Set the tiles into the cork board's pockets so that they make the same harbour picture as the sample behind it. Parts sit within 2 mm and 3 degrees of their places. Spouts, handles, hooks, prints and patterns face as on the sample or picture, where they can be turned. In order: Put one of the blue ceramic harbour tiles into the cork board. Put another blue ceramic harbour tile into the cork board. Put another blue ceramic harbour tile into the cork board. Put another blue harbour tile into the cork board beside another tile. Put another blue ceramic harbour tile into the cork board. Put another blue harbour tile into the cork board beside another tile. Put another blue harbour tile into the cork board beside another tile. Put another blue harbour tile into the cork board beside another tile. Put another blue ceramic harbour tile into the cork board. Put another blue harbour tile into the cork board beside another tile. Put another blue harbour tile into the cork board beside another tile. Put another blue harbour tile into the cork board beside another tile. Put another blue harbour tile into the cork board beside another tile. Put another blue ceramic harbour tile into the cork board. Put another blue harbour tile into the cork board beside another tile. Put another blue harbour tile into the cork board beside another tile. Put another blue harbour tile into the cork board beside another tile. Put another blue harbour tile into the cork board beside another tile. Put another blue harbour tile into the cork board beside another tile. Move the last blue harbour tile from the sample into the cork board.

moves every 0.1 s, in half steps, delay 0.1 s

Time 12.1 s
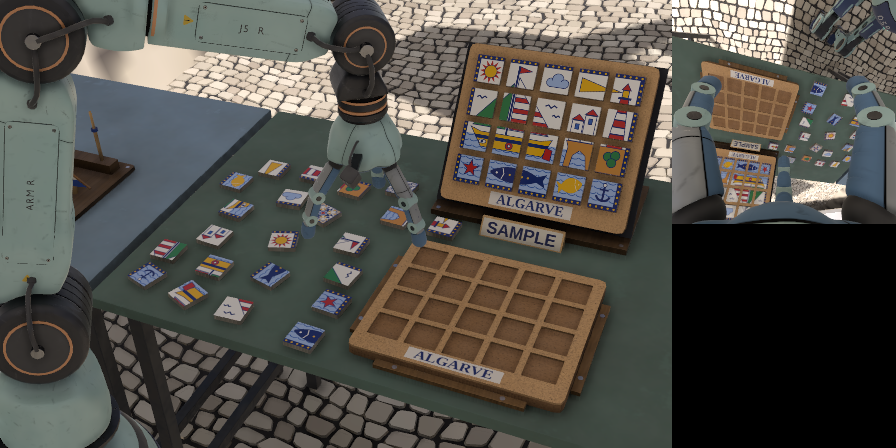C536 R500669488501600500425501566142t500418647i571541647m429541647e416591472

hold
R504500510504504499500
R510498529509508498500
R516498550514512495500
R523498571519518491500
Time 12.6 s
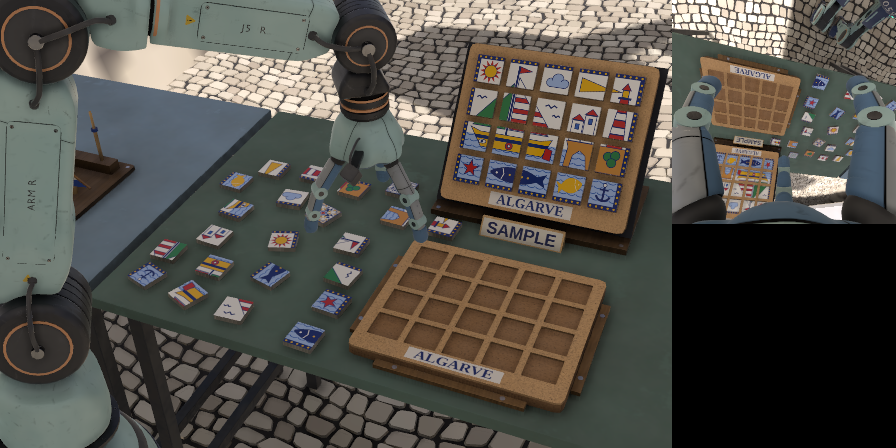C536 R501669492502600504427499569142t500418647i571541647m429541647e417592472

R527498578523520490500
R527498581526522490500
R527498581526522490500
R527496584526522490500
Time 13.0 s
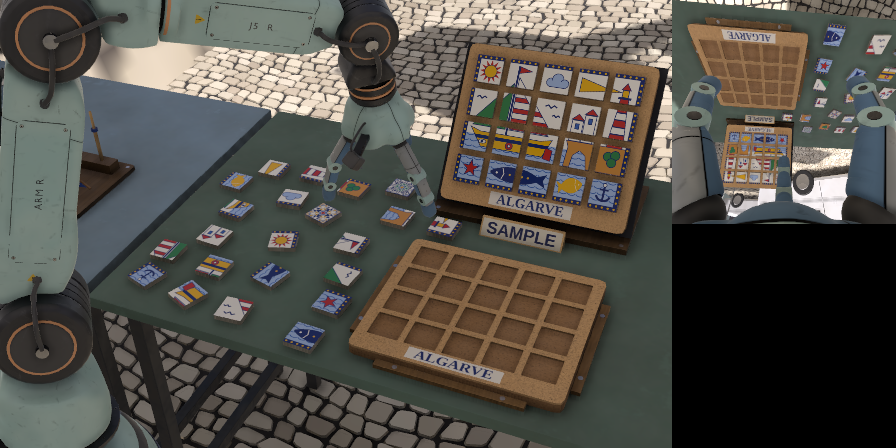C536 R508668509511597519438491578142t500418647i571541647m429541647e419592474

R527496584526522490500
R527498584526520490500
R523500571522518491500
R517500552516514494500
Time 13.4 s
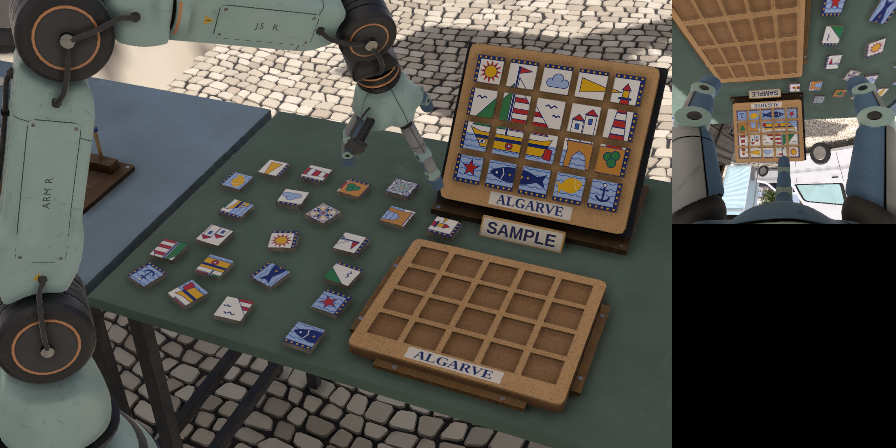C536 R515668529523591535451480585142t500418647i571541647m429541647e422593476

R511498533512510495500
R505498514
R500500503
hold
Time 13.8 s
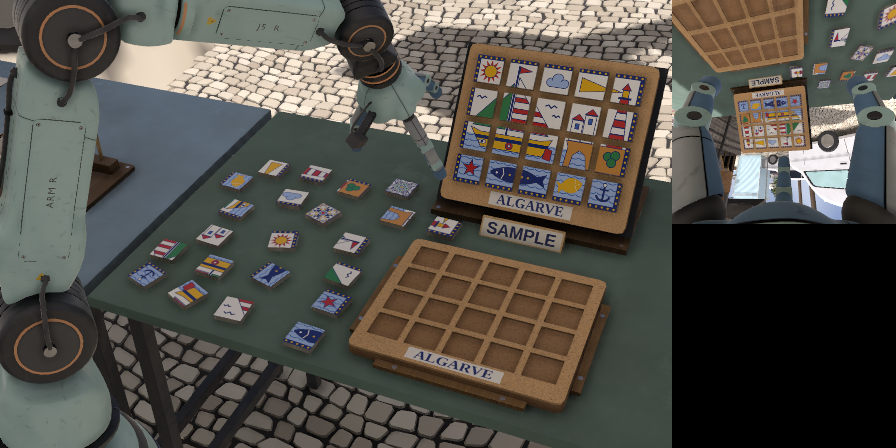C536 R516667534527588538455477586142t500418647i571541647m429541647e422594477

hold
R500502500t500501500i499500500m501500500
R496510501496498504500t500512500i490494500m510494500
R490520501491496505500i490494500m510494500
R483538499490492507500t500510499i491495499m509495499
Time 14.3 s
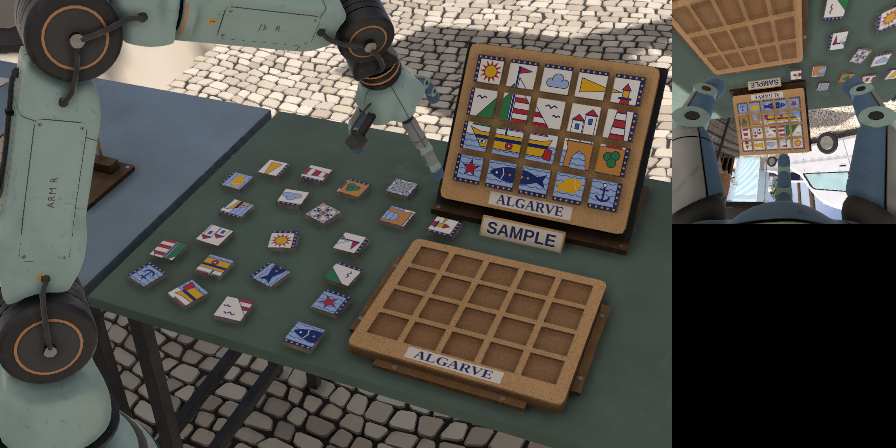C536 R515669534525590537454478586133t500426647i564537647m436537647e422594477

R473554497488488508500t500507499i491495499m509495499
R466566498488484508500t500506500i490494500m510494500
R463572498490480507500t500505500i490494500m510494500
R463574498488480505500t500506500i489494500m511494500
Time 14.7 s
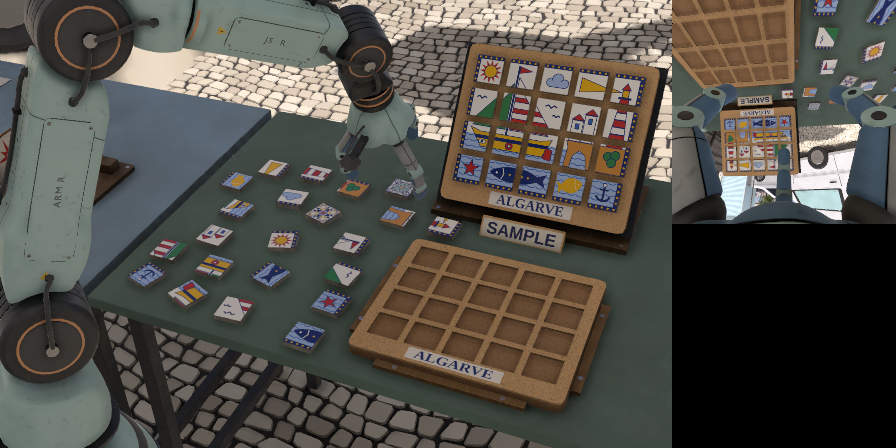C536 R508683533516594531445482582105t500436647i551529647m449529647e425595479

R463574498488480505500t500507500i490494500m510494500
R463574498488480505500t500508500i490494500m510494500
R462576497488480505500t500509500i496497500m504497500
R460576498487480504500t500509500i496498500m504498500
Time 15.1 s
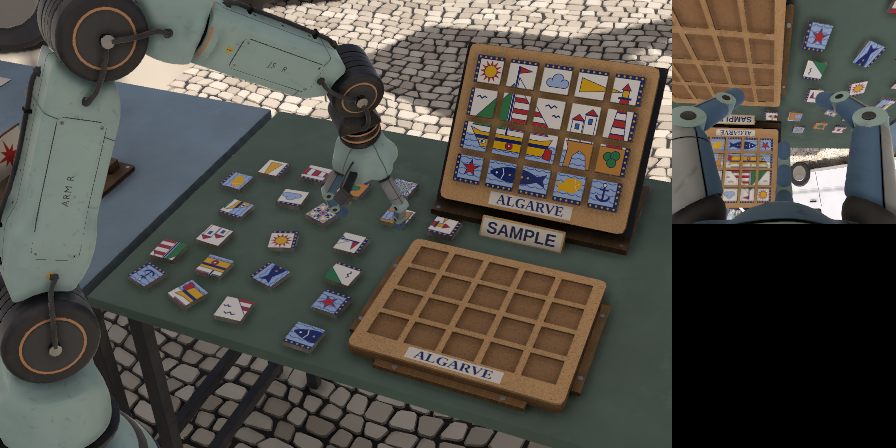C536 R501698533509596525435487575083t500444646i541523647m459523647e428596481

R460576498487480504500t500509500i496498500m504498500
R462576499487480504500t500501500i498499500m502499500
R463576498487480504500t500509499i486492497m514492497
R462578499486480502500t500505500i499499500m501499500
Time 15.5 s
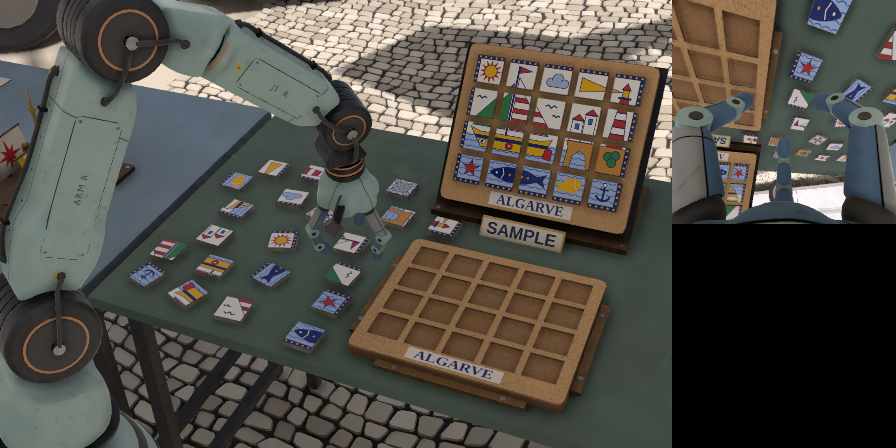C536 R492714532503599516425492565073t500452646i537521647m463521647e432599486

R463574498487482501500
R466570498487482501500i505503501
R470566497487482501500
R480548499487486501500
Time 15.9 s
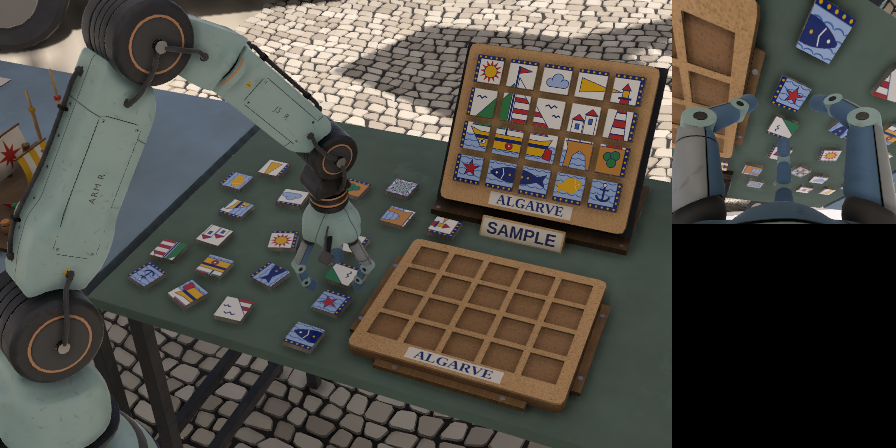C536 R485730532500600506416497554067t500458646i536520646m464520647e436604492

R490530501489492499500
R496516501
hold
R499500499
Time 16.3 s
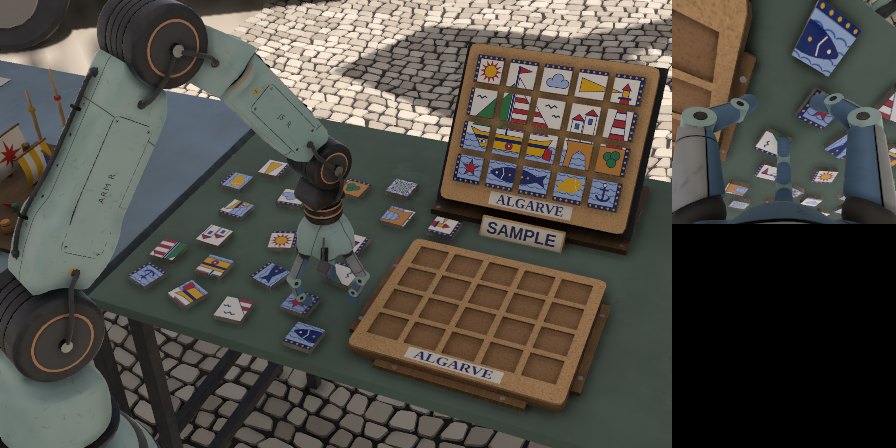C536 R483736532500600500413500550068t500458646i536521646m464521647e439608497

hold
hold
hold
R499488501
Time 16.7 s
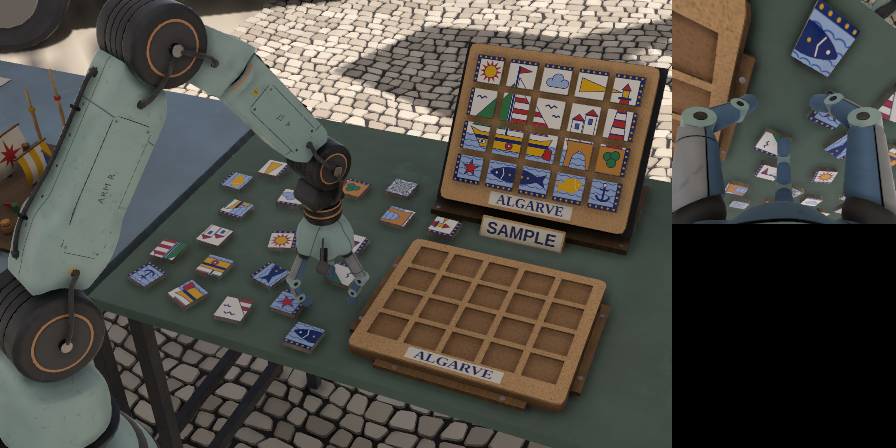C536 R482736531500600500413500550068t500458646i536521646m464521647e439608497

R493478501
R476480500
R457488501499498501500
R442500504
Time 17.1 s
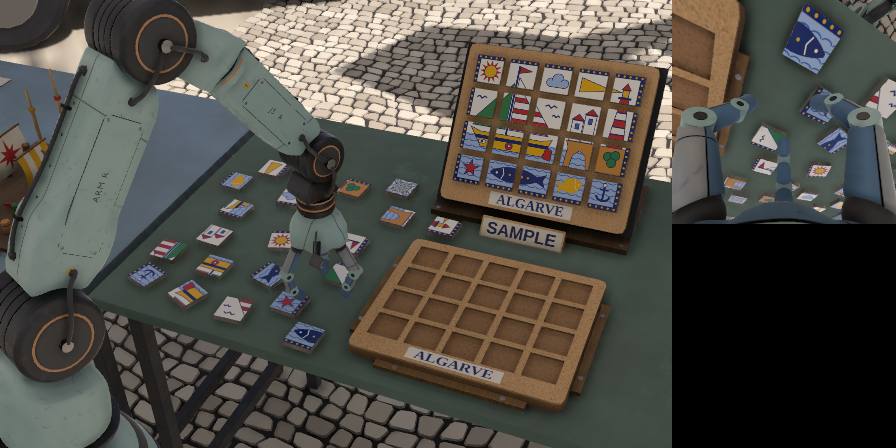C536 R477733532500600500413500550068t500458646i536521646m464521647e435604495

R433510506500498500500
R445516504
R462518502
R480514502
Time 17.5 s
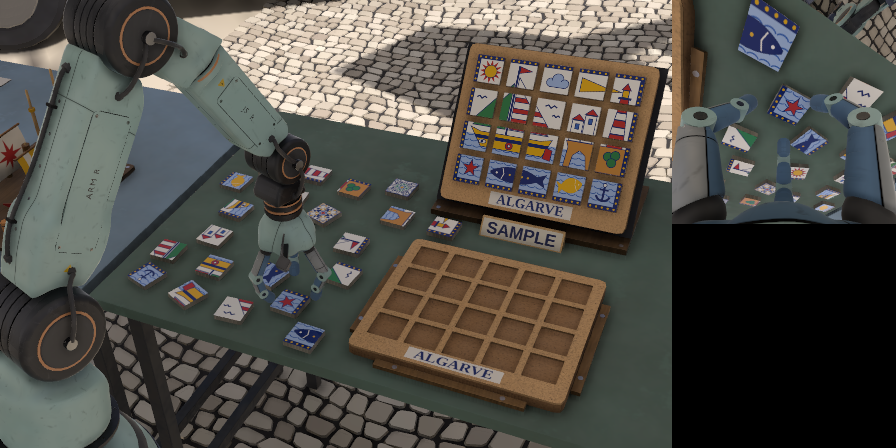C536 R466735533500600500413500549068t500458646i536521646m464521647e431603496

hold
hold
hold
hold
R501512501500498500500
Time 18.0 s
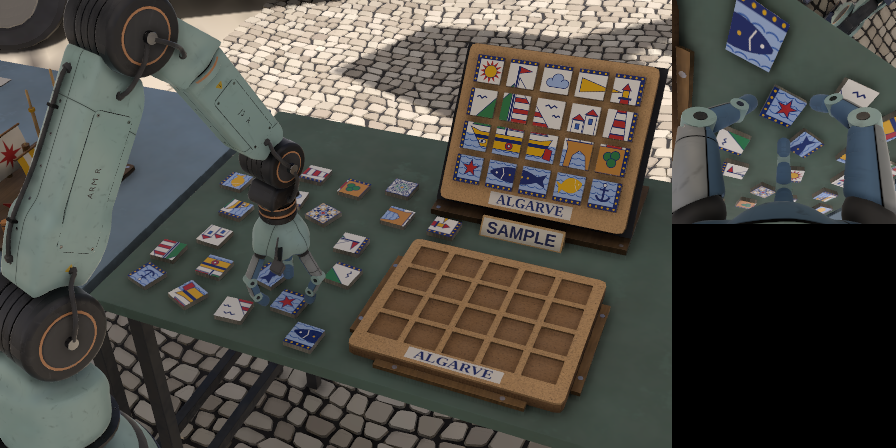C536 R465736533500600500413500549068t500458646i536521646m464521647e431603496

R503524503500496500500
R503530503500496500500
R500528503t500506500i495497500m505497500
R500520503t500512500i490494500m511494500
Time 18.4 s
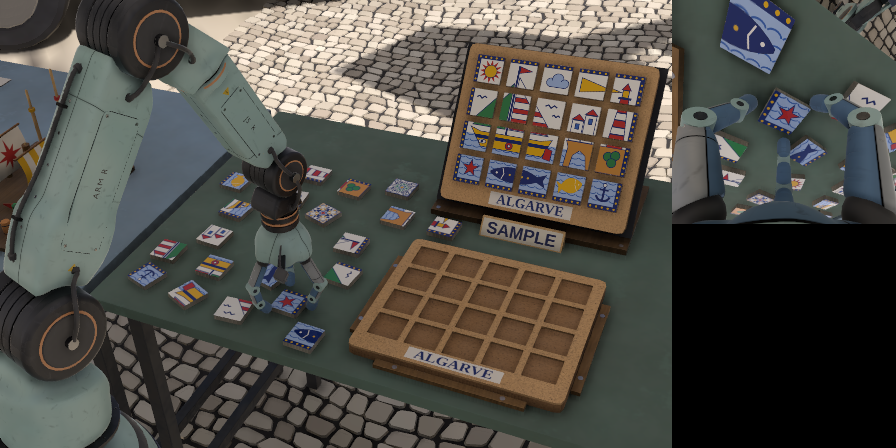C536 R465741533500600500412500547067t500458646i536521646m464521647e433606499

R500512500t500512500i490494500
Rt500504499i494497498m506497498
Rt500508496i484492494m516491494
Rt500516493i475486489m526486488
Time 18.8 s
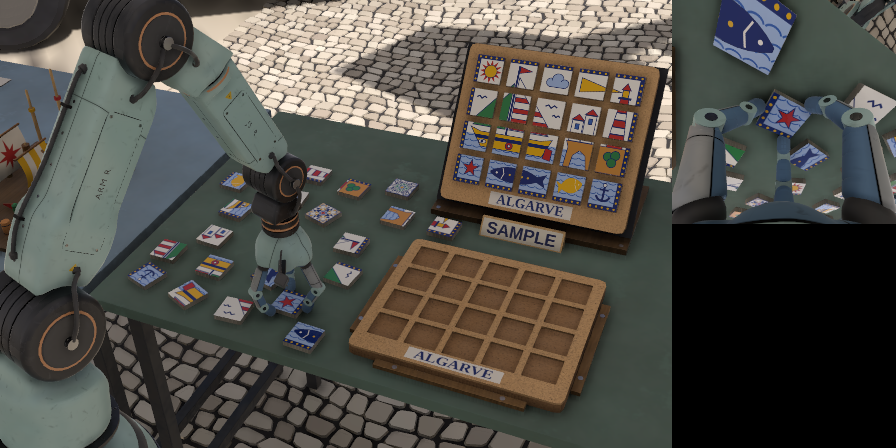C536 R465743534500600501412500547053t500467646i531517646m469517647e434607500

Rt500518493i474486488m527486488
hold
Rt500516494m526488489
R500498500t500514495i474488489m527489489
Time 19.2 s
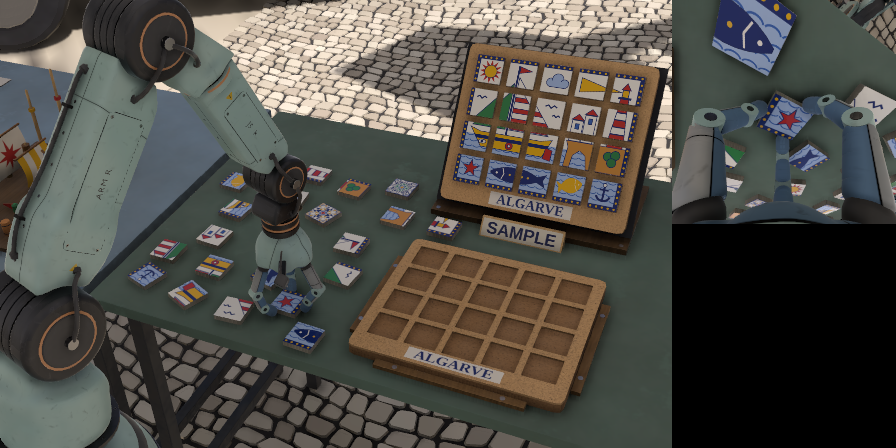C536 R465743534500600501412500547048t500471645i530515645m470515645e435607500

R503474500
R504450499499504499500
R509446495499518499500
R516458491500534500500
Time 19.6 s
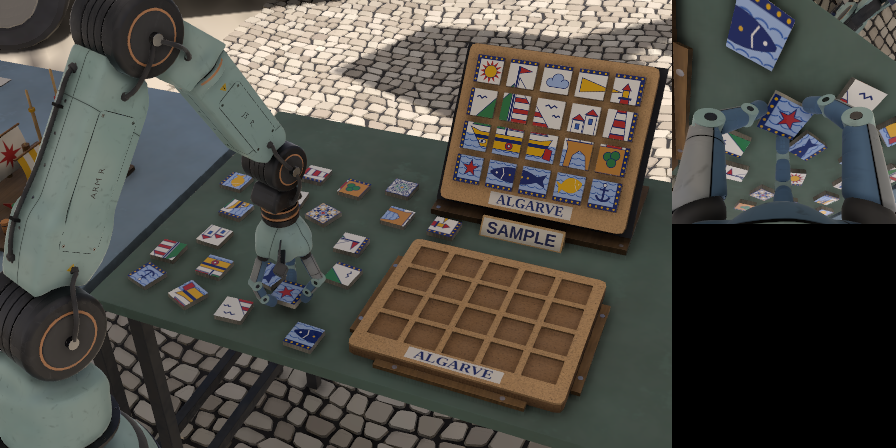C536 R466736533500600500413500549048t500471645i530515645m470515645e432604498

R528474486499558501500i473490489m527490489
R538486482499580501500
R541494480500590500500
R542498478500594500500
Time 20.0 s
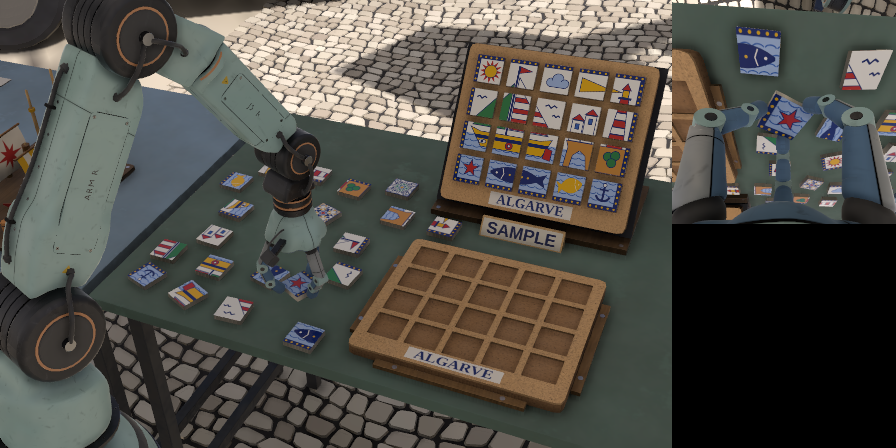C536 R472731530500600500446500584048t500471645i530515645m470515645e431602494

R542500478500592500500
R542500478499592499500
R544500477497592500500
R542502478500592500500
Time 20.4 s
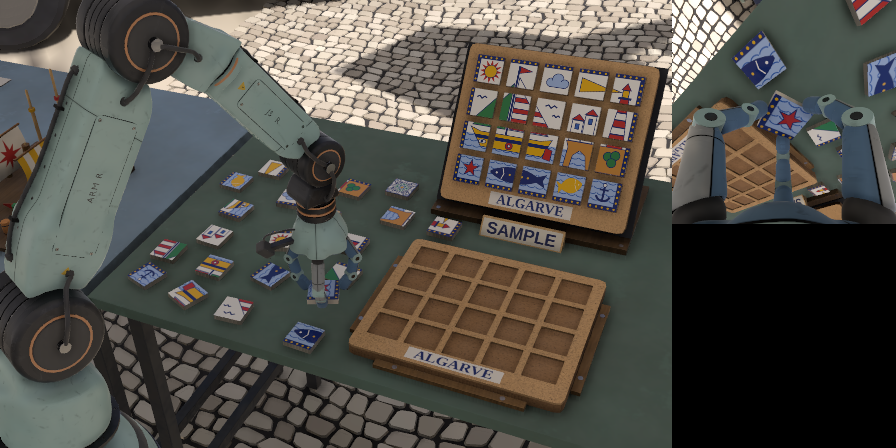C536 R481731525500600500513500599048t500471645i530515645m470515645e435603492

R544500480500594500500i472491489m528491489
R542500478499592499500
R544500477499594499500
R544500477500594500500
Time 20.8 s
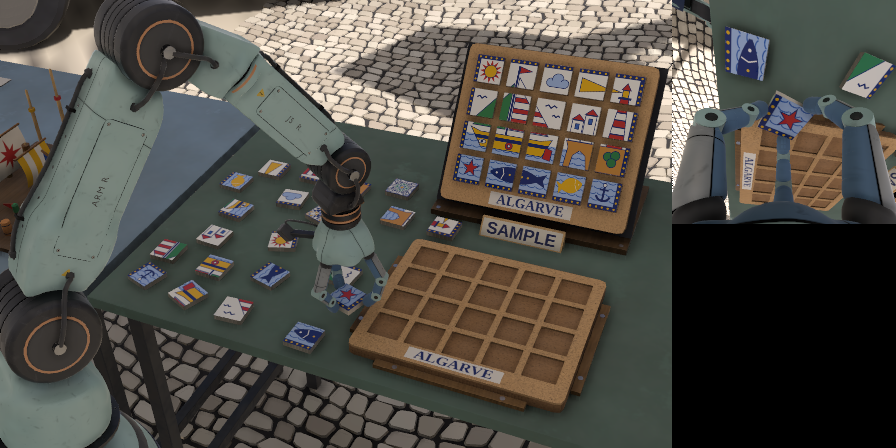C536 R491731520500600500574500567048t500471645i530516646m470516646e440605491

R544500477500594500500
R542502478499592499500
R539506481499592499500
R535510482500588500500t500512496i471490488m529490488
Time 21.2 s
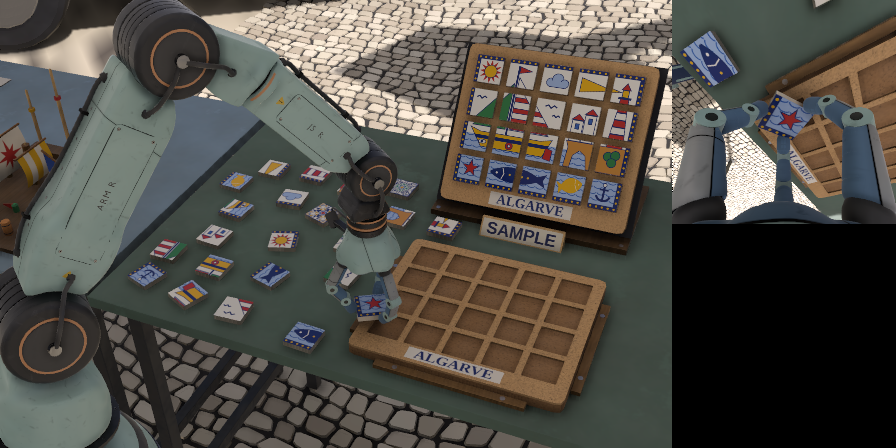C536 R501732515500600500600500495048t500472645i530516646m470516646e446608490

R525512486500570500500
R517510492499548499500
R506506497499524499500
R501502499500508500500
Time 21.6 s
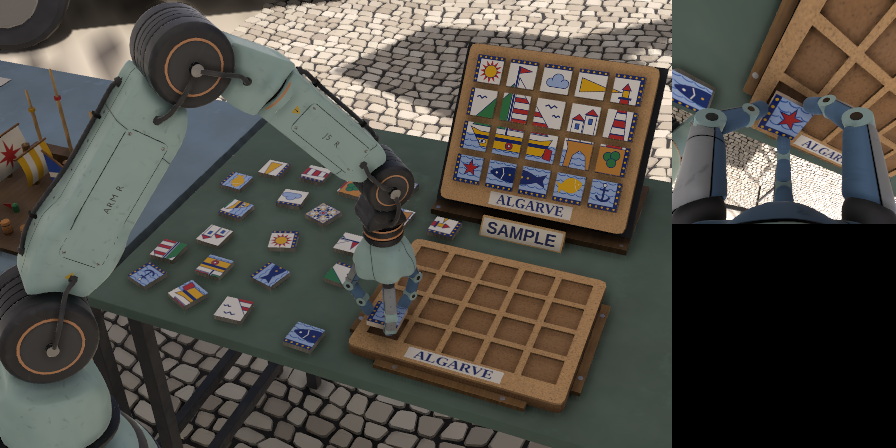C536 R505734513500600500591500458048t500471645i530516646m470516646e449610490

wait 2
R500500500500500500500
hold
Rt500511495i470490487m530491487
hold
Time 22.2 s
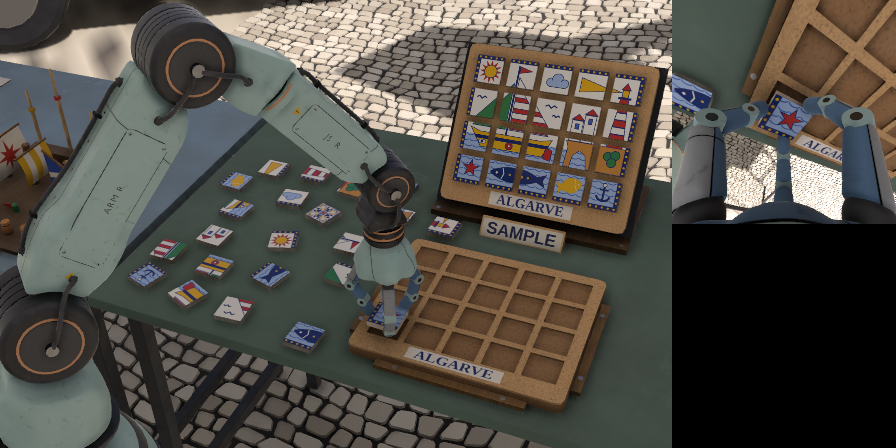C536 R505734512500600500590500457048t500471645i530516646m470516646e449610490

hold
R498508504t500510497i471491488
R498516507
R498516507
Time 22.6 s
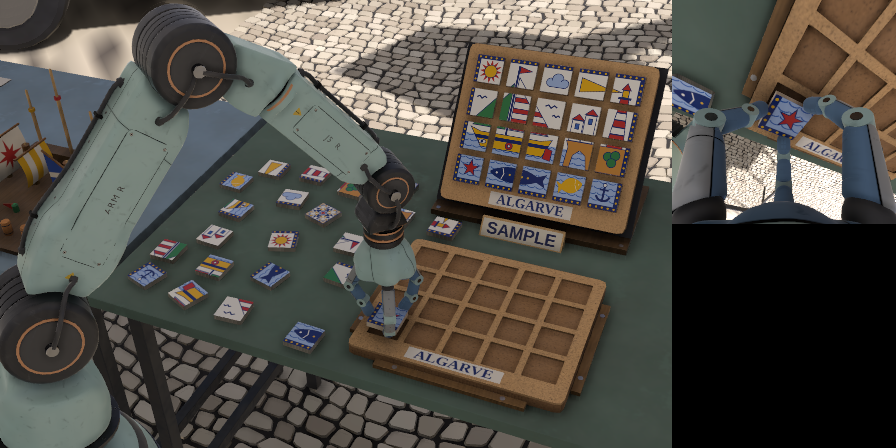C536 R505735513500600500590500457048t500471645i530516646m471516646e449611490

R501514504500502500500t500508498i477493492m522491492
R501510501t500503499i492498498m508497498
R500506500t500499500i501500500m499501500
Rt500497500i503501500m498502500
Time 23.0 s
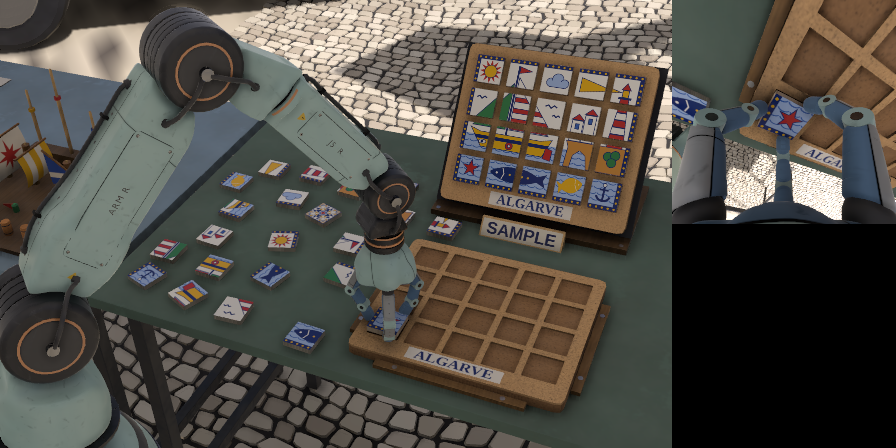C536 R505738514500600500590500456051t500470645i531516646m469516646e451612491

Rt500495500i504502500m497503500
Rt500491500i506504500m495504500
Rt500492501i506505501m494505501
R500500500i505506501
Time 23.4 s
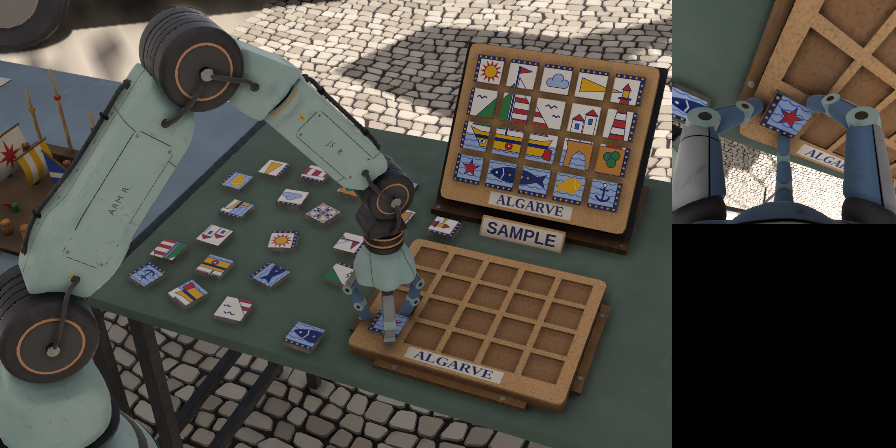C536 R505738514500600500590500456061t500463645i535518646m466519646e451612491

Rt500497501i504505501m496503501
hold
Rm497502500
R500498500t500499500i500500501
R499484501i498498500
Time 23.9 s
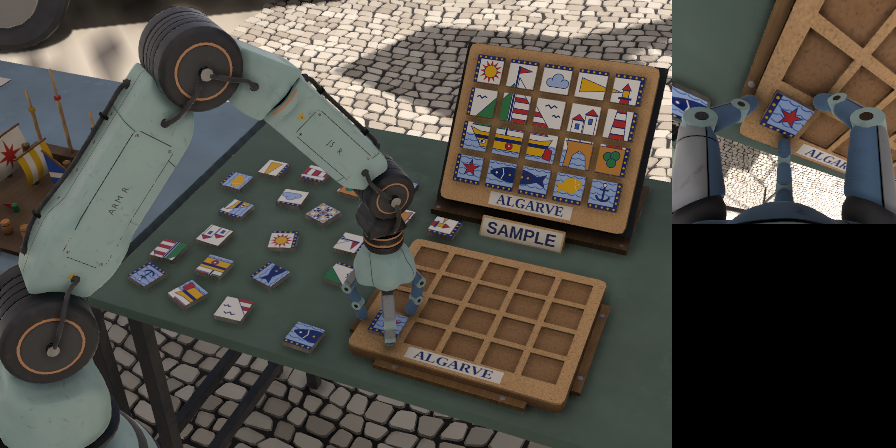C536 R505738514500600500590500456071t500459646i539524647m463522647e451612491

R497468505m501499500
R490464519m503498500
R481472539500502500500i499499500
R470484562500504500500i499499500
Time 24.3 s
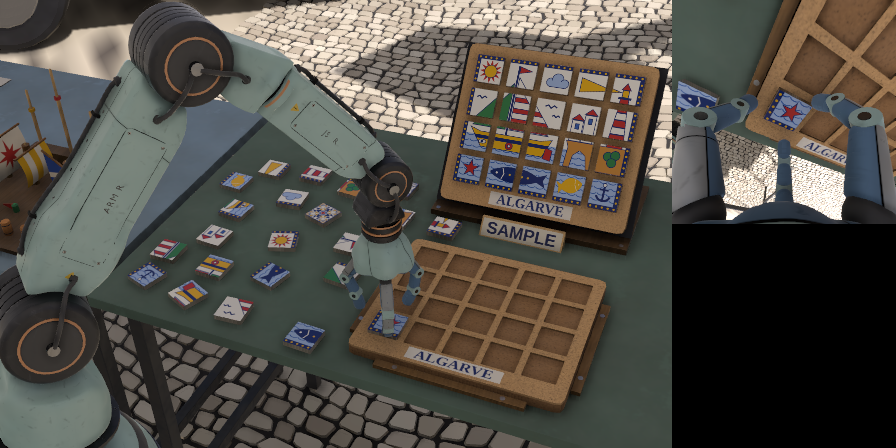C536 R504732515500600500590500456070t500458646i537522647m462522647e448610490

R462492580500506500500
R454498590500506500500
R452504594501506501500
R457510587501506501500
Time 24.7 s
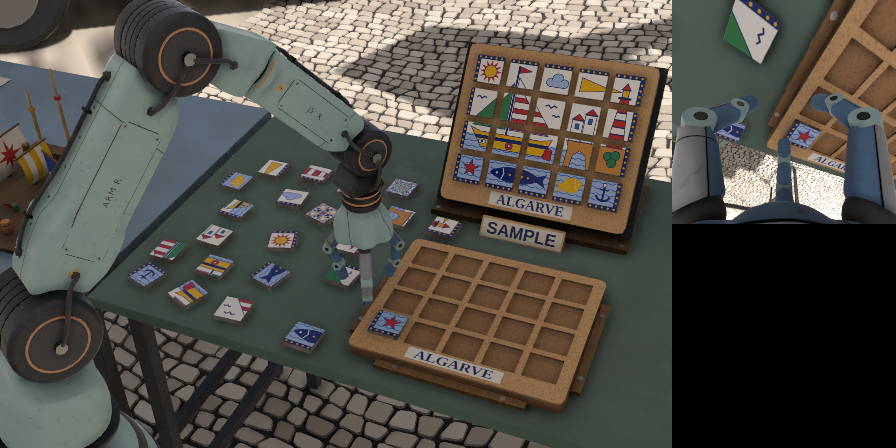C536 R495730534500600500588500452068t500458646i537521647m463521647e443610498

R463516576500506500500
R470520556
R481520536501502501500
R492514515
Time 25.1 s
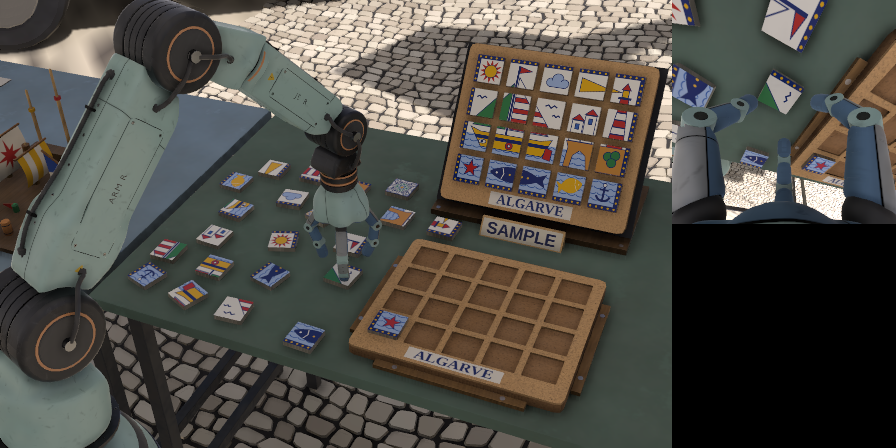C536 R488733548500600499586499449068t500458646i537521647m463521647e442613504

R498508504
hold
hold
hold
R501514501500502500500
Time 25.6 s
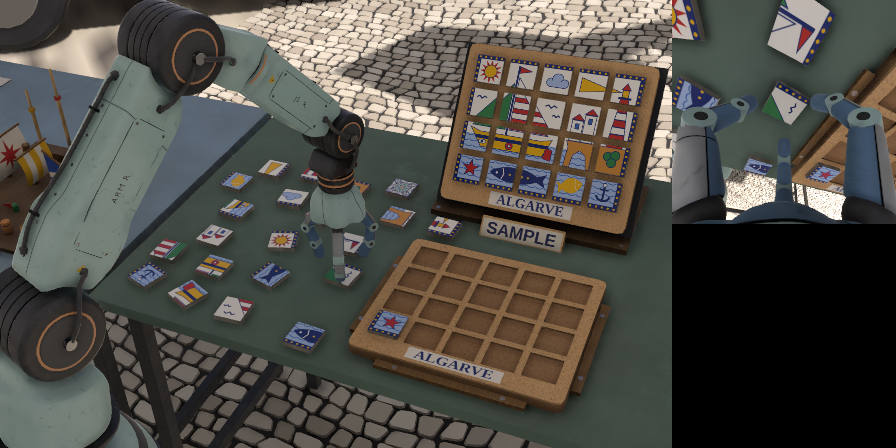C536 R487735550500600500586500449068t500458646i537521647m463521647e442615506

R503526500
R503534500
R501532499500502500500t500506500i495497500m505497500
R500524500t500512500i489494500m510494500
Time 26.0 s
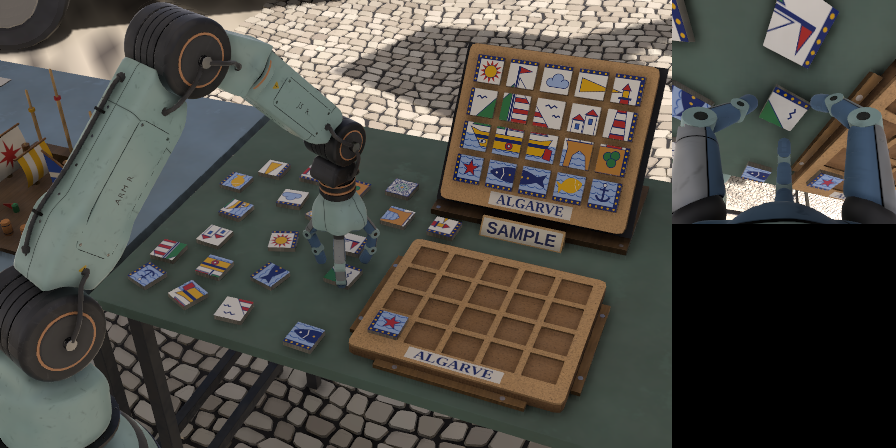C536 R488741550499600500585500448068t500458646i537521647m464521647e445618508

R500514500t500512500i489494500m510494500
R500508500t500502499i496497499m504498499
Rt500506497i487492495m512493495
Rt500515494i477487490m522488490
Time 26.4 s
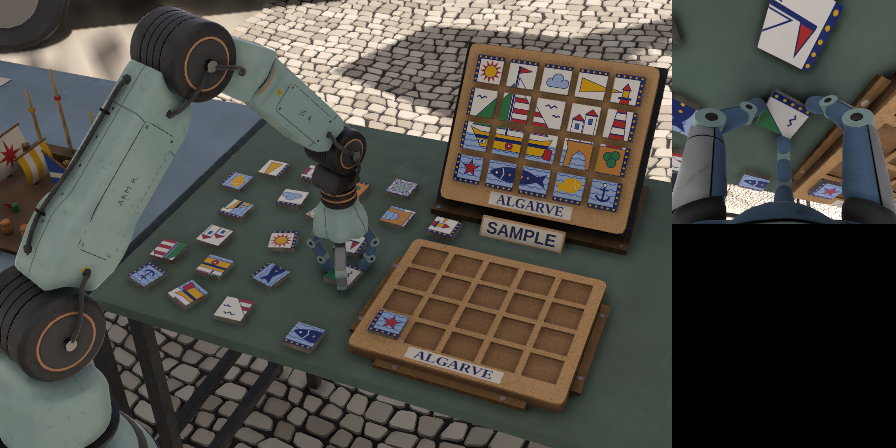C536 R488743551500600500585500447054t500467647i532518647m469517647e445619508

Rt500519493i473485488m526486488
Rm526487489
Rt500515494
R499498499i473487489
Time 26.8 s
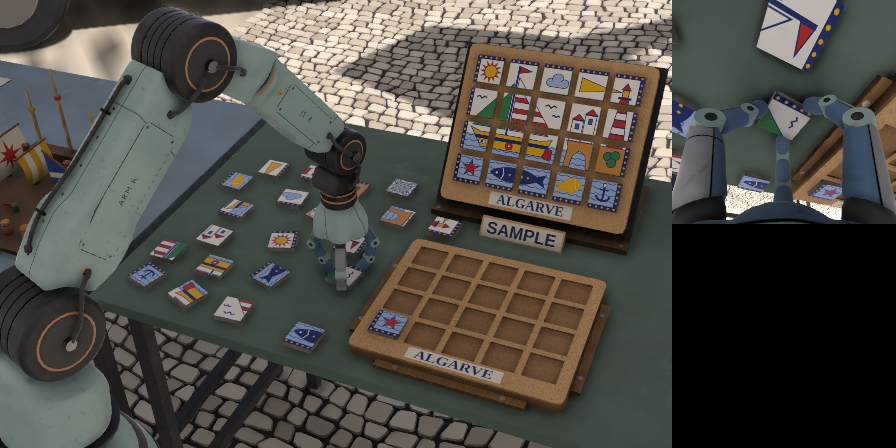C536 R488743551500600500585500447048t500471645i530516645m470515645e445619509

R499474499m526489489
R503446500500496500500
R513440496500482500500
R526452493500464500500i473489489m527490489
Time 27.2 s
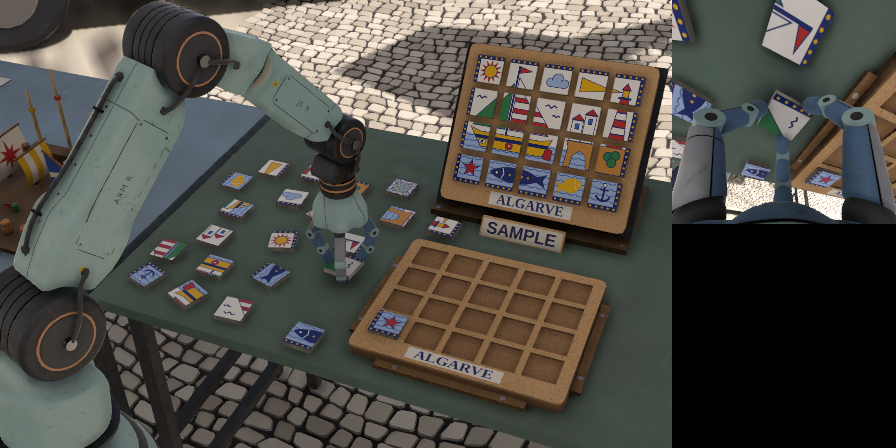C536 R489736550500600500586500450048t500471645i530515645m470515645e443616507

R542470489500440500500
R552486486500422500500
R558494483500412500500
R560498483500408500500
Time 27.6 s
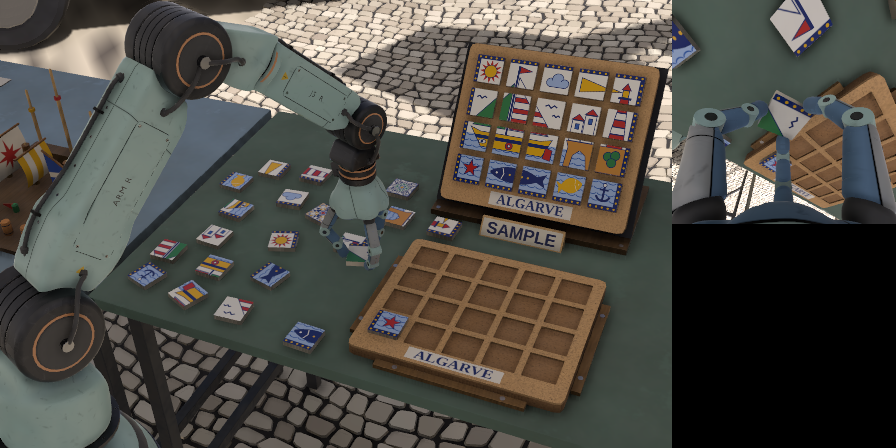C536 R499730547500600500600500504048t500471645i530516645m470515645e446616503

R563502484500406500500i472490489m527490489
R560504483500408500500
R558506483501408499500
R550510487501414499500
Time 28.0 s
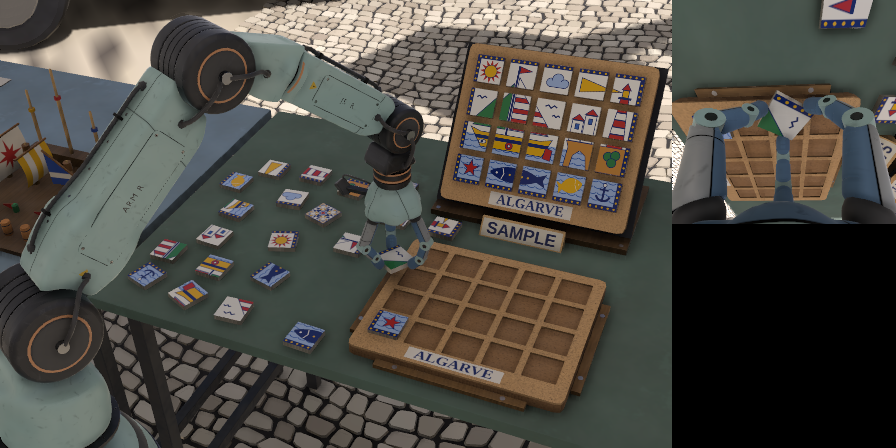C536 R511731544500600500579500561048t500471644i530516645m470516645e452620503

R537512491500432500500
R523512493500450500500
R510508496500474500500t500513495i471490488m528491488
R503504500501490499500
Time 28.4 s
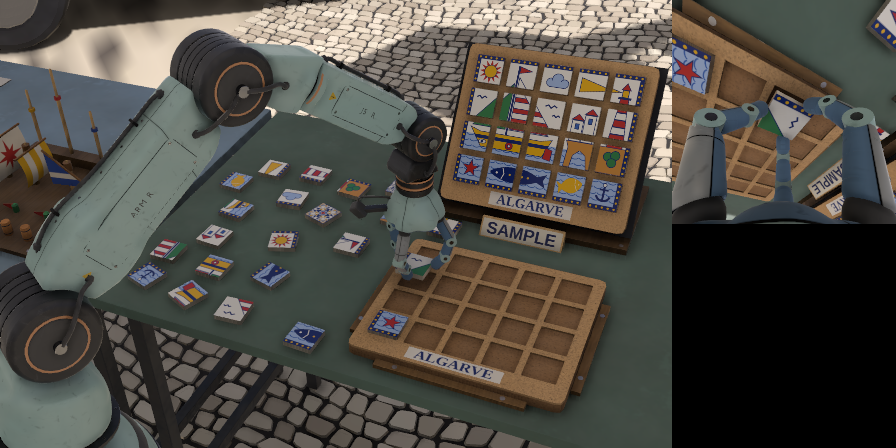C536 R518733541500600500543500590048t500471644i530516645m470516645e457624503

hold
R500500500
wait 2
R500510497
R500520494
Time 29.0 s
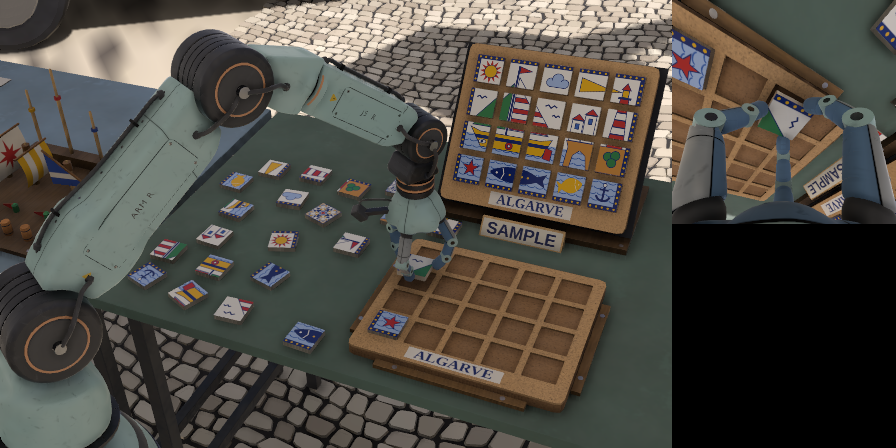C536 R519733541500600500542500591048t500471644i530516645m470516645e457625503

R502522496
R501516499t500509497i478491492m522491492
R500510500t500503499i492497498m508497498
R500506500t500499500i501501500m499501500
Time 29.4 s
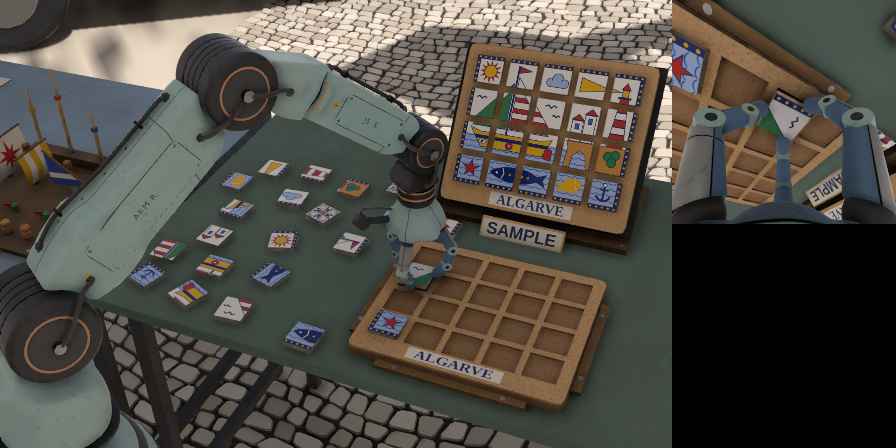C536 R519737541500600500542500591048t500471644i530516645m470516645e458626503

Rt500497500i502502500m498502500
Rt500496500i503502500m496503500
Rt500491501i505504501m494504501
Ri505504501m494505501
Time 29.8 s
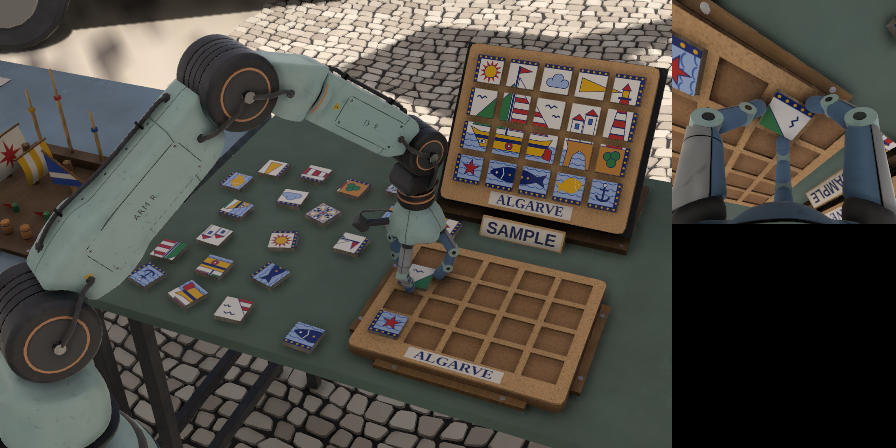C536 R519738541500600500542499591056t500467645i533518646m467517645e458627503

Rt500494501i505505501m494505501
Rt500497501i505504500m495505501
Ri504503500
Rm496503501
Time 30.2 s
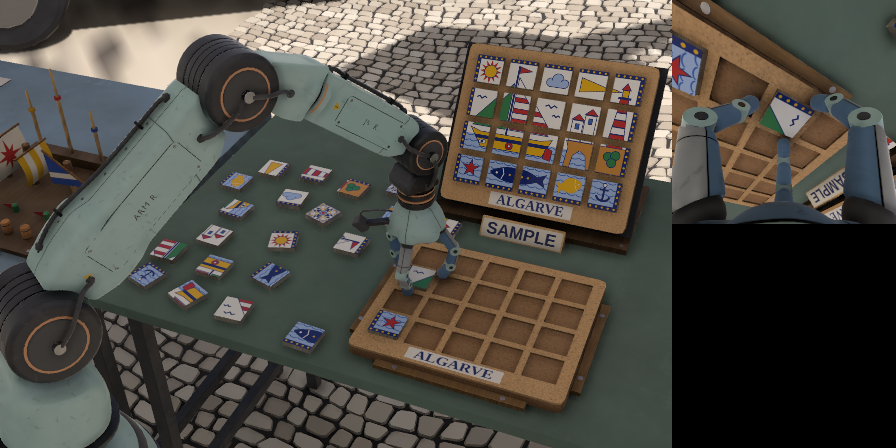C536 R519738541500600501542499591068t500460646i537522646m463521646e458626503

R500498500499500501500i500500501m498501501
R499484501t500499500i497498500m499501501
R494468505m501499500
R483464518m502499500
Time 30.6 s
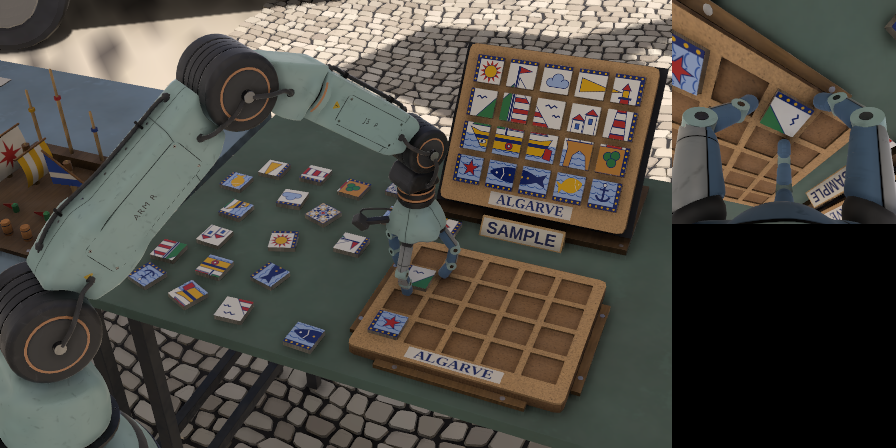C536 R519737541500600500542500591071t500459647i539523647m461522647e458626503

R471472531
R455484551500502500500
R441492566
R432498574500502500500
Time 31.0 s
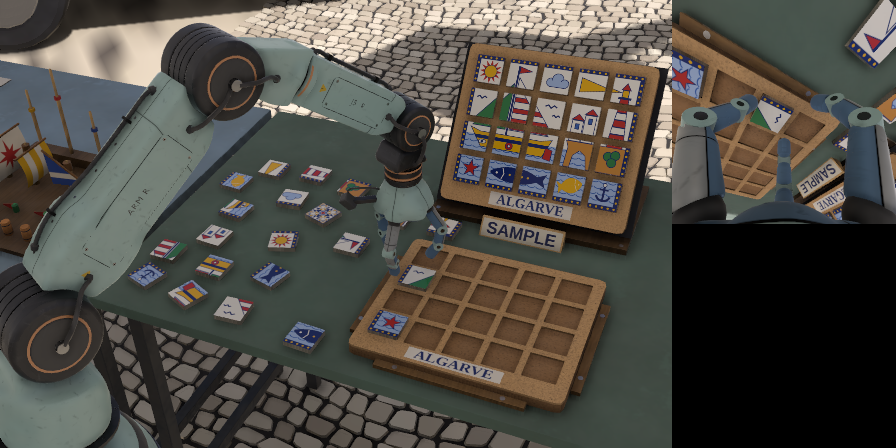C536 R513730548500600500542500591069t500458646i537521646m463522647e453623505

R428502578500502500500
R434510573500502500500
R440516565500502500500
R456520547501502501500
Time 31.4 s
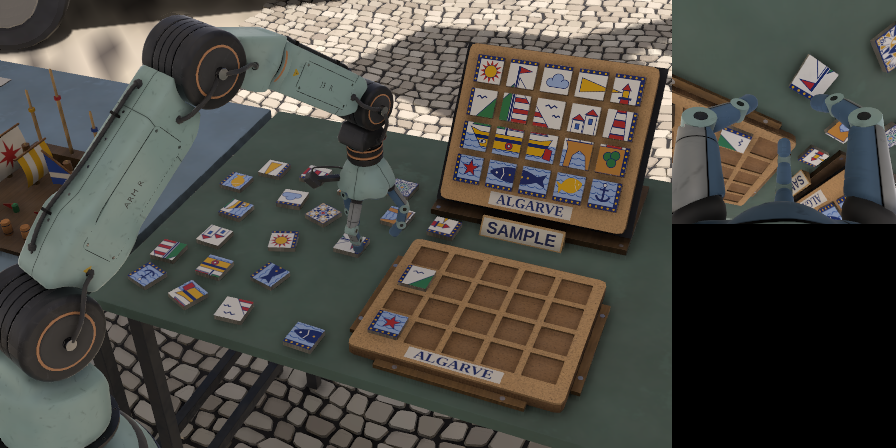C536 R498731564501600500544500590069t500458646i537521646m463521647e447623512

R473518530501502501500
R486514515
hold
R500502500
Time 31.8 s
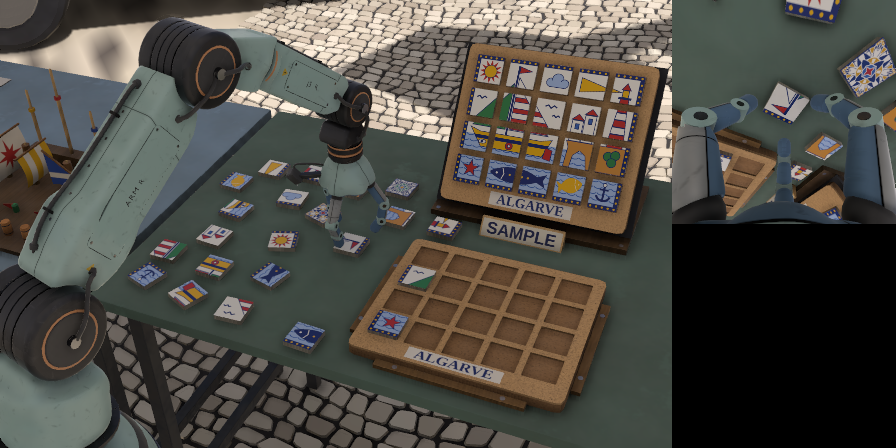C536 R491735572500600500545500589069t500458646i537521646m463521647e445626516

hold
hold
R501514501
R503528503
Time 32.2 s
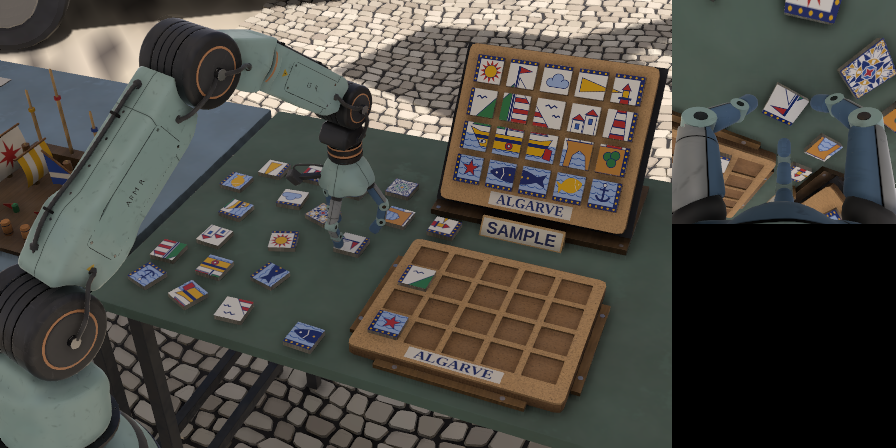C536 R491735572500600500545500589069t500458646i537521646m463522647e445626516

R503532503
R503532500t500506500i495497500m505497500
R501524499t500512500i490494500m511494500
R500514500t500512500i490494500m511494500
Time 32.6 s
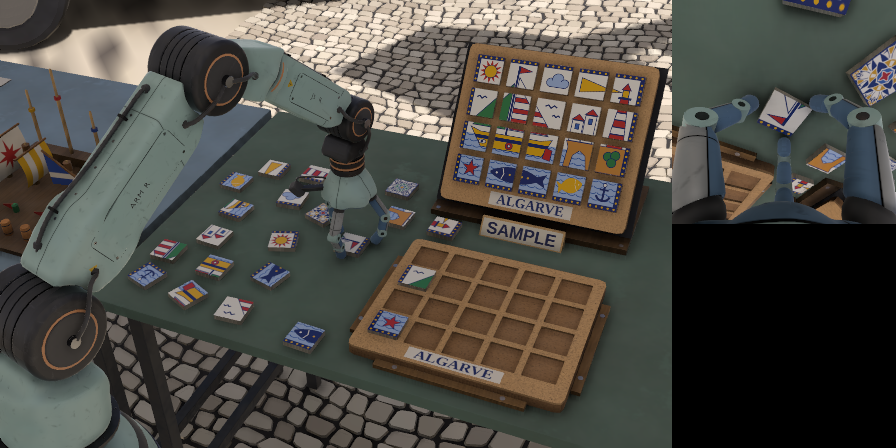C536 R492742572500600500545500589063t500461647i534520646m465520647e447629518

Rt500502499i497498499m504498498
Rt500506497i488494496m512493495
Rt500514494i478488491m523487490
Rt500519493i474486488m527485488
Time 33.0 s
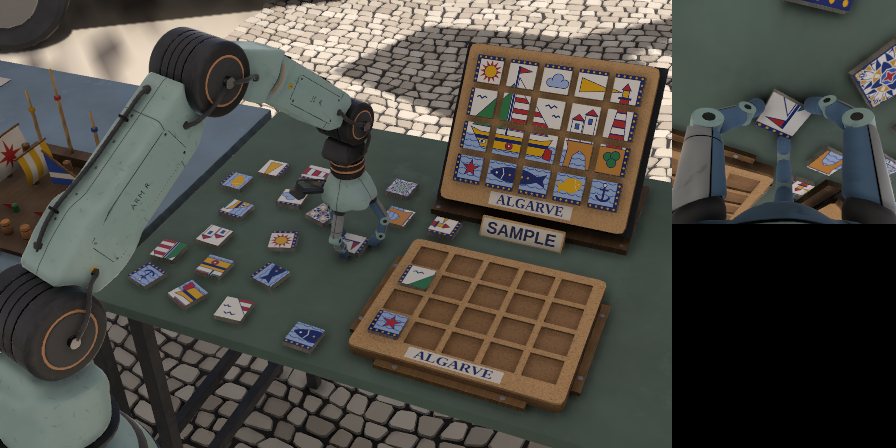C536 R492743572500600500545500589051t500468645i530516646m469517646e447630519

R499504499
Rt500515495i474488489m526489490
R499498499
R501472499
R506444497500496500500
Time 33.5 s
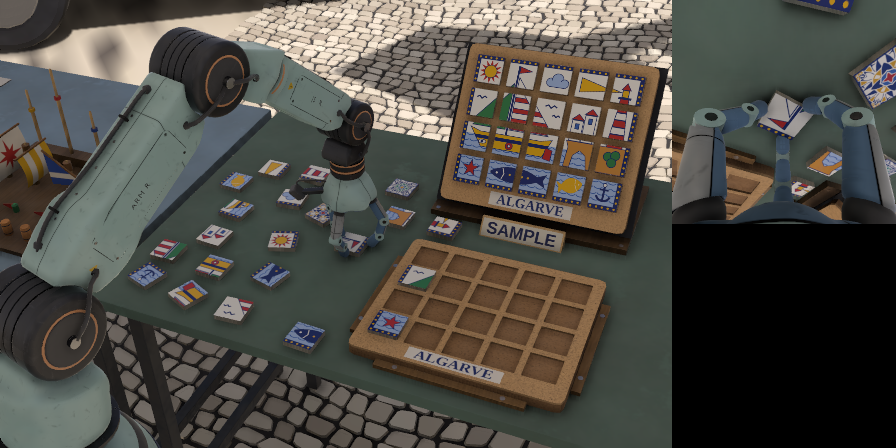C536 R492743572500600500545500589048t500471645i530515645m470515645e447630519

R520440490500484500500
R538452482500466500500i473489489m527490489
R562472471500444500500
R581486462500424500500
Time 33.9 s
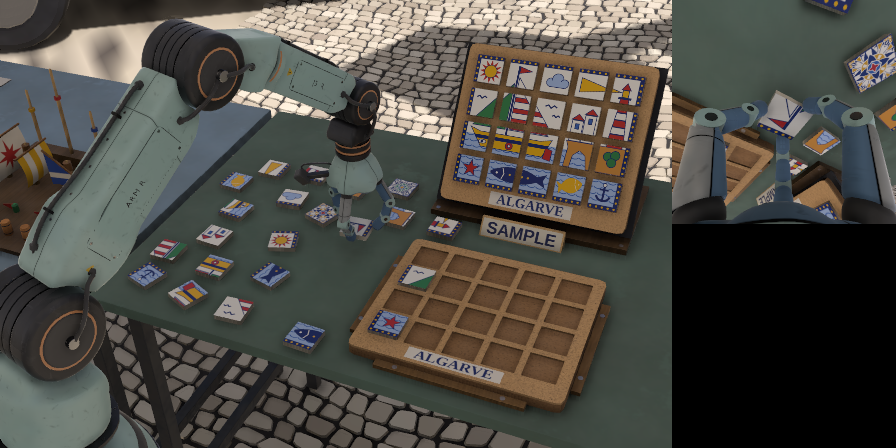C536 R496732570500600500533500594048t500471645i530515645m470515645e446625515

R593496457500416500500
R599498454500410500500
R596502454500412500500
R596504454501410499500i472490489m527490489
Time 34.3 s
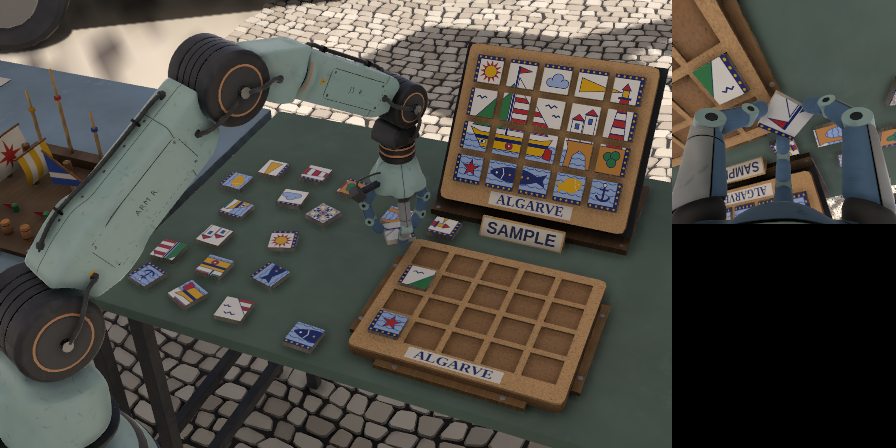C536 R518730560499600500465500594048t500471645i530515646m470516645e458633510

R590508457501410499500
R579512462501416499500
R558514472500432497500
R536512484500452497500
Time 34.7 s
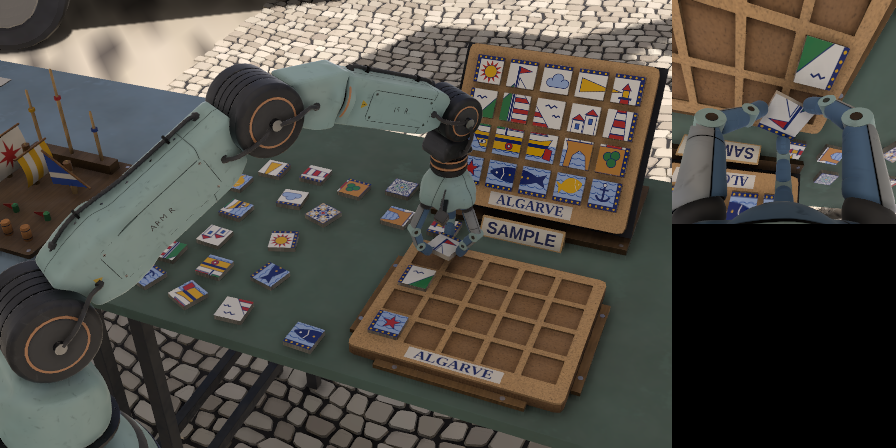C536 R534731551499600500421499561048t500471645i530516646m470516645e466641507

R517508492500474500500t500513495i472490488m528491489
R506504497
hold
hold
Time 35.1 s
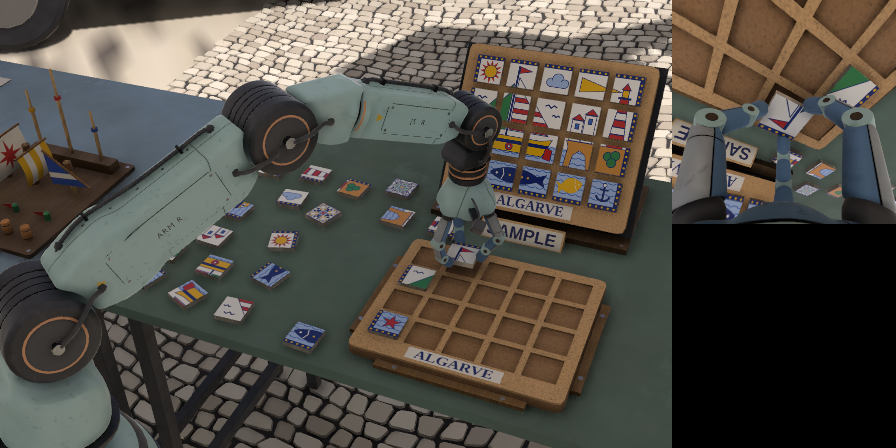C536 R540733549499600500409499541048t500471645i530516646m470516646e469645506

hold
R503510500499502499500
R506518500t500512495i471490487
R504520499500502500500
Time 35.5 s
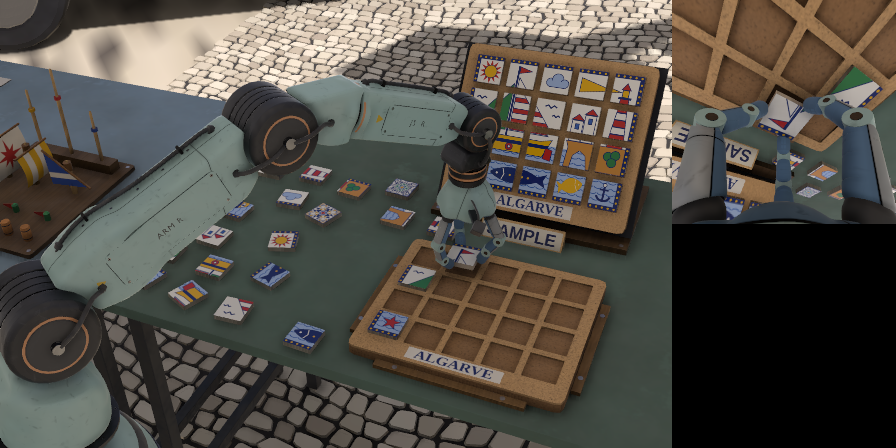C536 R540735549500600499409500542048t500471645i530516646m470516646e469645507

R501516499t500509497i478491492m521491493
R501510499t500503499i492497498m508497498
R500506500t500499500i501500500m499500500
Rt500497500i503501500m498502500
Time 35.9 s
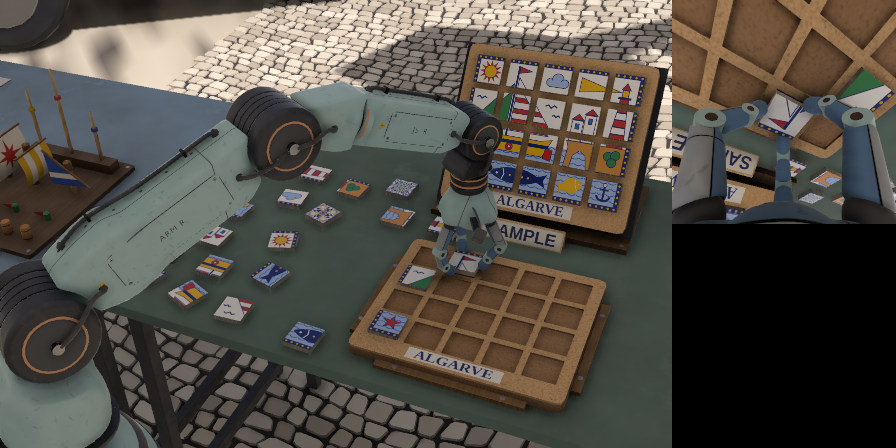C536 R540738548500600500409500542050t500470645i531516646m469516646e470648507

Rt500495500i504502500m496503500
Rt500490501i505504500m494505500
Ri505505500m494505500
Ri503504501m494505501
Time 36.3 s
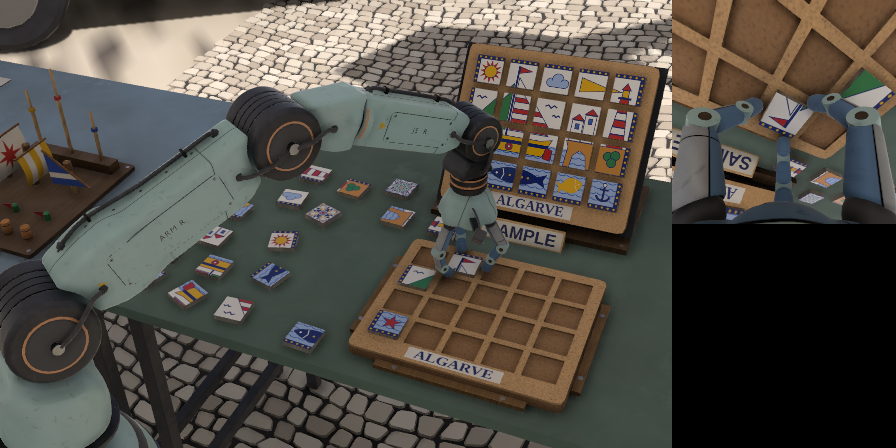C536 R540738548500600500409500542062t500462646i535519646m465519646e470648507

Rt500498501i501502501
Rm496503501
Ri499499500
R500498500t500499500
R500484500
R495468497m500500501
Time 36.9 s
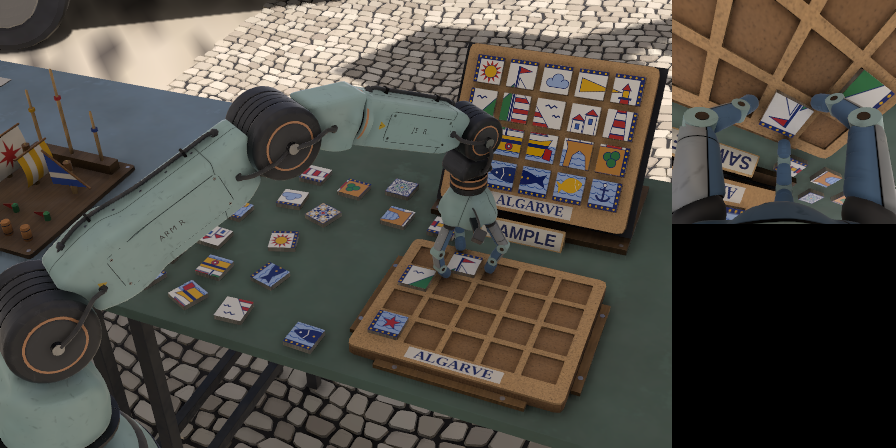C536 R540738548500600500409500542070t500459647i537521647m461523647e470647507

R475464487m503498500
R455470476
R431482462500502500500m503498500
R409490450m502499500
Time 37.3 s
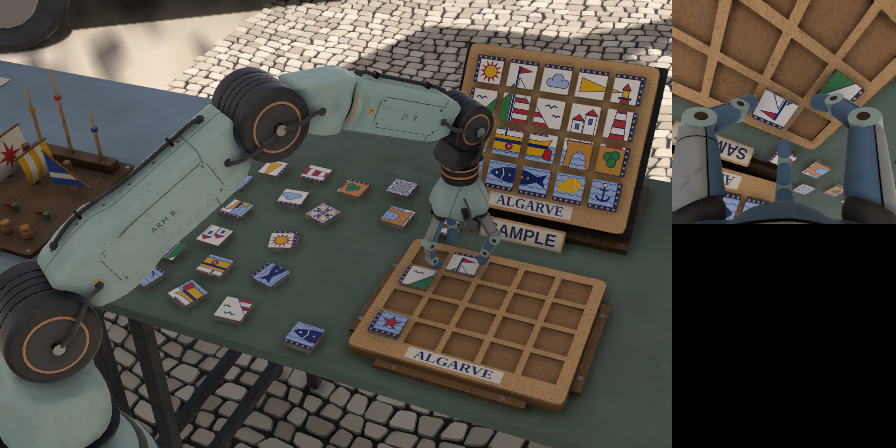C536 R533731545500600500409500542069t500458647i537521647m462522647e463632504

R394494442500502500500
R390498440
R387500440499502501500
R389500439
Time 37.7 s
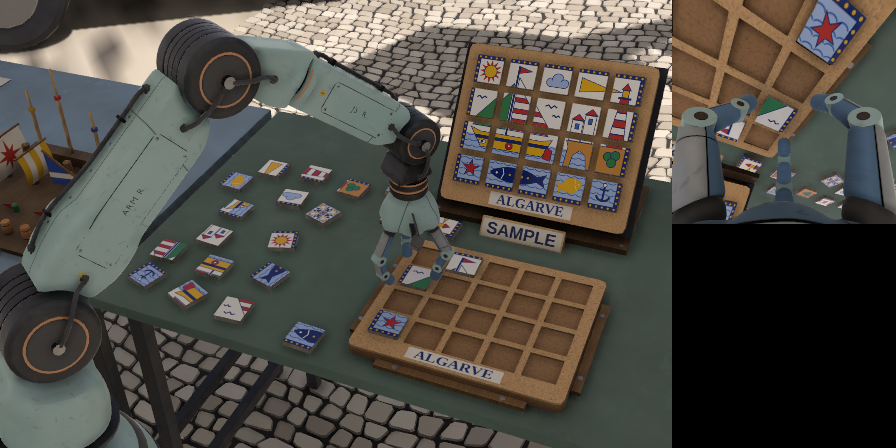C536 R513730534501600501410501543068t500458647i537521647m464521647e452617498

R389500439500502503500
R389502439500504503500
R397510445
R408516451
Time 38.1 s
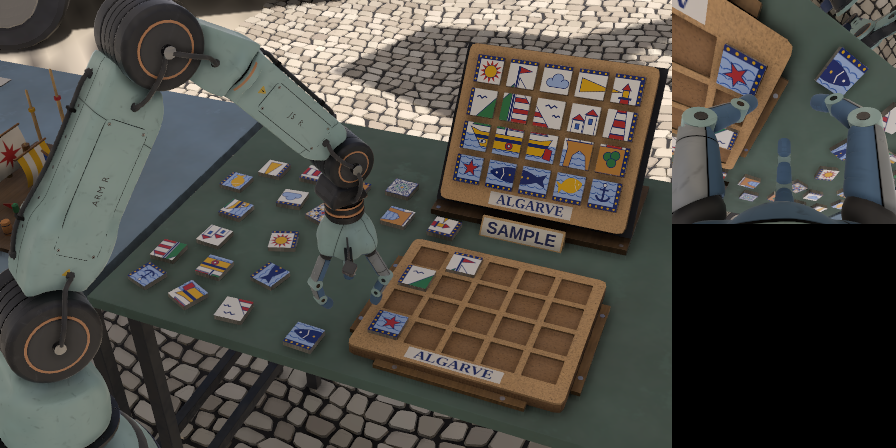C536 R488730521501600501411500545068t500458647i537521647m464521647e438604491

R431520462497502503500
R457518476
R479514489
R495508497
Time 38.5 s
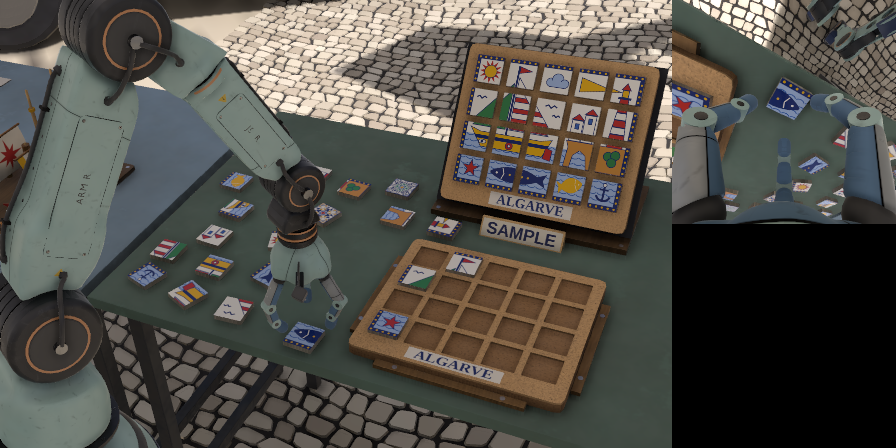C536 R473734513500600500411500546068t500458647i537521647m464521647e432600488

hold
hold
R500500500
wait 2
R499514499
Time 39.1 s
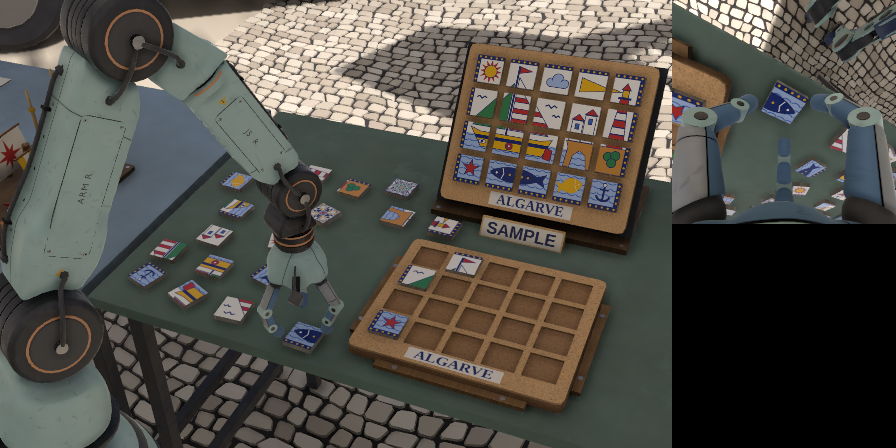C536 R472735513500600500411500546068t500458647i537521647m464521647e432600488

R499528499500498500500
R499534499
R499532499t500506500i495497500m505497500
R500524500t500512500i489494500m511494500
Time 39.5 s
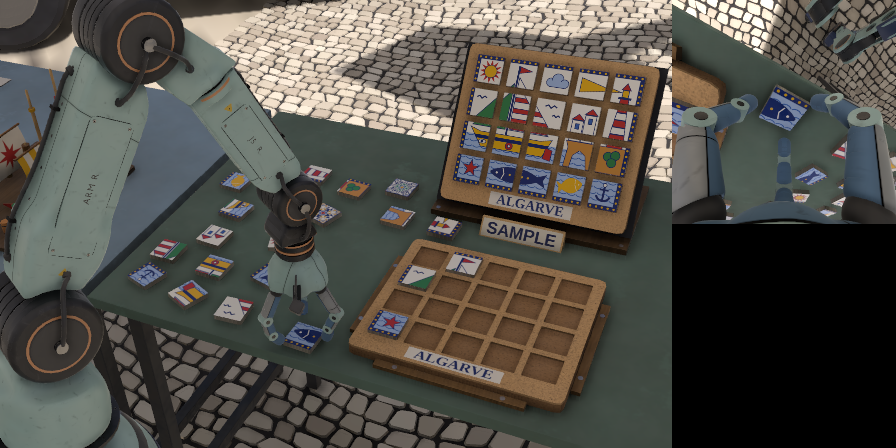C536 R472740513500600500411500545068t500458647i537521647m464521647e435602490

R500516500t500512500m510494500
Rt500504499i494497498m506496498
Rt500508496i484492494m515491494
Rt500516493i475487489m526486489
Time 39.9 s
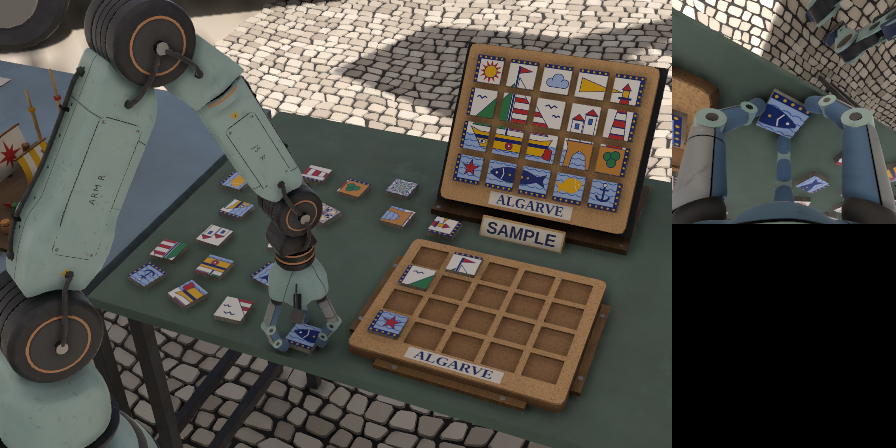C536 R472743513500600500411500545053t500468647i531517647m469518647e437604492

Rt500518493i474487488m527486488
Rt500516494
hold
R500498500
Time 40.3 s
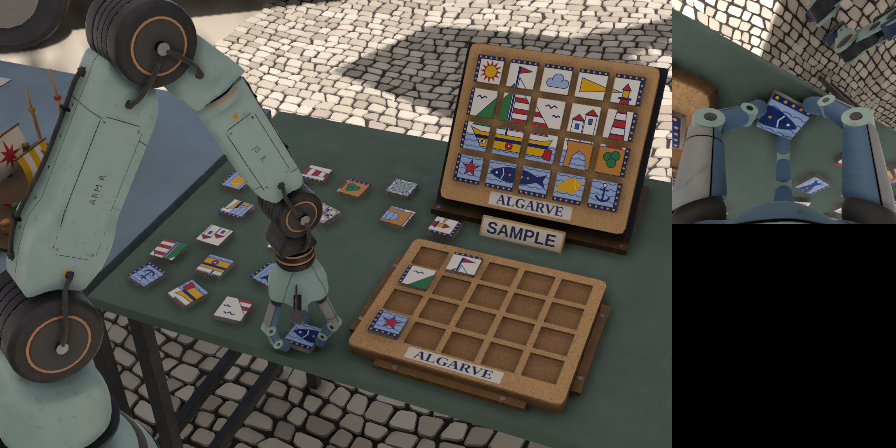C536 R472743513500600500411500545049t500470645i530515646m470516646e437604492

R503472500m527488489
R510444499
R526440496
R550454493500498500500
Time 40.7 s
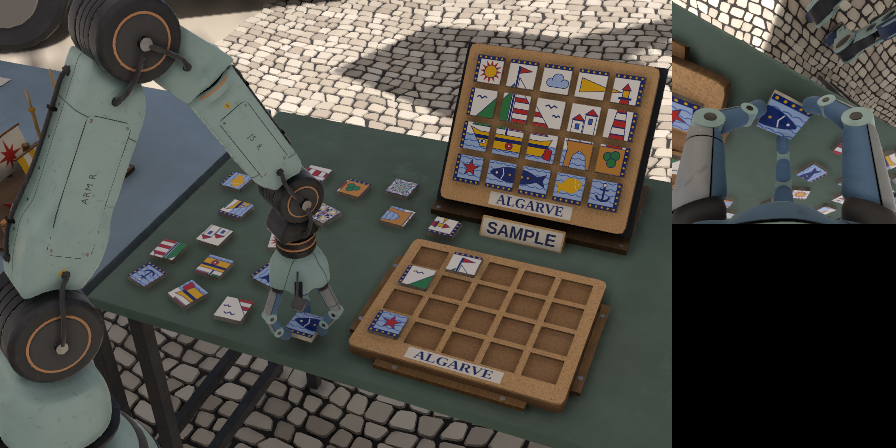C536 R474734512500600500411500546049t500470645i530515646m470516646e433600487

R584472492
R607486490500498500500
R620496487i474490489m527489489
R624502485500498500500
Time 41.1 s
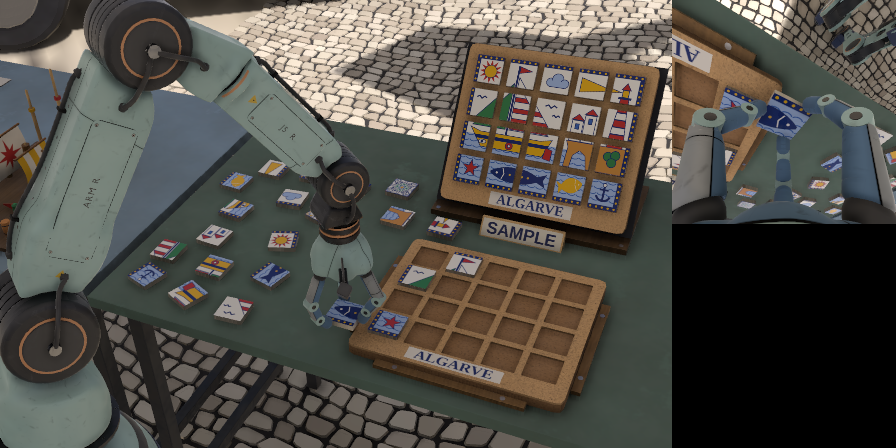C536 R492730510500600500410500544049t500470645i530515646m470516646e438602487

R618508485
R604512487500498497500
R574512493500498497500
R547512495
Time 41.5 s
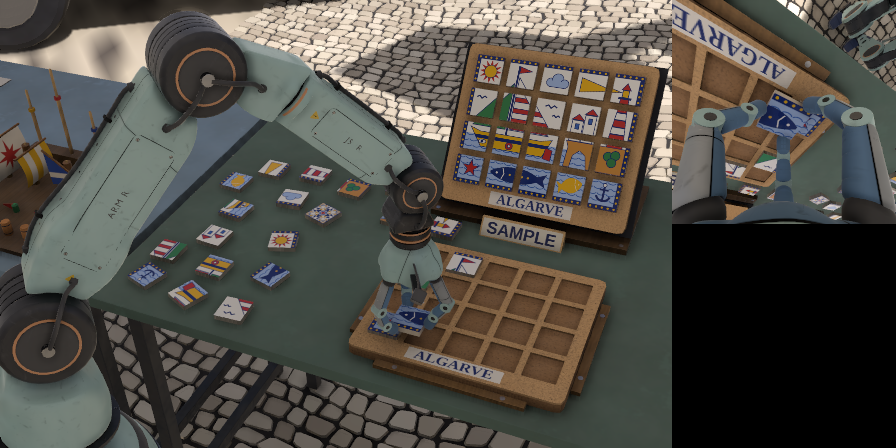C536 R516732507499600500410499543049t500470645i530515646m470516646e453612487

R523508498
R506504500
R500502500
hold
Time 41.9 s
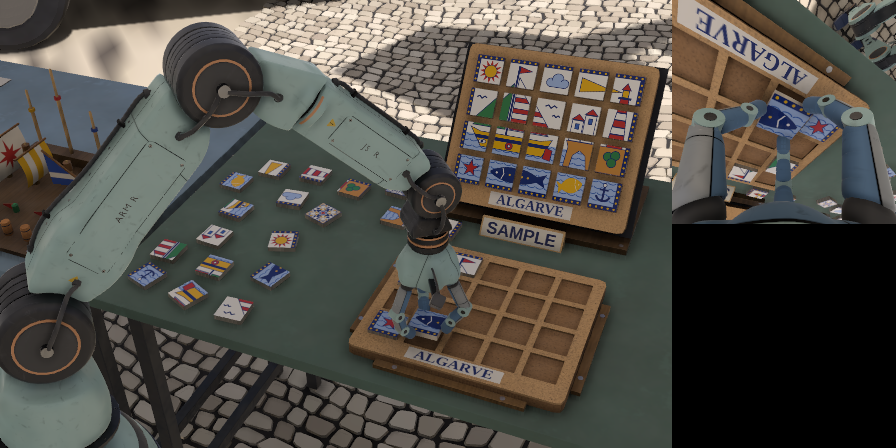C536 R520733506500600500410500543049t500470645i530515646m470516646e457616487

Ri473491489m527490488
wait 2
R496508501
R493518501
R496522501
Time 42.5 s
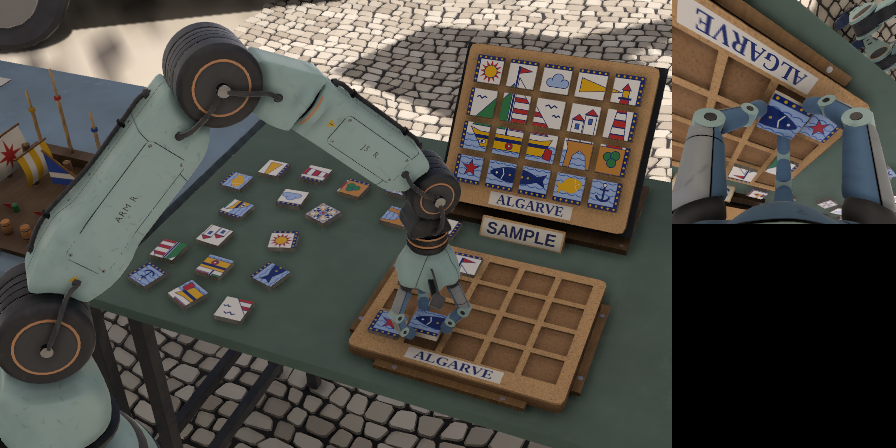C536 R520734506500600500410500543049t500470645i530516646m470516646e457616488

R499518501t500511496i479492492m521491492
R500512500t500504499i493497498m508497498
R500506500t500499500i501500500m499500500
Rt500497500i502501500m498501500
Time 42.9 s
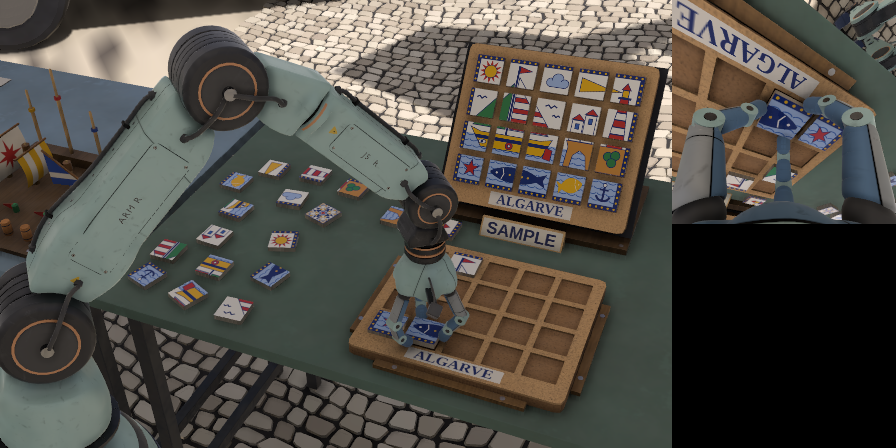C536 R519738507500600500410500543050t500470645i530516646m470517646e458617488

Rt500495500i503502500m496502500
Rt500491500i504504500m495504500
Rt500493501m495504500
Rm497503501
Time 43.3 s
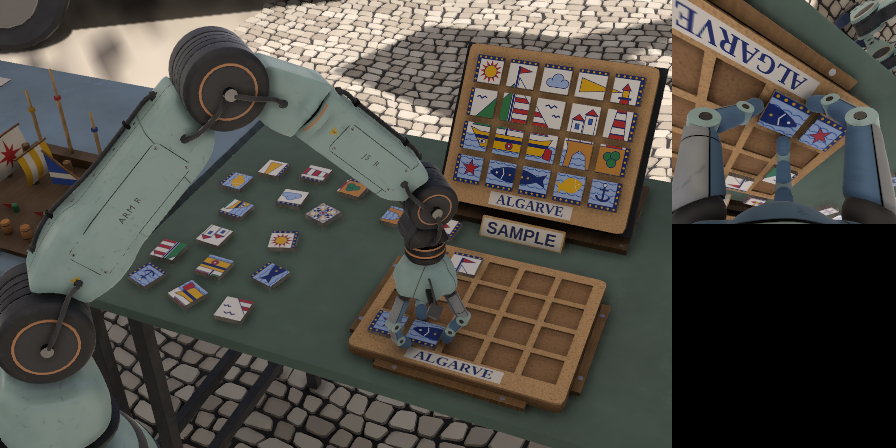C536 R519738507500600500410500543060t500464645i534518646m466519646e458617488

Rt500498501i501501501m499501501
Rm500500501
hold
R500498500t500499500i500501500
R497482500
R493468501
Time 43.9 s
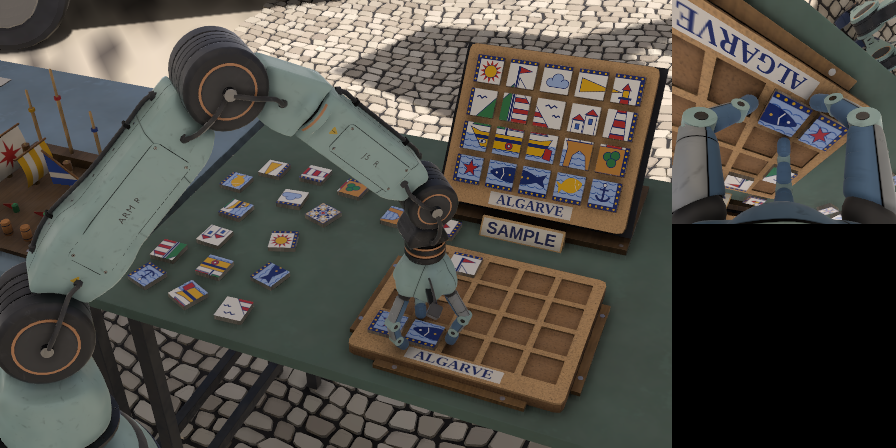C536 R519738507500600500410500543067t500459646i536520647m464521647e458617488

R477466507
R457472515
R431482522500498500500
R408490526
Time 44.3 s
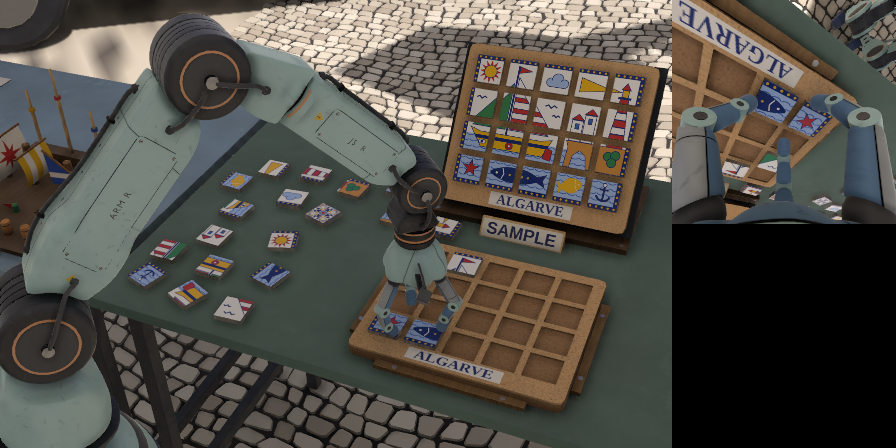C536 R514731508500600500410500543068t500458646i536521647m464521647e452612488

R395496530500498500500
R394498531499498501500
R392500532499498501500
R391500534
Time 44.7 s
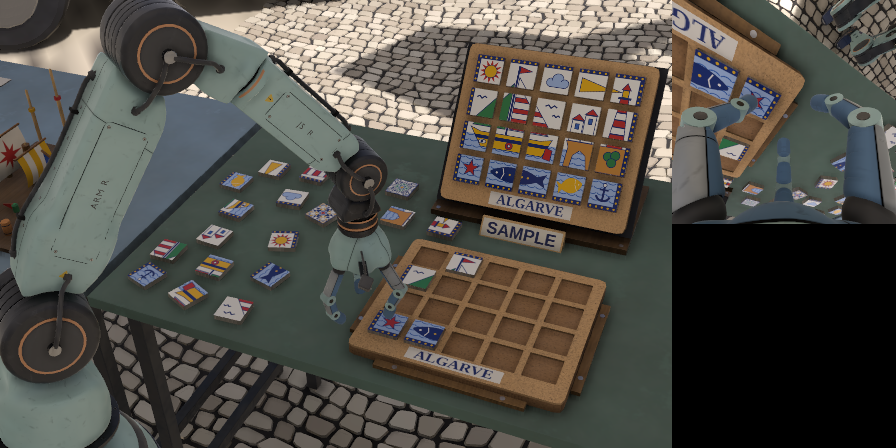C536 R493730515501600500409501541068t500458646i536521647m464521647e440604489

R389500532501496501500
R389500532
R389500532
R395502533500498503500
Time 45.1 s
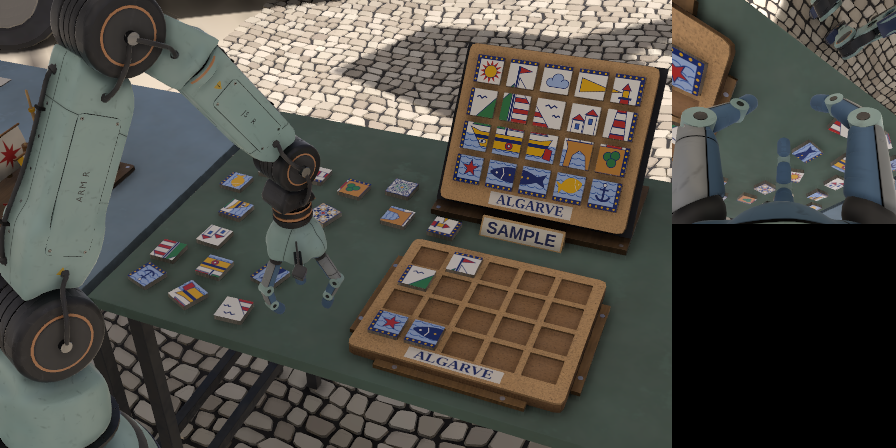C536 R466730523501600500408501539068t500458646i536521647m464521647e426598489

R399510531
R409518528500498503500
R434520519
R460518512500498500500
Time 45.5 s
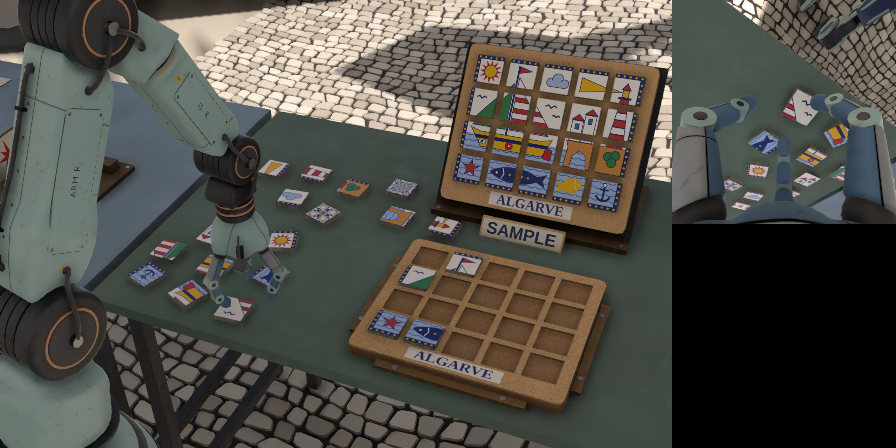C536 R447732529500600500408500538068t500458646i536521647m464521647e421597490

R481514506
R494508503
hold
R500500500
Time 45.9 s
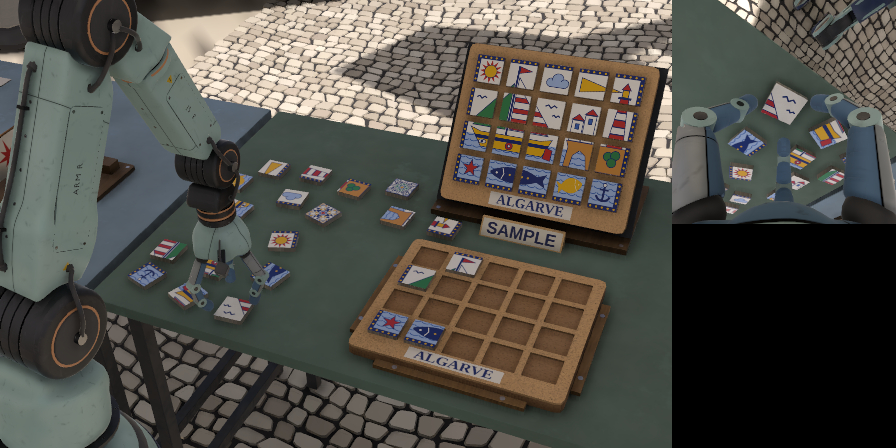C536 R442735531501600500407501537068t500458646i536521647m464521647e421598493

hold
hold
R500514500
R500526500500498500500
R500532500
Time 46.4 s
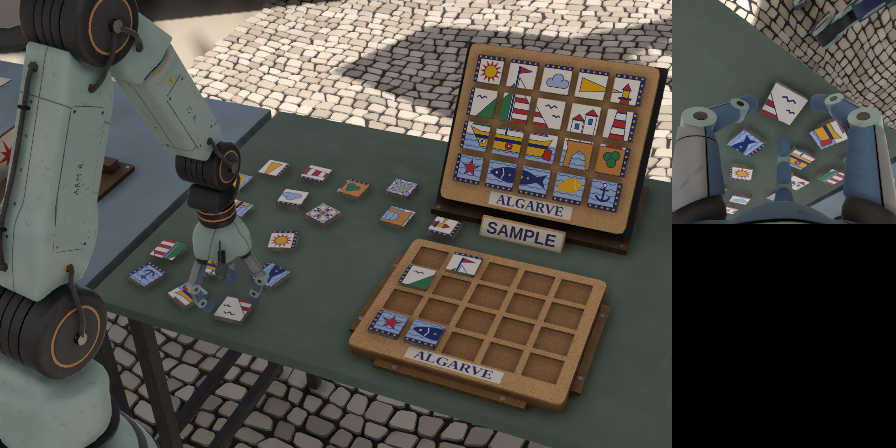C536 R442736531500600500407500537068t500458646i536521647m464521647e421599494

R501532499500498500500t500506500i495497500m506497500
R501524499t500512500i490494500m511494500
R500514500t500512500i490494500
Rt500503499i495497498m506497498
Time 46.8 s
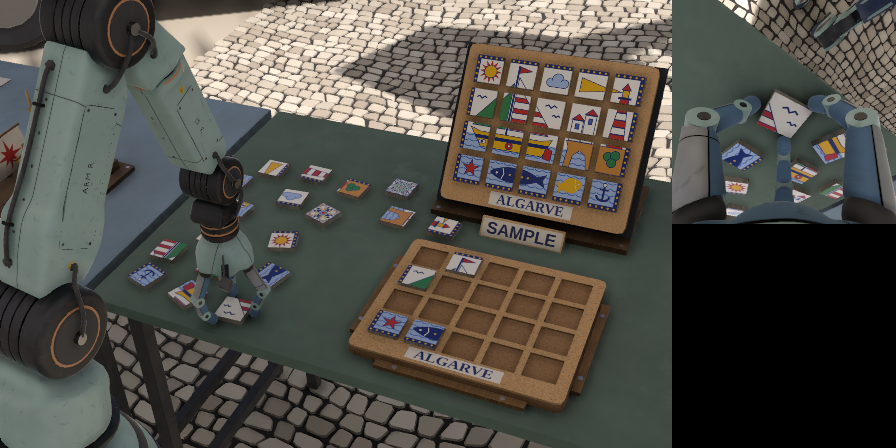C536 R442742531500600500407500536057t500464646i532519647m468518647e424602499

Rt500506497i485492494m515492494
R500504500t500515493i476487489m525487488
Rt500517493i474487489m526487488
Ri474489489m525488489
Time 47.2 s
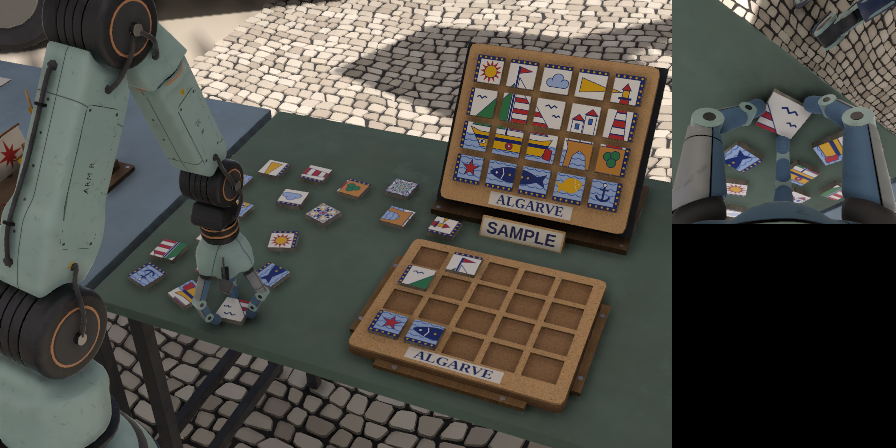C536 R442743531500600500407500536050t500469645i531515646m470515646e424602499

hold
R500496500
R503470500t500514495
R507444499500504500500
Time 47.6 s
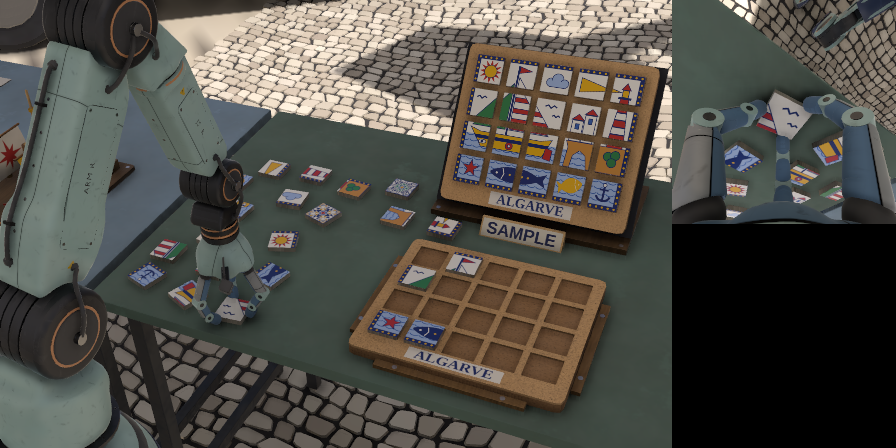C536 R442743531500600500407500536049t500470645i531515646m471515646e424602499

R523442498500518500500
R545454500500536500500
R572472502500562500500
R595486501500584500500
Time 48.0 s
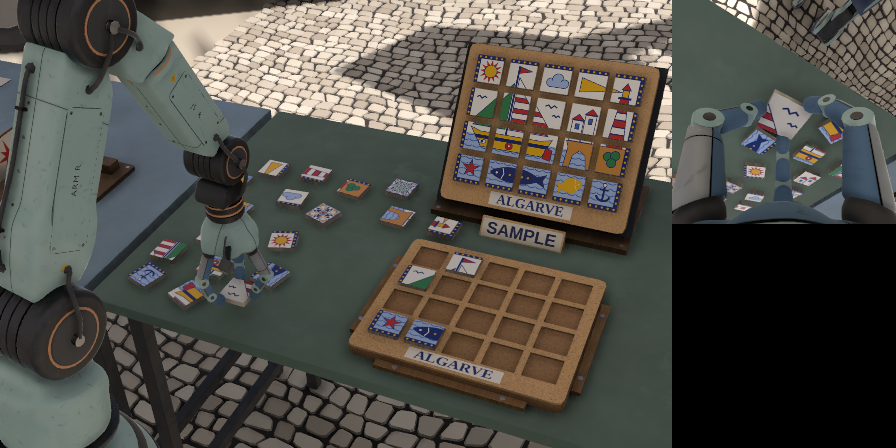C536 R447732531500600500412500548049t500470645i531515646m471515645e421597491

R606496499500592500500
R611498497500594500500
R611500497499594499500i474490489m526489489
R612502499499596499500
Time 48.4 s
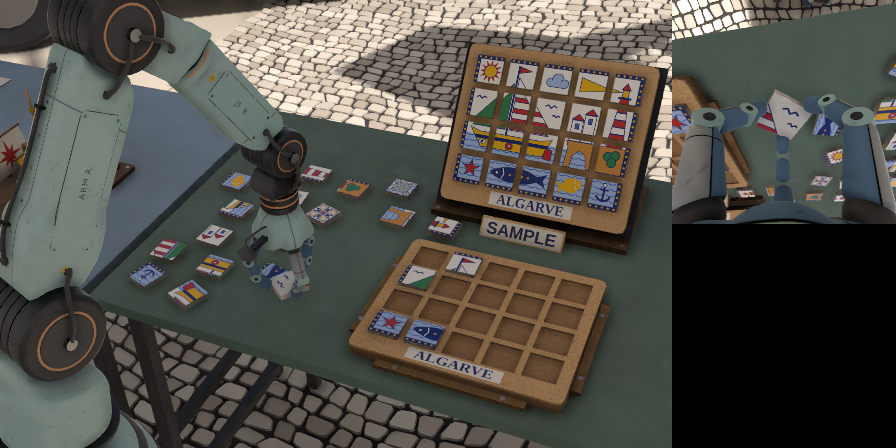C536 R469730530499600500462499592049t500470645i531515646m471515645e430601492

R612502499499596499500
R612500499499596499500
R612500499499598499500
R612500499500598500500
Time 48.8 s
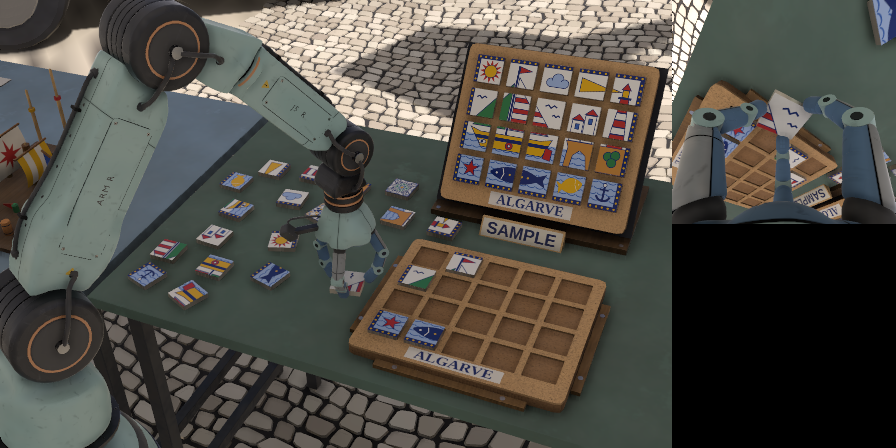C536 R494730529499600500532500595049t500470645i530516646m471515646e442608495

R611502497500596500500
R612502499499596499500
R612502499500596497500i473490489m526490489
R609502499500594497500
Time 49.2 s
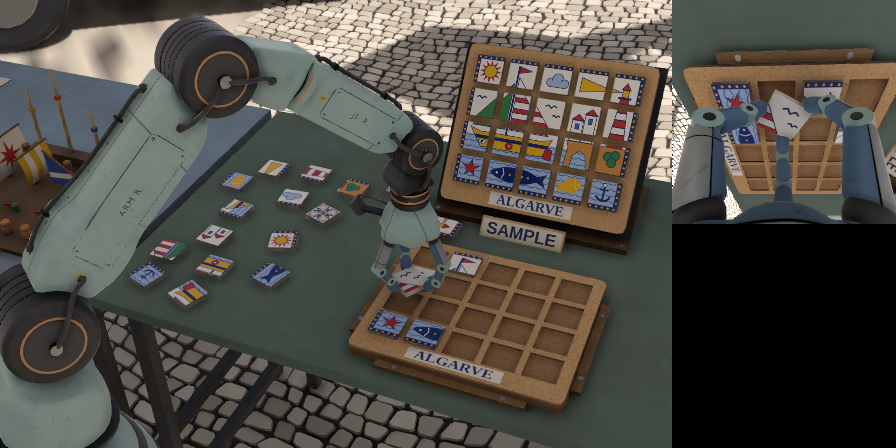C536 R518730529499600500588501548049t500470645i530516646m471515646e456619496

R602506500499594499500
R591512499499590499500
R569514499499574499500
R541512501500550497500
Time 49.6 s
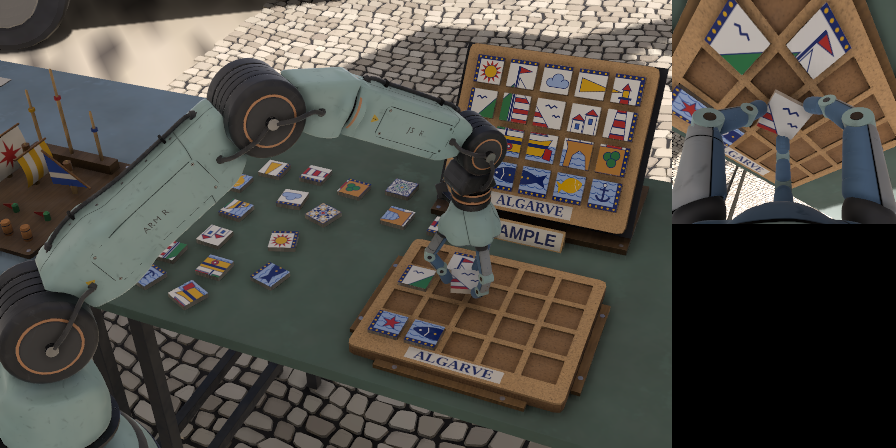C536 R541731528499600500598501479049t500470645i530516646m471515646e469634497

R518508500500528497500
R506504500m527491489
hold
hold
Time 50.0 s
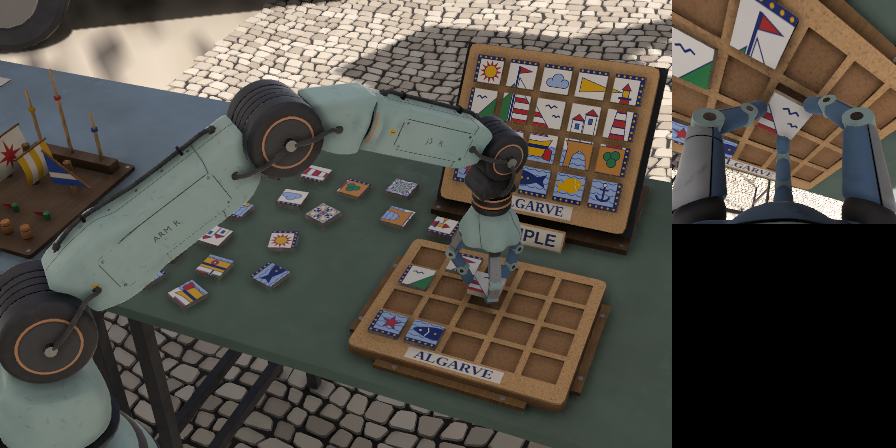C536 R546733528500600500590500456049t500470645i530516646m471515646e472640497

hold
R503510500
R504518502
R503520500
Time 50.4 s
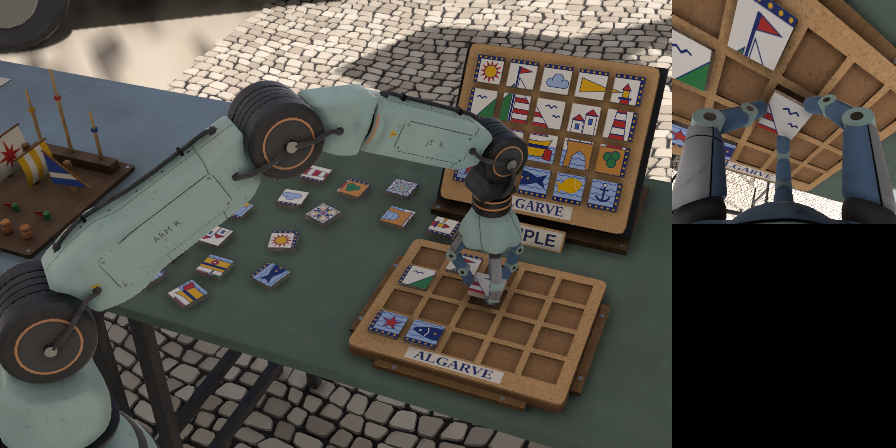C536 R547735528500600500590500457049t500470645i530516646m471516646e472641497

R500518500t500510497i479492493m520492493
R500512500t500503499i492497498m507497498
R501506501t500499500i501500500m499500500
Rt500497500i503502500m498502500
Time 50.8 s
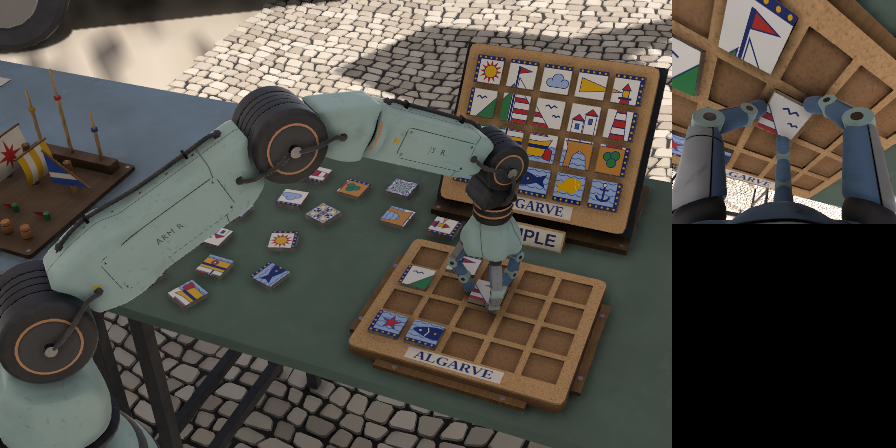C536 R547738528500600500590500457051t500469645i531516646m470516646e473643497

R500502500t500496500i504502500m497503500
Rt500492501i505504501m495504501
Ri506505501m495505501
Rt500495501i506506501m495505501
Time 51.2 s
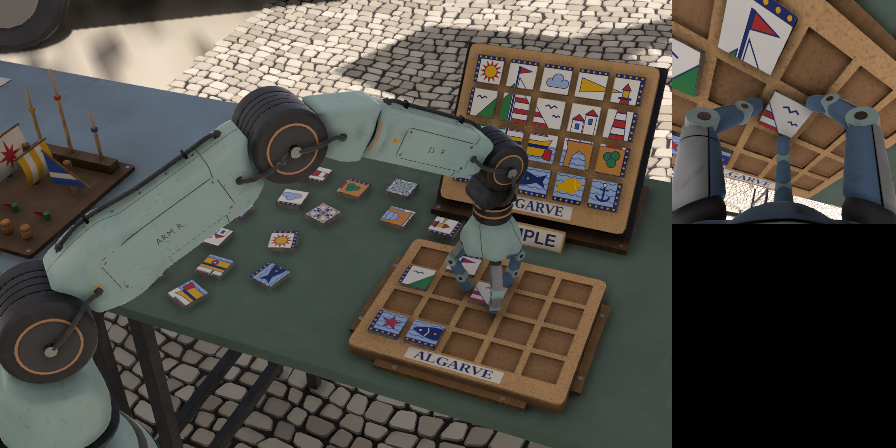C536 R547738528500600500590500457060t500462645i534518646m467518646e473643497

Ri505505501m495505501
Ri504504501
hold
R500500500t500499500i500501500m496503500
R499484499i499500500
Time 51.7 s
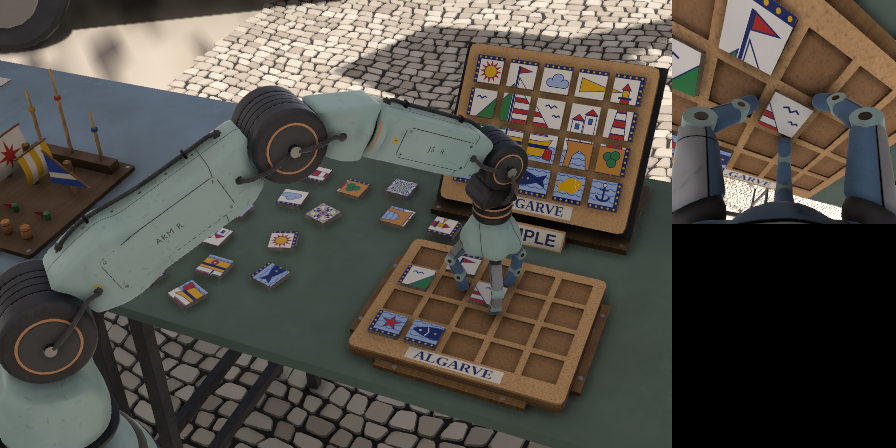C536 R547738528500600500590500457069t500459646i538522647m464521646e473643497

R494468500500498500500m497502500
R476464506500492500500i498499500m501499500
R455472513500482500500i498498500m502498501
R430482520500470500500m503498501
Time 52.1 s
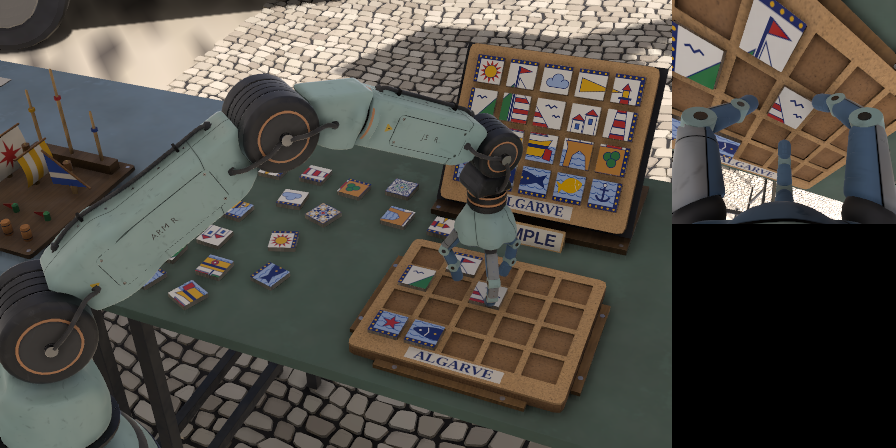C536 R543732529500600500592500461070t500459646i537522647m461523646e471638497

R408490523501462501500m502498500
R394494525501458501500
R390498527499456501500
R390500527499456501500
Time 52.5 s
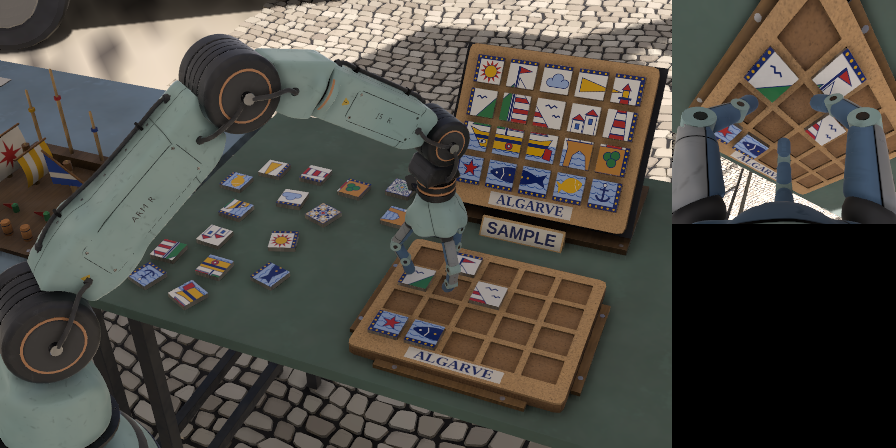C536 R523730535501600500599500489067t500459646i536521647m464521647e460625499

R391500528501456501500
R388498528501456501500
R388498528499456501500
R388500528499456501500
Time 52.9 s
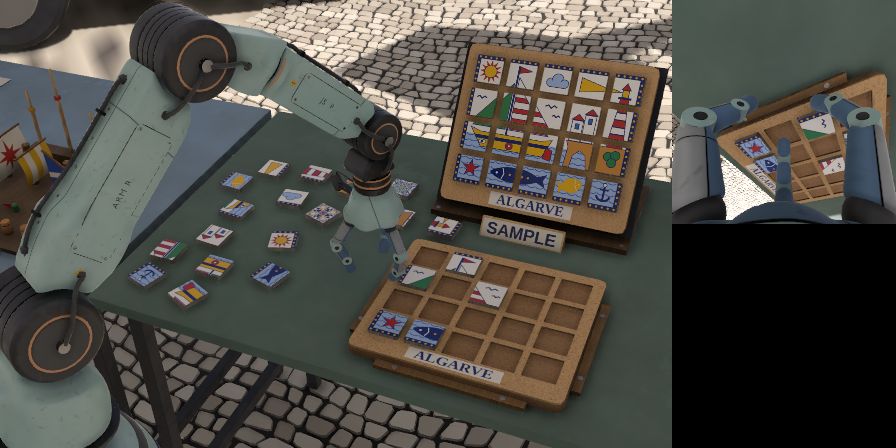C536 R499730541501600500597499522067t500459646i536521647m464521647e447614500

R388500528500456503500
R390500527501456501500
R392502527500456500500
R399510526499456501500
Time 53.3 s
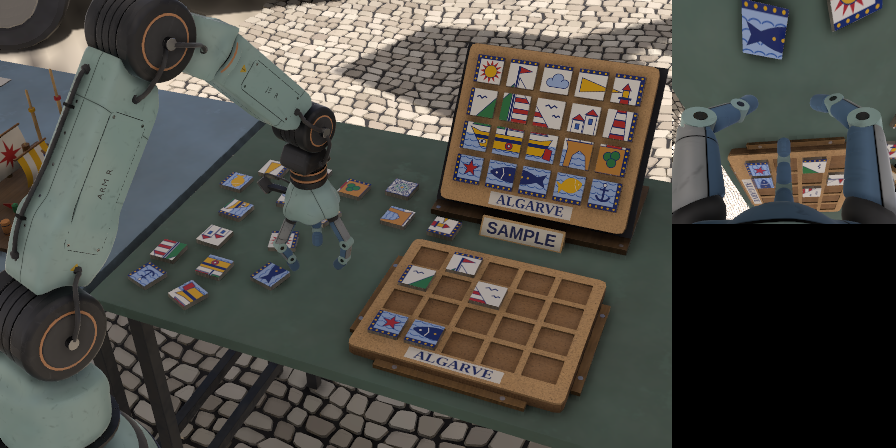C536 R475730547501600500584499554067t500459646i536521647m464521647e435607501

R411518524500458503500
R434520516500468503500
R458518511501478501500
R480514505501488501500
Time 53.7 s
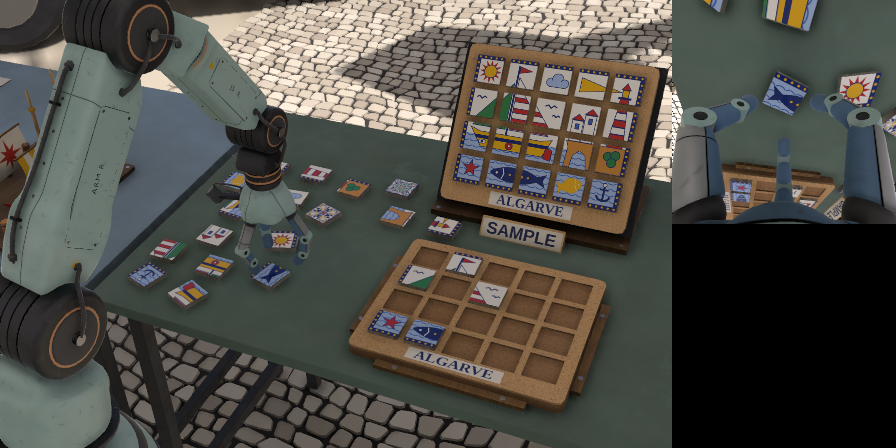C536 R458734552500600500567500575067t500459646i536521647m464521647e428606503

R493508501
hold
R500500500500500500500
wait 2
R501514501
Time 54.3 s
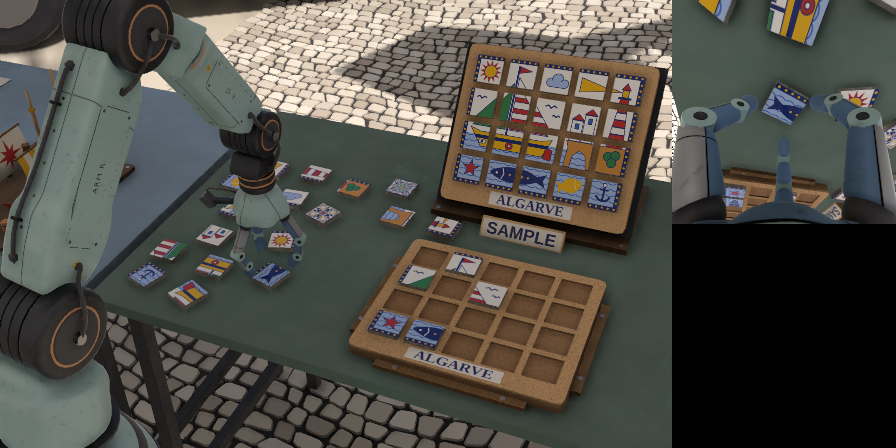C536 R456735552500600500564500577067t500459646i536521647m464521647e428606505

R501528501
R500534500
R500532500t500505501i495497500m505497500
R500524500500498500500t500511501i489494500m511494500
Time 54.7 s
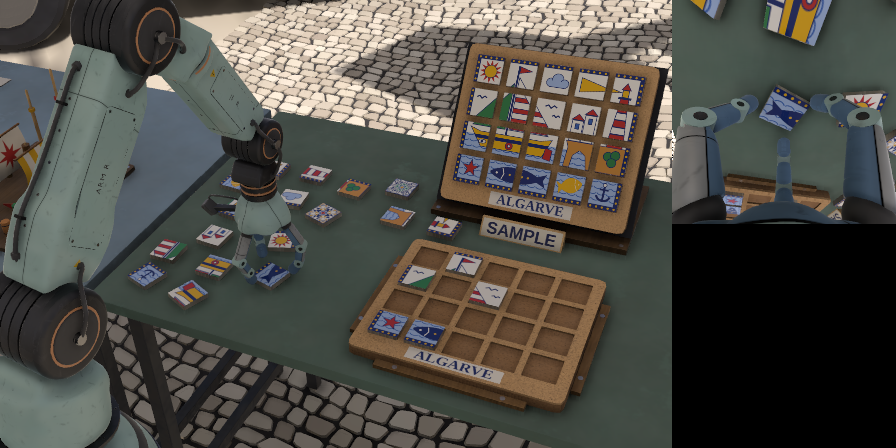C536 R456740553500600500564500577067t500459646i536521647m464521647e429609507

R500514500t500511500
R500506500t500504498i493496498m507496498
Rt500509496i484491494m516492494
Rt500517493i474486488m526486488
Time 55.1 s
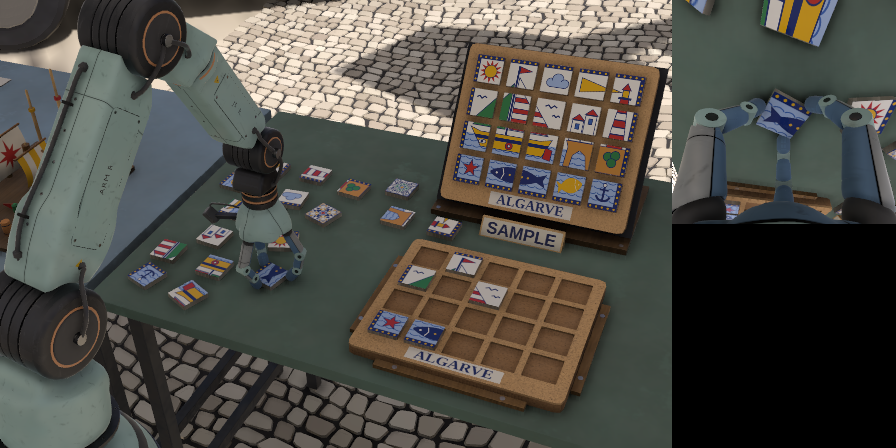C536 R456743553500600500563500577053t500467647i531517647m469517647e430610509

Rt500518493i473486487m527486487
Ri473487488m526487488
hold
R500498497t500516494
R501472499
R506444497500498500500
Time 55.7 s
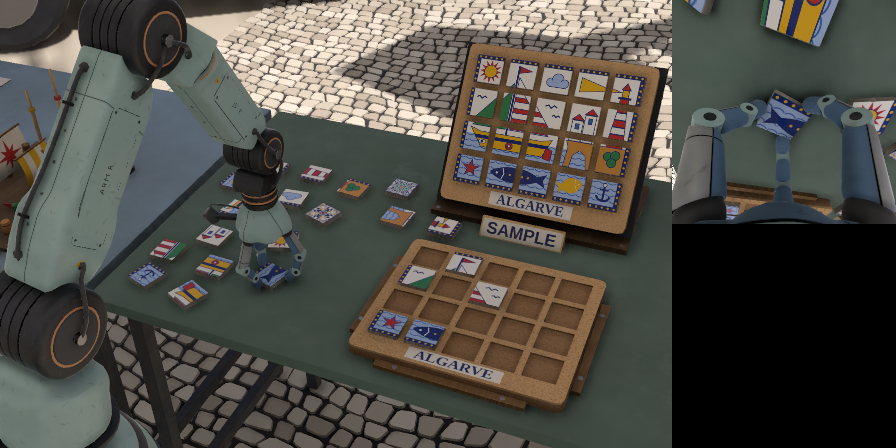C536 R456743552500600500563500577049t500470645i530515646m470515646e431610509

R521440487500488500500
R538454474500476500500m527489488
R562472461500462500500
R581484449500448500500
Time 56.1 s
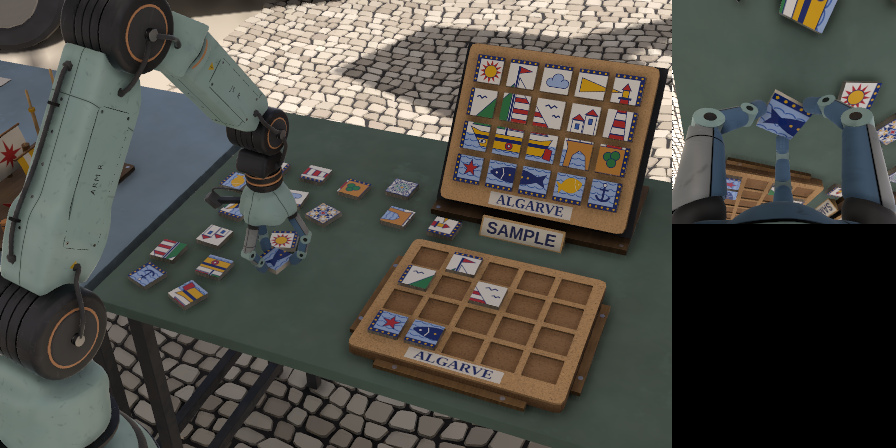C536 R462731548500600501553499585049t500470645i530515646m470515646e429604500

R592494441500440500500
R594500440500438500500
R595502439500438500500i472489488
R597500437499438499500
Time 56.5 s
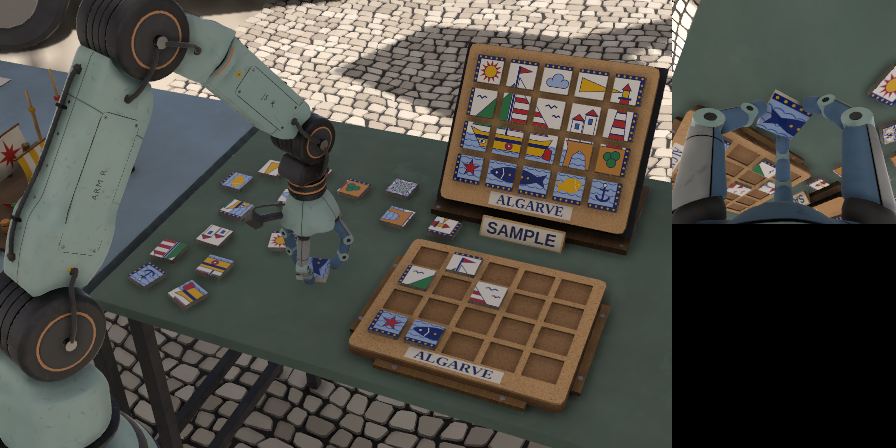C536 R479730537499600501517499599049t500470645i530515646m470515645e435605497

R597500437499438499500
R594502437500438497500
R597500437500436497500
R595500439500438500500m528490489
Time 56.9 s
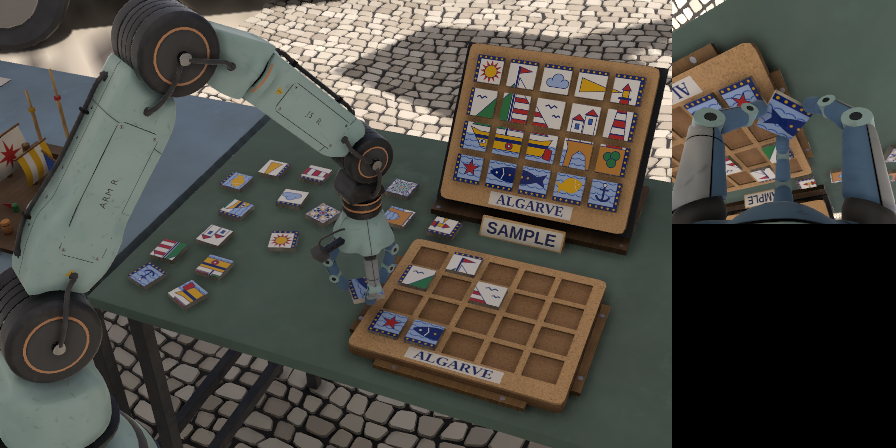C536 R500730523500600500471500596049t500470645i530516646m470515646e445609493

R595502439500438500500
R594504440500438497500
R590506441500438497500
R579510448500442497500
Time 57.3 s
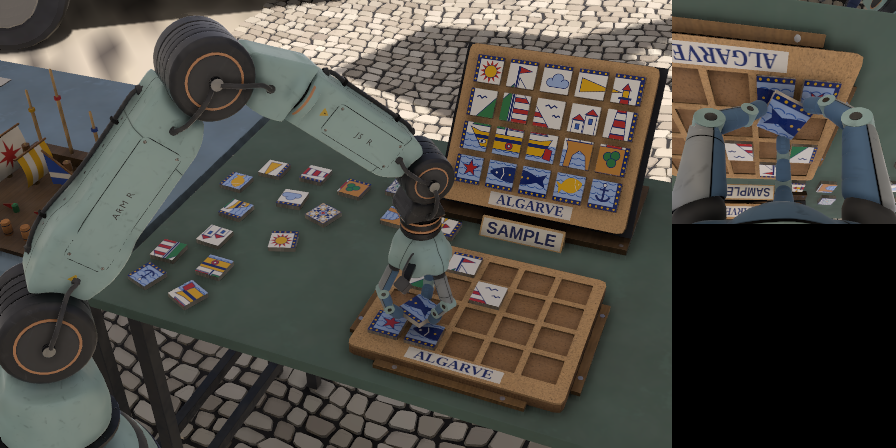C536 R520730509499600500431499572049t500470645i530516646m470516646e456615488

R556514463500454497500
R534512478499468499500t500514495i471490488m528489488
R518508490499482499500
hold
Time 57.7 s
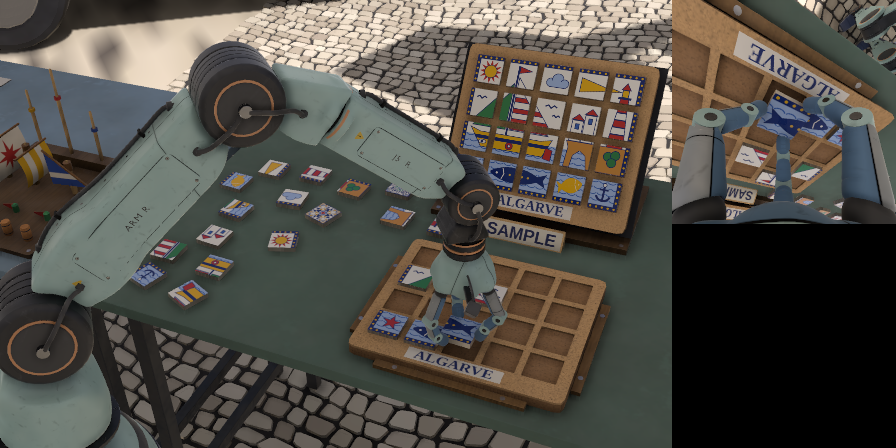C536 R533733500500600500410500544049t500470645i530516646m470516646e464622485

hold
R499500501
hold
hold
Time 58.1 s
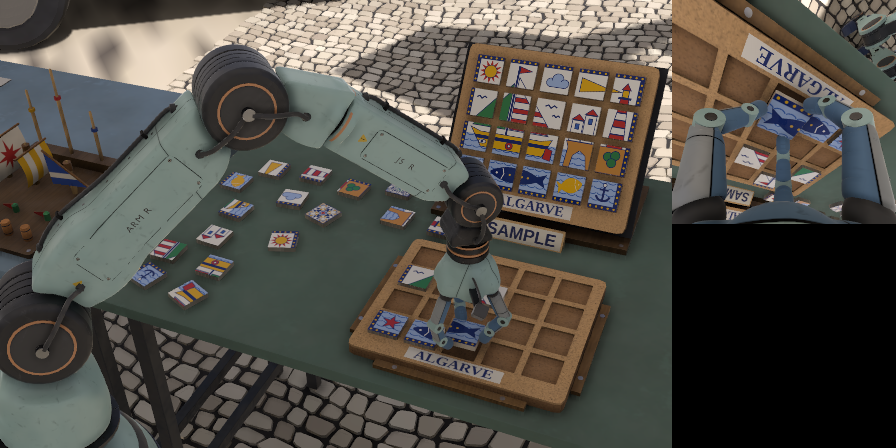C536 R534733500500600500409500542049t500471645i530516646m470516646e464622485

R497510500
R497518500
R497520500t500513495i471489487m529490487
R500518500t500510497i478491492m522491492
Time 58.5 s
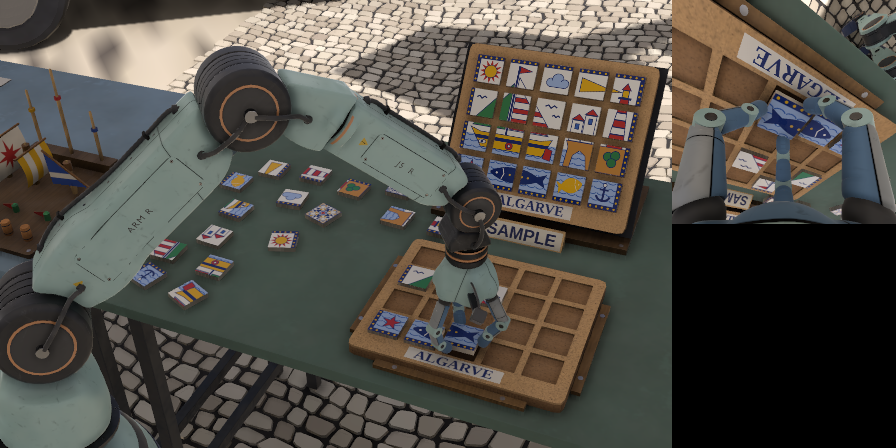C536 R534736500500600500409500542049t500471645i530516646m470516646e465623485

R500512500t500503499i492497498m508497498
R500506500t500499500i501501500m499500500
Rt500497500i502502500m498502500
Rt500496500i504502500m496503500
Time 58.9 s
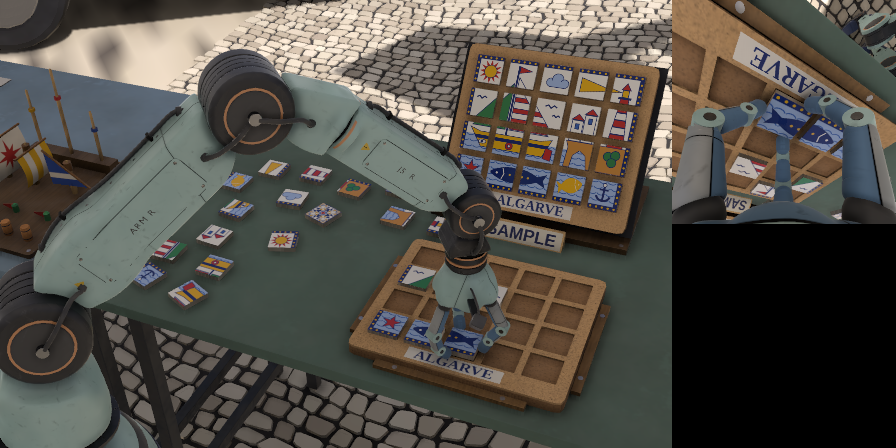C536 R534738500500600500409500542052t500469645i532517646m468516646e466624485

Rt500491501i505504500m495504500
Ri505504500m495505500
Ri505504501m495505501
Ri502502501m496504501
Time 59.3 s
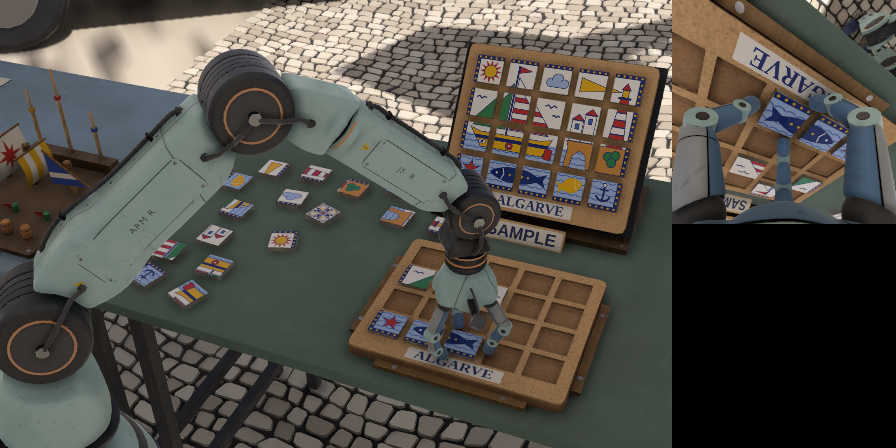C536 R534738500500600500409500542066t500460646i536520646m464520646e466624485

hold
Rt500499500
R500498500i501501500
R499484501
R493468504500502500500i499500500m501500500
R475466514500508500500m502498500
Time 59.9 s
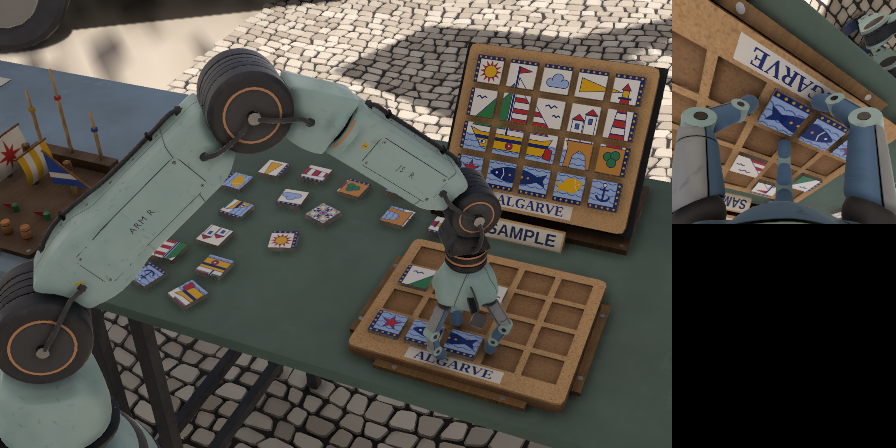C536 R534736500500600500409500542070t500459646i538522647m461523647e465623485

R456472526500518500500
R430482542500532500500m502498500
R406490554500542500500
R395496559500544503500
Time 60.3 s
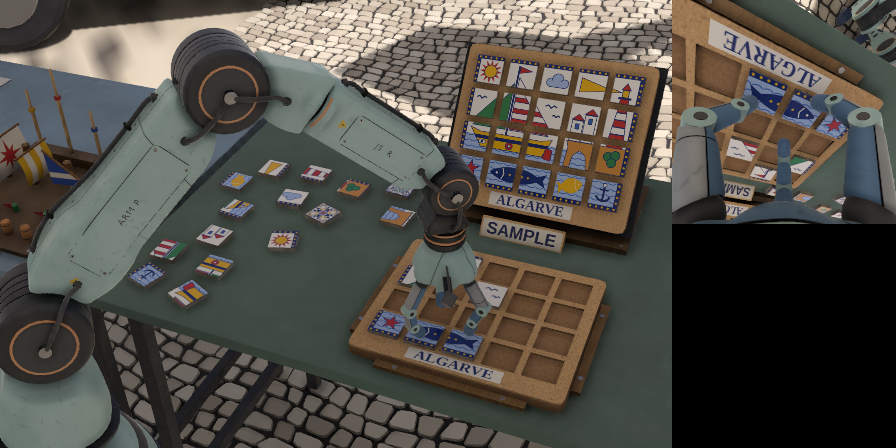C536 R524730506501600500416501554068t500459646i536521647m463521647e457616487

R392498562500546503500
R390500564500548500500
R387500566500550500500
R389500565500548503500
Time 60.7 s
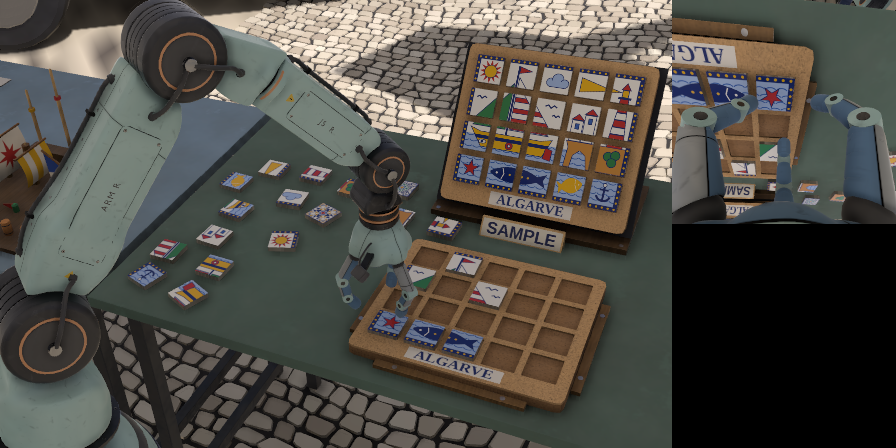C536 R501730520501600500440501580068t500459646i536521647m464521647e445608491

R388500563500548503500
R390500564501548501500
R389498565501548501500
R389498565500548503500
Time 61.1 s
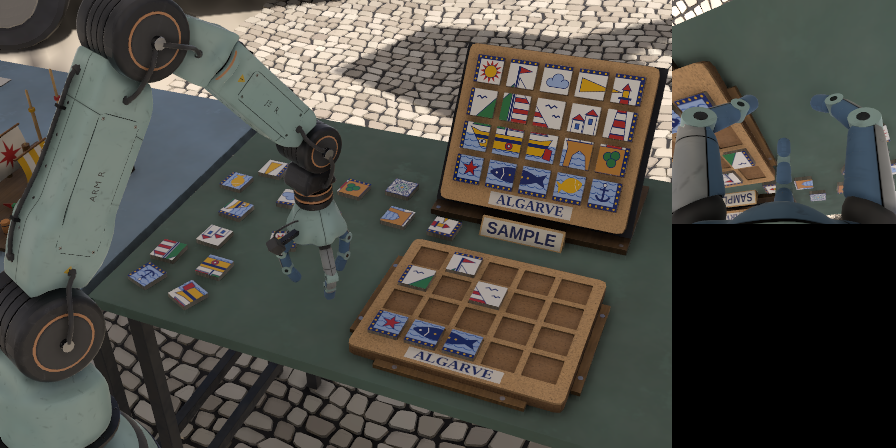C536 R477730534501600500472500596068t500459646i536521647m464521647e433604495

R388500563500550503500
R387502566500550500500
R387504566500548500500
R398510560501546501500
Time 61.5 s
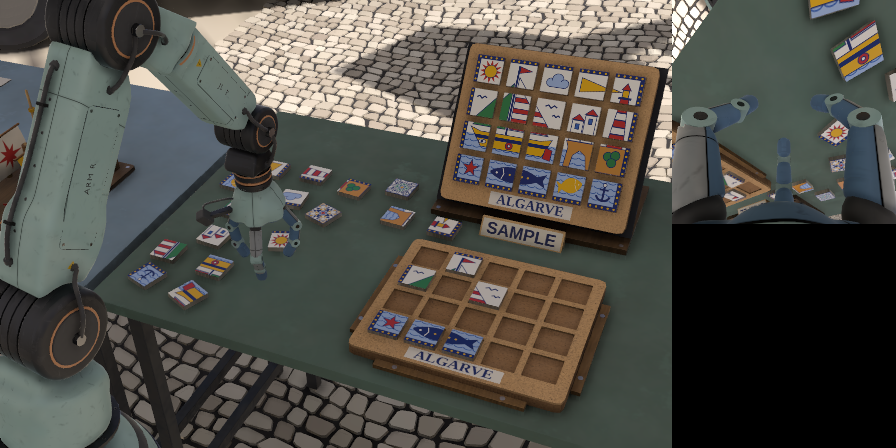C536 R452730548501600500509500600068t500459646i536521647m464521647e424602499

R408518553501546501500
R434522538500536503500
R459520526501526501500
R481514515501514501500
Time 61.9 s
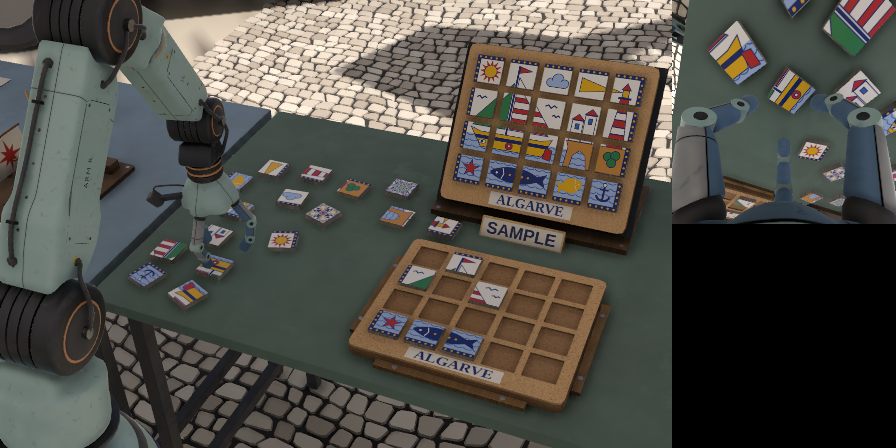C536 R433733559501600499539500592068t500459646i536521647m464521647e419604506

hold
R500502500
hold
hold
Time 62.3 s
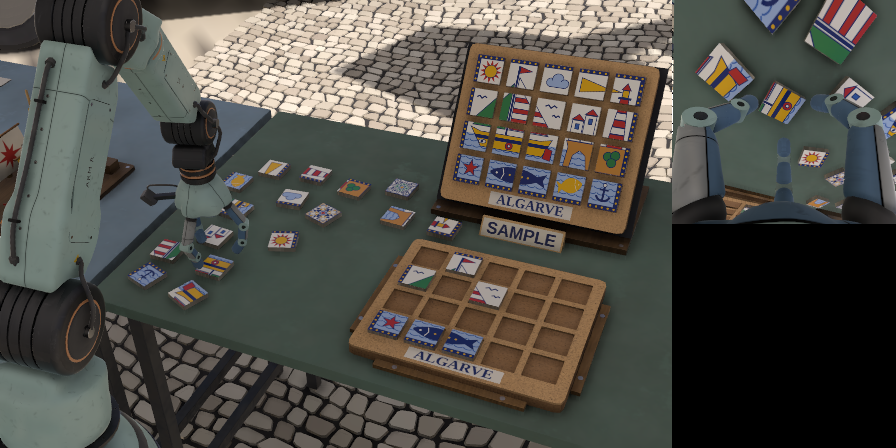C536 R431735561500600500545500589068t500459646i536521647m464521647e418606508

hold
R501514499500502500500
R502528496
R502534496
R500532497t500505501i495497500m506497500
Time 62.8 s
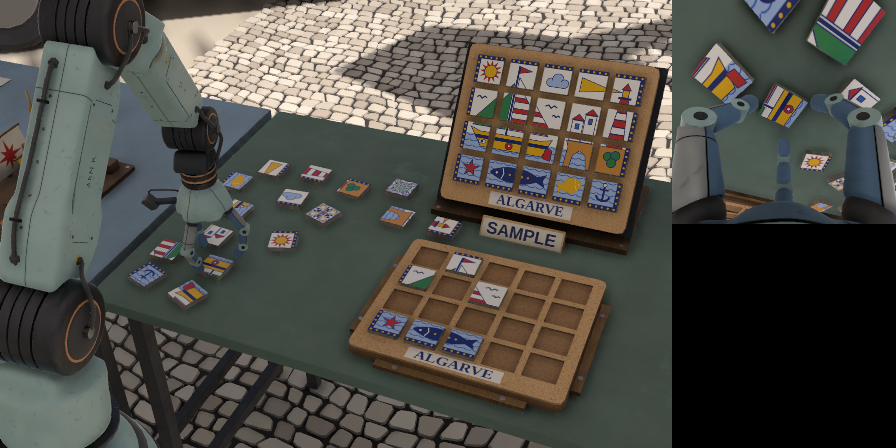C536 R431738561500600500545500589068t500459646i536521647m464521647e419607510

R500524497t500511501i490494500m511494500
R500514500t500511500i490494500
R500508500t500504498i493496498m507496498
Rt500509496i483491494m517491494
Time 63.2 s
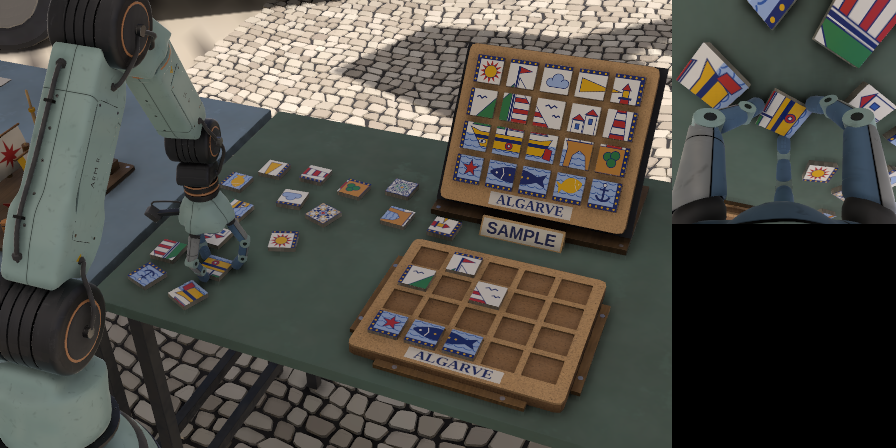C536 R431743561500600500545500589054t500467647i532518647m469517647e420609513

Rt500517493i474486488m526486488
Rt500518493i473486487m528486487
Ri473487488m527487488
Rt500515494
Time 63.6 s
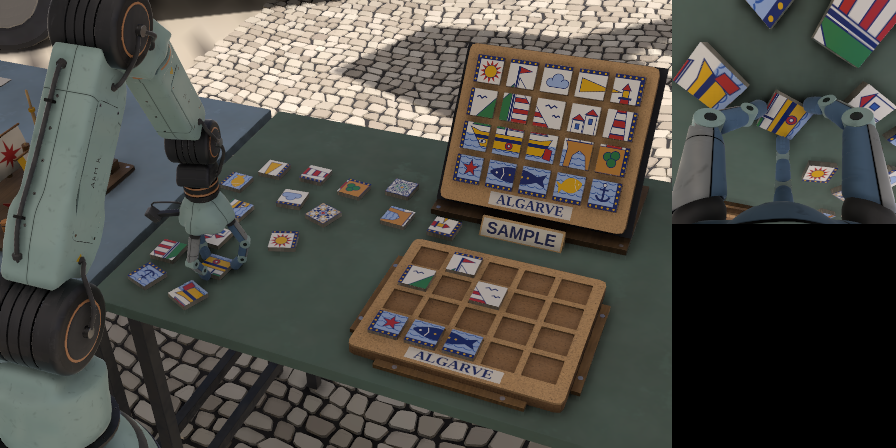C536 R431743561500600501545499589049t500470645i530516646m470515646e420609513

R499498499
R500472497m527488489
R504444496500504500500m527488488
R522440491500518500500
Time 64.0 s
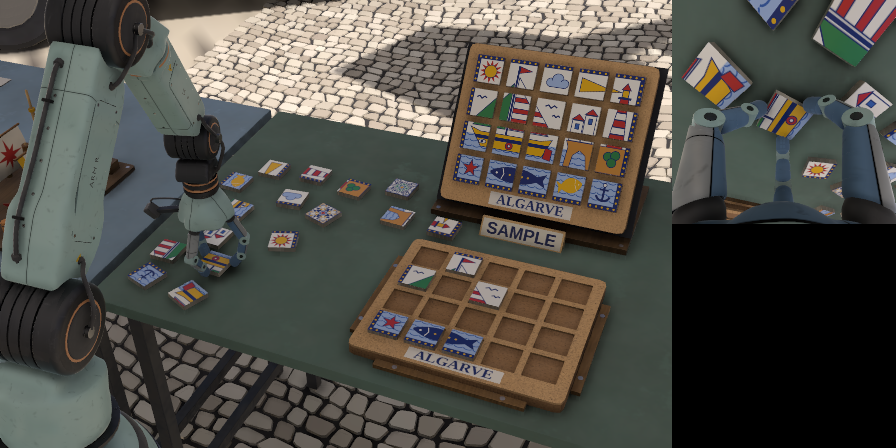C536 R431739560500600500546500589049t500470645i530516646m470515646e420608512

R542454484499536501500
R566470475499558501500
R585484466500578500500i472489488m528489488
R598494463500590500500
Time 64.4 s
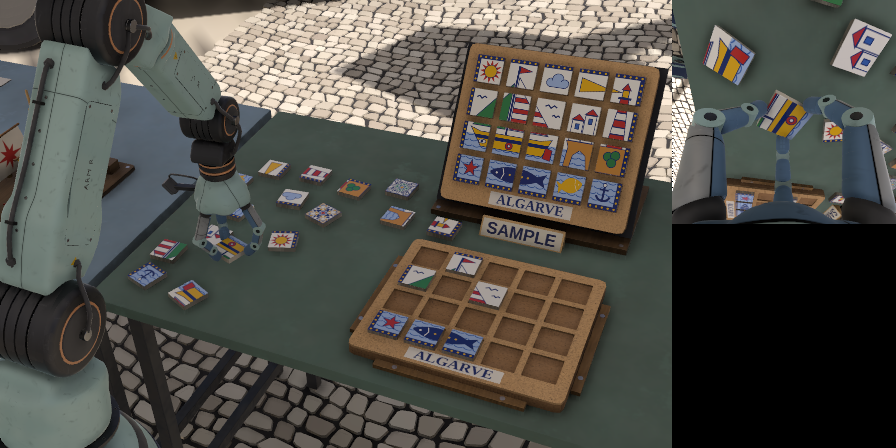C536 R442730556500600500572500569049t500470645i530516646m470515646e421603504

R603498459499594499500
R603500459499592499500
R604500457499594499500
R606500459499594499500
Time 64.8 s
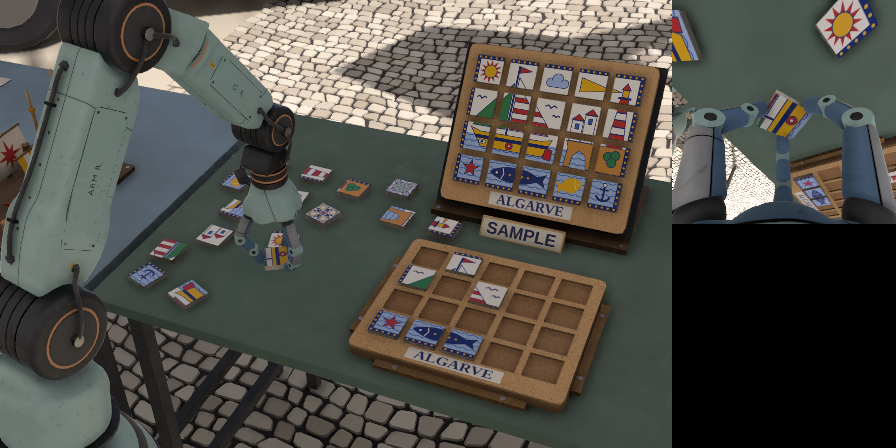C536 R464730547499600500600501506049t500470645i530516646m470515646e428604500

R603500459499592499500
R603502459499592499500t500514495i472490488m529490488
R603502459499592499500
R601500460499590499500
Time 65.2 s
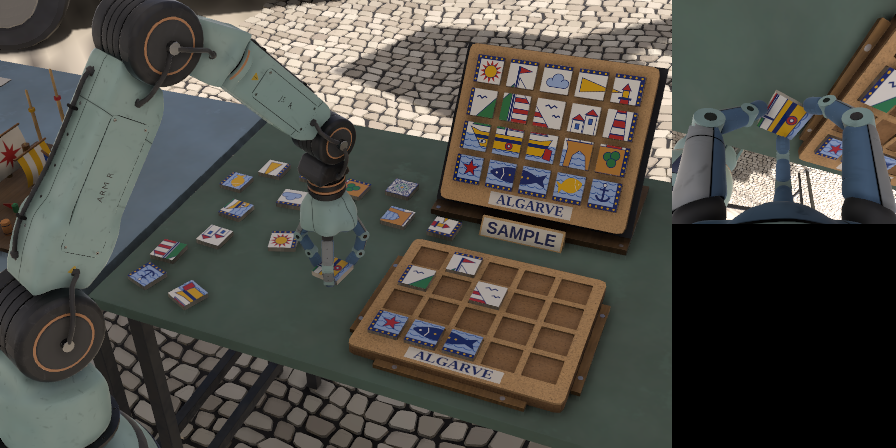C536 R487730537499600500579501439049t500471645i530516646m470515646e438607498

R601500460499592499500
R601502460499592499500
R598504460499590499500
R594506461499590499500
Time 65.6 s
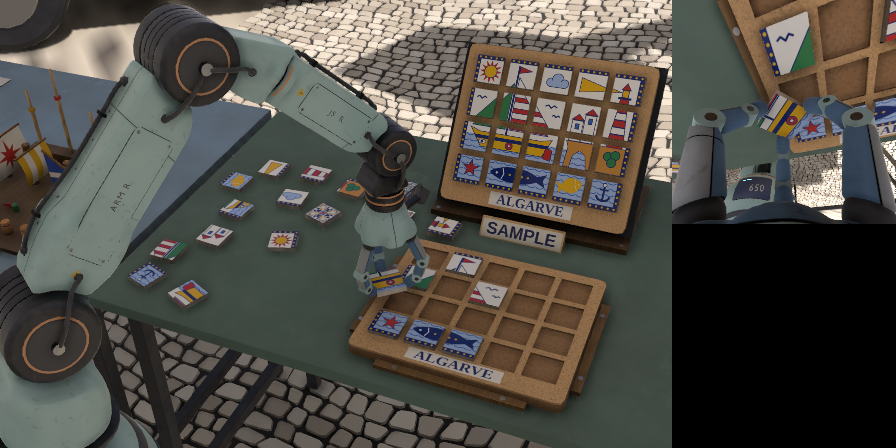C536 R511730527499600500514500401049t500471645i530516646m470516646e451615495

R585510466499588499500
R559512476499568499500
R538512485499548499500t500513495i471490487m530490487
R517508492499526499500
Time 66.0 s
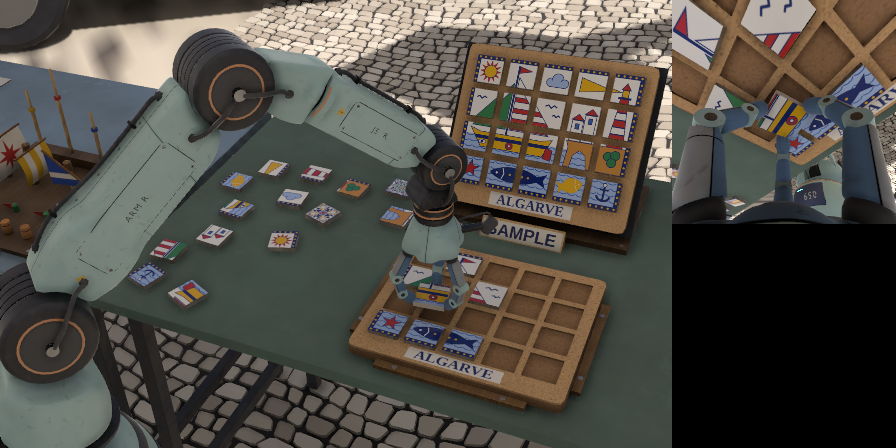C536 R524732521499600500465500406049t500471645i530516646m470516646e459620494

R504504499
hold
hold
R500500500
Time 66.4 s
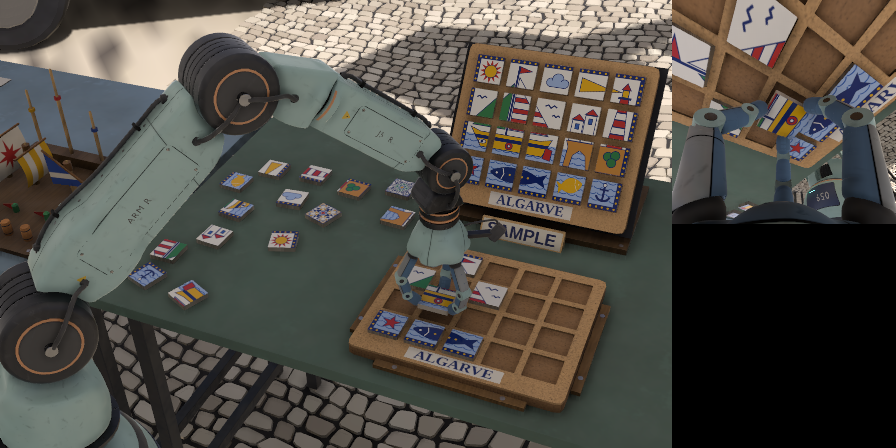C536 R526733521500600500459500409049t500471645i530516646m470516646e460622494

Rt500512496i470490487
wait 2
R501510501
R503518503
R504520502
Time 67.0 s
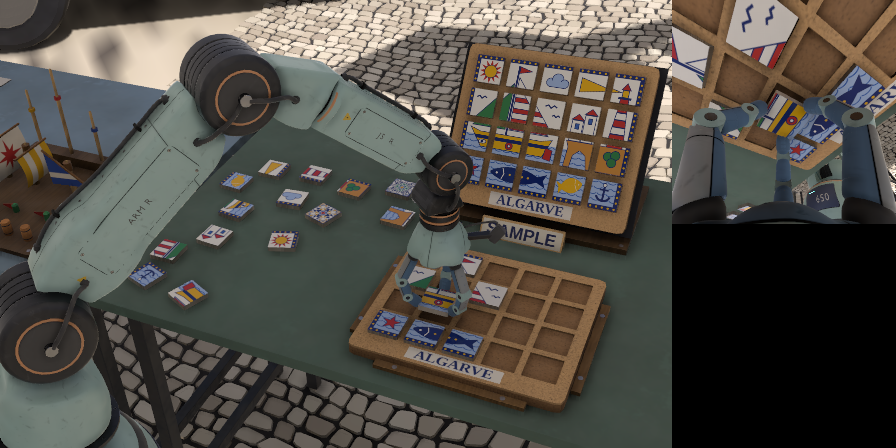C536 R526735521500600500459500409049t500471645i530516646m470516646e461623494

R503516500t500509497i478491492m524493491
R500512500t500503499i492497498m508498498
Rt500499500i501501500m499500500
R500502500t500497500i502502500m497501500
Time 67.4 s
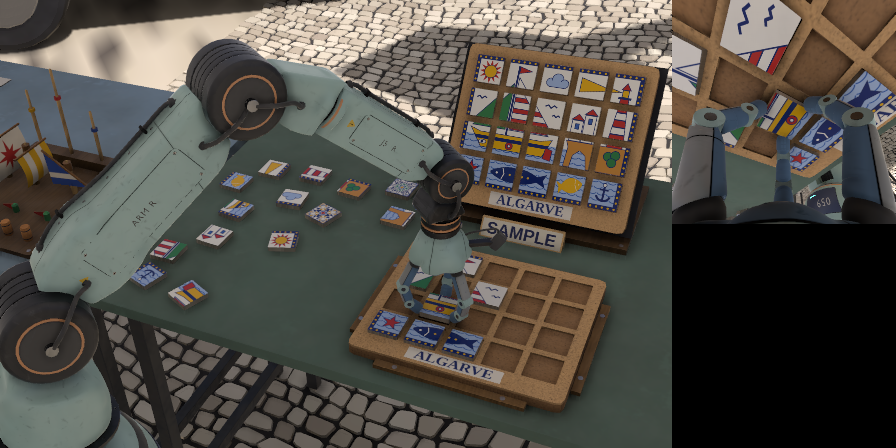C536 R526738521500600500459500409050t500470645i531516646m470516646e462625495

Rt500495500i503503500m496502500
R500500500t500491501i505504501m495504501
Ri506505501m496505501
Rt500495501i506505501m498503500
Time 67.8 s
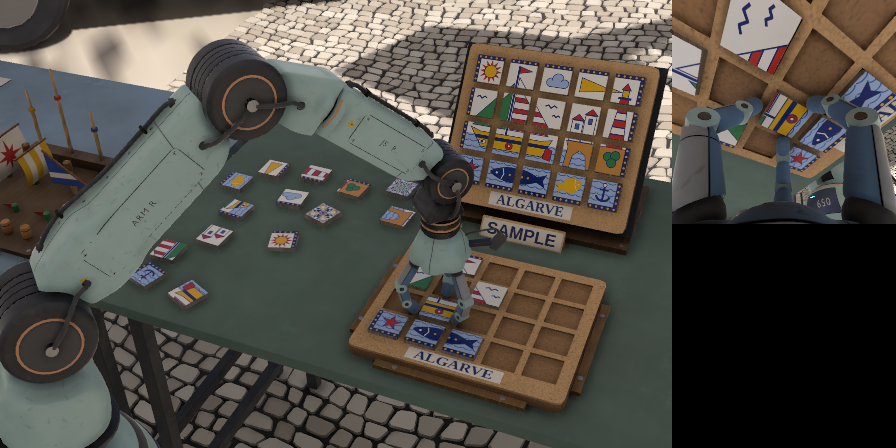C536 R526738521500600500459500409062t500462646i534519646m465519646e462625495

Ri505504501m499502500
hold
Rm501500500
R500498500t500499500i504502500m500499500
R499484501
R496468504i499499500
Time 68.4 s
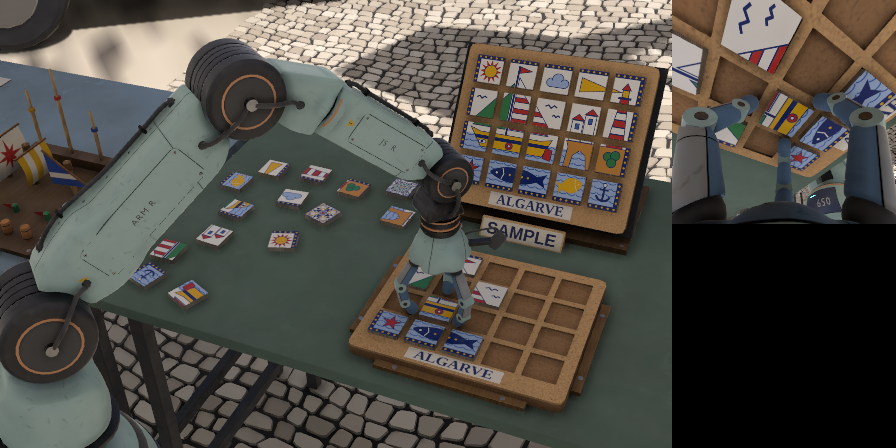C536 R526736521500600500459500409070t500459646i540523647m464521646e461624494

R479464516500498500500i497498500
R463472531500494500500i496498500
R439484549500492500500
R421490565500490500500
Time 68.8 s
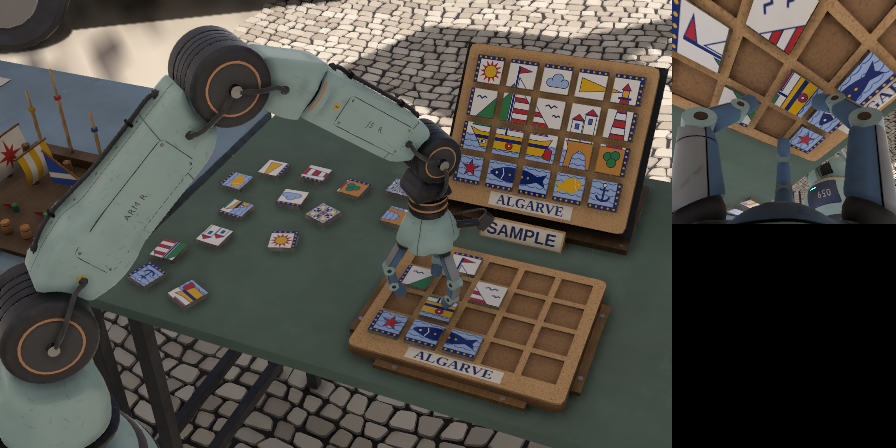C536 R521731526500600500461500408068t500458646i537522647m464520646e457620495

R411496575500488500500
R405498577501488501500m500501500
R405500577501488501500
R407500576500488500500
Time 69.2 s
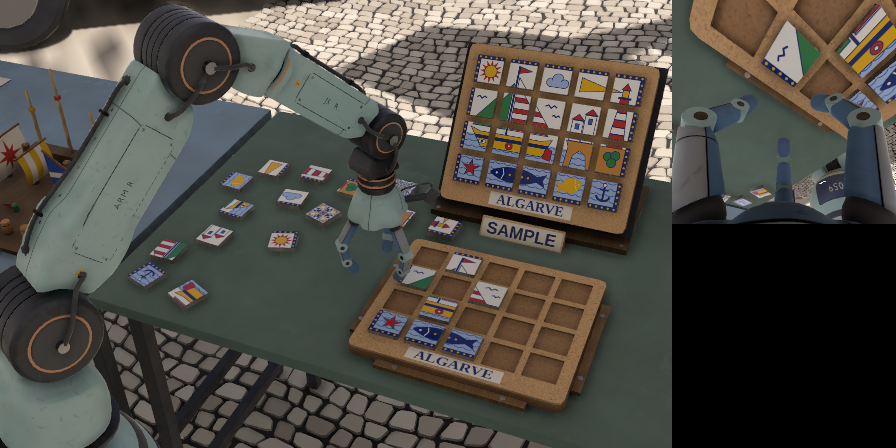C536 R499730544501600500470500404068t500458646i537521647m464521646e446614502

R405500580500488500500
R405500577500490503500
R405502577500490503500
R408504574501488501500
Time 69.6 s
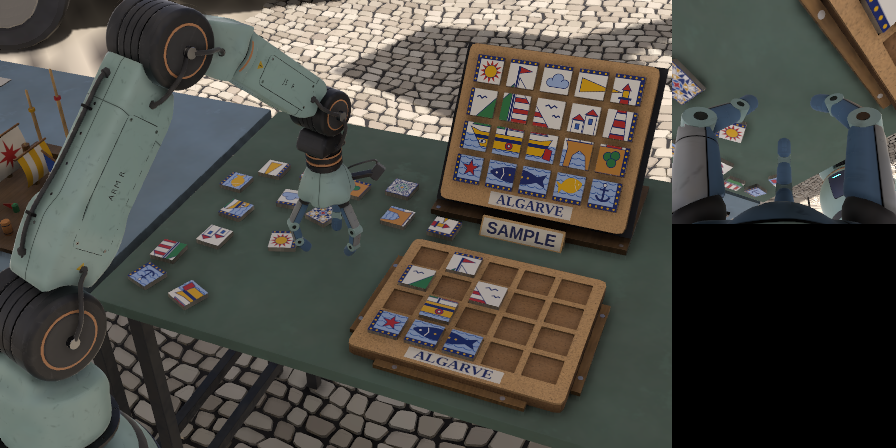C536 R481730560500600499478499403068t500458646i537521647m464521646e439614507

R413510570501488501500
R424516562501488501500
R447520545501492501500
R466520528500494500500
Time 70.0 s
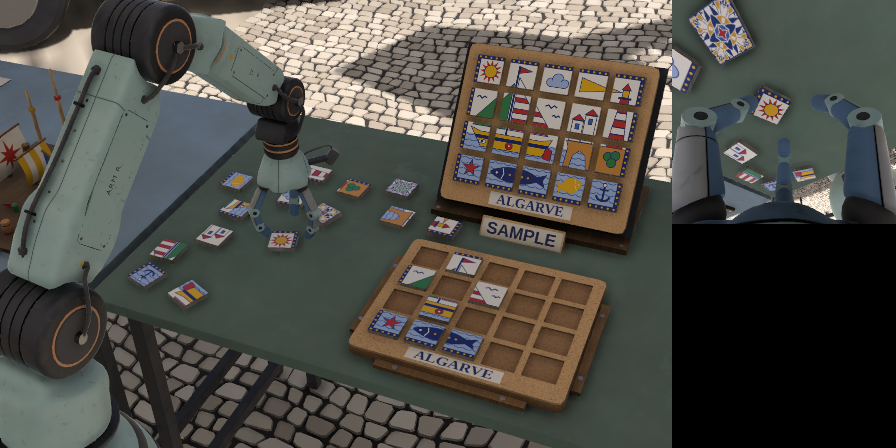C536 R463733575500600500486500401068t500458646i537521647m464521646e432616515

R484514512
R496506504
hold
hold
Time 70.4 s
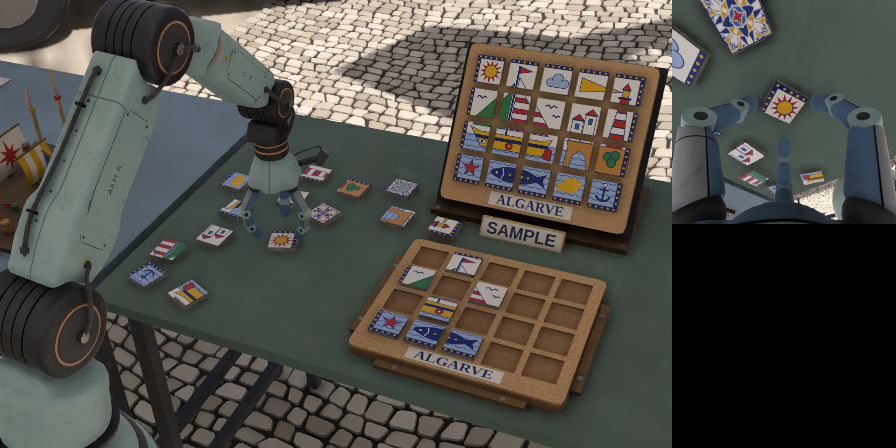C536 R460735577500600500488500401068t500458646i537521647m464521646e431618518

hold
R500514500
R501528501
R501532501500498500500
R501530501t500505500i495497500m505497500
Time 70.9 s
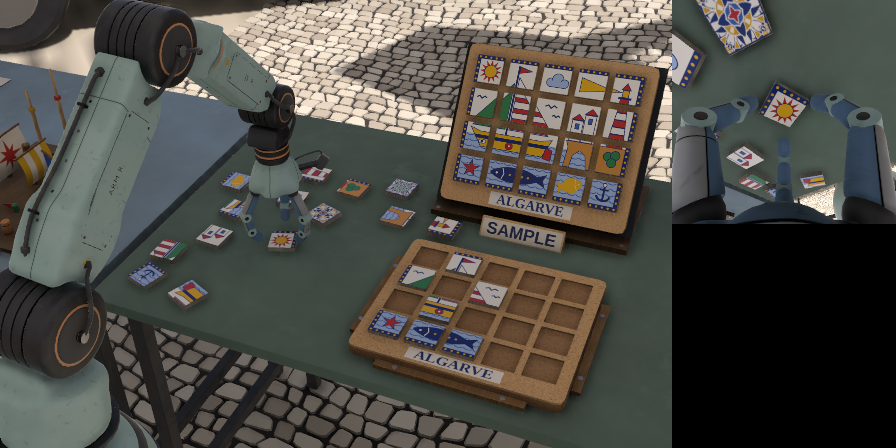C536 R460738577500600499488499401068t500458646i537521647m464521646e431619519

R501524499t500512500i490494500m510494500
R501516499i490494500m510494500
Rt500502500i496497499m504498499
Rt500506497i488493495m512494495
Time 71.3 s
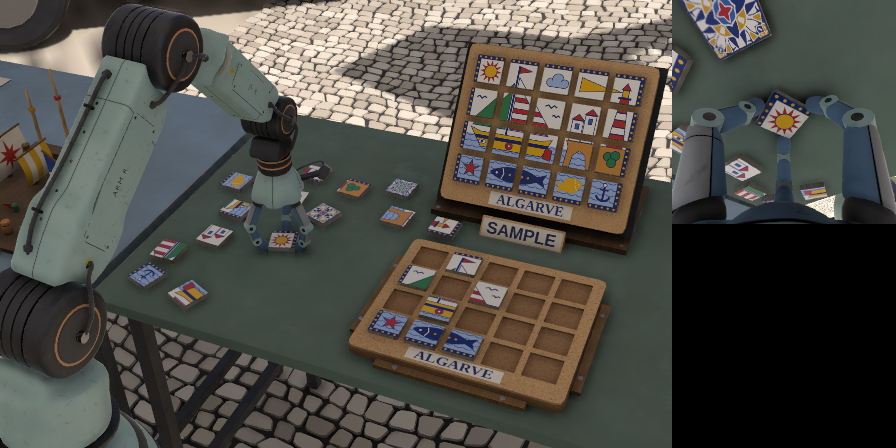C536 R461743577500600500489500401054t500467647i531518647m469517647e433622521

R499506501t500515494i477487490m522488490
Rt500519492i473485488m527486488
Rt500518493m526487489
Rt500515494i474487489m526489489
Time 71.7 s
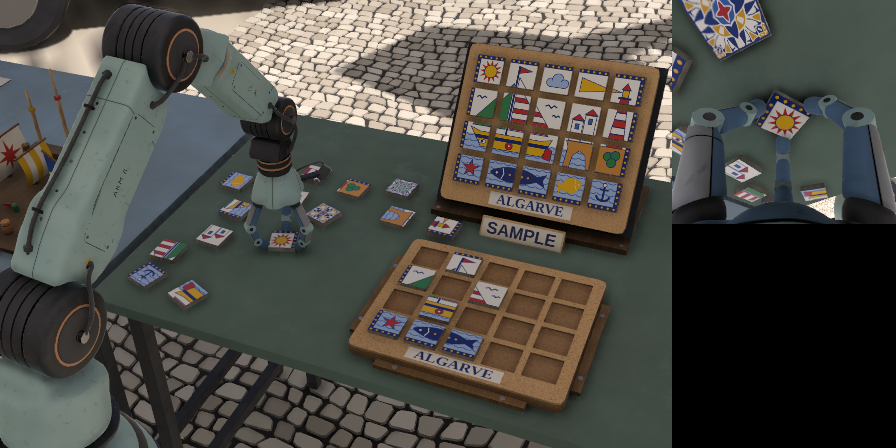C536 R461743577500600500489500401049t500470645i530516645m470515645e433622521

R500498500i473488489
R500472500t500514495m526489489
R506444497501498501500
R523440493501488501500
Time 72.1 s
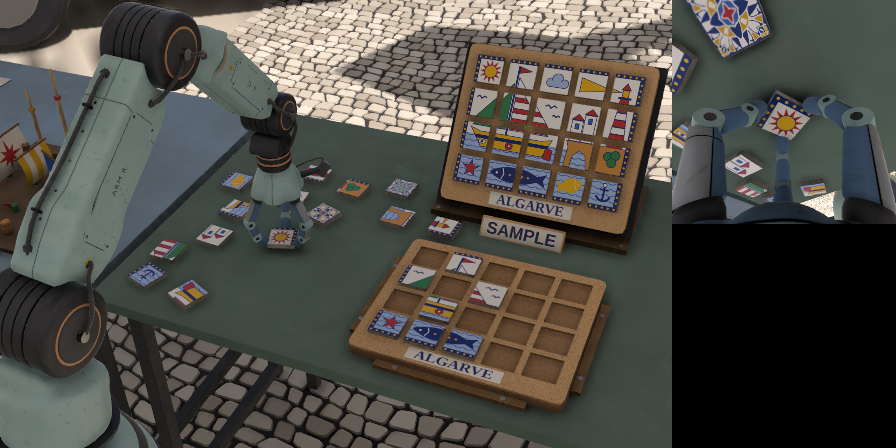C536 R461739577500600500489500401048t500470645i530516645m470515645e432621520

R545452487500478500500
R569472478500464500500i473489489m527490489
R589484471500452500500
R602494467500446500500
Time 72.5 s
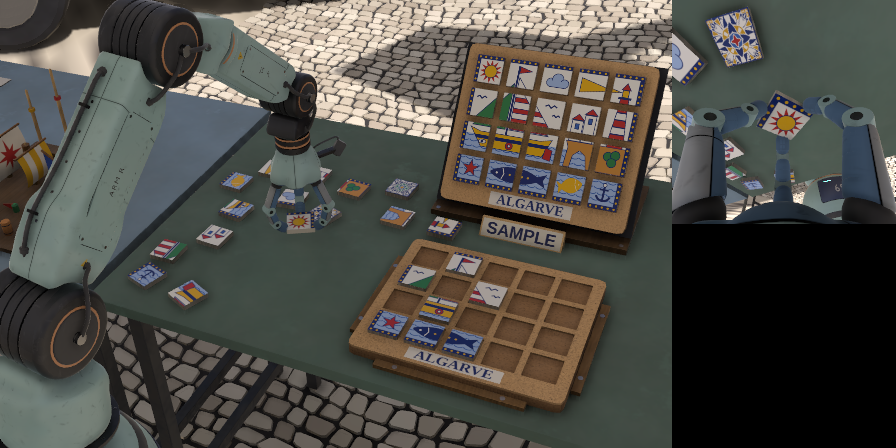C536 R472730573500600500511500401048t500470645i530516645m470515645e434617515

R607498466500444500500
R608502465500444500500
R607502466501444499500i472490489m527491489
R608502465501442499500
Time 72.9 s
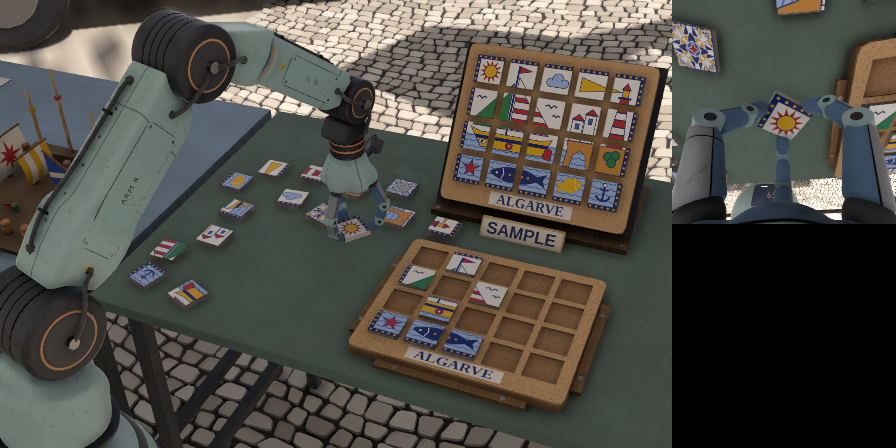C536 R495730565499600500550500413048t500471645i530516645m470515645e444621512

R604502466501442499500
R599506467500444500500
R588512472500448500500
R566514478501456499500
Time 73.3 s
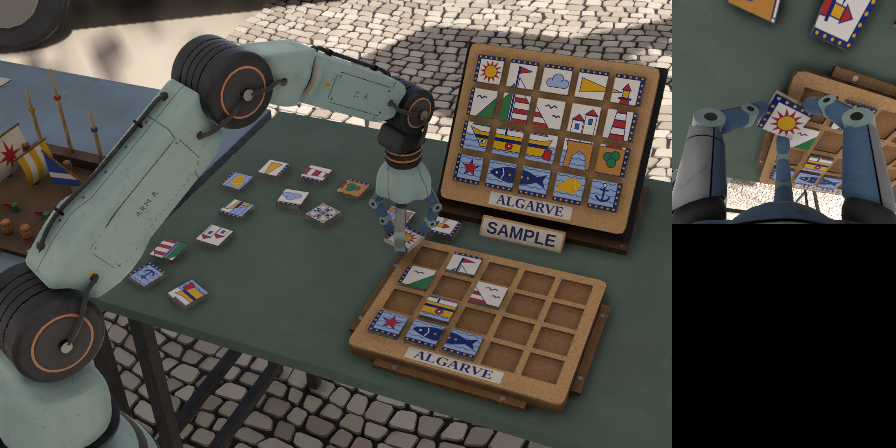C536 R520731557499600500584501445048t500471644i530516646m470516645e458632510

R540512485500468497500i471489488m528491489
R519508494500484497500
hold
hold
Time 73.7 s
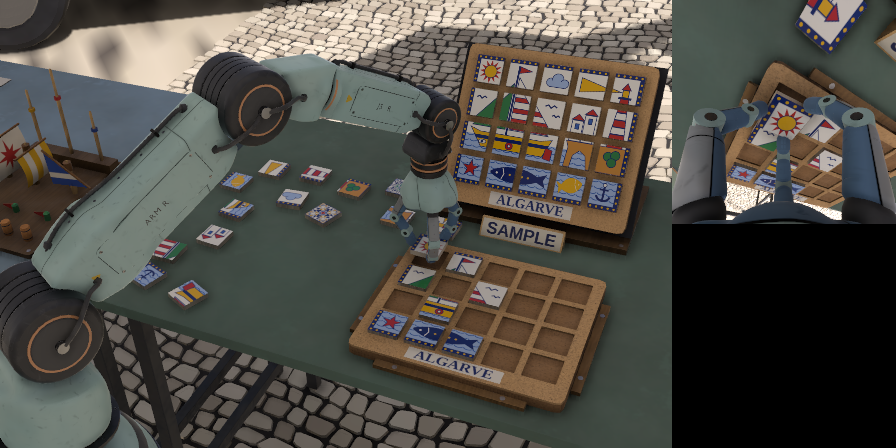C536 R525733555500600500591500458048t500471644i530516646m470516645e461636509

R500500500500500500500
Rt500512496i470490488m529491488
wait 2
R501506501
R501514504
R500518503
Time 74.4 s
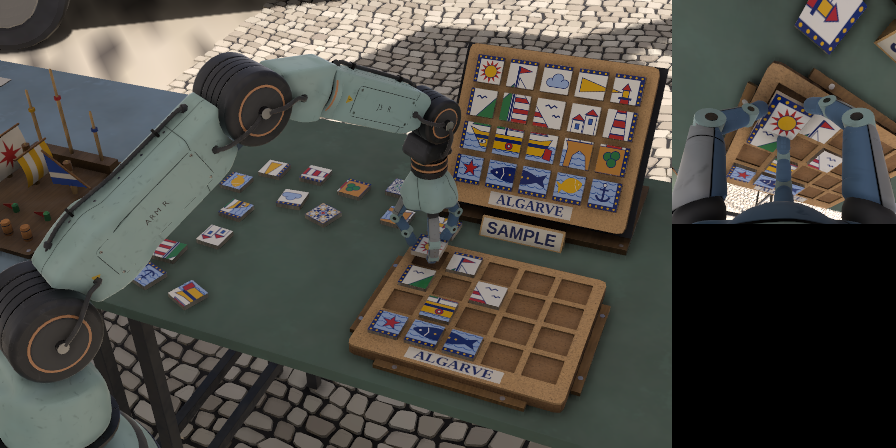C536 R525734555500600500591500458048t500471645i530517646m471516645e461636509

R500516500t500509497i477490491m522491492
R500510500t500503499i492497498m508497498
Rt500499500i501501500m499501500
Rt500497500i502502500m498502500
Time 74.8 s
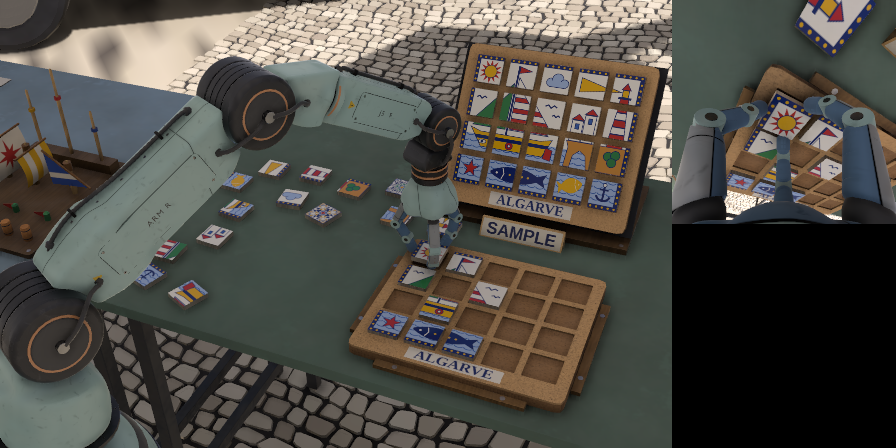C536 R525737556500600500591500458049t500471645i531516646m470516646e462638510

Rt500495500i504502500m496503500
Rt500491501i505504500m495504500
Rt500492501i503503500
Rm495504501
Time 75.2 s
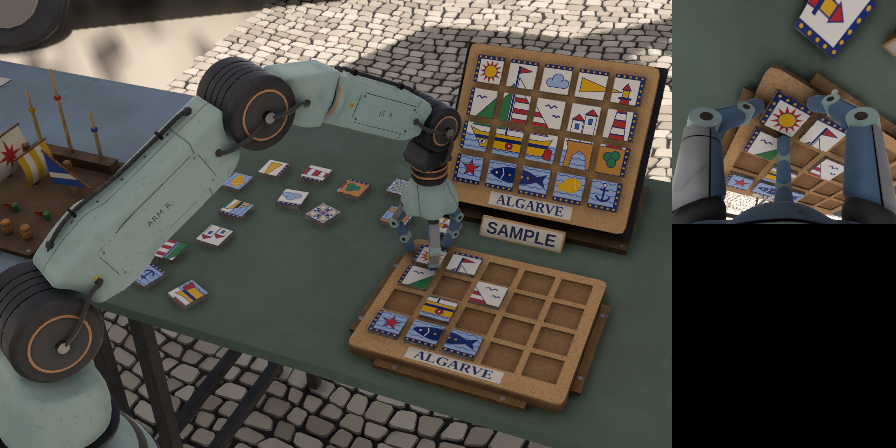C536 R525737556500600500591500458059t500465645i535519646m467519646e462638510

Rt500497501i500500501m494503502
Rm494503502
Rm493504501
R499500499m492504501
R497486497
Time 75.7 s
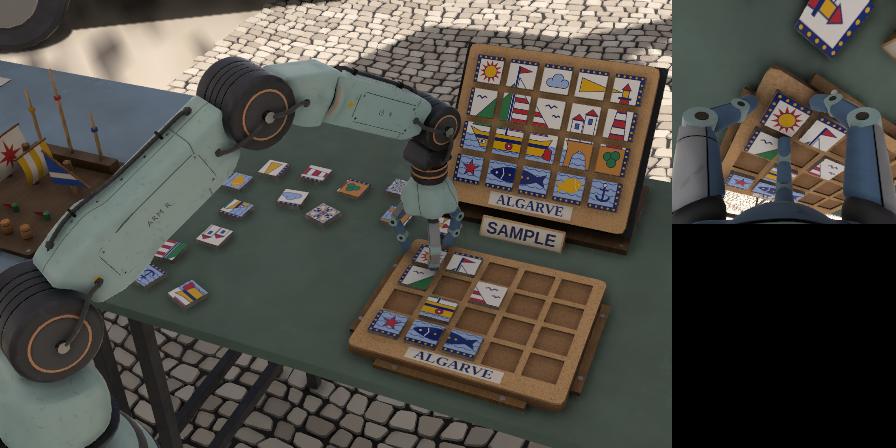C536 R525737556500600500591500458066t500459647i536521647m466520646e462638510

R493472498500498500500m492504501
R475470499500494500500m497501500
R452476500500488500500m503498500
R425484500500478500500m505497500
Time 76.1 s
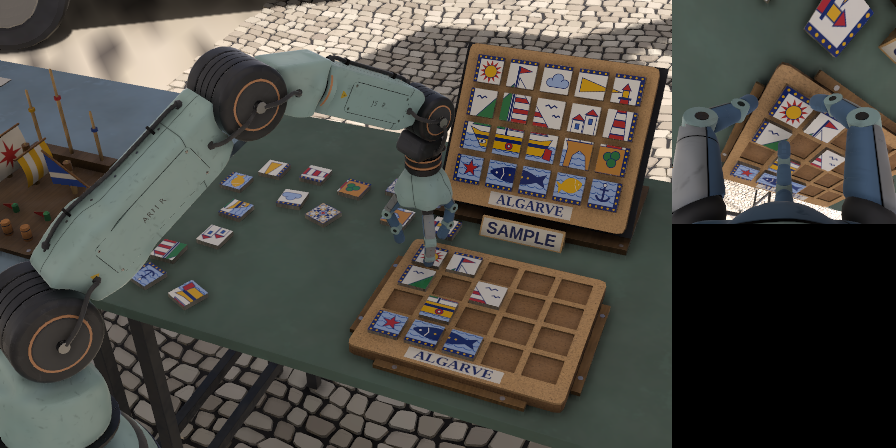C536 R521732556500600500592500461071t500459647i536521647m459524647e460634509

R401490500500470500500
R387496500500468500500
R381498499499468501500
R380500498499468501500
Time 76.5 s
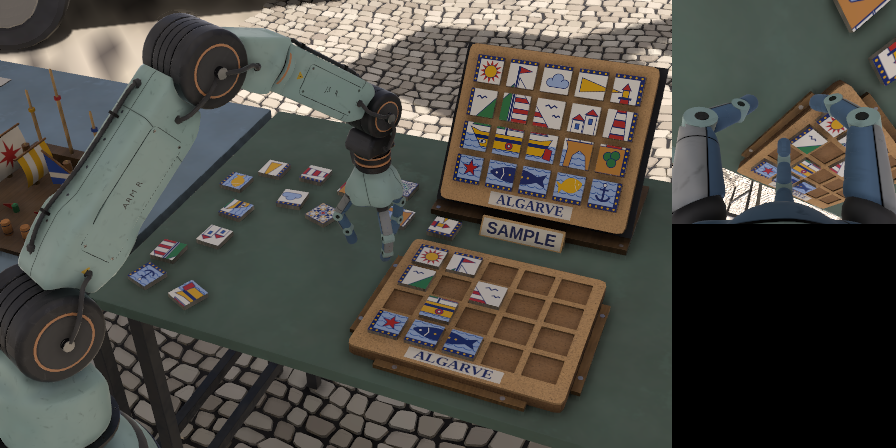C536 R500730556501600500598499482068t500458647i536521647m463521647e448621508

R383500498500468503500
R381498499500466503500
R378498499499466501500
R383500498500468500500
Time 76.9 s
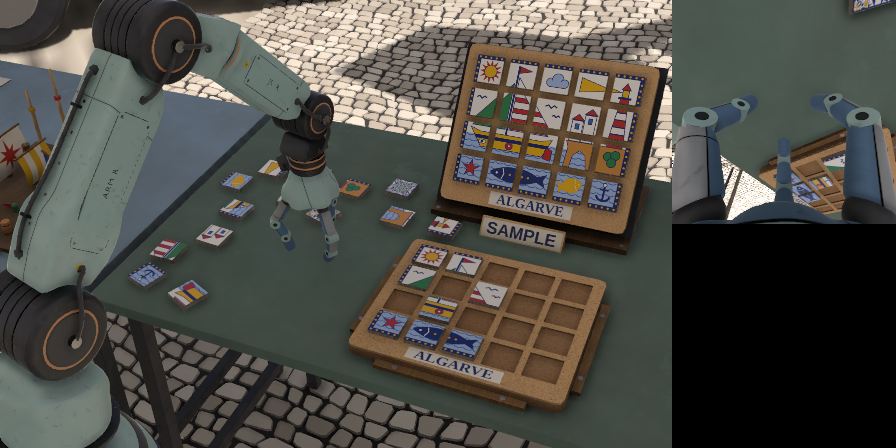C536 R474730556501600500600499507067t500458647i536521647m463521647e435611506

R380500498501466501500
R380500501500466503500
R380500501499468501500
R381500499499468501500
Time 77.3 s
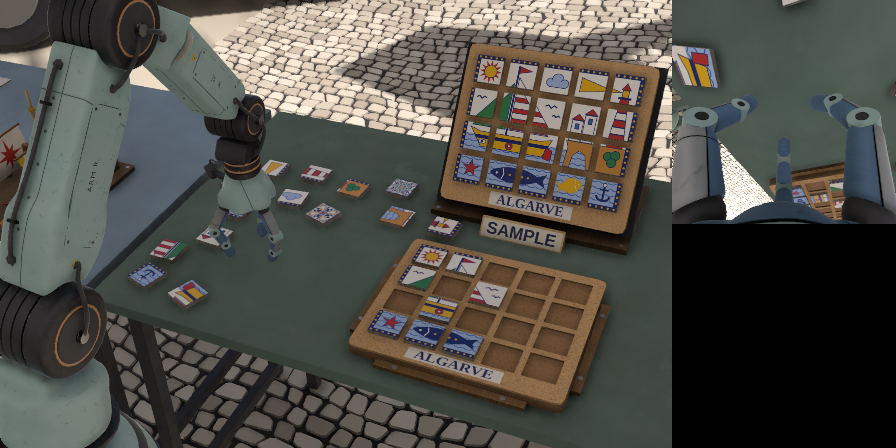C536 R447730556501600500595499532067t500458647i536521647m463521647e424604503

R380498498500466503500
R380500498500468503500
R381504499501468501500
R390510500499468501500
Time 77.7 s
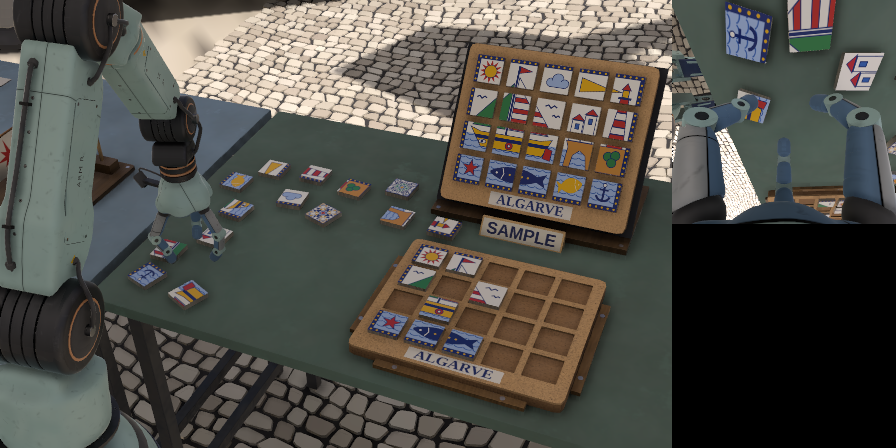C536 R421730556501600500584499554067t500458647i536521647m463521647e415601502

R404516500499470501500
R431520501500476503500
R456520499500482503500
R479514500
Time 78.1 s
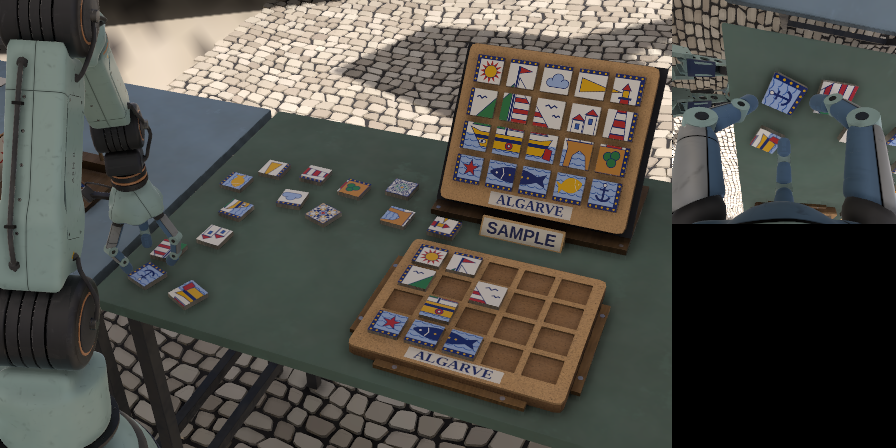C536 R403734556501600500571500570067t500458647i536521647m463521647e408601505

R493508501501498501500
hold
R501500499500500500500
hold
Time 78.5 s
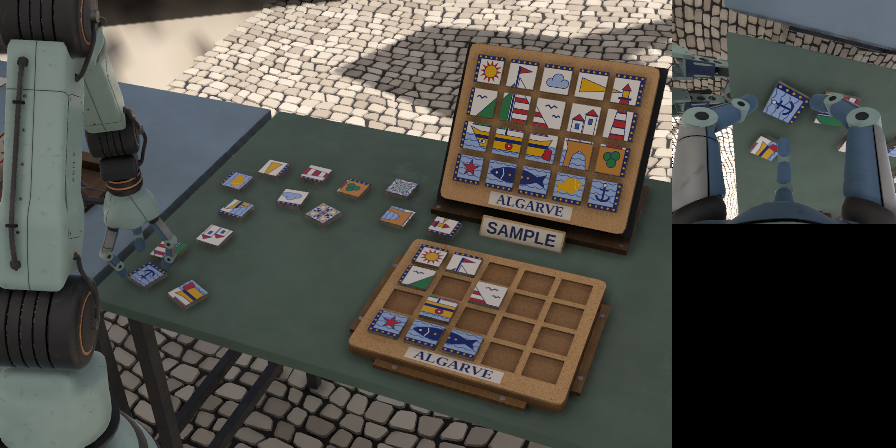C536 R401735556500600500569500572067t500458647i536521647m463521647e407602507

hold
R500514503500498500500
R501526504
R501532504500498500500
R501532501t500506500i494497500m506497500
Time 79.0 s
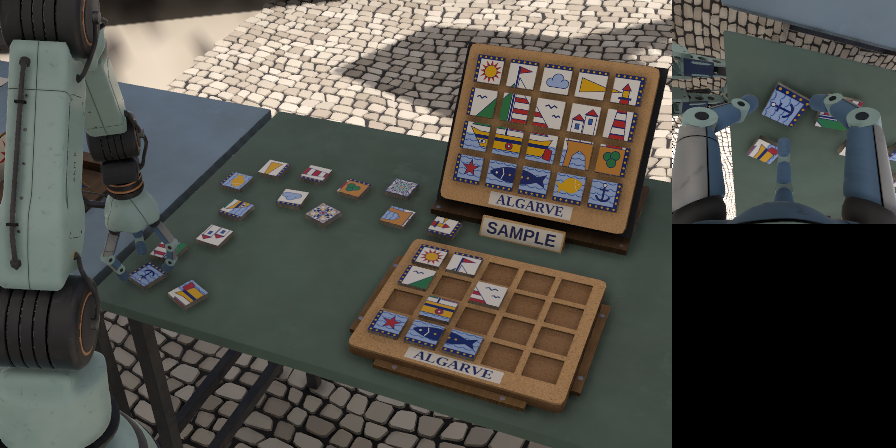C536 R401738557500600500569500573067t500458647i536521647m463521647e407604509

R501524501t500512500i489494500m511494500
R500514500t500503499i496498499m504498499
R500506500t500508498i488493496m512493496
Rt500515495i479488491m522488491
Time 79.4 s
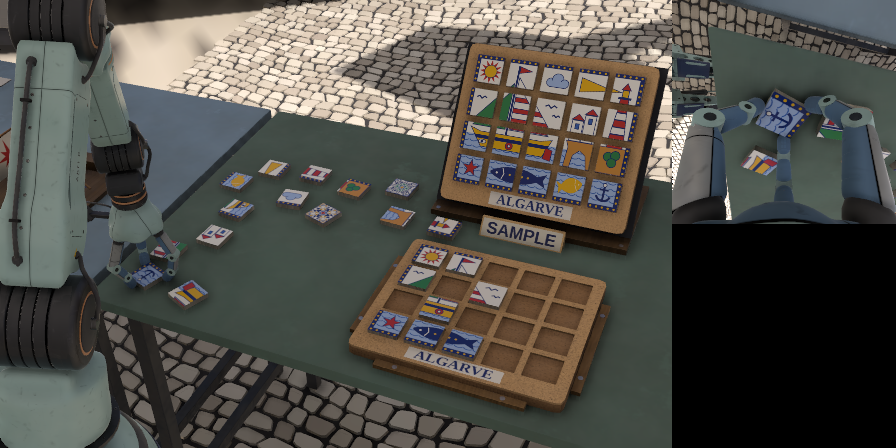C536 R401743557500600500568500573054t500466647i531517647m468518647e407606513

Rt500520492i472485487m528484487
Rt500519493m528486488
Rt500516494i472487488
Ri472488488m528489488
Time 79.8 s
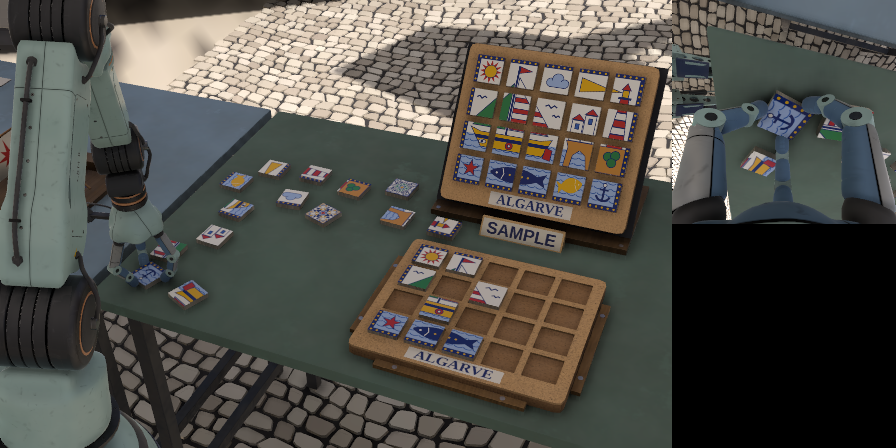C536 R401743557500600500568500573048t500471645i530515646m470514646e407607513

R500496500
R501470499
R506444497500502500500
R525442489500512500500
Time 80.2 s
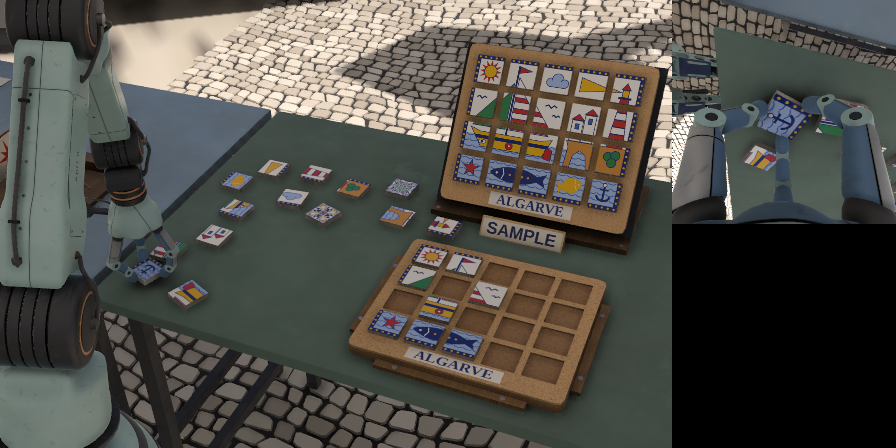C536 R402739557500600500568500573048t500471645i530515646m470515646e407605511

R548454481500522500500
R578470470500536500500i471489488m529490488
R601484460500550500500
R614492454500558500500
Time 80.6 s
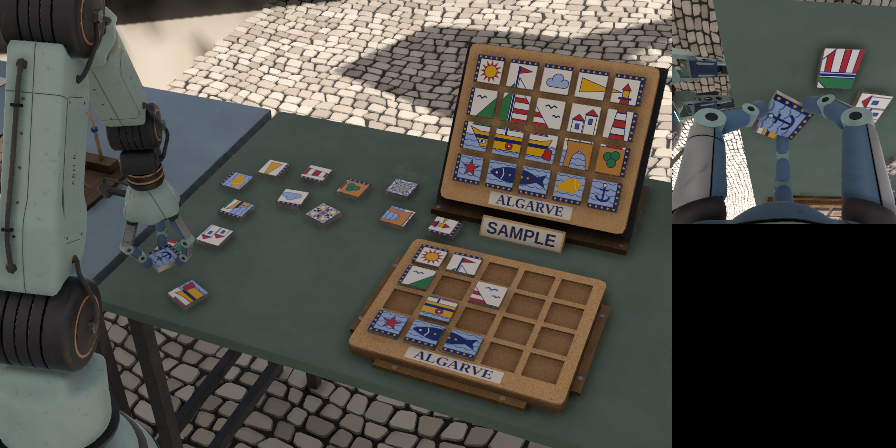C536 R417730550500600501585500553047t500472645i530515646m470515646e412599498

R617498451499558499500
R620502451499558499500
R620502451499558499500t500514495i470490487m529490488
R620500451499558499500
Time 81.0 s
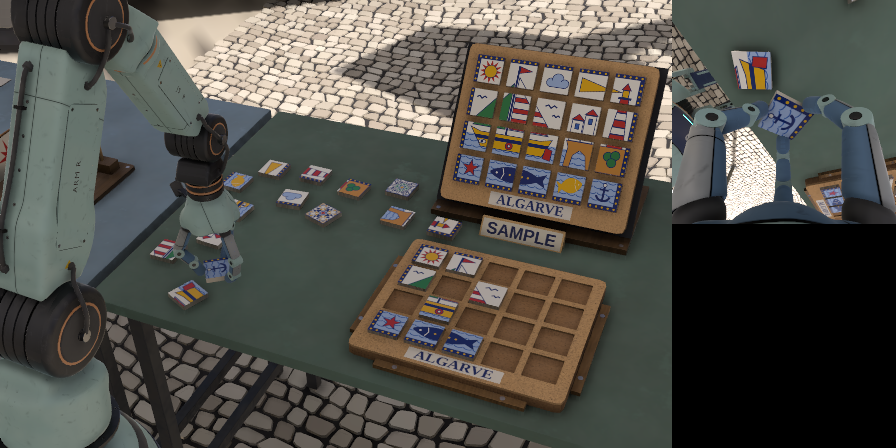C536 R439730541499600501599501517047t500472645i530515646m470515646e418598494

R622500450499560499500
R620500451499558499500
R622502450499558499500
R620502451499558499500t500513495i470489487m530491487
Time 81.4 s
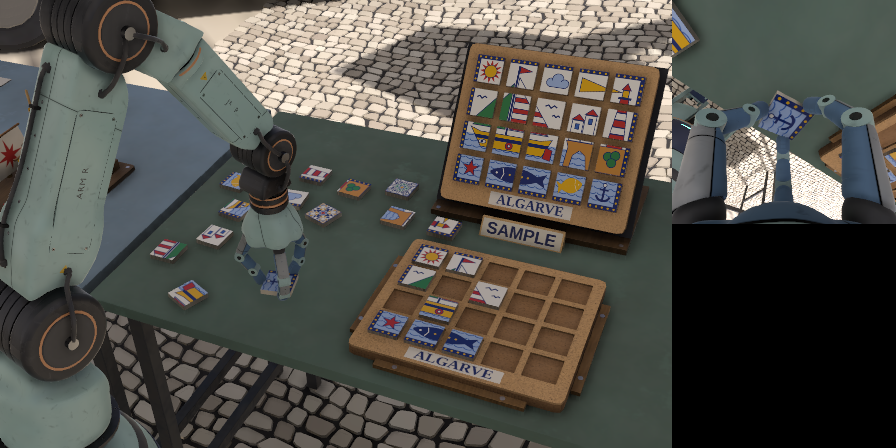C536 R465730529499600500596501473047t500472645i530516646m470516646e426599491

R622502450497558497500
R620502451497558497500
R620502451499558499500t500512495i470491487
R620502451499558499500
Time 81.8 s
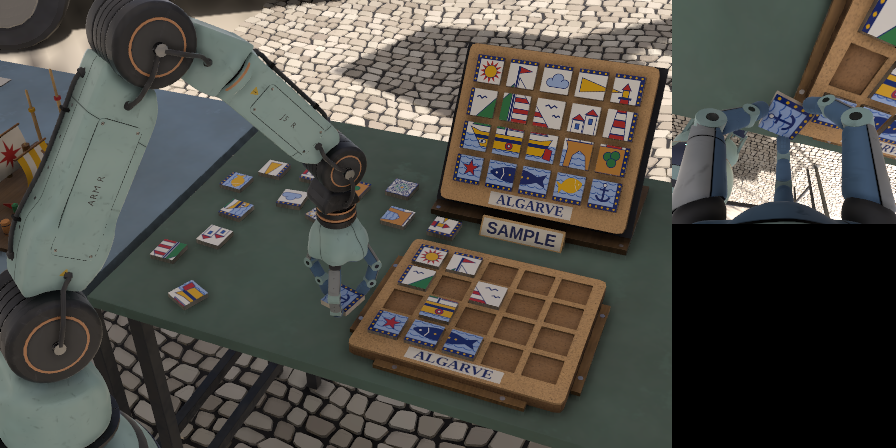C536 R491730518499600500576501435047t500472645i530515646m470516646e438604490

R620500451499558499500
R620500451499558499500
R622502450499558499500
R620502451499558499500
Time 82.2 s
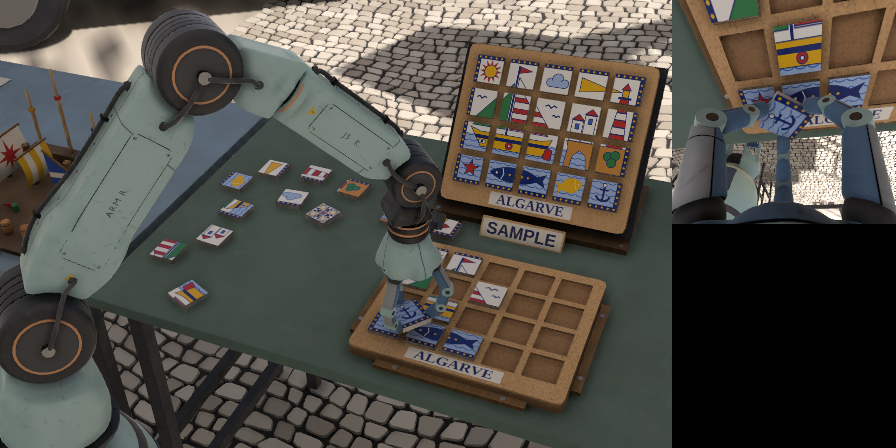C536 R516730507499600500541501409047t500472645i530516646m470516646e452611487

R620502451499560499500
R620502451499558499500t500511496m530492488
R619504453500558497500
R609508456500556497500
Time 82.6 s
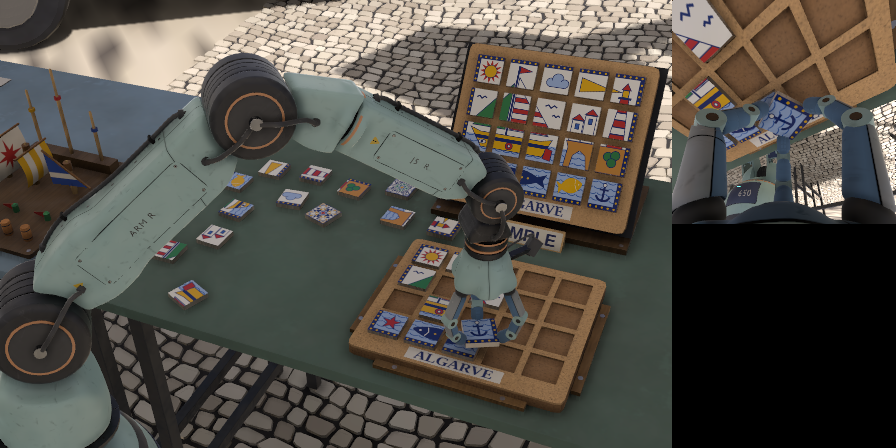C536 R546730495499600501492500400047t500472645i530516646m470516646e471628482

R596512460499554499500
R571514471499544499500
R543514483499528499500
R522510491499516499500t500510496i470492487m531492487
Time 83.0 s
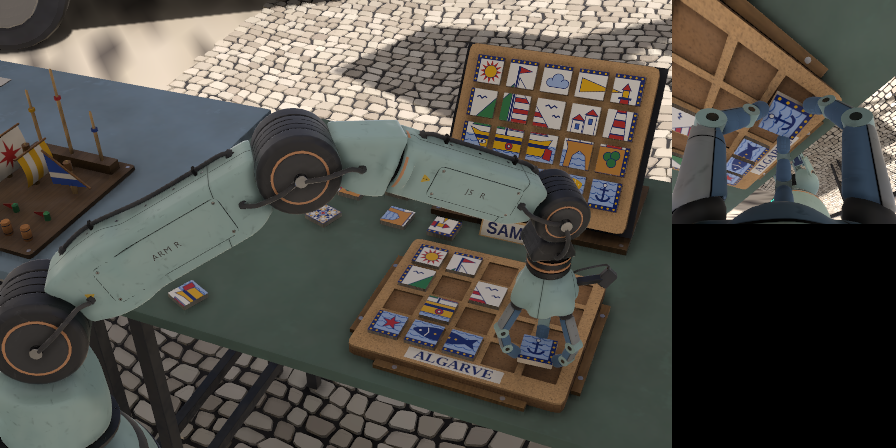C536 R561732488499600500462500407048t500472645i530516646m470516646e479641478

hold
hold
Rt500509497i469492487m530492487
hold
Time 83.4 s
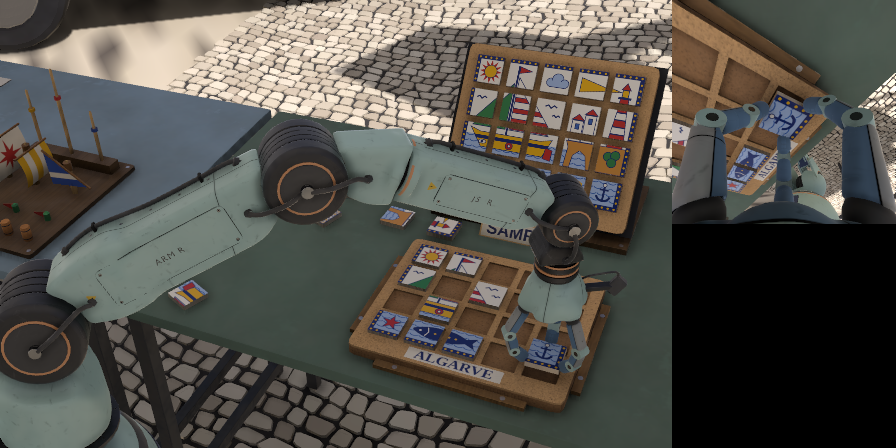C536 R562733487500600500458500409048t500472644i530516646m471517646e481644477

hold
R499510501
R496518501
R497520500500502500500i469493487
R500516500t500506498i478491492m522491492
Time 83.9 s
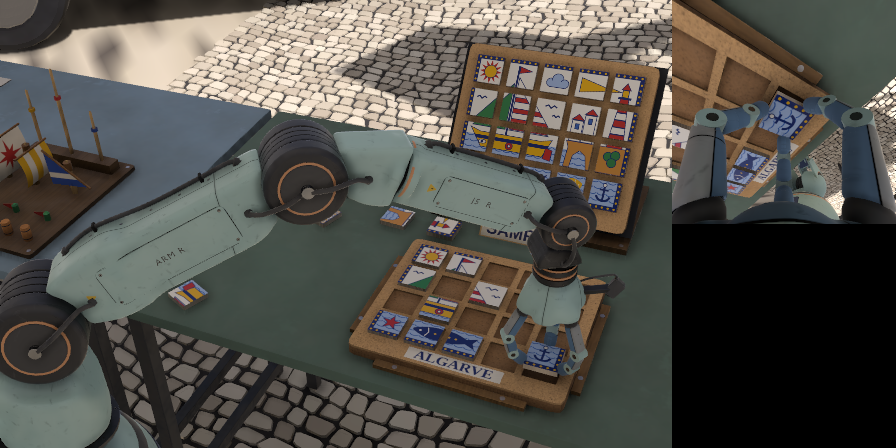C536 R562735488500600500458500409048t500472645i530516646m471517646e481644478

R500512500t500502499i491498498m508498498
R500508500t500499500i501501500m499501500
Rt500498500i502502500m498502500
Rt500496500i504503500m497503500
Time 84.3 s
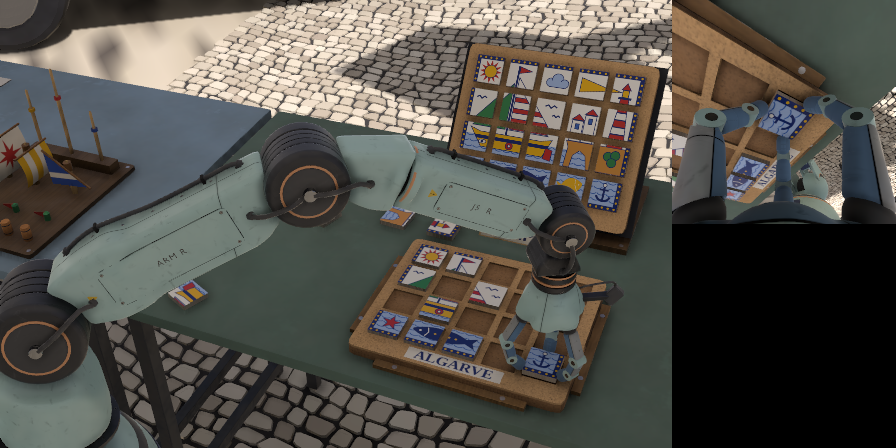C536 R562738488500600500457500409050t500471645i531516646m469517646e482645478

R500500500t500490501i507505501m495504500
Rt500491501i507506501m494505500
Rt500493501i507506501m498502500
hold
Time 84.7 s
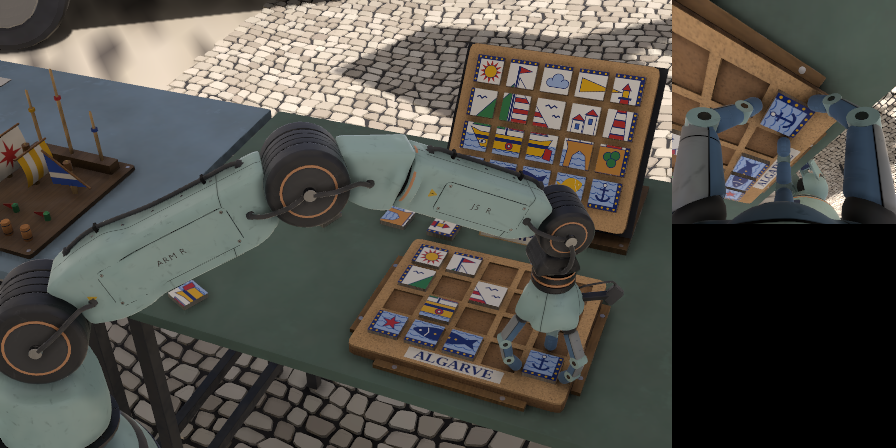C536 R562738488500600500457500409064t500462646i536520646m464521646e482645478

hold
Ri503503500
R500498500i501501500
R499484501t500499500i499500500
R494468505500498500500i497498500
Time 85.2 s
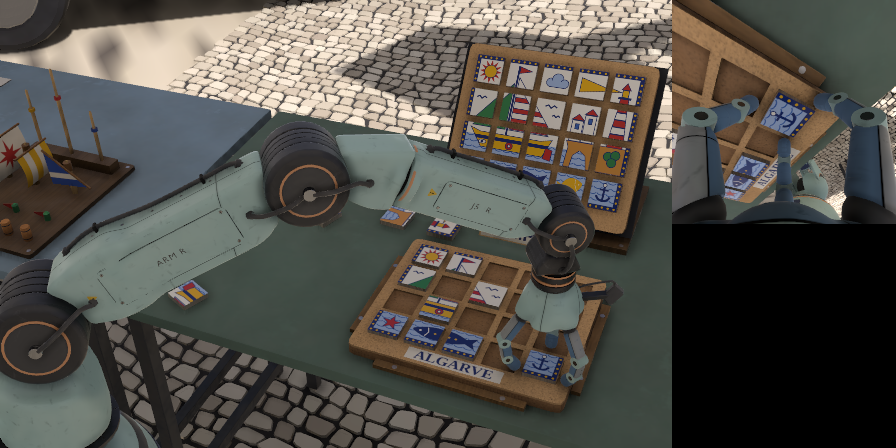C536 R562737488500600500457500409070t500459646i539523646m464521646e481645478

R479466516500494500500
R463472533500488500500
R442482555500482500500i499499500
R424490571500474500500
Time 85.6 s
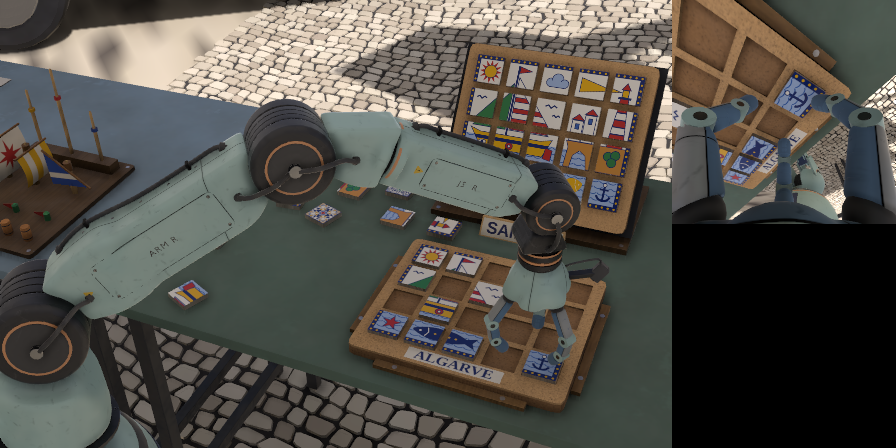C536 R556731493500600500463500407068t500458646i537522646m464521646e478638480

R411496580500470500500
R408498583500470500500
R406498584501470501500
R406500584501472501500
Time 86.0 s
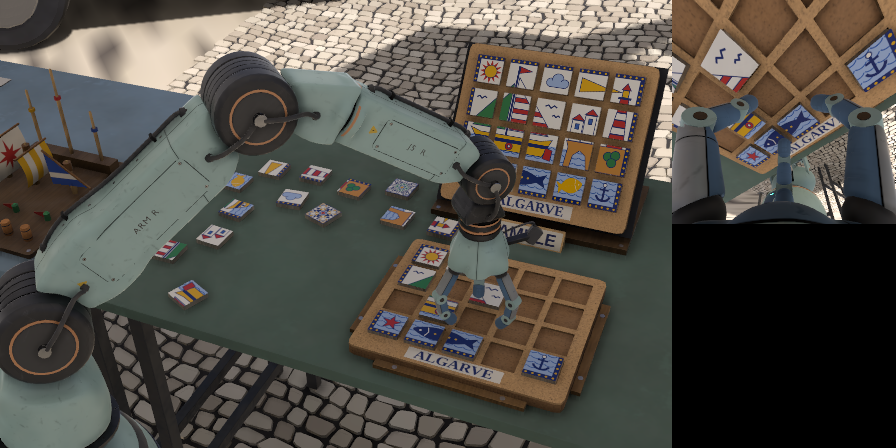C536 R537730511501600500485500401068t500458646i537521646m464521646e466626488

R408500583501472501500
R406498584500470503500
R408498583499470501500
R406500584500470500500
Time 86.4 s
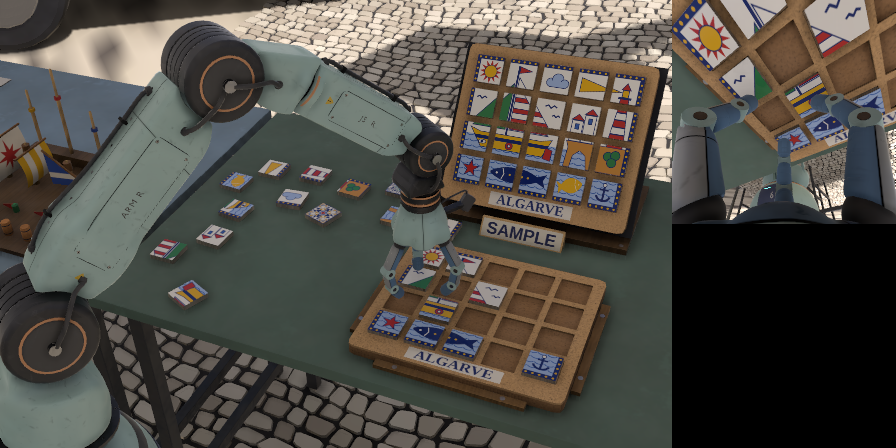C536 R517730529500600500507500400068t500458646i537521646m464521646e456619495

R406500584501470501500
R408500583501470501500
R408500583501472501500
R408500583501472501500
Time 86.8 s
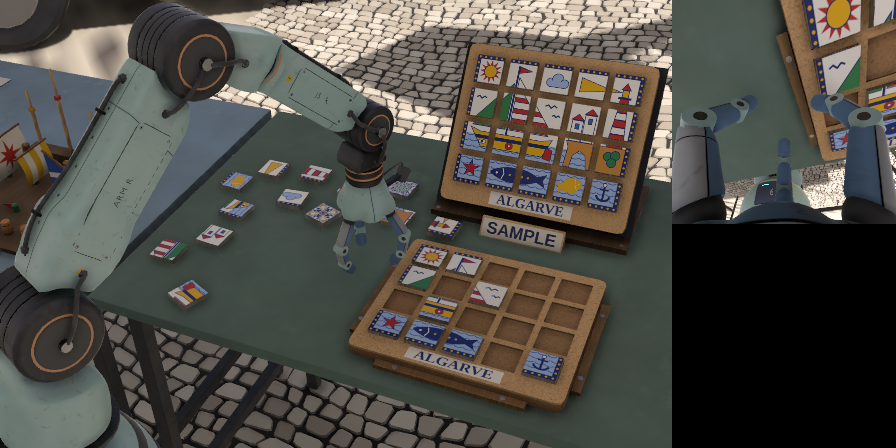C536 R497730548501600500529500404068t500458646i537521646m464521646e446615503

R406500584501470501500
R408500583500470500500
R406500584500470500500
R408500583501470501500
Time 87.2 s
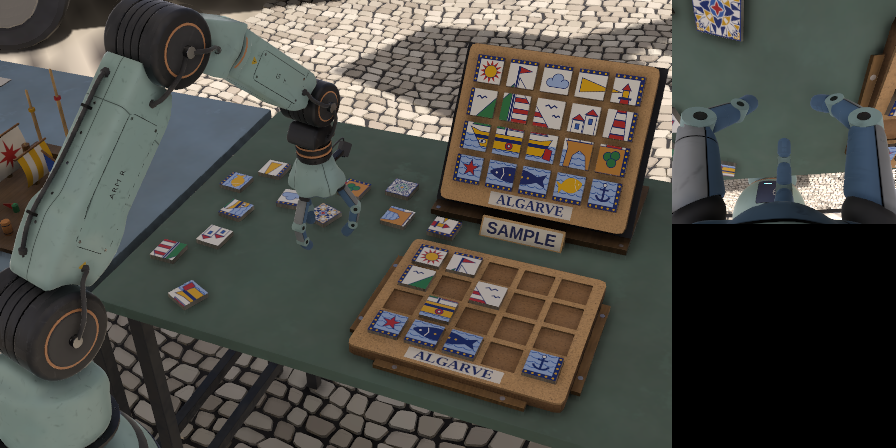C536 R477730567501600500550499413068t500458646i537521646m464521646e437615510

R406500584501470501500
R406500581501470501500
R406502581501470501500
R406504584501470501500
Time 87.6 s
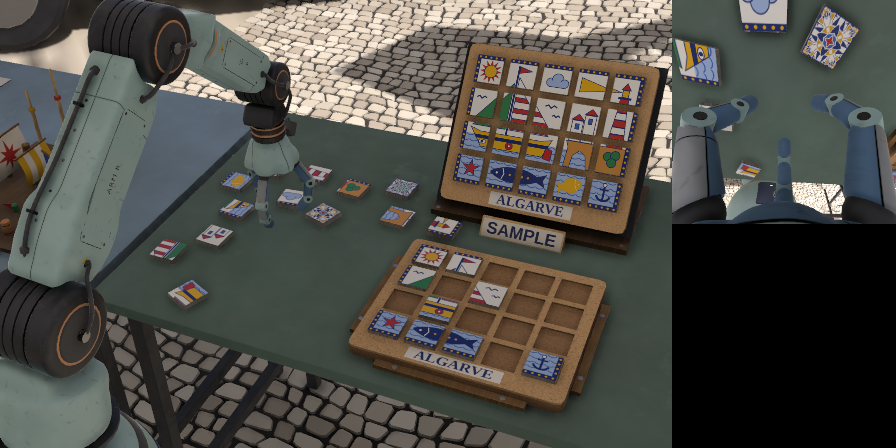C536 R454730587501600500571500429068t500458646i537521646m464521646e427619521

R414510578501472501500
R423518569501472501500
R446522548500478500500
R466520531500486500500
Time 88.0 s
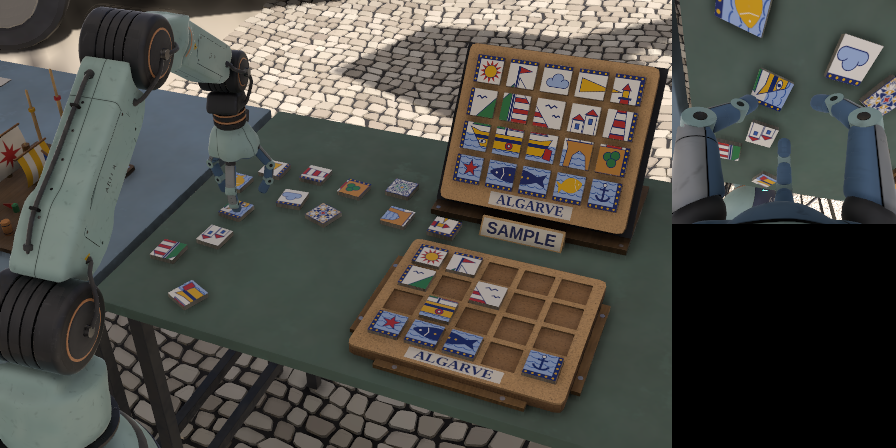C536 R439733601500600500582500443068t500458646i537521646m464521646e422625529

R485514513501492501500
R496506504
hold
hold
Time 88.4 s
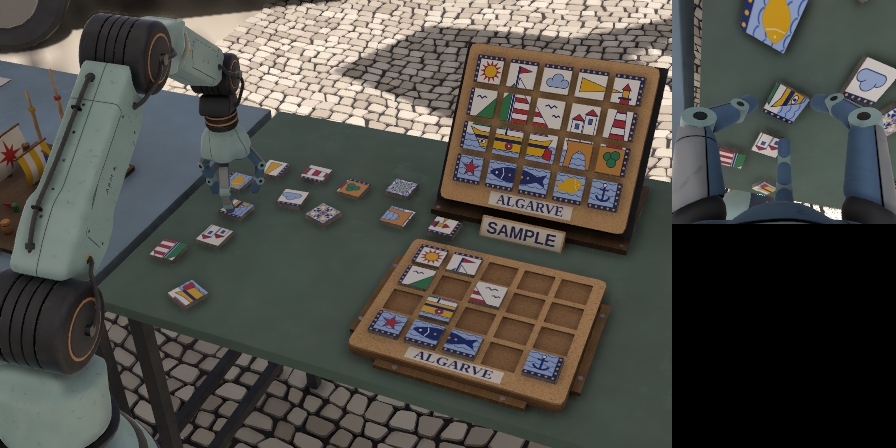C536 R436735604500600500585500448068t500458646i537521646m464521646e420628532

hold
R503514500
R503528500
R503536500500498500500
R500532500t500505500i495497500m505497500
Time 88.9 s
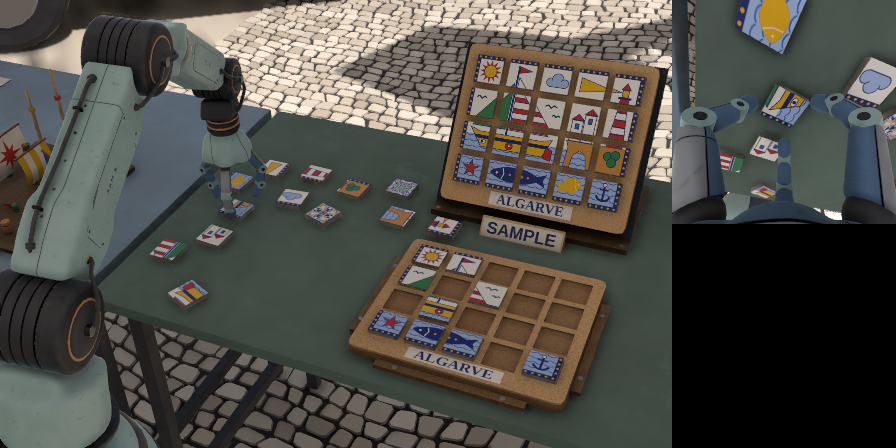C536 R437738604500600500585500447068t500458646i537521646m464521646e421630533

R500524500t500511500i490494500m510494500
R500514500t500511500i490494500m510494500
R500508500t500502499i496497499m503498499
R499508499t500506498i488493496m512494496
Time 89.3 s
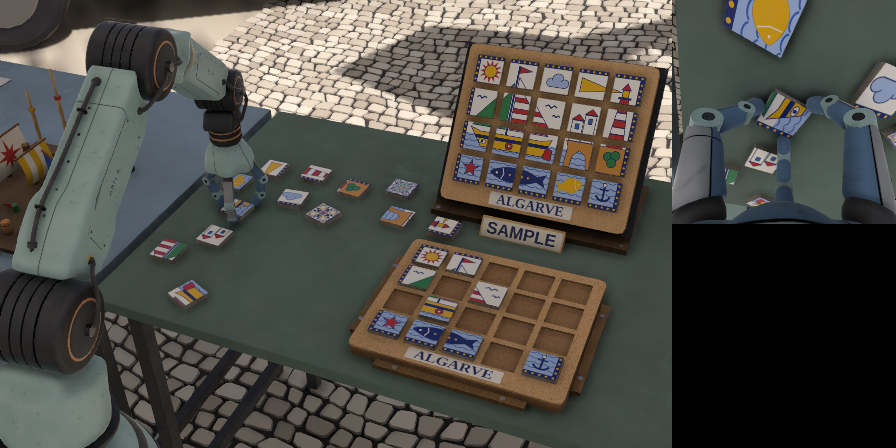C536 R437743604500600500586500448054t500467646i532518647m469517647e421632534

Rt500514495i477487491m522488491
Rt500519493i473485488m526486488
Rt500517493m525487489
Rt500515494i474488489m525488489
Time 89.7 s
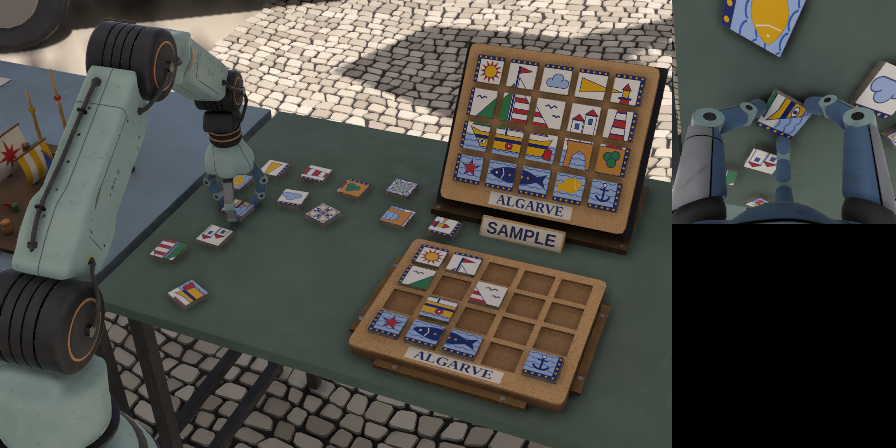C536 R437743604500600500586500448049t500470645i530516645m470515645e421632534

R497500500t500514495
R499474499i473488489m526488489
R503444495m526489489
R517438482500508500500
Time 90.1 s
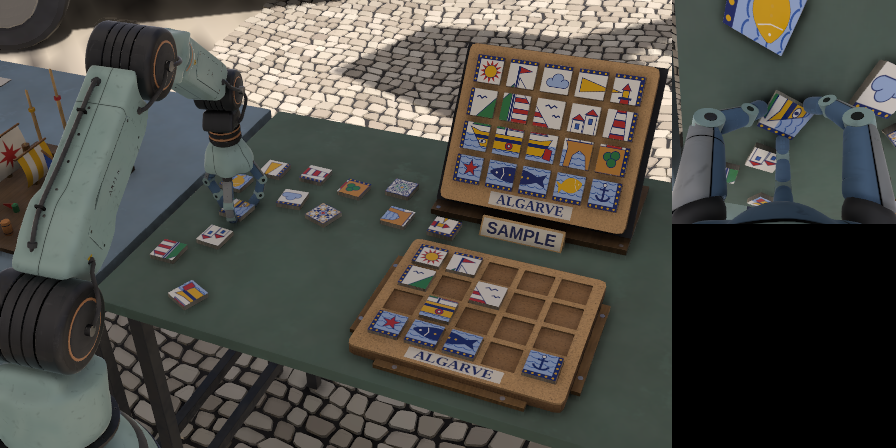C536 R437741604500600500586500448048t500471645i530516645m470515645e421631534

R533452468500518500500
R554472449499528501500
R572484433499538501500i473490489
R579492424500542500500
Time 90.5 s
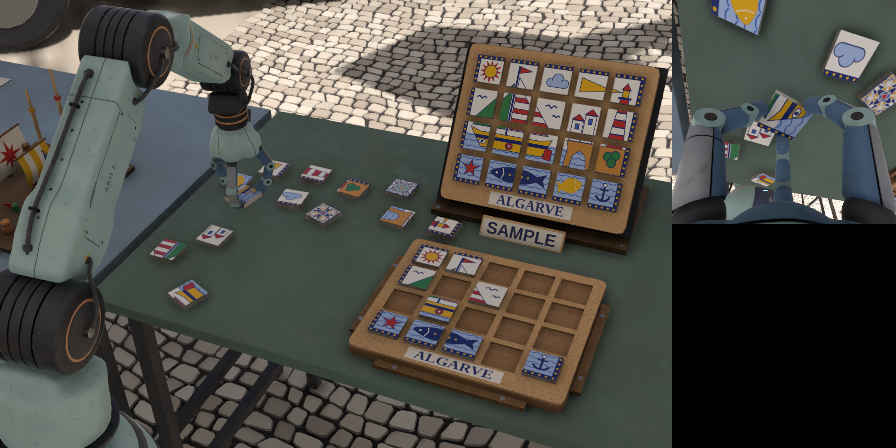C536 R443731597500600500578500438048t500471645i530516645m470515645e423623527

R582496418499544499500
R581500419499542499500m527490489
R585502418499544499500
R584500420500544500500
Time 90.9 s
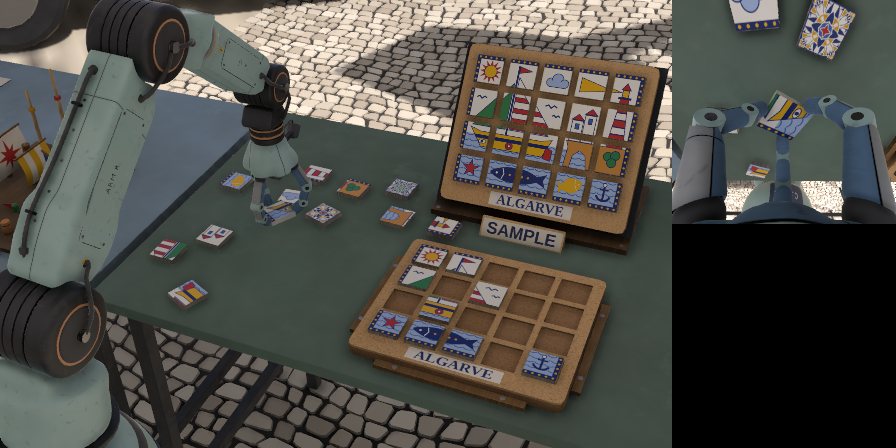C536 R461730579500600501555500416048t500471645i530516645m470515645e430616517

R582500418499544501500
R581498419497542500500
R581500419499542499500t500513495i472490489m528491489
R582500421499542499500
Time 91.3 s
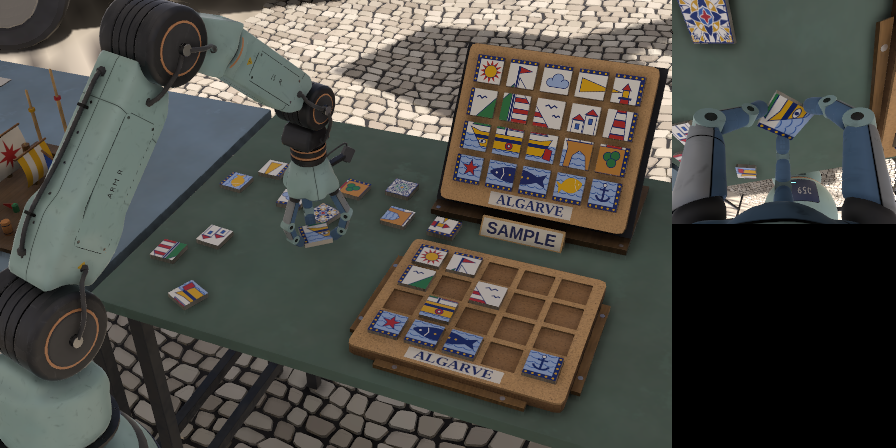C536 R481730559499600500520500402048t500471645i530516645m470515645e439613507

R584500420499544499500
R581502419499542499500
R581502419499542499500
R575506425500542500500
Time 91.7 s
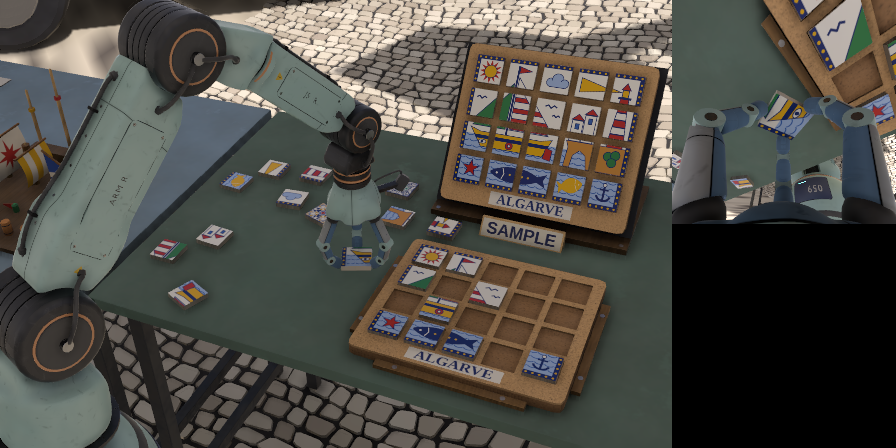C536 R496730543500600500491500400048t500471645i530516645m470516645e444613501

R567510434500540500500
R548512454497532500500
R530512470499522499500
R514508485499512499500t500512495i471491488m528491488
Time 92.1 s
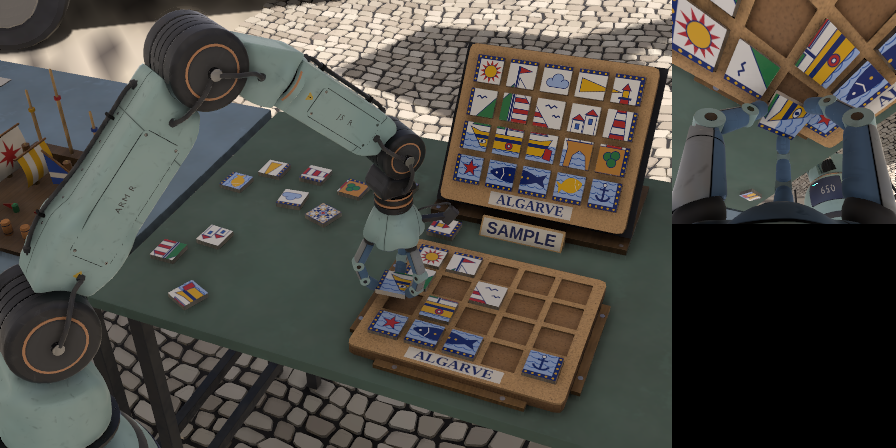C536 R510732529499600500463500407048t500471645i530516645m470516645e452616496

R503504495
hold
hold
hold
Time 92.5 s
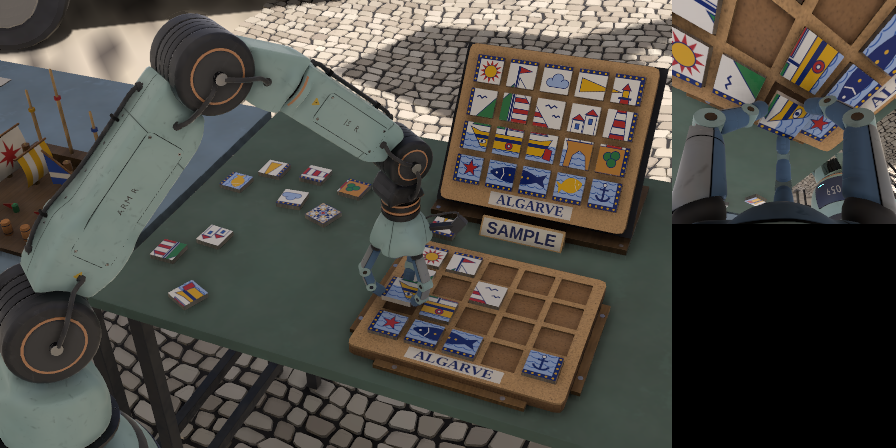C536 R512733527500600500458500409048t500471644i530517645m470516645e453616496

R501508504500498500500
R504516507500496500500t500511496i470490488m529491488
R504518507
R501516504t500508497i478491492m522491492
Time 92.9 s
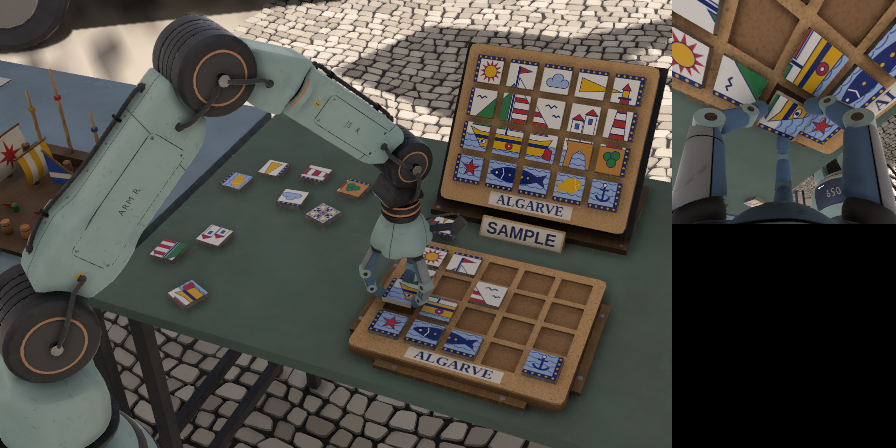C536 R512735528500600500459500409048t500471644i530517645m470516645e454618497

R501510501t500503499i492497498m508498498
R500504500t500499500i501501500m499500500
Rt500497500i502502500m498502500
Rt500495500i504502500m496502500
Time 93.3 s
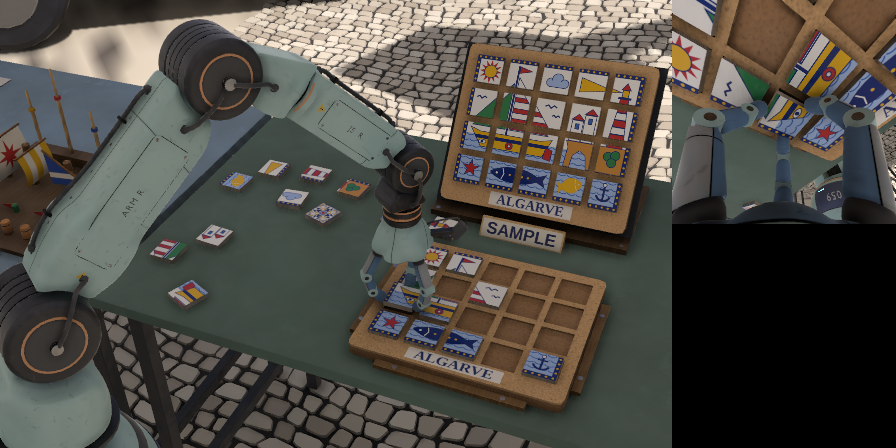C536 R512737528500600500460500408051t500470644i531517646m469516646e455619497

Rt500490501i505503500m495504500
Rt500488502i506504501m497503501
Rt500486503i506504501
Rt500485503i506504501
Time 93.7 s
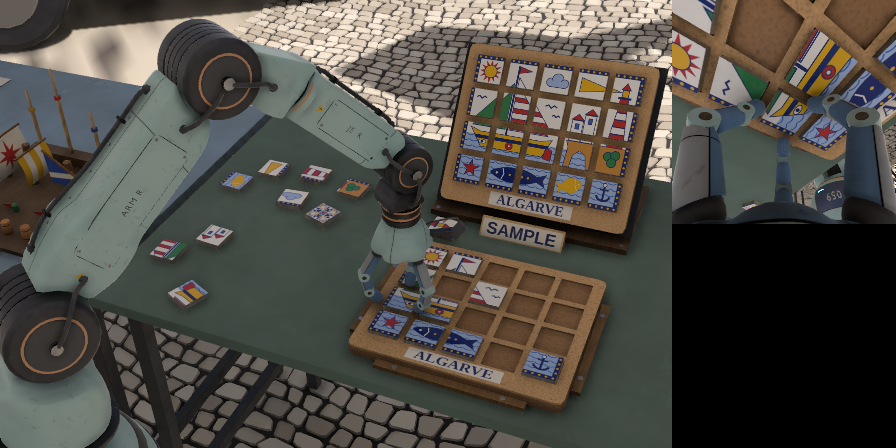C536 R512737528500600500460500408059t500467644i534519645m464520646e454619497

Rt500484503i507504501
Rt500483503
R504500504t500481503i508504502
R501488504t500480503i508504502
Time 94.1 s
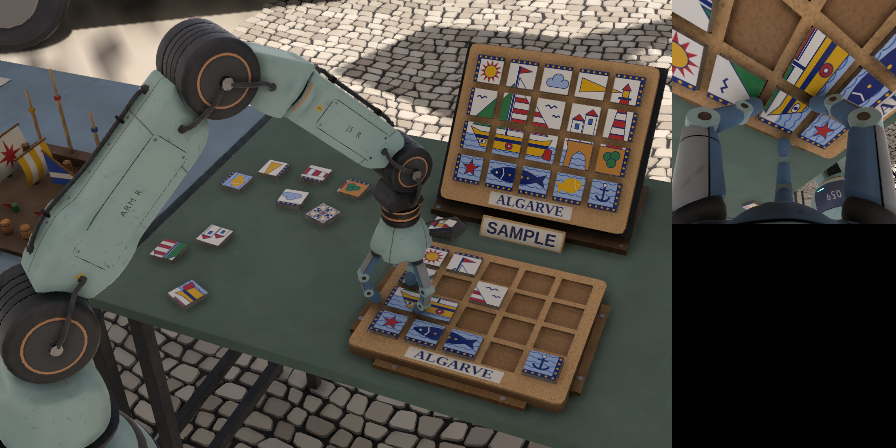C536 R512737528500600500460500409063t500464645i535521646m464520647e454618497

R495474507500498500500t500483501
R477470510500490500500t500504499i499499500
R454474517500482500500t500511499i495497499
R428484530500472500500t500511499
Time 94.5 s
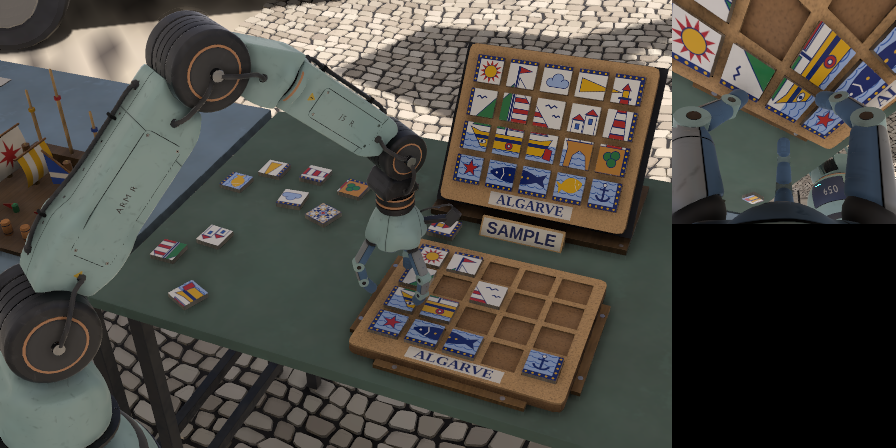C536 R509732530500600500464500407077t500450647i541523648m464520647e451616497

R406492542501460501500
R393498545501456501500i498499500
R390498545500454500500
R388498546499454501500
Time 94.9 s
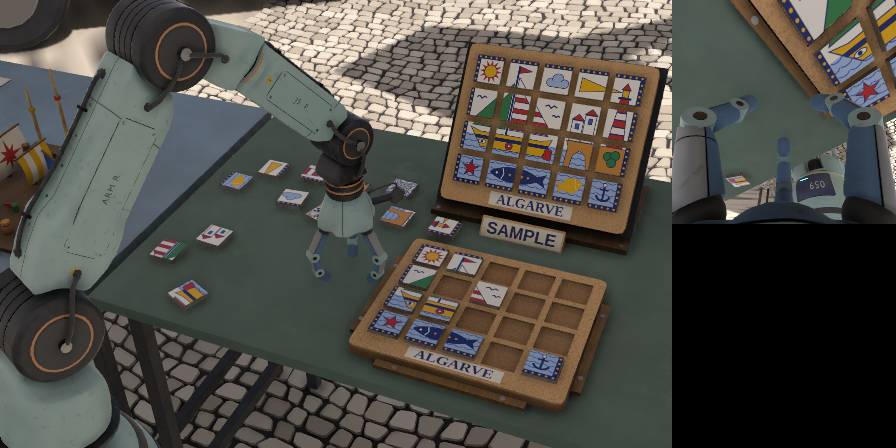C536 R488730539501600500493500400068t500457646i537521647m464520647e441609498

R387500548500454503500
R384500548501454501500
R386500546501454501500
R387500548501454501500
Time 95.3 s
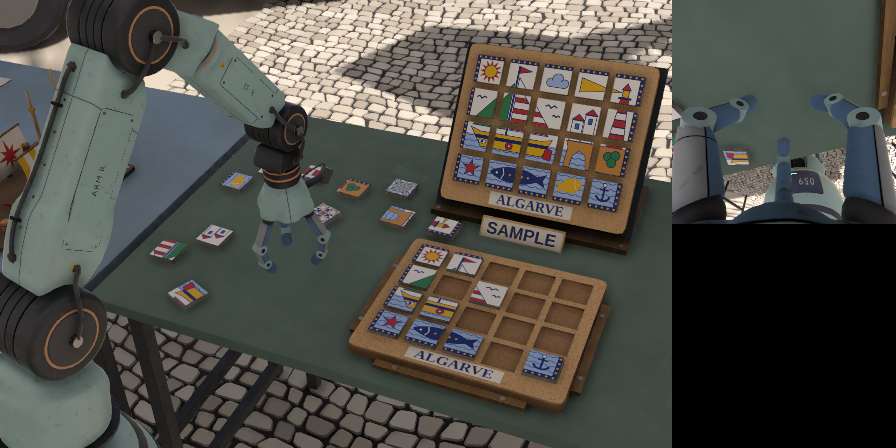C536 R464730550501600500528500404068t500458646i536521647m464520647e430605501

R387500548500454503500
R388500546499454501500
R388500546500454500500
R384502548501454501500
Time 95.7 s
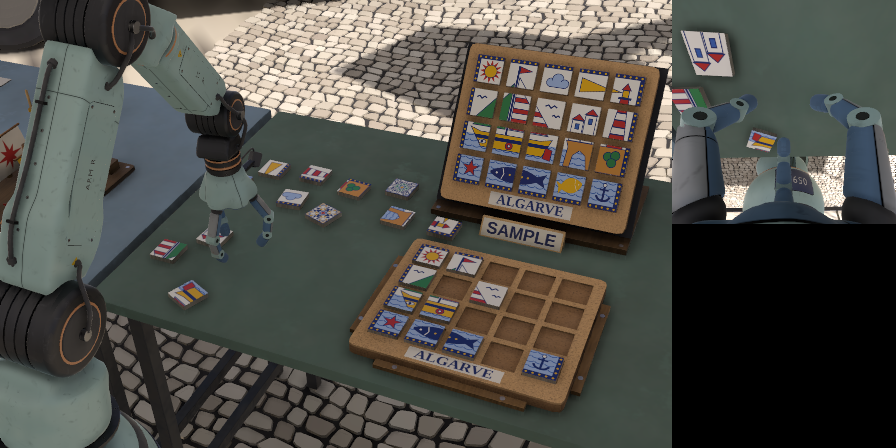C536 R439730560501600499560499420068t500458646i536521647m464520647e421604504

R388504546500456503500
R396510543500456503500
R409516539501456501500
R432520529501466501500
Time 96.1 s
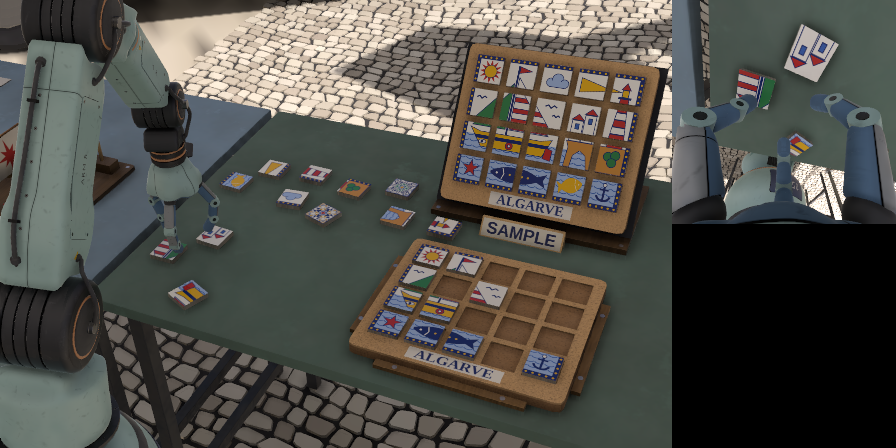C536 R416731570501600500583499445068t500458646i536521647m464520647e413606511

R457520517501476501500
R481514509
R496506501500496503500
R500502500
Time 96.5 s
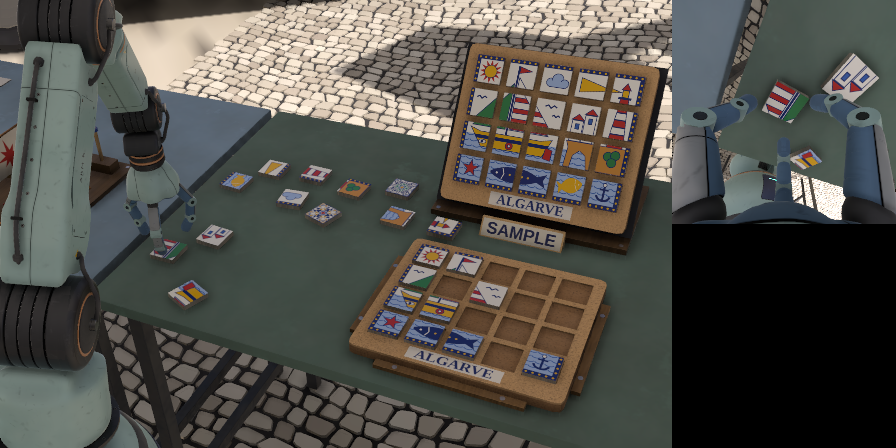C536 R408735574500600500591500458068t500458646i536521647m464520647e409609516

hold
hold
R501514501
R504528502
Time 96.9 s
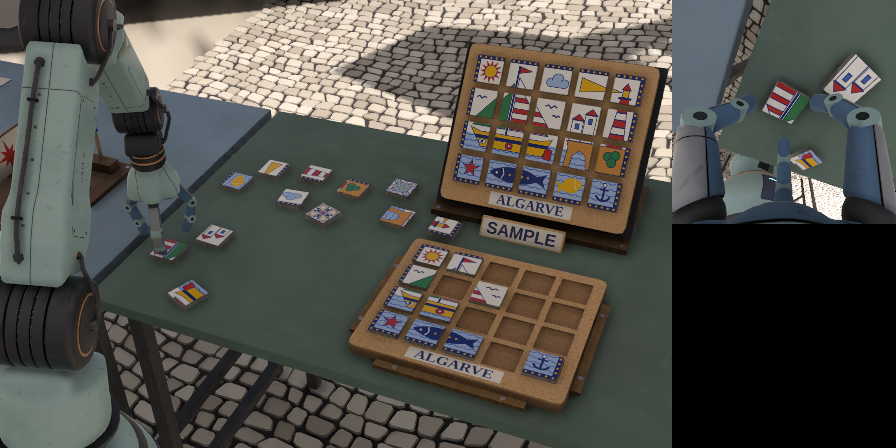C536 R408735574500600500591500458068t500458646i536521647m464520647e409609516

R504534502501498499500
R503532500t500506500i495497500m505497500
R500524500t500512500i489494500m511494500
R500516500t500512500
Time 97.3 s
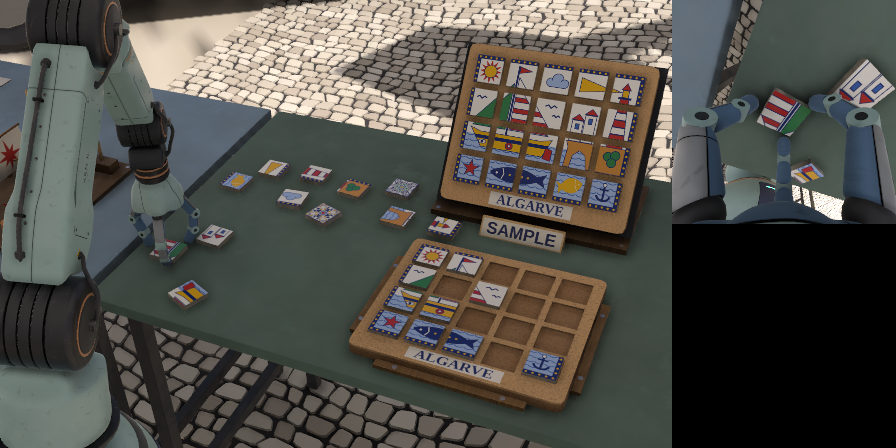C536 R408742574500600500591500459061t500461647i534519647m467519647e409612520

Rt500503499i494497498m506497498
Rt500507497i485492494m516492494
R500506500499500501500t500516493i475486488m525487488
Rt500518493i473486488m527486488
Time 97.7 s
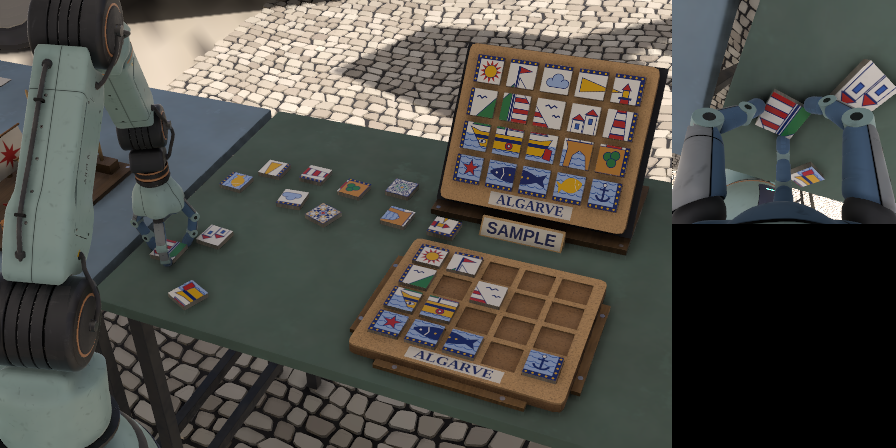C536 R409743574500600500591500459051t500468645i530516646m470516646e410613521

Ri474487489m526487489
Rt500515494
R499498499m526488489
R500472500i474488489
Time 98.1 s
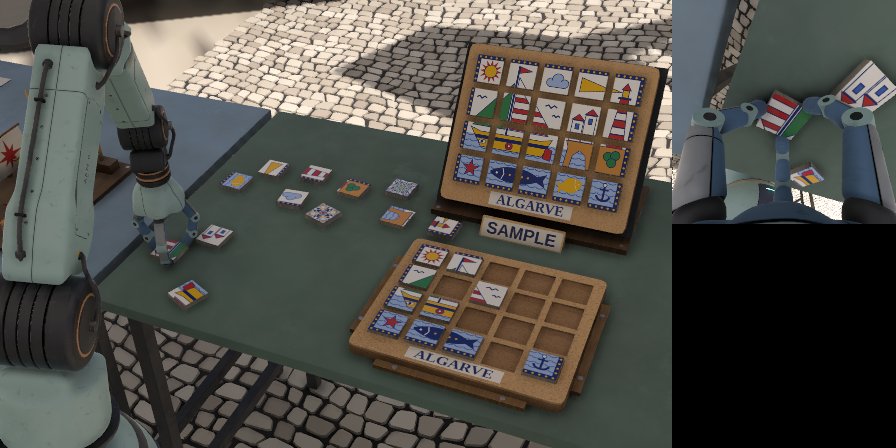C536 R409743574500600500591500459049t500470645i530515645m470515646e410613521

R506444497500496500500
R525440491500484500500
R549452486500468500500t500514495m527489489
R578472479500446500500
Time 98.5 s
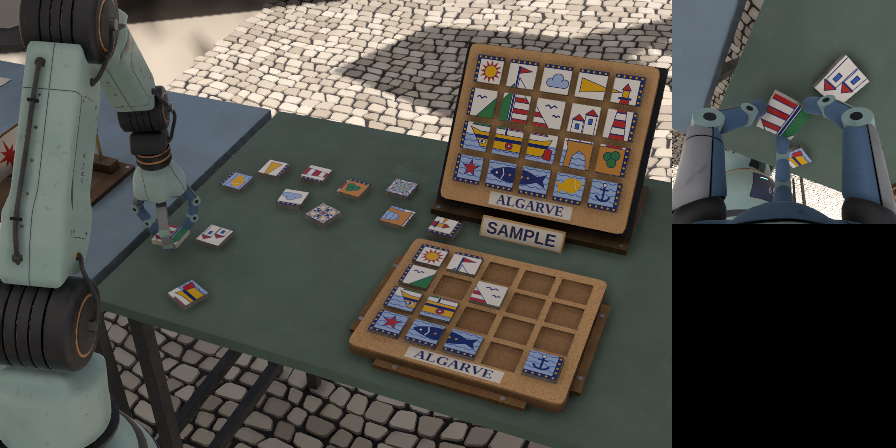C536 R412733573500600500594500467049t500470645i530515645m470515646e410608515

R602484470499428501500
R612494466500420500500i473489489
R619498465500416500500
R619500465500416500500
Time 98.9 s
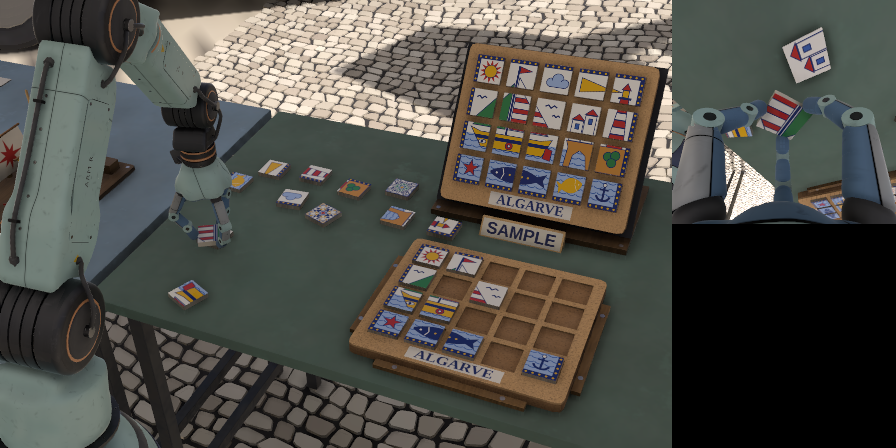C536 R434730566500600500598500520049t500470645i530515645m470515646e418605508

R622500466500414500500
R622500463501414499500i473490489m528490489
R620500463501416499500
R619500465499416499500
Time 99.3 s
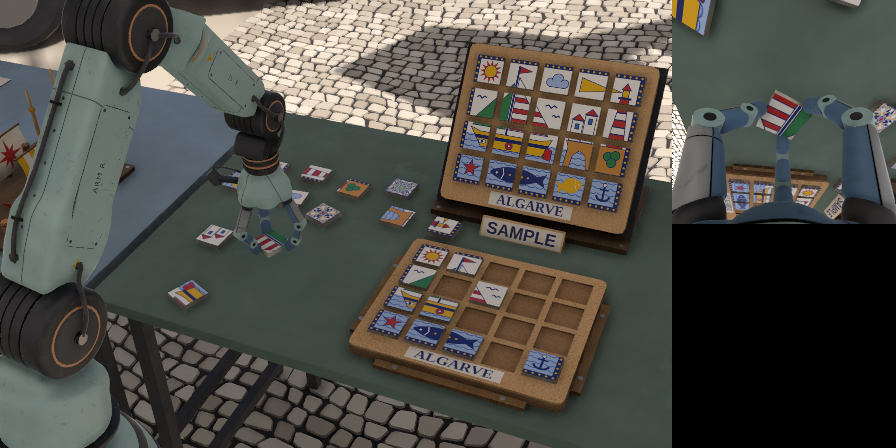C536 R460730557499600501567500574049t500470645i530516645m470515646e427607505

R619502465499414499500
R621502464501414499500
R624500464501414499500
R618500464500416497500
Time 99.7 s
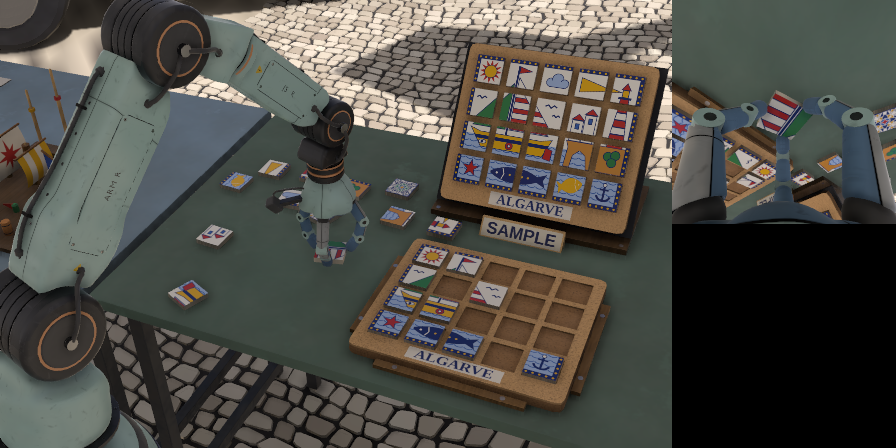C536 R487730549499600500509500600049t500470645i530516645m470515646e439611503

R617502465500416497500
R621502464501414499500
R619504465501416499500i472490488m528490488
R611508468500418497500
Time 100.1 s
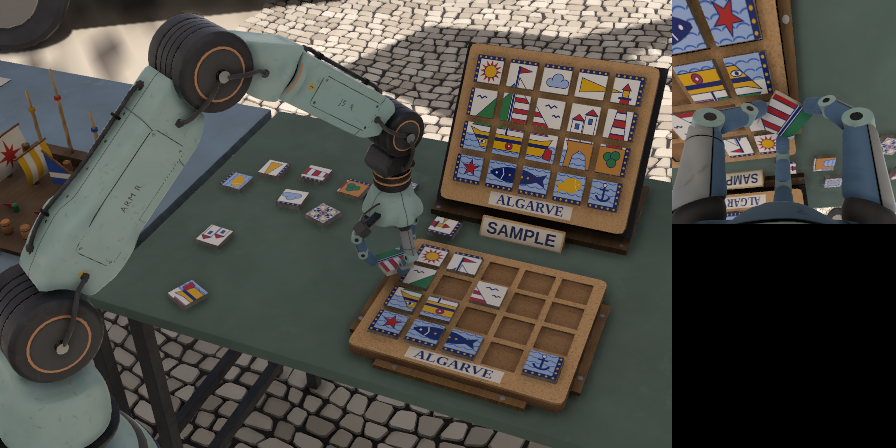C536 R513730541499600500449499586049t500470645i530516645m470515646e451619502

R598512471500420497500
R570512480501436499500
R545512487501454499500
R522508494500476497500
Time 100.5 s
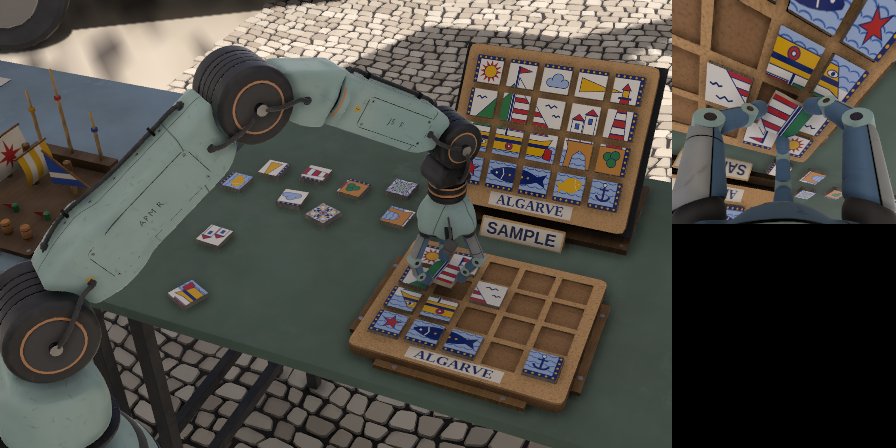C536 R531732535499600500413499549049t500470645i530516645m470515646e463629500

R507504499499492499500t500513496m529491488
hold
hold
hold
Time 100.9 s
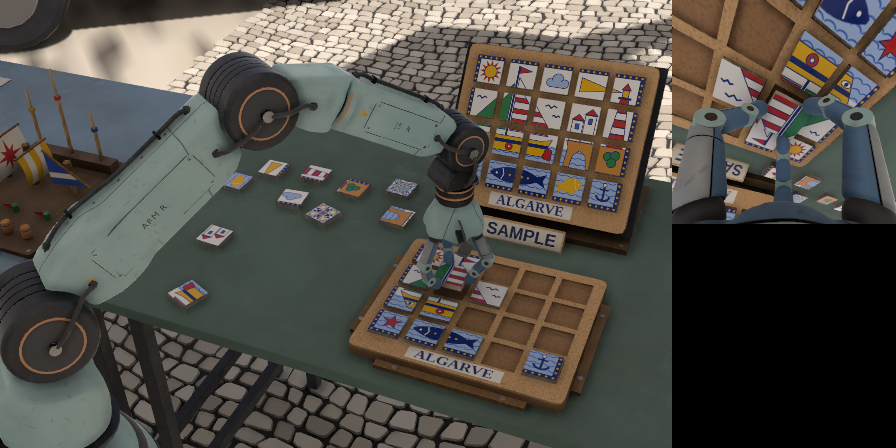C536 R533733535500600500410500543049t500471645i530516645m470516646e465632500

R501508501
R503516500t500512495i471490488
R503520500
R503516500t500509497i478491492m522491492
R501510501t500503499i492497498m508497498
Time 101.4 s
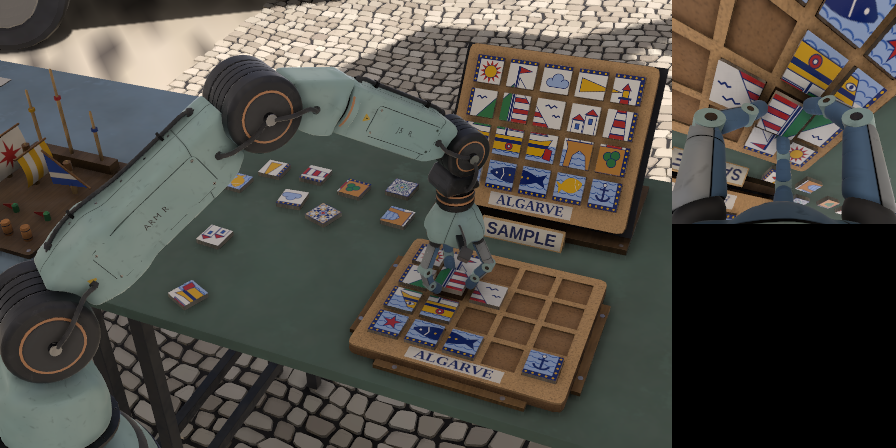C536 R533736535500600500410500543049t500471645i530516645m470516646e466633500

R500504500t500499500i501500500m499501500
Rt500497500i502502500m498502500
R500502500t500495500i504503500m496503500
R500502500500498500500t500490501i506504500m494504500
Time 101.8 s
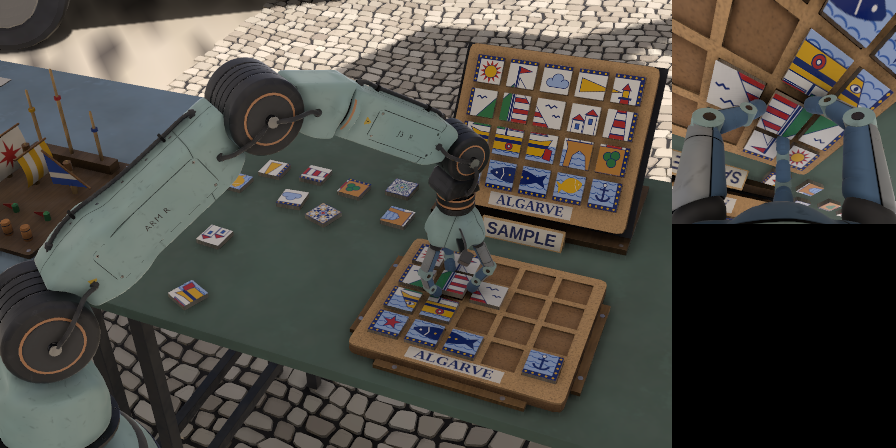C536 R534737535500600500410500543053t500468645i531517646m468517646e466634501

Rt500488502i507505501m494505501
Rt500487502i508506501m493506501
Rt500486502m493506501
Rt500486502i508505501m493505501
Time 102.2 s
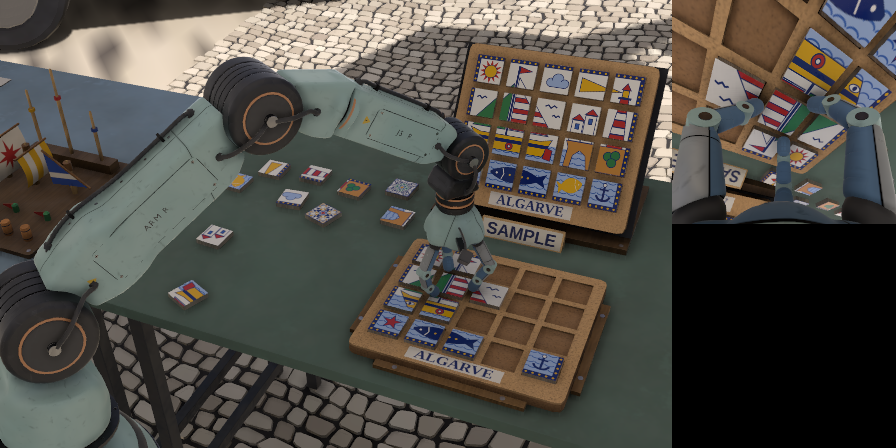C536 R533737535500600500409500542059t500465645i533519645m466519646e466634501

Rt500485503i508505502m493505502
Rt500484503i509505502m492504502
R503498497t500482503i509505502
R501484499t500481502i510505502m491504501
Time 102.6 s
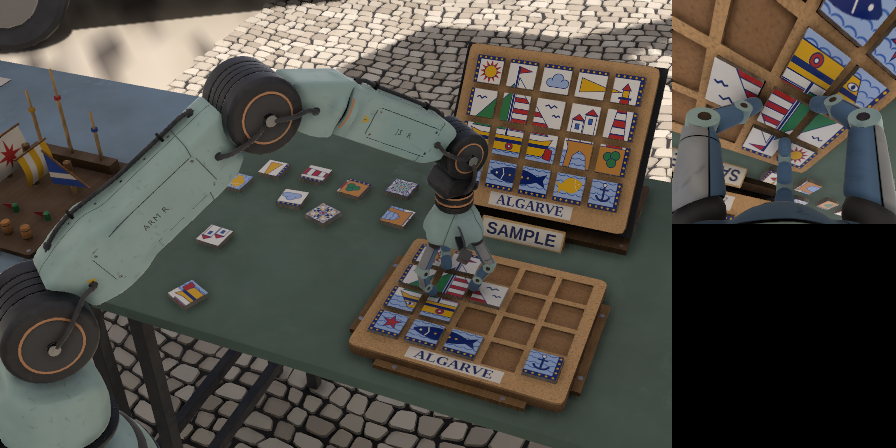C536 R533736535500600500409500542063t500463646i535521646m465521646e466633501

R489474499i504501500
R467470502500504500500t500505499i496497499m502498499
R439476504500506500500t500511499i494496499m505497499
R413484505500508500500t500511499m506497499
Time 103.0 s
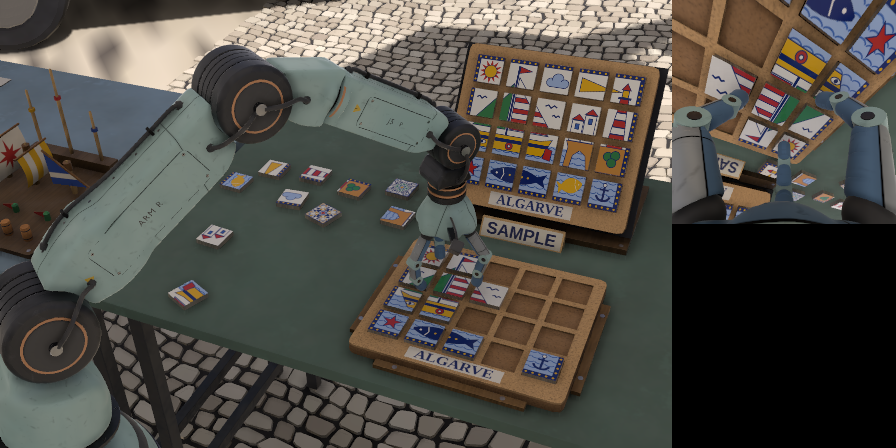C536 R529731535500600500410500544080t500450647i540523647m459524647e463629500

R392492506500512500500i497498500m503498500
R384496505500512500500
R379498506499512501500
R381500508499512501500
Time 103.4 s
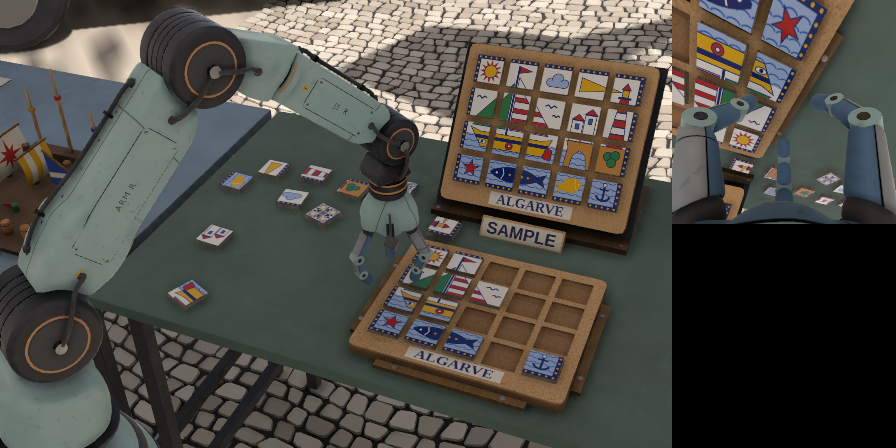C536 R505730537501600500414501551069t500458647i537521647m463521646e450616499

R382500506499512501500
R378498508500512503500
R379498506500512503500
R379500506499512501500
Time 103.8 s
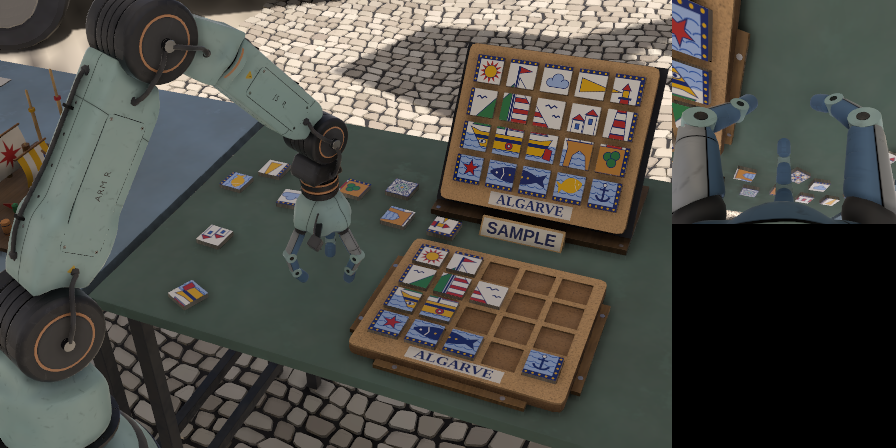C536 R478730539501600500419500559068t500458647i536521647m463521647e436606498

R382500506499512501500
R378500508501512501500
R378500508501512501500
R379500506500512503500
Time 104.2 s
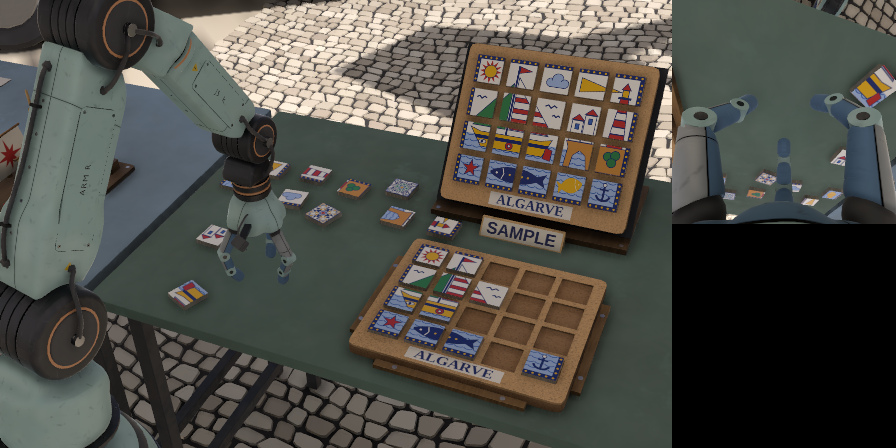C536 R452730540501600500425501566068t500458647i536521647m463521647e425600495

R383506508499512501500
R392514506499512501500
R411518505500510503500
R440520505501508501500
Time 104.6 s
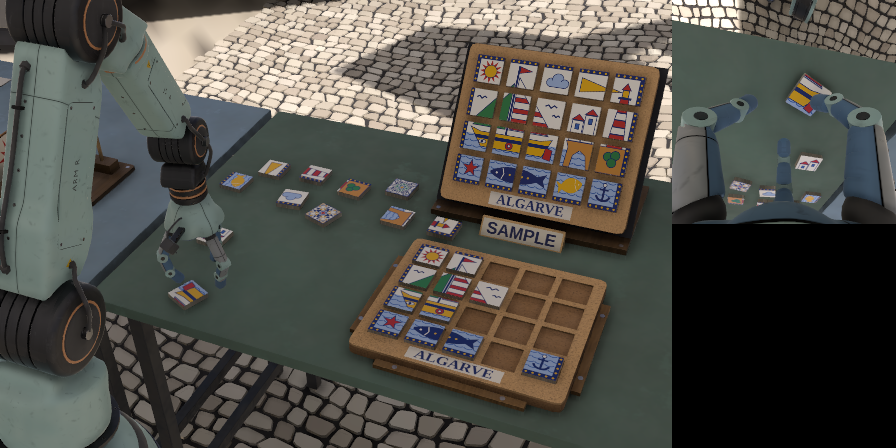C536 R426732542501600500431501573068t500458647i536521647m463521647e415598496

R466518504
R486512502500502503500
R496506501
hold
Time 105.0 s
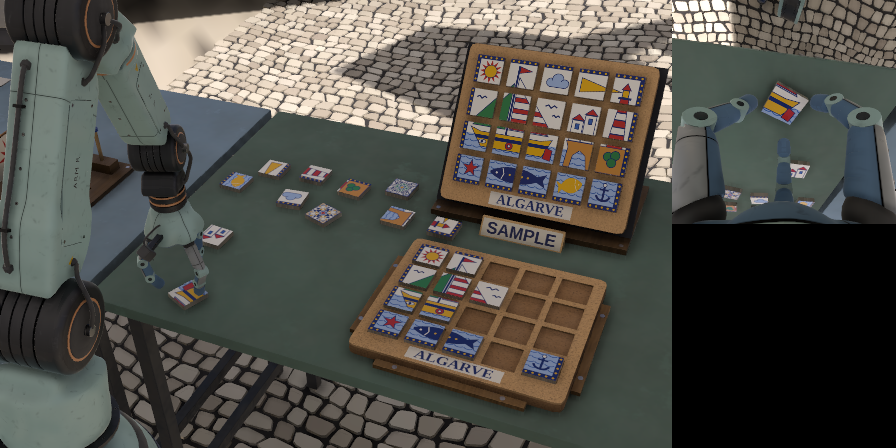C536 R421735542500600500433500574068t500458647i536521647m463521647e414599498

hold
hold
R500514500
R500528500
R499532501
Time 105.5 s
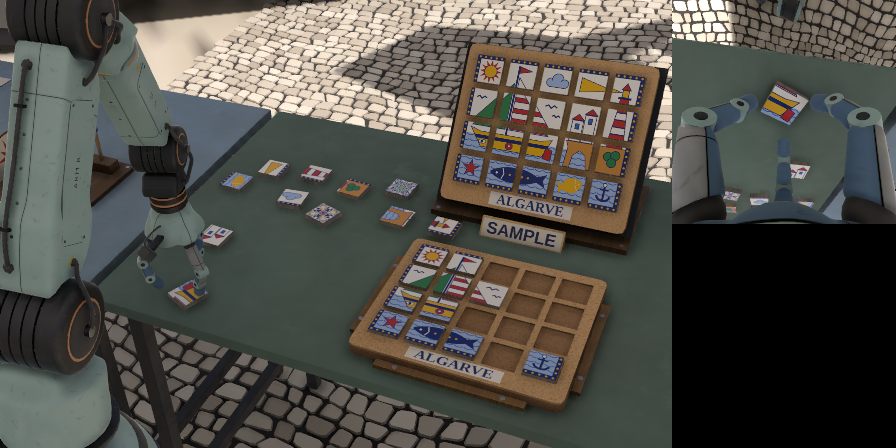C536 R421736542500600500433500574068t500458647i536521647m463521647e415599499

R499530501t500506500i495497500m505497500
R500524500t500512500i489494500m510494500
R501516499t500512500i490494500m510494500
Rt500502499i496498499m504498499
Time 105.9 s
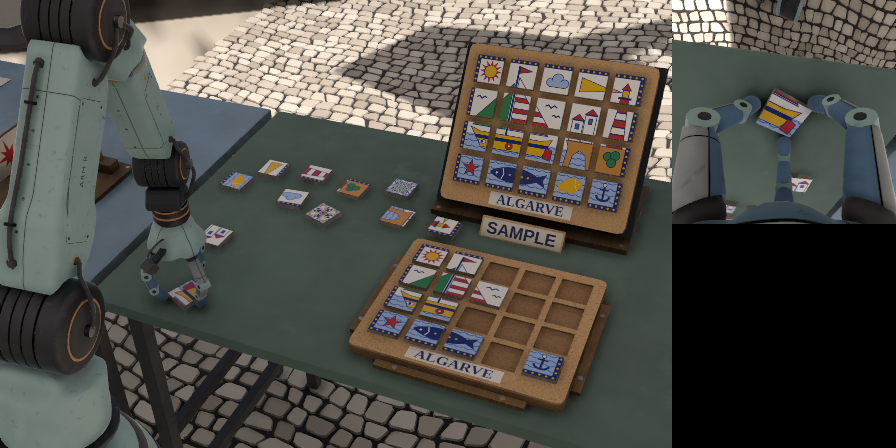C536 R421743543500600500433500574058t500464647i532518647m467519647e416603505

Rt500506497i487493495m512493496
R500504500t500515494i477487490m523487490
Rt500519493i473485488m527485488
Ri474487488
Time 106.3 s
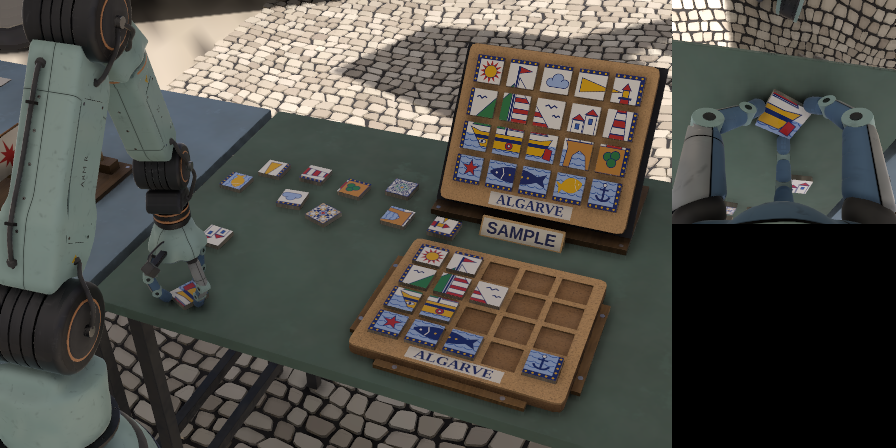C536 R421743543500600500433499574051t500468646i530516646m469516646e416603505

Rt500515494i473488488m527489489
R501496499
R503470500
R507444499500502500500
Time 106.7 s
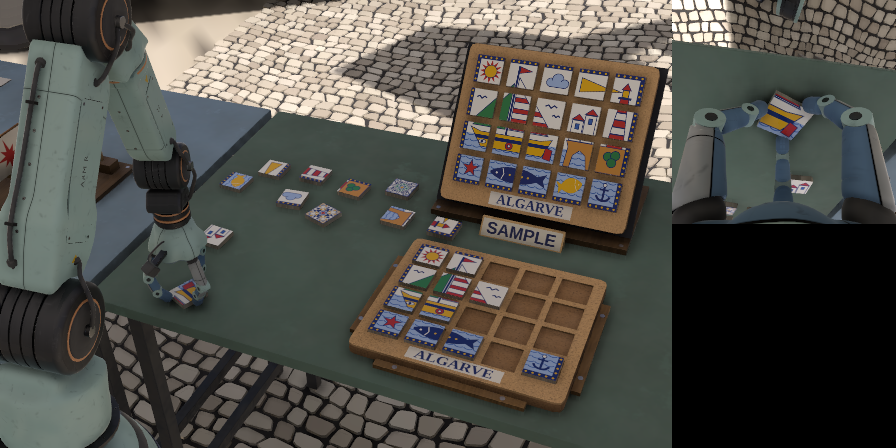C536 R421741543500600500433500574048t500471645i530515646m470515645e416602503

R524442494500514500500
R544454490500528500500
R573470486499546499500
R596484481499562499500i473489488m528490489
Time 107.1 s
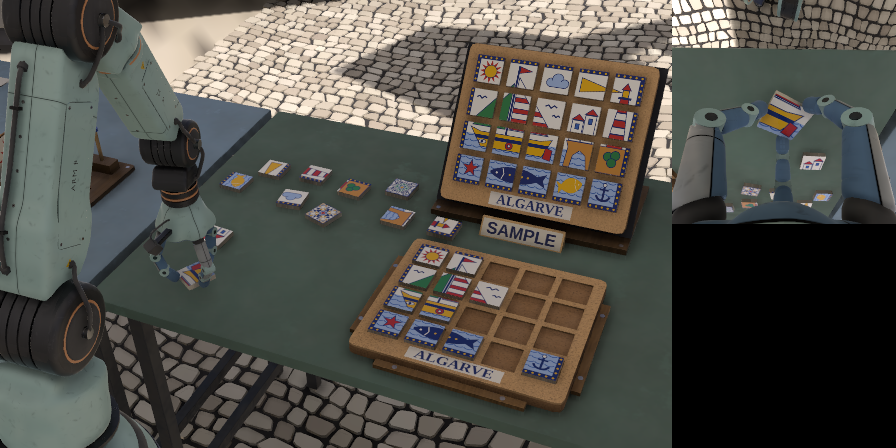C536 R428731541500600500445499584048t500471645i530515646m470515645e415598495

R610494476500570500500
R615500475500572500500
R617502475499574499500
R615502475499574499500
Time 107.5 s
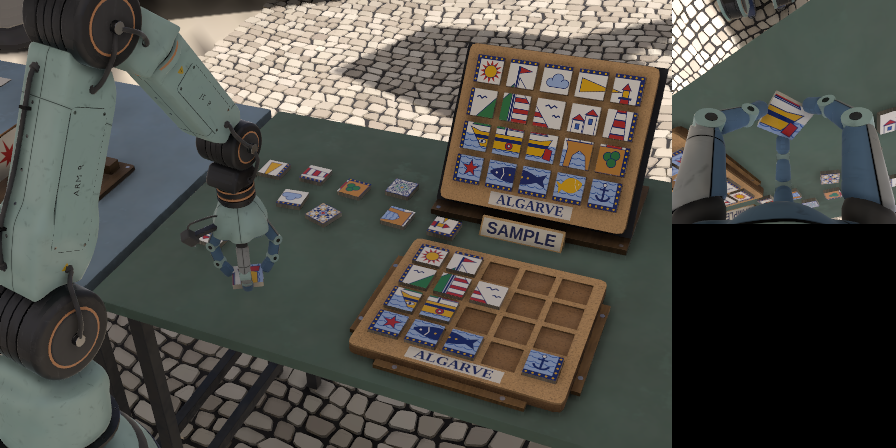C536 R452730535499600500495499600048t500471645i530515646m470516645e422598492

R616502474499574499500t500514495i472490488m528490489
R619500474499574499500
R617500475499574499500
R615502475499574499500
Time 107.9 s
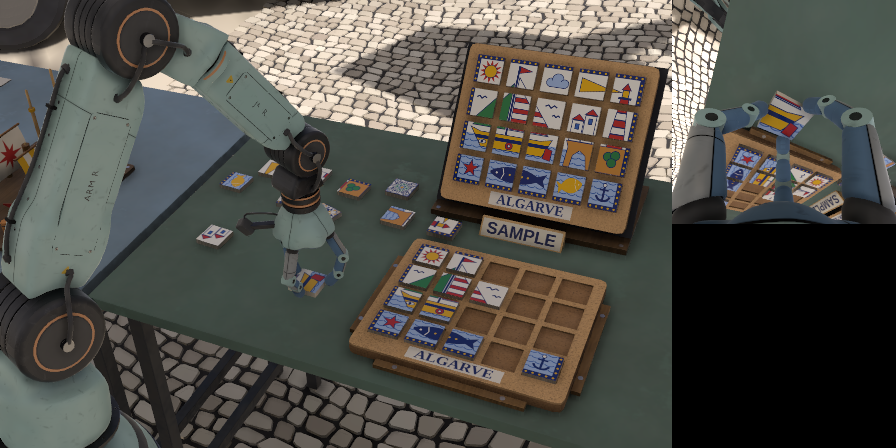C536 R477730529499600500548500588048t500471645i530516646m470516646e432602493

R616502474499574499500t500513495i472490488m529491488
R615502475499572499500
R615502475499572499500
R616502474499574499500
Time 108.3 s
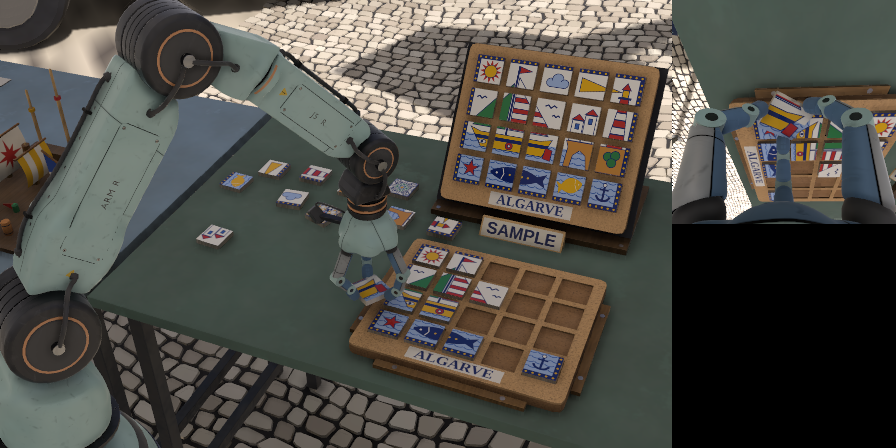C536 R502730523499600500587501549048t500472645i530516646m470516646e445609493

R615502475500574497500
R613502476500572497500
R606506477499572499500t500512495i471490487m530490487
R595512480499568499500
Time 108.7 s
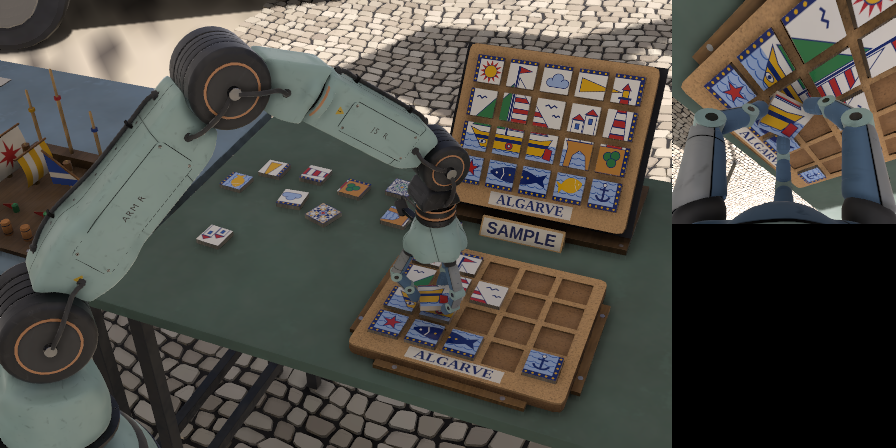C536 R527730518499600500600501495048t500472645i530516646m470516646e458619492

R569514484499554499500
R542512489499538499500
R520508495500522497500
R507504499
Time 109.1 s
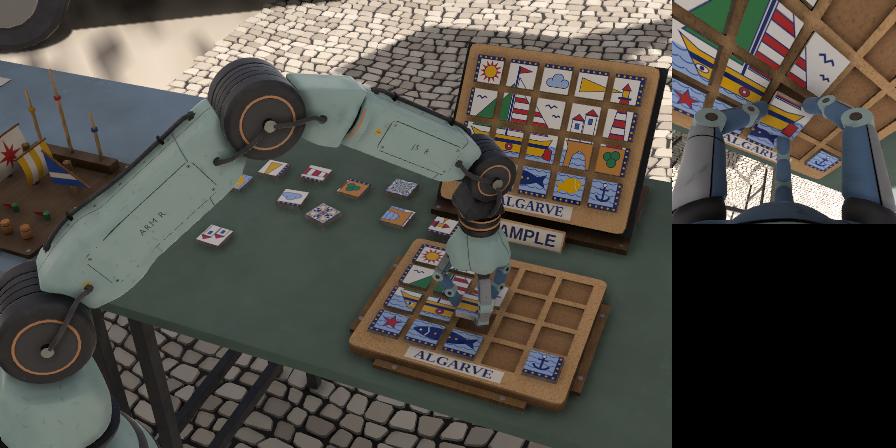C536 R540733514499600500591501459048t500472644i530516646m470516646e468629491

hold
Rt500511496m531491487
hold
hold
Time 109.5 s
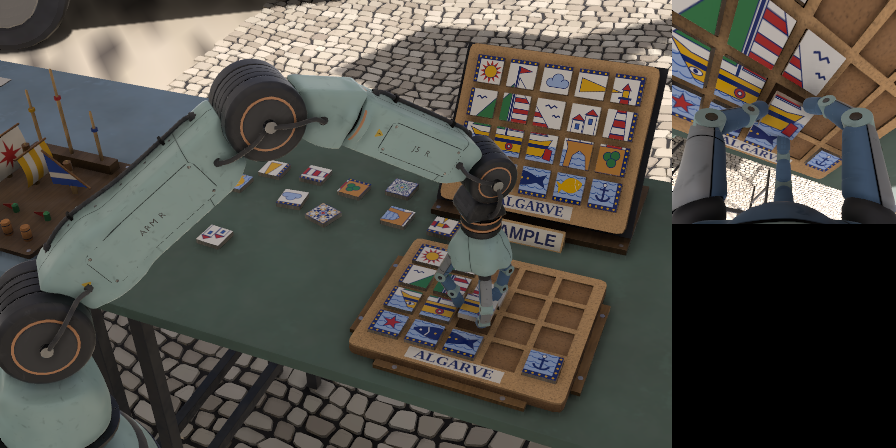C536 R541733514500600500591500458048t500472645i530516646m470516646e468630491

R497508503i471491488m530491487
R496516504
R496516504500502500500
R497514503t500508498i477493492m524493492
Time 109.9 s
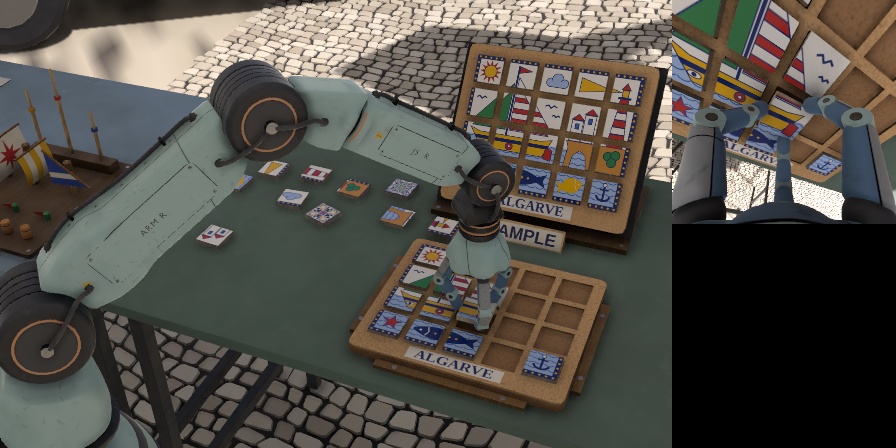C536 R540735515500600500591500458048t500472645i530516646m470517646e468630491

R497510500t500503499i492498498m508497498
R499506499t500499500i501500500m499500500
Rt500497500i502501500m498502500
Rt500495500i504502500m496503500
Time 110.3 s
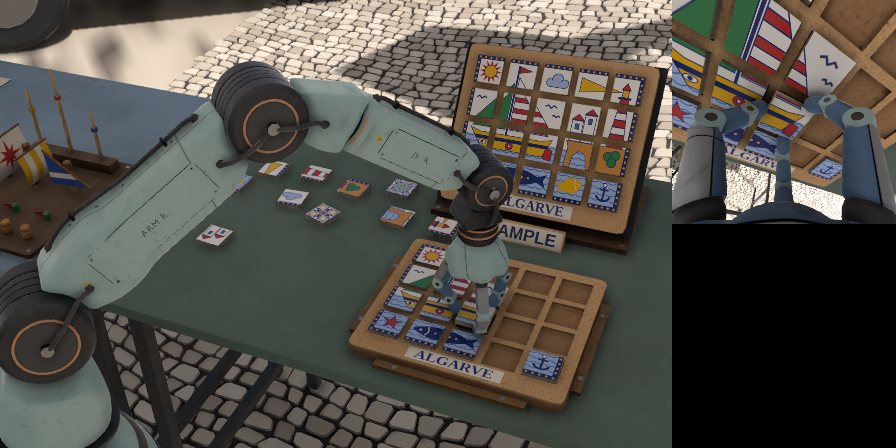C536 R540737515500600500591500457052t500470645i531517646m468517646e469631491

Rt500490501i506504500m495504500
Rt500488501i506505500m494504500
Rt500486502i506506501m494504501
Rt500489502i506505501m494504501
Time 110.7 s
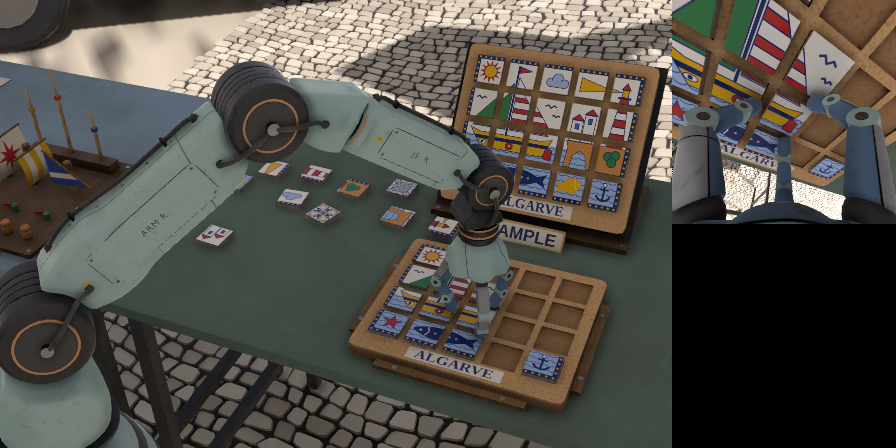C536 R540737515500600500591500458063t500461645i534519646m465520646e469631491

Rt500493501i507504501
Rt500496501i507504501m494503501
R500502500t500497500i504501501m497501501
R500488503t500505500i497497500m504497500
R497474505t500513498i488492497m512492497
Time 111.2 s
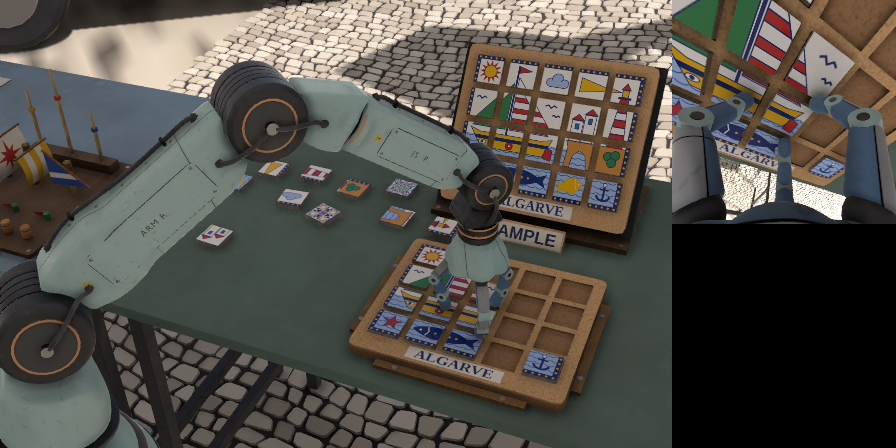C536 R540736515500600500591500458070t500453647i535521646m465522646e469631491

R489470521500502500500t500520496i478487493m522487493
R478474538500506500500t500499500i505503501m495502501
R465484563499510501500m488507503
R454492584499514501500
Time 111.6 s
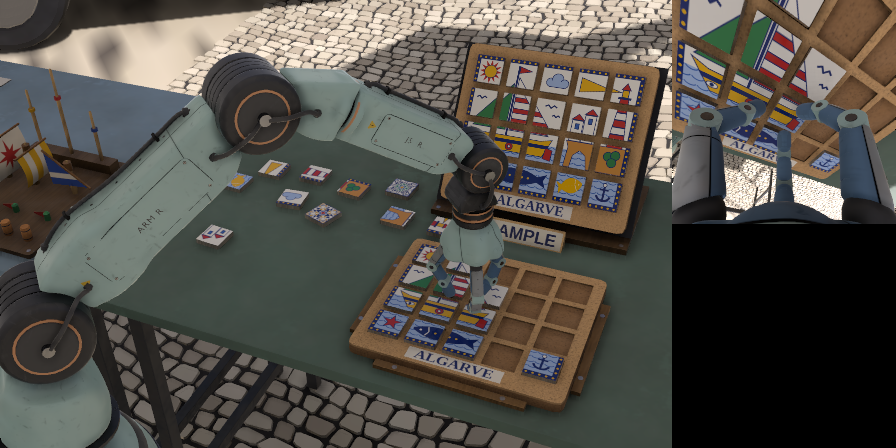C536 R537731519500600500590500456040t500467645i522513643m478513643e466628493

R448496595500514500500
R447498596500514500500
R445500598500516500500
R445500598500516500500
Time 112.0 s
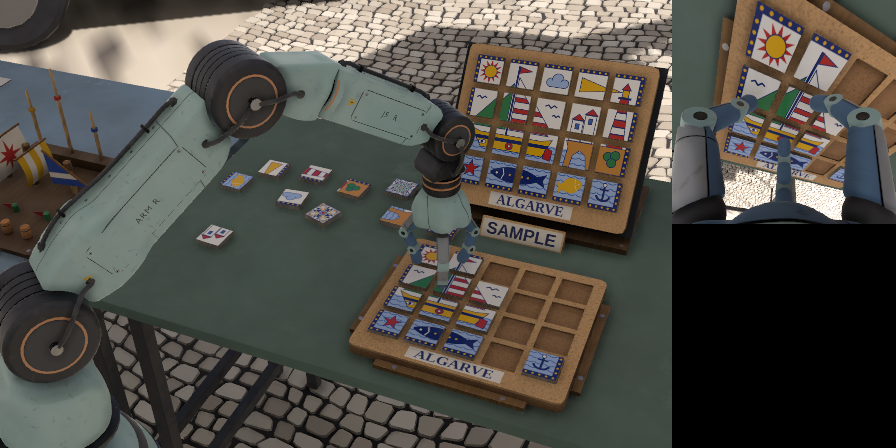C536 R525730542500600499584500445067t500458646i536521646m464521646e459628504

R447500596501514501500
R447502596501514501500
R447502596501516499500
R447500596501516499500
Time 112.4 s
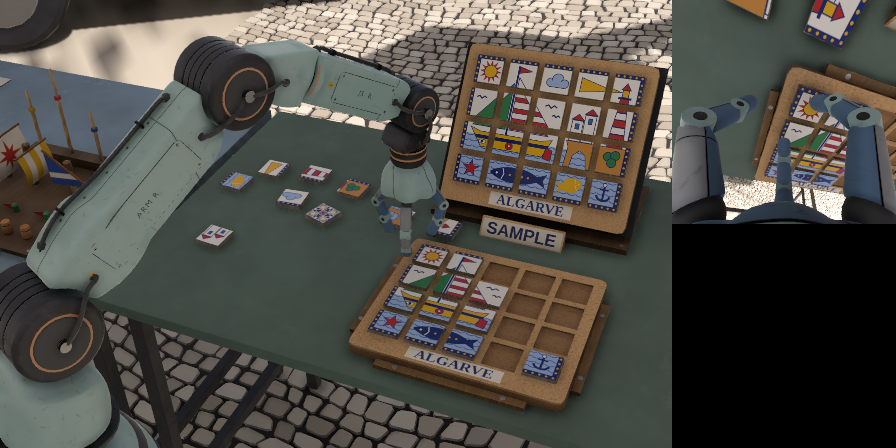C536 R516730560500600499578500437067t500458646i536521646m464521646e456631511

R455500581500514500500
R465502563501510501500
R478500538501508501500
R490500519
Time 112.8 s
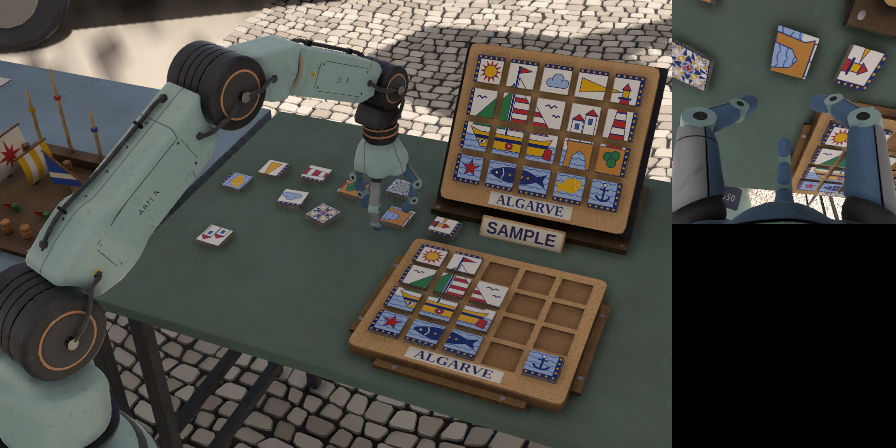C536 R506730578500600500571500429067t500458646i536521646m464521646e452636520

R495500507
hold
hold
hold
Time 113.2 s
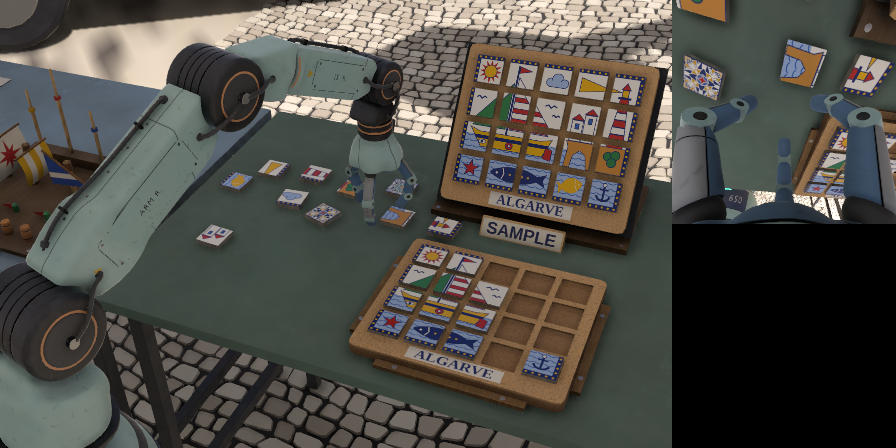C536 R504730581500600500569500428067t500458646i536521646m464521646e451637521

B503499505
B510494518
B521489535
B530485550
R505504503 B536483558
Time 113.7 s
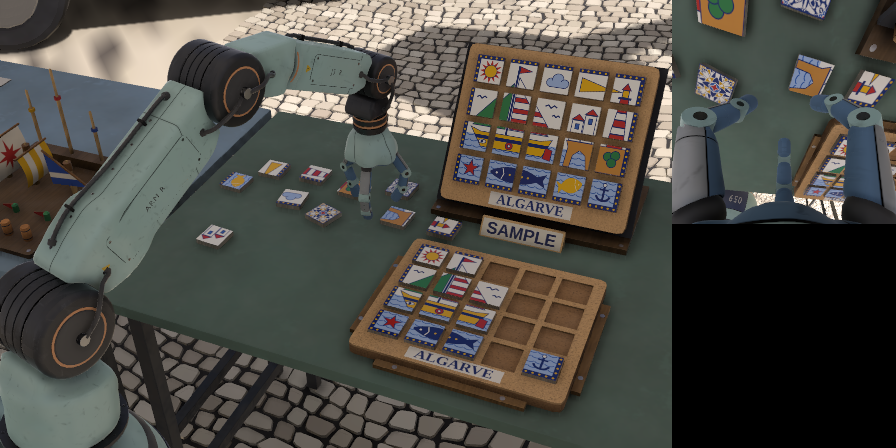C536 R502730588500600500573500432067t500458646i536521646m464521646e453637525

B536482560
B533484555
B524488541
B514493524
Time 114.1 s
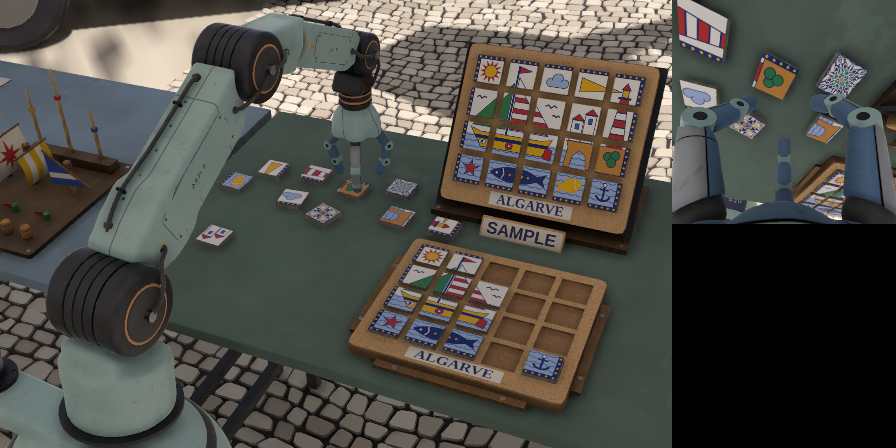C536 R496730611500600500584500446067t500458646i536521646m464521646e457637540

hold
hold
hold
hold
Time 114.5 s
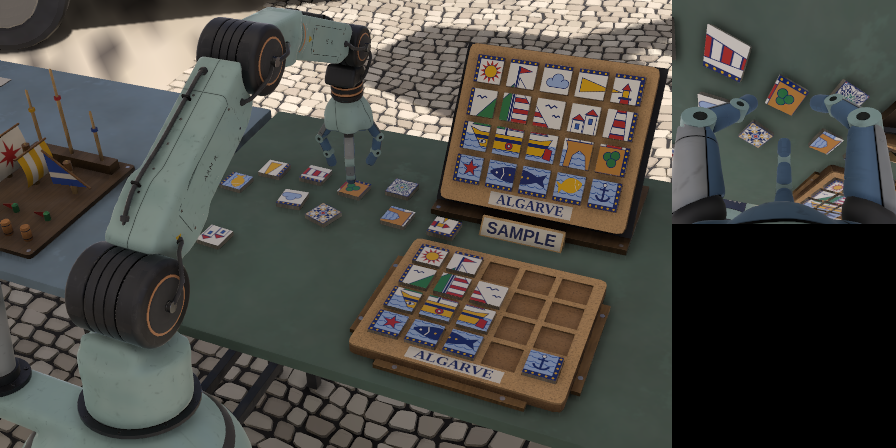C536 R493730616500600500586500449067t500458646i536521646m464521646e457637544

hold
hold
hold
R503514503
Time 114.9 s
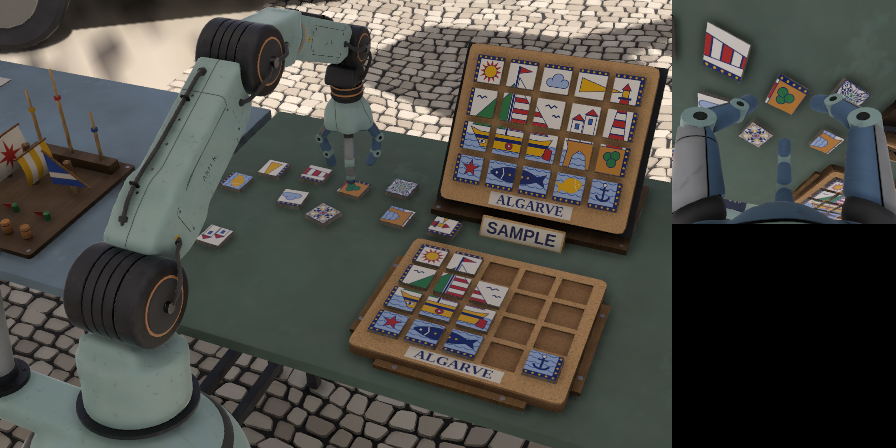C536 R493730616500600500586500449067t500458646i536521646m464521646e457637544

R504528507
R505538509
R504542507
R503540503
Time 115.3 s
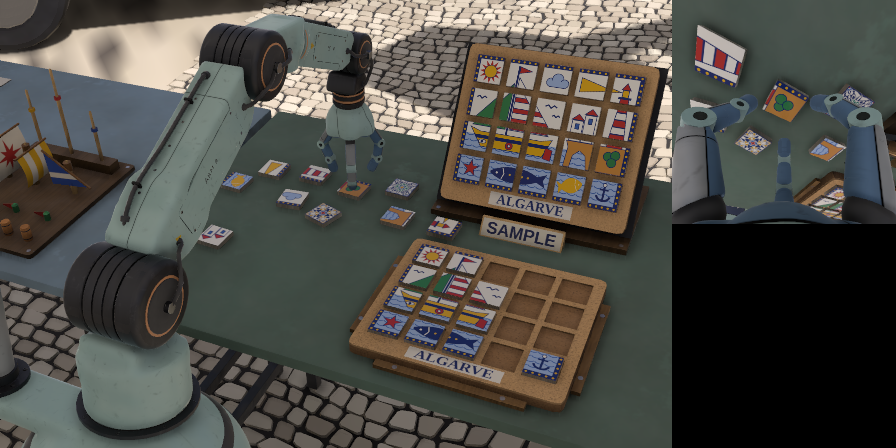C536 R494735617500600500586500449067t500458646i536521646m464521646e458641545

R501534501t500505500i495497500m505497500
R500524500t500512500i490494500m510494500
R500514500i490494500m510494500
Rt500500499i498498499m503498499
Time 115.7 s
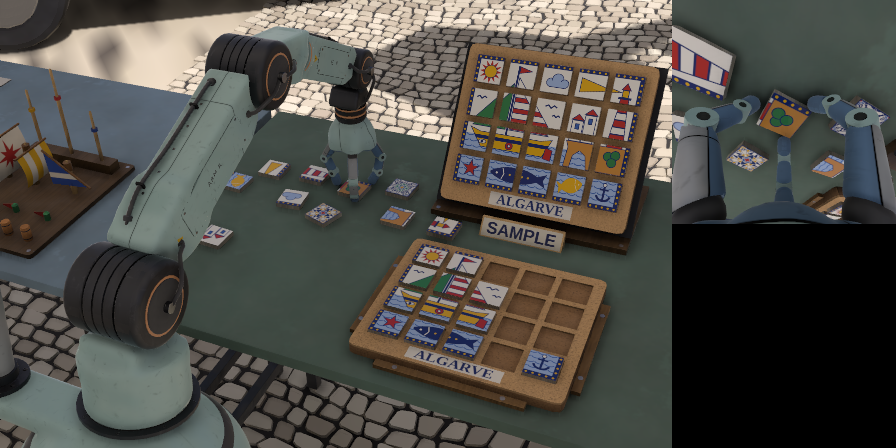C536 R494742618500600500586500449058t500463646i532519647m468519647e459645547

Rt500504498i489494496m512494496
Rt500513495i479489491m521489491
Rt500518493i474486488m526486488
Rt500516494i475487489
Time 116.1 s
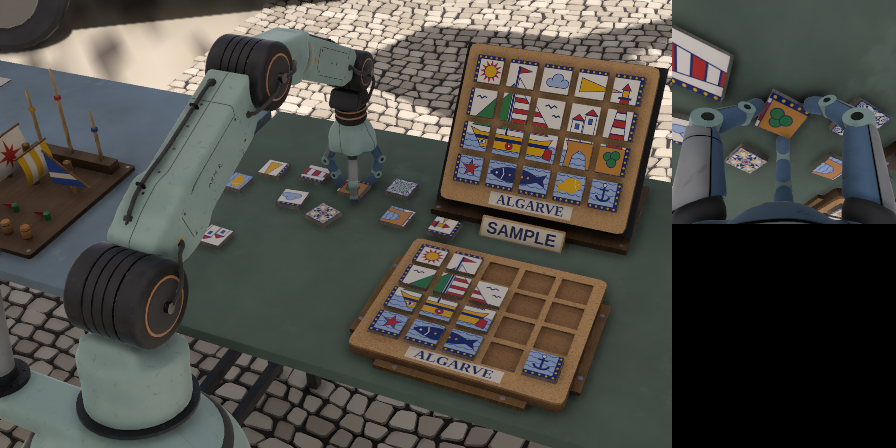C536 R494743618500600500586500449051t500467645i530516646m470516646e459645547

Rm526488489
R499496499i475489490
R500472497
R503444495i475490490
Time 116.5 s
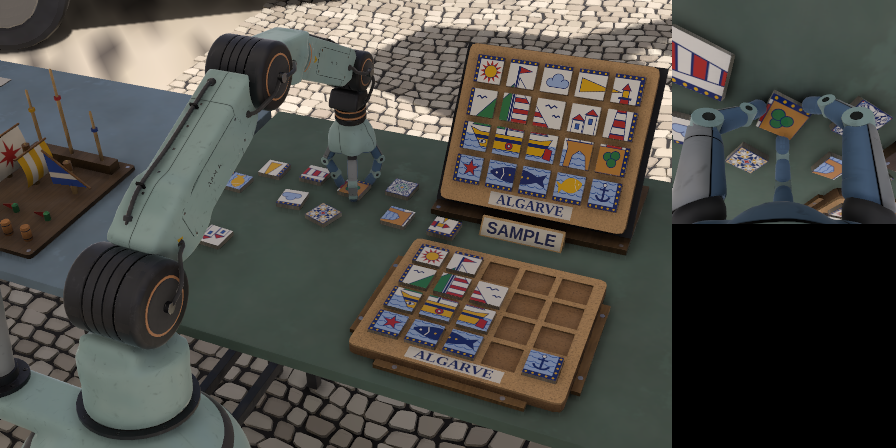C536 R494742617500600500586500449049t500469645i530515645m470515645e459645547

R515438481500506500500
R528454459500514500500
R545470436500524500500
R557484417500532500500
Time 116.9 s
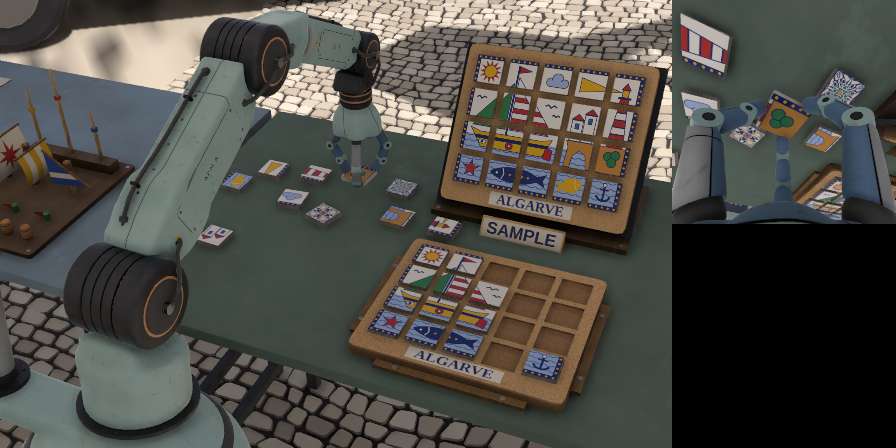C536 R499731609500600500581500441049t500469645i530515645m470515645e460634540

R565494404499536501500
R565498402499536501500i474491490m526489489
R568498402499536499500
R568500399499536499500
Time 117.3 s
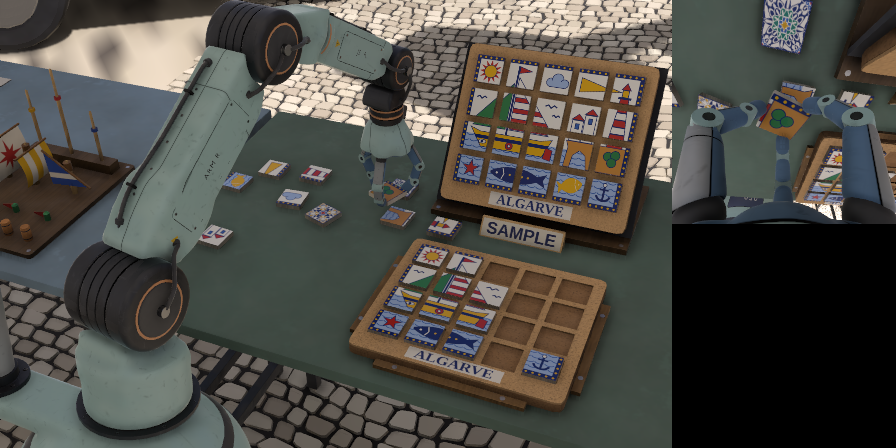C536 R511730590499600501565501424049t500469645i530515645m470515645e464627532

R568500399500536500500
R566500400499536501500
R566500400497536500500
R568500399499536499500i474491490m527490489
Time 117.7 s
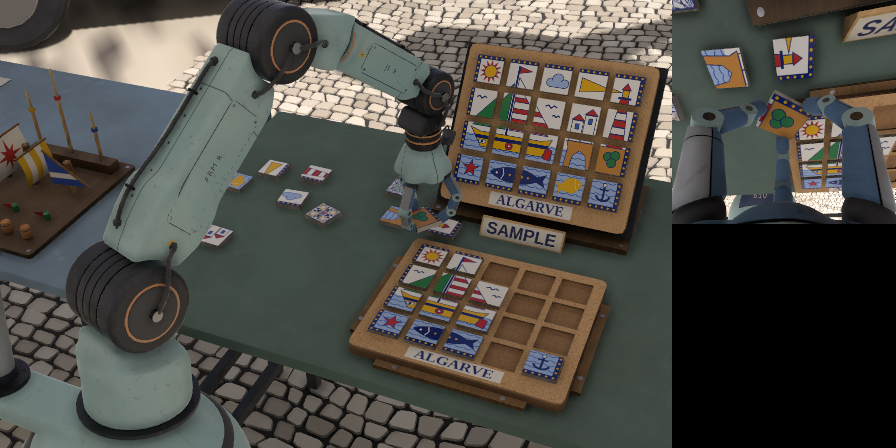C536 R527730565499600500538501408049t500469644i530515645m470515645e471620520

R566498400499536499500
R566498400497536500500
R566500400499536501500
R568502402500536500500
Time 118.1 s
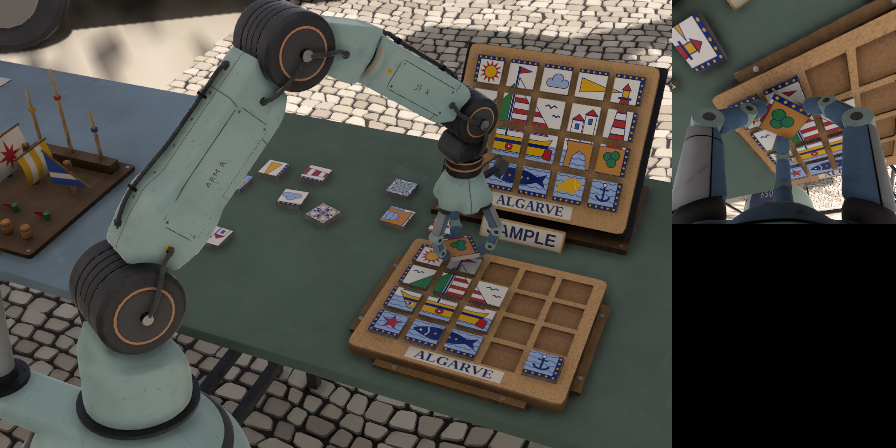C536 R540730546499600500515500401049t500470644i530516645m470516645e476619513

R566500400499536499500
R566500400499536499500i473492489m527490489
R566500400499536499500
R566504400499536499500
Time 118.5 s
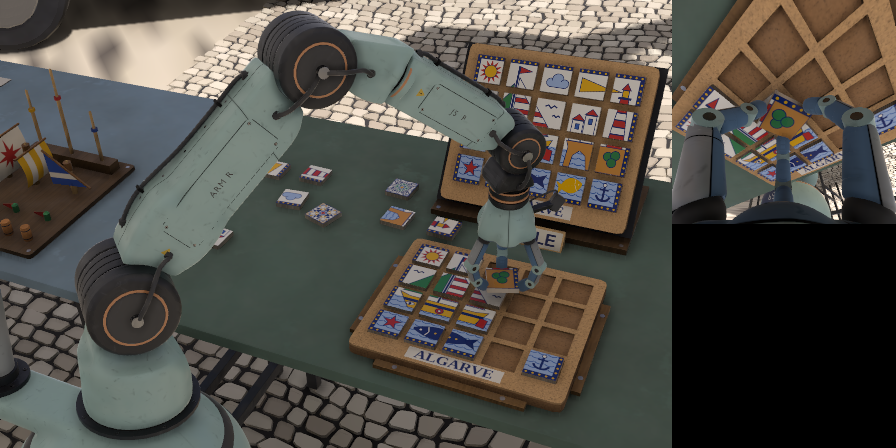C536 R554730524500600501487501401049t500470644i530516645m470516645e484620503

R562506407499534499500
R554512417499534501500
R542512439500528500500
R526512463499518499500t500512496i473491489m528490488
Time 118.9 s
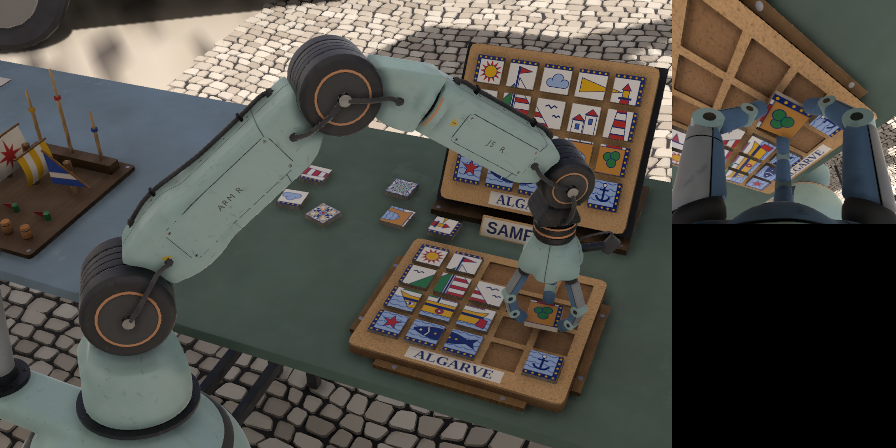C536 R566732505499600501462500407049t500470644i529516645m470516646e492625495

R512508484499510499500
R503504495
hold
hold
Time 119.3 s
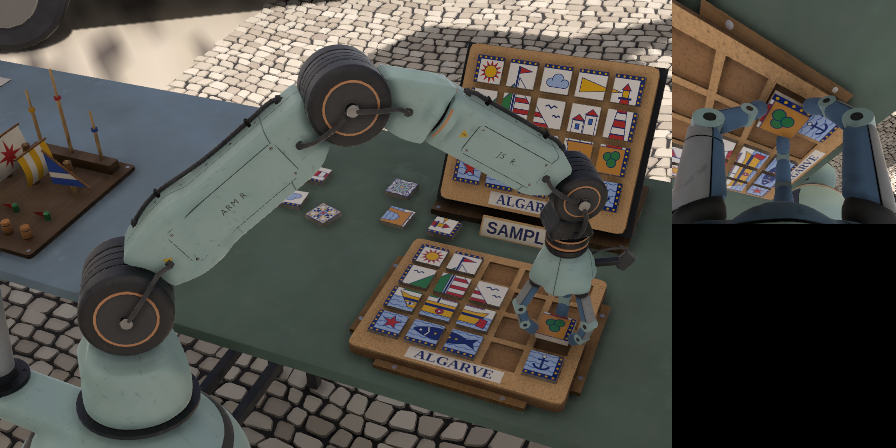C536 R568733501500600500456500410049t500470644i529516645m470516646e494627492

hold
R499510501
R500520500500498500500
R500522500i472491489m529491488
R500518500t500509497i479492493m522491492
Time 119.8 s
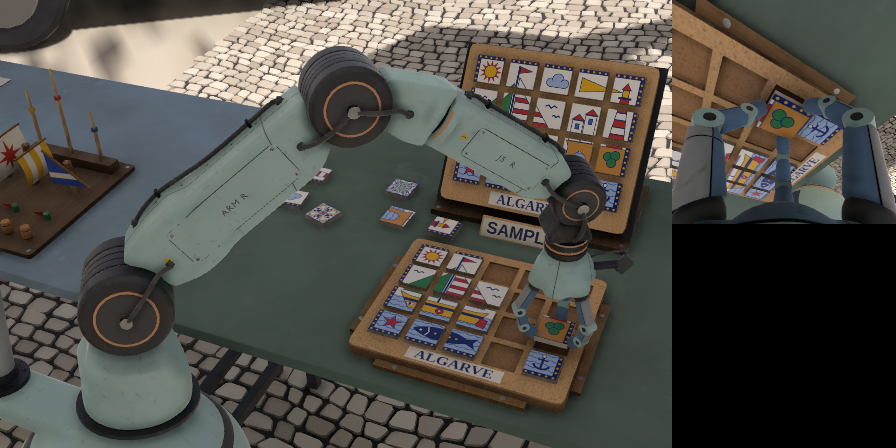C536 R568735501500600500457500410049t500470644i529516645m470516646e495628492

R500512500t500503499i492498498m508497498
R500506500t500499500i501500500m499500500
Rt500497500i502502500m498501500
Rt500495500i504502500m497502500
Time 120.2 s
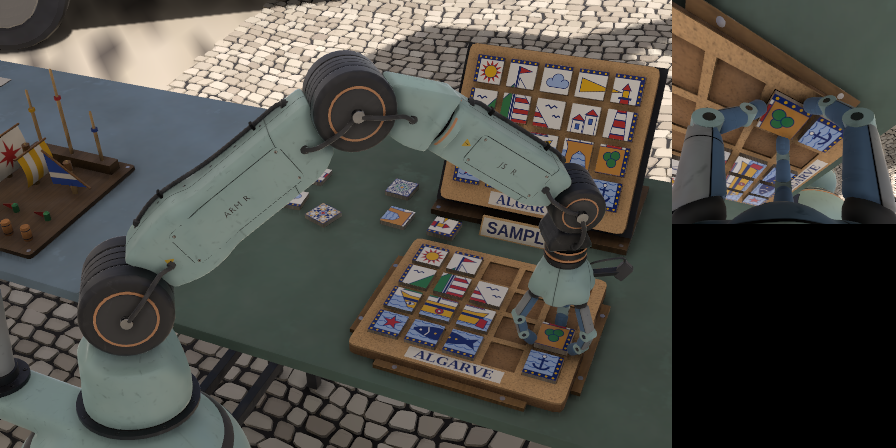C536 R568738501500600500457500410051t500469645i530517645m468516646e496629493

Rt500492501i505504501m496504500
Ri506505501m495505500
Rt500495502i507505502m496505501
Ri507505502m499501501
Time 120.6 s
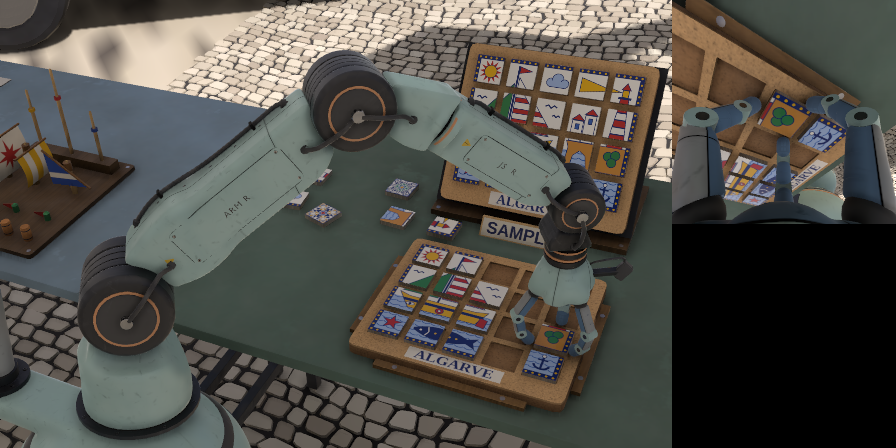C536 R568738501500600500457500410062t500461646i533518645m464520646e496629493

Ri506505501
Ri506505501m501499500
R500500500t500499500i506505501
R499484501i506504501
R496468504500498500500
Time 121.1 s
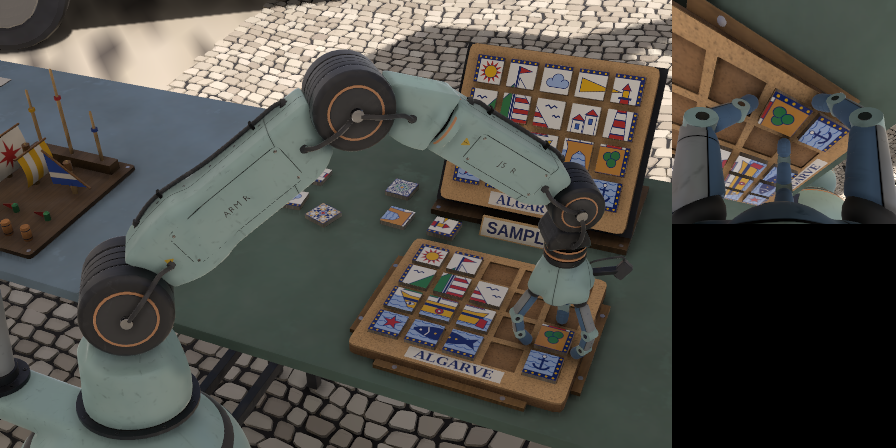C536 R568737501500600500457500410070t500458647i539523647m463521647e496629493

R483464518500494500500i498498500
R468472537500490500500i495497500
R450482561500482500500
R435490577500474500500
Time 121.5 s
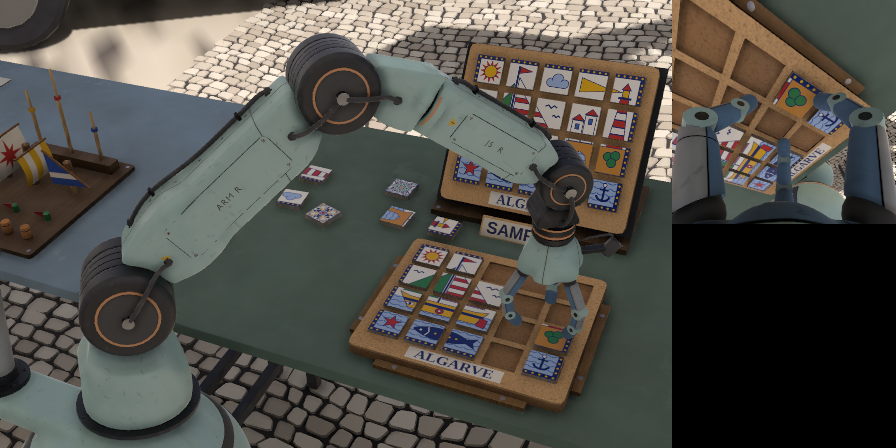C536 R563731507500600500463500407070t500458647i538523647m463521647e491624494

R425496587500470500500
R423498591500470500500i499499499
R418500595501470501500
R418500595501472501500
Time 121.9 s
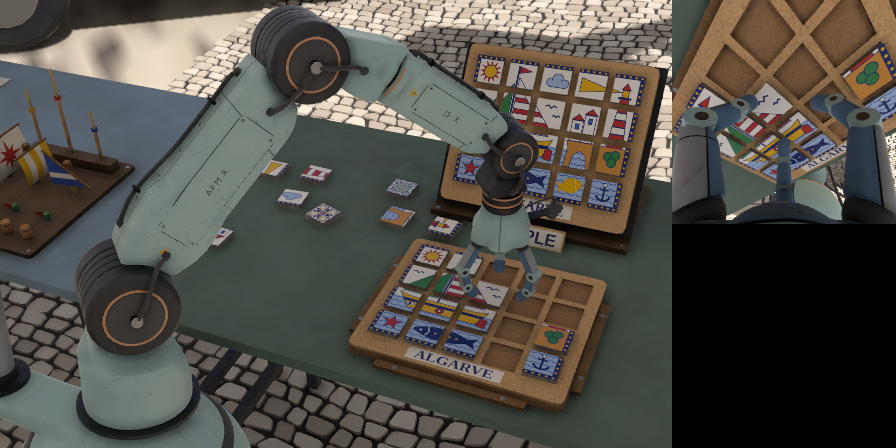C536 R547730526501600500484500401068t500458647i536521647m463521647e482618502

R419500592500470503500
R420500591499470501500
R420500593500470500500
R419500592501472501500
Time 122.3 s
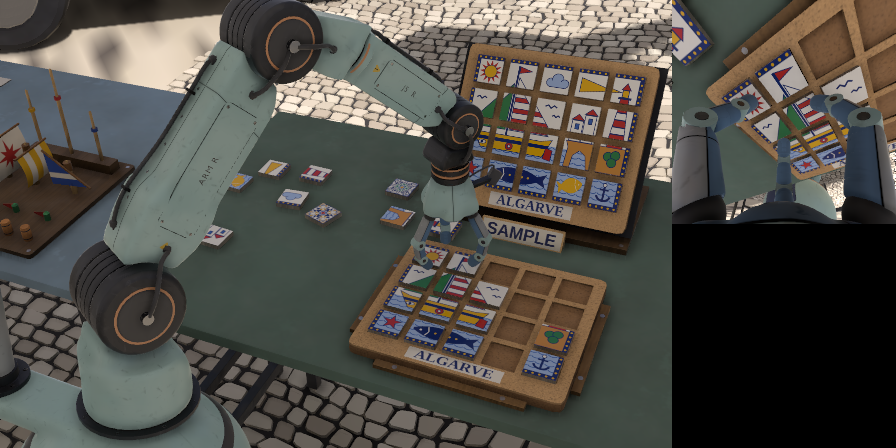C536 R530730547501600499507499400068t500458647i536521646m463521647e473615511

R420500593501472501500
R421500592501470501500
R420500593501470501500
R419500592501470501500
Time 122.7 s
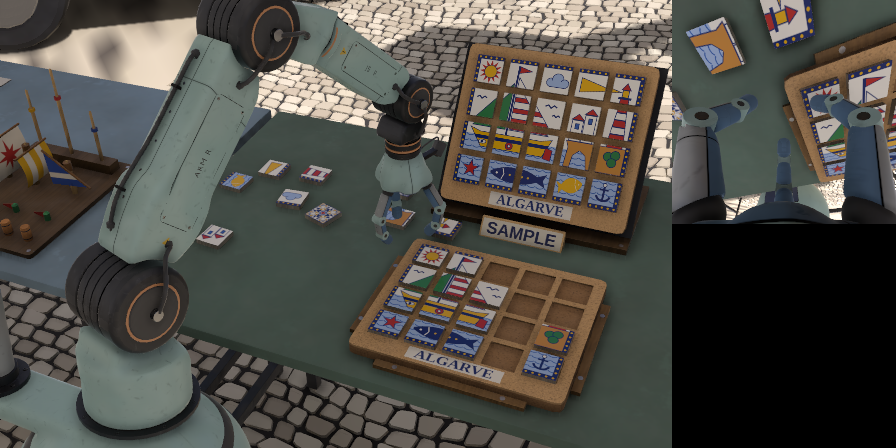C536 R513730567500600499529499404068t500458647i536521646m463521647e465615519

R420500591501470501500
R419500592501470501500
R421500592501472501500
R421500592503472500500
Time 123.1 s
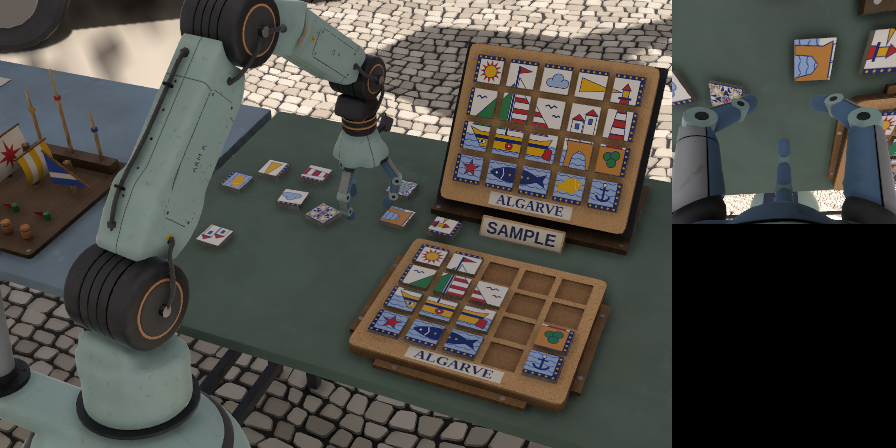C536 R496730588500600499549499413068t500458647i536521646m463521647e458618527

R420500591500470500500
R419500592500470500500
R419500592501470501500
R421500592501470501500
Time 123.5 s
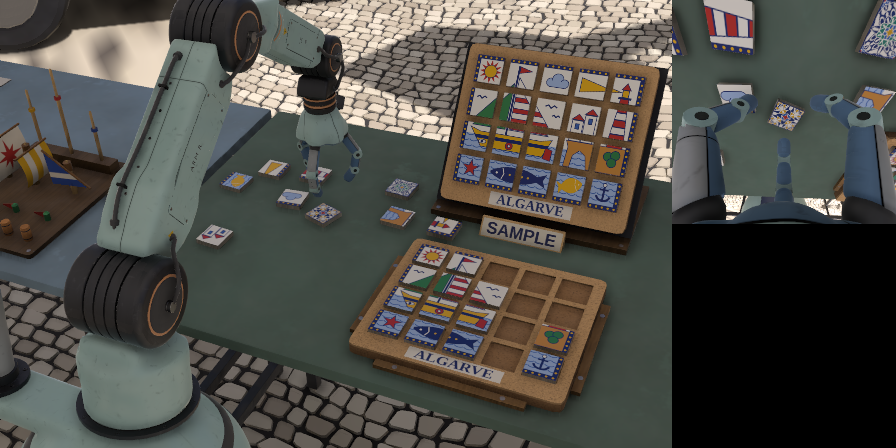C536 R479730608500600499567499426068t500458647i536521646m463521647e451624537

R423502591503470500500
R422506589503470500500
R423512585501472501500
R434518576501474501500
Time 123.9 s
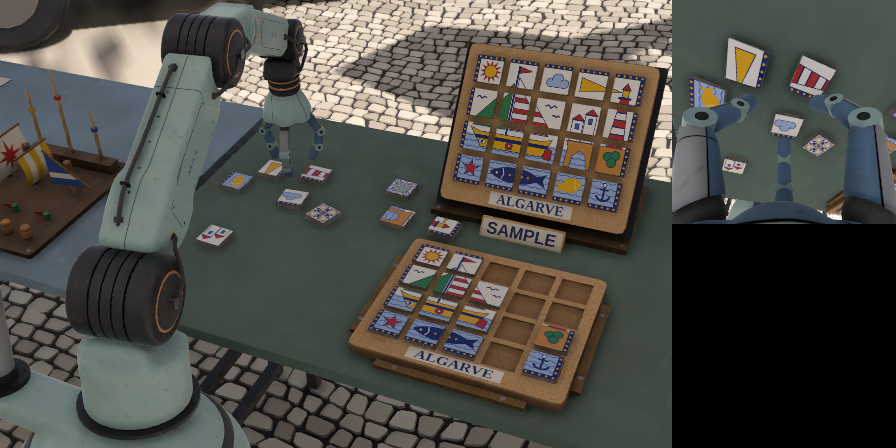C536 R462730628500600499582499443068t500458647i536521646m463521647e444636548

R452522554501478501500
R471520531503484500500
R488512516
R497504505
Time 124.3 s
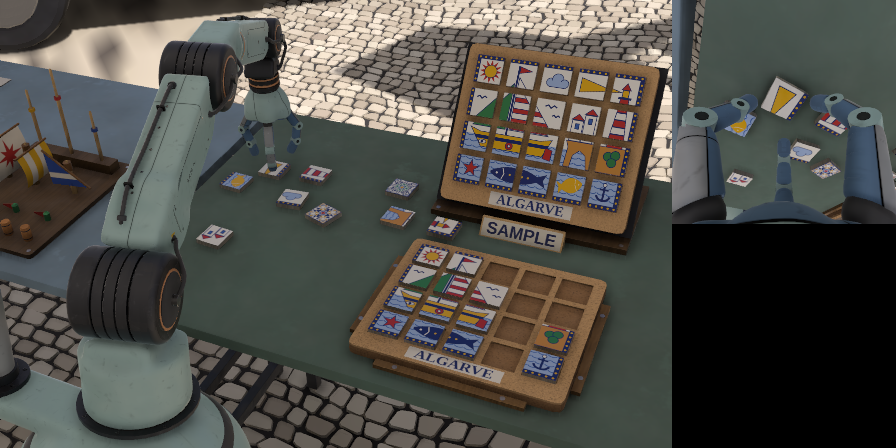C536 R453735638500600500590500456068t500458647i536521646m463521647e439650556

R500504500500500500500
hold
hold
hold
R501512501
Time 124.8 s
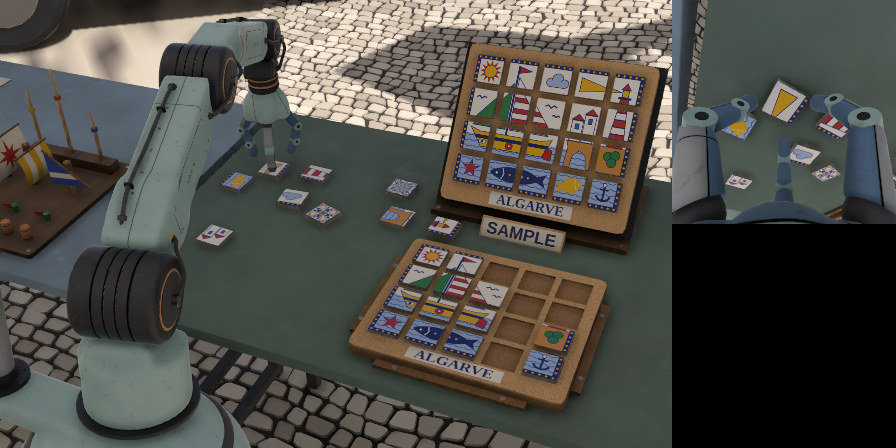C536 R453735639500600500590500456068t500458647i536521646m463521647e438651556

R503526503
R503534506500498500500
R501530504t500506500i495497500m505497500
R500522500t500513500i490494500m510494500
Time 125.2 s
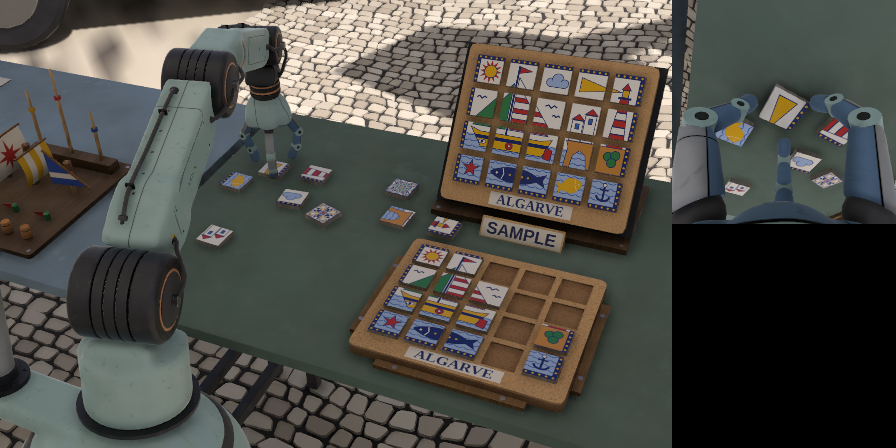C536 R453740639500600500590500456068t500458647i536521646m463521647e439654557

R500514500i490494500m510494500
R500508500t500505498i494496498m507496498
Rt500509496i485492494m516492494
Rt500517493i475487489m526487489
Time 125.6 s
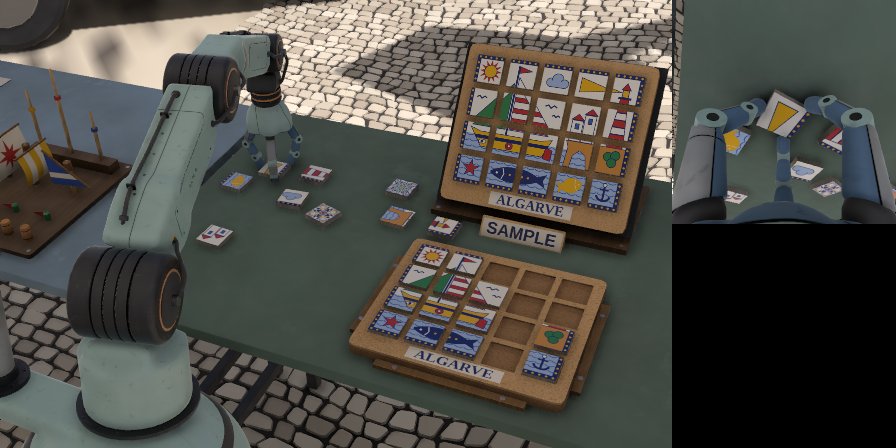C536 R453743640500600500590500457053t500468647i531517647m468517647e439656558

Rt500518493i473487488m527486488
hold
R500502500
R500498500
R501472499m527487488
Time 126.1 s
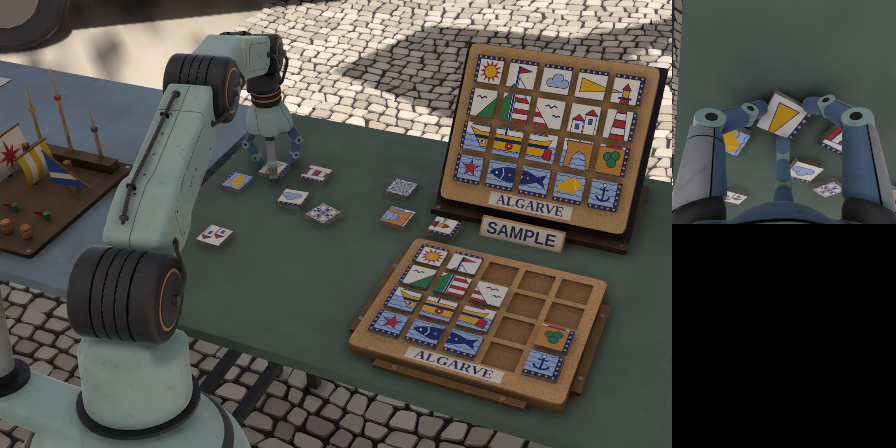C536 R453743640500600500590500457049t500471645i530515645m470516646e439656558

R506444495500498500500
R519440483500494500500
R537454469500486500500
R559472449500478500500
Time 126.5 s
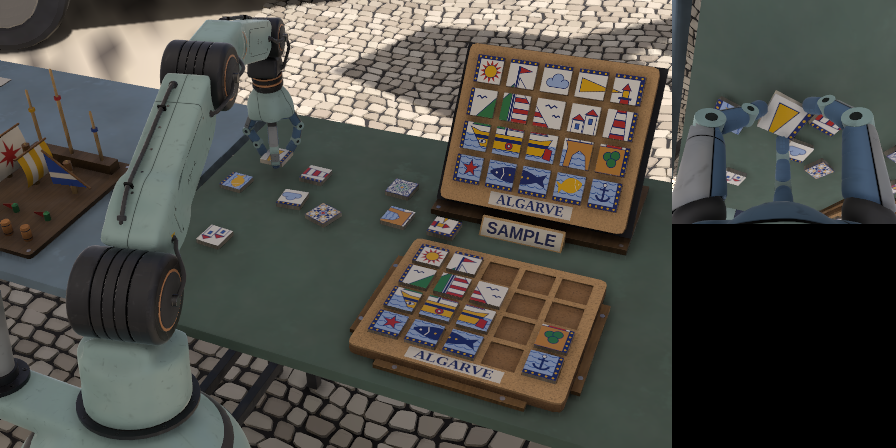C536 R456733637500600500592500460048t500471645i530515645m470515646e439649556

R577484433499470501500t500515494i473489488m527489488
R588492424499466501500
R592498420500466500500
R594500419500466500500
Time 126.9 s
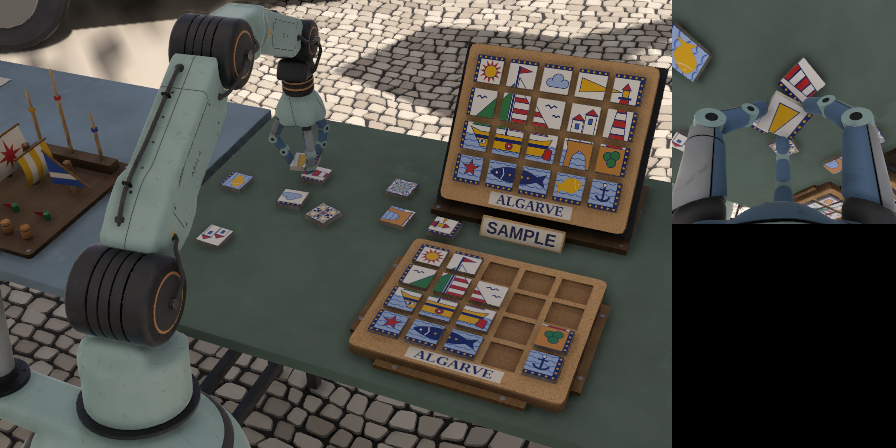C536 R475730620500600500599500485048t500471645i530515645m470516646e449633545

R592500420500464500500
R592500420500464500500
R591500418499466499500
R592498420499466499500i473489488m528489488
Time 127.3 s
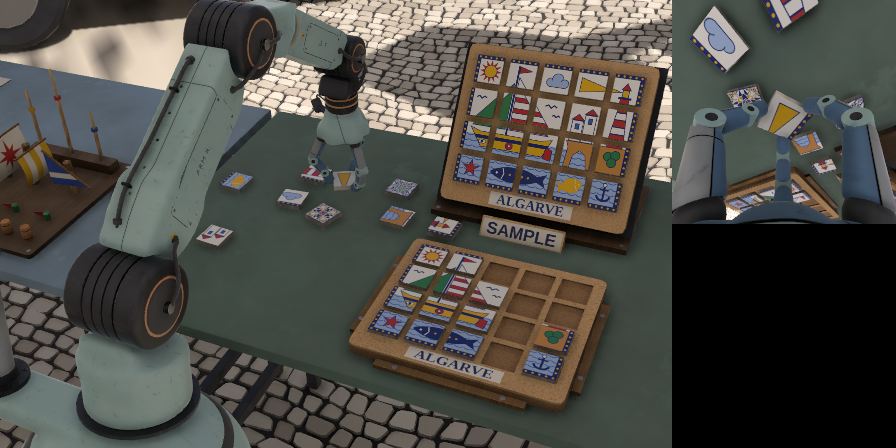C536 R493730604500600501600500508048t500471645i530515645m470516646e456627538

R592498420500464500500
R592500420500464500500
R592500420499464499500
R592500420499464499500t500514495i472490488m528490488
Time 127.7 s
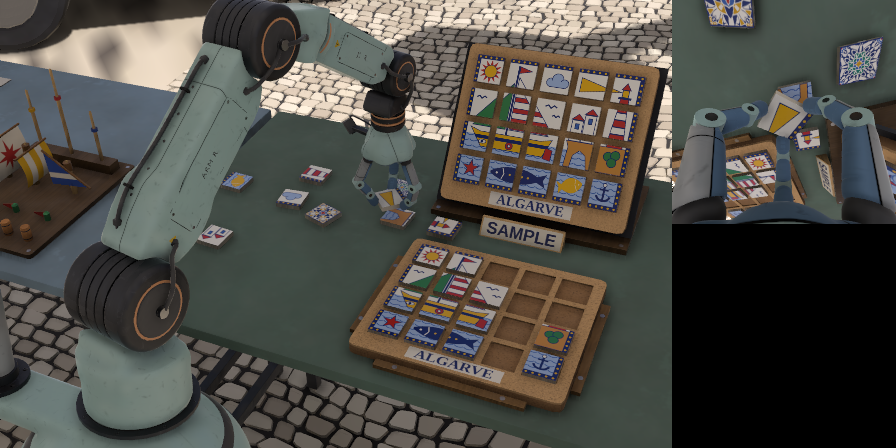C536 R512730586500600501594500534048t500471645i530516645m470516646e464623529

R592500420500464500500
R594500419500466500500
R592500420499466499500
R592500417499464499500
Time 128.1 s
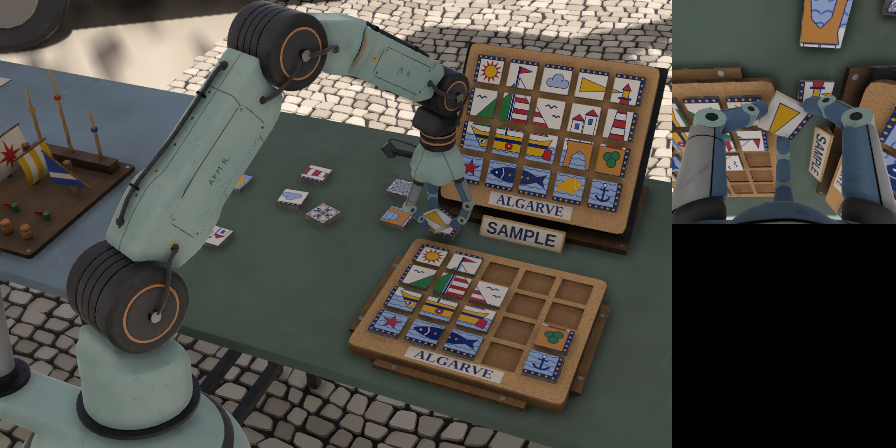C536 R532730568500600501582500558048t500471645i530516646m470516646e473624522

R591500418500464500500
R592500420500464500500
R589504420499466499500
R583508425500466497500
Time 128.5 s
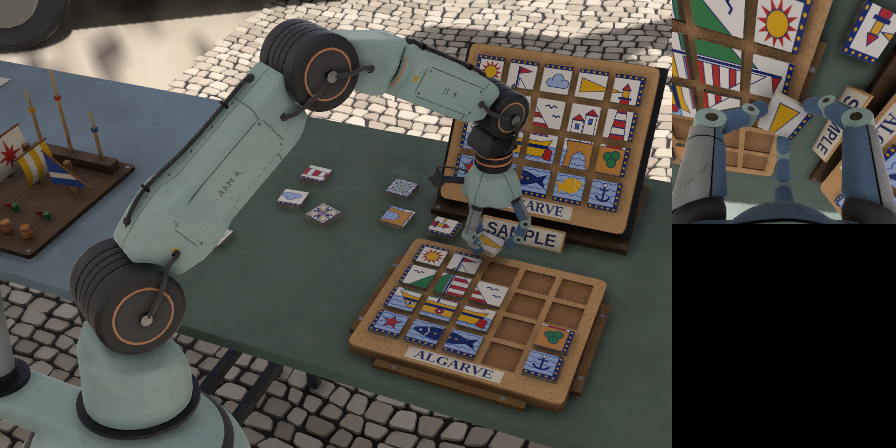C536 R552730549499600500563500577048t500471645i530516646m470516646e483627514

R574510433501466499500t500513495i471490487m529490487
R555512453500474500500
R534512472499482499500
R515508487499490499500
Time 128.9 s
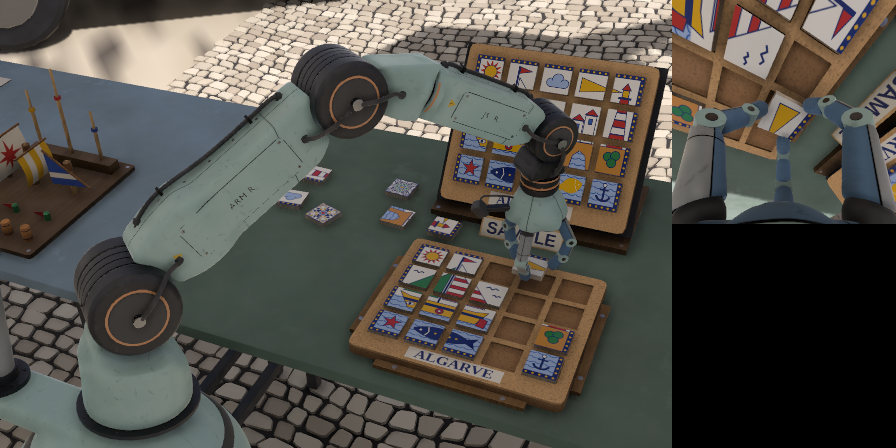C536 R566732536499600500545500589048t500471645i529516645m470516646e493634508

R504504496
hold
hold
hold
R500510500
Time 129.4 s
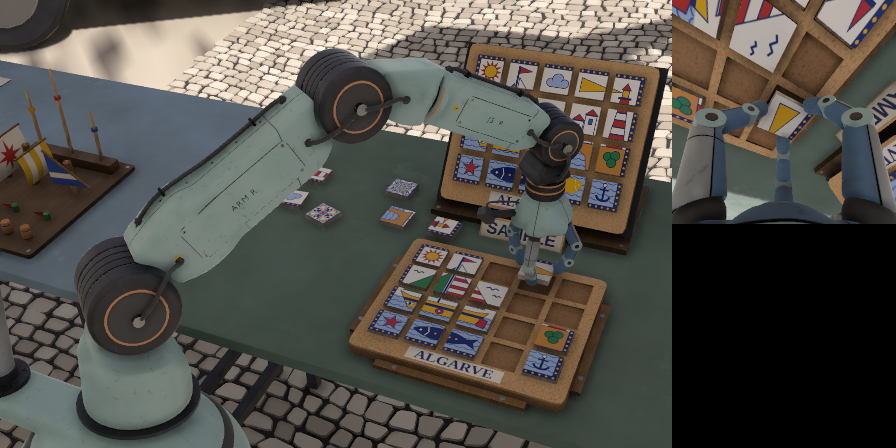C536 R567733535500600500542500591048t500471645i530516645m470516646e494635508

R501518499
R501520499500502500500t500512496i470490487m530490487
R501518499t500509497i478491491m522491491
R499512499t500503499i492497498m508497498
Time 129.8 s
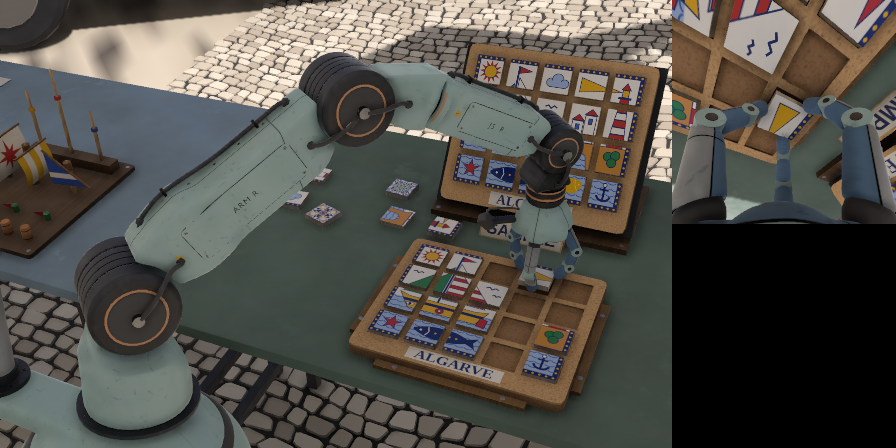C536 R568736535500600500543500590048t500471645i530516646m470516646e495637508

R500506500t500499500i501501500m499501500
Rt500497500i502502500m498502500
Rt500496500i504502500m496503500
R500500500t500491500i505504500m494504500
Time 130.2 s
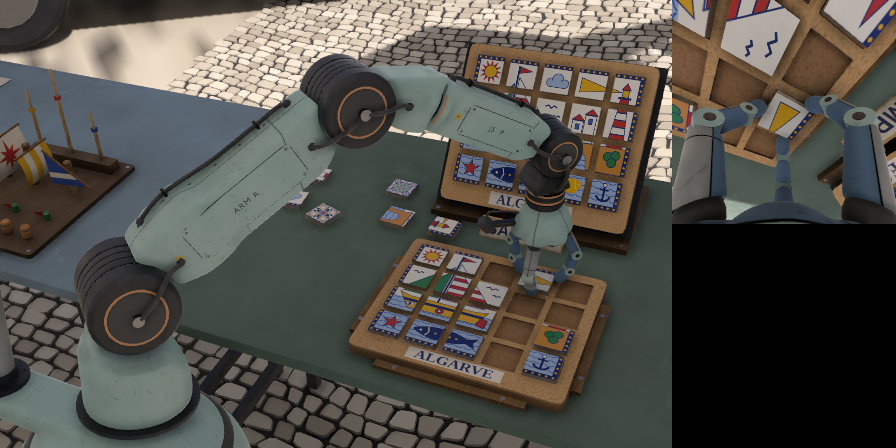C536 R568738535500600500543500590054t500468645i532517646m468517646e495638508

Rt500492501m494505501
Rt500494501i502502501
hold
hold
R499484501t500499500m498502500
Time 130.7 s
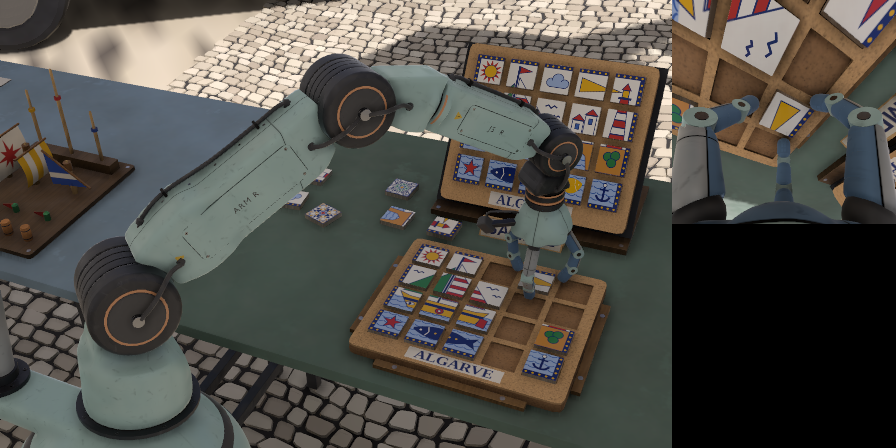C536 R568737535500600500543500590067t500459646i537521647m463521646e495637508

R493466504
R476464516m501500500
R457472530m502499500
R432482550
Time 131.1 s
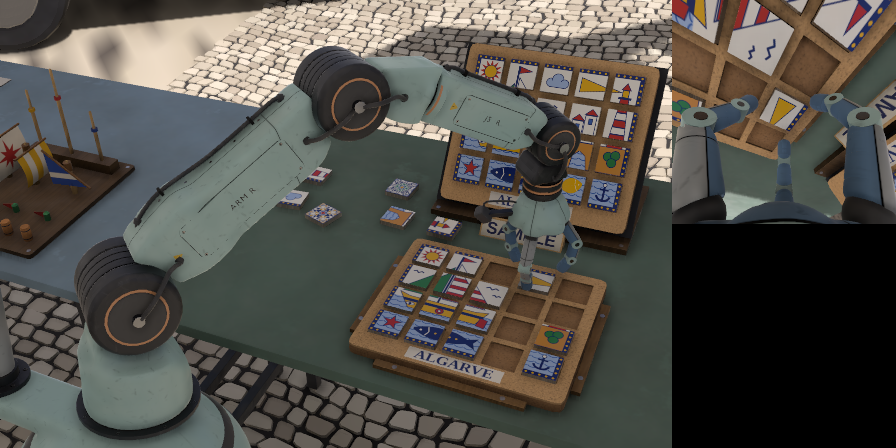C536 R565732537500600500543500590069t500459646i536520647m461523646e492634508

R414490566
R402496577500502500500m501499500
R398498581
R399500582
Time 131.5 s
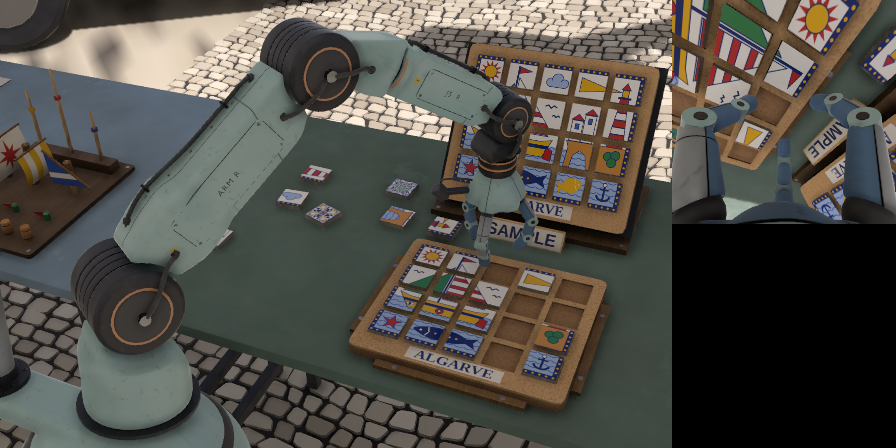C536 R546730552501600500544500590068t500459646i536520647m463521647e479624516

R400500587
R403500590501502501500
R403500590
R406500590
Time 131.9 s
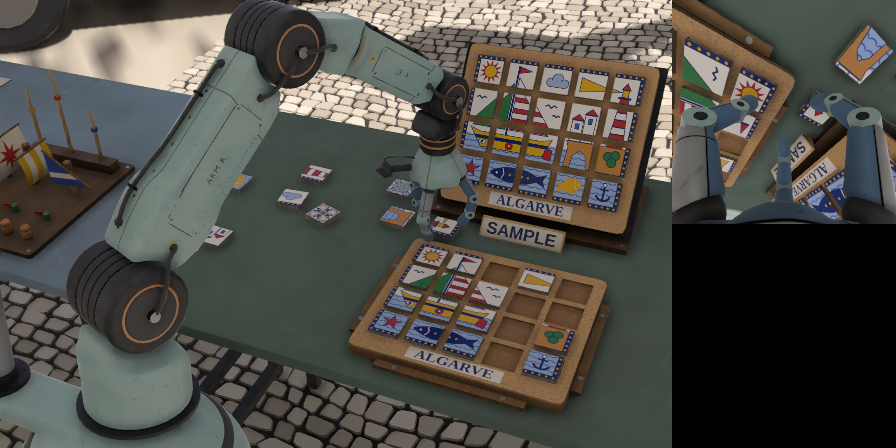C536 R527730569501600500545500589068t500459646i536520647m464521647e471622521

R409500593499502501500
R411500593
R413500594
R414500596
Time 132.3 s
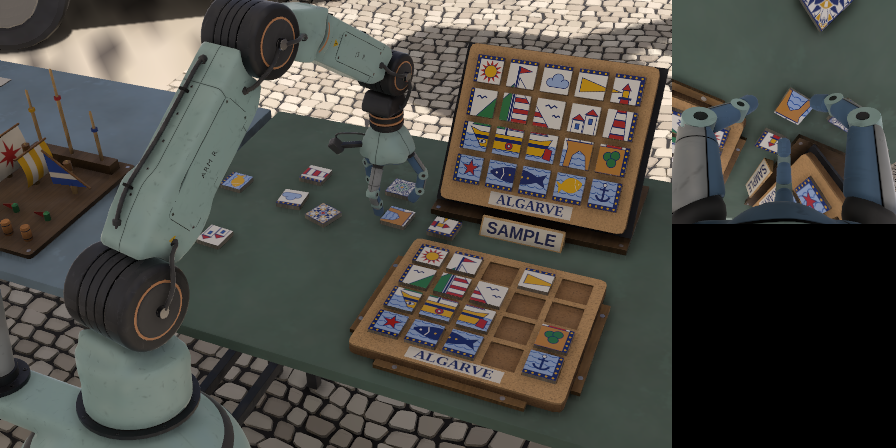C536 R507730590500600499546501589067t500459646i536520647m464521647e463624530

R417502596
R418502600
R419504602501502501500
R428510594
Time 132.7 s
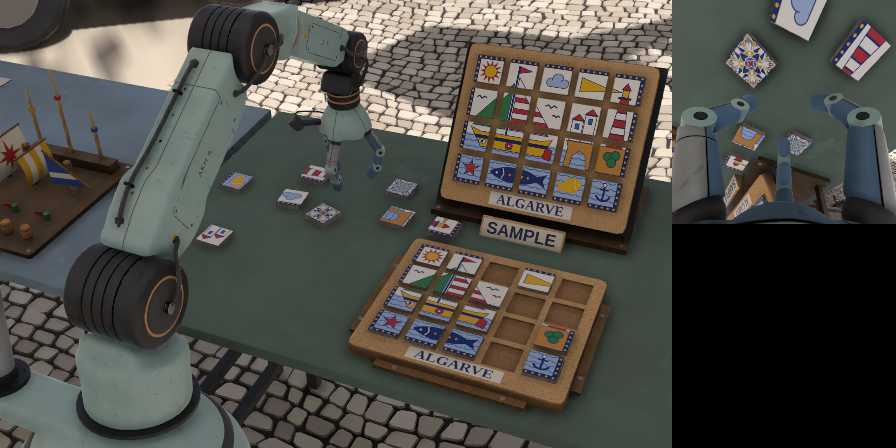C536 R489730612500600499546501589067t500459646i536520647m464521647e455632541

R437518586
R454522563
R474520537501502499500
R488512519
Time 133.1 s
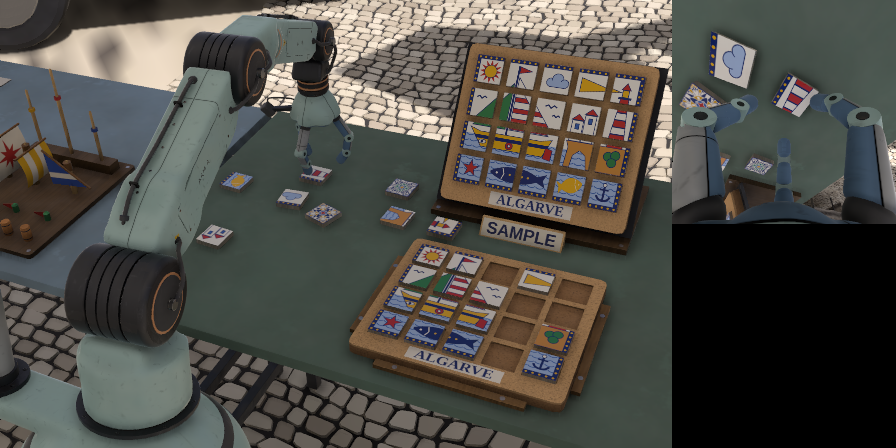C536 R475734631500600499547501588067t500459646i536520647m464521647e449648553

R497506505
hold
hold
hold
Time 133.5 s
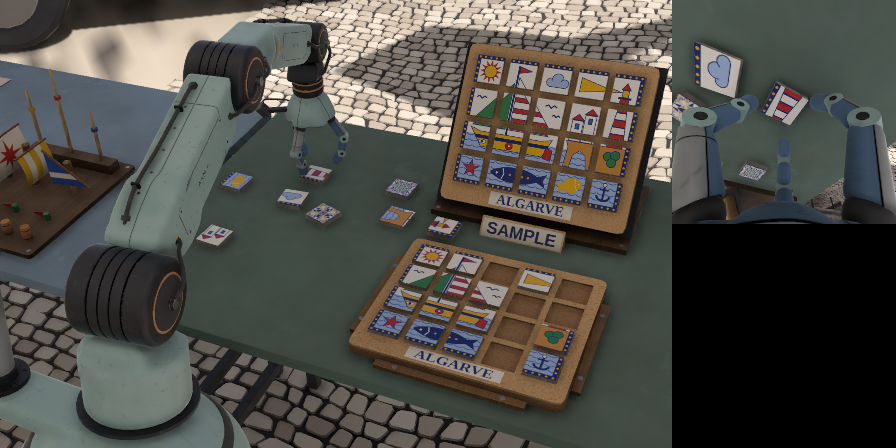C536 R474735632500600500547500588067t500459646i536520647m464521647e449649553

R501514501500498500500
R501528501
R500532500500498500500
R500532500t500505500i494497500m505497500
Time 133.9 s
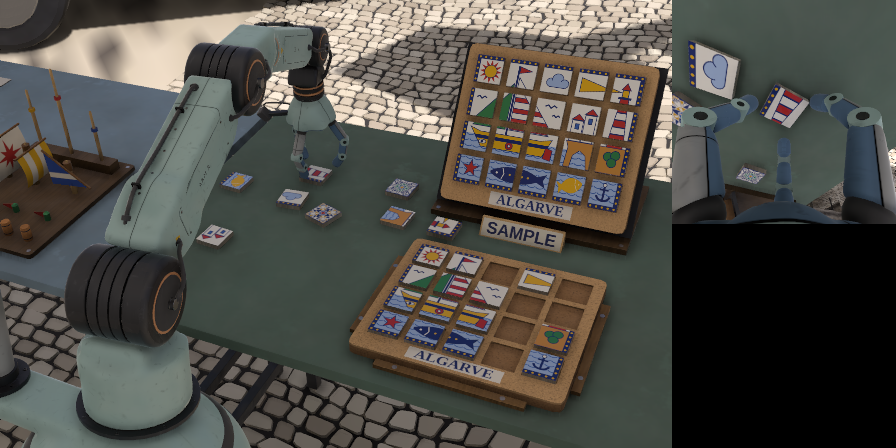C536 R475738632500600500547500588067t500459646i536520647m464521647e449651554

R500524500t500511500i489494500m510494500
R500516500t500511500m510494500
Rt500503499i494497498m506497498
Rt500508497i484492494m516492494
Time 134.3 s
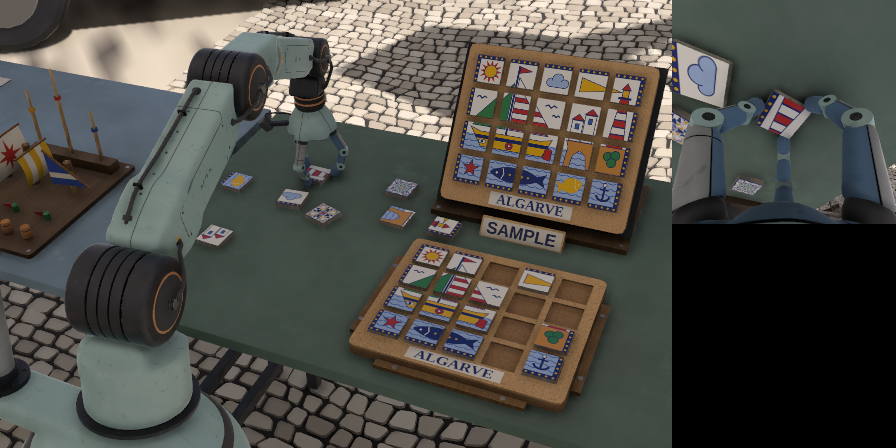C536 R475742632500600500546500589054t500467647i531517647m468518647e449653554

Rt500516493i475486488m525486488
Rt500518493i473486488m527486488
Rm526487489
hold
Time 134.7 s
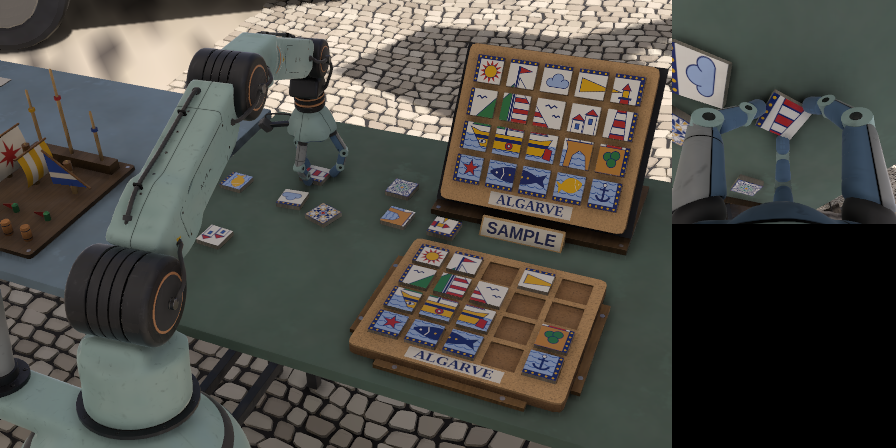C536 R475743632500600500546500589050t500469645i530515646m470515645e449653554

R499498499m526488489
R500472497
R505444493500498500500i473488488
R515438478500492500500
R528454459500486500500
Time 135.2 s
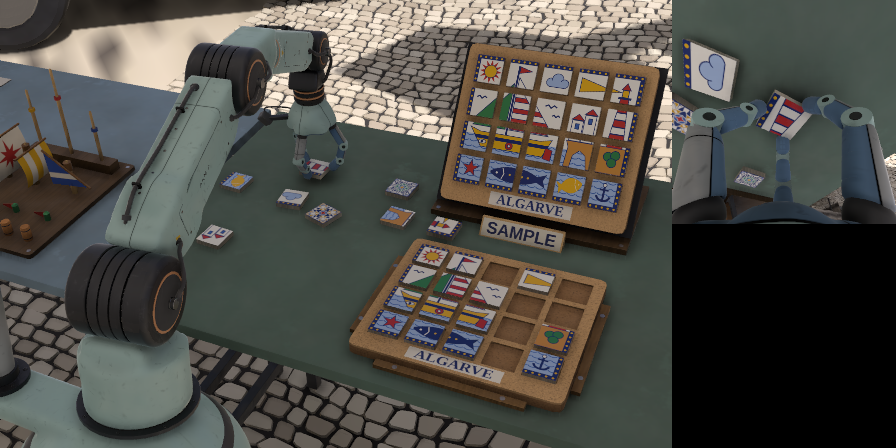C536 R475737632500600500546500589049t500469645i530515646m470515645e449649553

R545470436500478500500
R558484415499470501500t500515495i473489489m527489489
R569492403499466501500
R570496402500464500500
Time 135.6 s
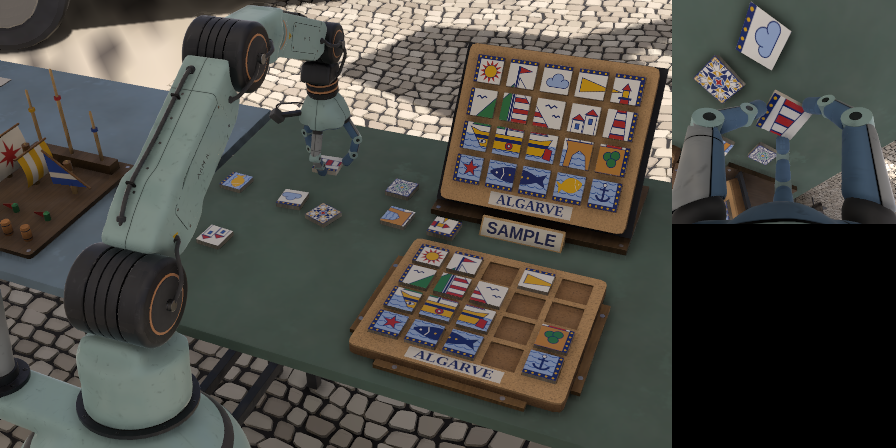C536 R484730618500600500531500595049t500470645i530515646m470515645e453635544

R570500402500464500500
R575500401500464500500
R576500405500464500500
R577500404499464499500
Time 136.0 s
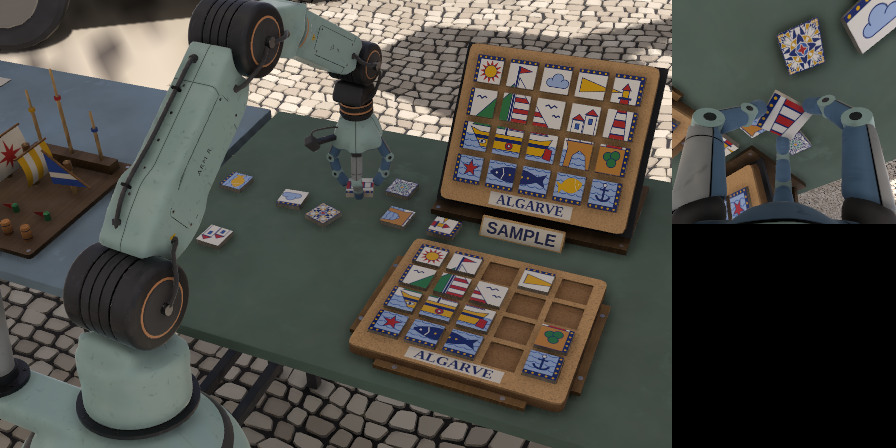C536 R499730596500600501504499600049t500470645i530515646m470516645e459624533

R579500405499464499500i472490488m527490489
R579498408497464500500
R582500405497464500500
R583500407500464500500
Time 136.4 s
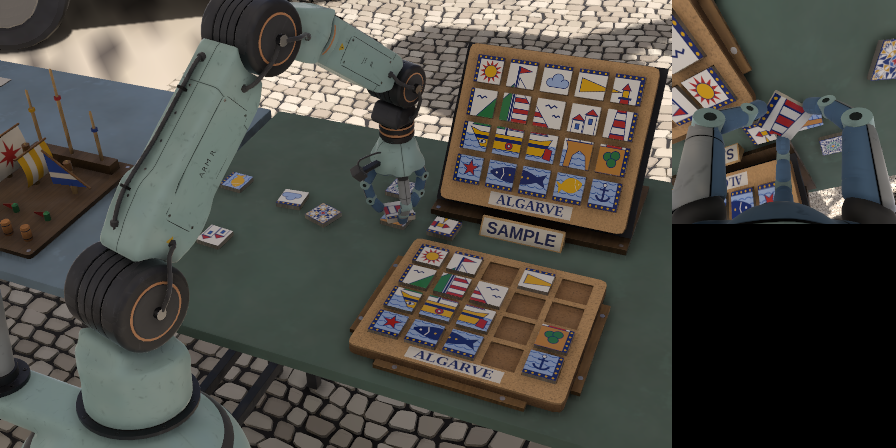C536 R515730575500600500477500597049t500470645i529516646m470516645e466619523

R581500411500464500500
R586500410500464500500
R585500413499464499500m528490489
R587500414499464499500
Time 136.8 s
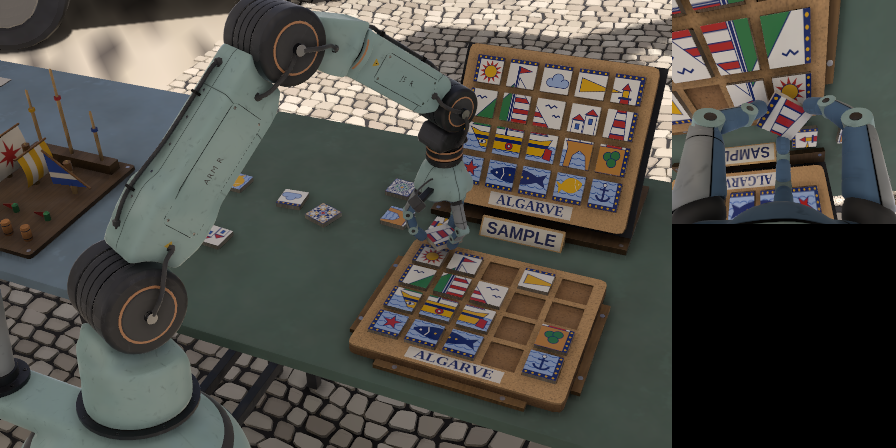C536 R533730555499600501452499588049t500470645i529516646m470516645e474619515

R587500417500464497500
R590500414501464499500
R589502417500464500500
R592504417499464499500
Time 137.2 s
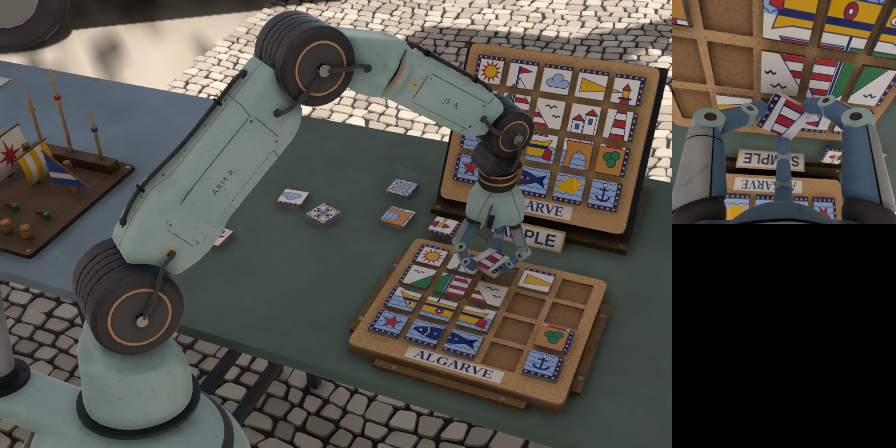C536 R552730536500600501430499572049t500470645i529516646m470516646e484623507

R586506425499464499500t500513495m529490488
R577510433500466497500
R555514453501474499500
R533512471500482500500
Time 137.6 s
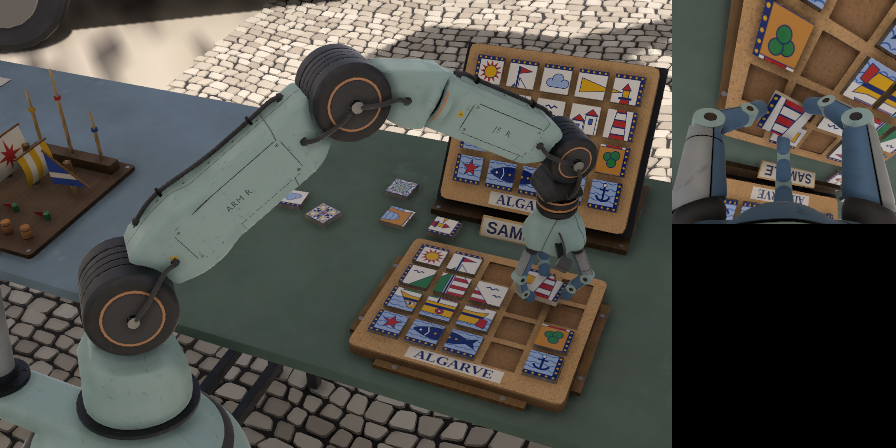C536 R571731519500600500414500550049t500470645i530516646m470516646e495632500

R518508487499490499500
R506504497i471490488
hold
hold
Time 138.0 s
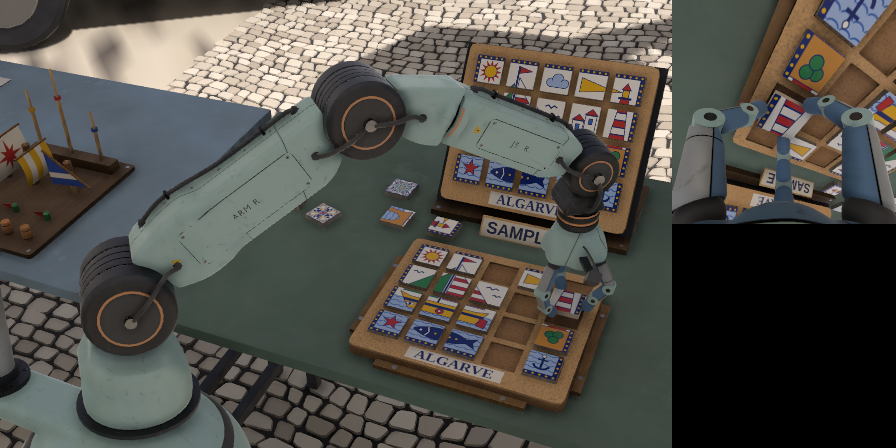C536 R575733515500600500409500542049t500470645i530516646m470516646e498636498

hold
R500508497
R500516497
R501518499
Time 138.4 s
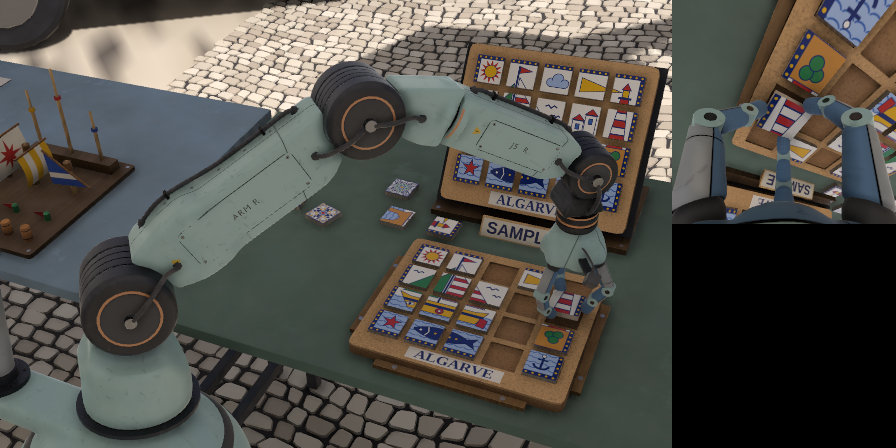C536 R575734515500600500410500543049t500470645i530516646m470516646e498636498

R500516500t500509497i478491492m522491492
R500510500t500503499i492497498m508497498
Rt500499500i501501500m499501500
R500502500t500497500i502502500m498502500
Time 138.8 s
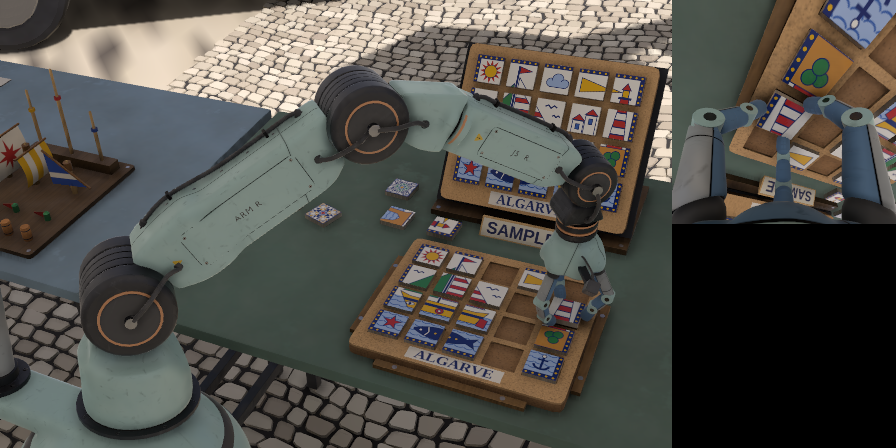C536 R575737515500600500410500543051t500469645i530516646m469517646e499637498

Rt500495500i504502500m496502500
Rt500492501i506504500m496503500
R500500500t500493501i507505501m495504500
Ri508506501m499502500
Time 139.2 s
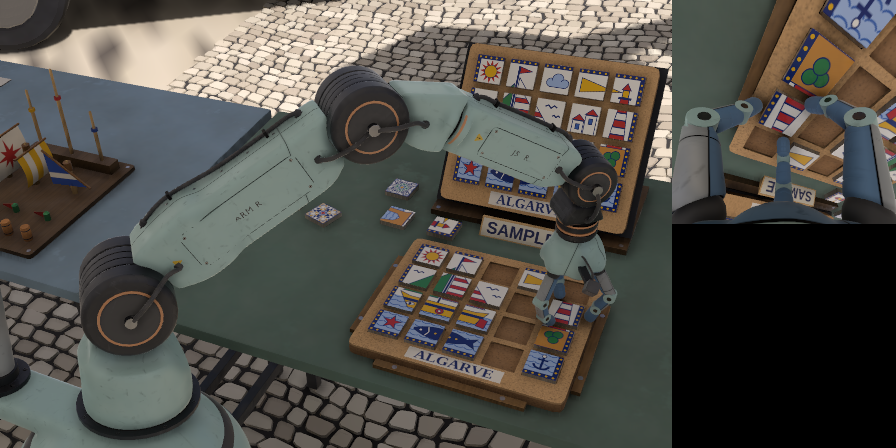C536 R575737515500600500410500543062t500461646i532518645m464520646e499638498

Rt500498501m500501501
Ri508505502
Ri508505502
R499500499t500499500i509505502
R496486498i510505502
R491470502i510505501
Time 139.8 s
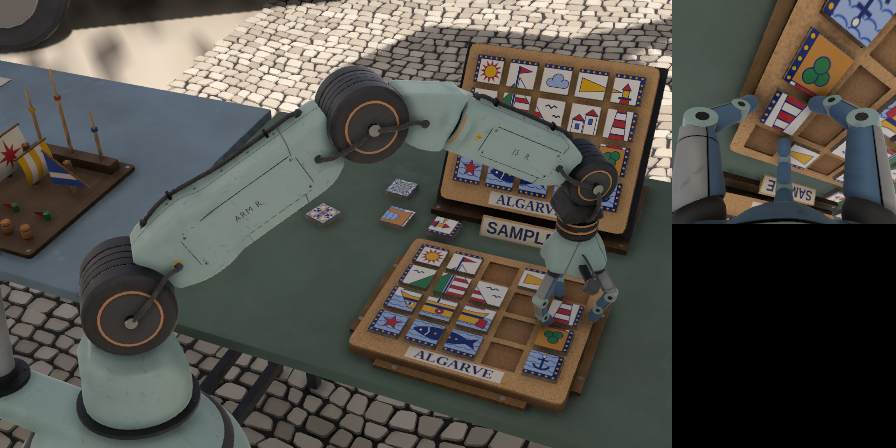C536 R575737515500600500410500543066t500459647i534521646m464521647e499637498

R478466517i506502500
R461474535i497498499
R439484555500498500500i494497499
R420492569
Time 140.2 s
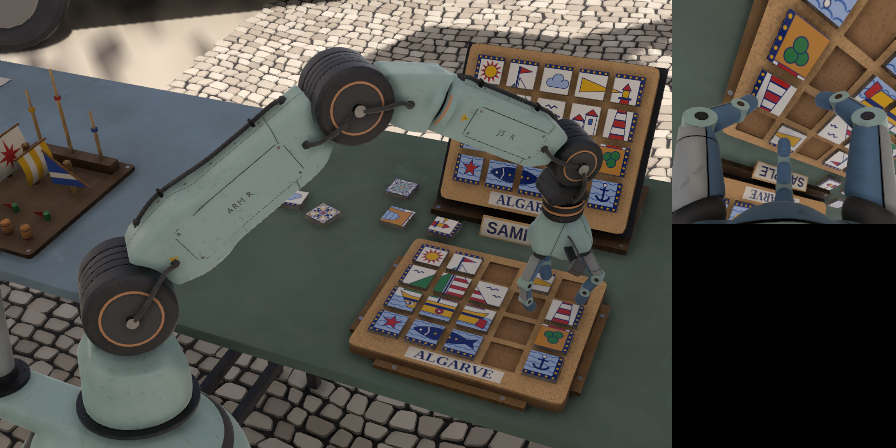C536 R569730520500600500410500543071t500458647i540523647m464521647e495632500

R407496579500498500500i497498500
R402498583
R401498584500498503500
R404498581500498503500
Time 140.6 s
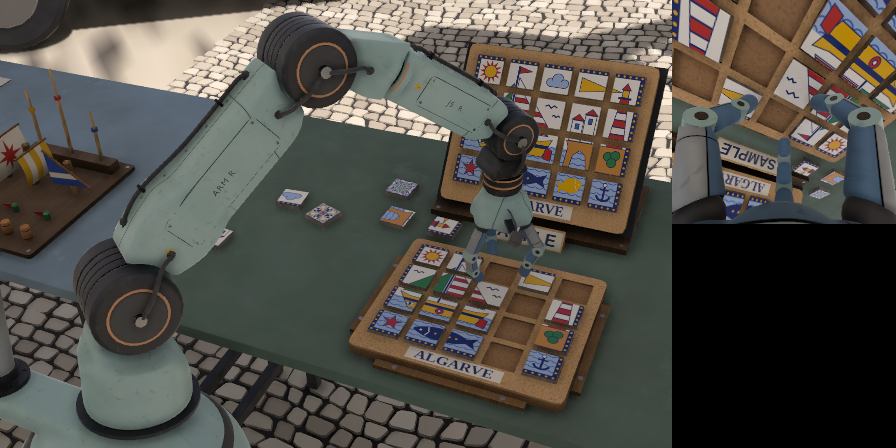C536 R549730538501600500409501541068t500458647i536521647m464521647e483622507

R402500583500498500500
R401500584500498500500
R402500583
R402500583501498501500
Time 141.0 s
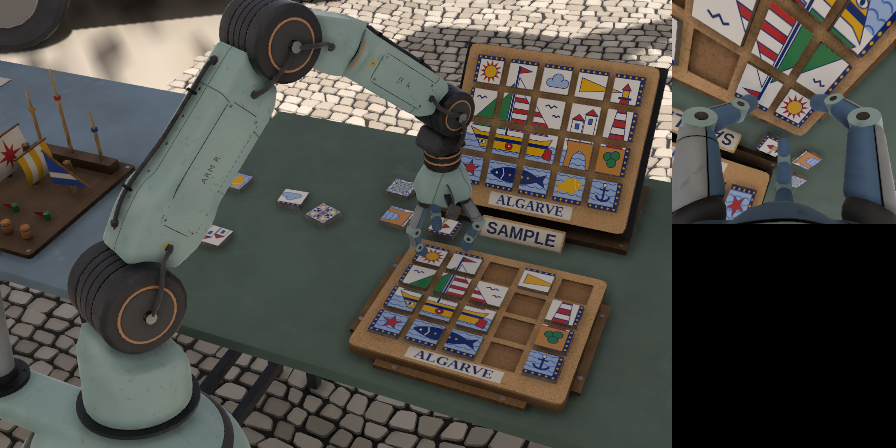C536 R528730556501600500408501540068t500458647i536521647m464521647e472617515

R402500583501498501500
R402500580501498501500
R401500581
R401500584501498501500
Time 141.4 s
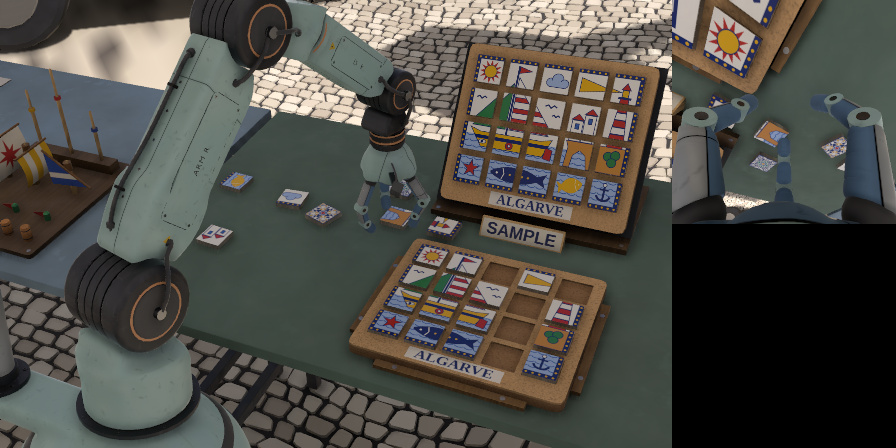C536 R507730574501600500408501539068t500458647i536521647m464521647e462615522

R402500583499496501500
R404500581
R404500581501498501500
R402504583
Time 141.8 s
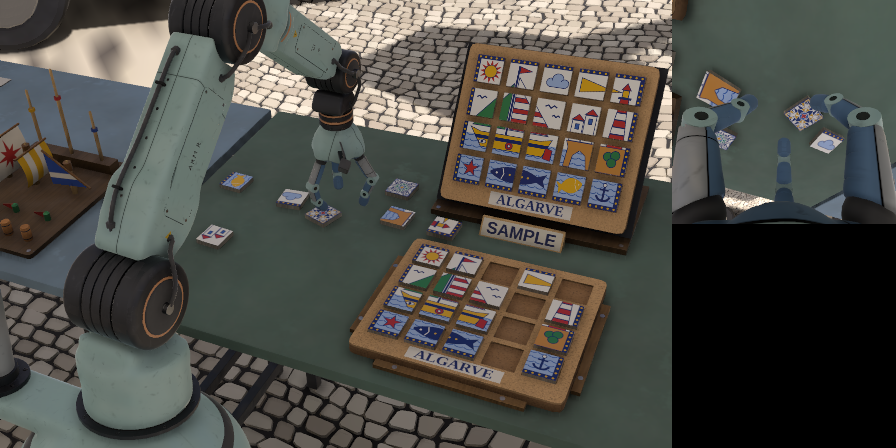C536 R483730595500600499407501537068t500458647i536521647m464521647e451618532

R408512574501498501500
R418516568
R441520551
R461520532
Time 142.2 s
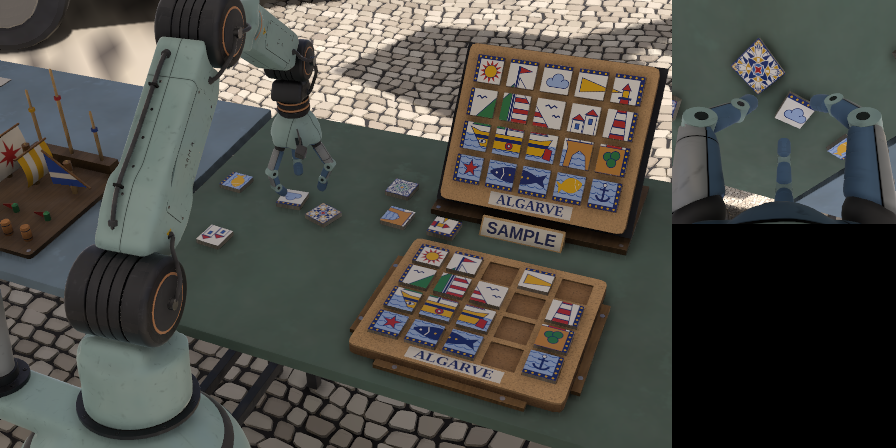C536 R467732609500600500407500536068t500458647i536521647m464521647e446623538

R482514513
R496506504500498500500
R500502500
hold
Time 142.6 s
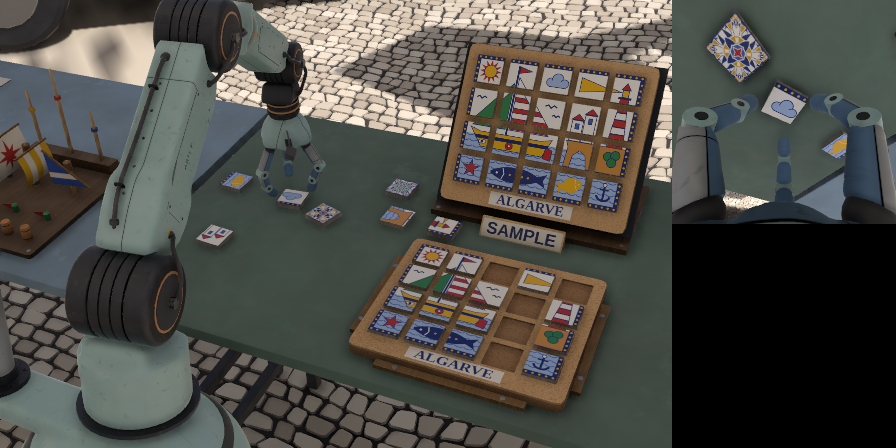C536 R464735612500600500406500535068t500458647i536521647m464521647e444626542

hold
hold
R501514499
R500528497500498500500
R499534499
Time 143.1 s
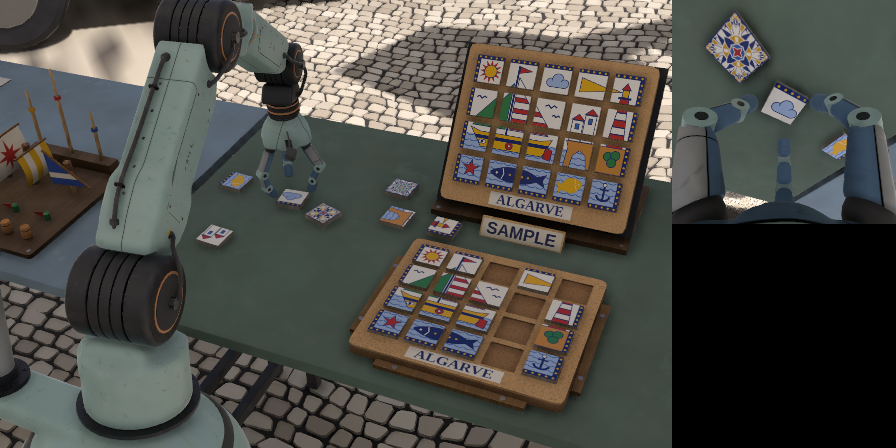C536 R464736612500600500406500535068t500458647i536521647m464521647e444627542

R499532499t500506500i495497500m505497500
R500522500t500512500i490494500m511494500
R500514500t500509500i493496500m507496500
R500508500t500505499i492496498m508495498
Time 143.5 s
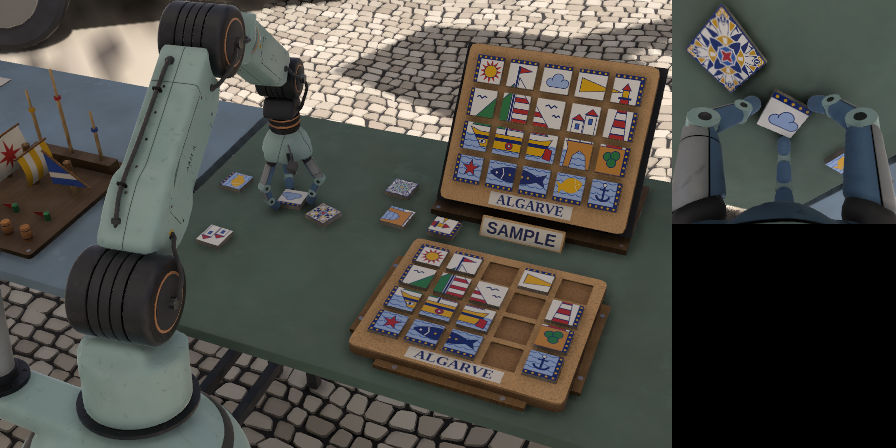C536 R463742611500600499406500534057t500464647i532518647m468519647e445630544

Rt500510496i483491494m517490494
Rt500518492i473486488m526485488
Rt500518492i472486487m527485487
Rt500517493i473487488m527486488
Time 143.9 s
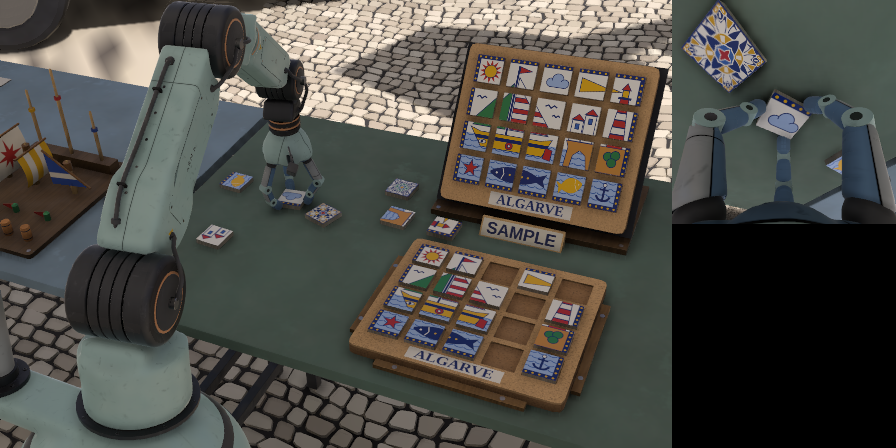C536 R463743612500600500406500534049t500470645i530515646m470516646e445630544

Rt500515494m527487488
R501498499m527488488
R503472497
R506444495500504500500
R521442484500518500500
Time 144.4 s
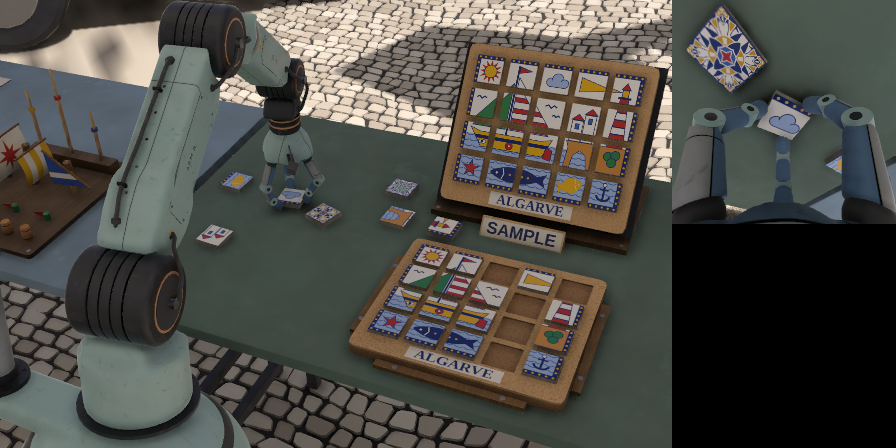C536 R464741611500600500406500534048t500471645i530515646m470515646e445629543

R540452472500536500500
R563470457500562500500i472489488m528489488
R581484441500582500500
R593494430499594499500
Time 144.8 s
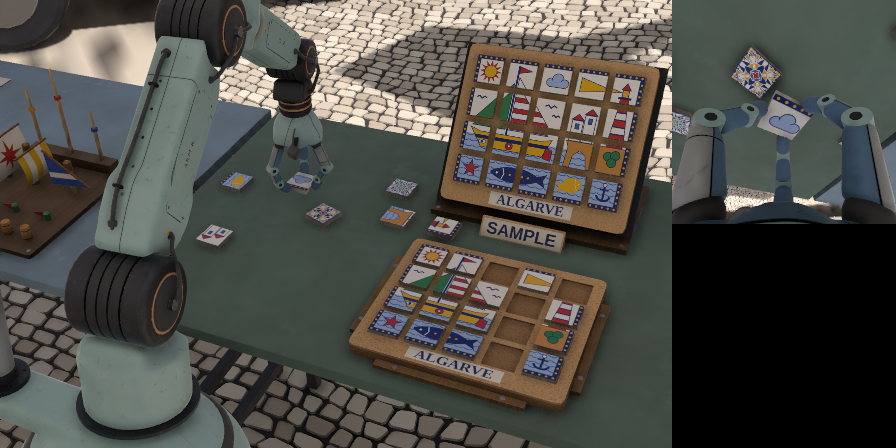C536 R474730603500600500424500565048t500471644i530515646m470516646e449620534

R599498427497598500500
R599500427499598501500
R599500427499596499500
R599500427499596499500
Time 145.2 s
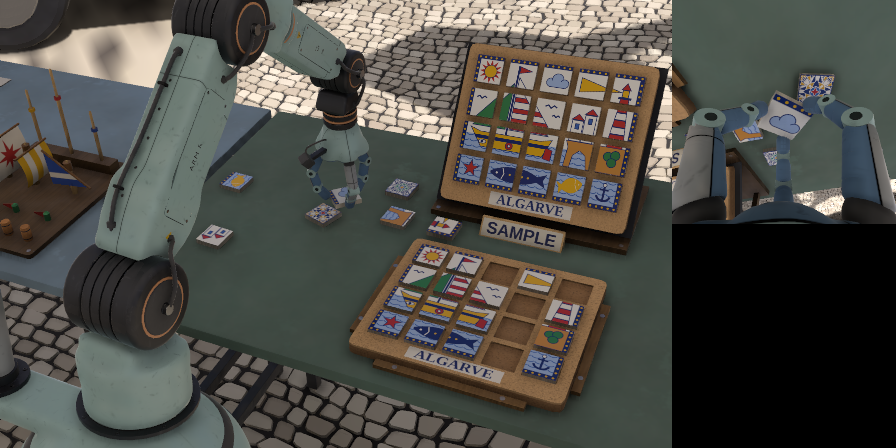C536 R495730587499600500487500599048t500471644i530515646m470516646e458617527

R597500429499596499500
R599500427499598499500t500514495i471490488m528490488
R597500429500596500500
R597500429500596500500
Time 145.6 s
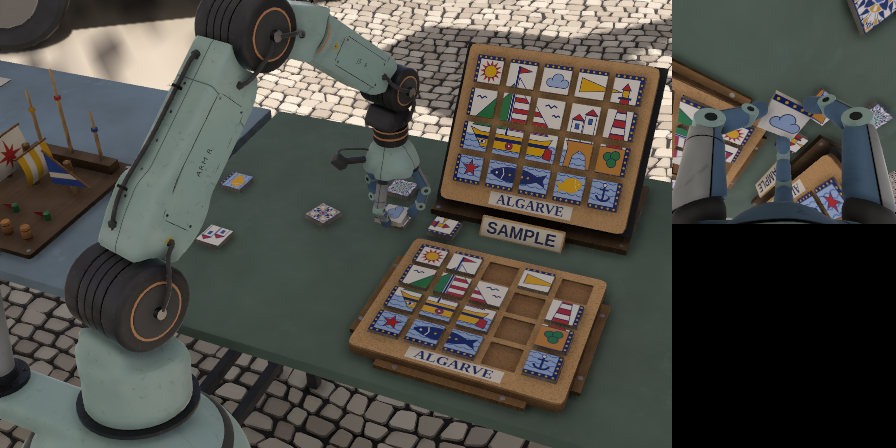C536 R513730573500600500549500587048t500471644i530515646m470516646e464617522

R596500427497596500500
R597502426497598500500
R596504427499596499500
R589506434499594499500
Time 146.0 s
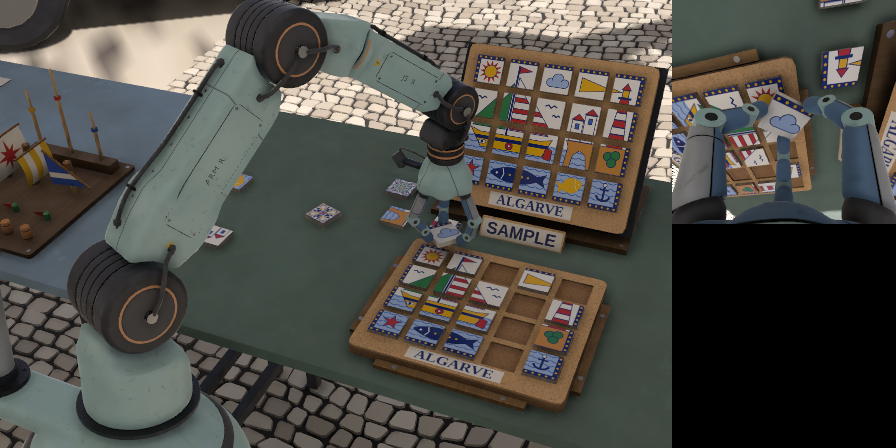C536 R534730557499600500595501532048t500471644i530516646m470516646e475620516

R580510442499590499500
R560512457499574499500t500513495i470490487m529490487
R535512474500550500500
R516508488500526500500
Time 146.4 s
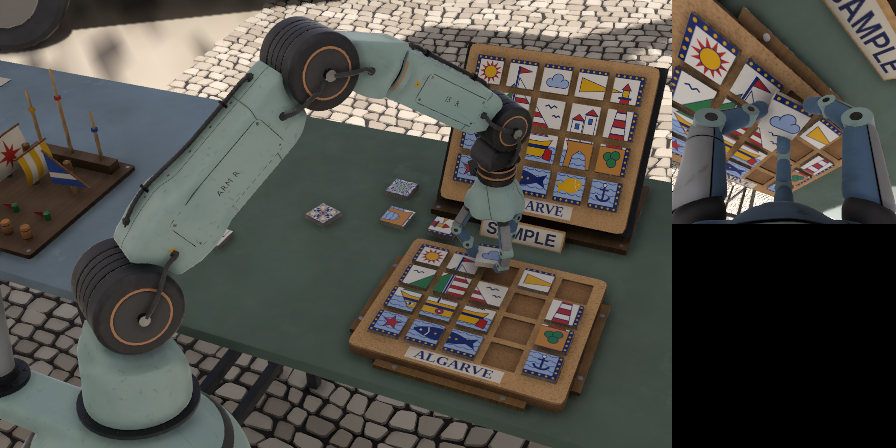C536 R551732544500600500595500468048t500471644i530516646m470516646e484626511

R506504495499508499500
hold
hold
Rt500512496m530490487
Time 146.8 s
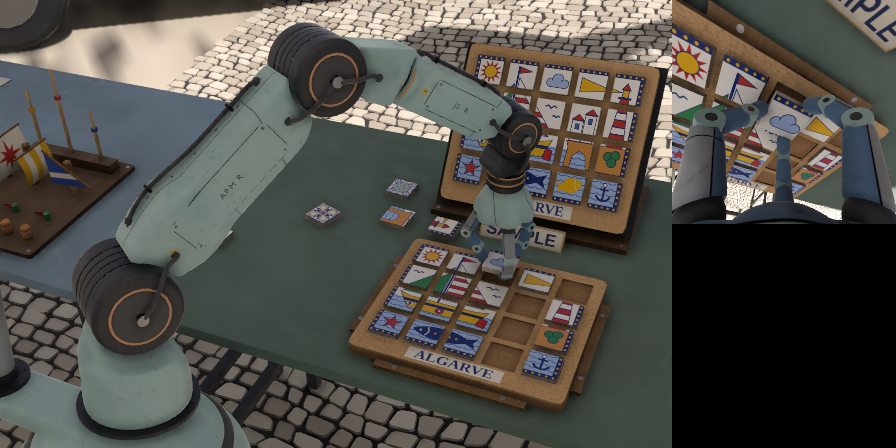C536 R553733542500600500590500457048t500471644i530516646m470516646e486627511

hold
hold
R498508504
R498516507
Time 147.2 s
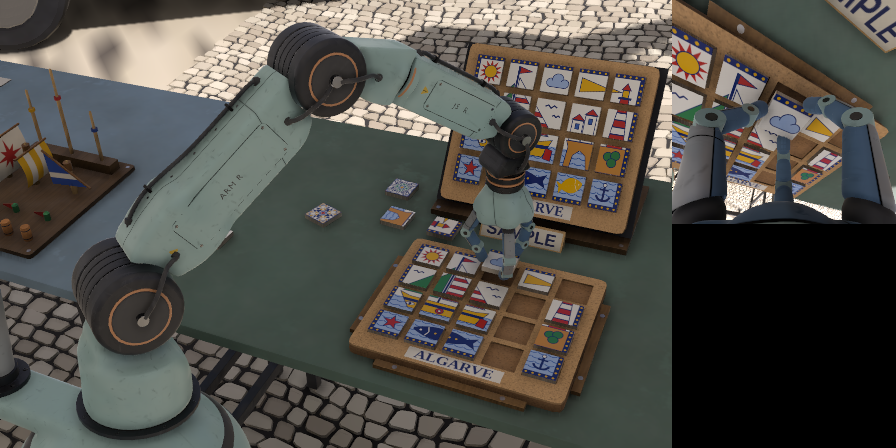C536 R553733542500600500590500457048t500471645i530516646m471516646e486627511

R498518504
R500514500t500509497i478491491m522491492
R500508500t500503499i492497498m508497498
R500504500t500499500i501501500m499501500
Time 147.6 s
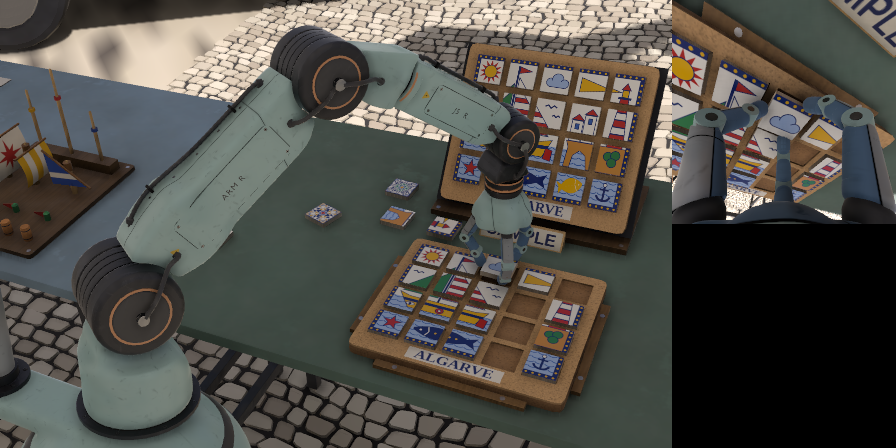C536 R553737543500600500590500457049t500471645i530515646m470516646e487629512

R500502500t500497500i502502500m498502500
Rt500495500i503502500m496502500
Rt500490501i505504500m494504500
Rt500487502i503504501m493505501
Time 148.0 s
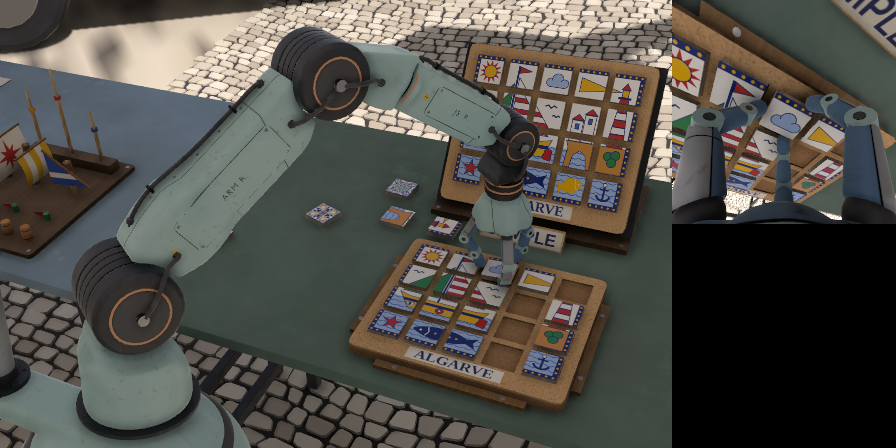C536 R553737543500600500590500457055t500469644i534518646m468518646e487629512

Rt500486502i502502500m493505501
Rt500485502i500501500m493505501
Rt500484502
Rt500487502m493504501
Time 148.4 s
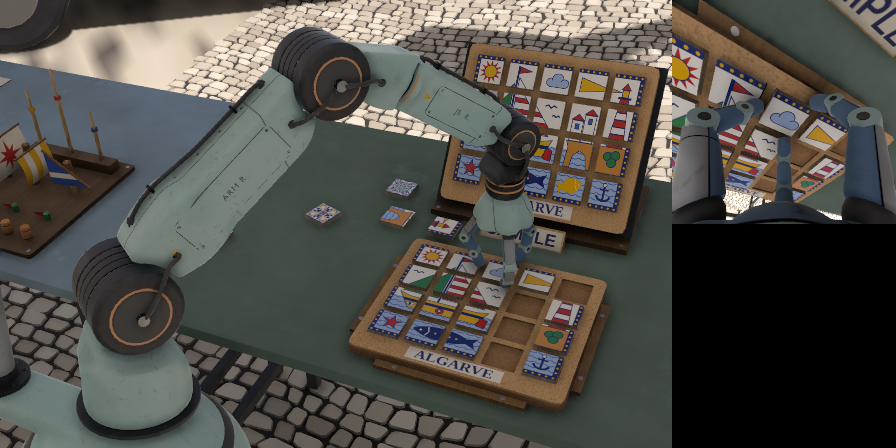C536 R553737543500600500590500457067t500458646i536521646m465521646e487629512

R499502499t500495501m497500501
R497488500t500506500i494497499m505496500
R493474504t500516498i485491497m514490497
R478468517t500523495i476486492m524485492
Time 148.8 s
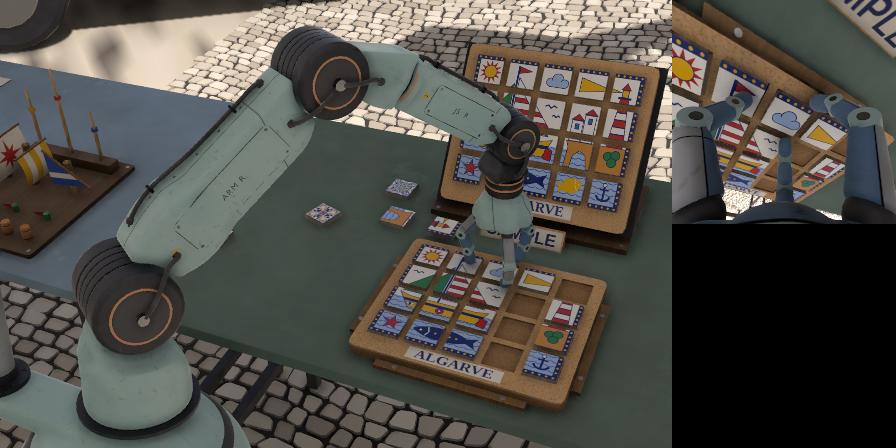C536 R553736543500600500590500457069t500453647i535520646m465521646e486629512

R459476529t500498500i506504501m494503501
R434484546
R413492562500502500500
R400496571
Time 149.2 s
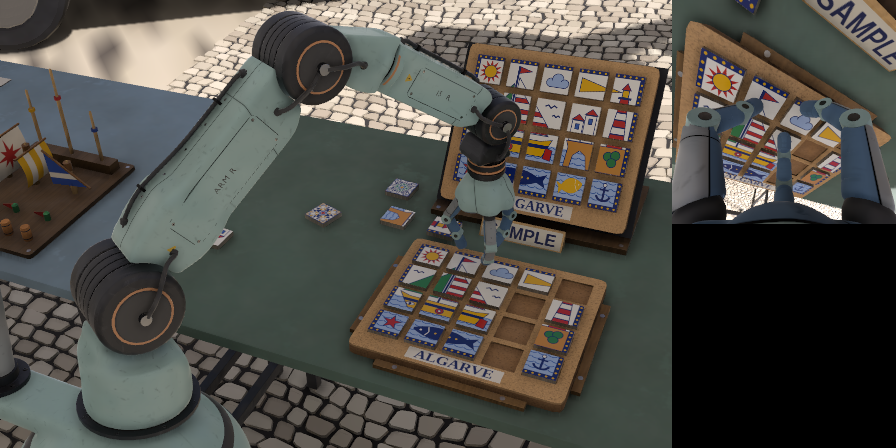C536 R544730549500600500590500457055t500462646i529517645m470517646e480623513

R396498572
R396498572500502500500
R396500572
R397500574501502501500
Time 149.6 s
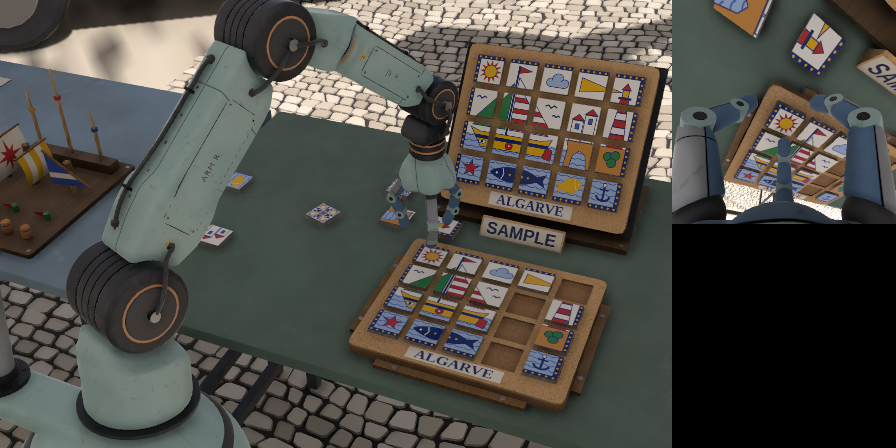C536 R522730565501600500590499456067t500458646i536521646m464521647e468618519

R396500572500502503500
R396500572
R394500574
R394500574501502501500
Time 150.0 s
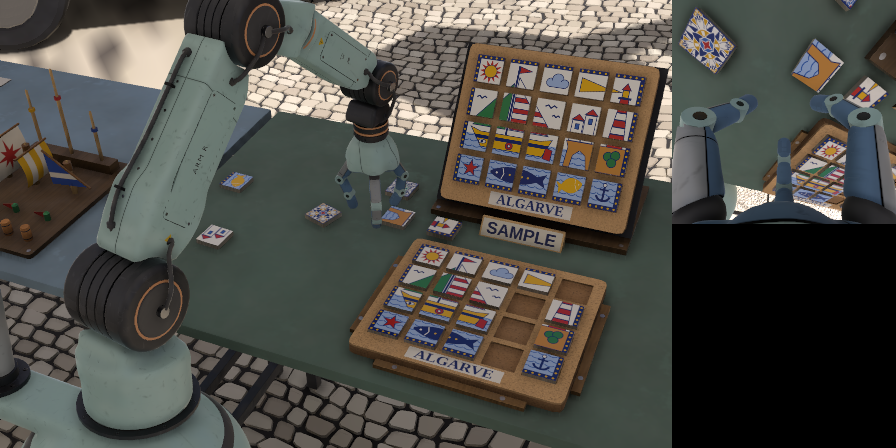C536 R500730581500600499589499455068t500458646i536521646m464521647e458617526

R397500571
R396500572500502500500
R398500572
R397500574501502501500
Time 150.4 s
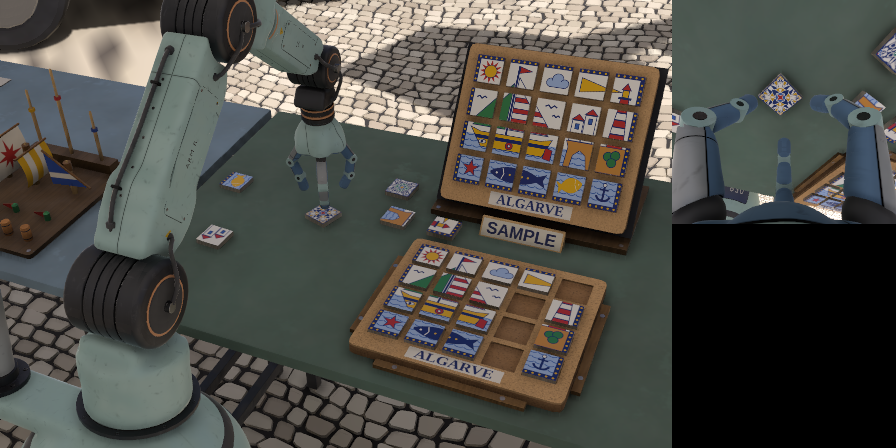C536 R477730598501600499588499453068t500458646i536521646m464521647e449619533

R394500574
R393502572501502501500
R397504571
R406510566500502500500
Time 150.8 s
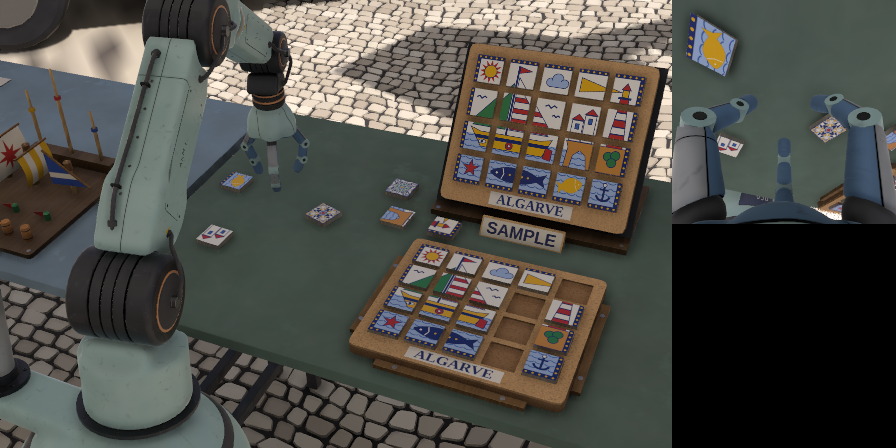C536 R455730614500600500588500452068t500458646i536521646m464521647e440625541

R416518559
R435520545
R459520529
R481514512
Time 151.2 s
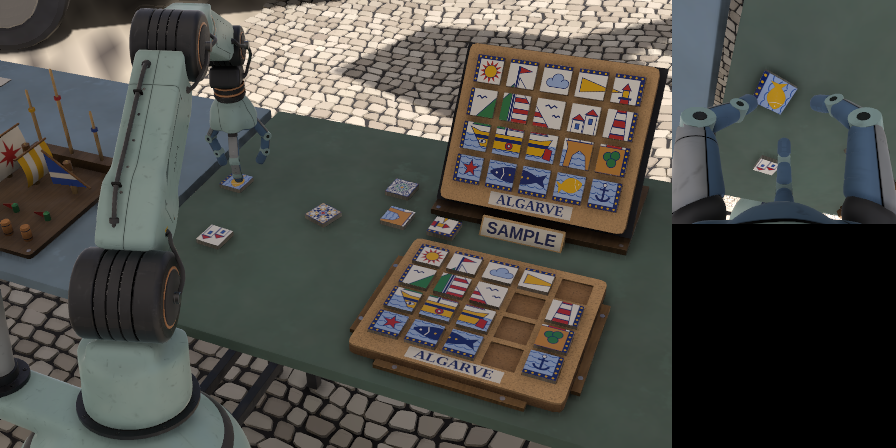C536 R437733627501600499587499451068t500458646i536521646m464521647e431634550

R496506504
hold
hold
hold
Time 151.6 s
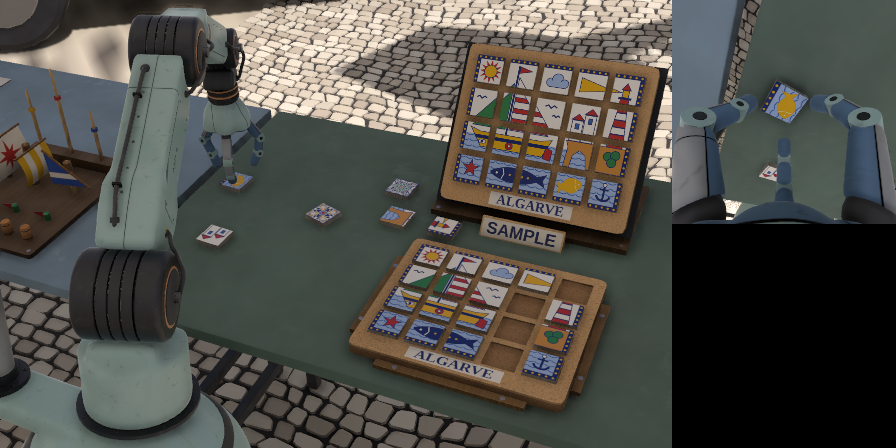C536 R434735629500600500587500451068t500458646i536521646m464521647e430637551

R500514500
R500528503
R500534503
R501532501t500505500i495497500m505497500
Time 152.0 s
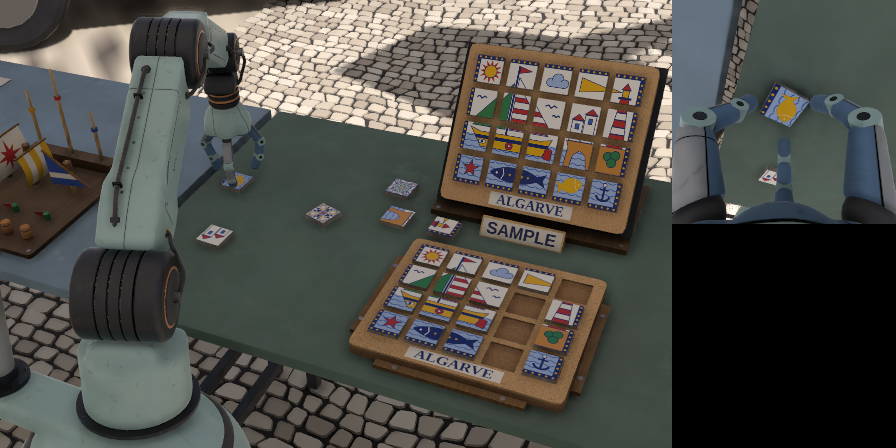C536 R434738629500600500587500451068t500458646i536521646m464521647e430638552

R500524500t500511500i490494500m510494500
R500514500t500511500i490494500m510494500
R500506500t500501500i498498499m503498499
R500506500t500505498i489494496m512494496
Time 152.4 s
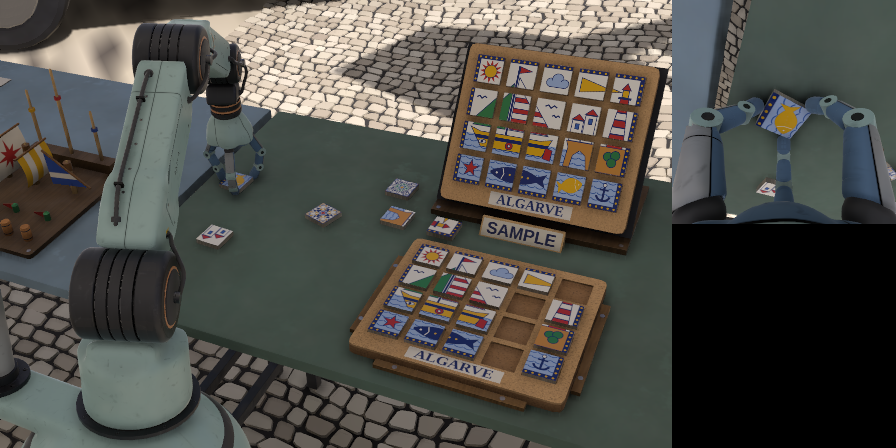C536 R435743630500600500587500451054t500467647i531518647m468518647e430641553

Rt500514495i479488491m522488491
Rt500518493i474486489m527486488
hold
hold
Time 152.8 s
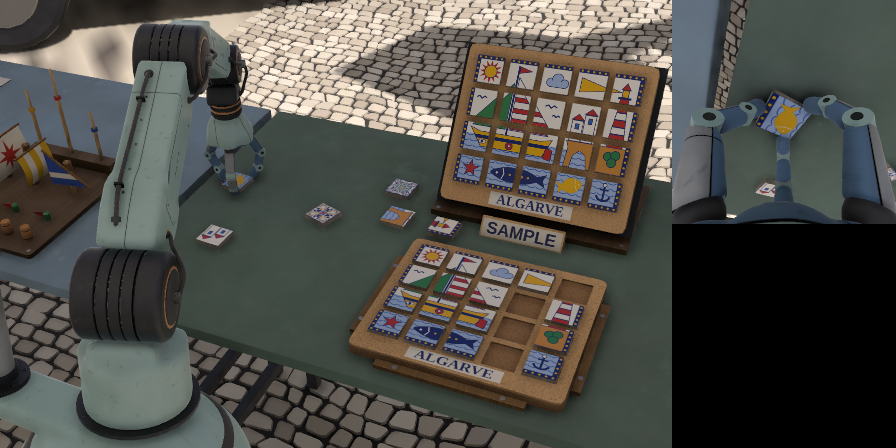C536 R435743630500600500587500451050t500469645i530515645m470516646e430641553

R501472499
R503444495501498501500t500514495i474488489
R517438480501494501500i474489489
R535452461500488500500
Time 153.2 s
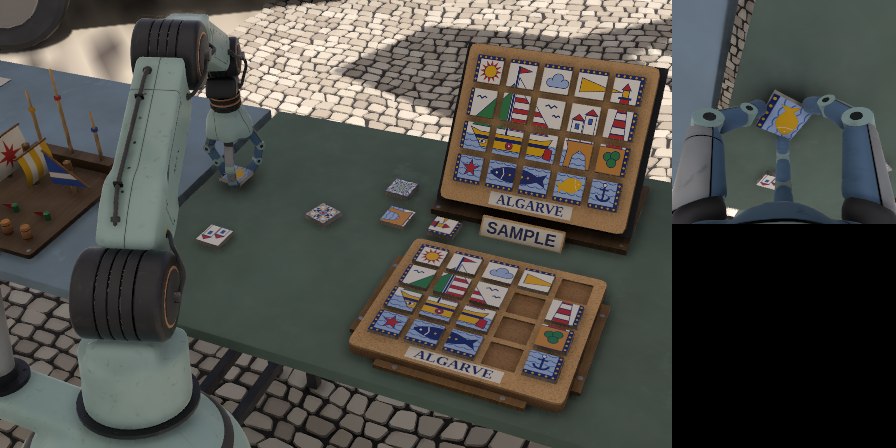C536 R435737629500600500588500452049t500469645i530515645m470515646e431637551

R556468439500478500500
R571484420499470501500
R581494408499468501500
R583498404499468499500m527489489
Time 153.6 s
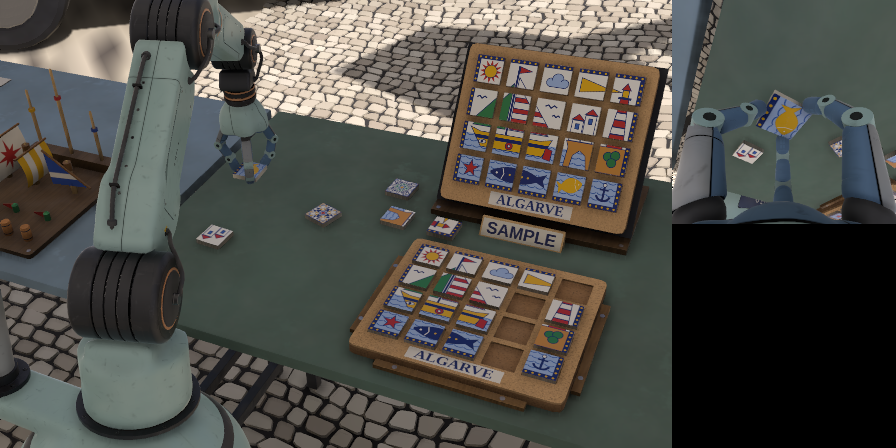C536 R446730616500600500594501466049t500469645i530515645m470515646e436624542

R583498404499466499500
R583498404500466500500
R586500404500466500500i473490489
R587500403499466499500
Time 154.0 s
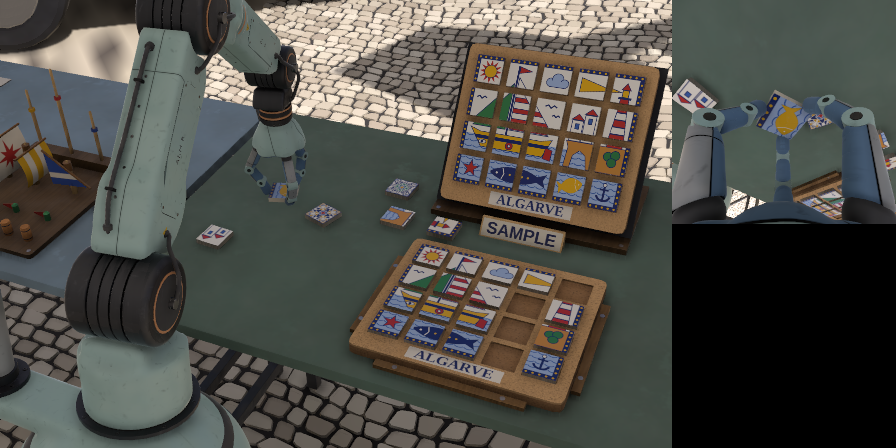C536 R464730595500600501600500490049t500469645i530515645m470515646e443614530

R584500405499468499500
R586500401499466499500
R586500401497466500500
R585500403499466501500
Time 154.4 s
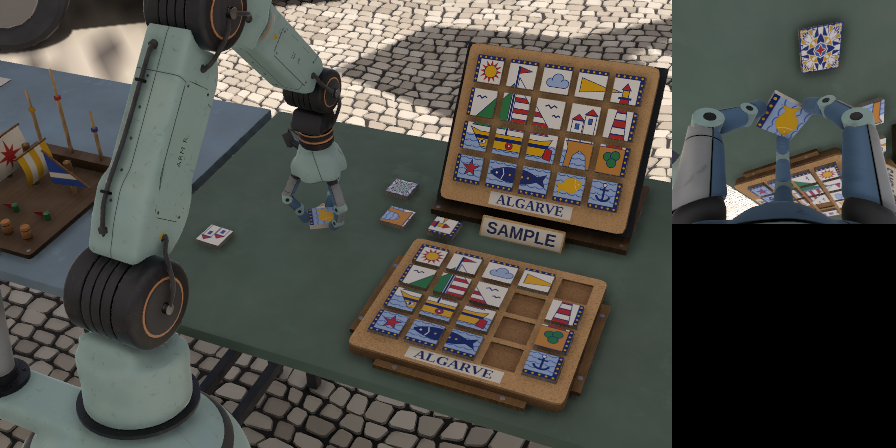C536 R482730573500600501599500516049t500470645i530515645m470515646e450608519

R587498403500466500500i473491489m528490488
R586500401499466499500
R586500401499466499500
R587500403499466499500
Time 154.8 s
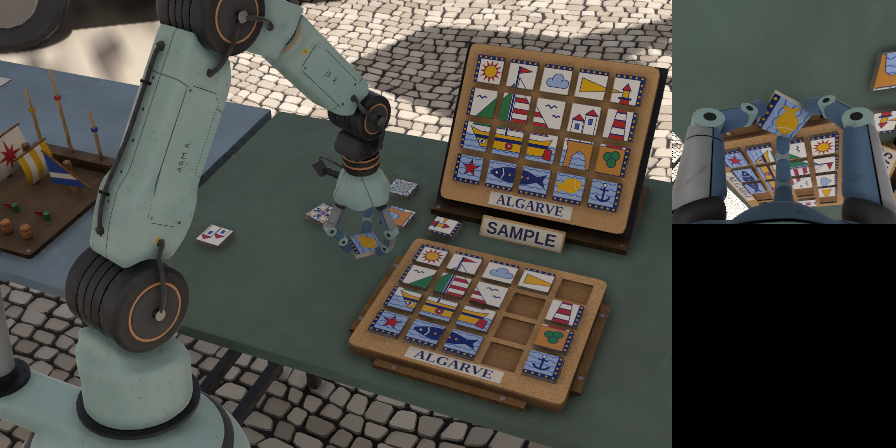C536 R500730551499600500592500540049t500470645i529516645m470516646e456605511

R587500403499466499500
R586500404499466499500
R586500401499464499500
R585500403500466500500
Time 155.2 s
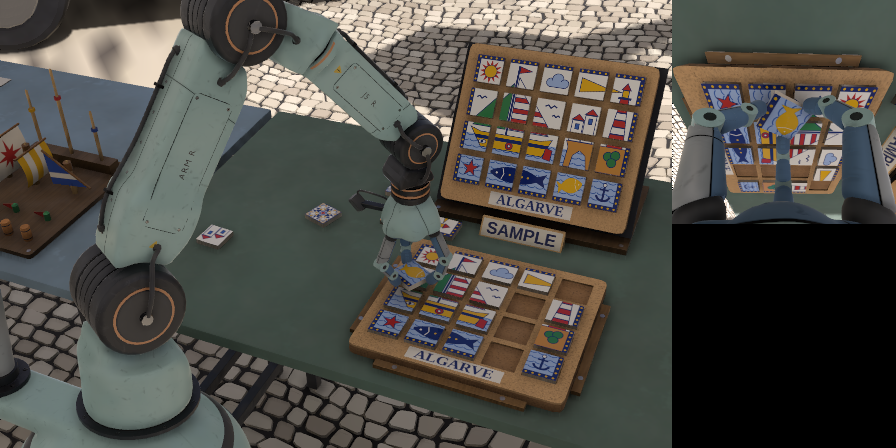C536 R520730527500600500577500564049t500470645i529516645m470516646e466606502

R586502401500466500500
R584504405499466499500
R580506409499466499500
R569510422500468497500
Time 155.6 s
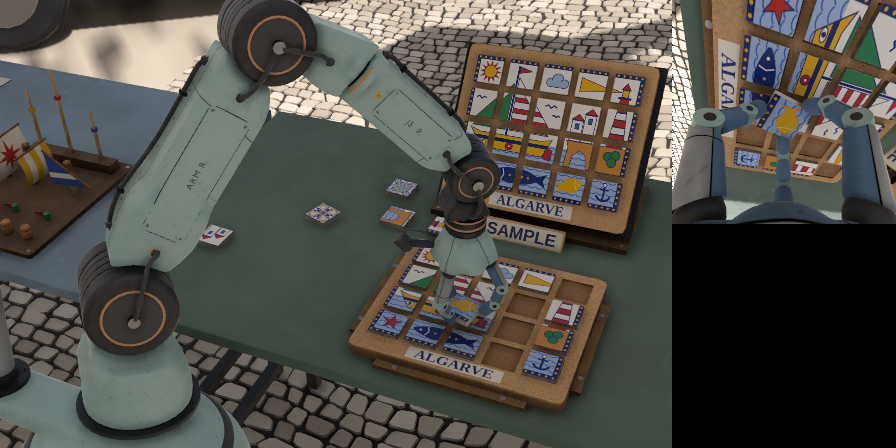C536 R538730506499600500558500582049t500470645i529516645m470516646e477610494

R553512442500474497500t500513496i472491489m529490488
R535512464499482499500
R517508482
R504504496499498499500
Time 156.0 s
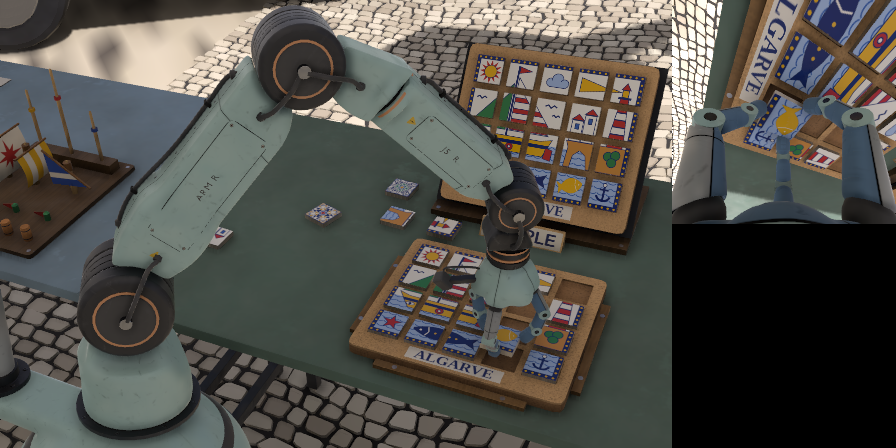C536 R547732495499600501544500590049t500470645i530516645m470516646e482614490

hold
Rt500512496i471491488
R500500500
hold
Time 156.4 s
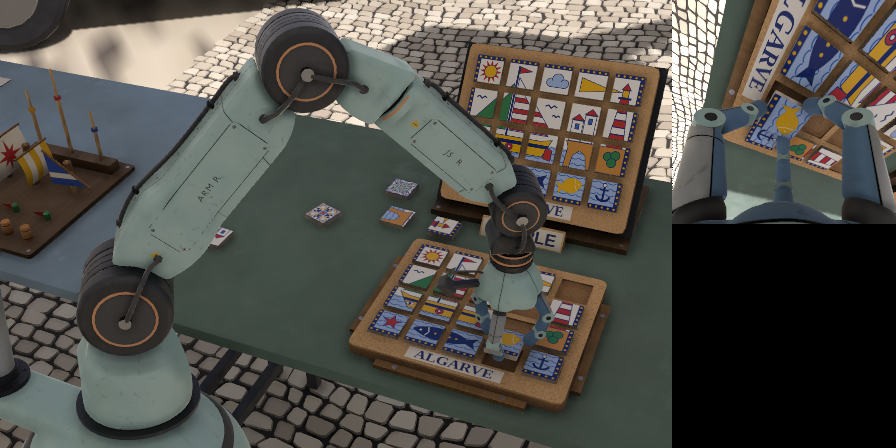C536 R548733494500600500543500590049t500470645i530516645m470516646e483614490

hold
R496508498
R495516497500498500500
R495518497
R497516497t500509497i478491492m522491492
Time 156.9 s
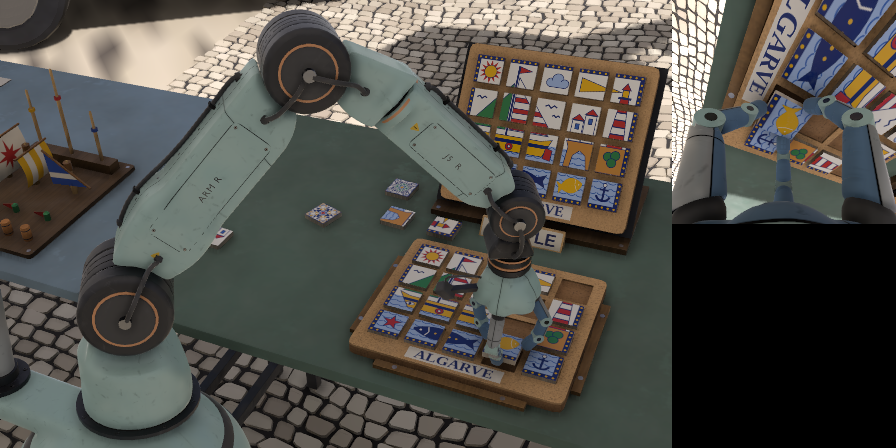C536 R547735494500600500542500591049t500470645i530516645m470516646e483614490

R500510500t500503499i492498498m508497498
R500506500t500499500i501501500m499501500
Rt500497500i503502500m498502500
Rt500495500i504502500m496503500
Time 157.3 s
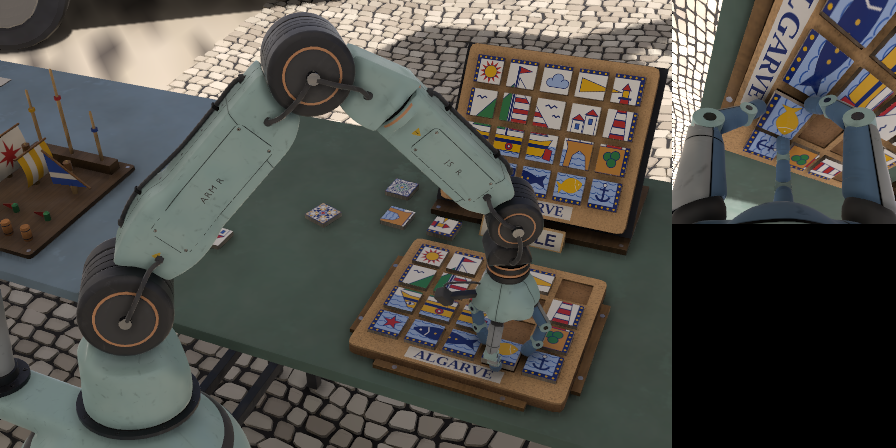C536 R547737493500600500542500591053t500468645i532517646m468517646e484615490

R501500501t500491501i505504501m495504501
Ri506505501m494505501
Ri507505501m493505501
Ri507505501m492505501
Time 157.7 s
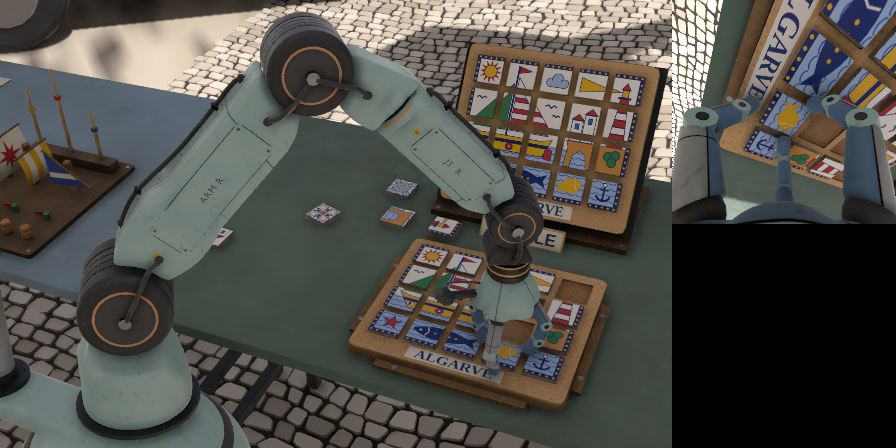C536 R547737493500600500542500591062t500460646i533519646m467519646e484615491

Ri508504501m492505501
Ri508504501m492505501
R500500500t500499500i509504501m491505501
R499486501i509504501m490505501
R494472505i509504501m490504501
R478470517i499499500m499499500
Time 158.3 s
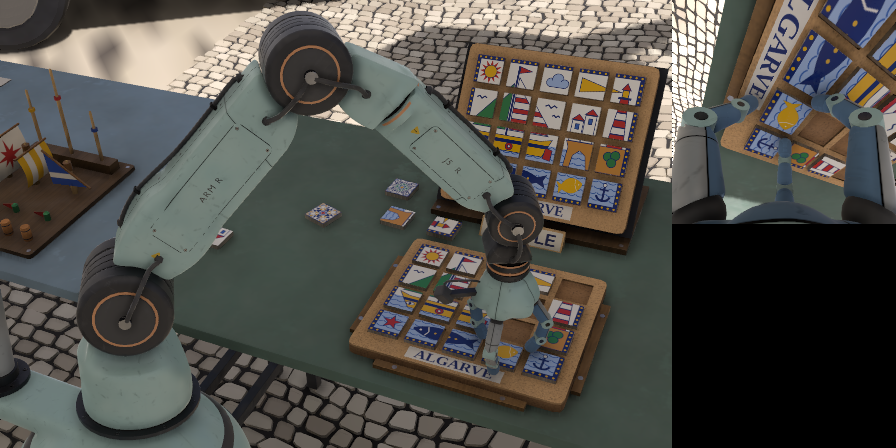C536 R547735493500600500542500591072t500459646i539523647m461524647e483615490

R457476530i495497500m505497500
R434484549m506496500
R414490563500502500500i497498500
R401496573
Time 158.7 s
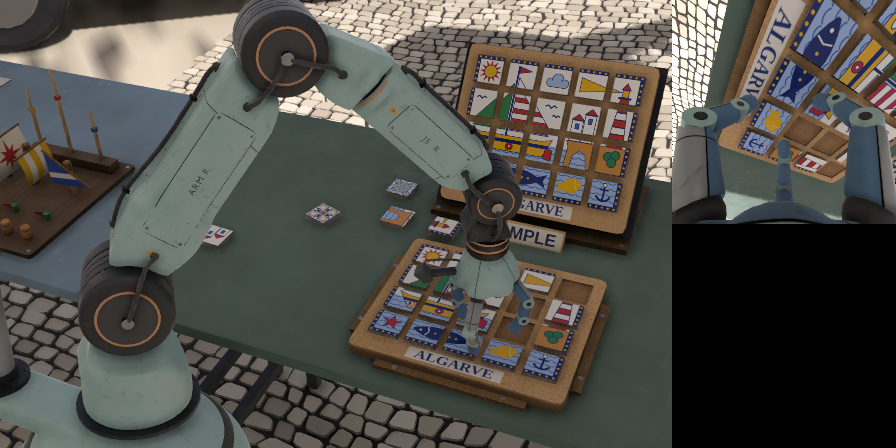C536 R538730500501600500542500591071t500458646i538522647m461522647e475609493

R395500575500502503500
R392500578500502503500
R395498578
R397500577501502501500
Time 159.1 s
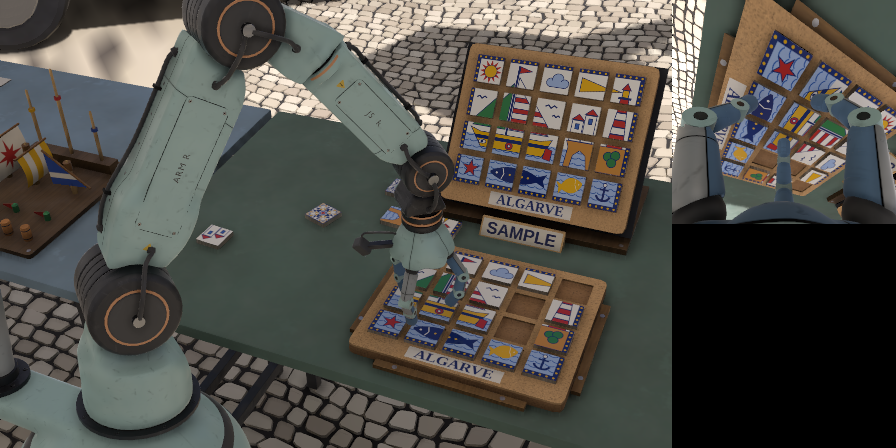C536 R513730519500600500544500590068t500458646i537521647m463521647e459601500

R398500575
R394500576501502501500
R394500579
R392500578500502503500
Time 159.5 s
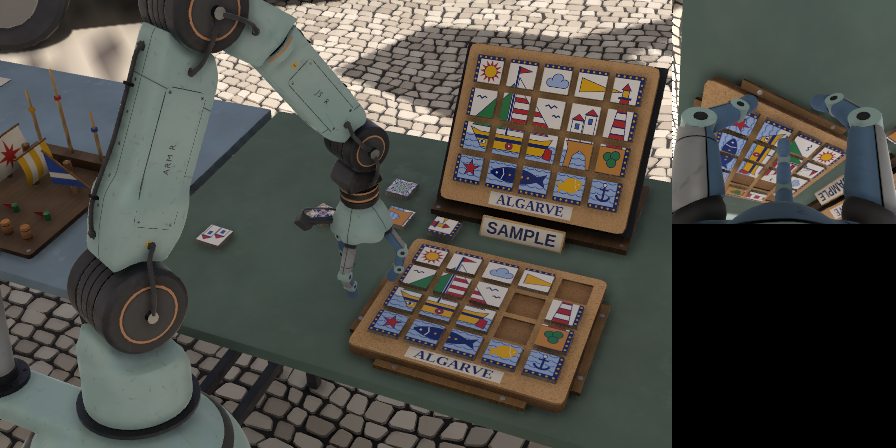C536 R494730534501600500545500589068t500458646i537521647m463521647e451599502

R397500577
R395500578501502501500
R397500577
R395500578501502501500
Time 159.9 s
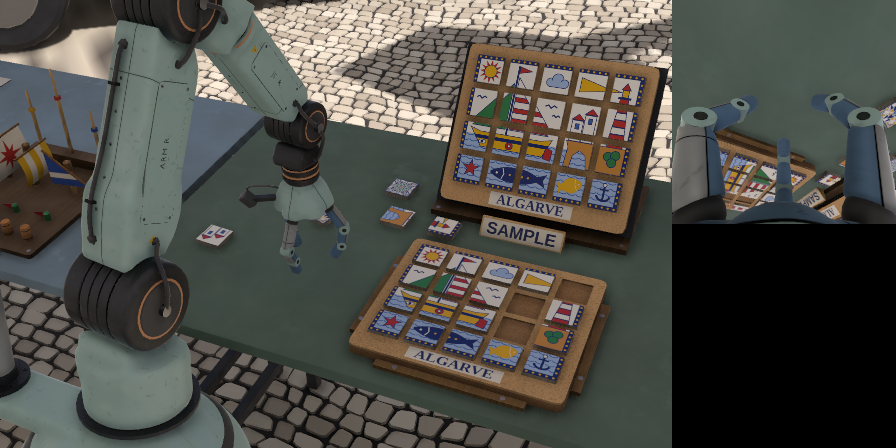C536 R471730551501600500546500589068t500458646i537521647m463521647e443599507

R394500579
R395502578500502503500
R394506579
R400512574501502501500
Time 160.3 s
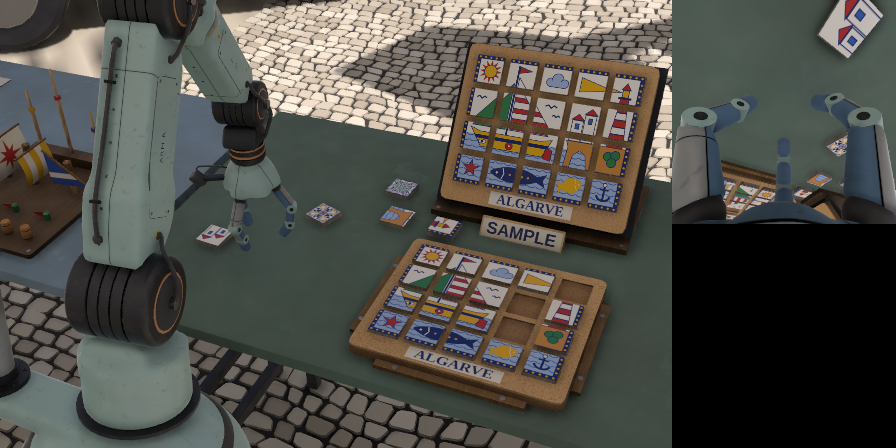C536 R449730567501600500547500588068t500458646i537521647m463521647e436601514

R413516565
R435520547501502501500
R459522532
R482514516
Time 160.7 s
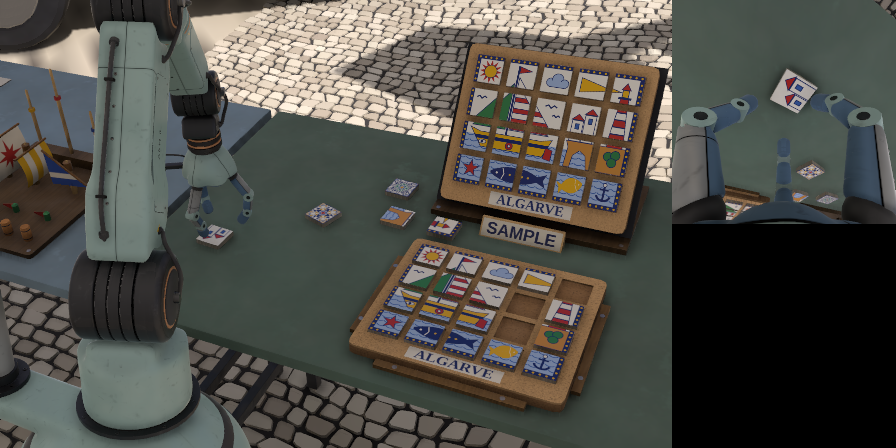C536 R430733581501600500549500587068t500458646i537521647m463521647e430606524

R494506505
hold
hold
hold
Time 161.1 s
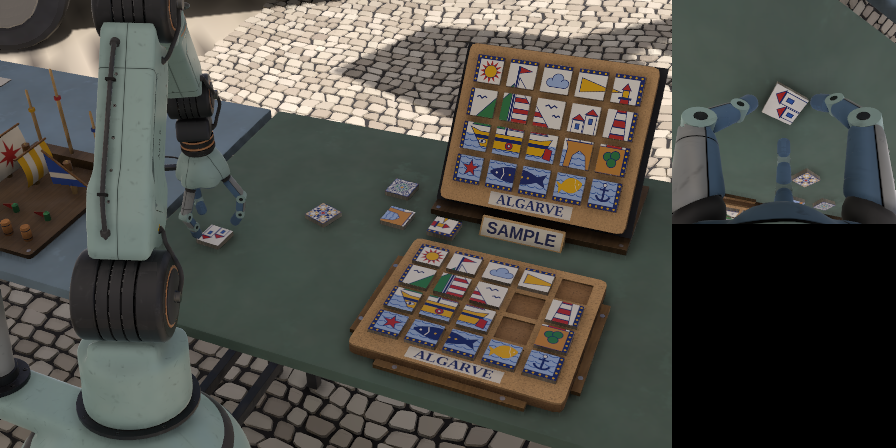C536 R428735583500600500549500587068t500458646i537521647m463521647e429608526

R501514501
R501528501
R501534501
R501532501t500505501i495497500m506497500
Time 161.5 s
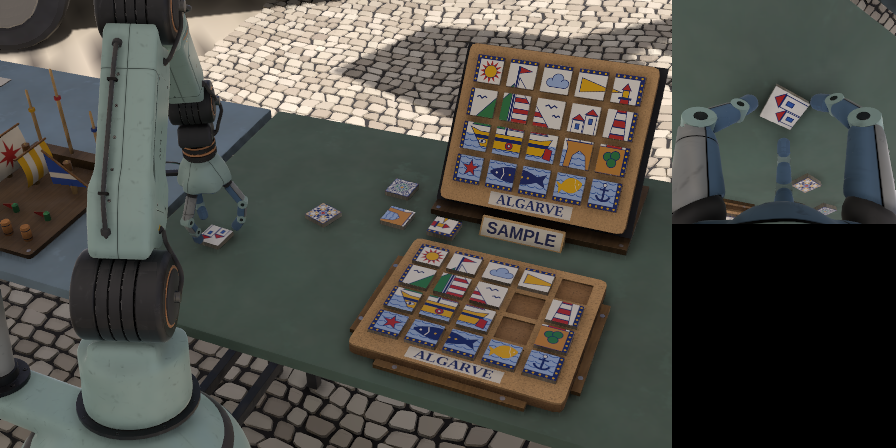C536 R428740584500600500549500587068t500458646i537521647m463521647e429610529

R500524500t500512501i489494500m511494500
R500514500t500511500i489494500m511494500
R500506500t500506498i492496498m508496498
R499506499t500510496i483491494m517491494
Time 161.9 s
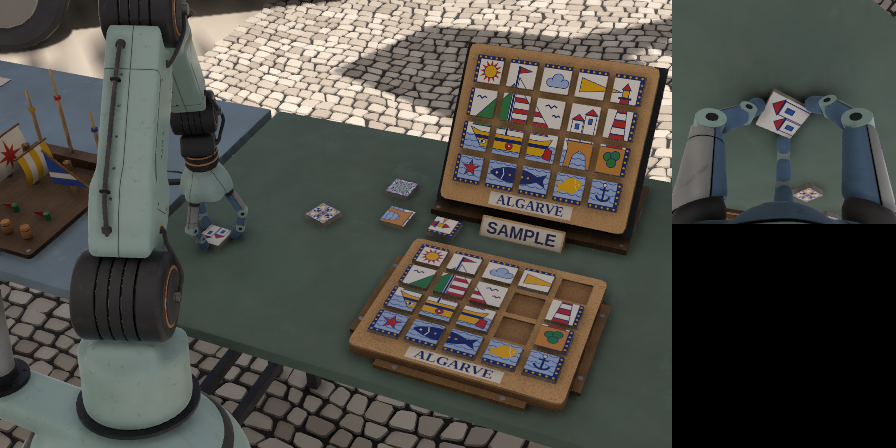C536 R428743584500600500549500587054t500467647i531517647m469517647e429612531

Rt500518493i474486488m526486488
Rt500519492i472485487m528485487
hold
Rt500516494i472487488
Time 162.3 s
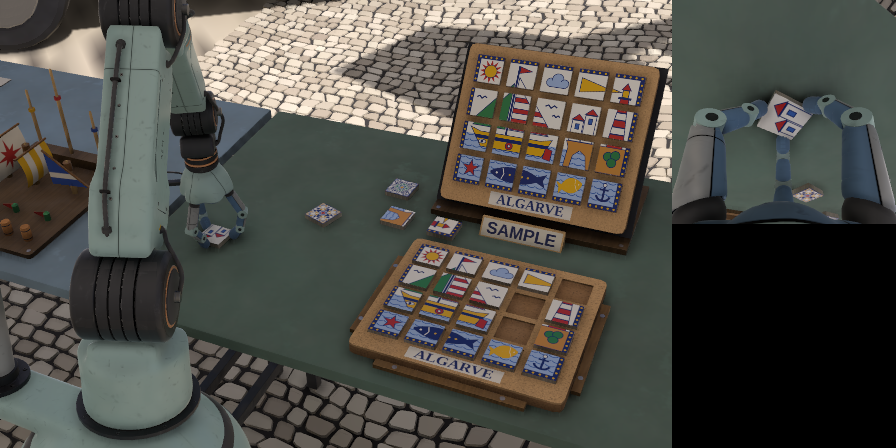C536 R428743584500600501549499587048t500471645i530515646m470515646e429612531

R499498499t500514495i472488488m528487488
R501472499
R507444496500502500500i472489488
R525440489500514500500m529488487
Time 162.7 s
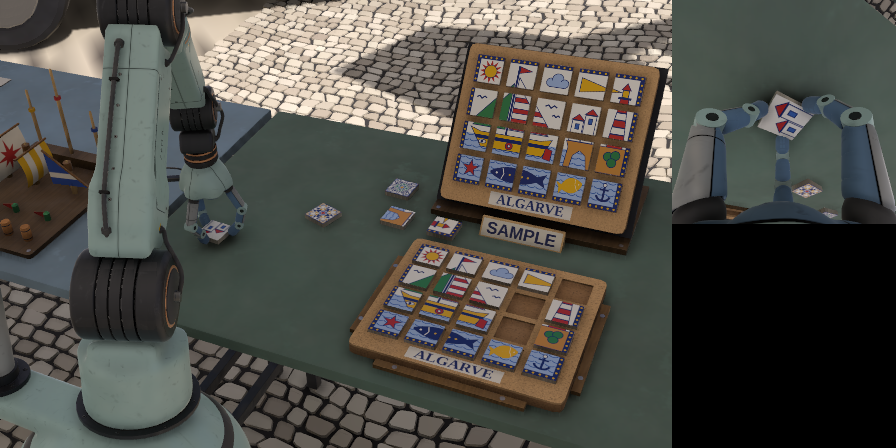C536 R429739584500600500549500587047t500472645i530515646m470515646e429611530

R546452480499530501500
R574472469499548501500
R597484458499564499500i471490487m529489487
R612494451499572499500
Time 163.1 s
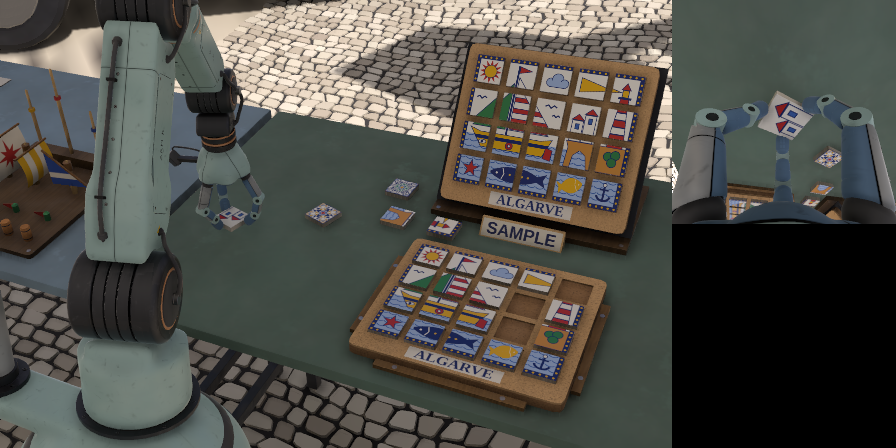C536 R441730578500600500571500570047t500472645i530515646m470515646e433605521

R613498449500574500500
R615500448499574499500
R615500448499574499500
R616500450499574499500t500513495i470491487m530490487
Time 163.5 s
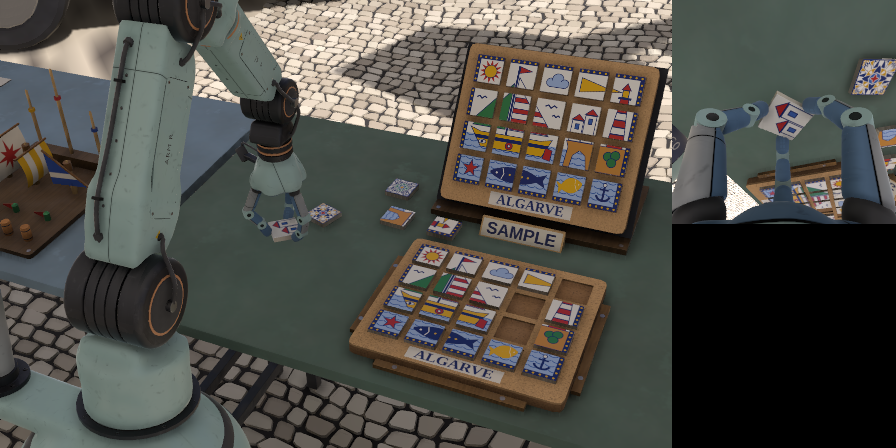C536 R465730566499600500597501522047t500472645i530515646m470515646e441603515

R618500448499576499500
R618500448499574499500
R616502450499574499500
R618502448499576499500
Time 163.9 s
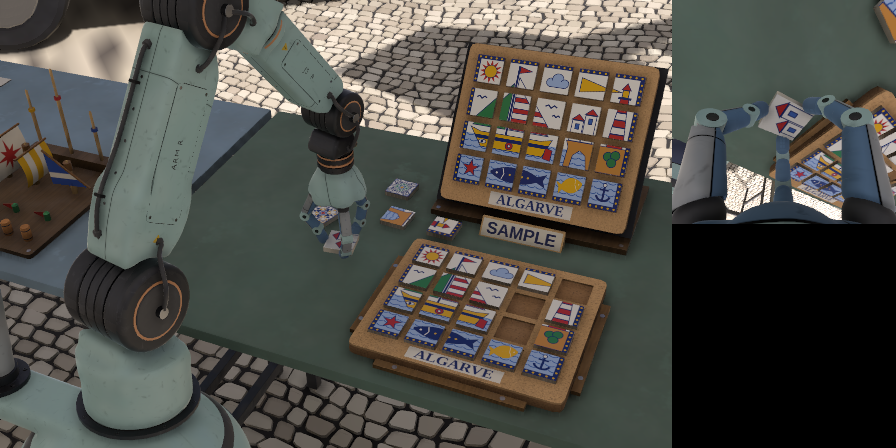C536 R490730555499600500594501466047t500472645i529516646m470515646e450603511

R618500448499576499500
R616500447497574497500
R616502447499574499500
R618502448499574499500t500512496m531491487
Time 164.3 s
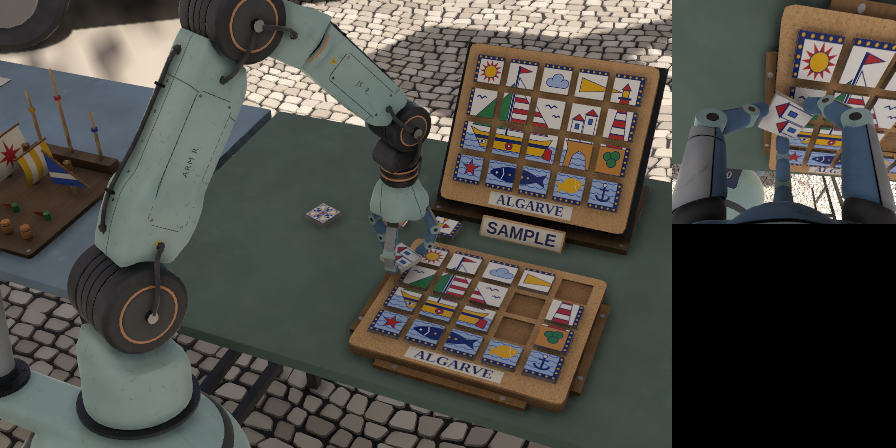C536 R515730543499600500561501421047t500472645i529516646m470515646e462607509

R616502450499574499500
R613502449499574499500
R613502449499574499500
R606506453499572499500
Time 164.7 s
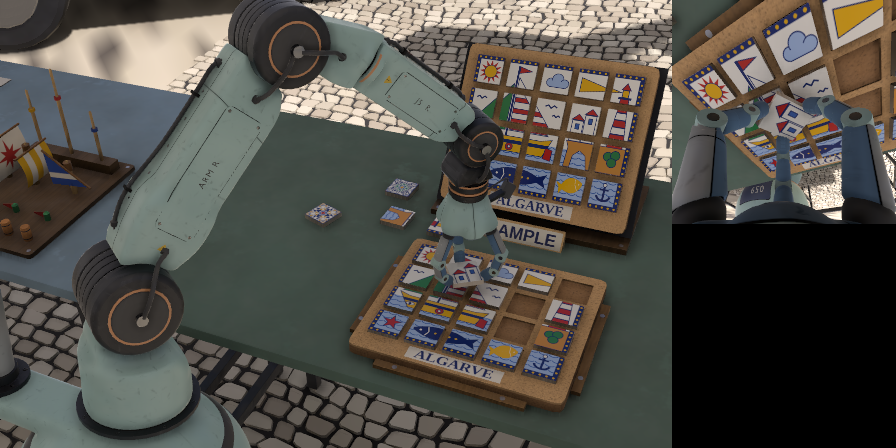C536 R540730531499600500508501400047t500472645i530516646m470516646e475614506

R594512458499568499500t500511496i470492487m530491487
R571514468499556499500
R546514480499540499500
R522508491499522499500
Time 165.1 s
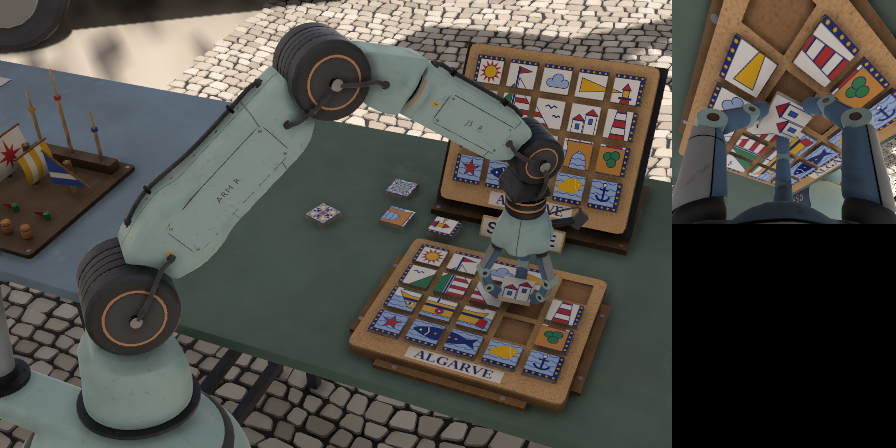C536 R559732523499600500463500407047t500472645i530516646m470516646e488624502

R507504499
R500502500t500510496m531492487
hold
hold
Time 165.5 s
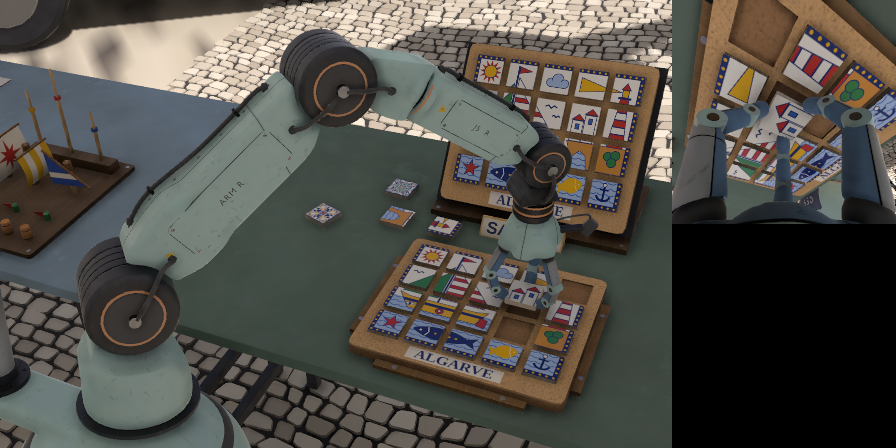C536 R560733522500600500457500410047t500472645i530516646m470516646e490626502

Rt500509497i469493487
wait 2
R503508503500502500500
R507516505t500508497
R505518503
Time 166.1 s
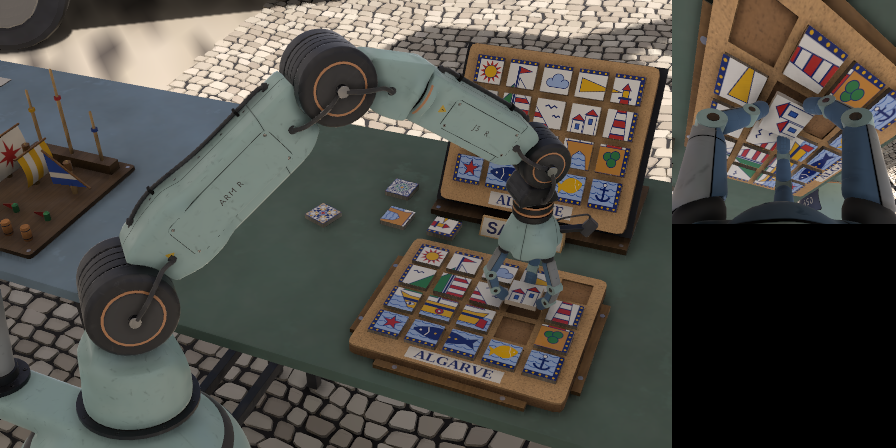C536 R560734522500600500457500410047t500472645i530516646m470516646e490626502

R504514502t500506498i478491491m522491491
R501508501t500502499i491498498m509498498
R500504500t500499500i501501500m499501500
Rt500498500i502502500m498502500
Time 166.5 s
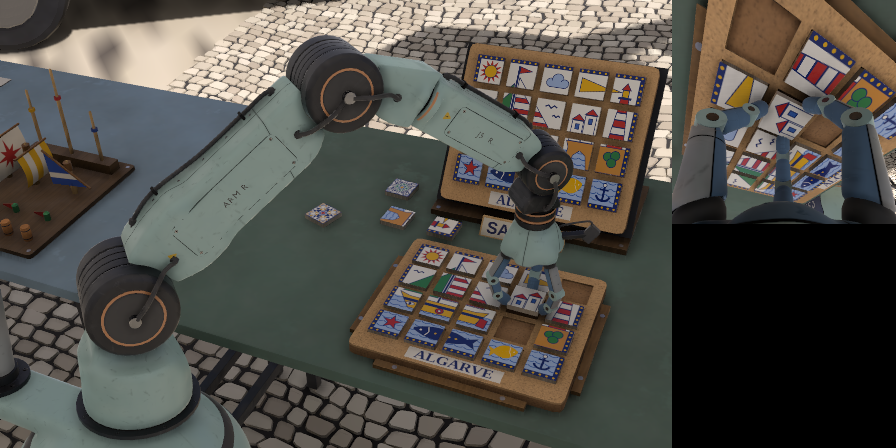C536 R562737523500600500457500410048t500471645i530515646m470516646e491629503

Rt500495500i504503500m496503500
Rt500489501i506505500m494505500
Rt500486502i507506501m493506501
Rt500485502i508506501m493506501
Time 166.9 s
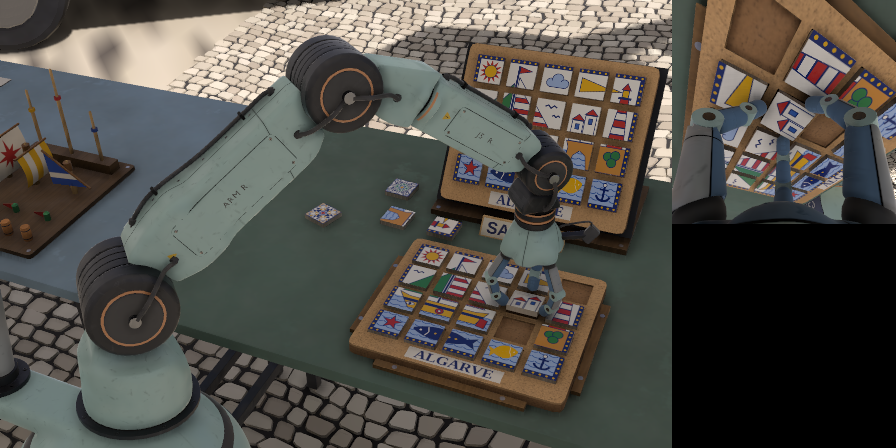C536 R561737522500600500457500410055t500469645i533518646m467518646e491628503

Rt500484502i508506501m493505501
Rt500486502m493504501
Rt500491501i508504501m493503501
R499504501t500495500i504501501m496500501
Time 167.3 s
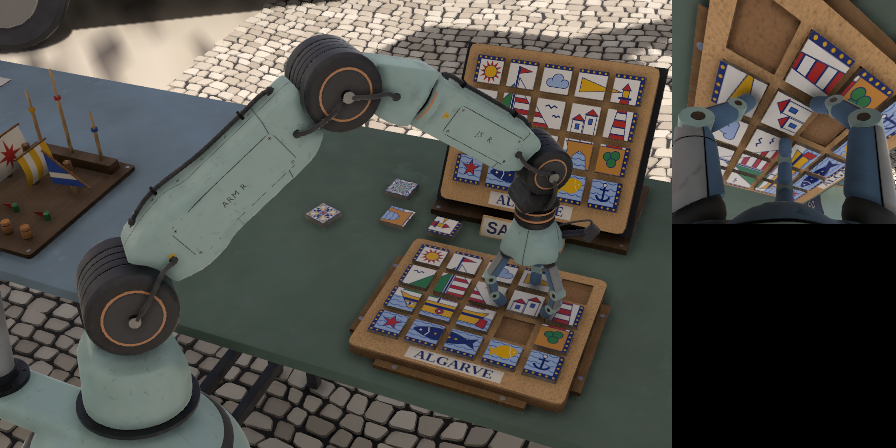C536 R561736523500600500457500410069t500455646i535522646m465522646e491628503

R499490501t500506499i496495499m505495499
R495474507500498500500t500517497i485490496m514490496
R486468520500488500500t500524495i475485491m525485491
R472474538500478500500t500499501i506503502m494503502
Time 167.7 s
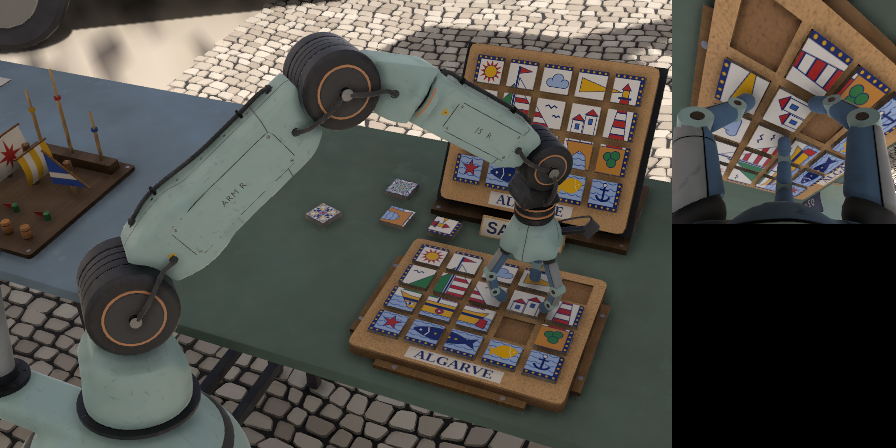C536 R561734523500600500457500410058t500459646i531518645m470518645e490627503

R457484560500464500500
R443490578500452500500
R436496590500444500500m493504501
R433500593500442500500
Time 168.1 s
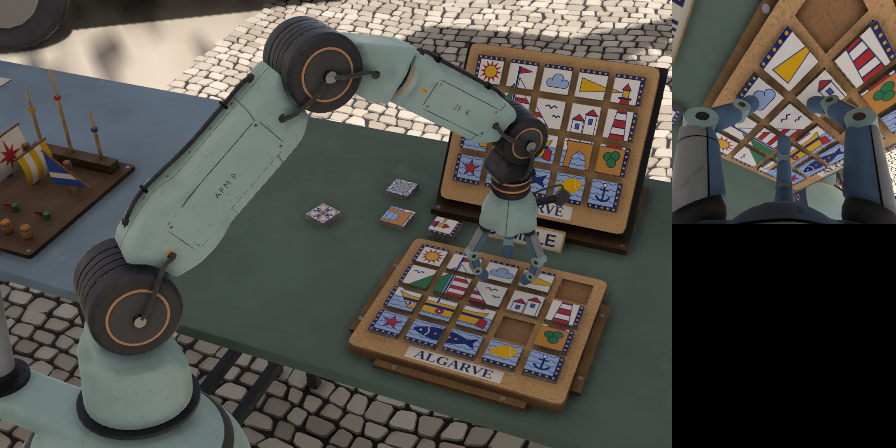C536 R552730536500600500482500402063t500459646i534520647m466520647e484623508

R430500595501442501500
R433498596501444501500
R431500597501442501500
R433502593501444501500
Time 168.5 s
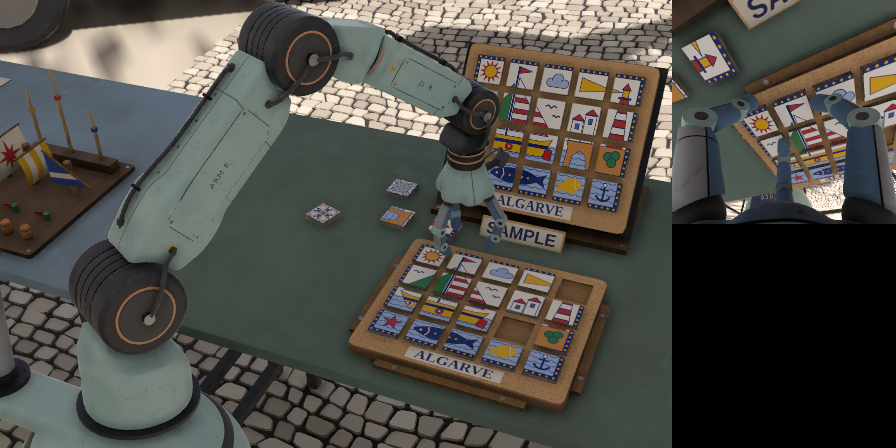C536 R538730557500600500526500403067t500458647i536521647m464521647e476622516

R431502594501442501500
R431504594500442500500
R436510590500444500500
R442516579501446501500
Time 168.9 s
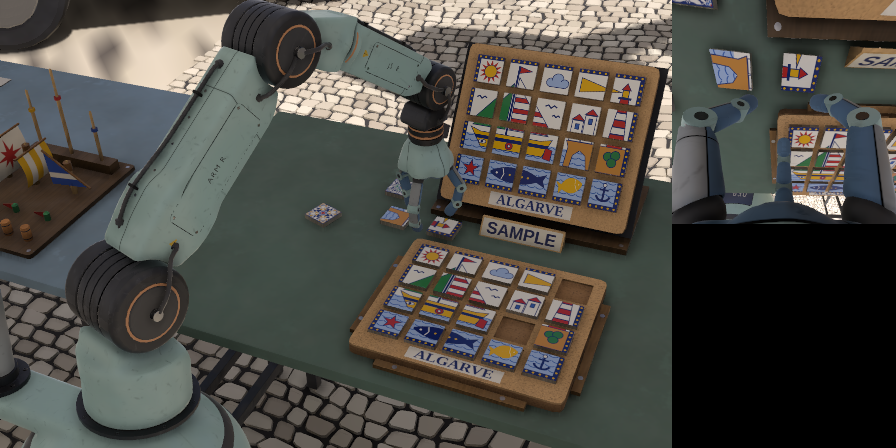C536 R523730577500600499564499423067t500458647i536521647m464521647e470624525

R457520557503456500500
R474520534503470500500
R488514519501484501500
R498506507
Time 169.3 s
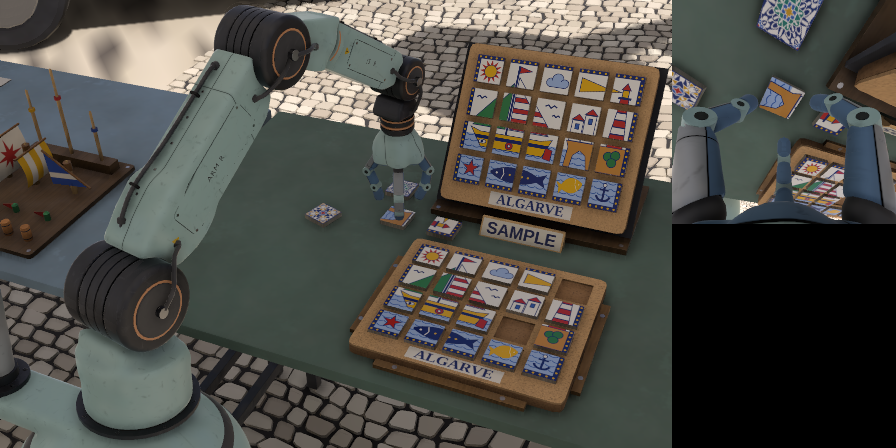C536 R514734590500600500586500448067t500458647i536521647m464521647e467629532

hold
R499500499500500500500
R499500499
hold
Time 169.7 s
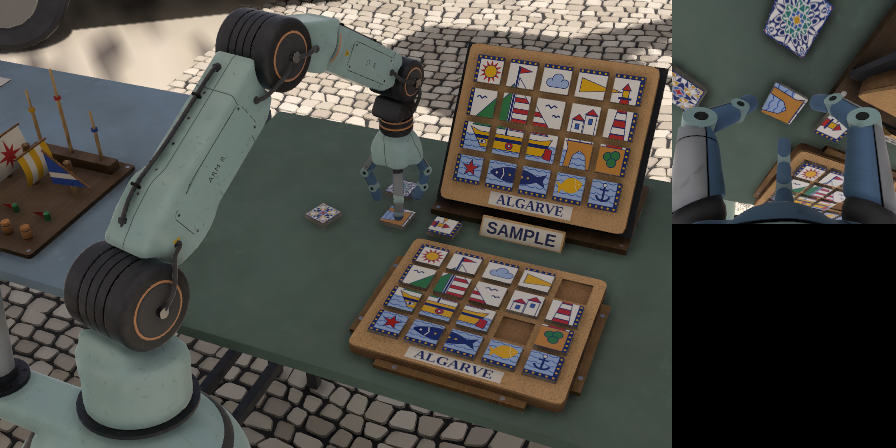C536 R514735591500600500587500450067t500458647i536521647m464521647e467630533

hold
R500514500
R500528500500498500500
R500534500
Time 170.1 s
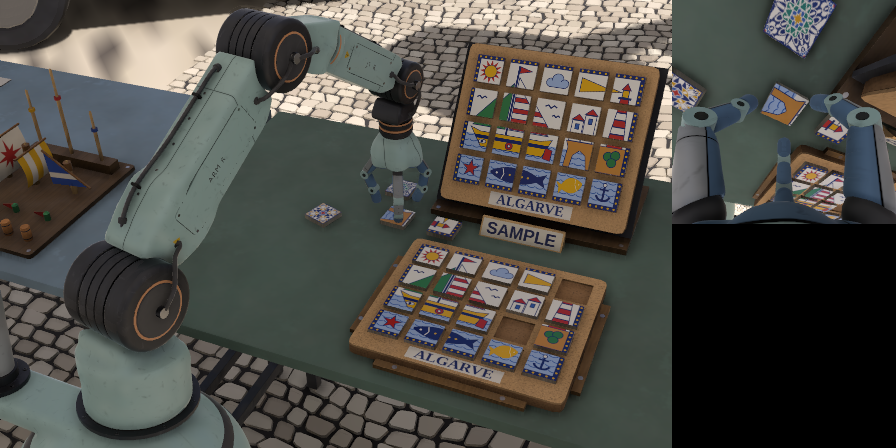C536 R514737591500600500587500450067t500458647i536521647m464521647e467630533

R500530500t500506500i494497500m506497500
R500524500t500512500i489494500m511494500
R500514500t500509500i493496500m507496500
R500506500t500504499i493496498m507496498
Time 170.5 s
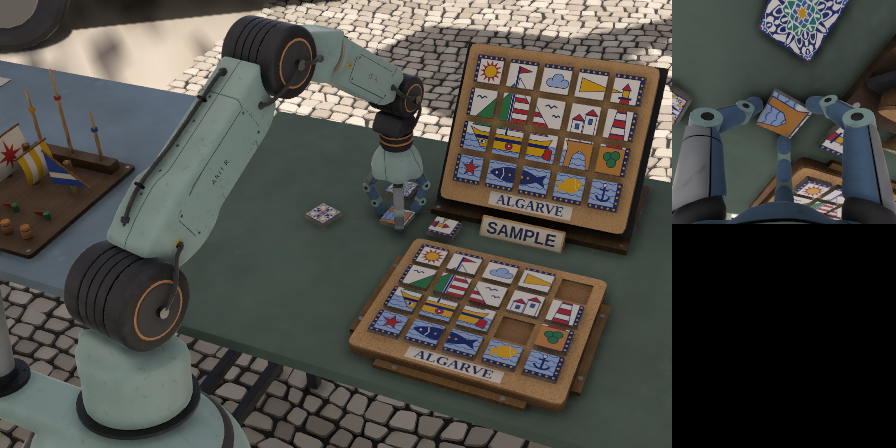C536 R514742591500600500587500451054t500466647i531518647m468518647e468633535

Rt500509496i484491493m517491493
Rt500517493i474486488m526486488
Rt500518493i473486488m527486488
hold
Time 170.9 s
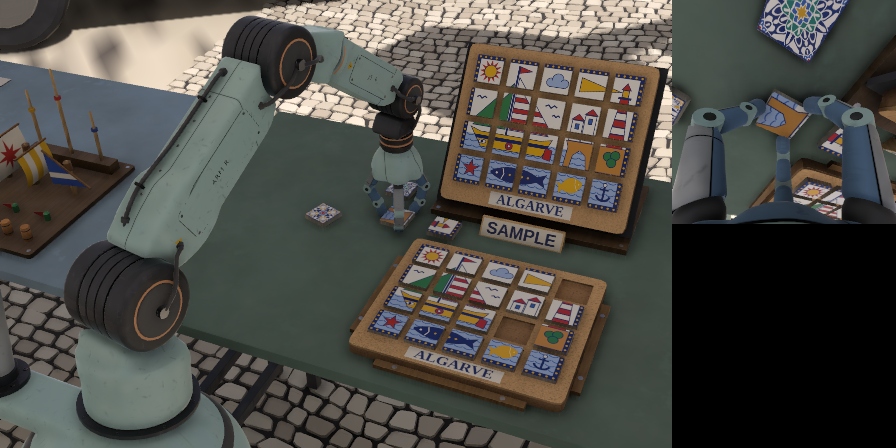C536 R514743591500600500587500451050t500469645i530516646m470516646e468634535

hold
R500472497
R503444495500498500500
R511438479500490500500
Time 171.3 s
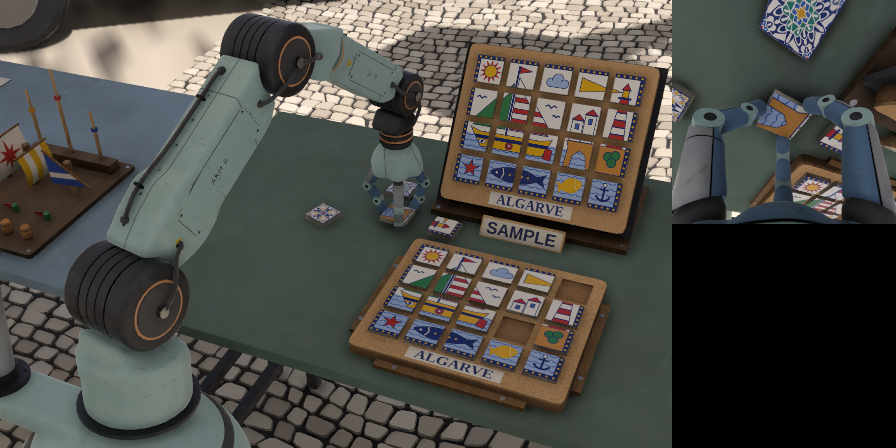C536 R514739591500600500587500451049t500469645i530515646m470515646e468632534

R521452460500478500500
R535470437501464501500i473489488m527488488
R544484417501454501500
R549494405500448500500
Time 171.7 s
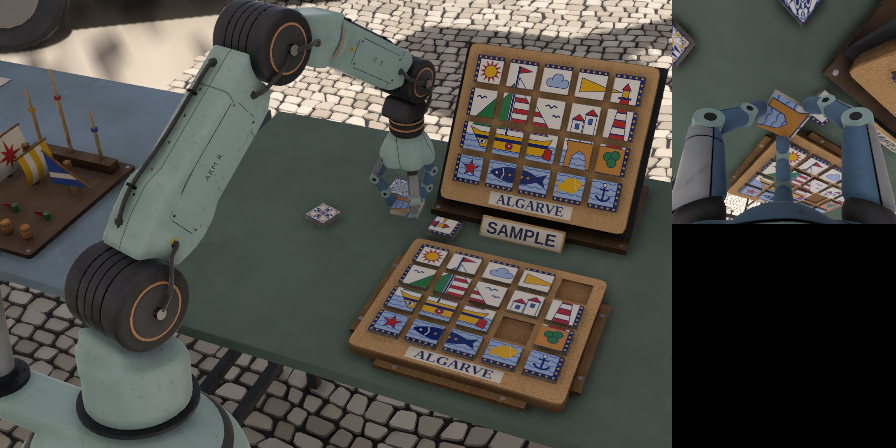C536 R519730580500600500595500470049t500470645i530515646m470515646e468624527

R552498399500444500500
R552500399500444500500
R554500398500444500500t500515494m528489488
R552500399499444499500
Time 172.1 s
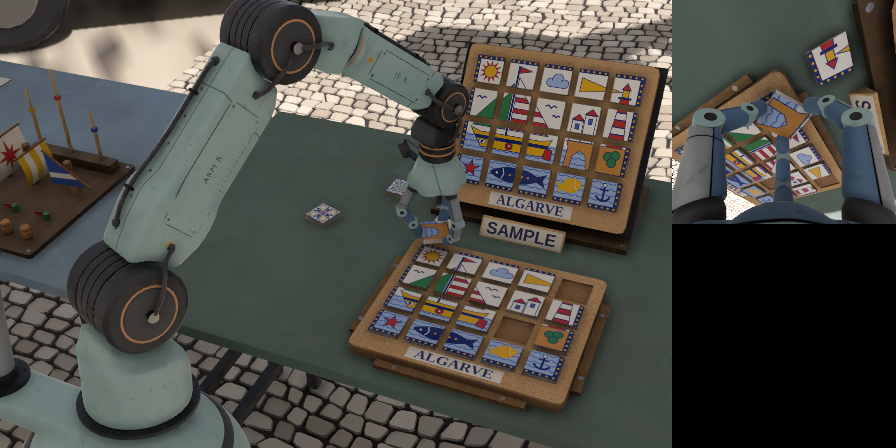C536 R530730558500600501599500511049t500470645i530515646m470515646e472619518

R553498401499444499500
R552498402500446500500
R551502401500444500500i472490489m528489488
R554502398499444499500
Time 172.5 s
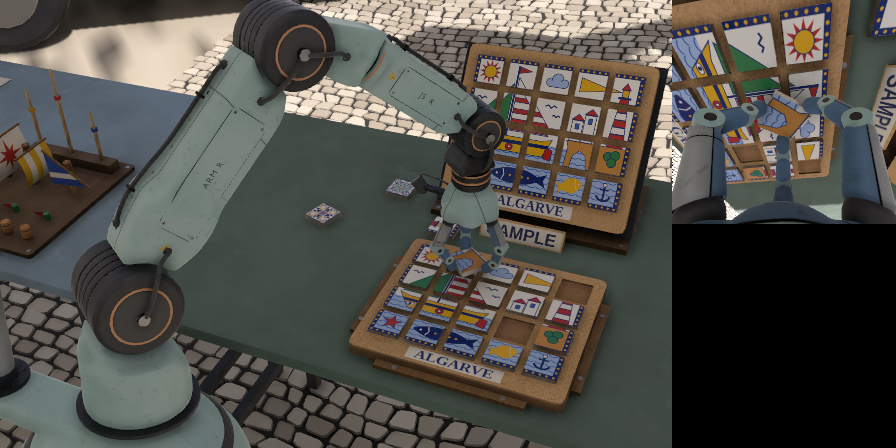C536 R541730536500600501587500550049t500470645i530516646m470516646e477617508

R551502401499444499500
R547506409499444499500
R541510420500448500500
R532512439500460500500t500514495i472489488m529490488
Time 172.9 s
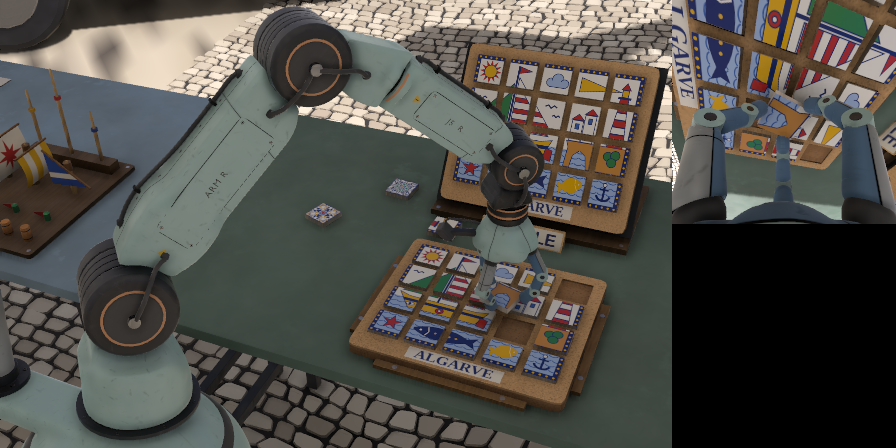C536 R551731515500600501559499581049t500471645i530516646m470516646e483617500

R521514460499470499500
R511510482499484499500
hold
R500500500
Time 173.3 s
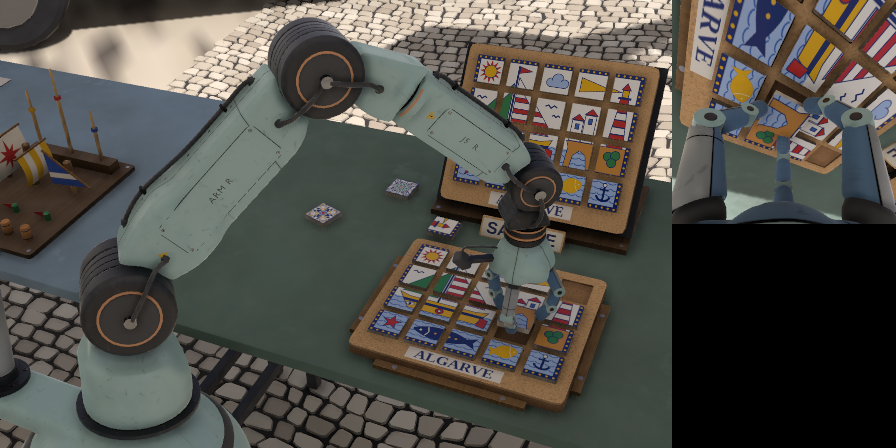C536 R555733508500600500543500590049t500471645i530516646m470516646e486619496

hold
Rt500513495i471490487m529490487
R500500500500498500500
hold
hold
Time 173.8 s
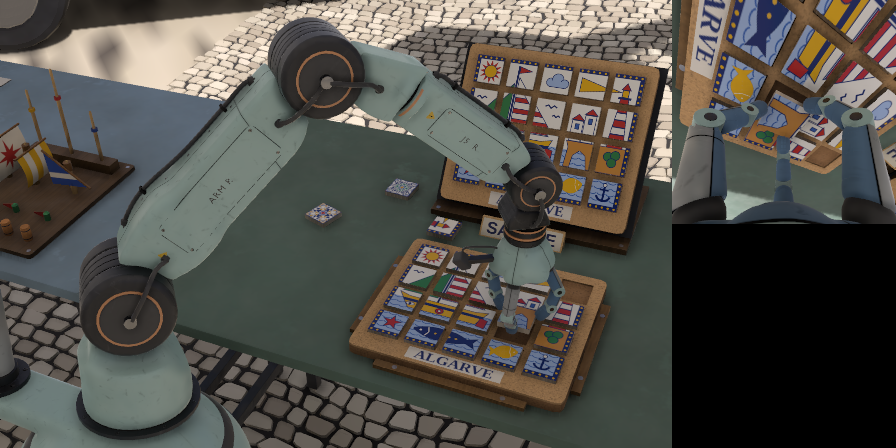C536 R555733508500600500542500591049t500471645i530516646m470516646e487620496

R496508498
R493516498
R495518497
R497516497t500509497i478491492m522491492
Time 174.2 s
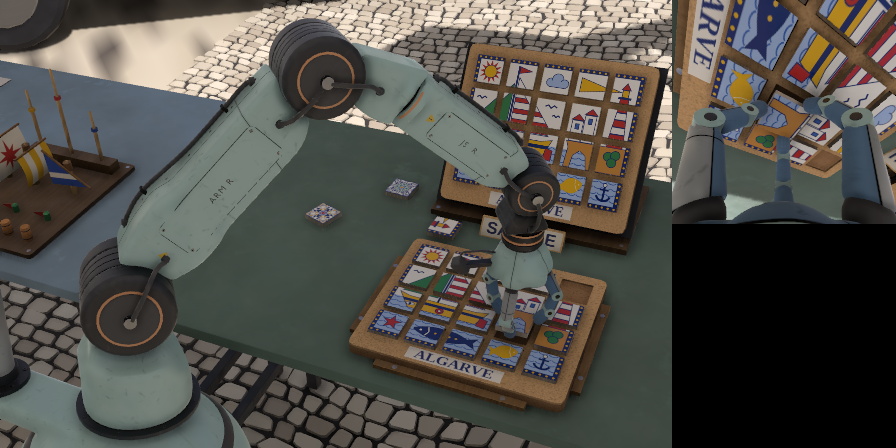C536 R554735508500600500542500591049t500471645i530516646m470516646e487620496

R499510499t500503499i492497498m508497498
R500506500t500499500i501501500m499501500
Rt500497500i502502500m498502500
Rt500496500i503502500m496503500
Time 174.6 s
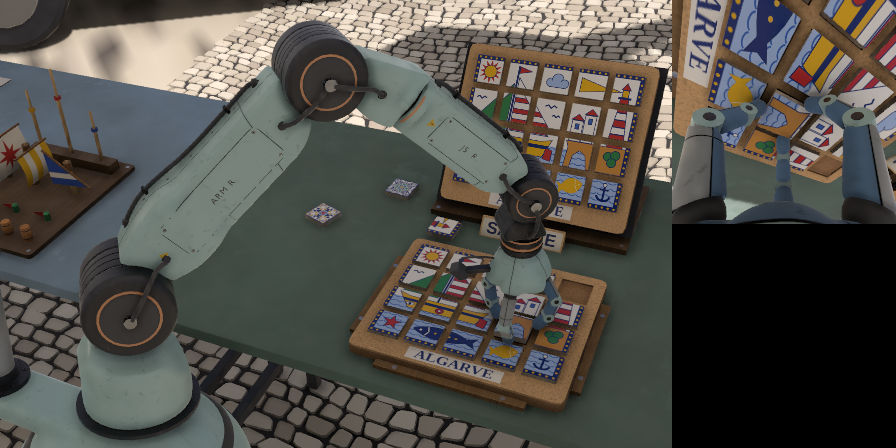C536 R554737507500600500542500591053t500469645i532517646m469517646e488621496

Rt500491501i505504500m495504500
Rt500489502i506505501m494505501
Rt500487502i506505501m493505501
Rt500486502i506505501m493505501
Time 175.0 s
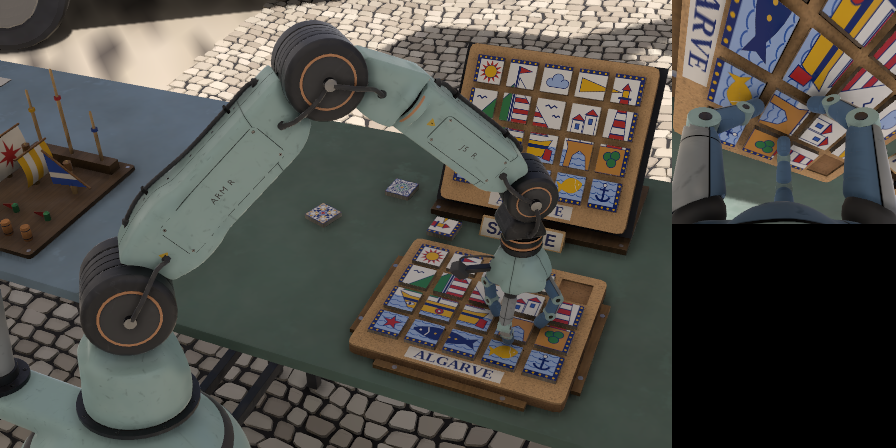C536 R554737508500600500542500591058t500466645i534519646m467519646e487621496

Rt500485502i507504501
Rt500485503i507504501m493504501
R499502499t500489502i507503501m493503501
R499490501i507502501m493503501
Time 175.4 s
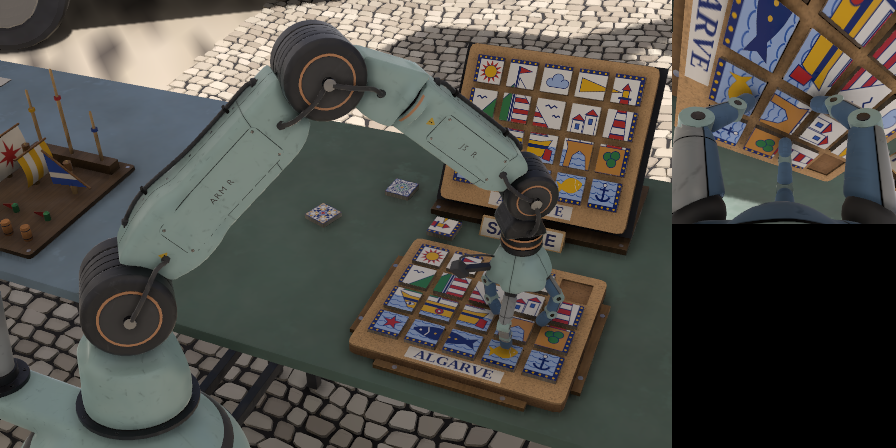C536 R554736507500600500542500591070t500454647i535522646m465522646e487620496

R496474504t500497500m493502501
R482468516t500506499i498498500m499499500
R466474531t500508499i496497499m504497499
R449482554500502500500t500507499i496498499
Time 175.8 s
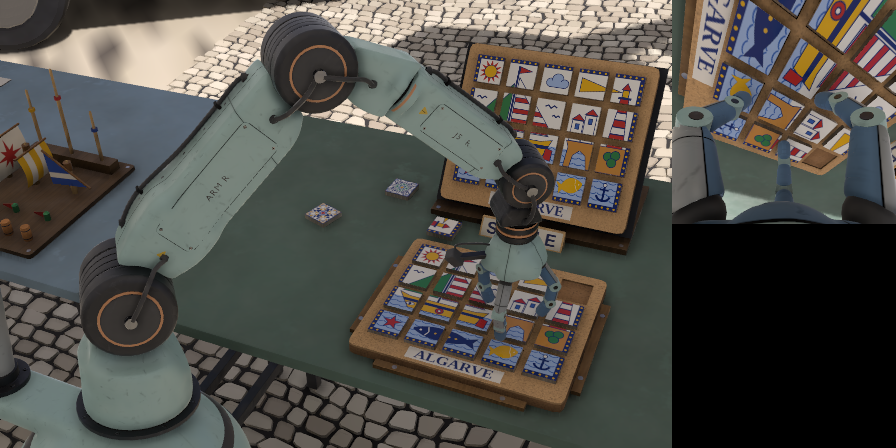C536 R550731511500600500542500591075t500454647i539522647m460523647e483616497

R437490573i497499500m503498500
R434496586499502501500t500502500
R440500594499504501500
R448500603
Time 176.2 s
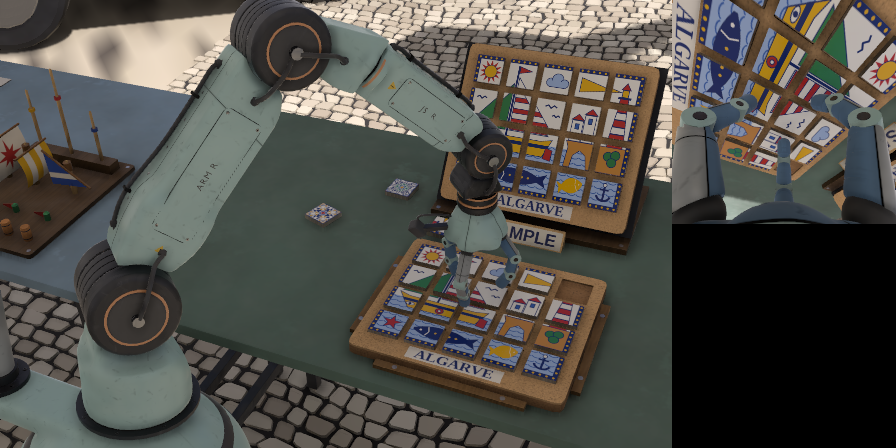C536 R538730526500600500544500590069t500458646i537521647m463521647e476613502

R457500608501502501500
R470500610503504500500
R481502614
R492504614500502500500
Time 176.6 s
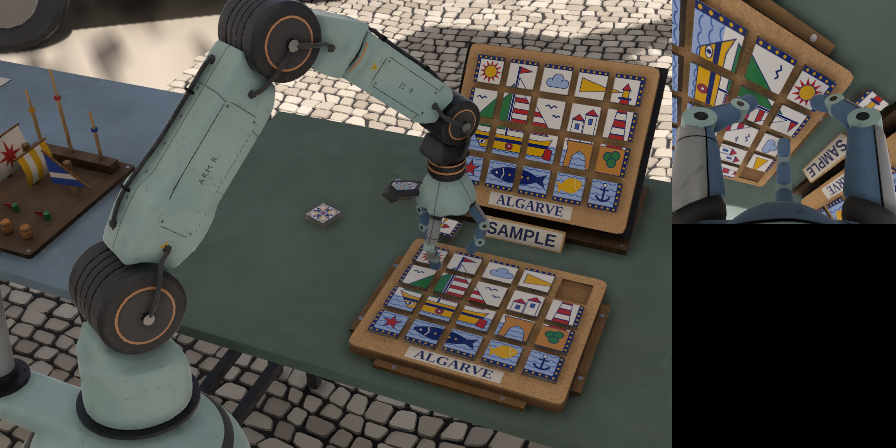C536 R531729550500600500546500589068t500458646i536521647m463521647e472615512

R503504611500502500500
R510510607501504501500
R515518591
R516522566
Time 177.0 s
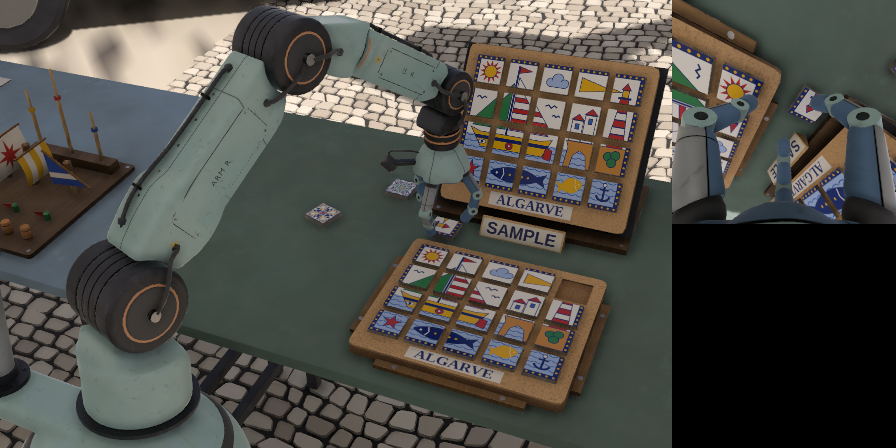C536 R532731574500600499548501588068t500458646i536521647m463521647e474626523

R512520540501502499500
R506514519
R503506506
hold
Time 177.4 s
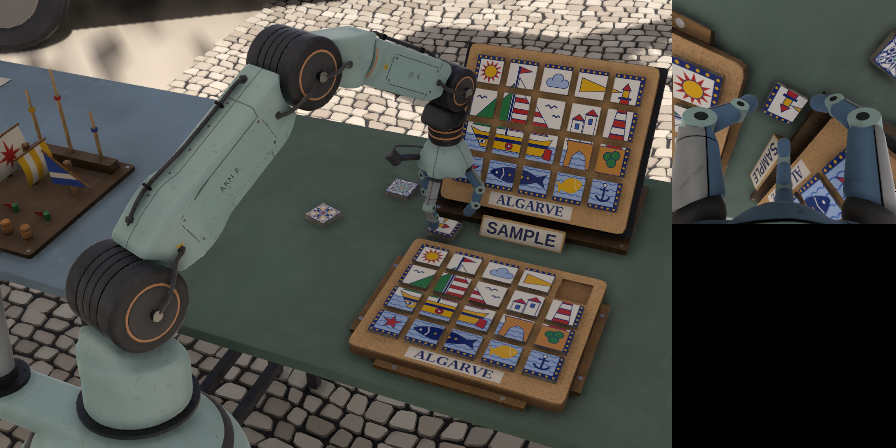C536 R534735581500600499549501587068t500458646i536521647m463521647e477635529

hold
hold
R500514500500498500500
R501528499500496500500
R503534500500496500500
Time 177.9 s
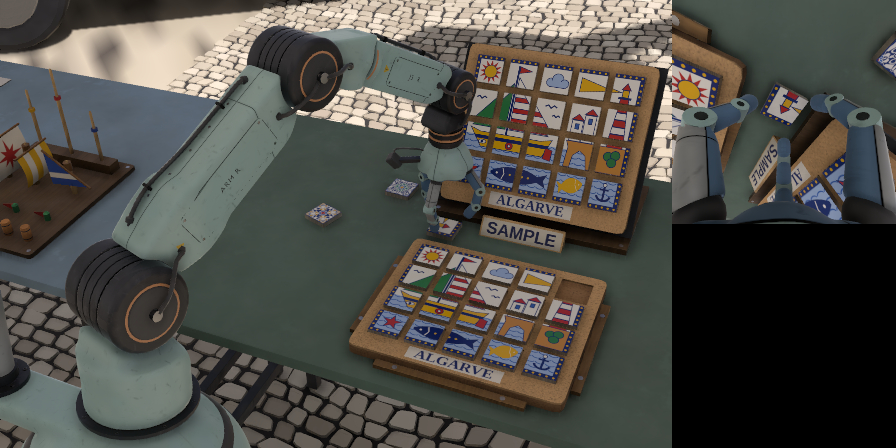C536 R534738581500600500548500588068t500458646i536521647m463521647e478636529

R501534499t500506500i495497500m505497500
R500526500500498500500t500512500i489494500m511494500
R500516500t500511500i490494500m511494500
Rt500504499i493496498m506497498
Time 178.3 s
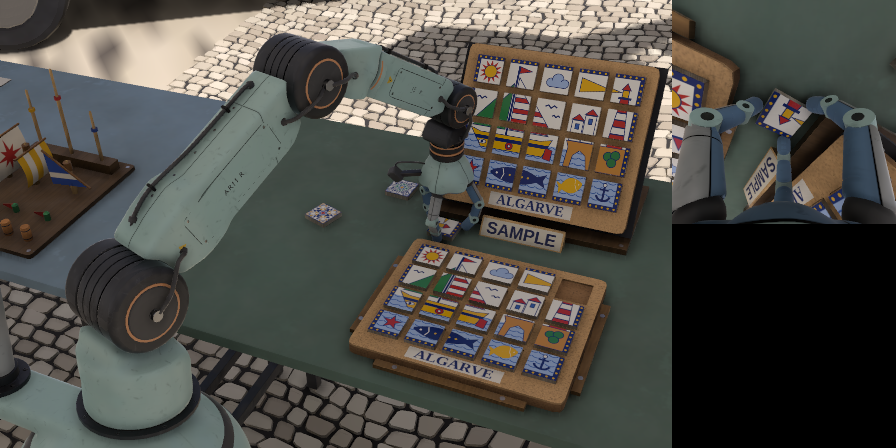C536 R535742581500600500547500588055t500466647i531518647m468518647e479639530

Rt500510496i483491493m517492494
Rt500518492i474485487m526486488
Rt500519493i473485488m527485488
Rm527486488
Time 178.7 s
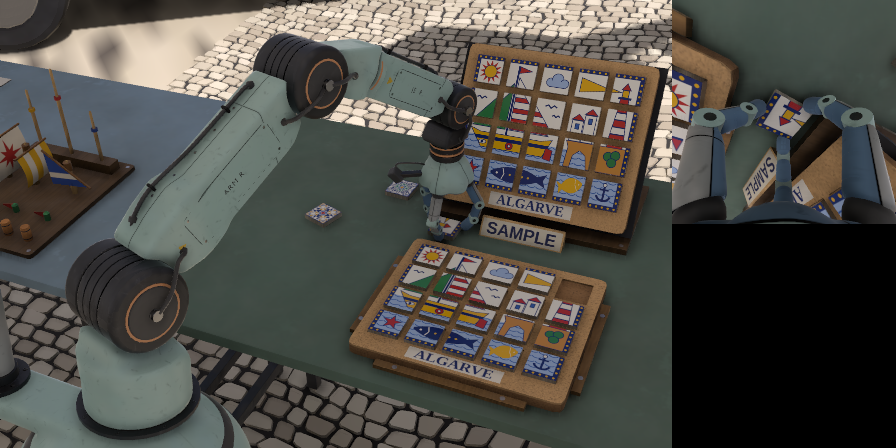C536 R535743581500600500546500589049t500470645i530515646m470516645e479639530

Rt500515494i473488488
R499500499
R500472497i473489488
R503444495500496500500m527488488
R517438482500486500500
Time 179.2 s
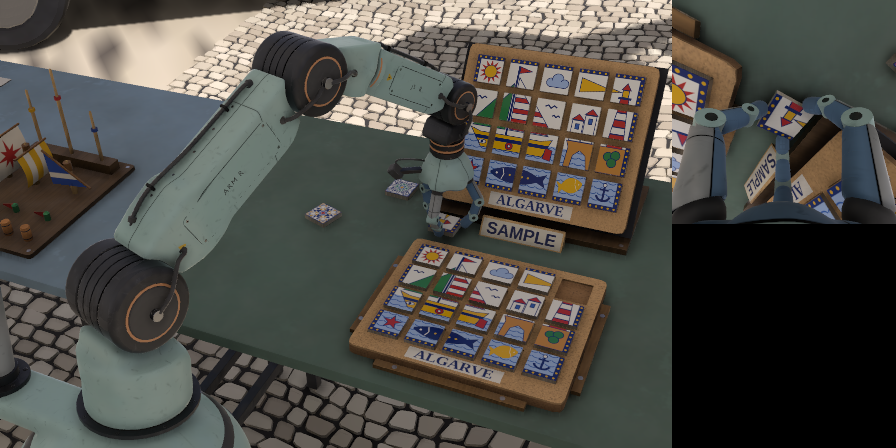C536 R535739581500600500546500589048t500471645i529515646m470515645e479638530

R532452466500472500500
R551472446500452500500i472489488m528489488
R568486429500438500500
R578492419500430500500
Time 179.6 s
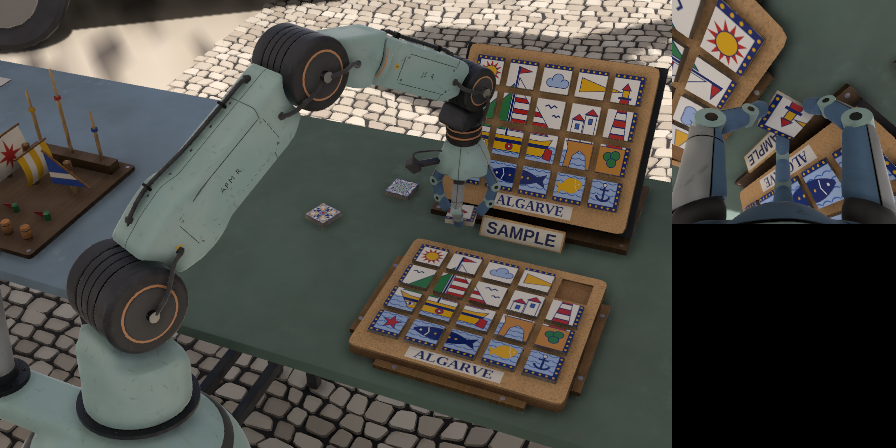C536 R543730572500600500520500598048t500471645i529516646m470515645e480633525

R577498418500428500500
R575502416500426500500t500514495i472490488m529490488
R580500415500424500500
R580500415500426500500
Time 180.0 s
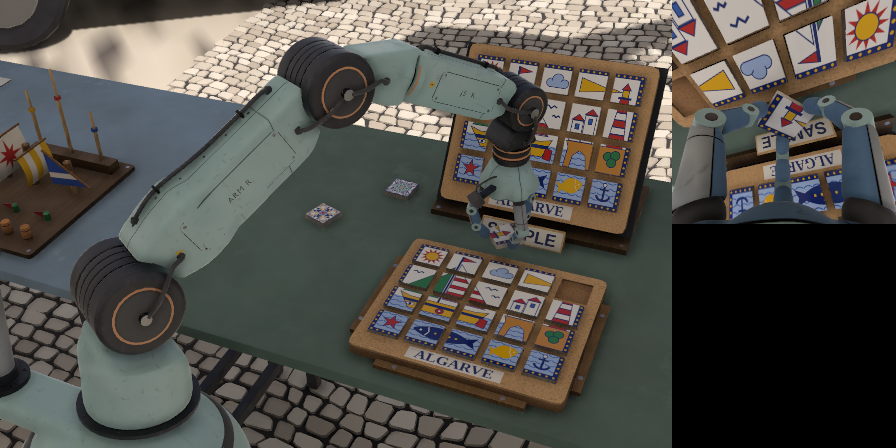C536 R560730553500600500466500594048t500472645i529516646m470515645e488635516

R578504416501426499500
R574508420501426499500
R565510431500430497500
R547514450499444499500
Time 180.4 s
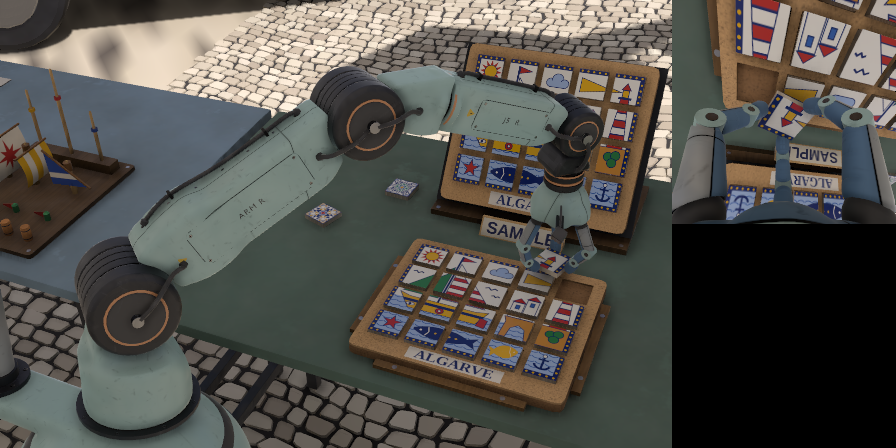C536 R576731535499600501422499562048t500472645i529516646m470515645e498642508

R529512469500462500500t500512496i471490488m530491488
R514508485500478500500
R504504496
hold
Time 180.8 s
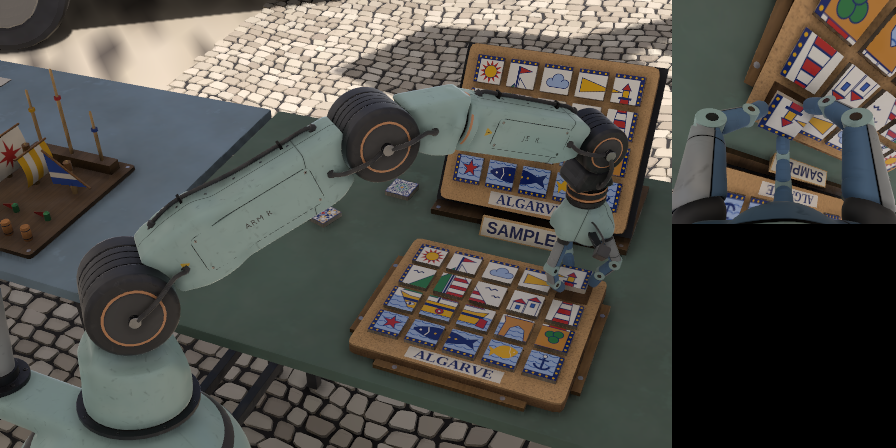C536 R582733529499600500409499541048t500472645i529516646m470516645e502648504

R500500500
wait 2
R503508497i470490487m531491487
R507516496
R506516497t500511496i470491488m530491488
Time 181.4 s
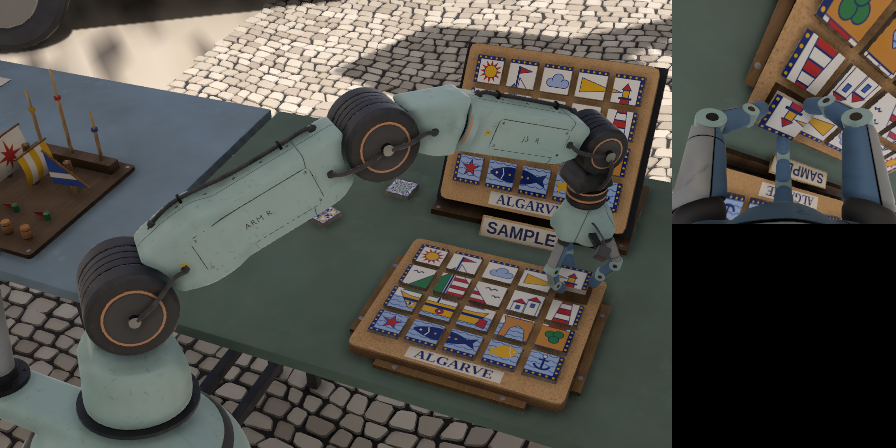C536 R582734529500600500409500541048t500472645i530516646m470516645e503648504

R501514499t500508497i477493492m522491492
R500510500t500503499i492498498m508498498
Rt500499500i501500500m499501500
Rt500497500i503501500m498502500
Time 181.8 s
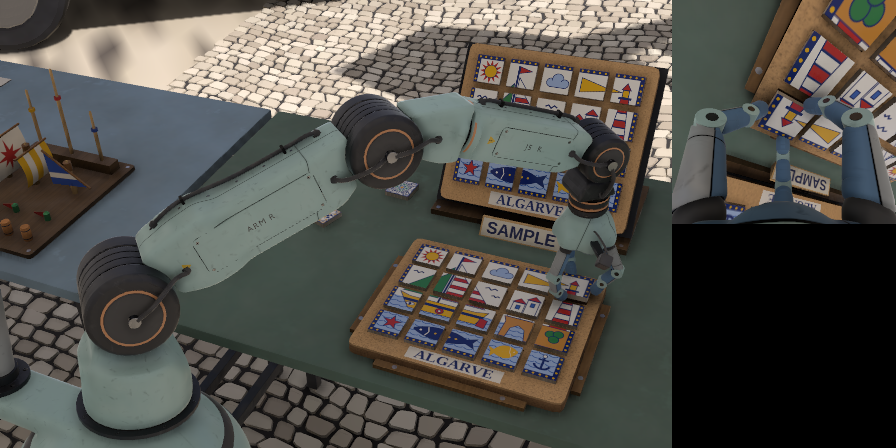C536 R583737529500600500409500541049t500471645i530517646m469516646e504651504

Rt500495500i504502500m497502500
Rt500490501i506504500m495504500
Rt500491501i506505500m496503500
Rt500494501i507505501m498502501
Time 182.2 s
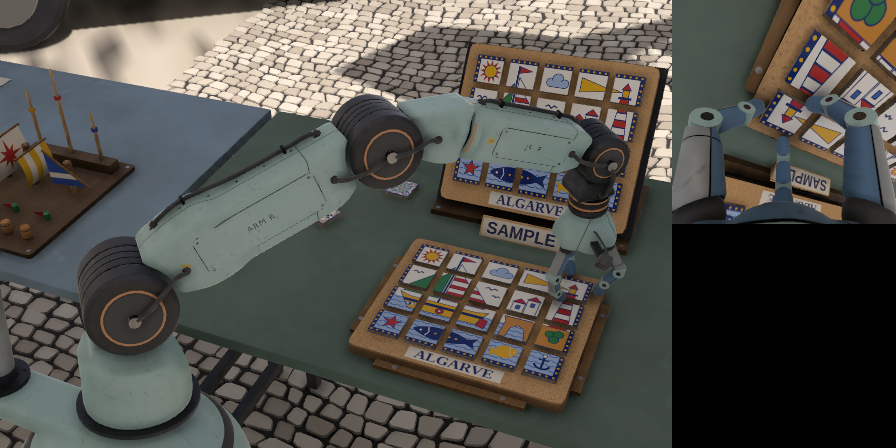C536 R583737529500600500409500541058t500465645i533518646m466519646e504651504

Rm500501501
Ri507504501
Rt500499500
R499498499t500495500i512507501m496502500
R499472499i513507501
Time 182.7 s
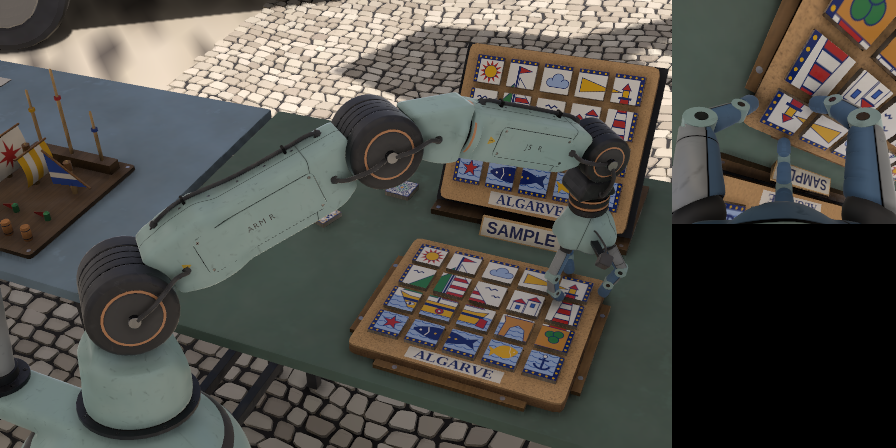C536 R583736529500600500409500541066t500459646i535521646m464521647e504651504

R499442496i514507501m497502500
R494422487i501500500
R485416471i495497500
R474412453i493496500
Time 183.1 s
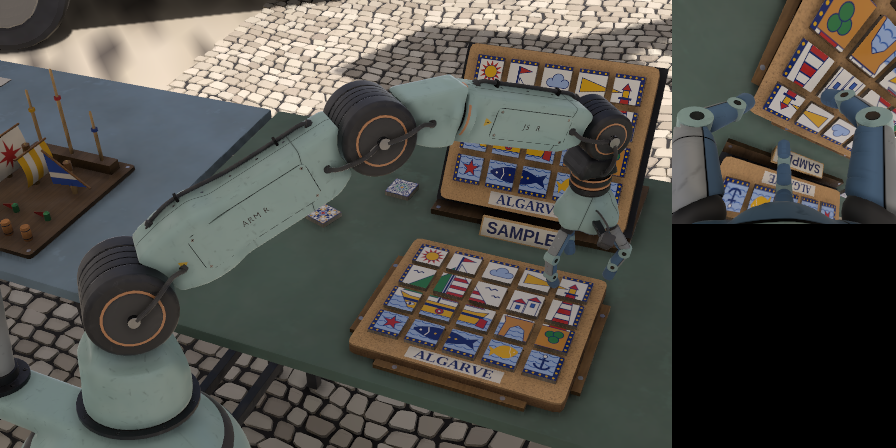C536 R581721525500600500409500541079t500455646i544526647m460523647e500641501

R466414439500500500500
R464418433
R465420434
R470440446
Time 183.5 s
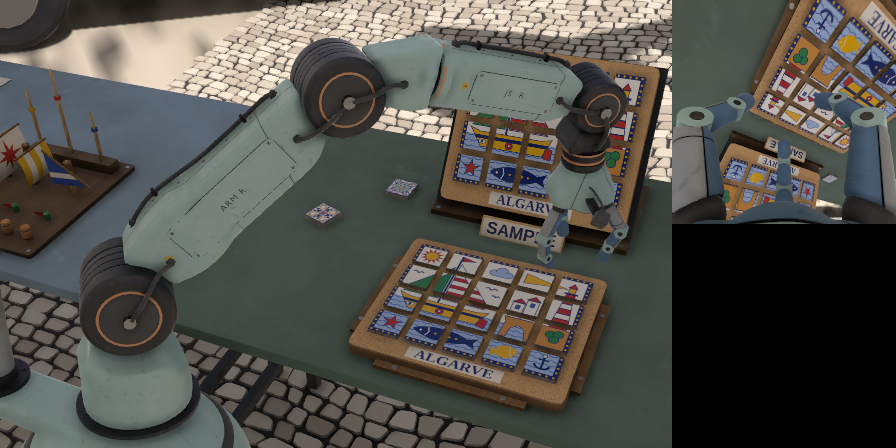C536 R574706514501600500409500541076t500455646i540523647m460523647e493627496

R478462461
R490482480
R497494494
R500500500
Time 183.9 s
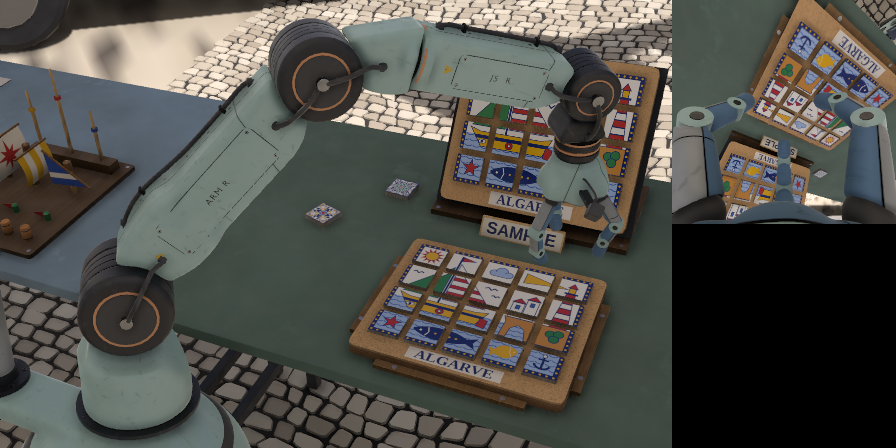C536 R570698507500600500409500541076t500455646i540523647m460523647e487618492

hold
hold
hold
hold
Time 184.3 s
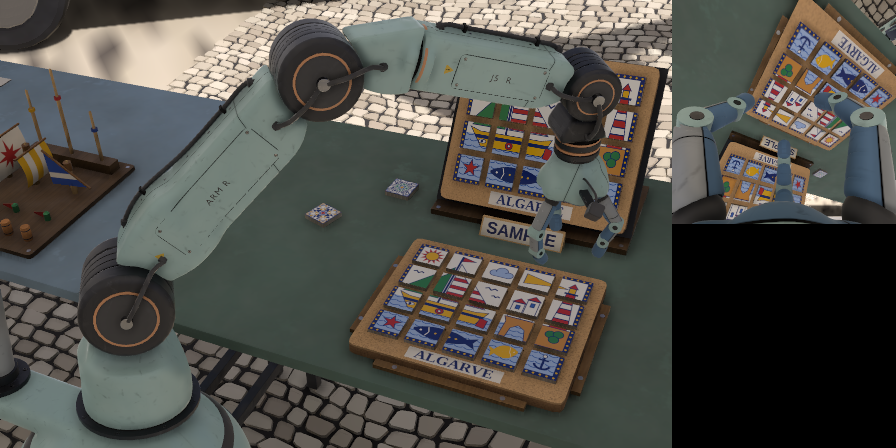C536 R570698507500600500409500541076t500455646i540523647m460523647e487618492

hold
hold
hold
hold
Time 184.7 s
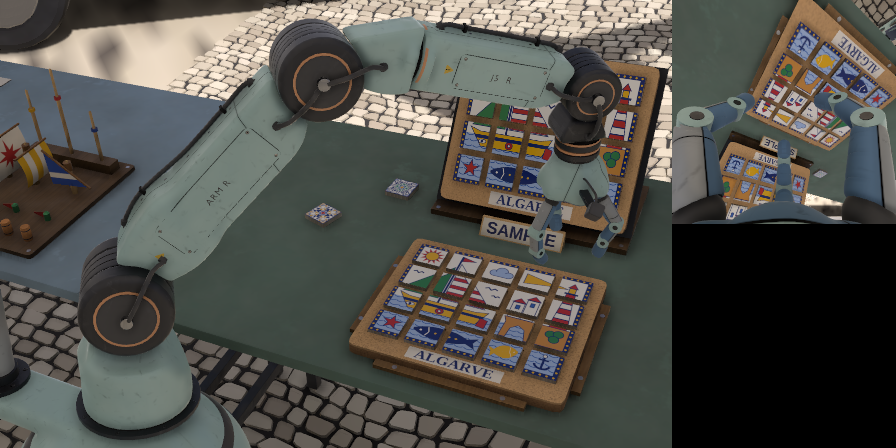C536 R570698507500600500409500541076t500455646i540523647m460523647e487618492

done
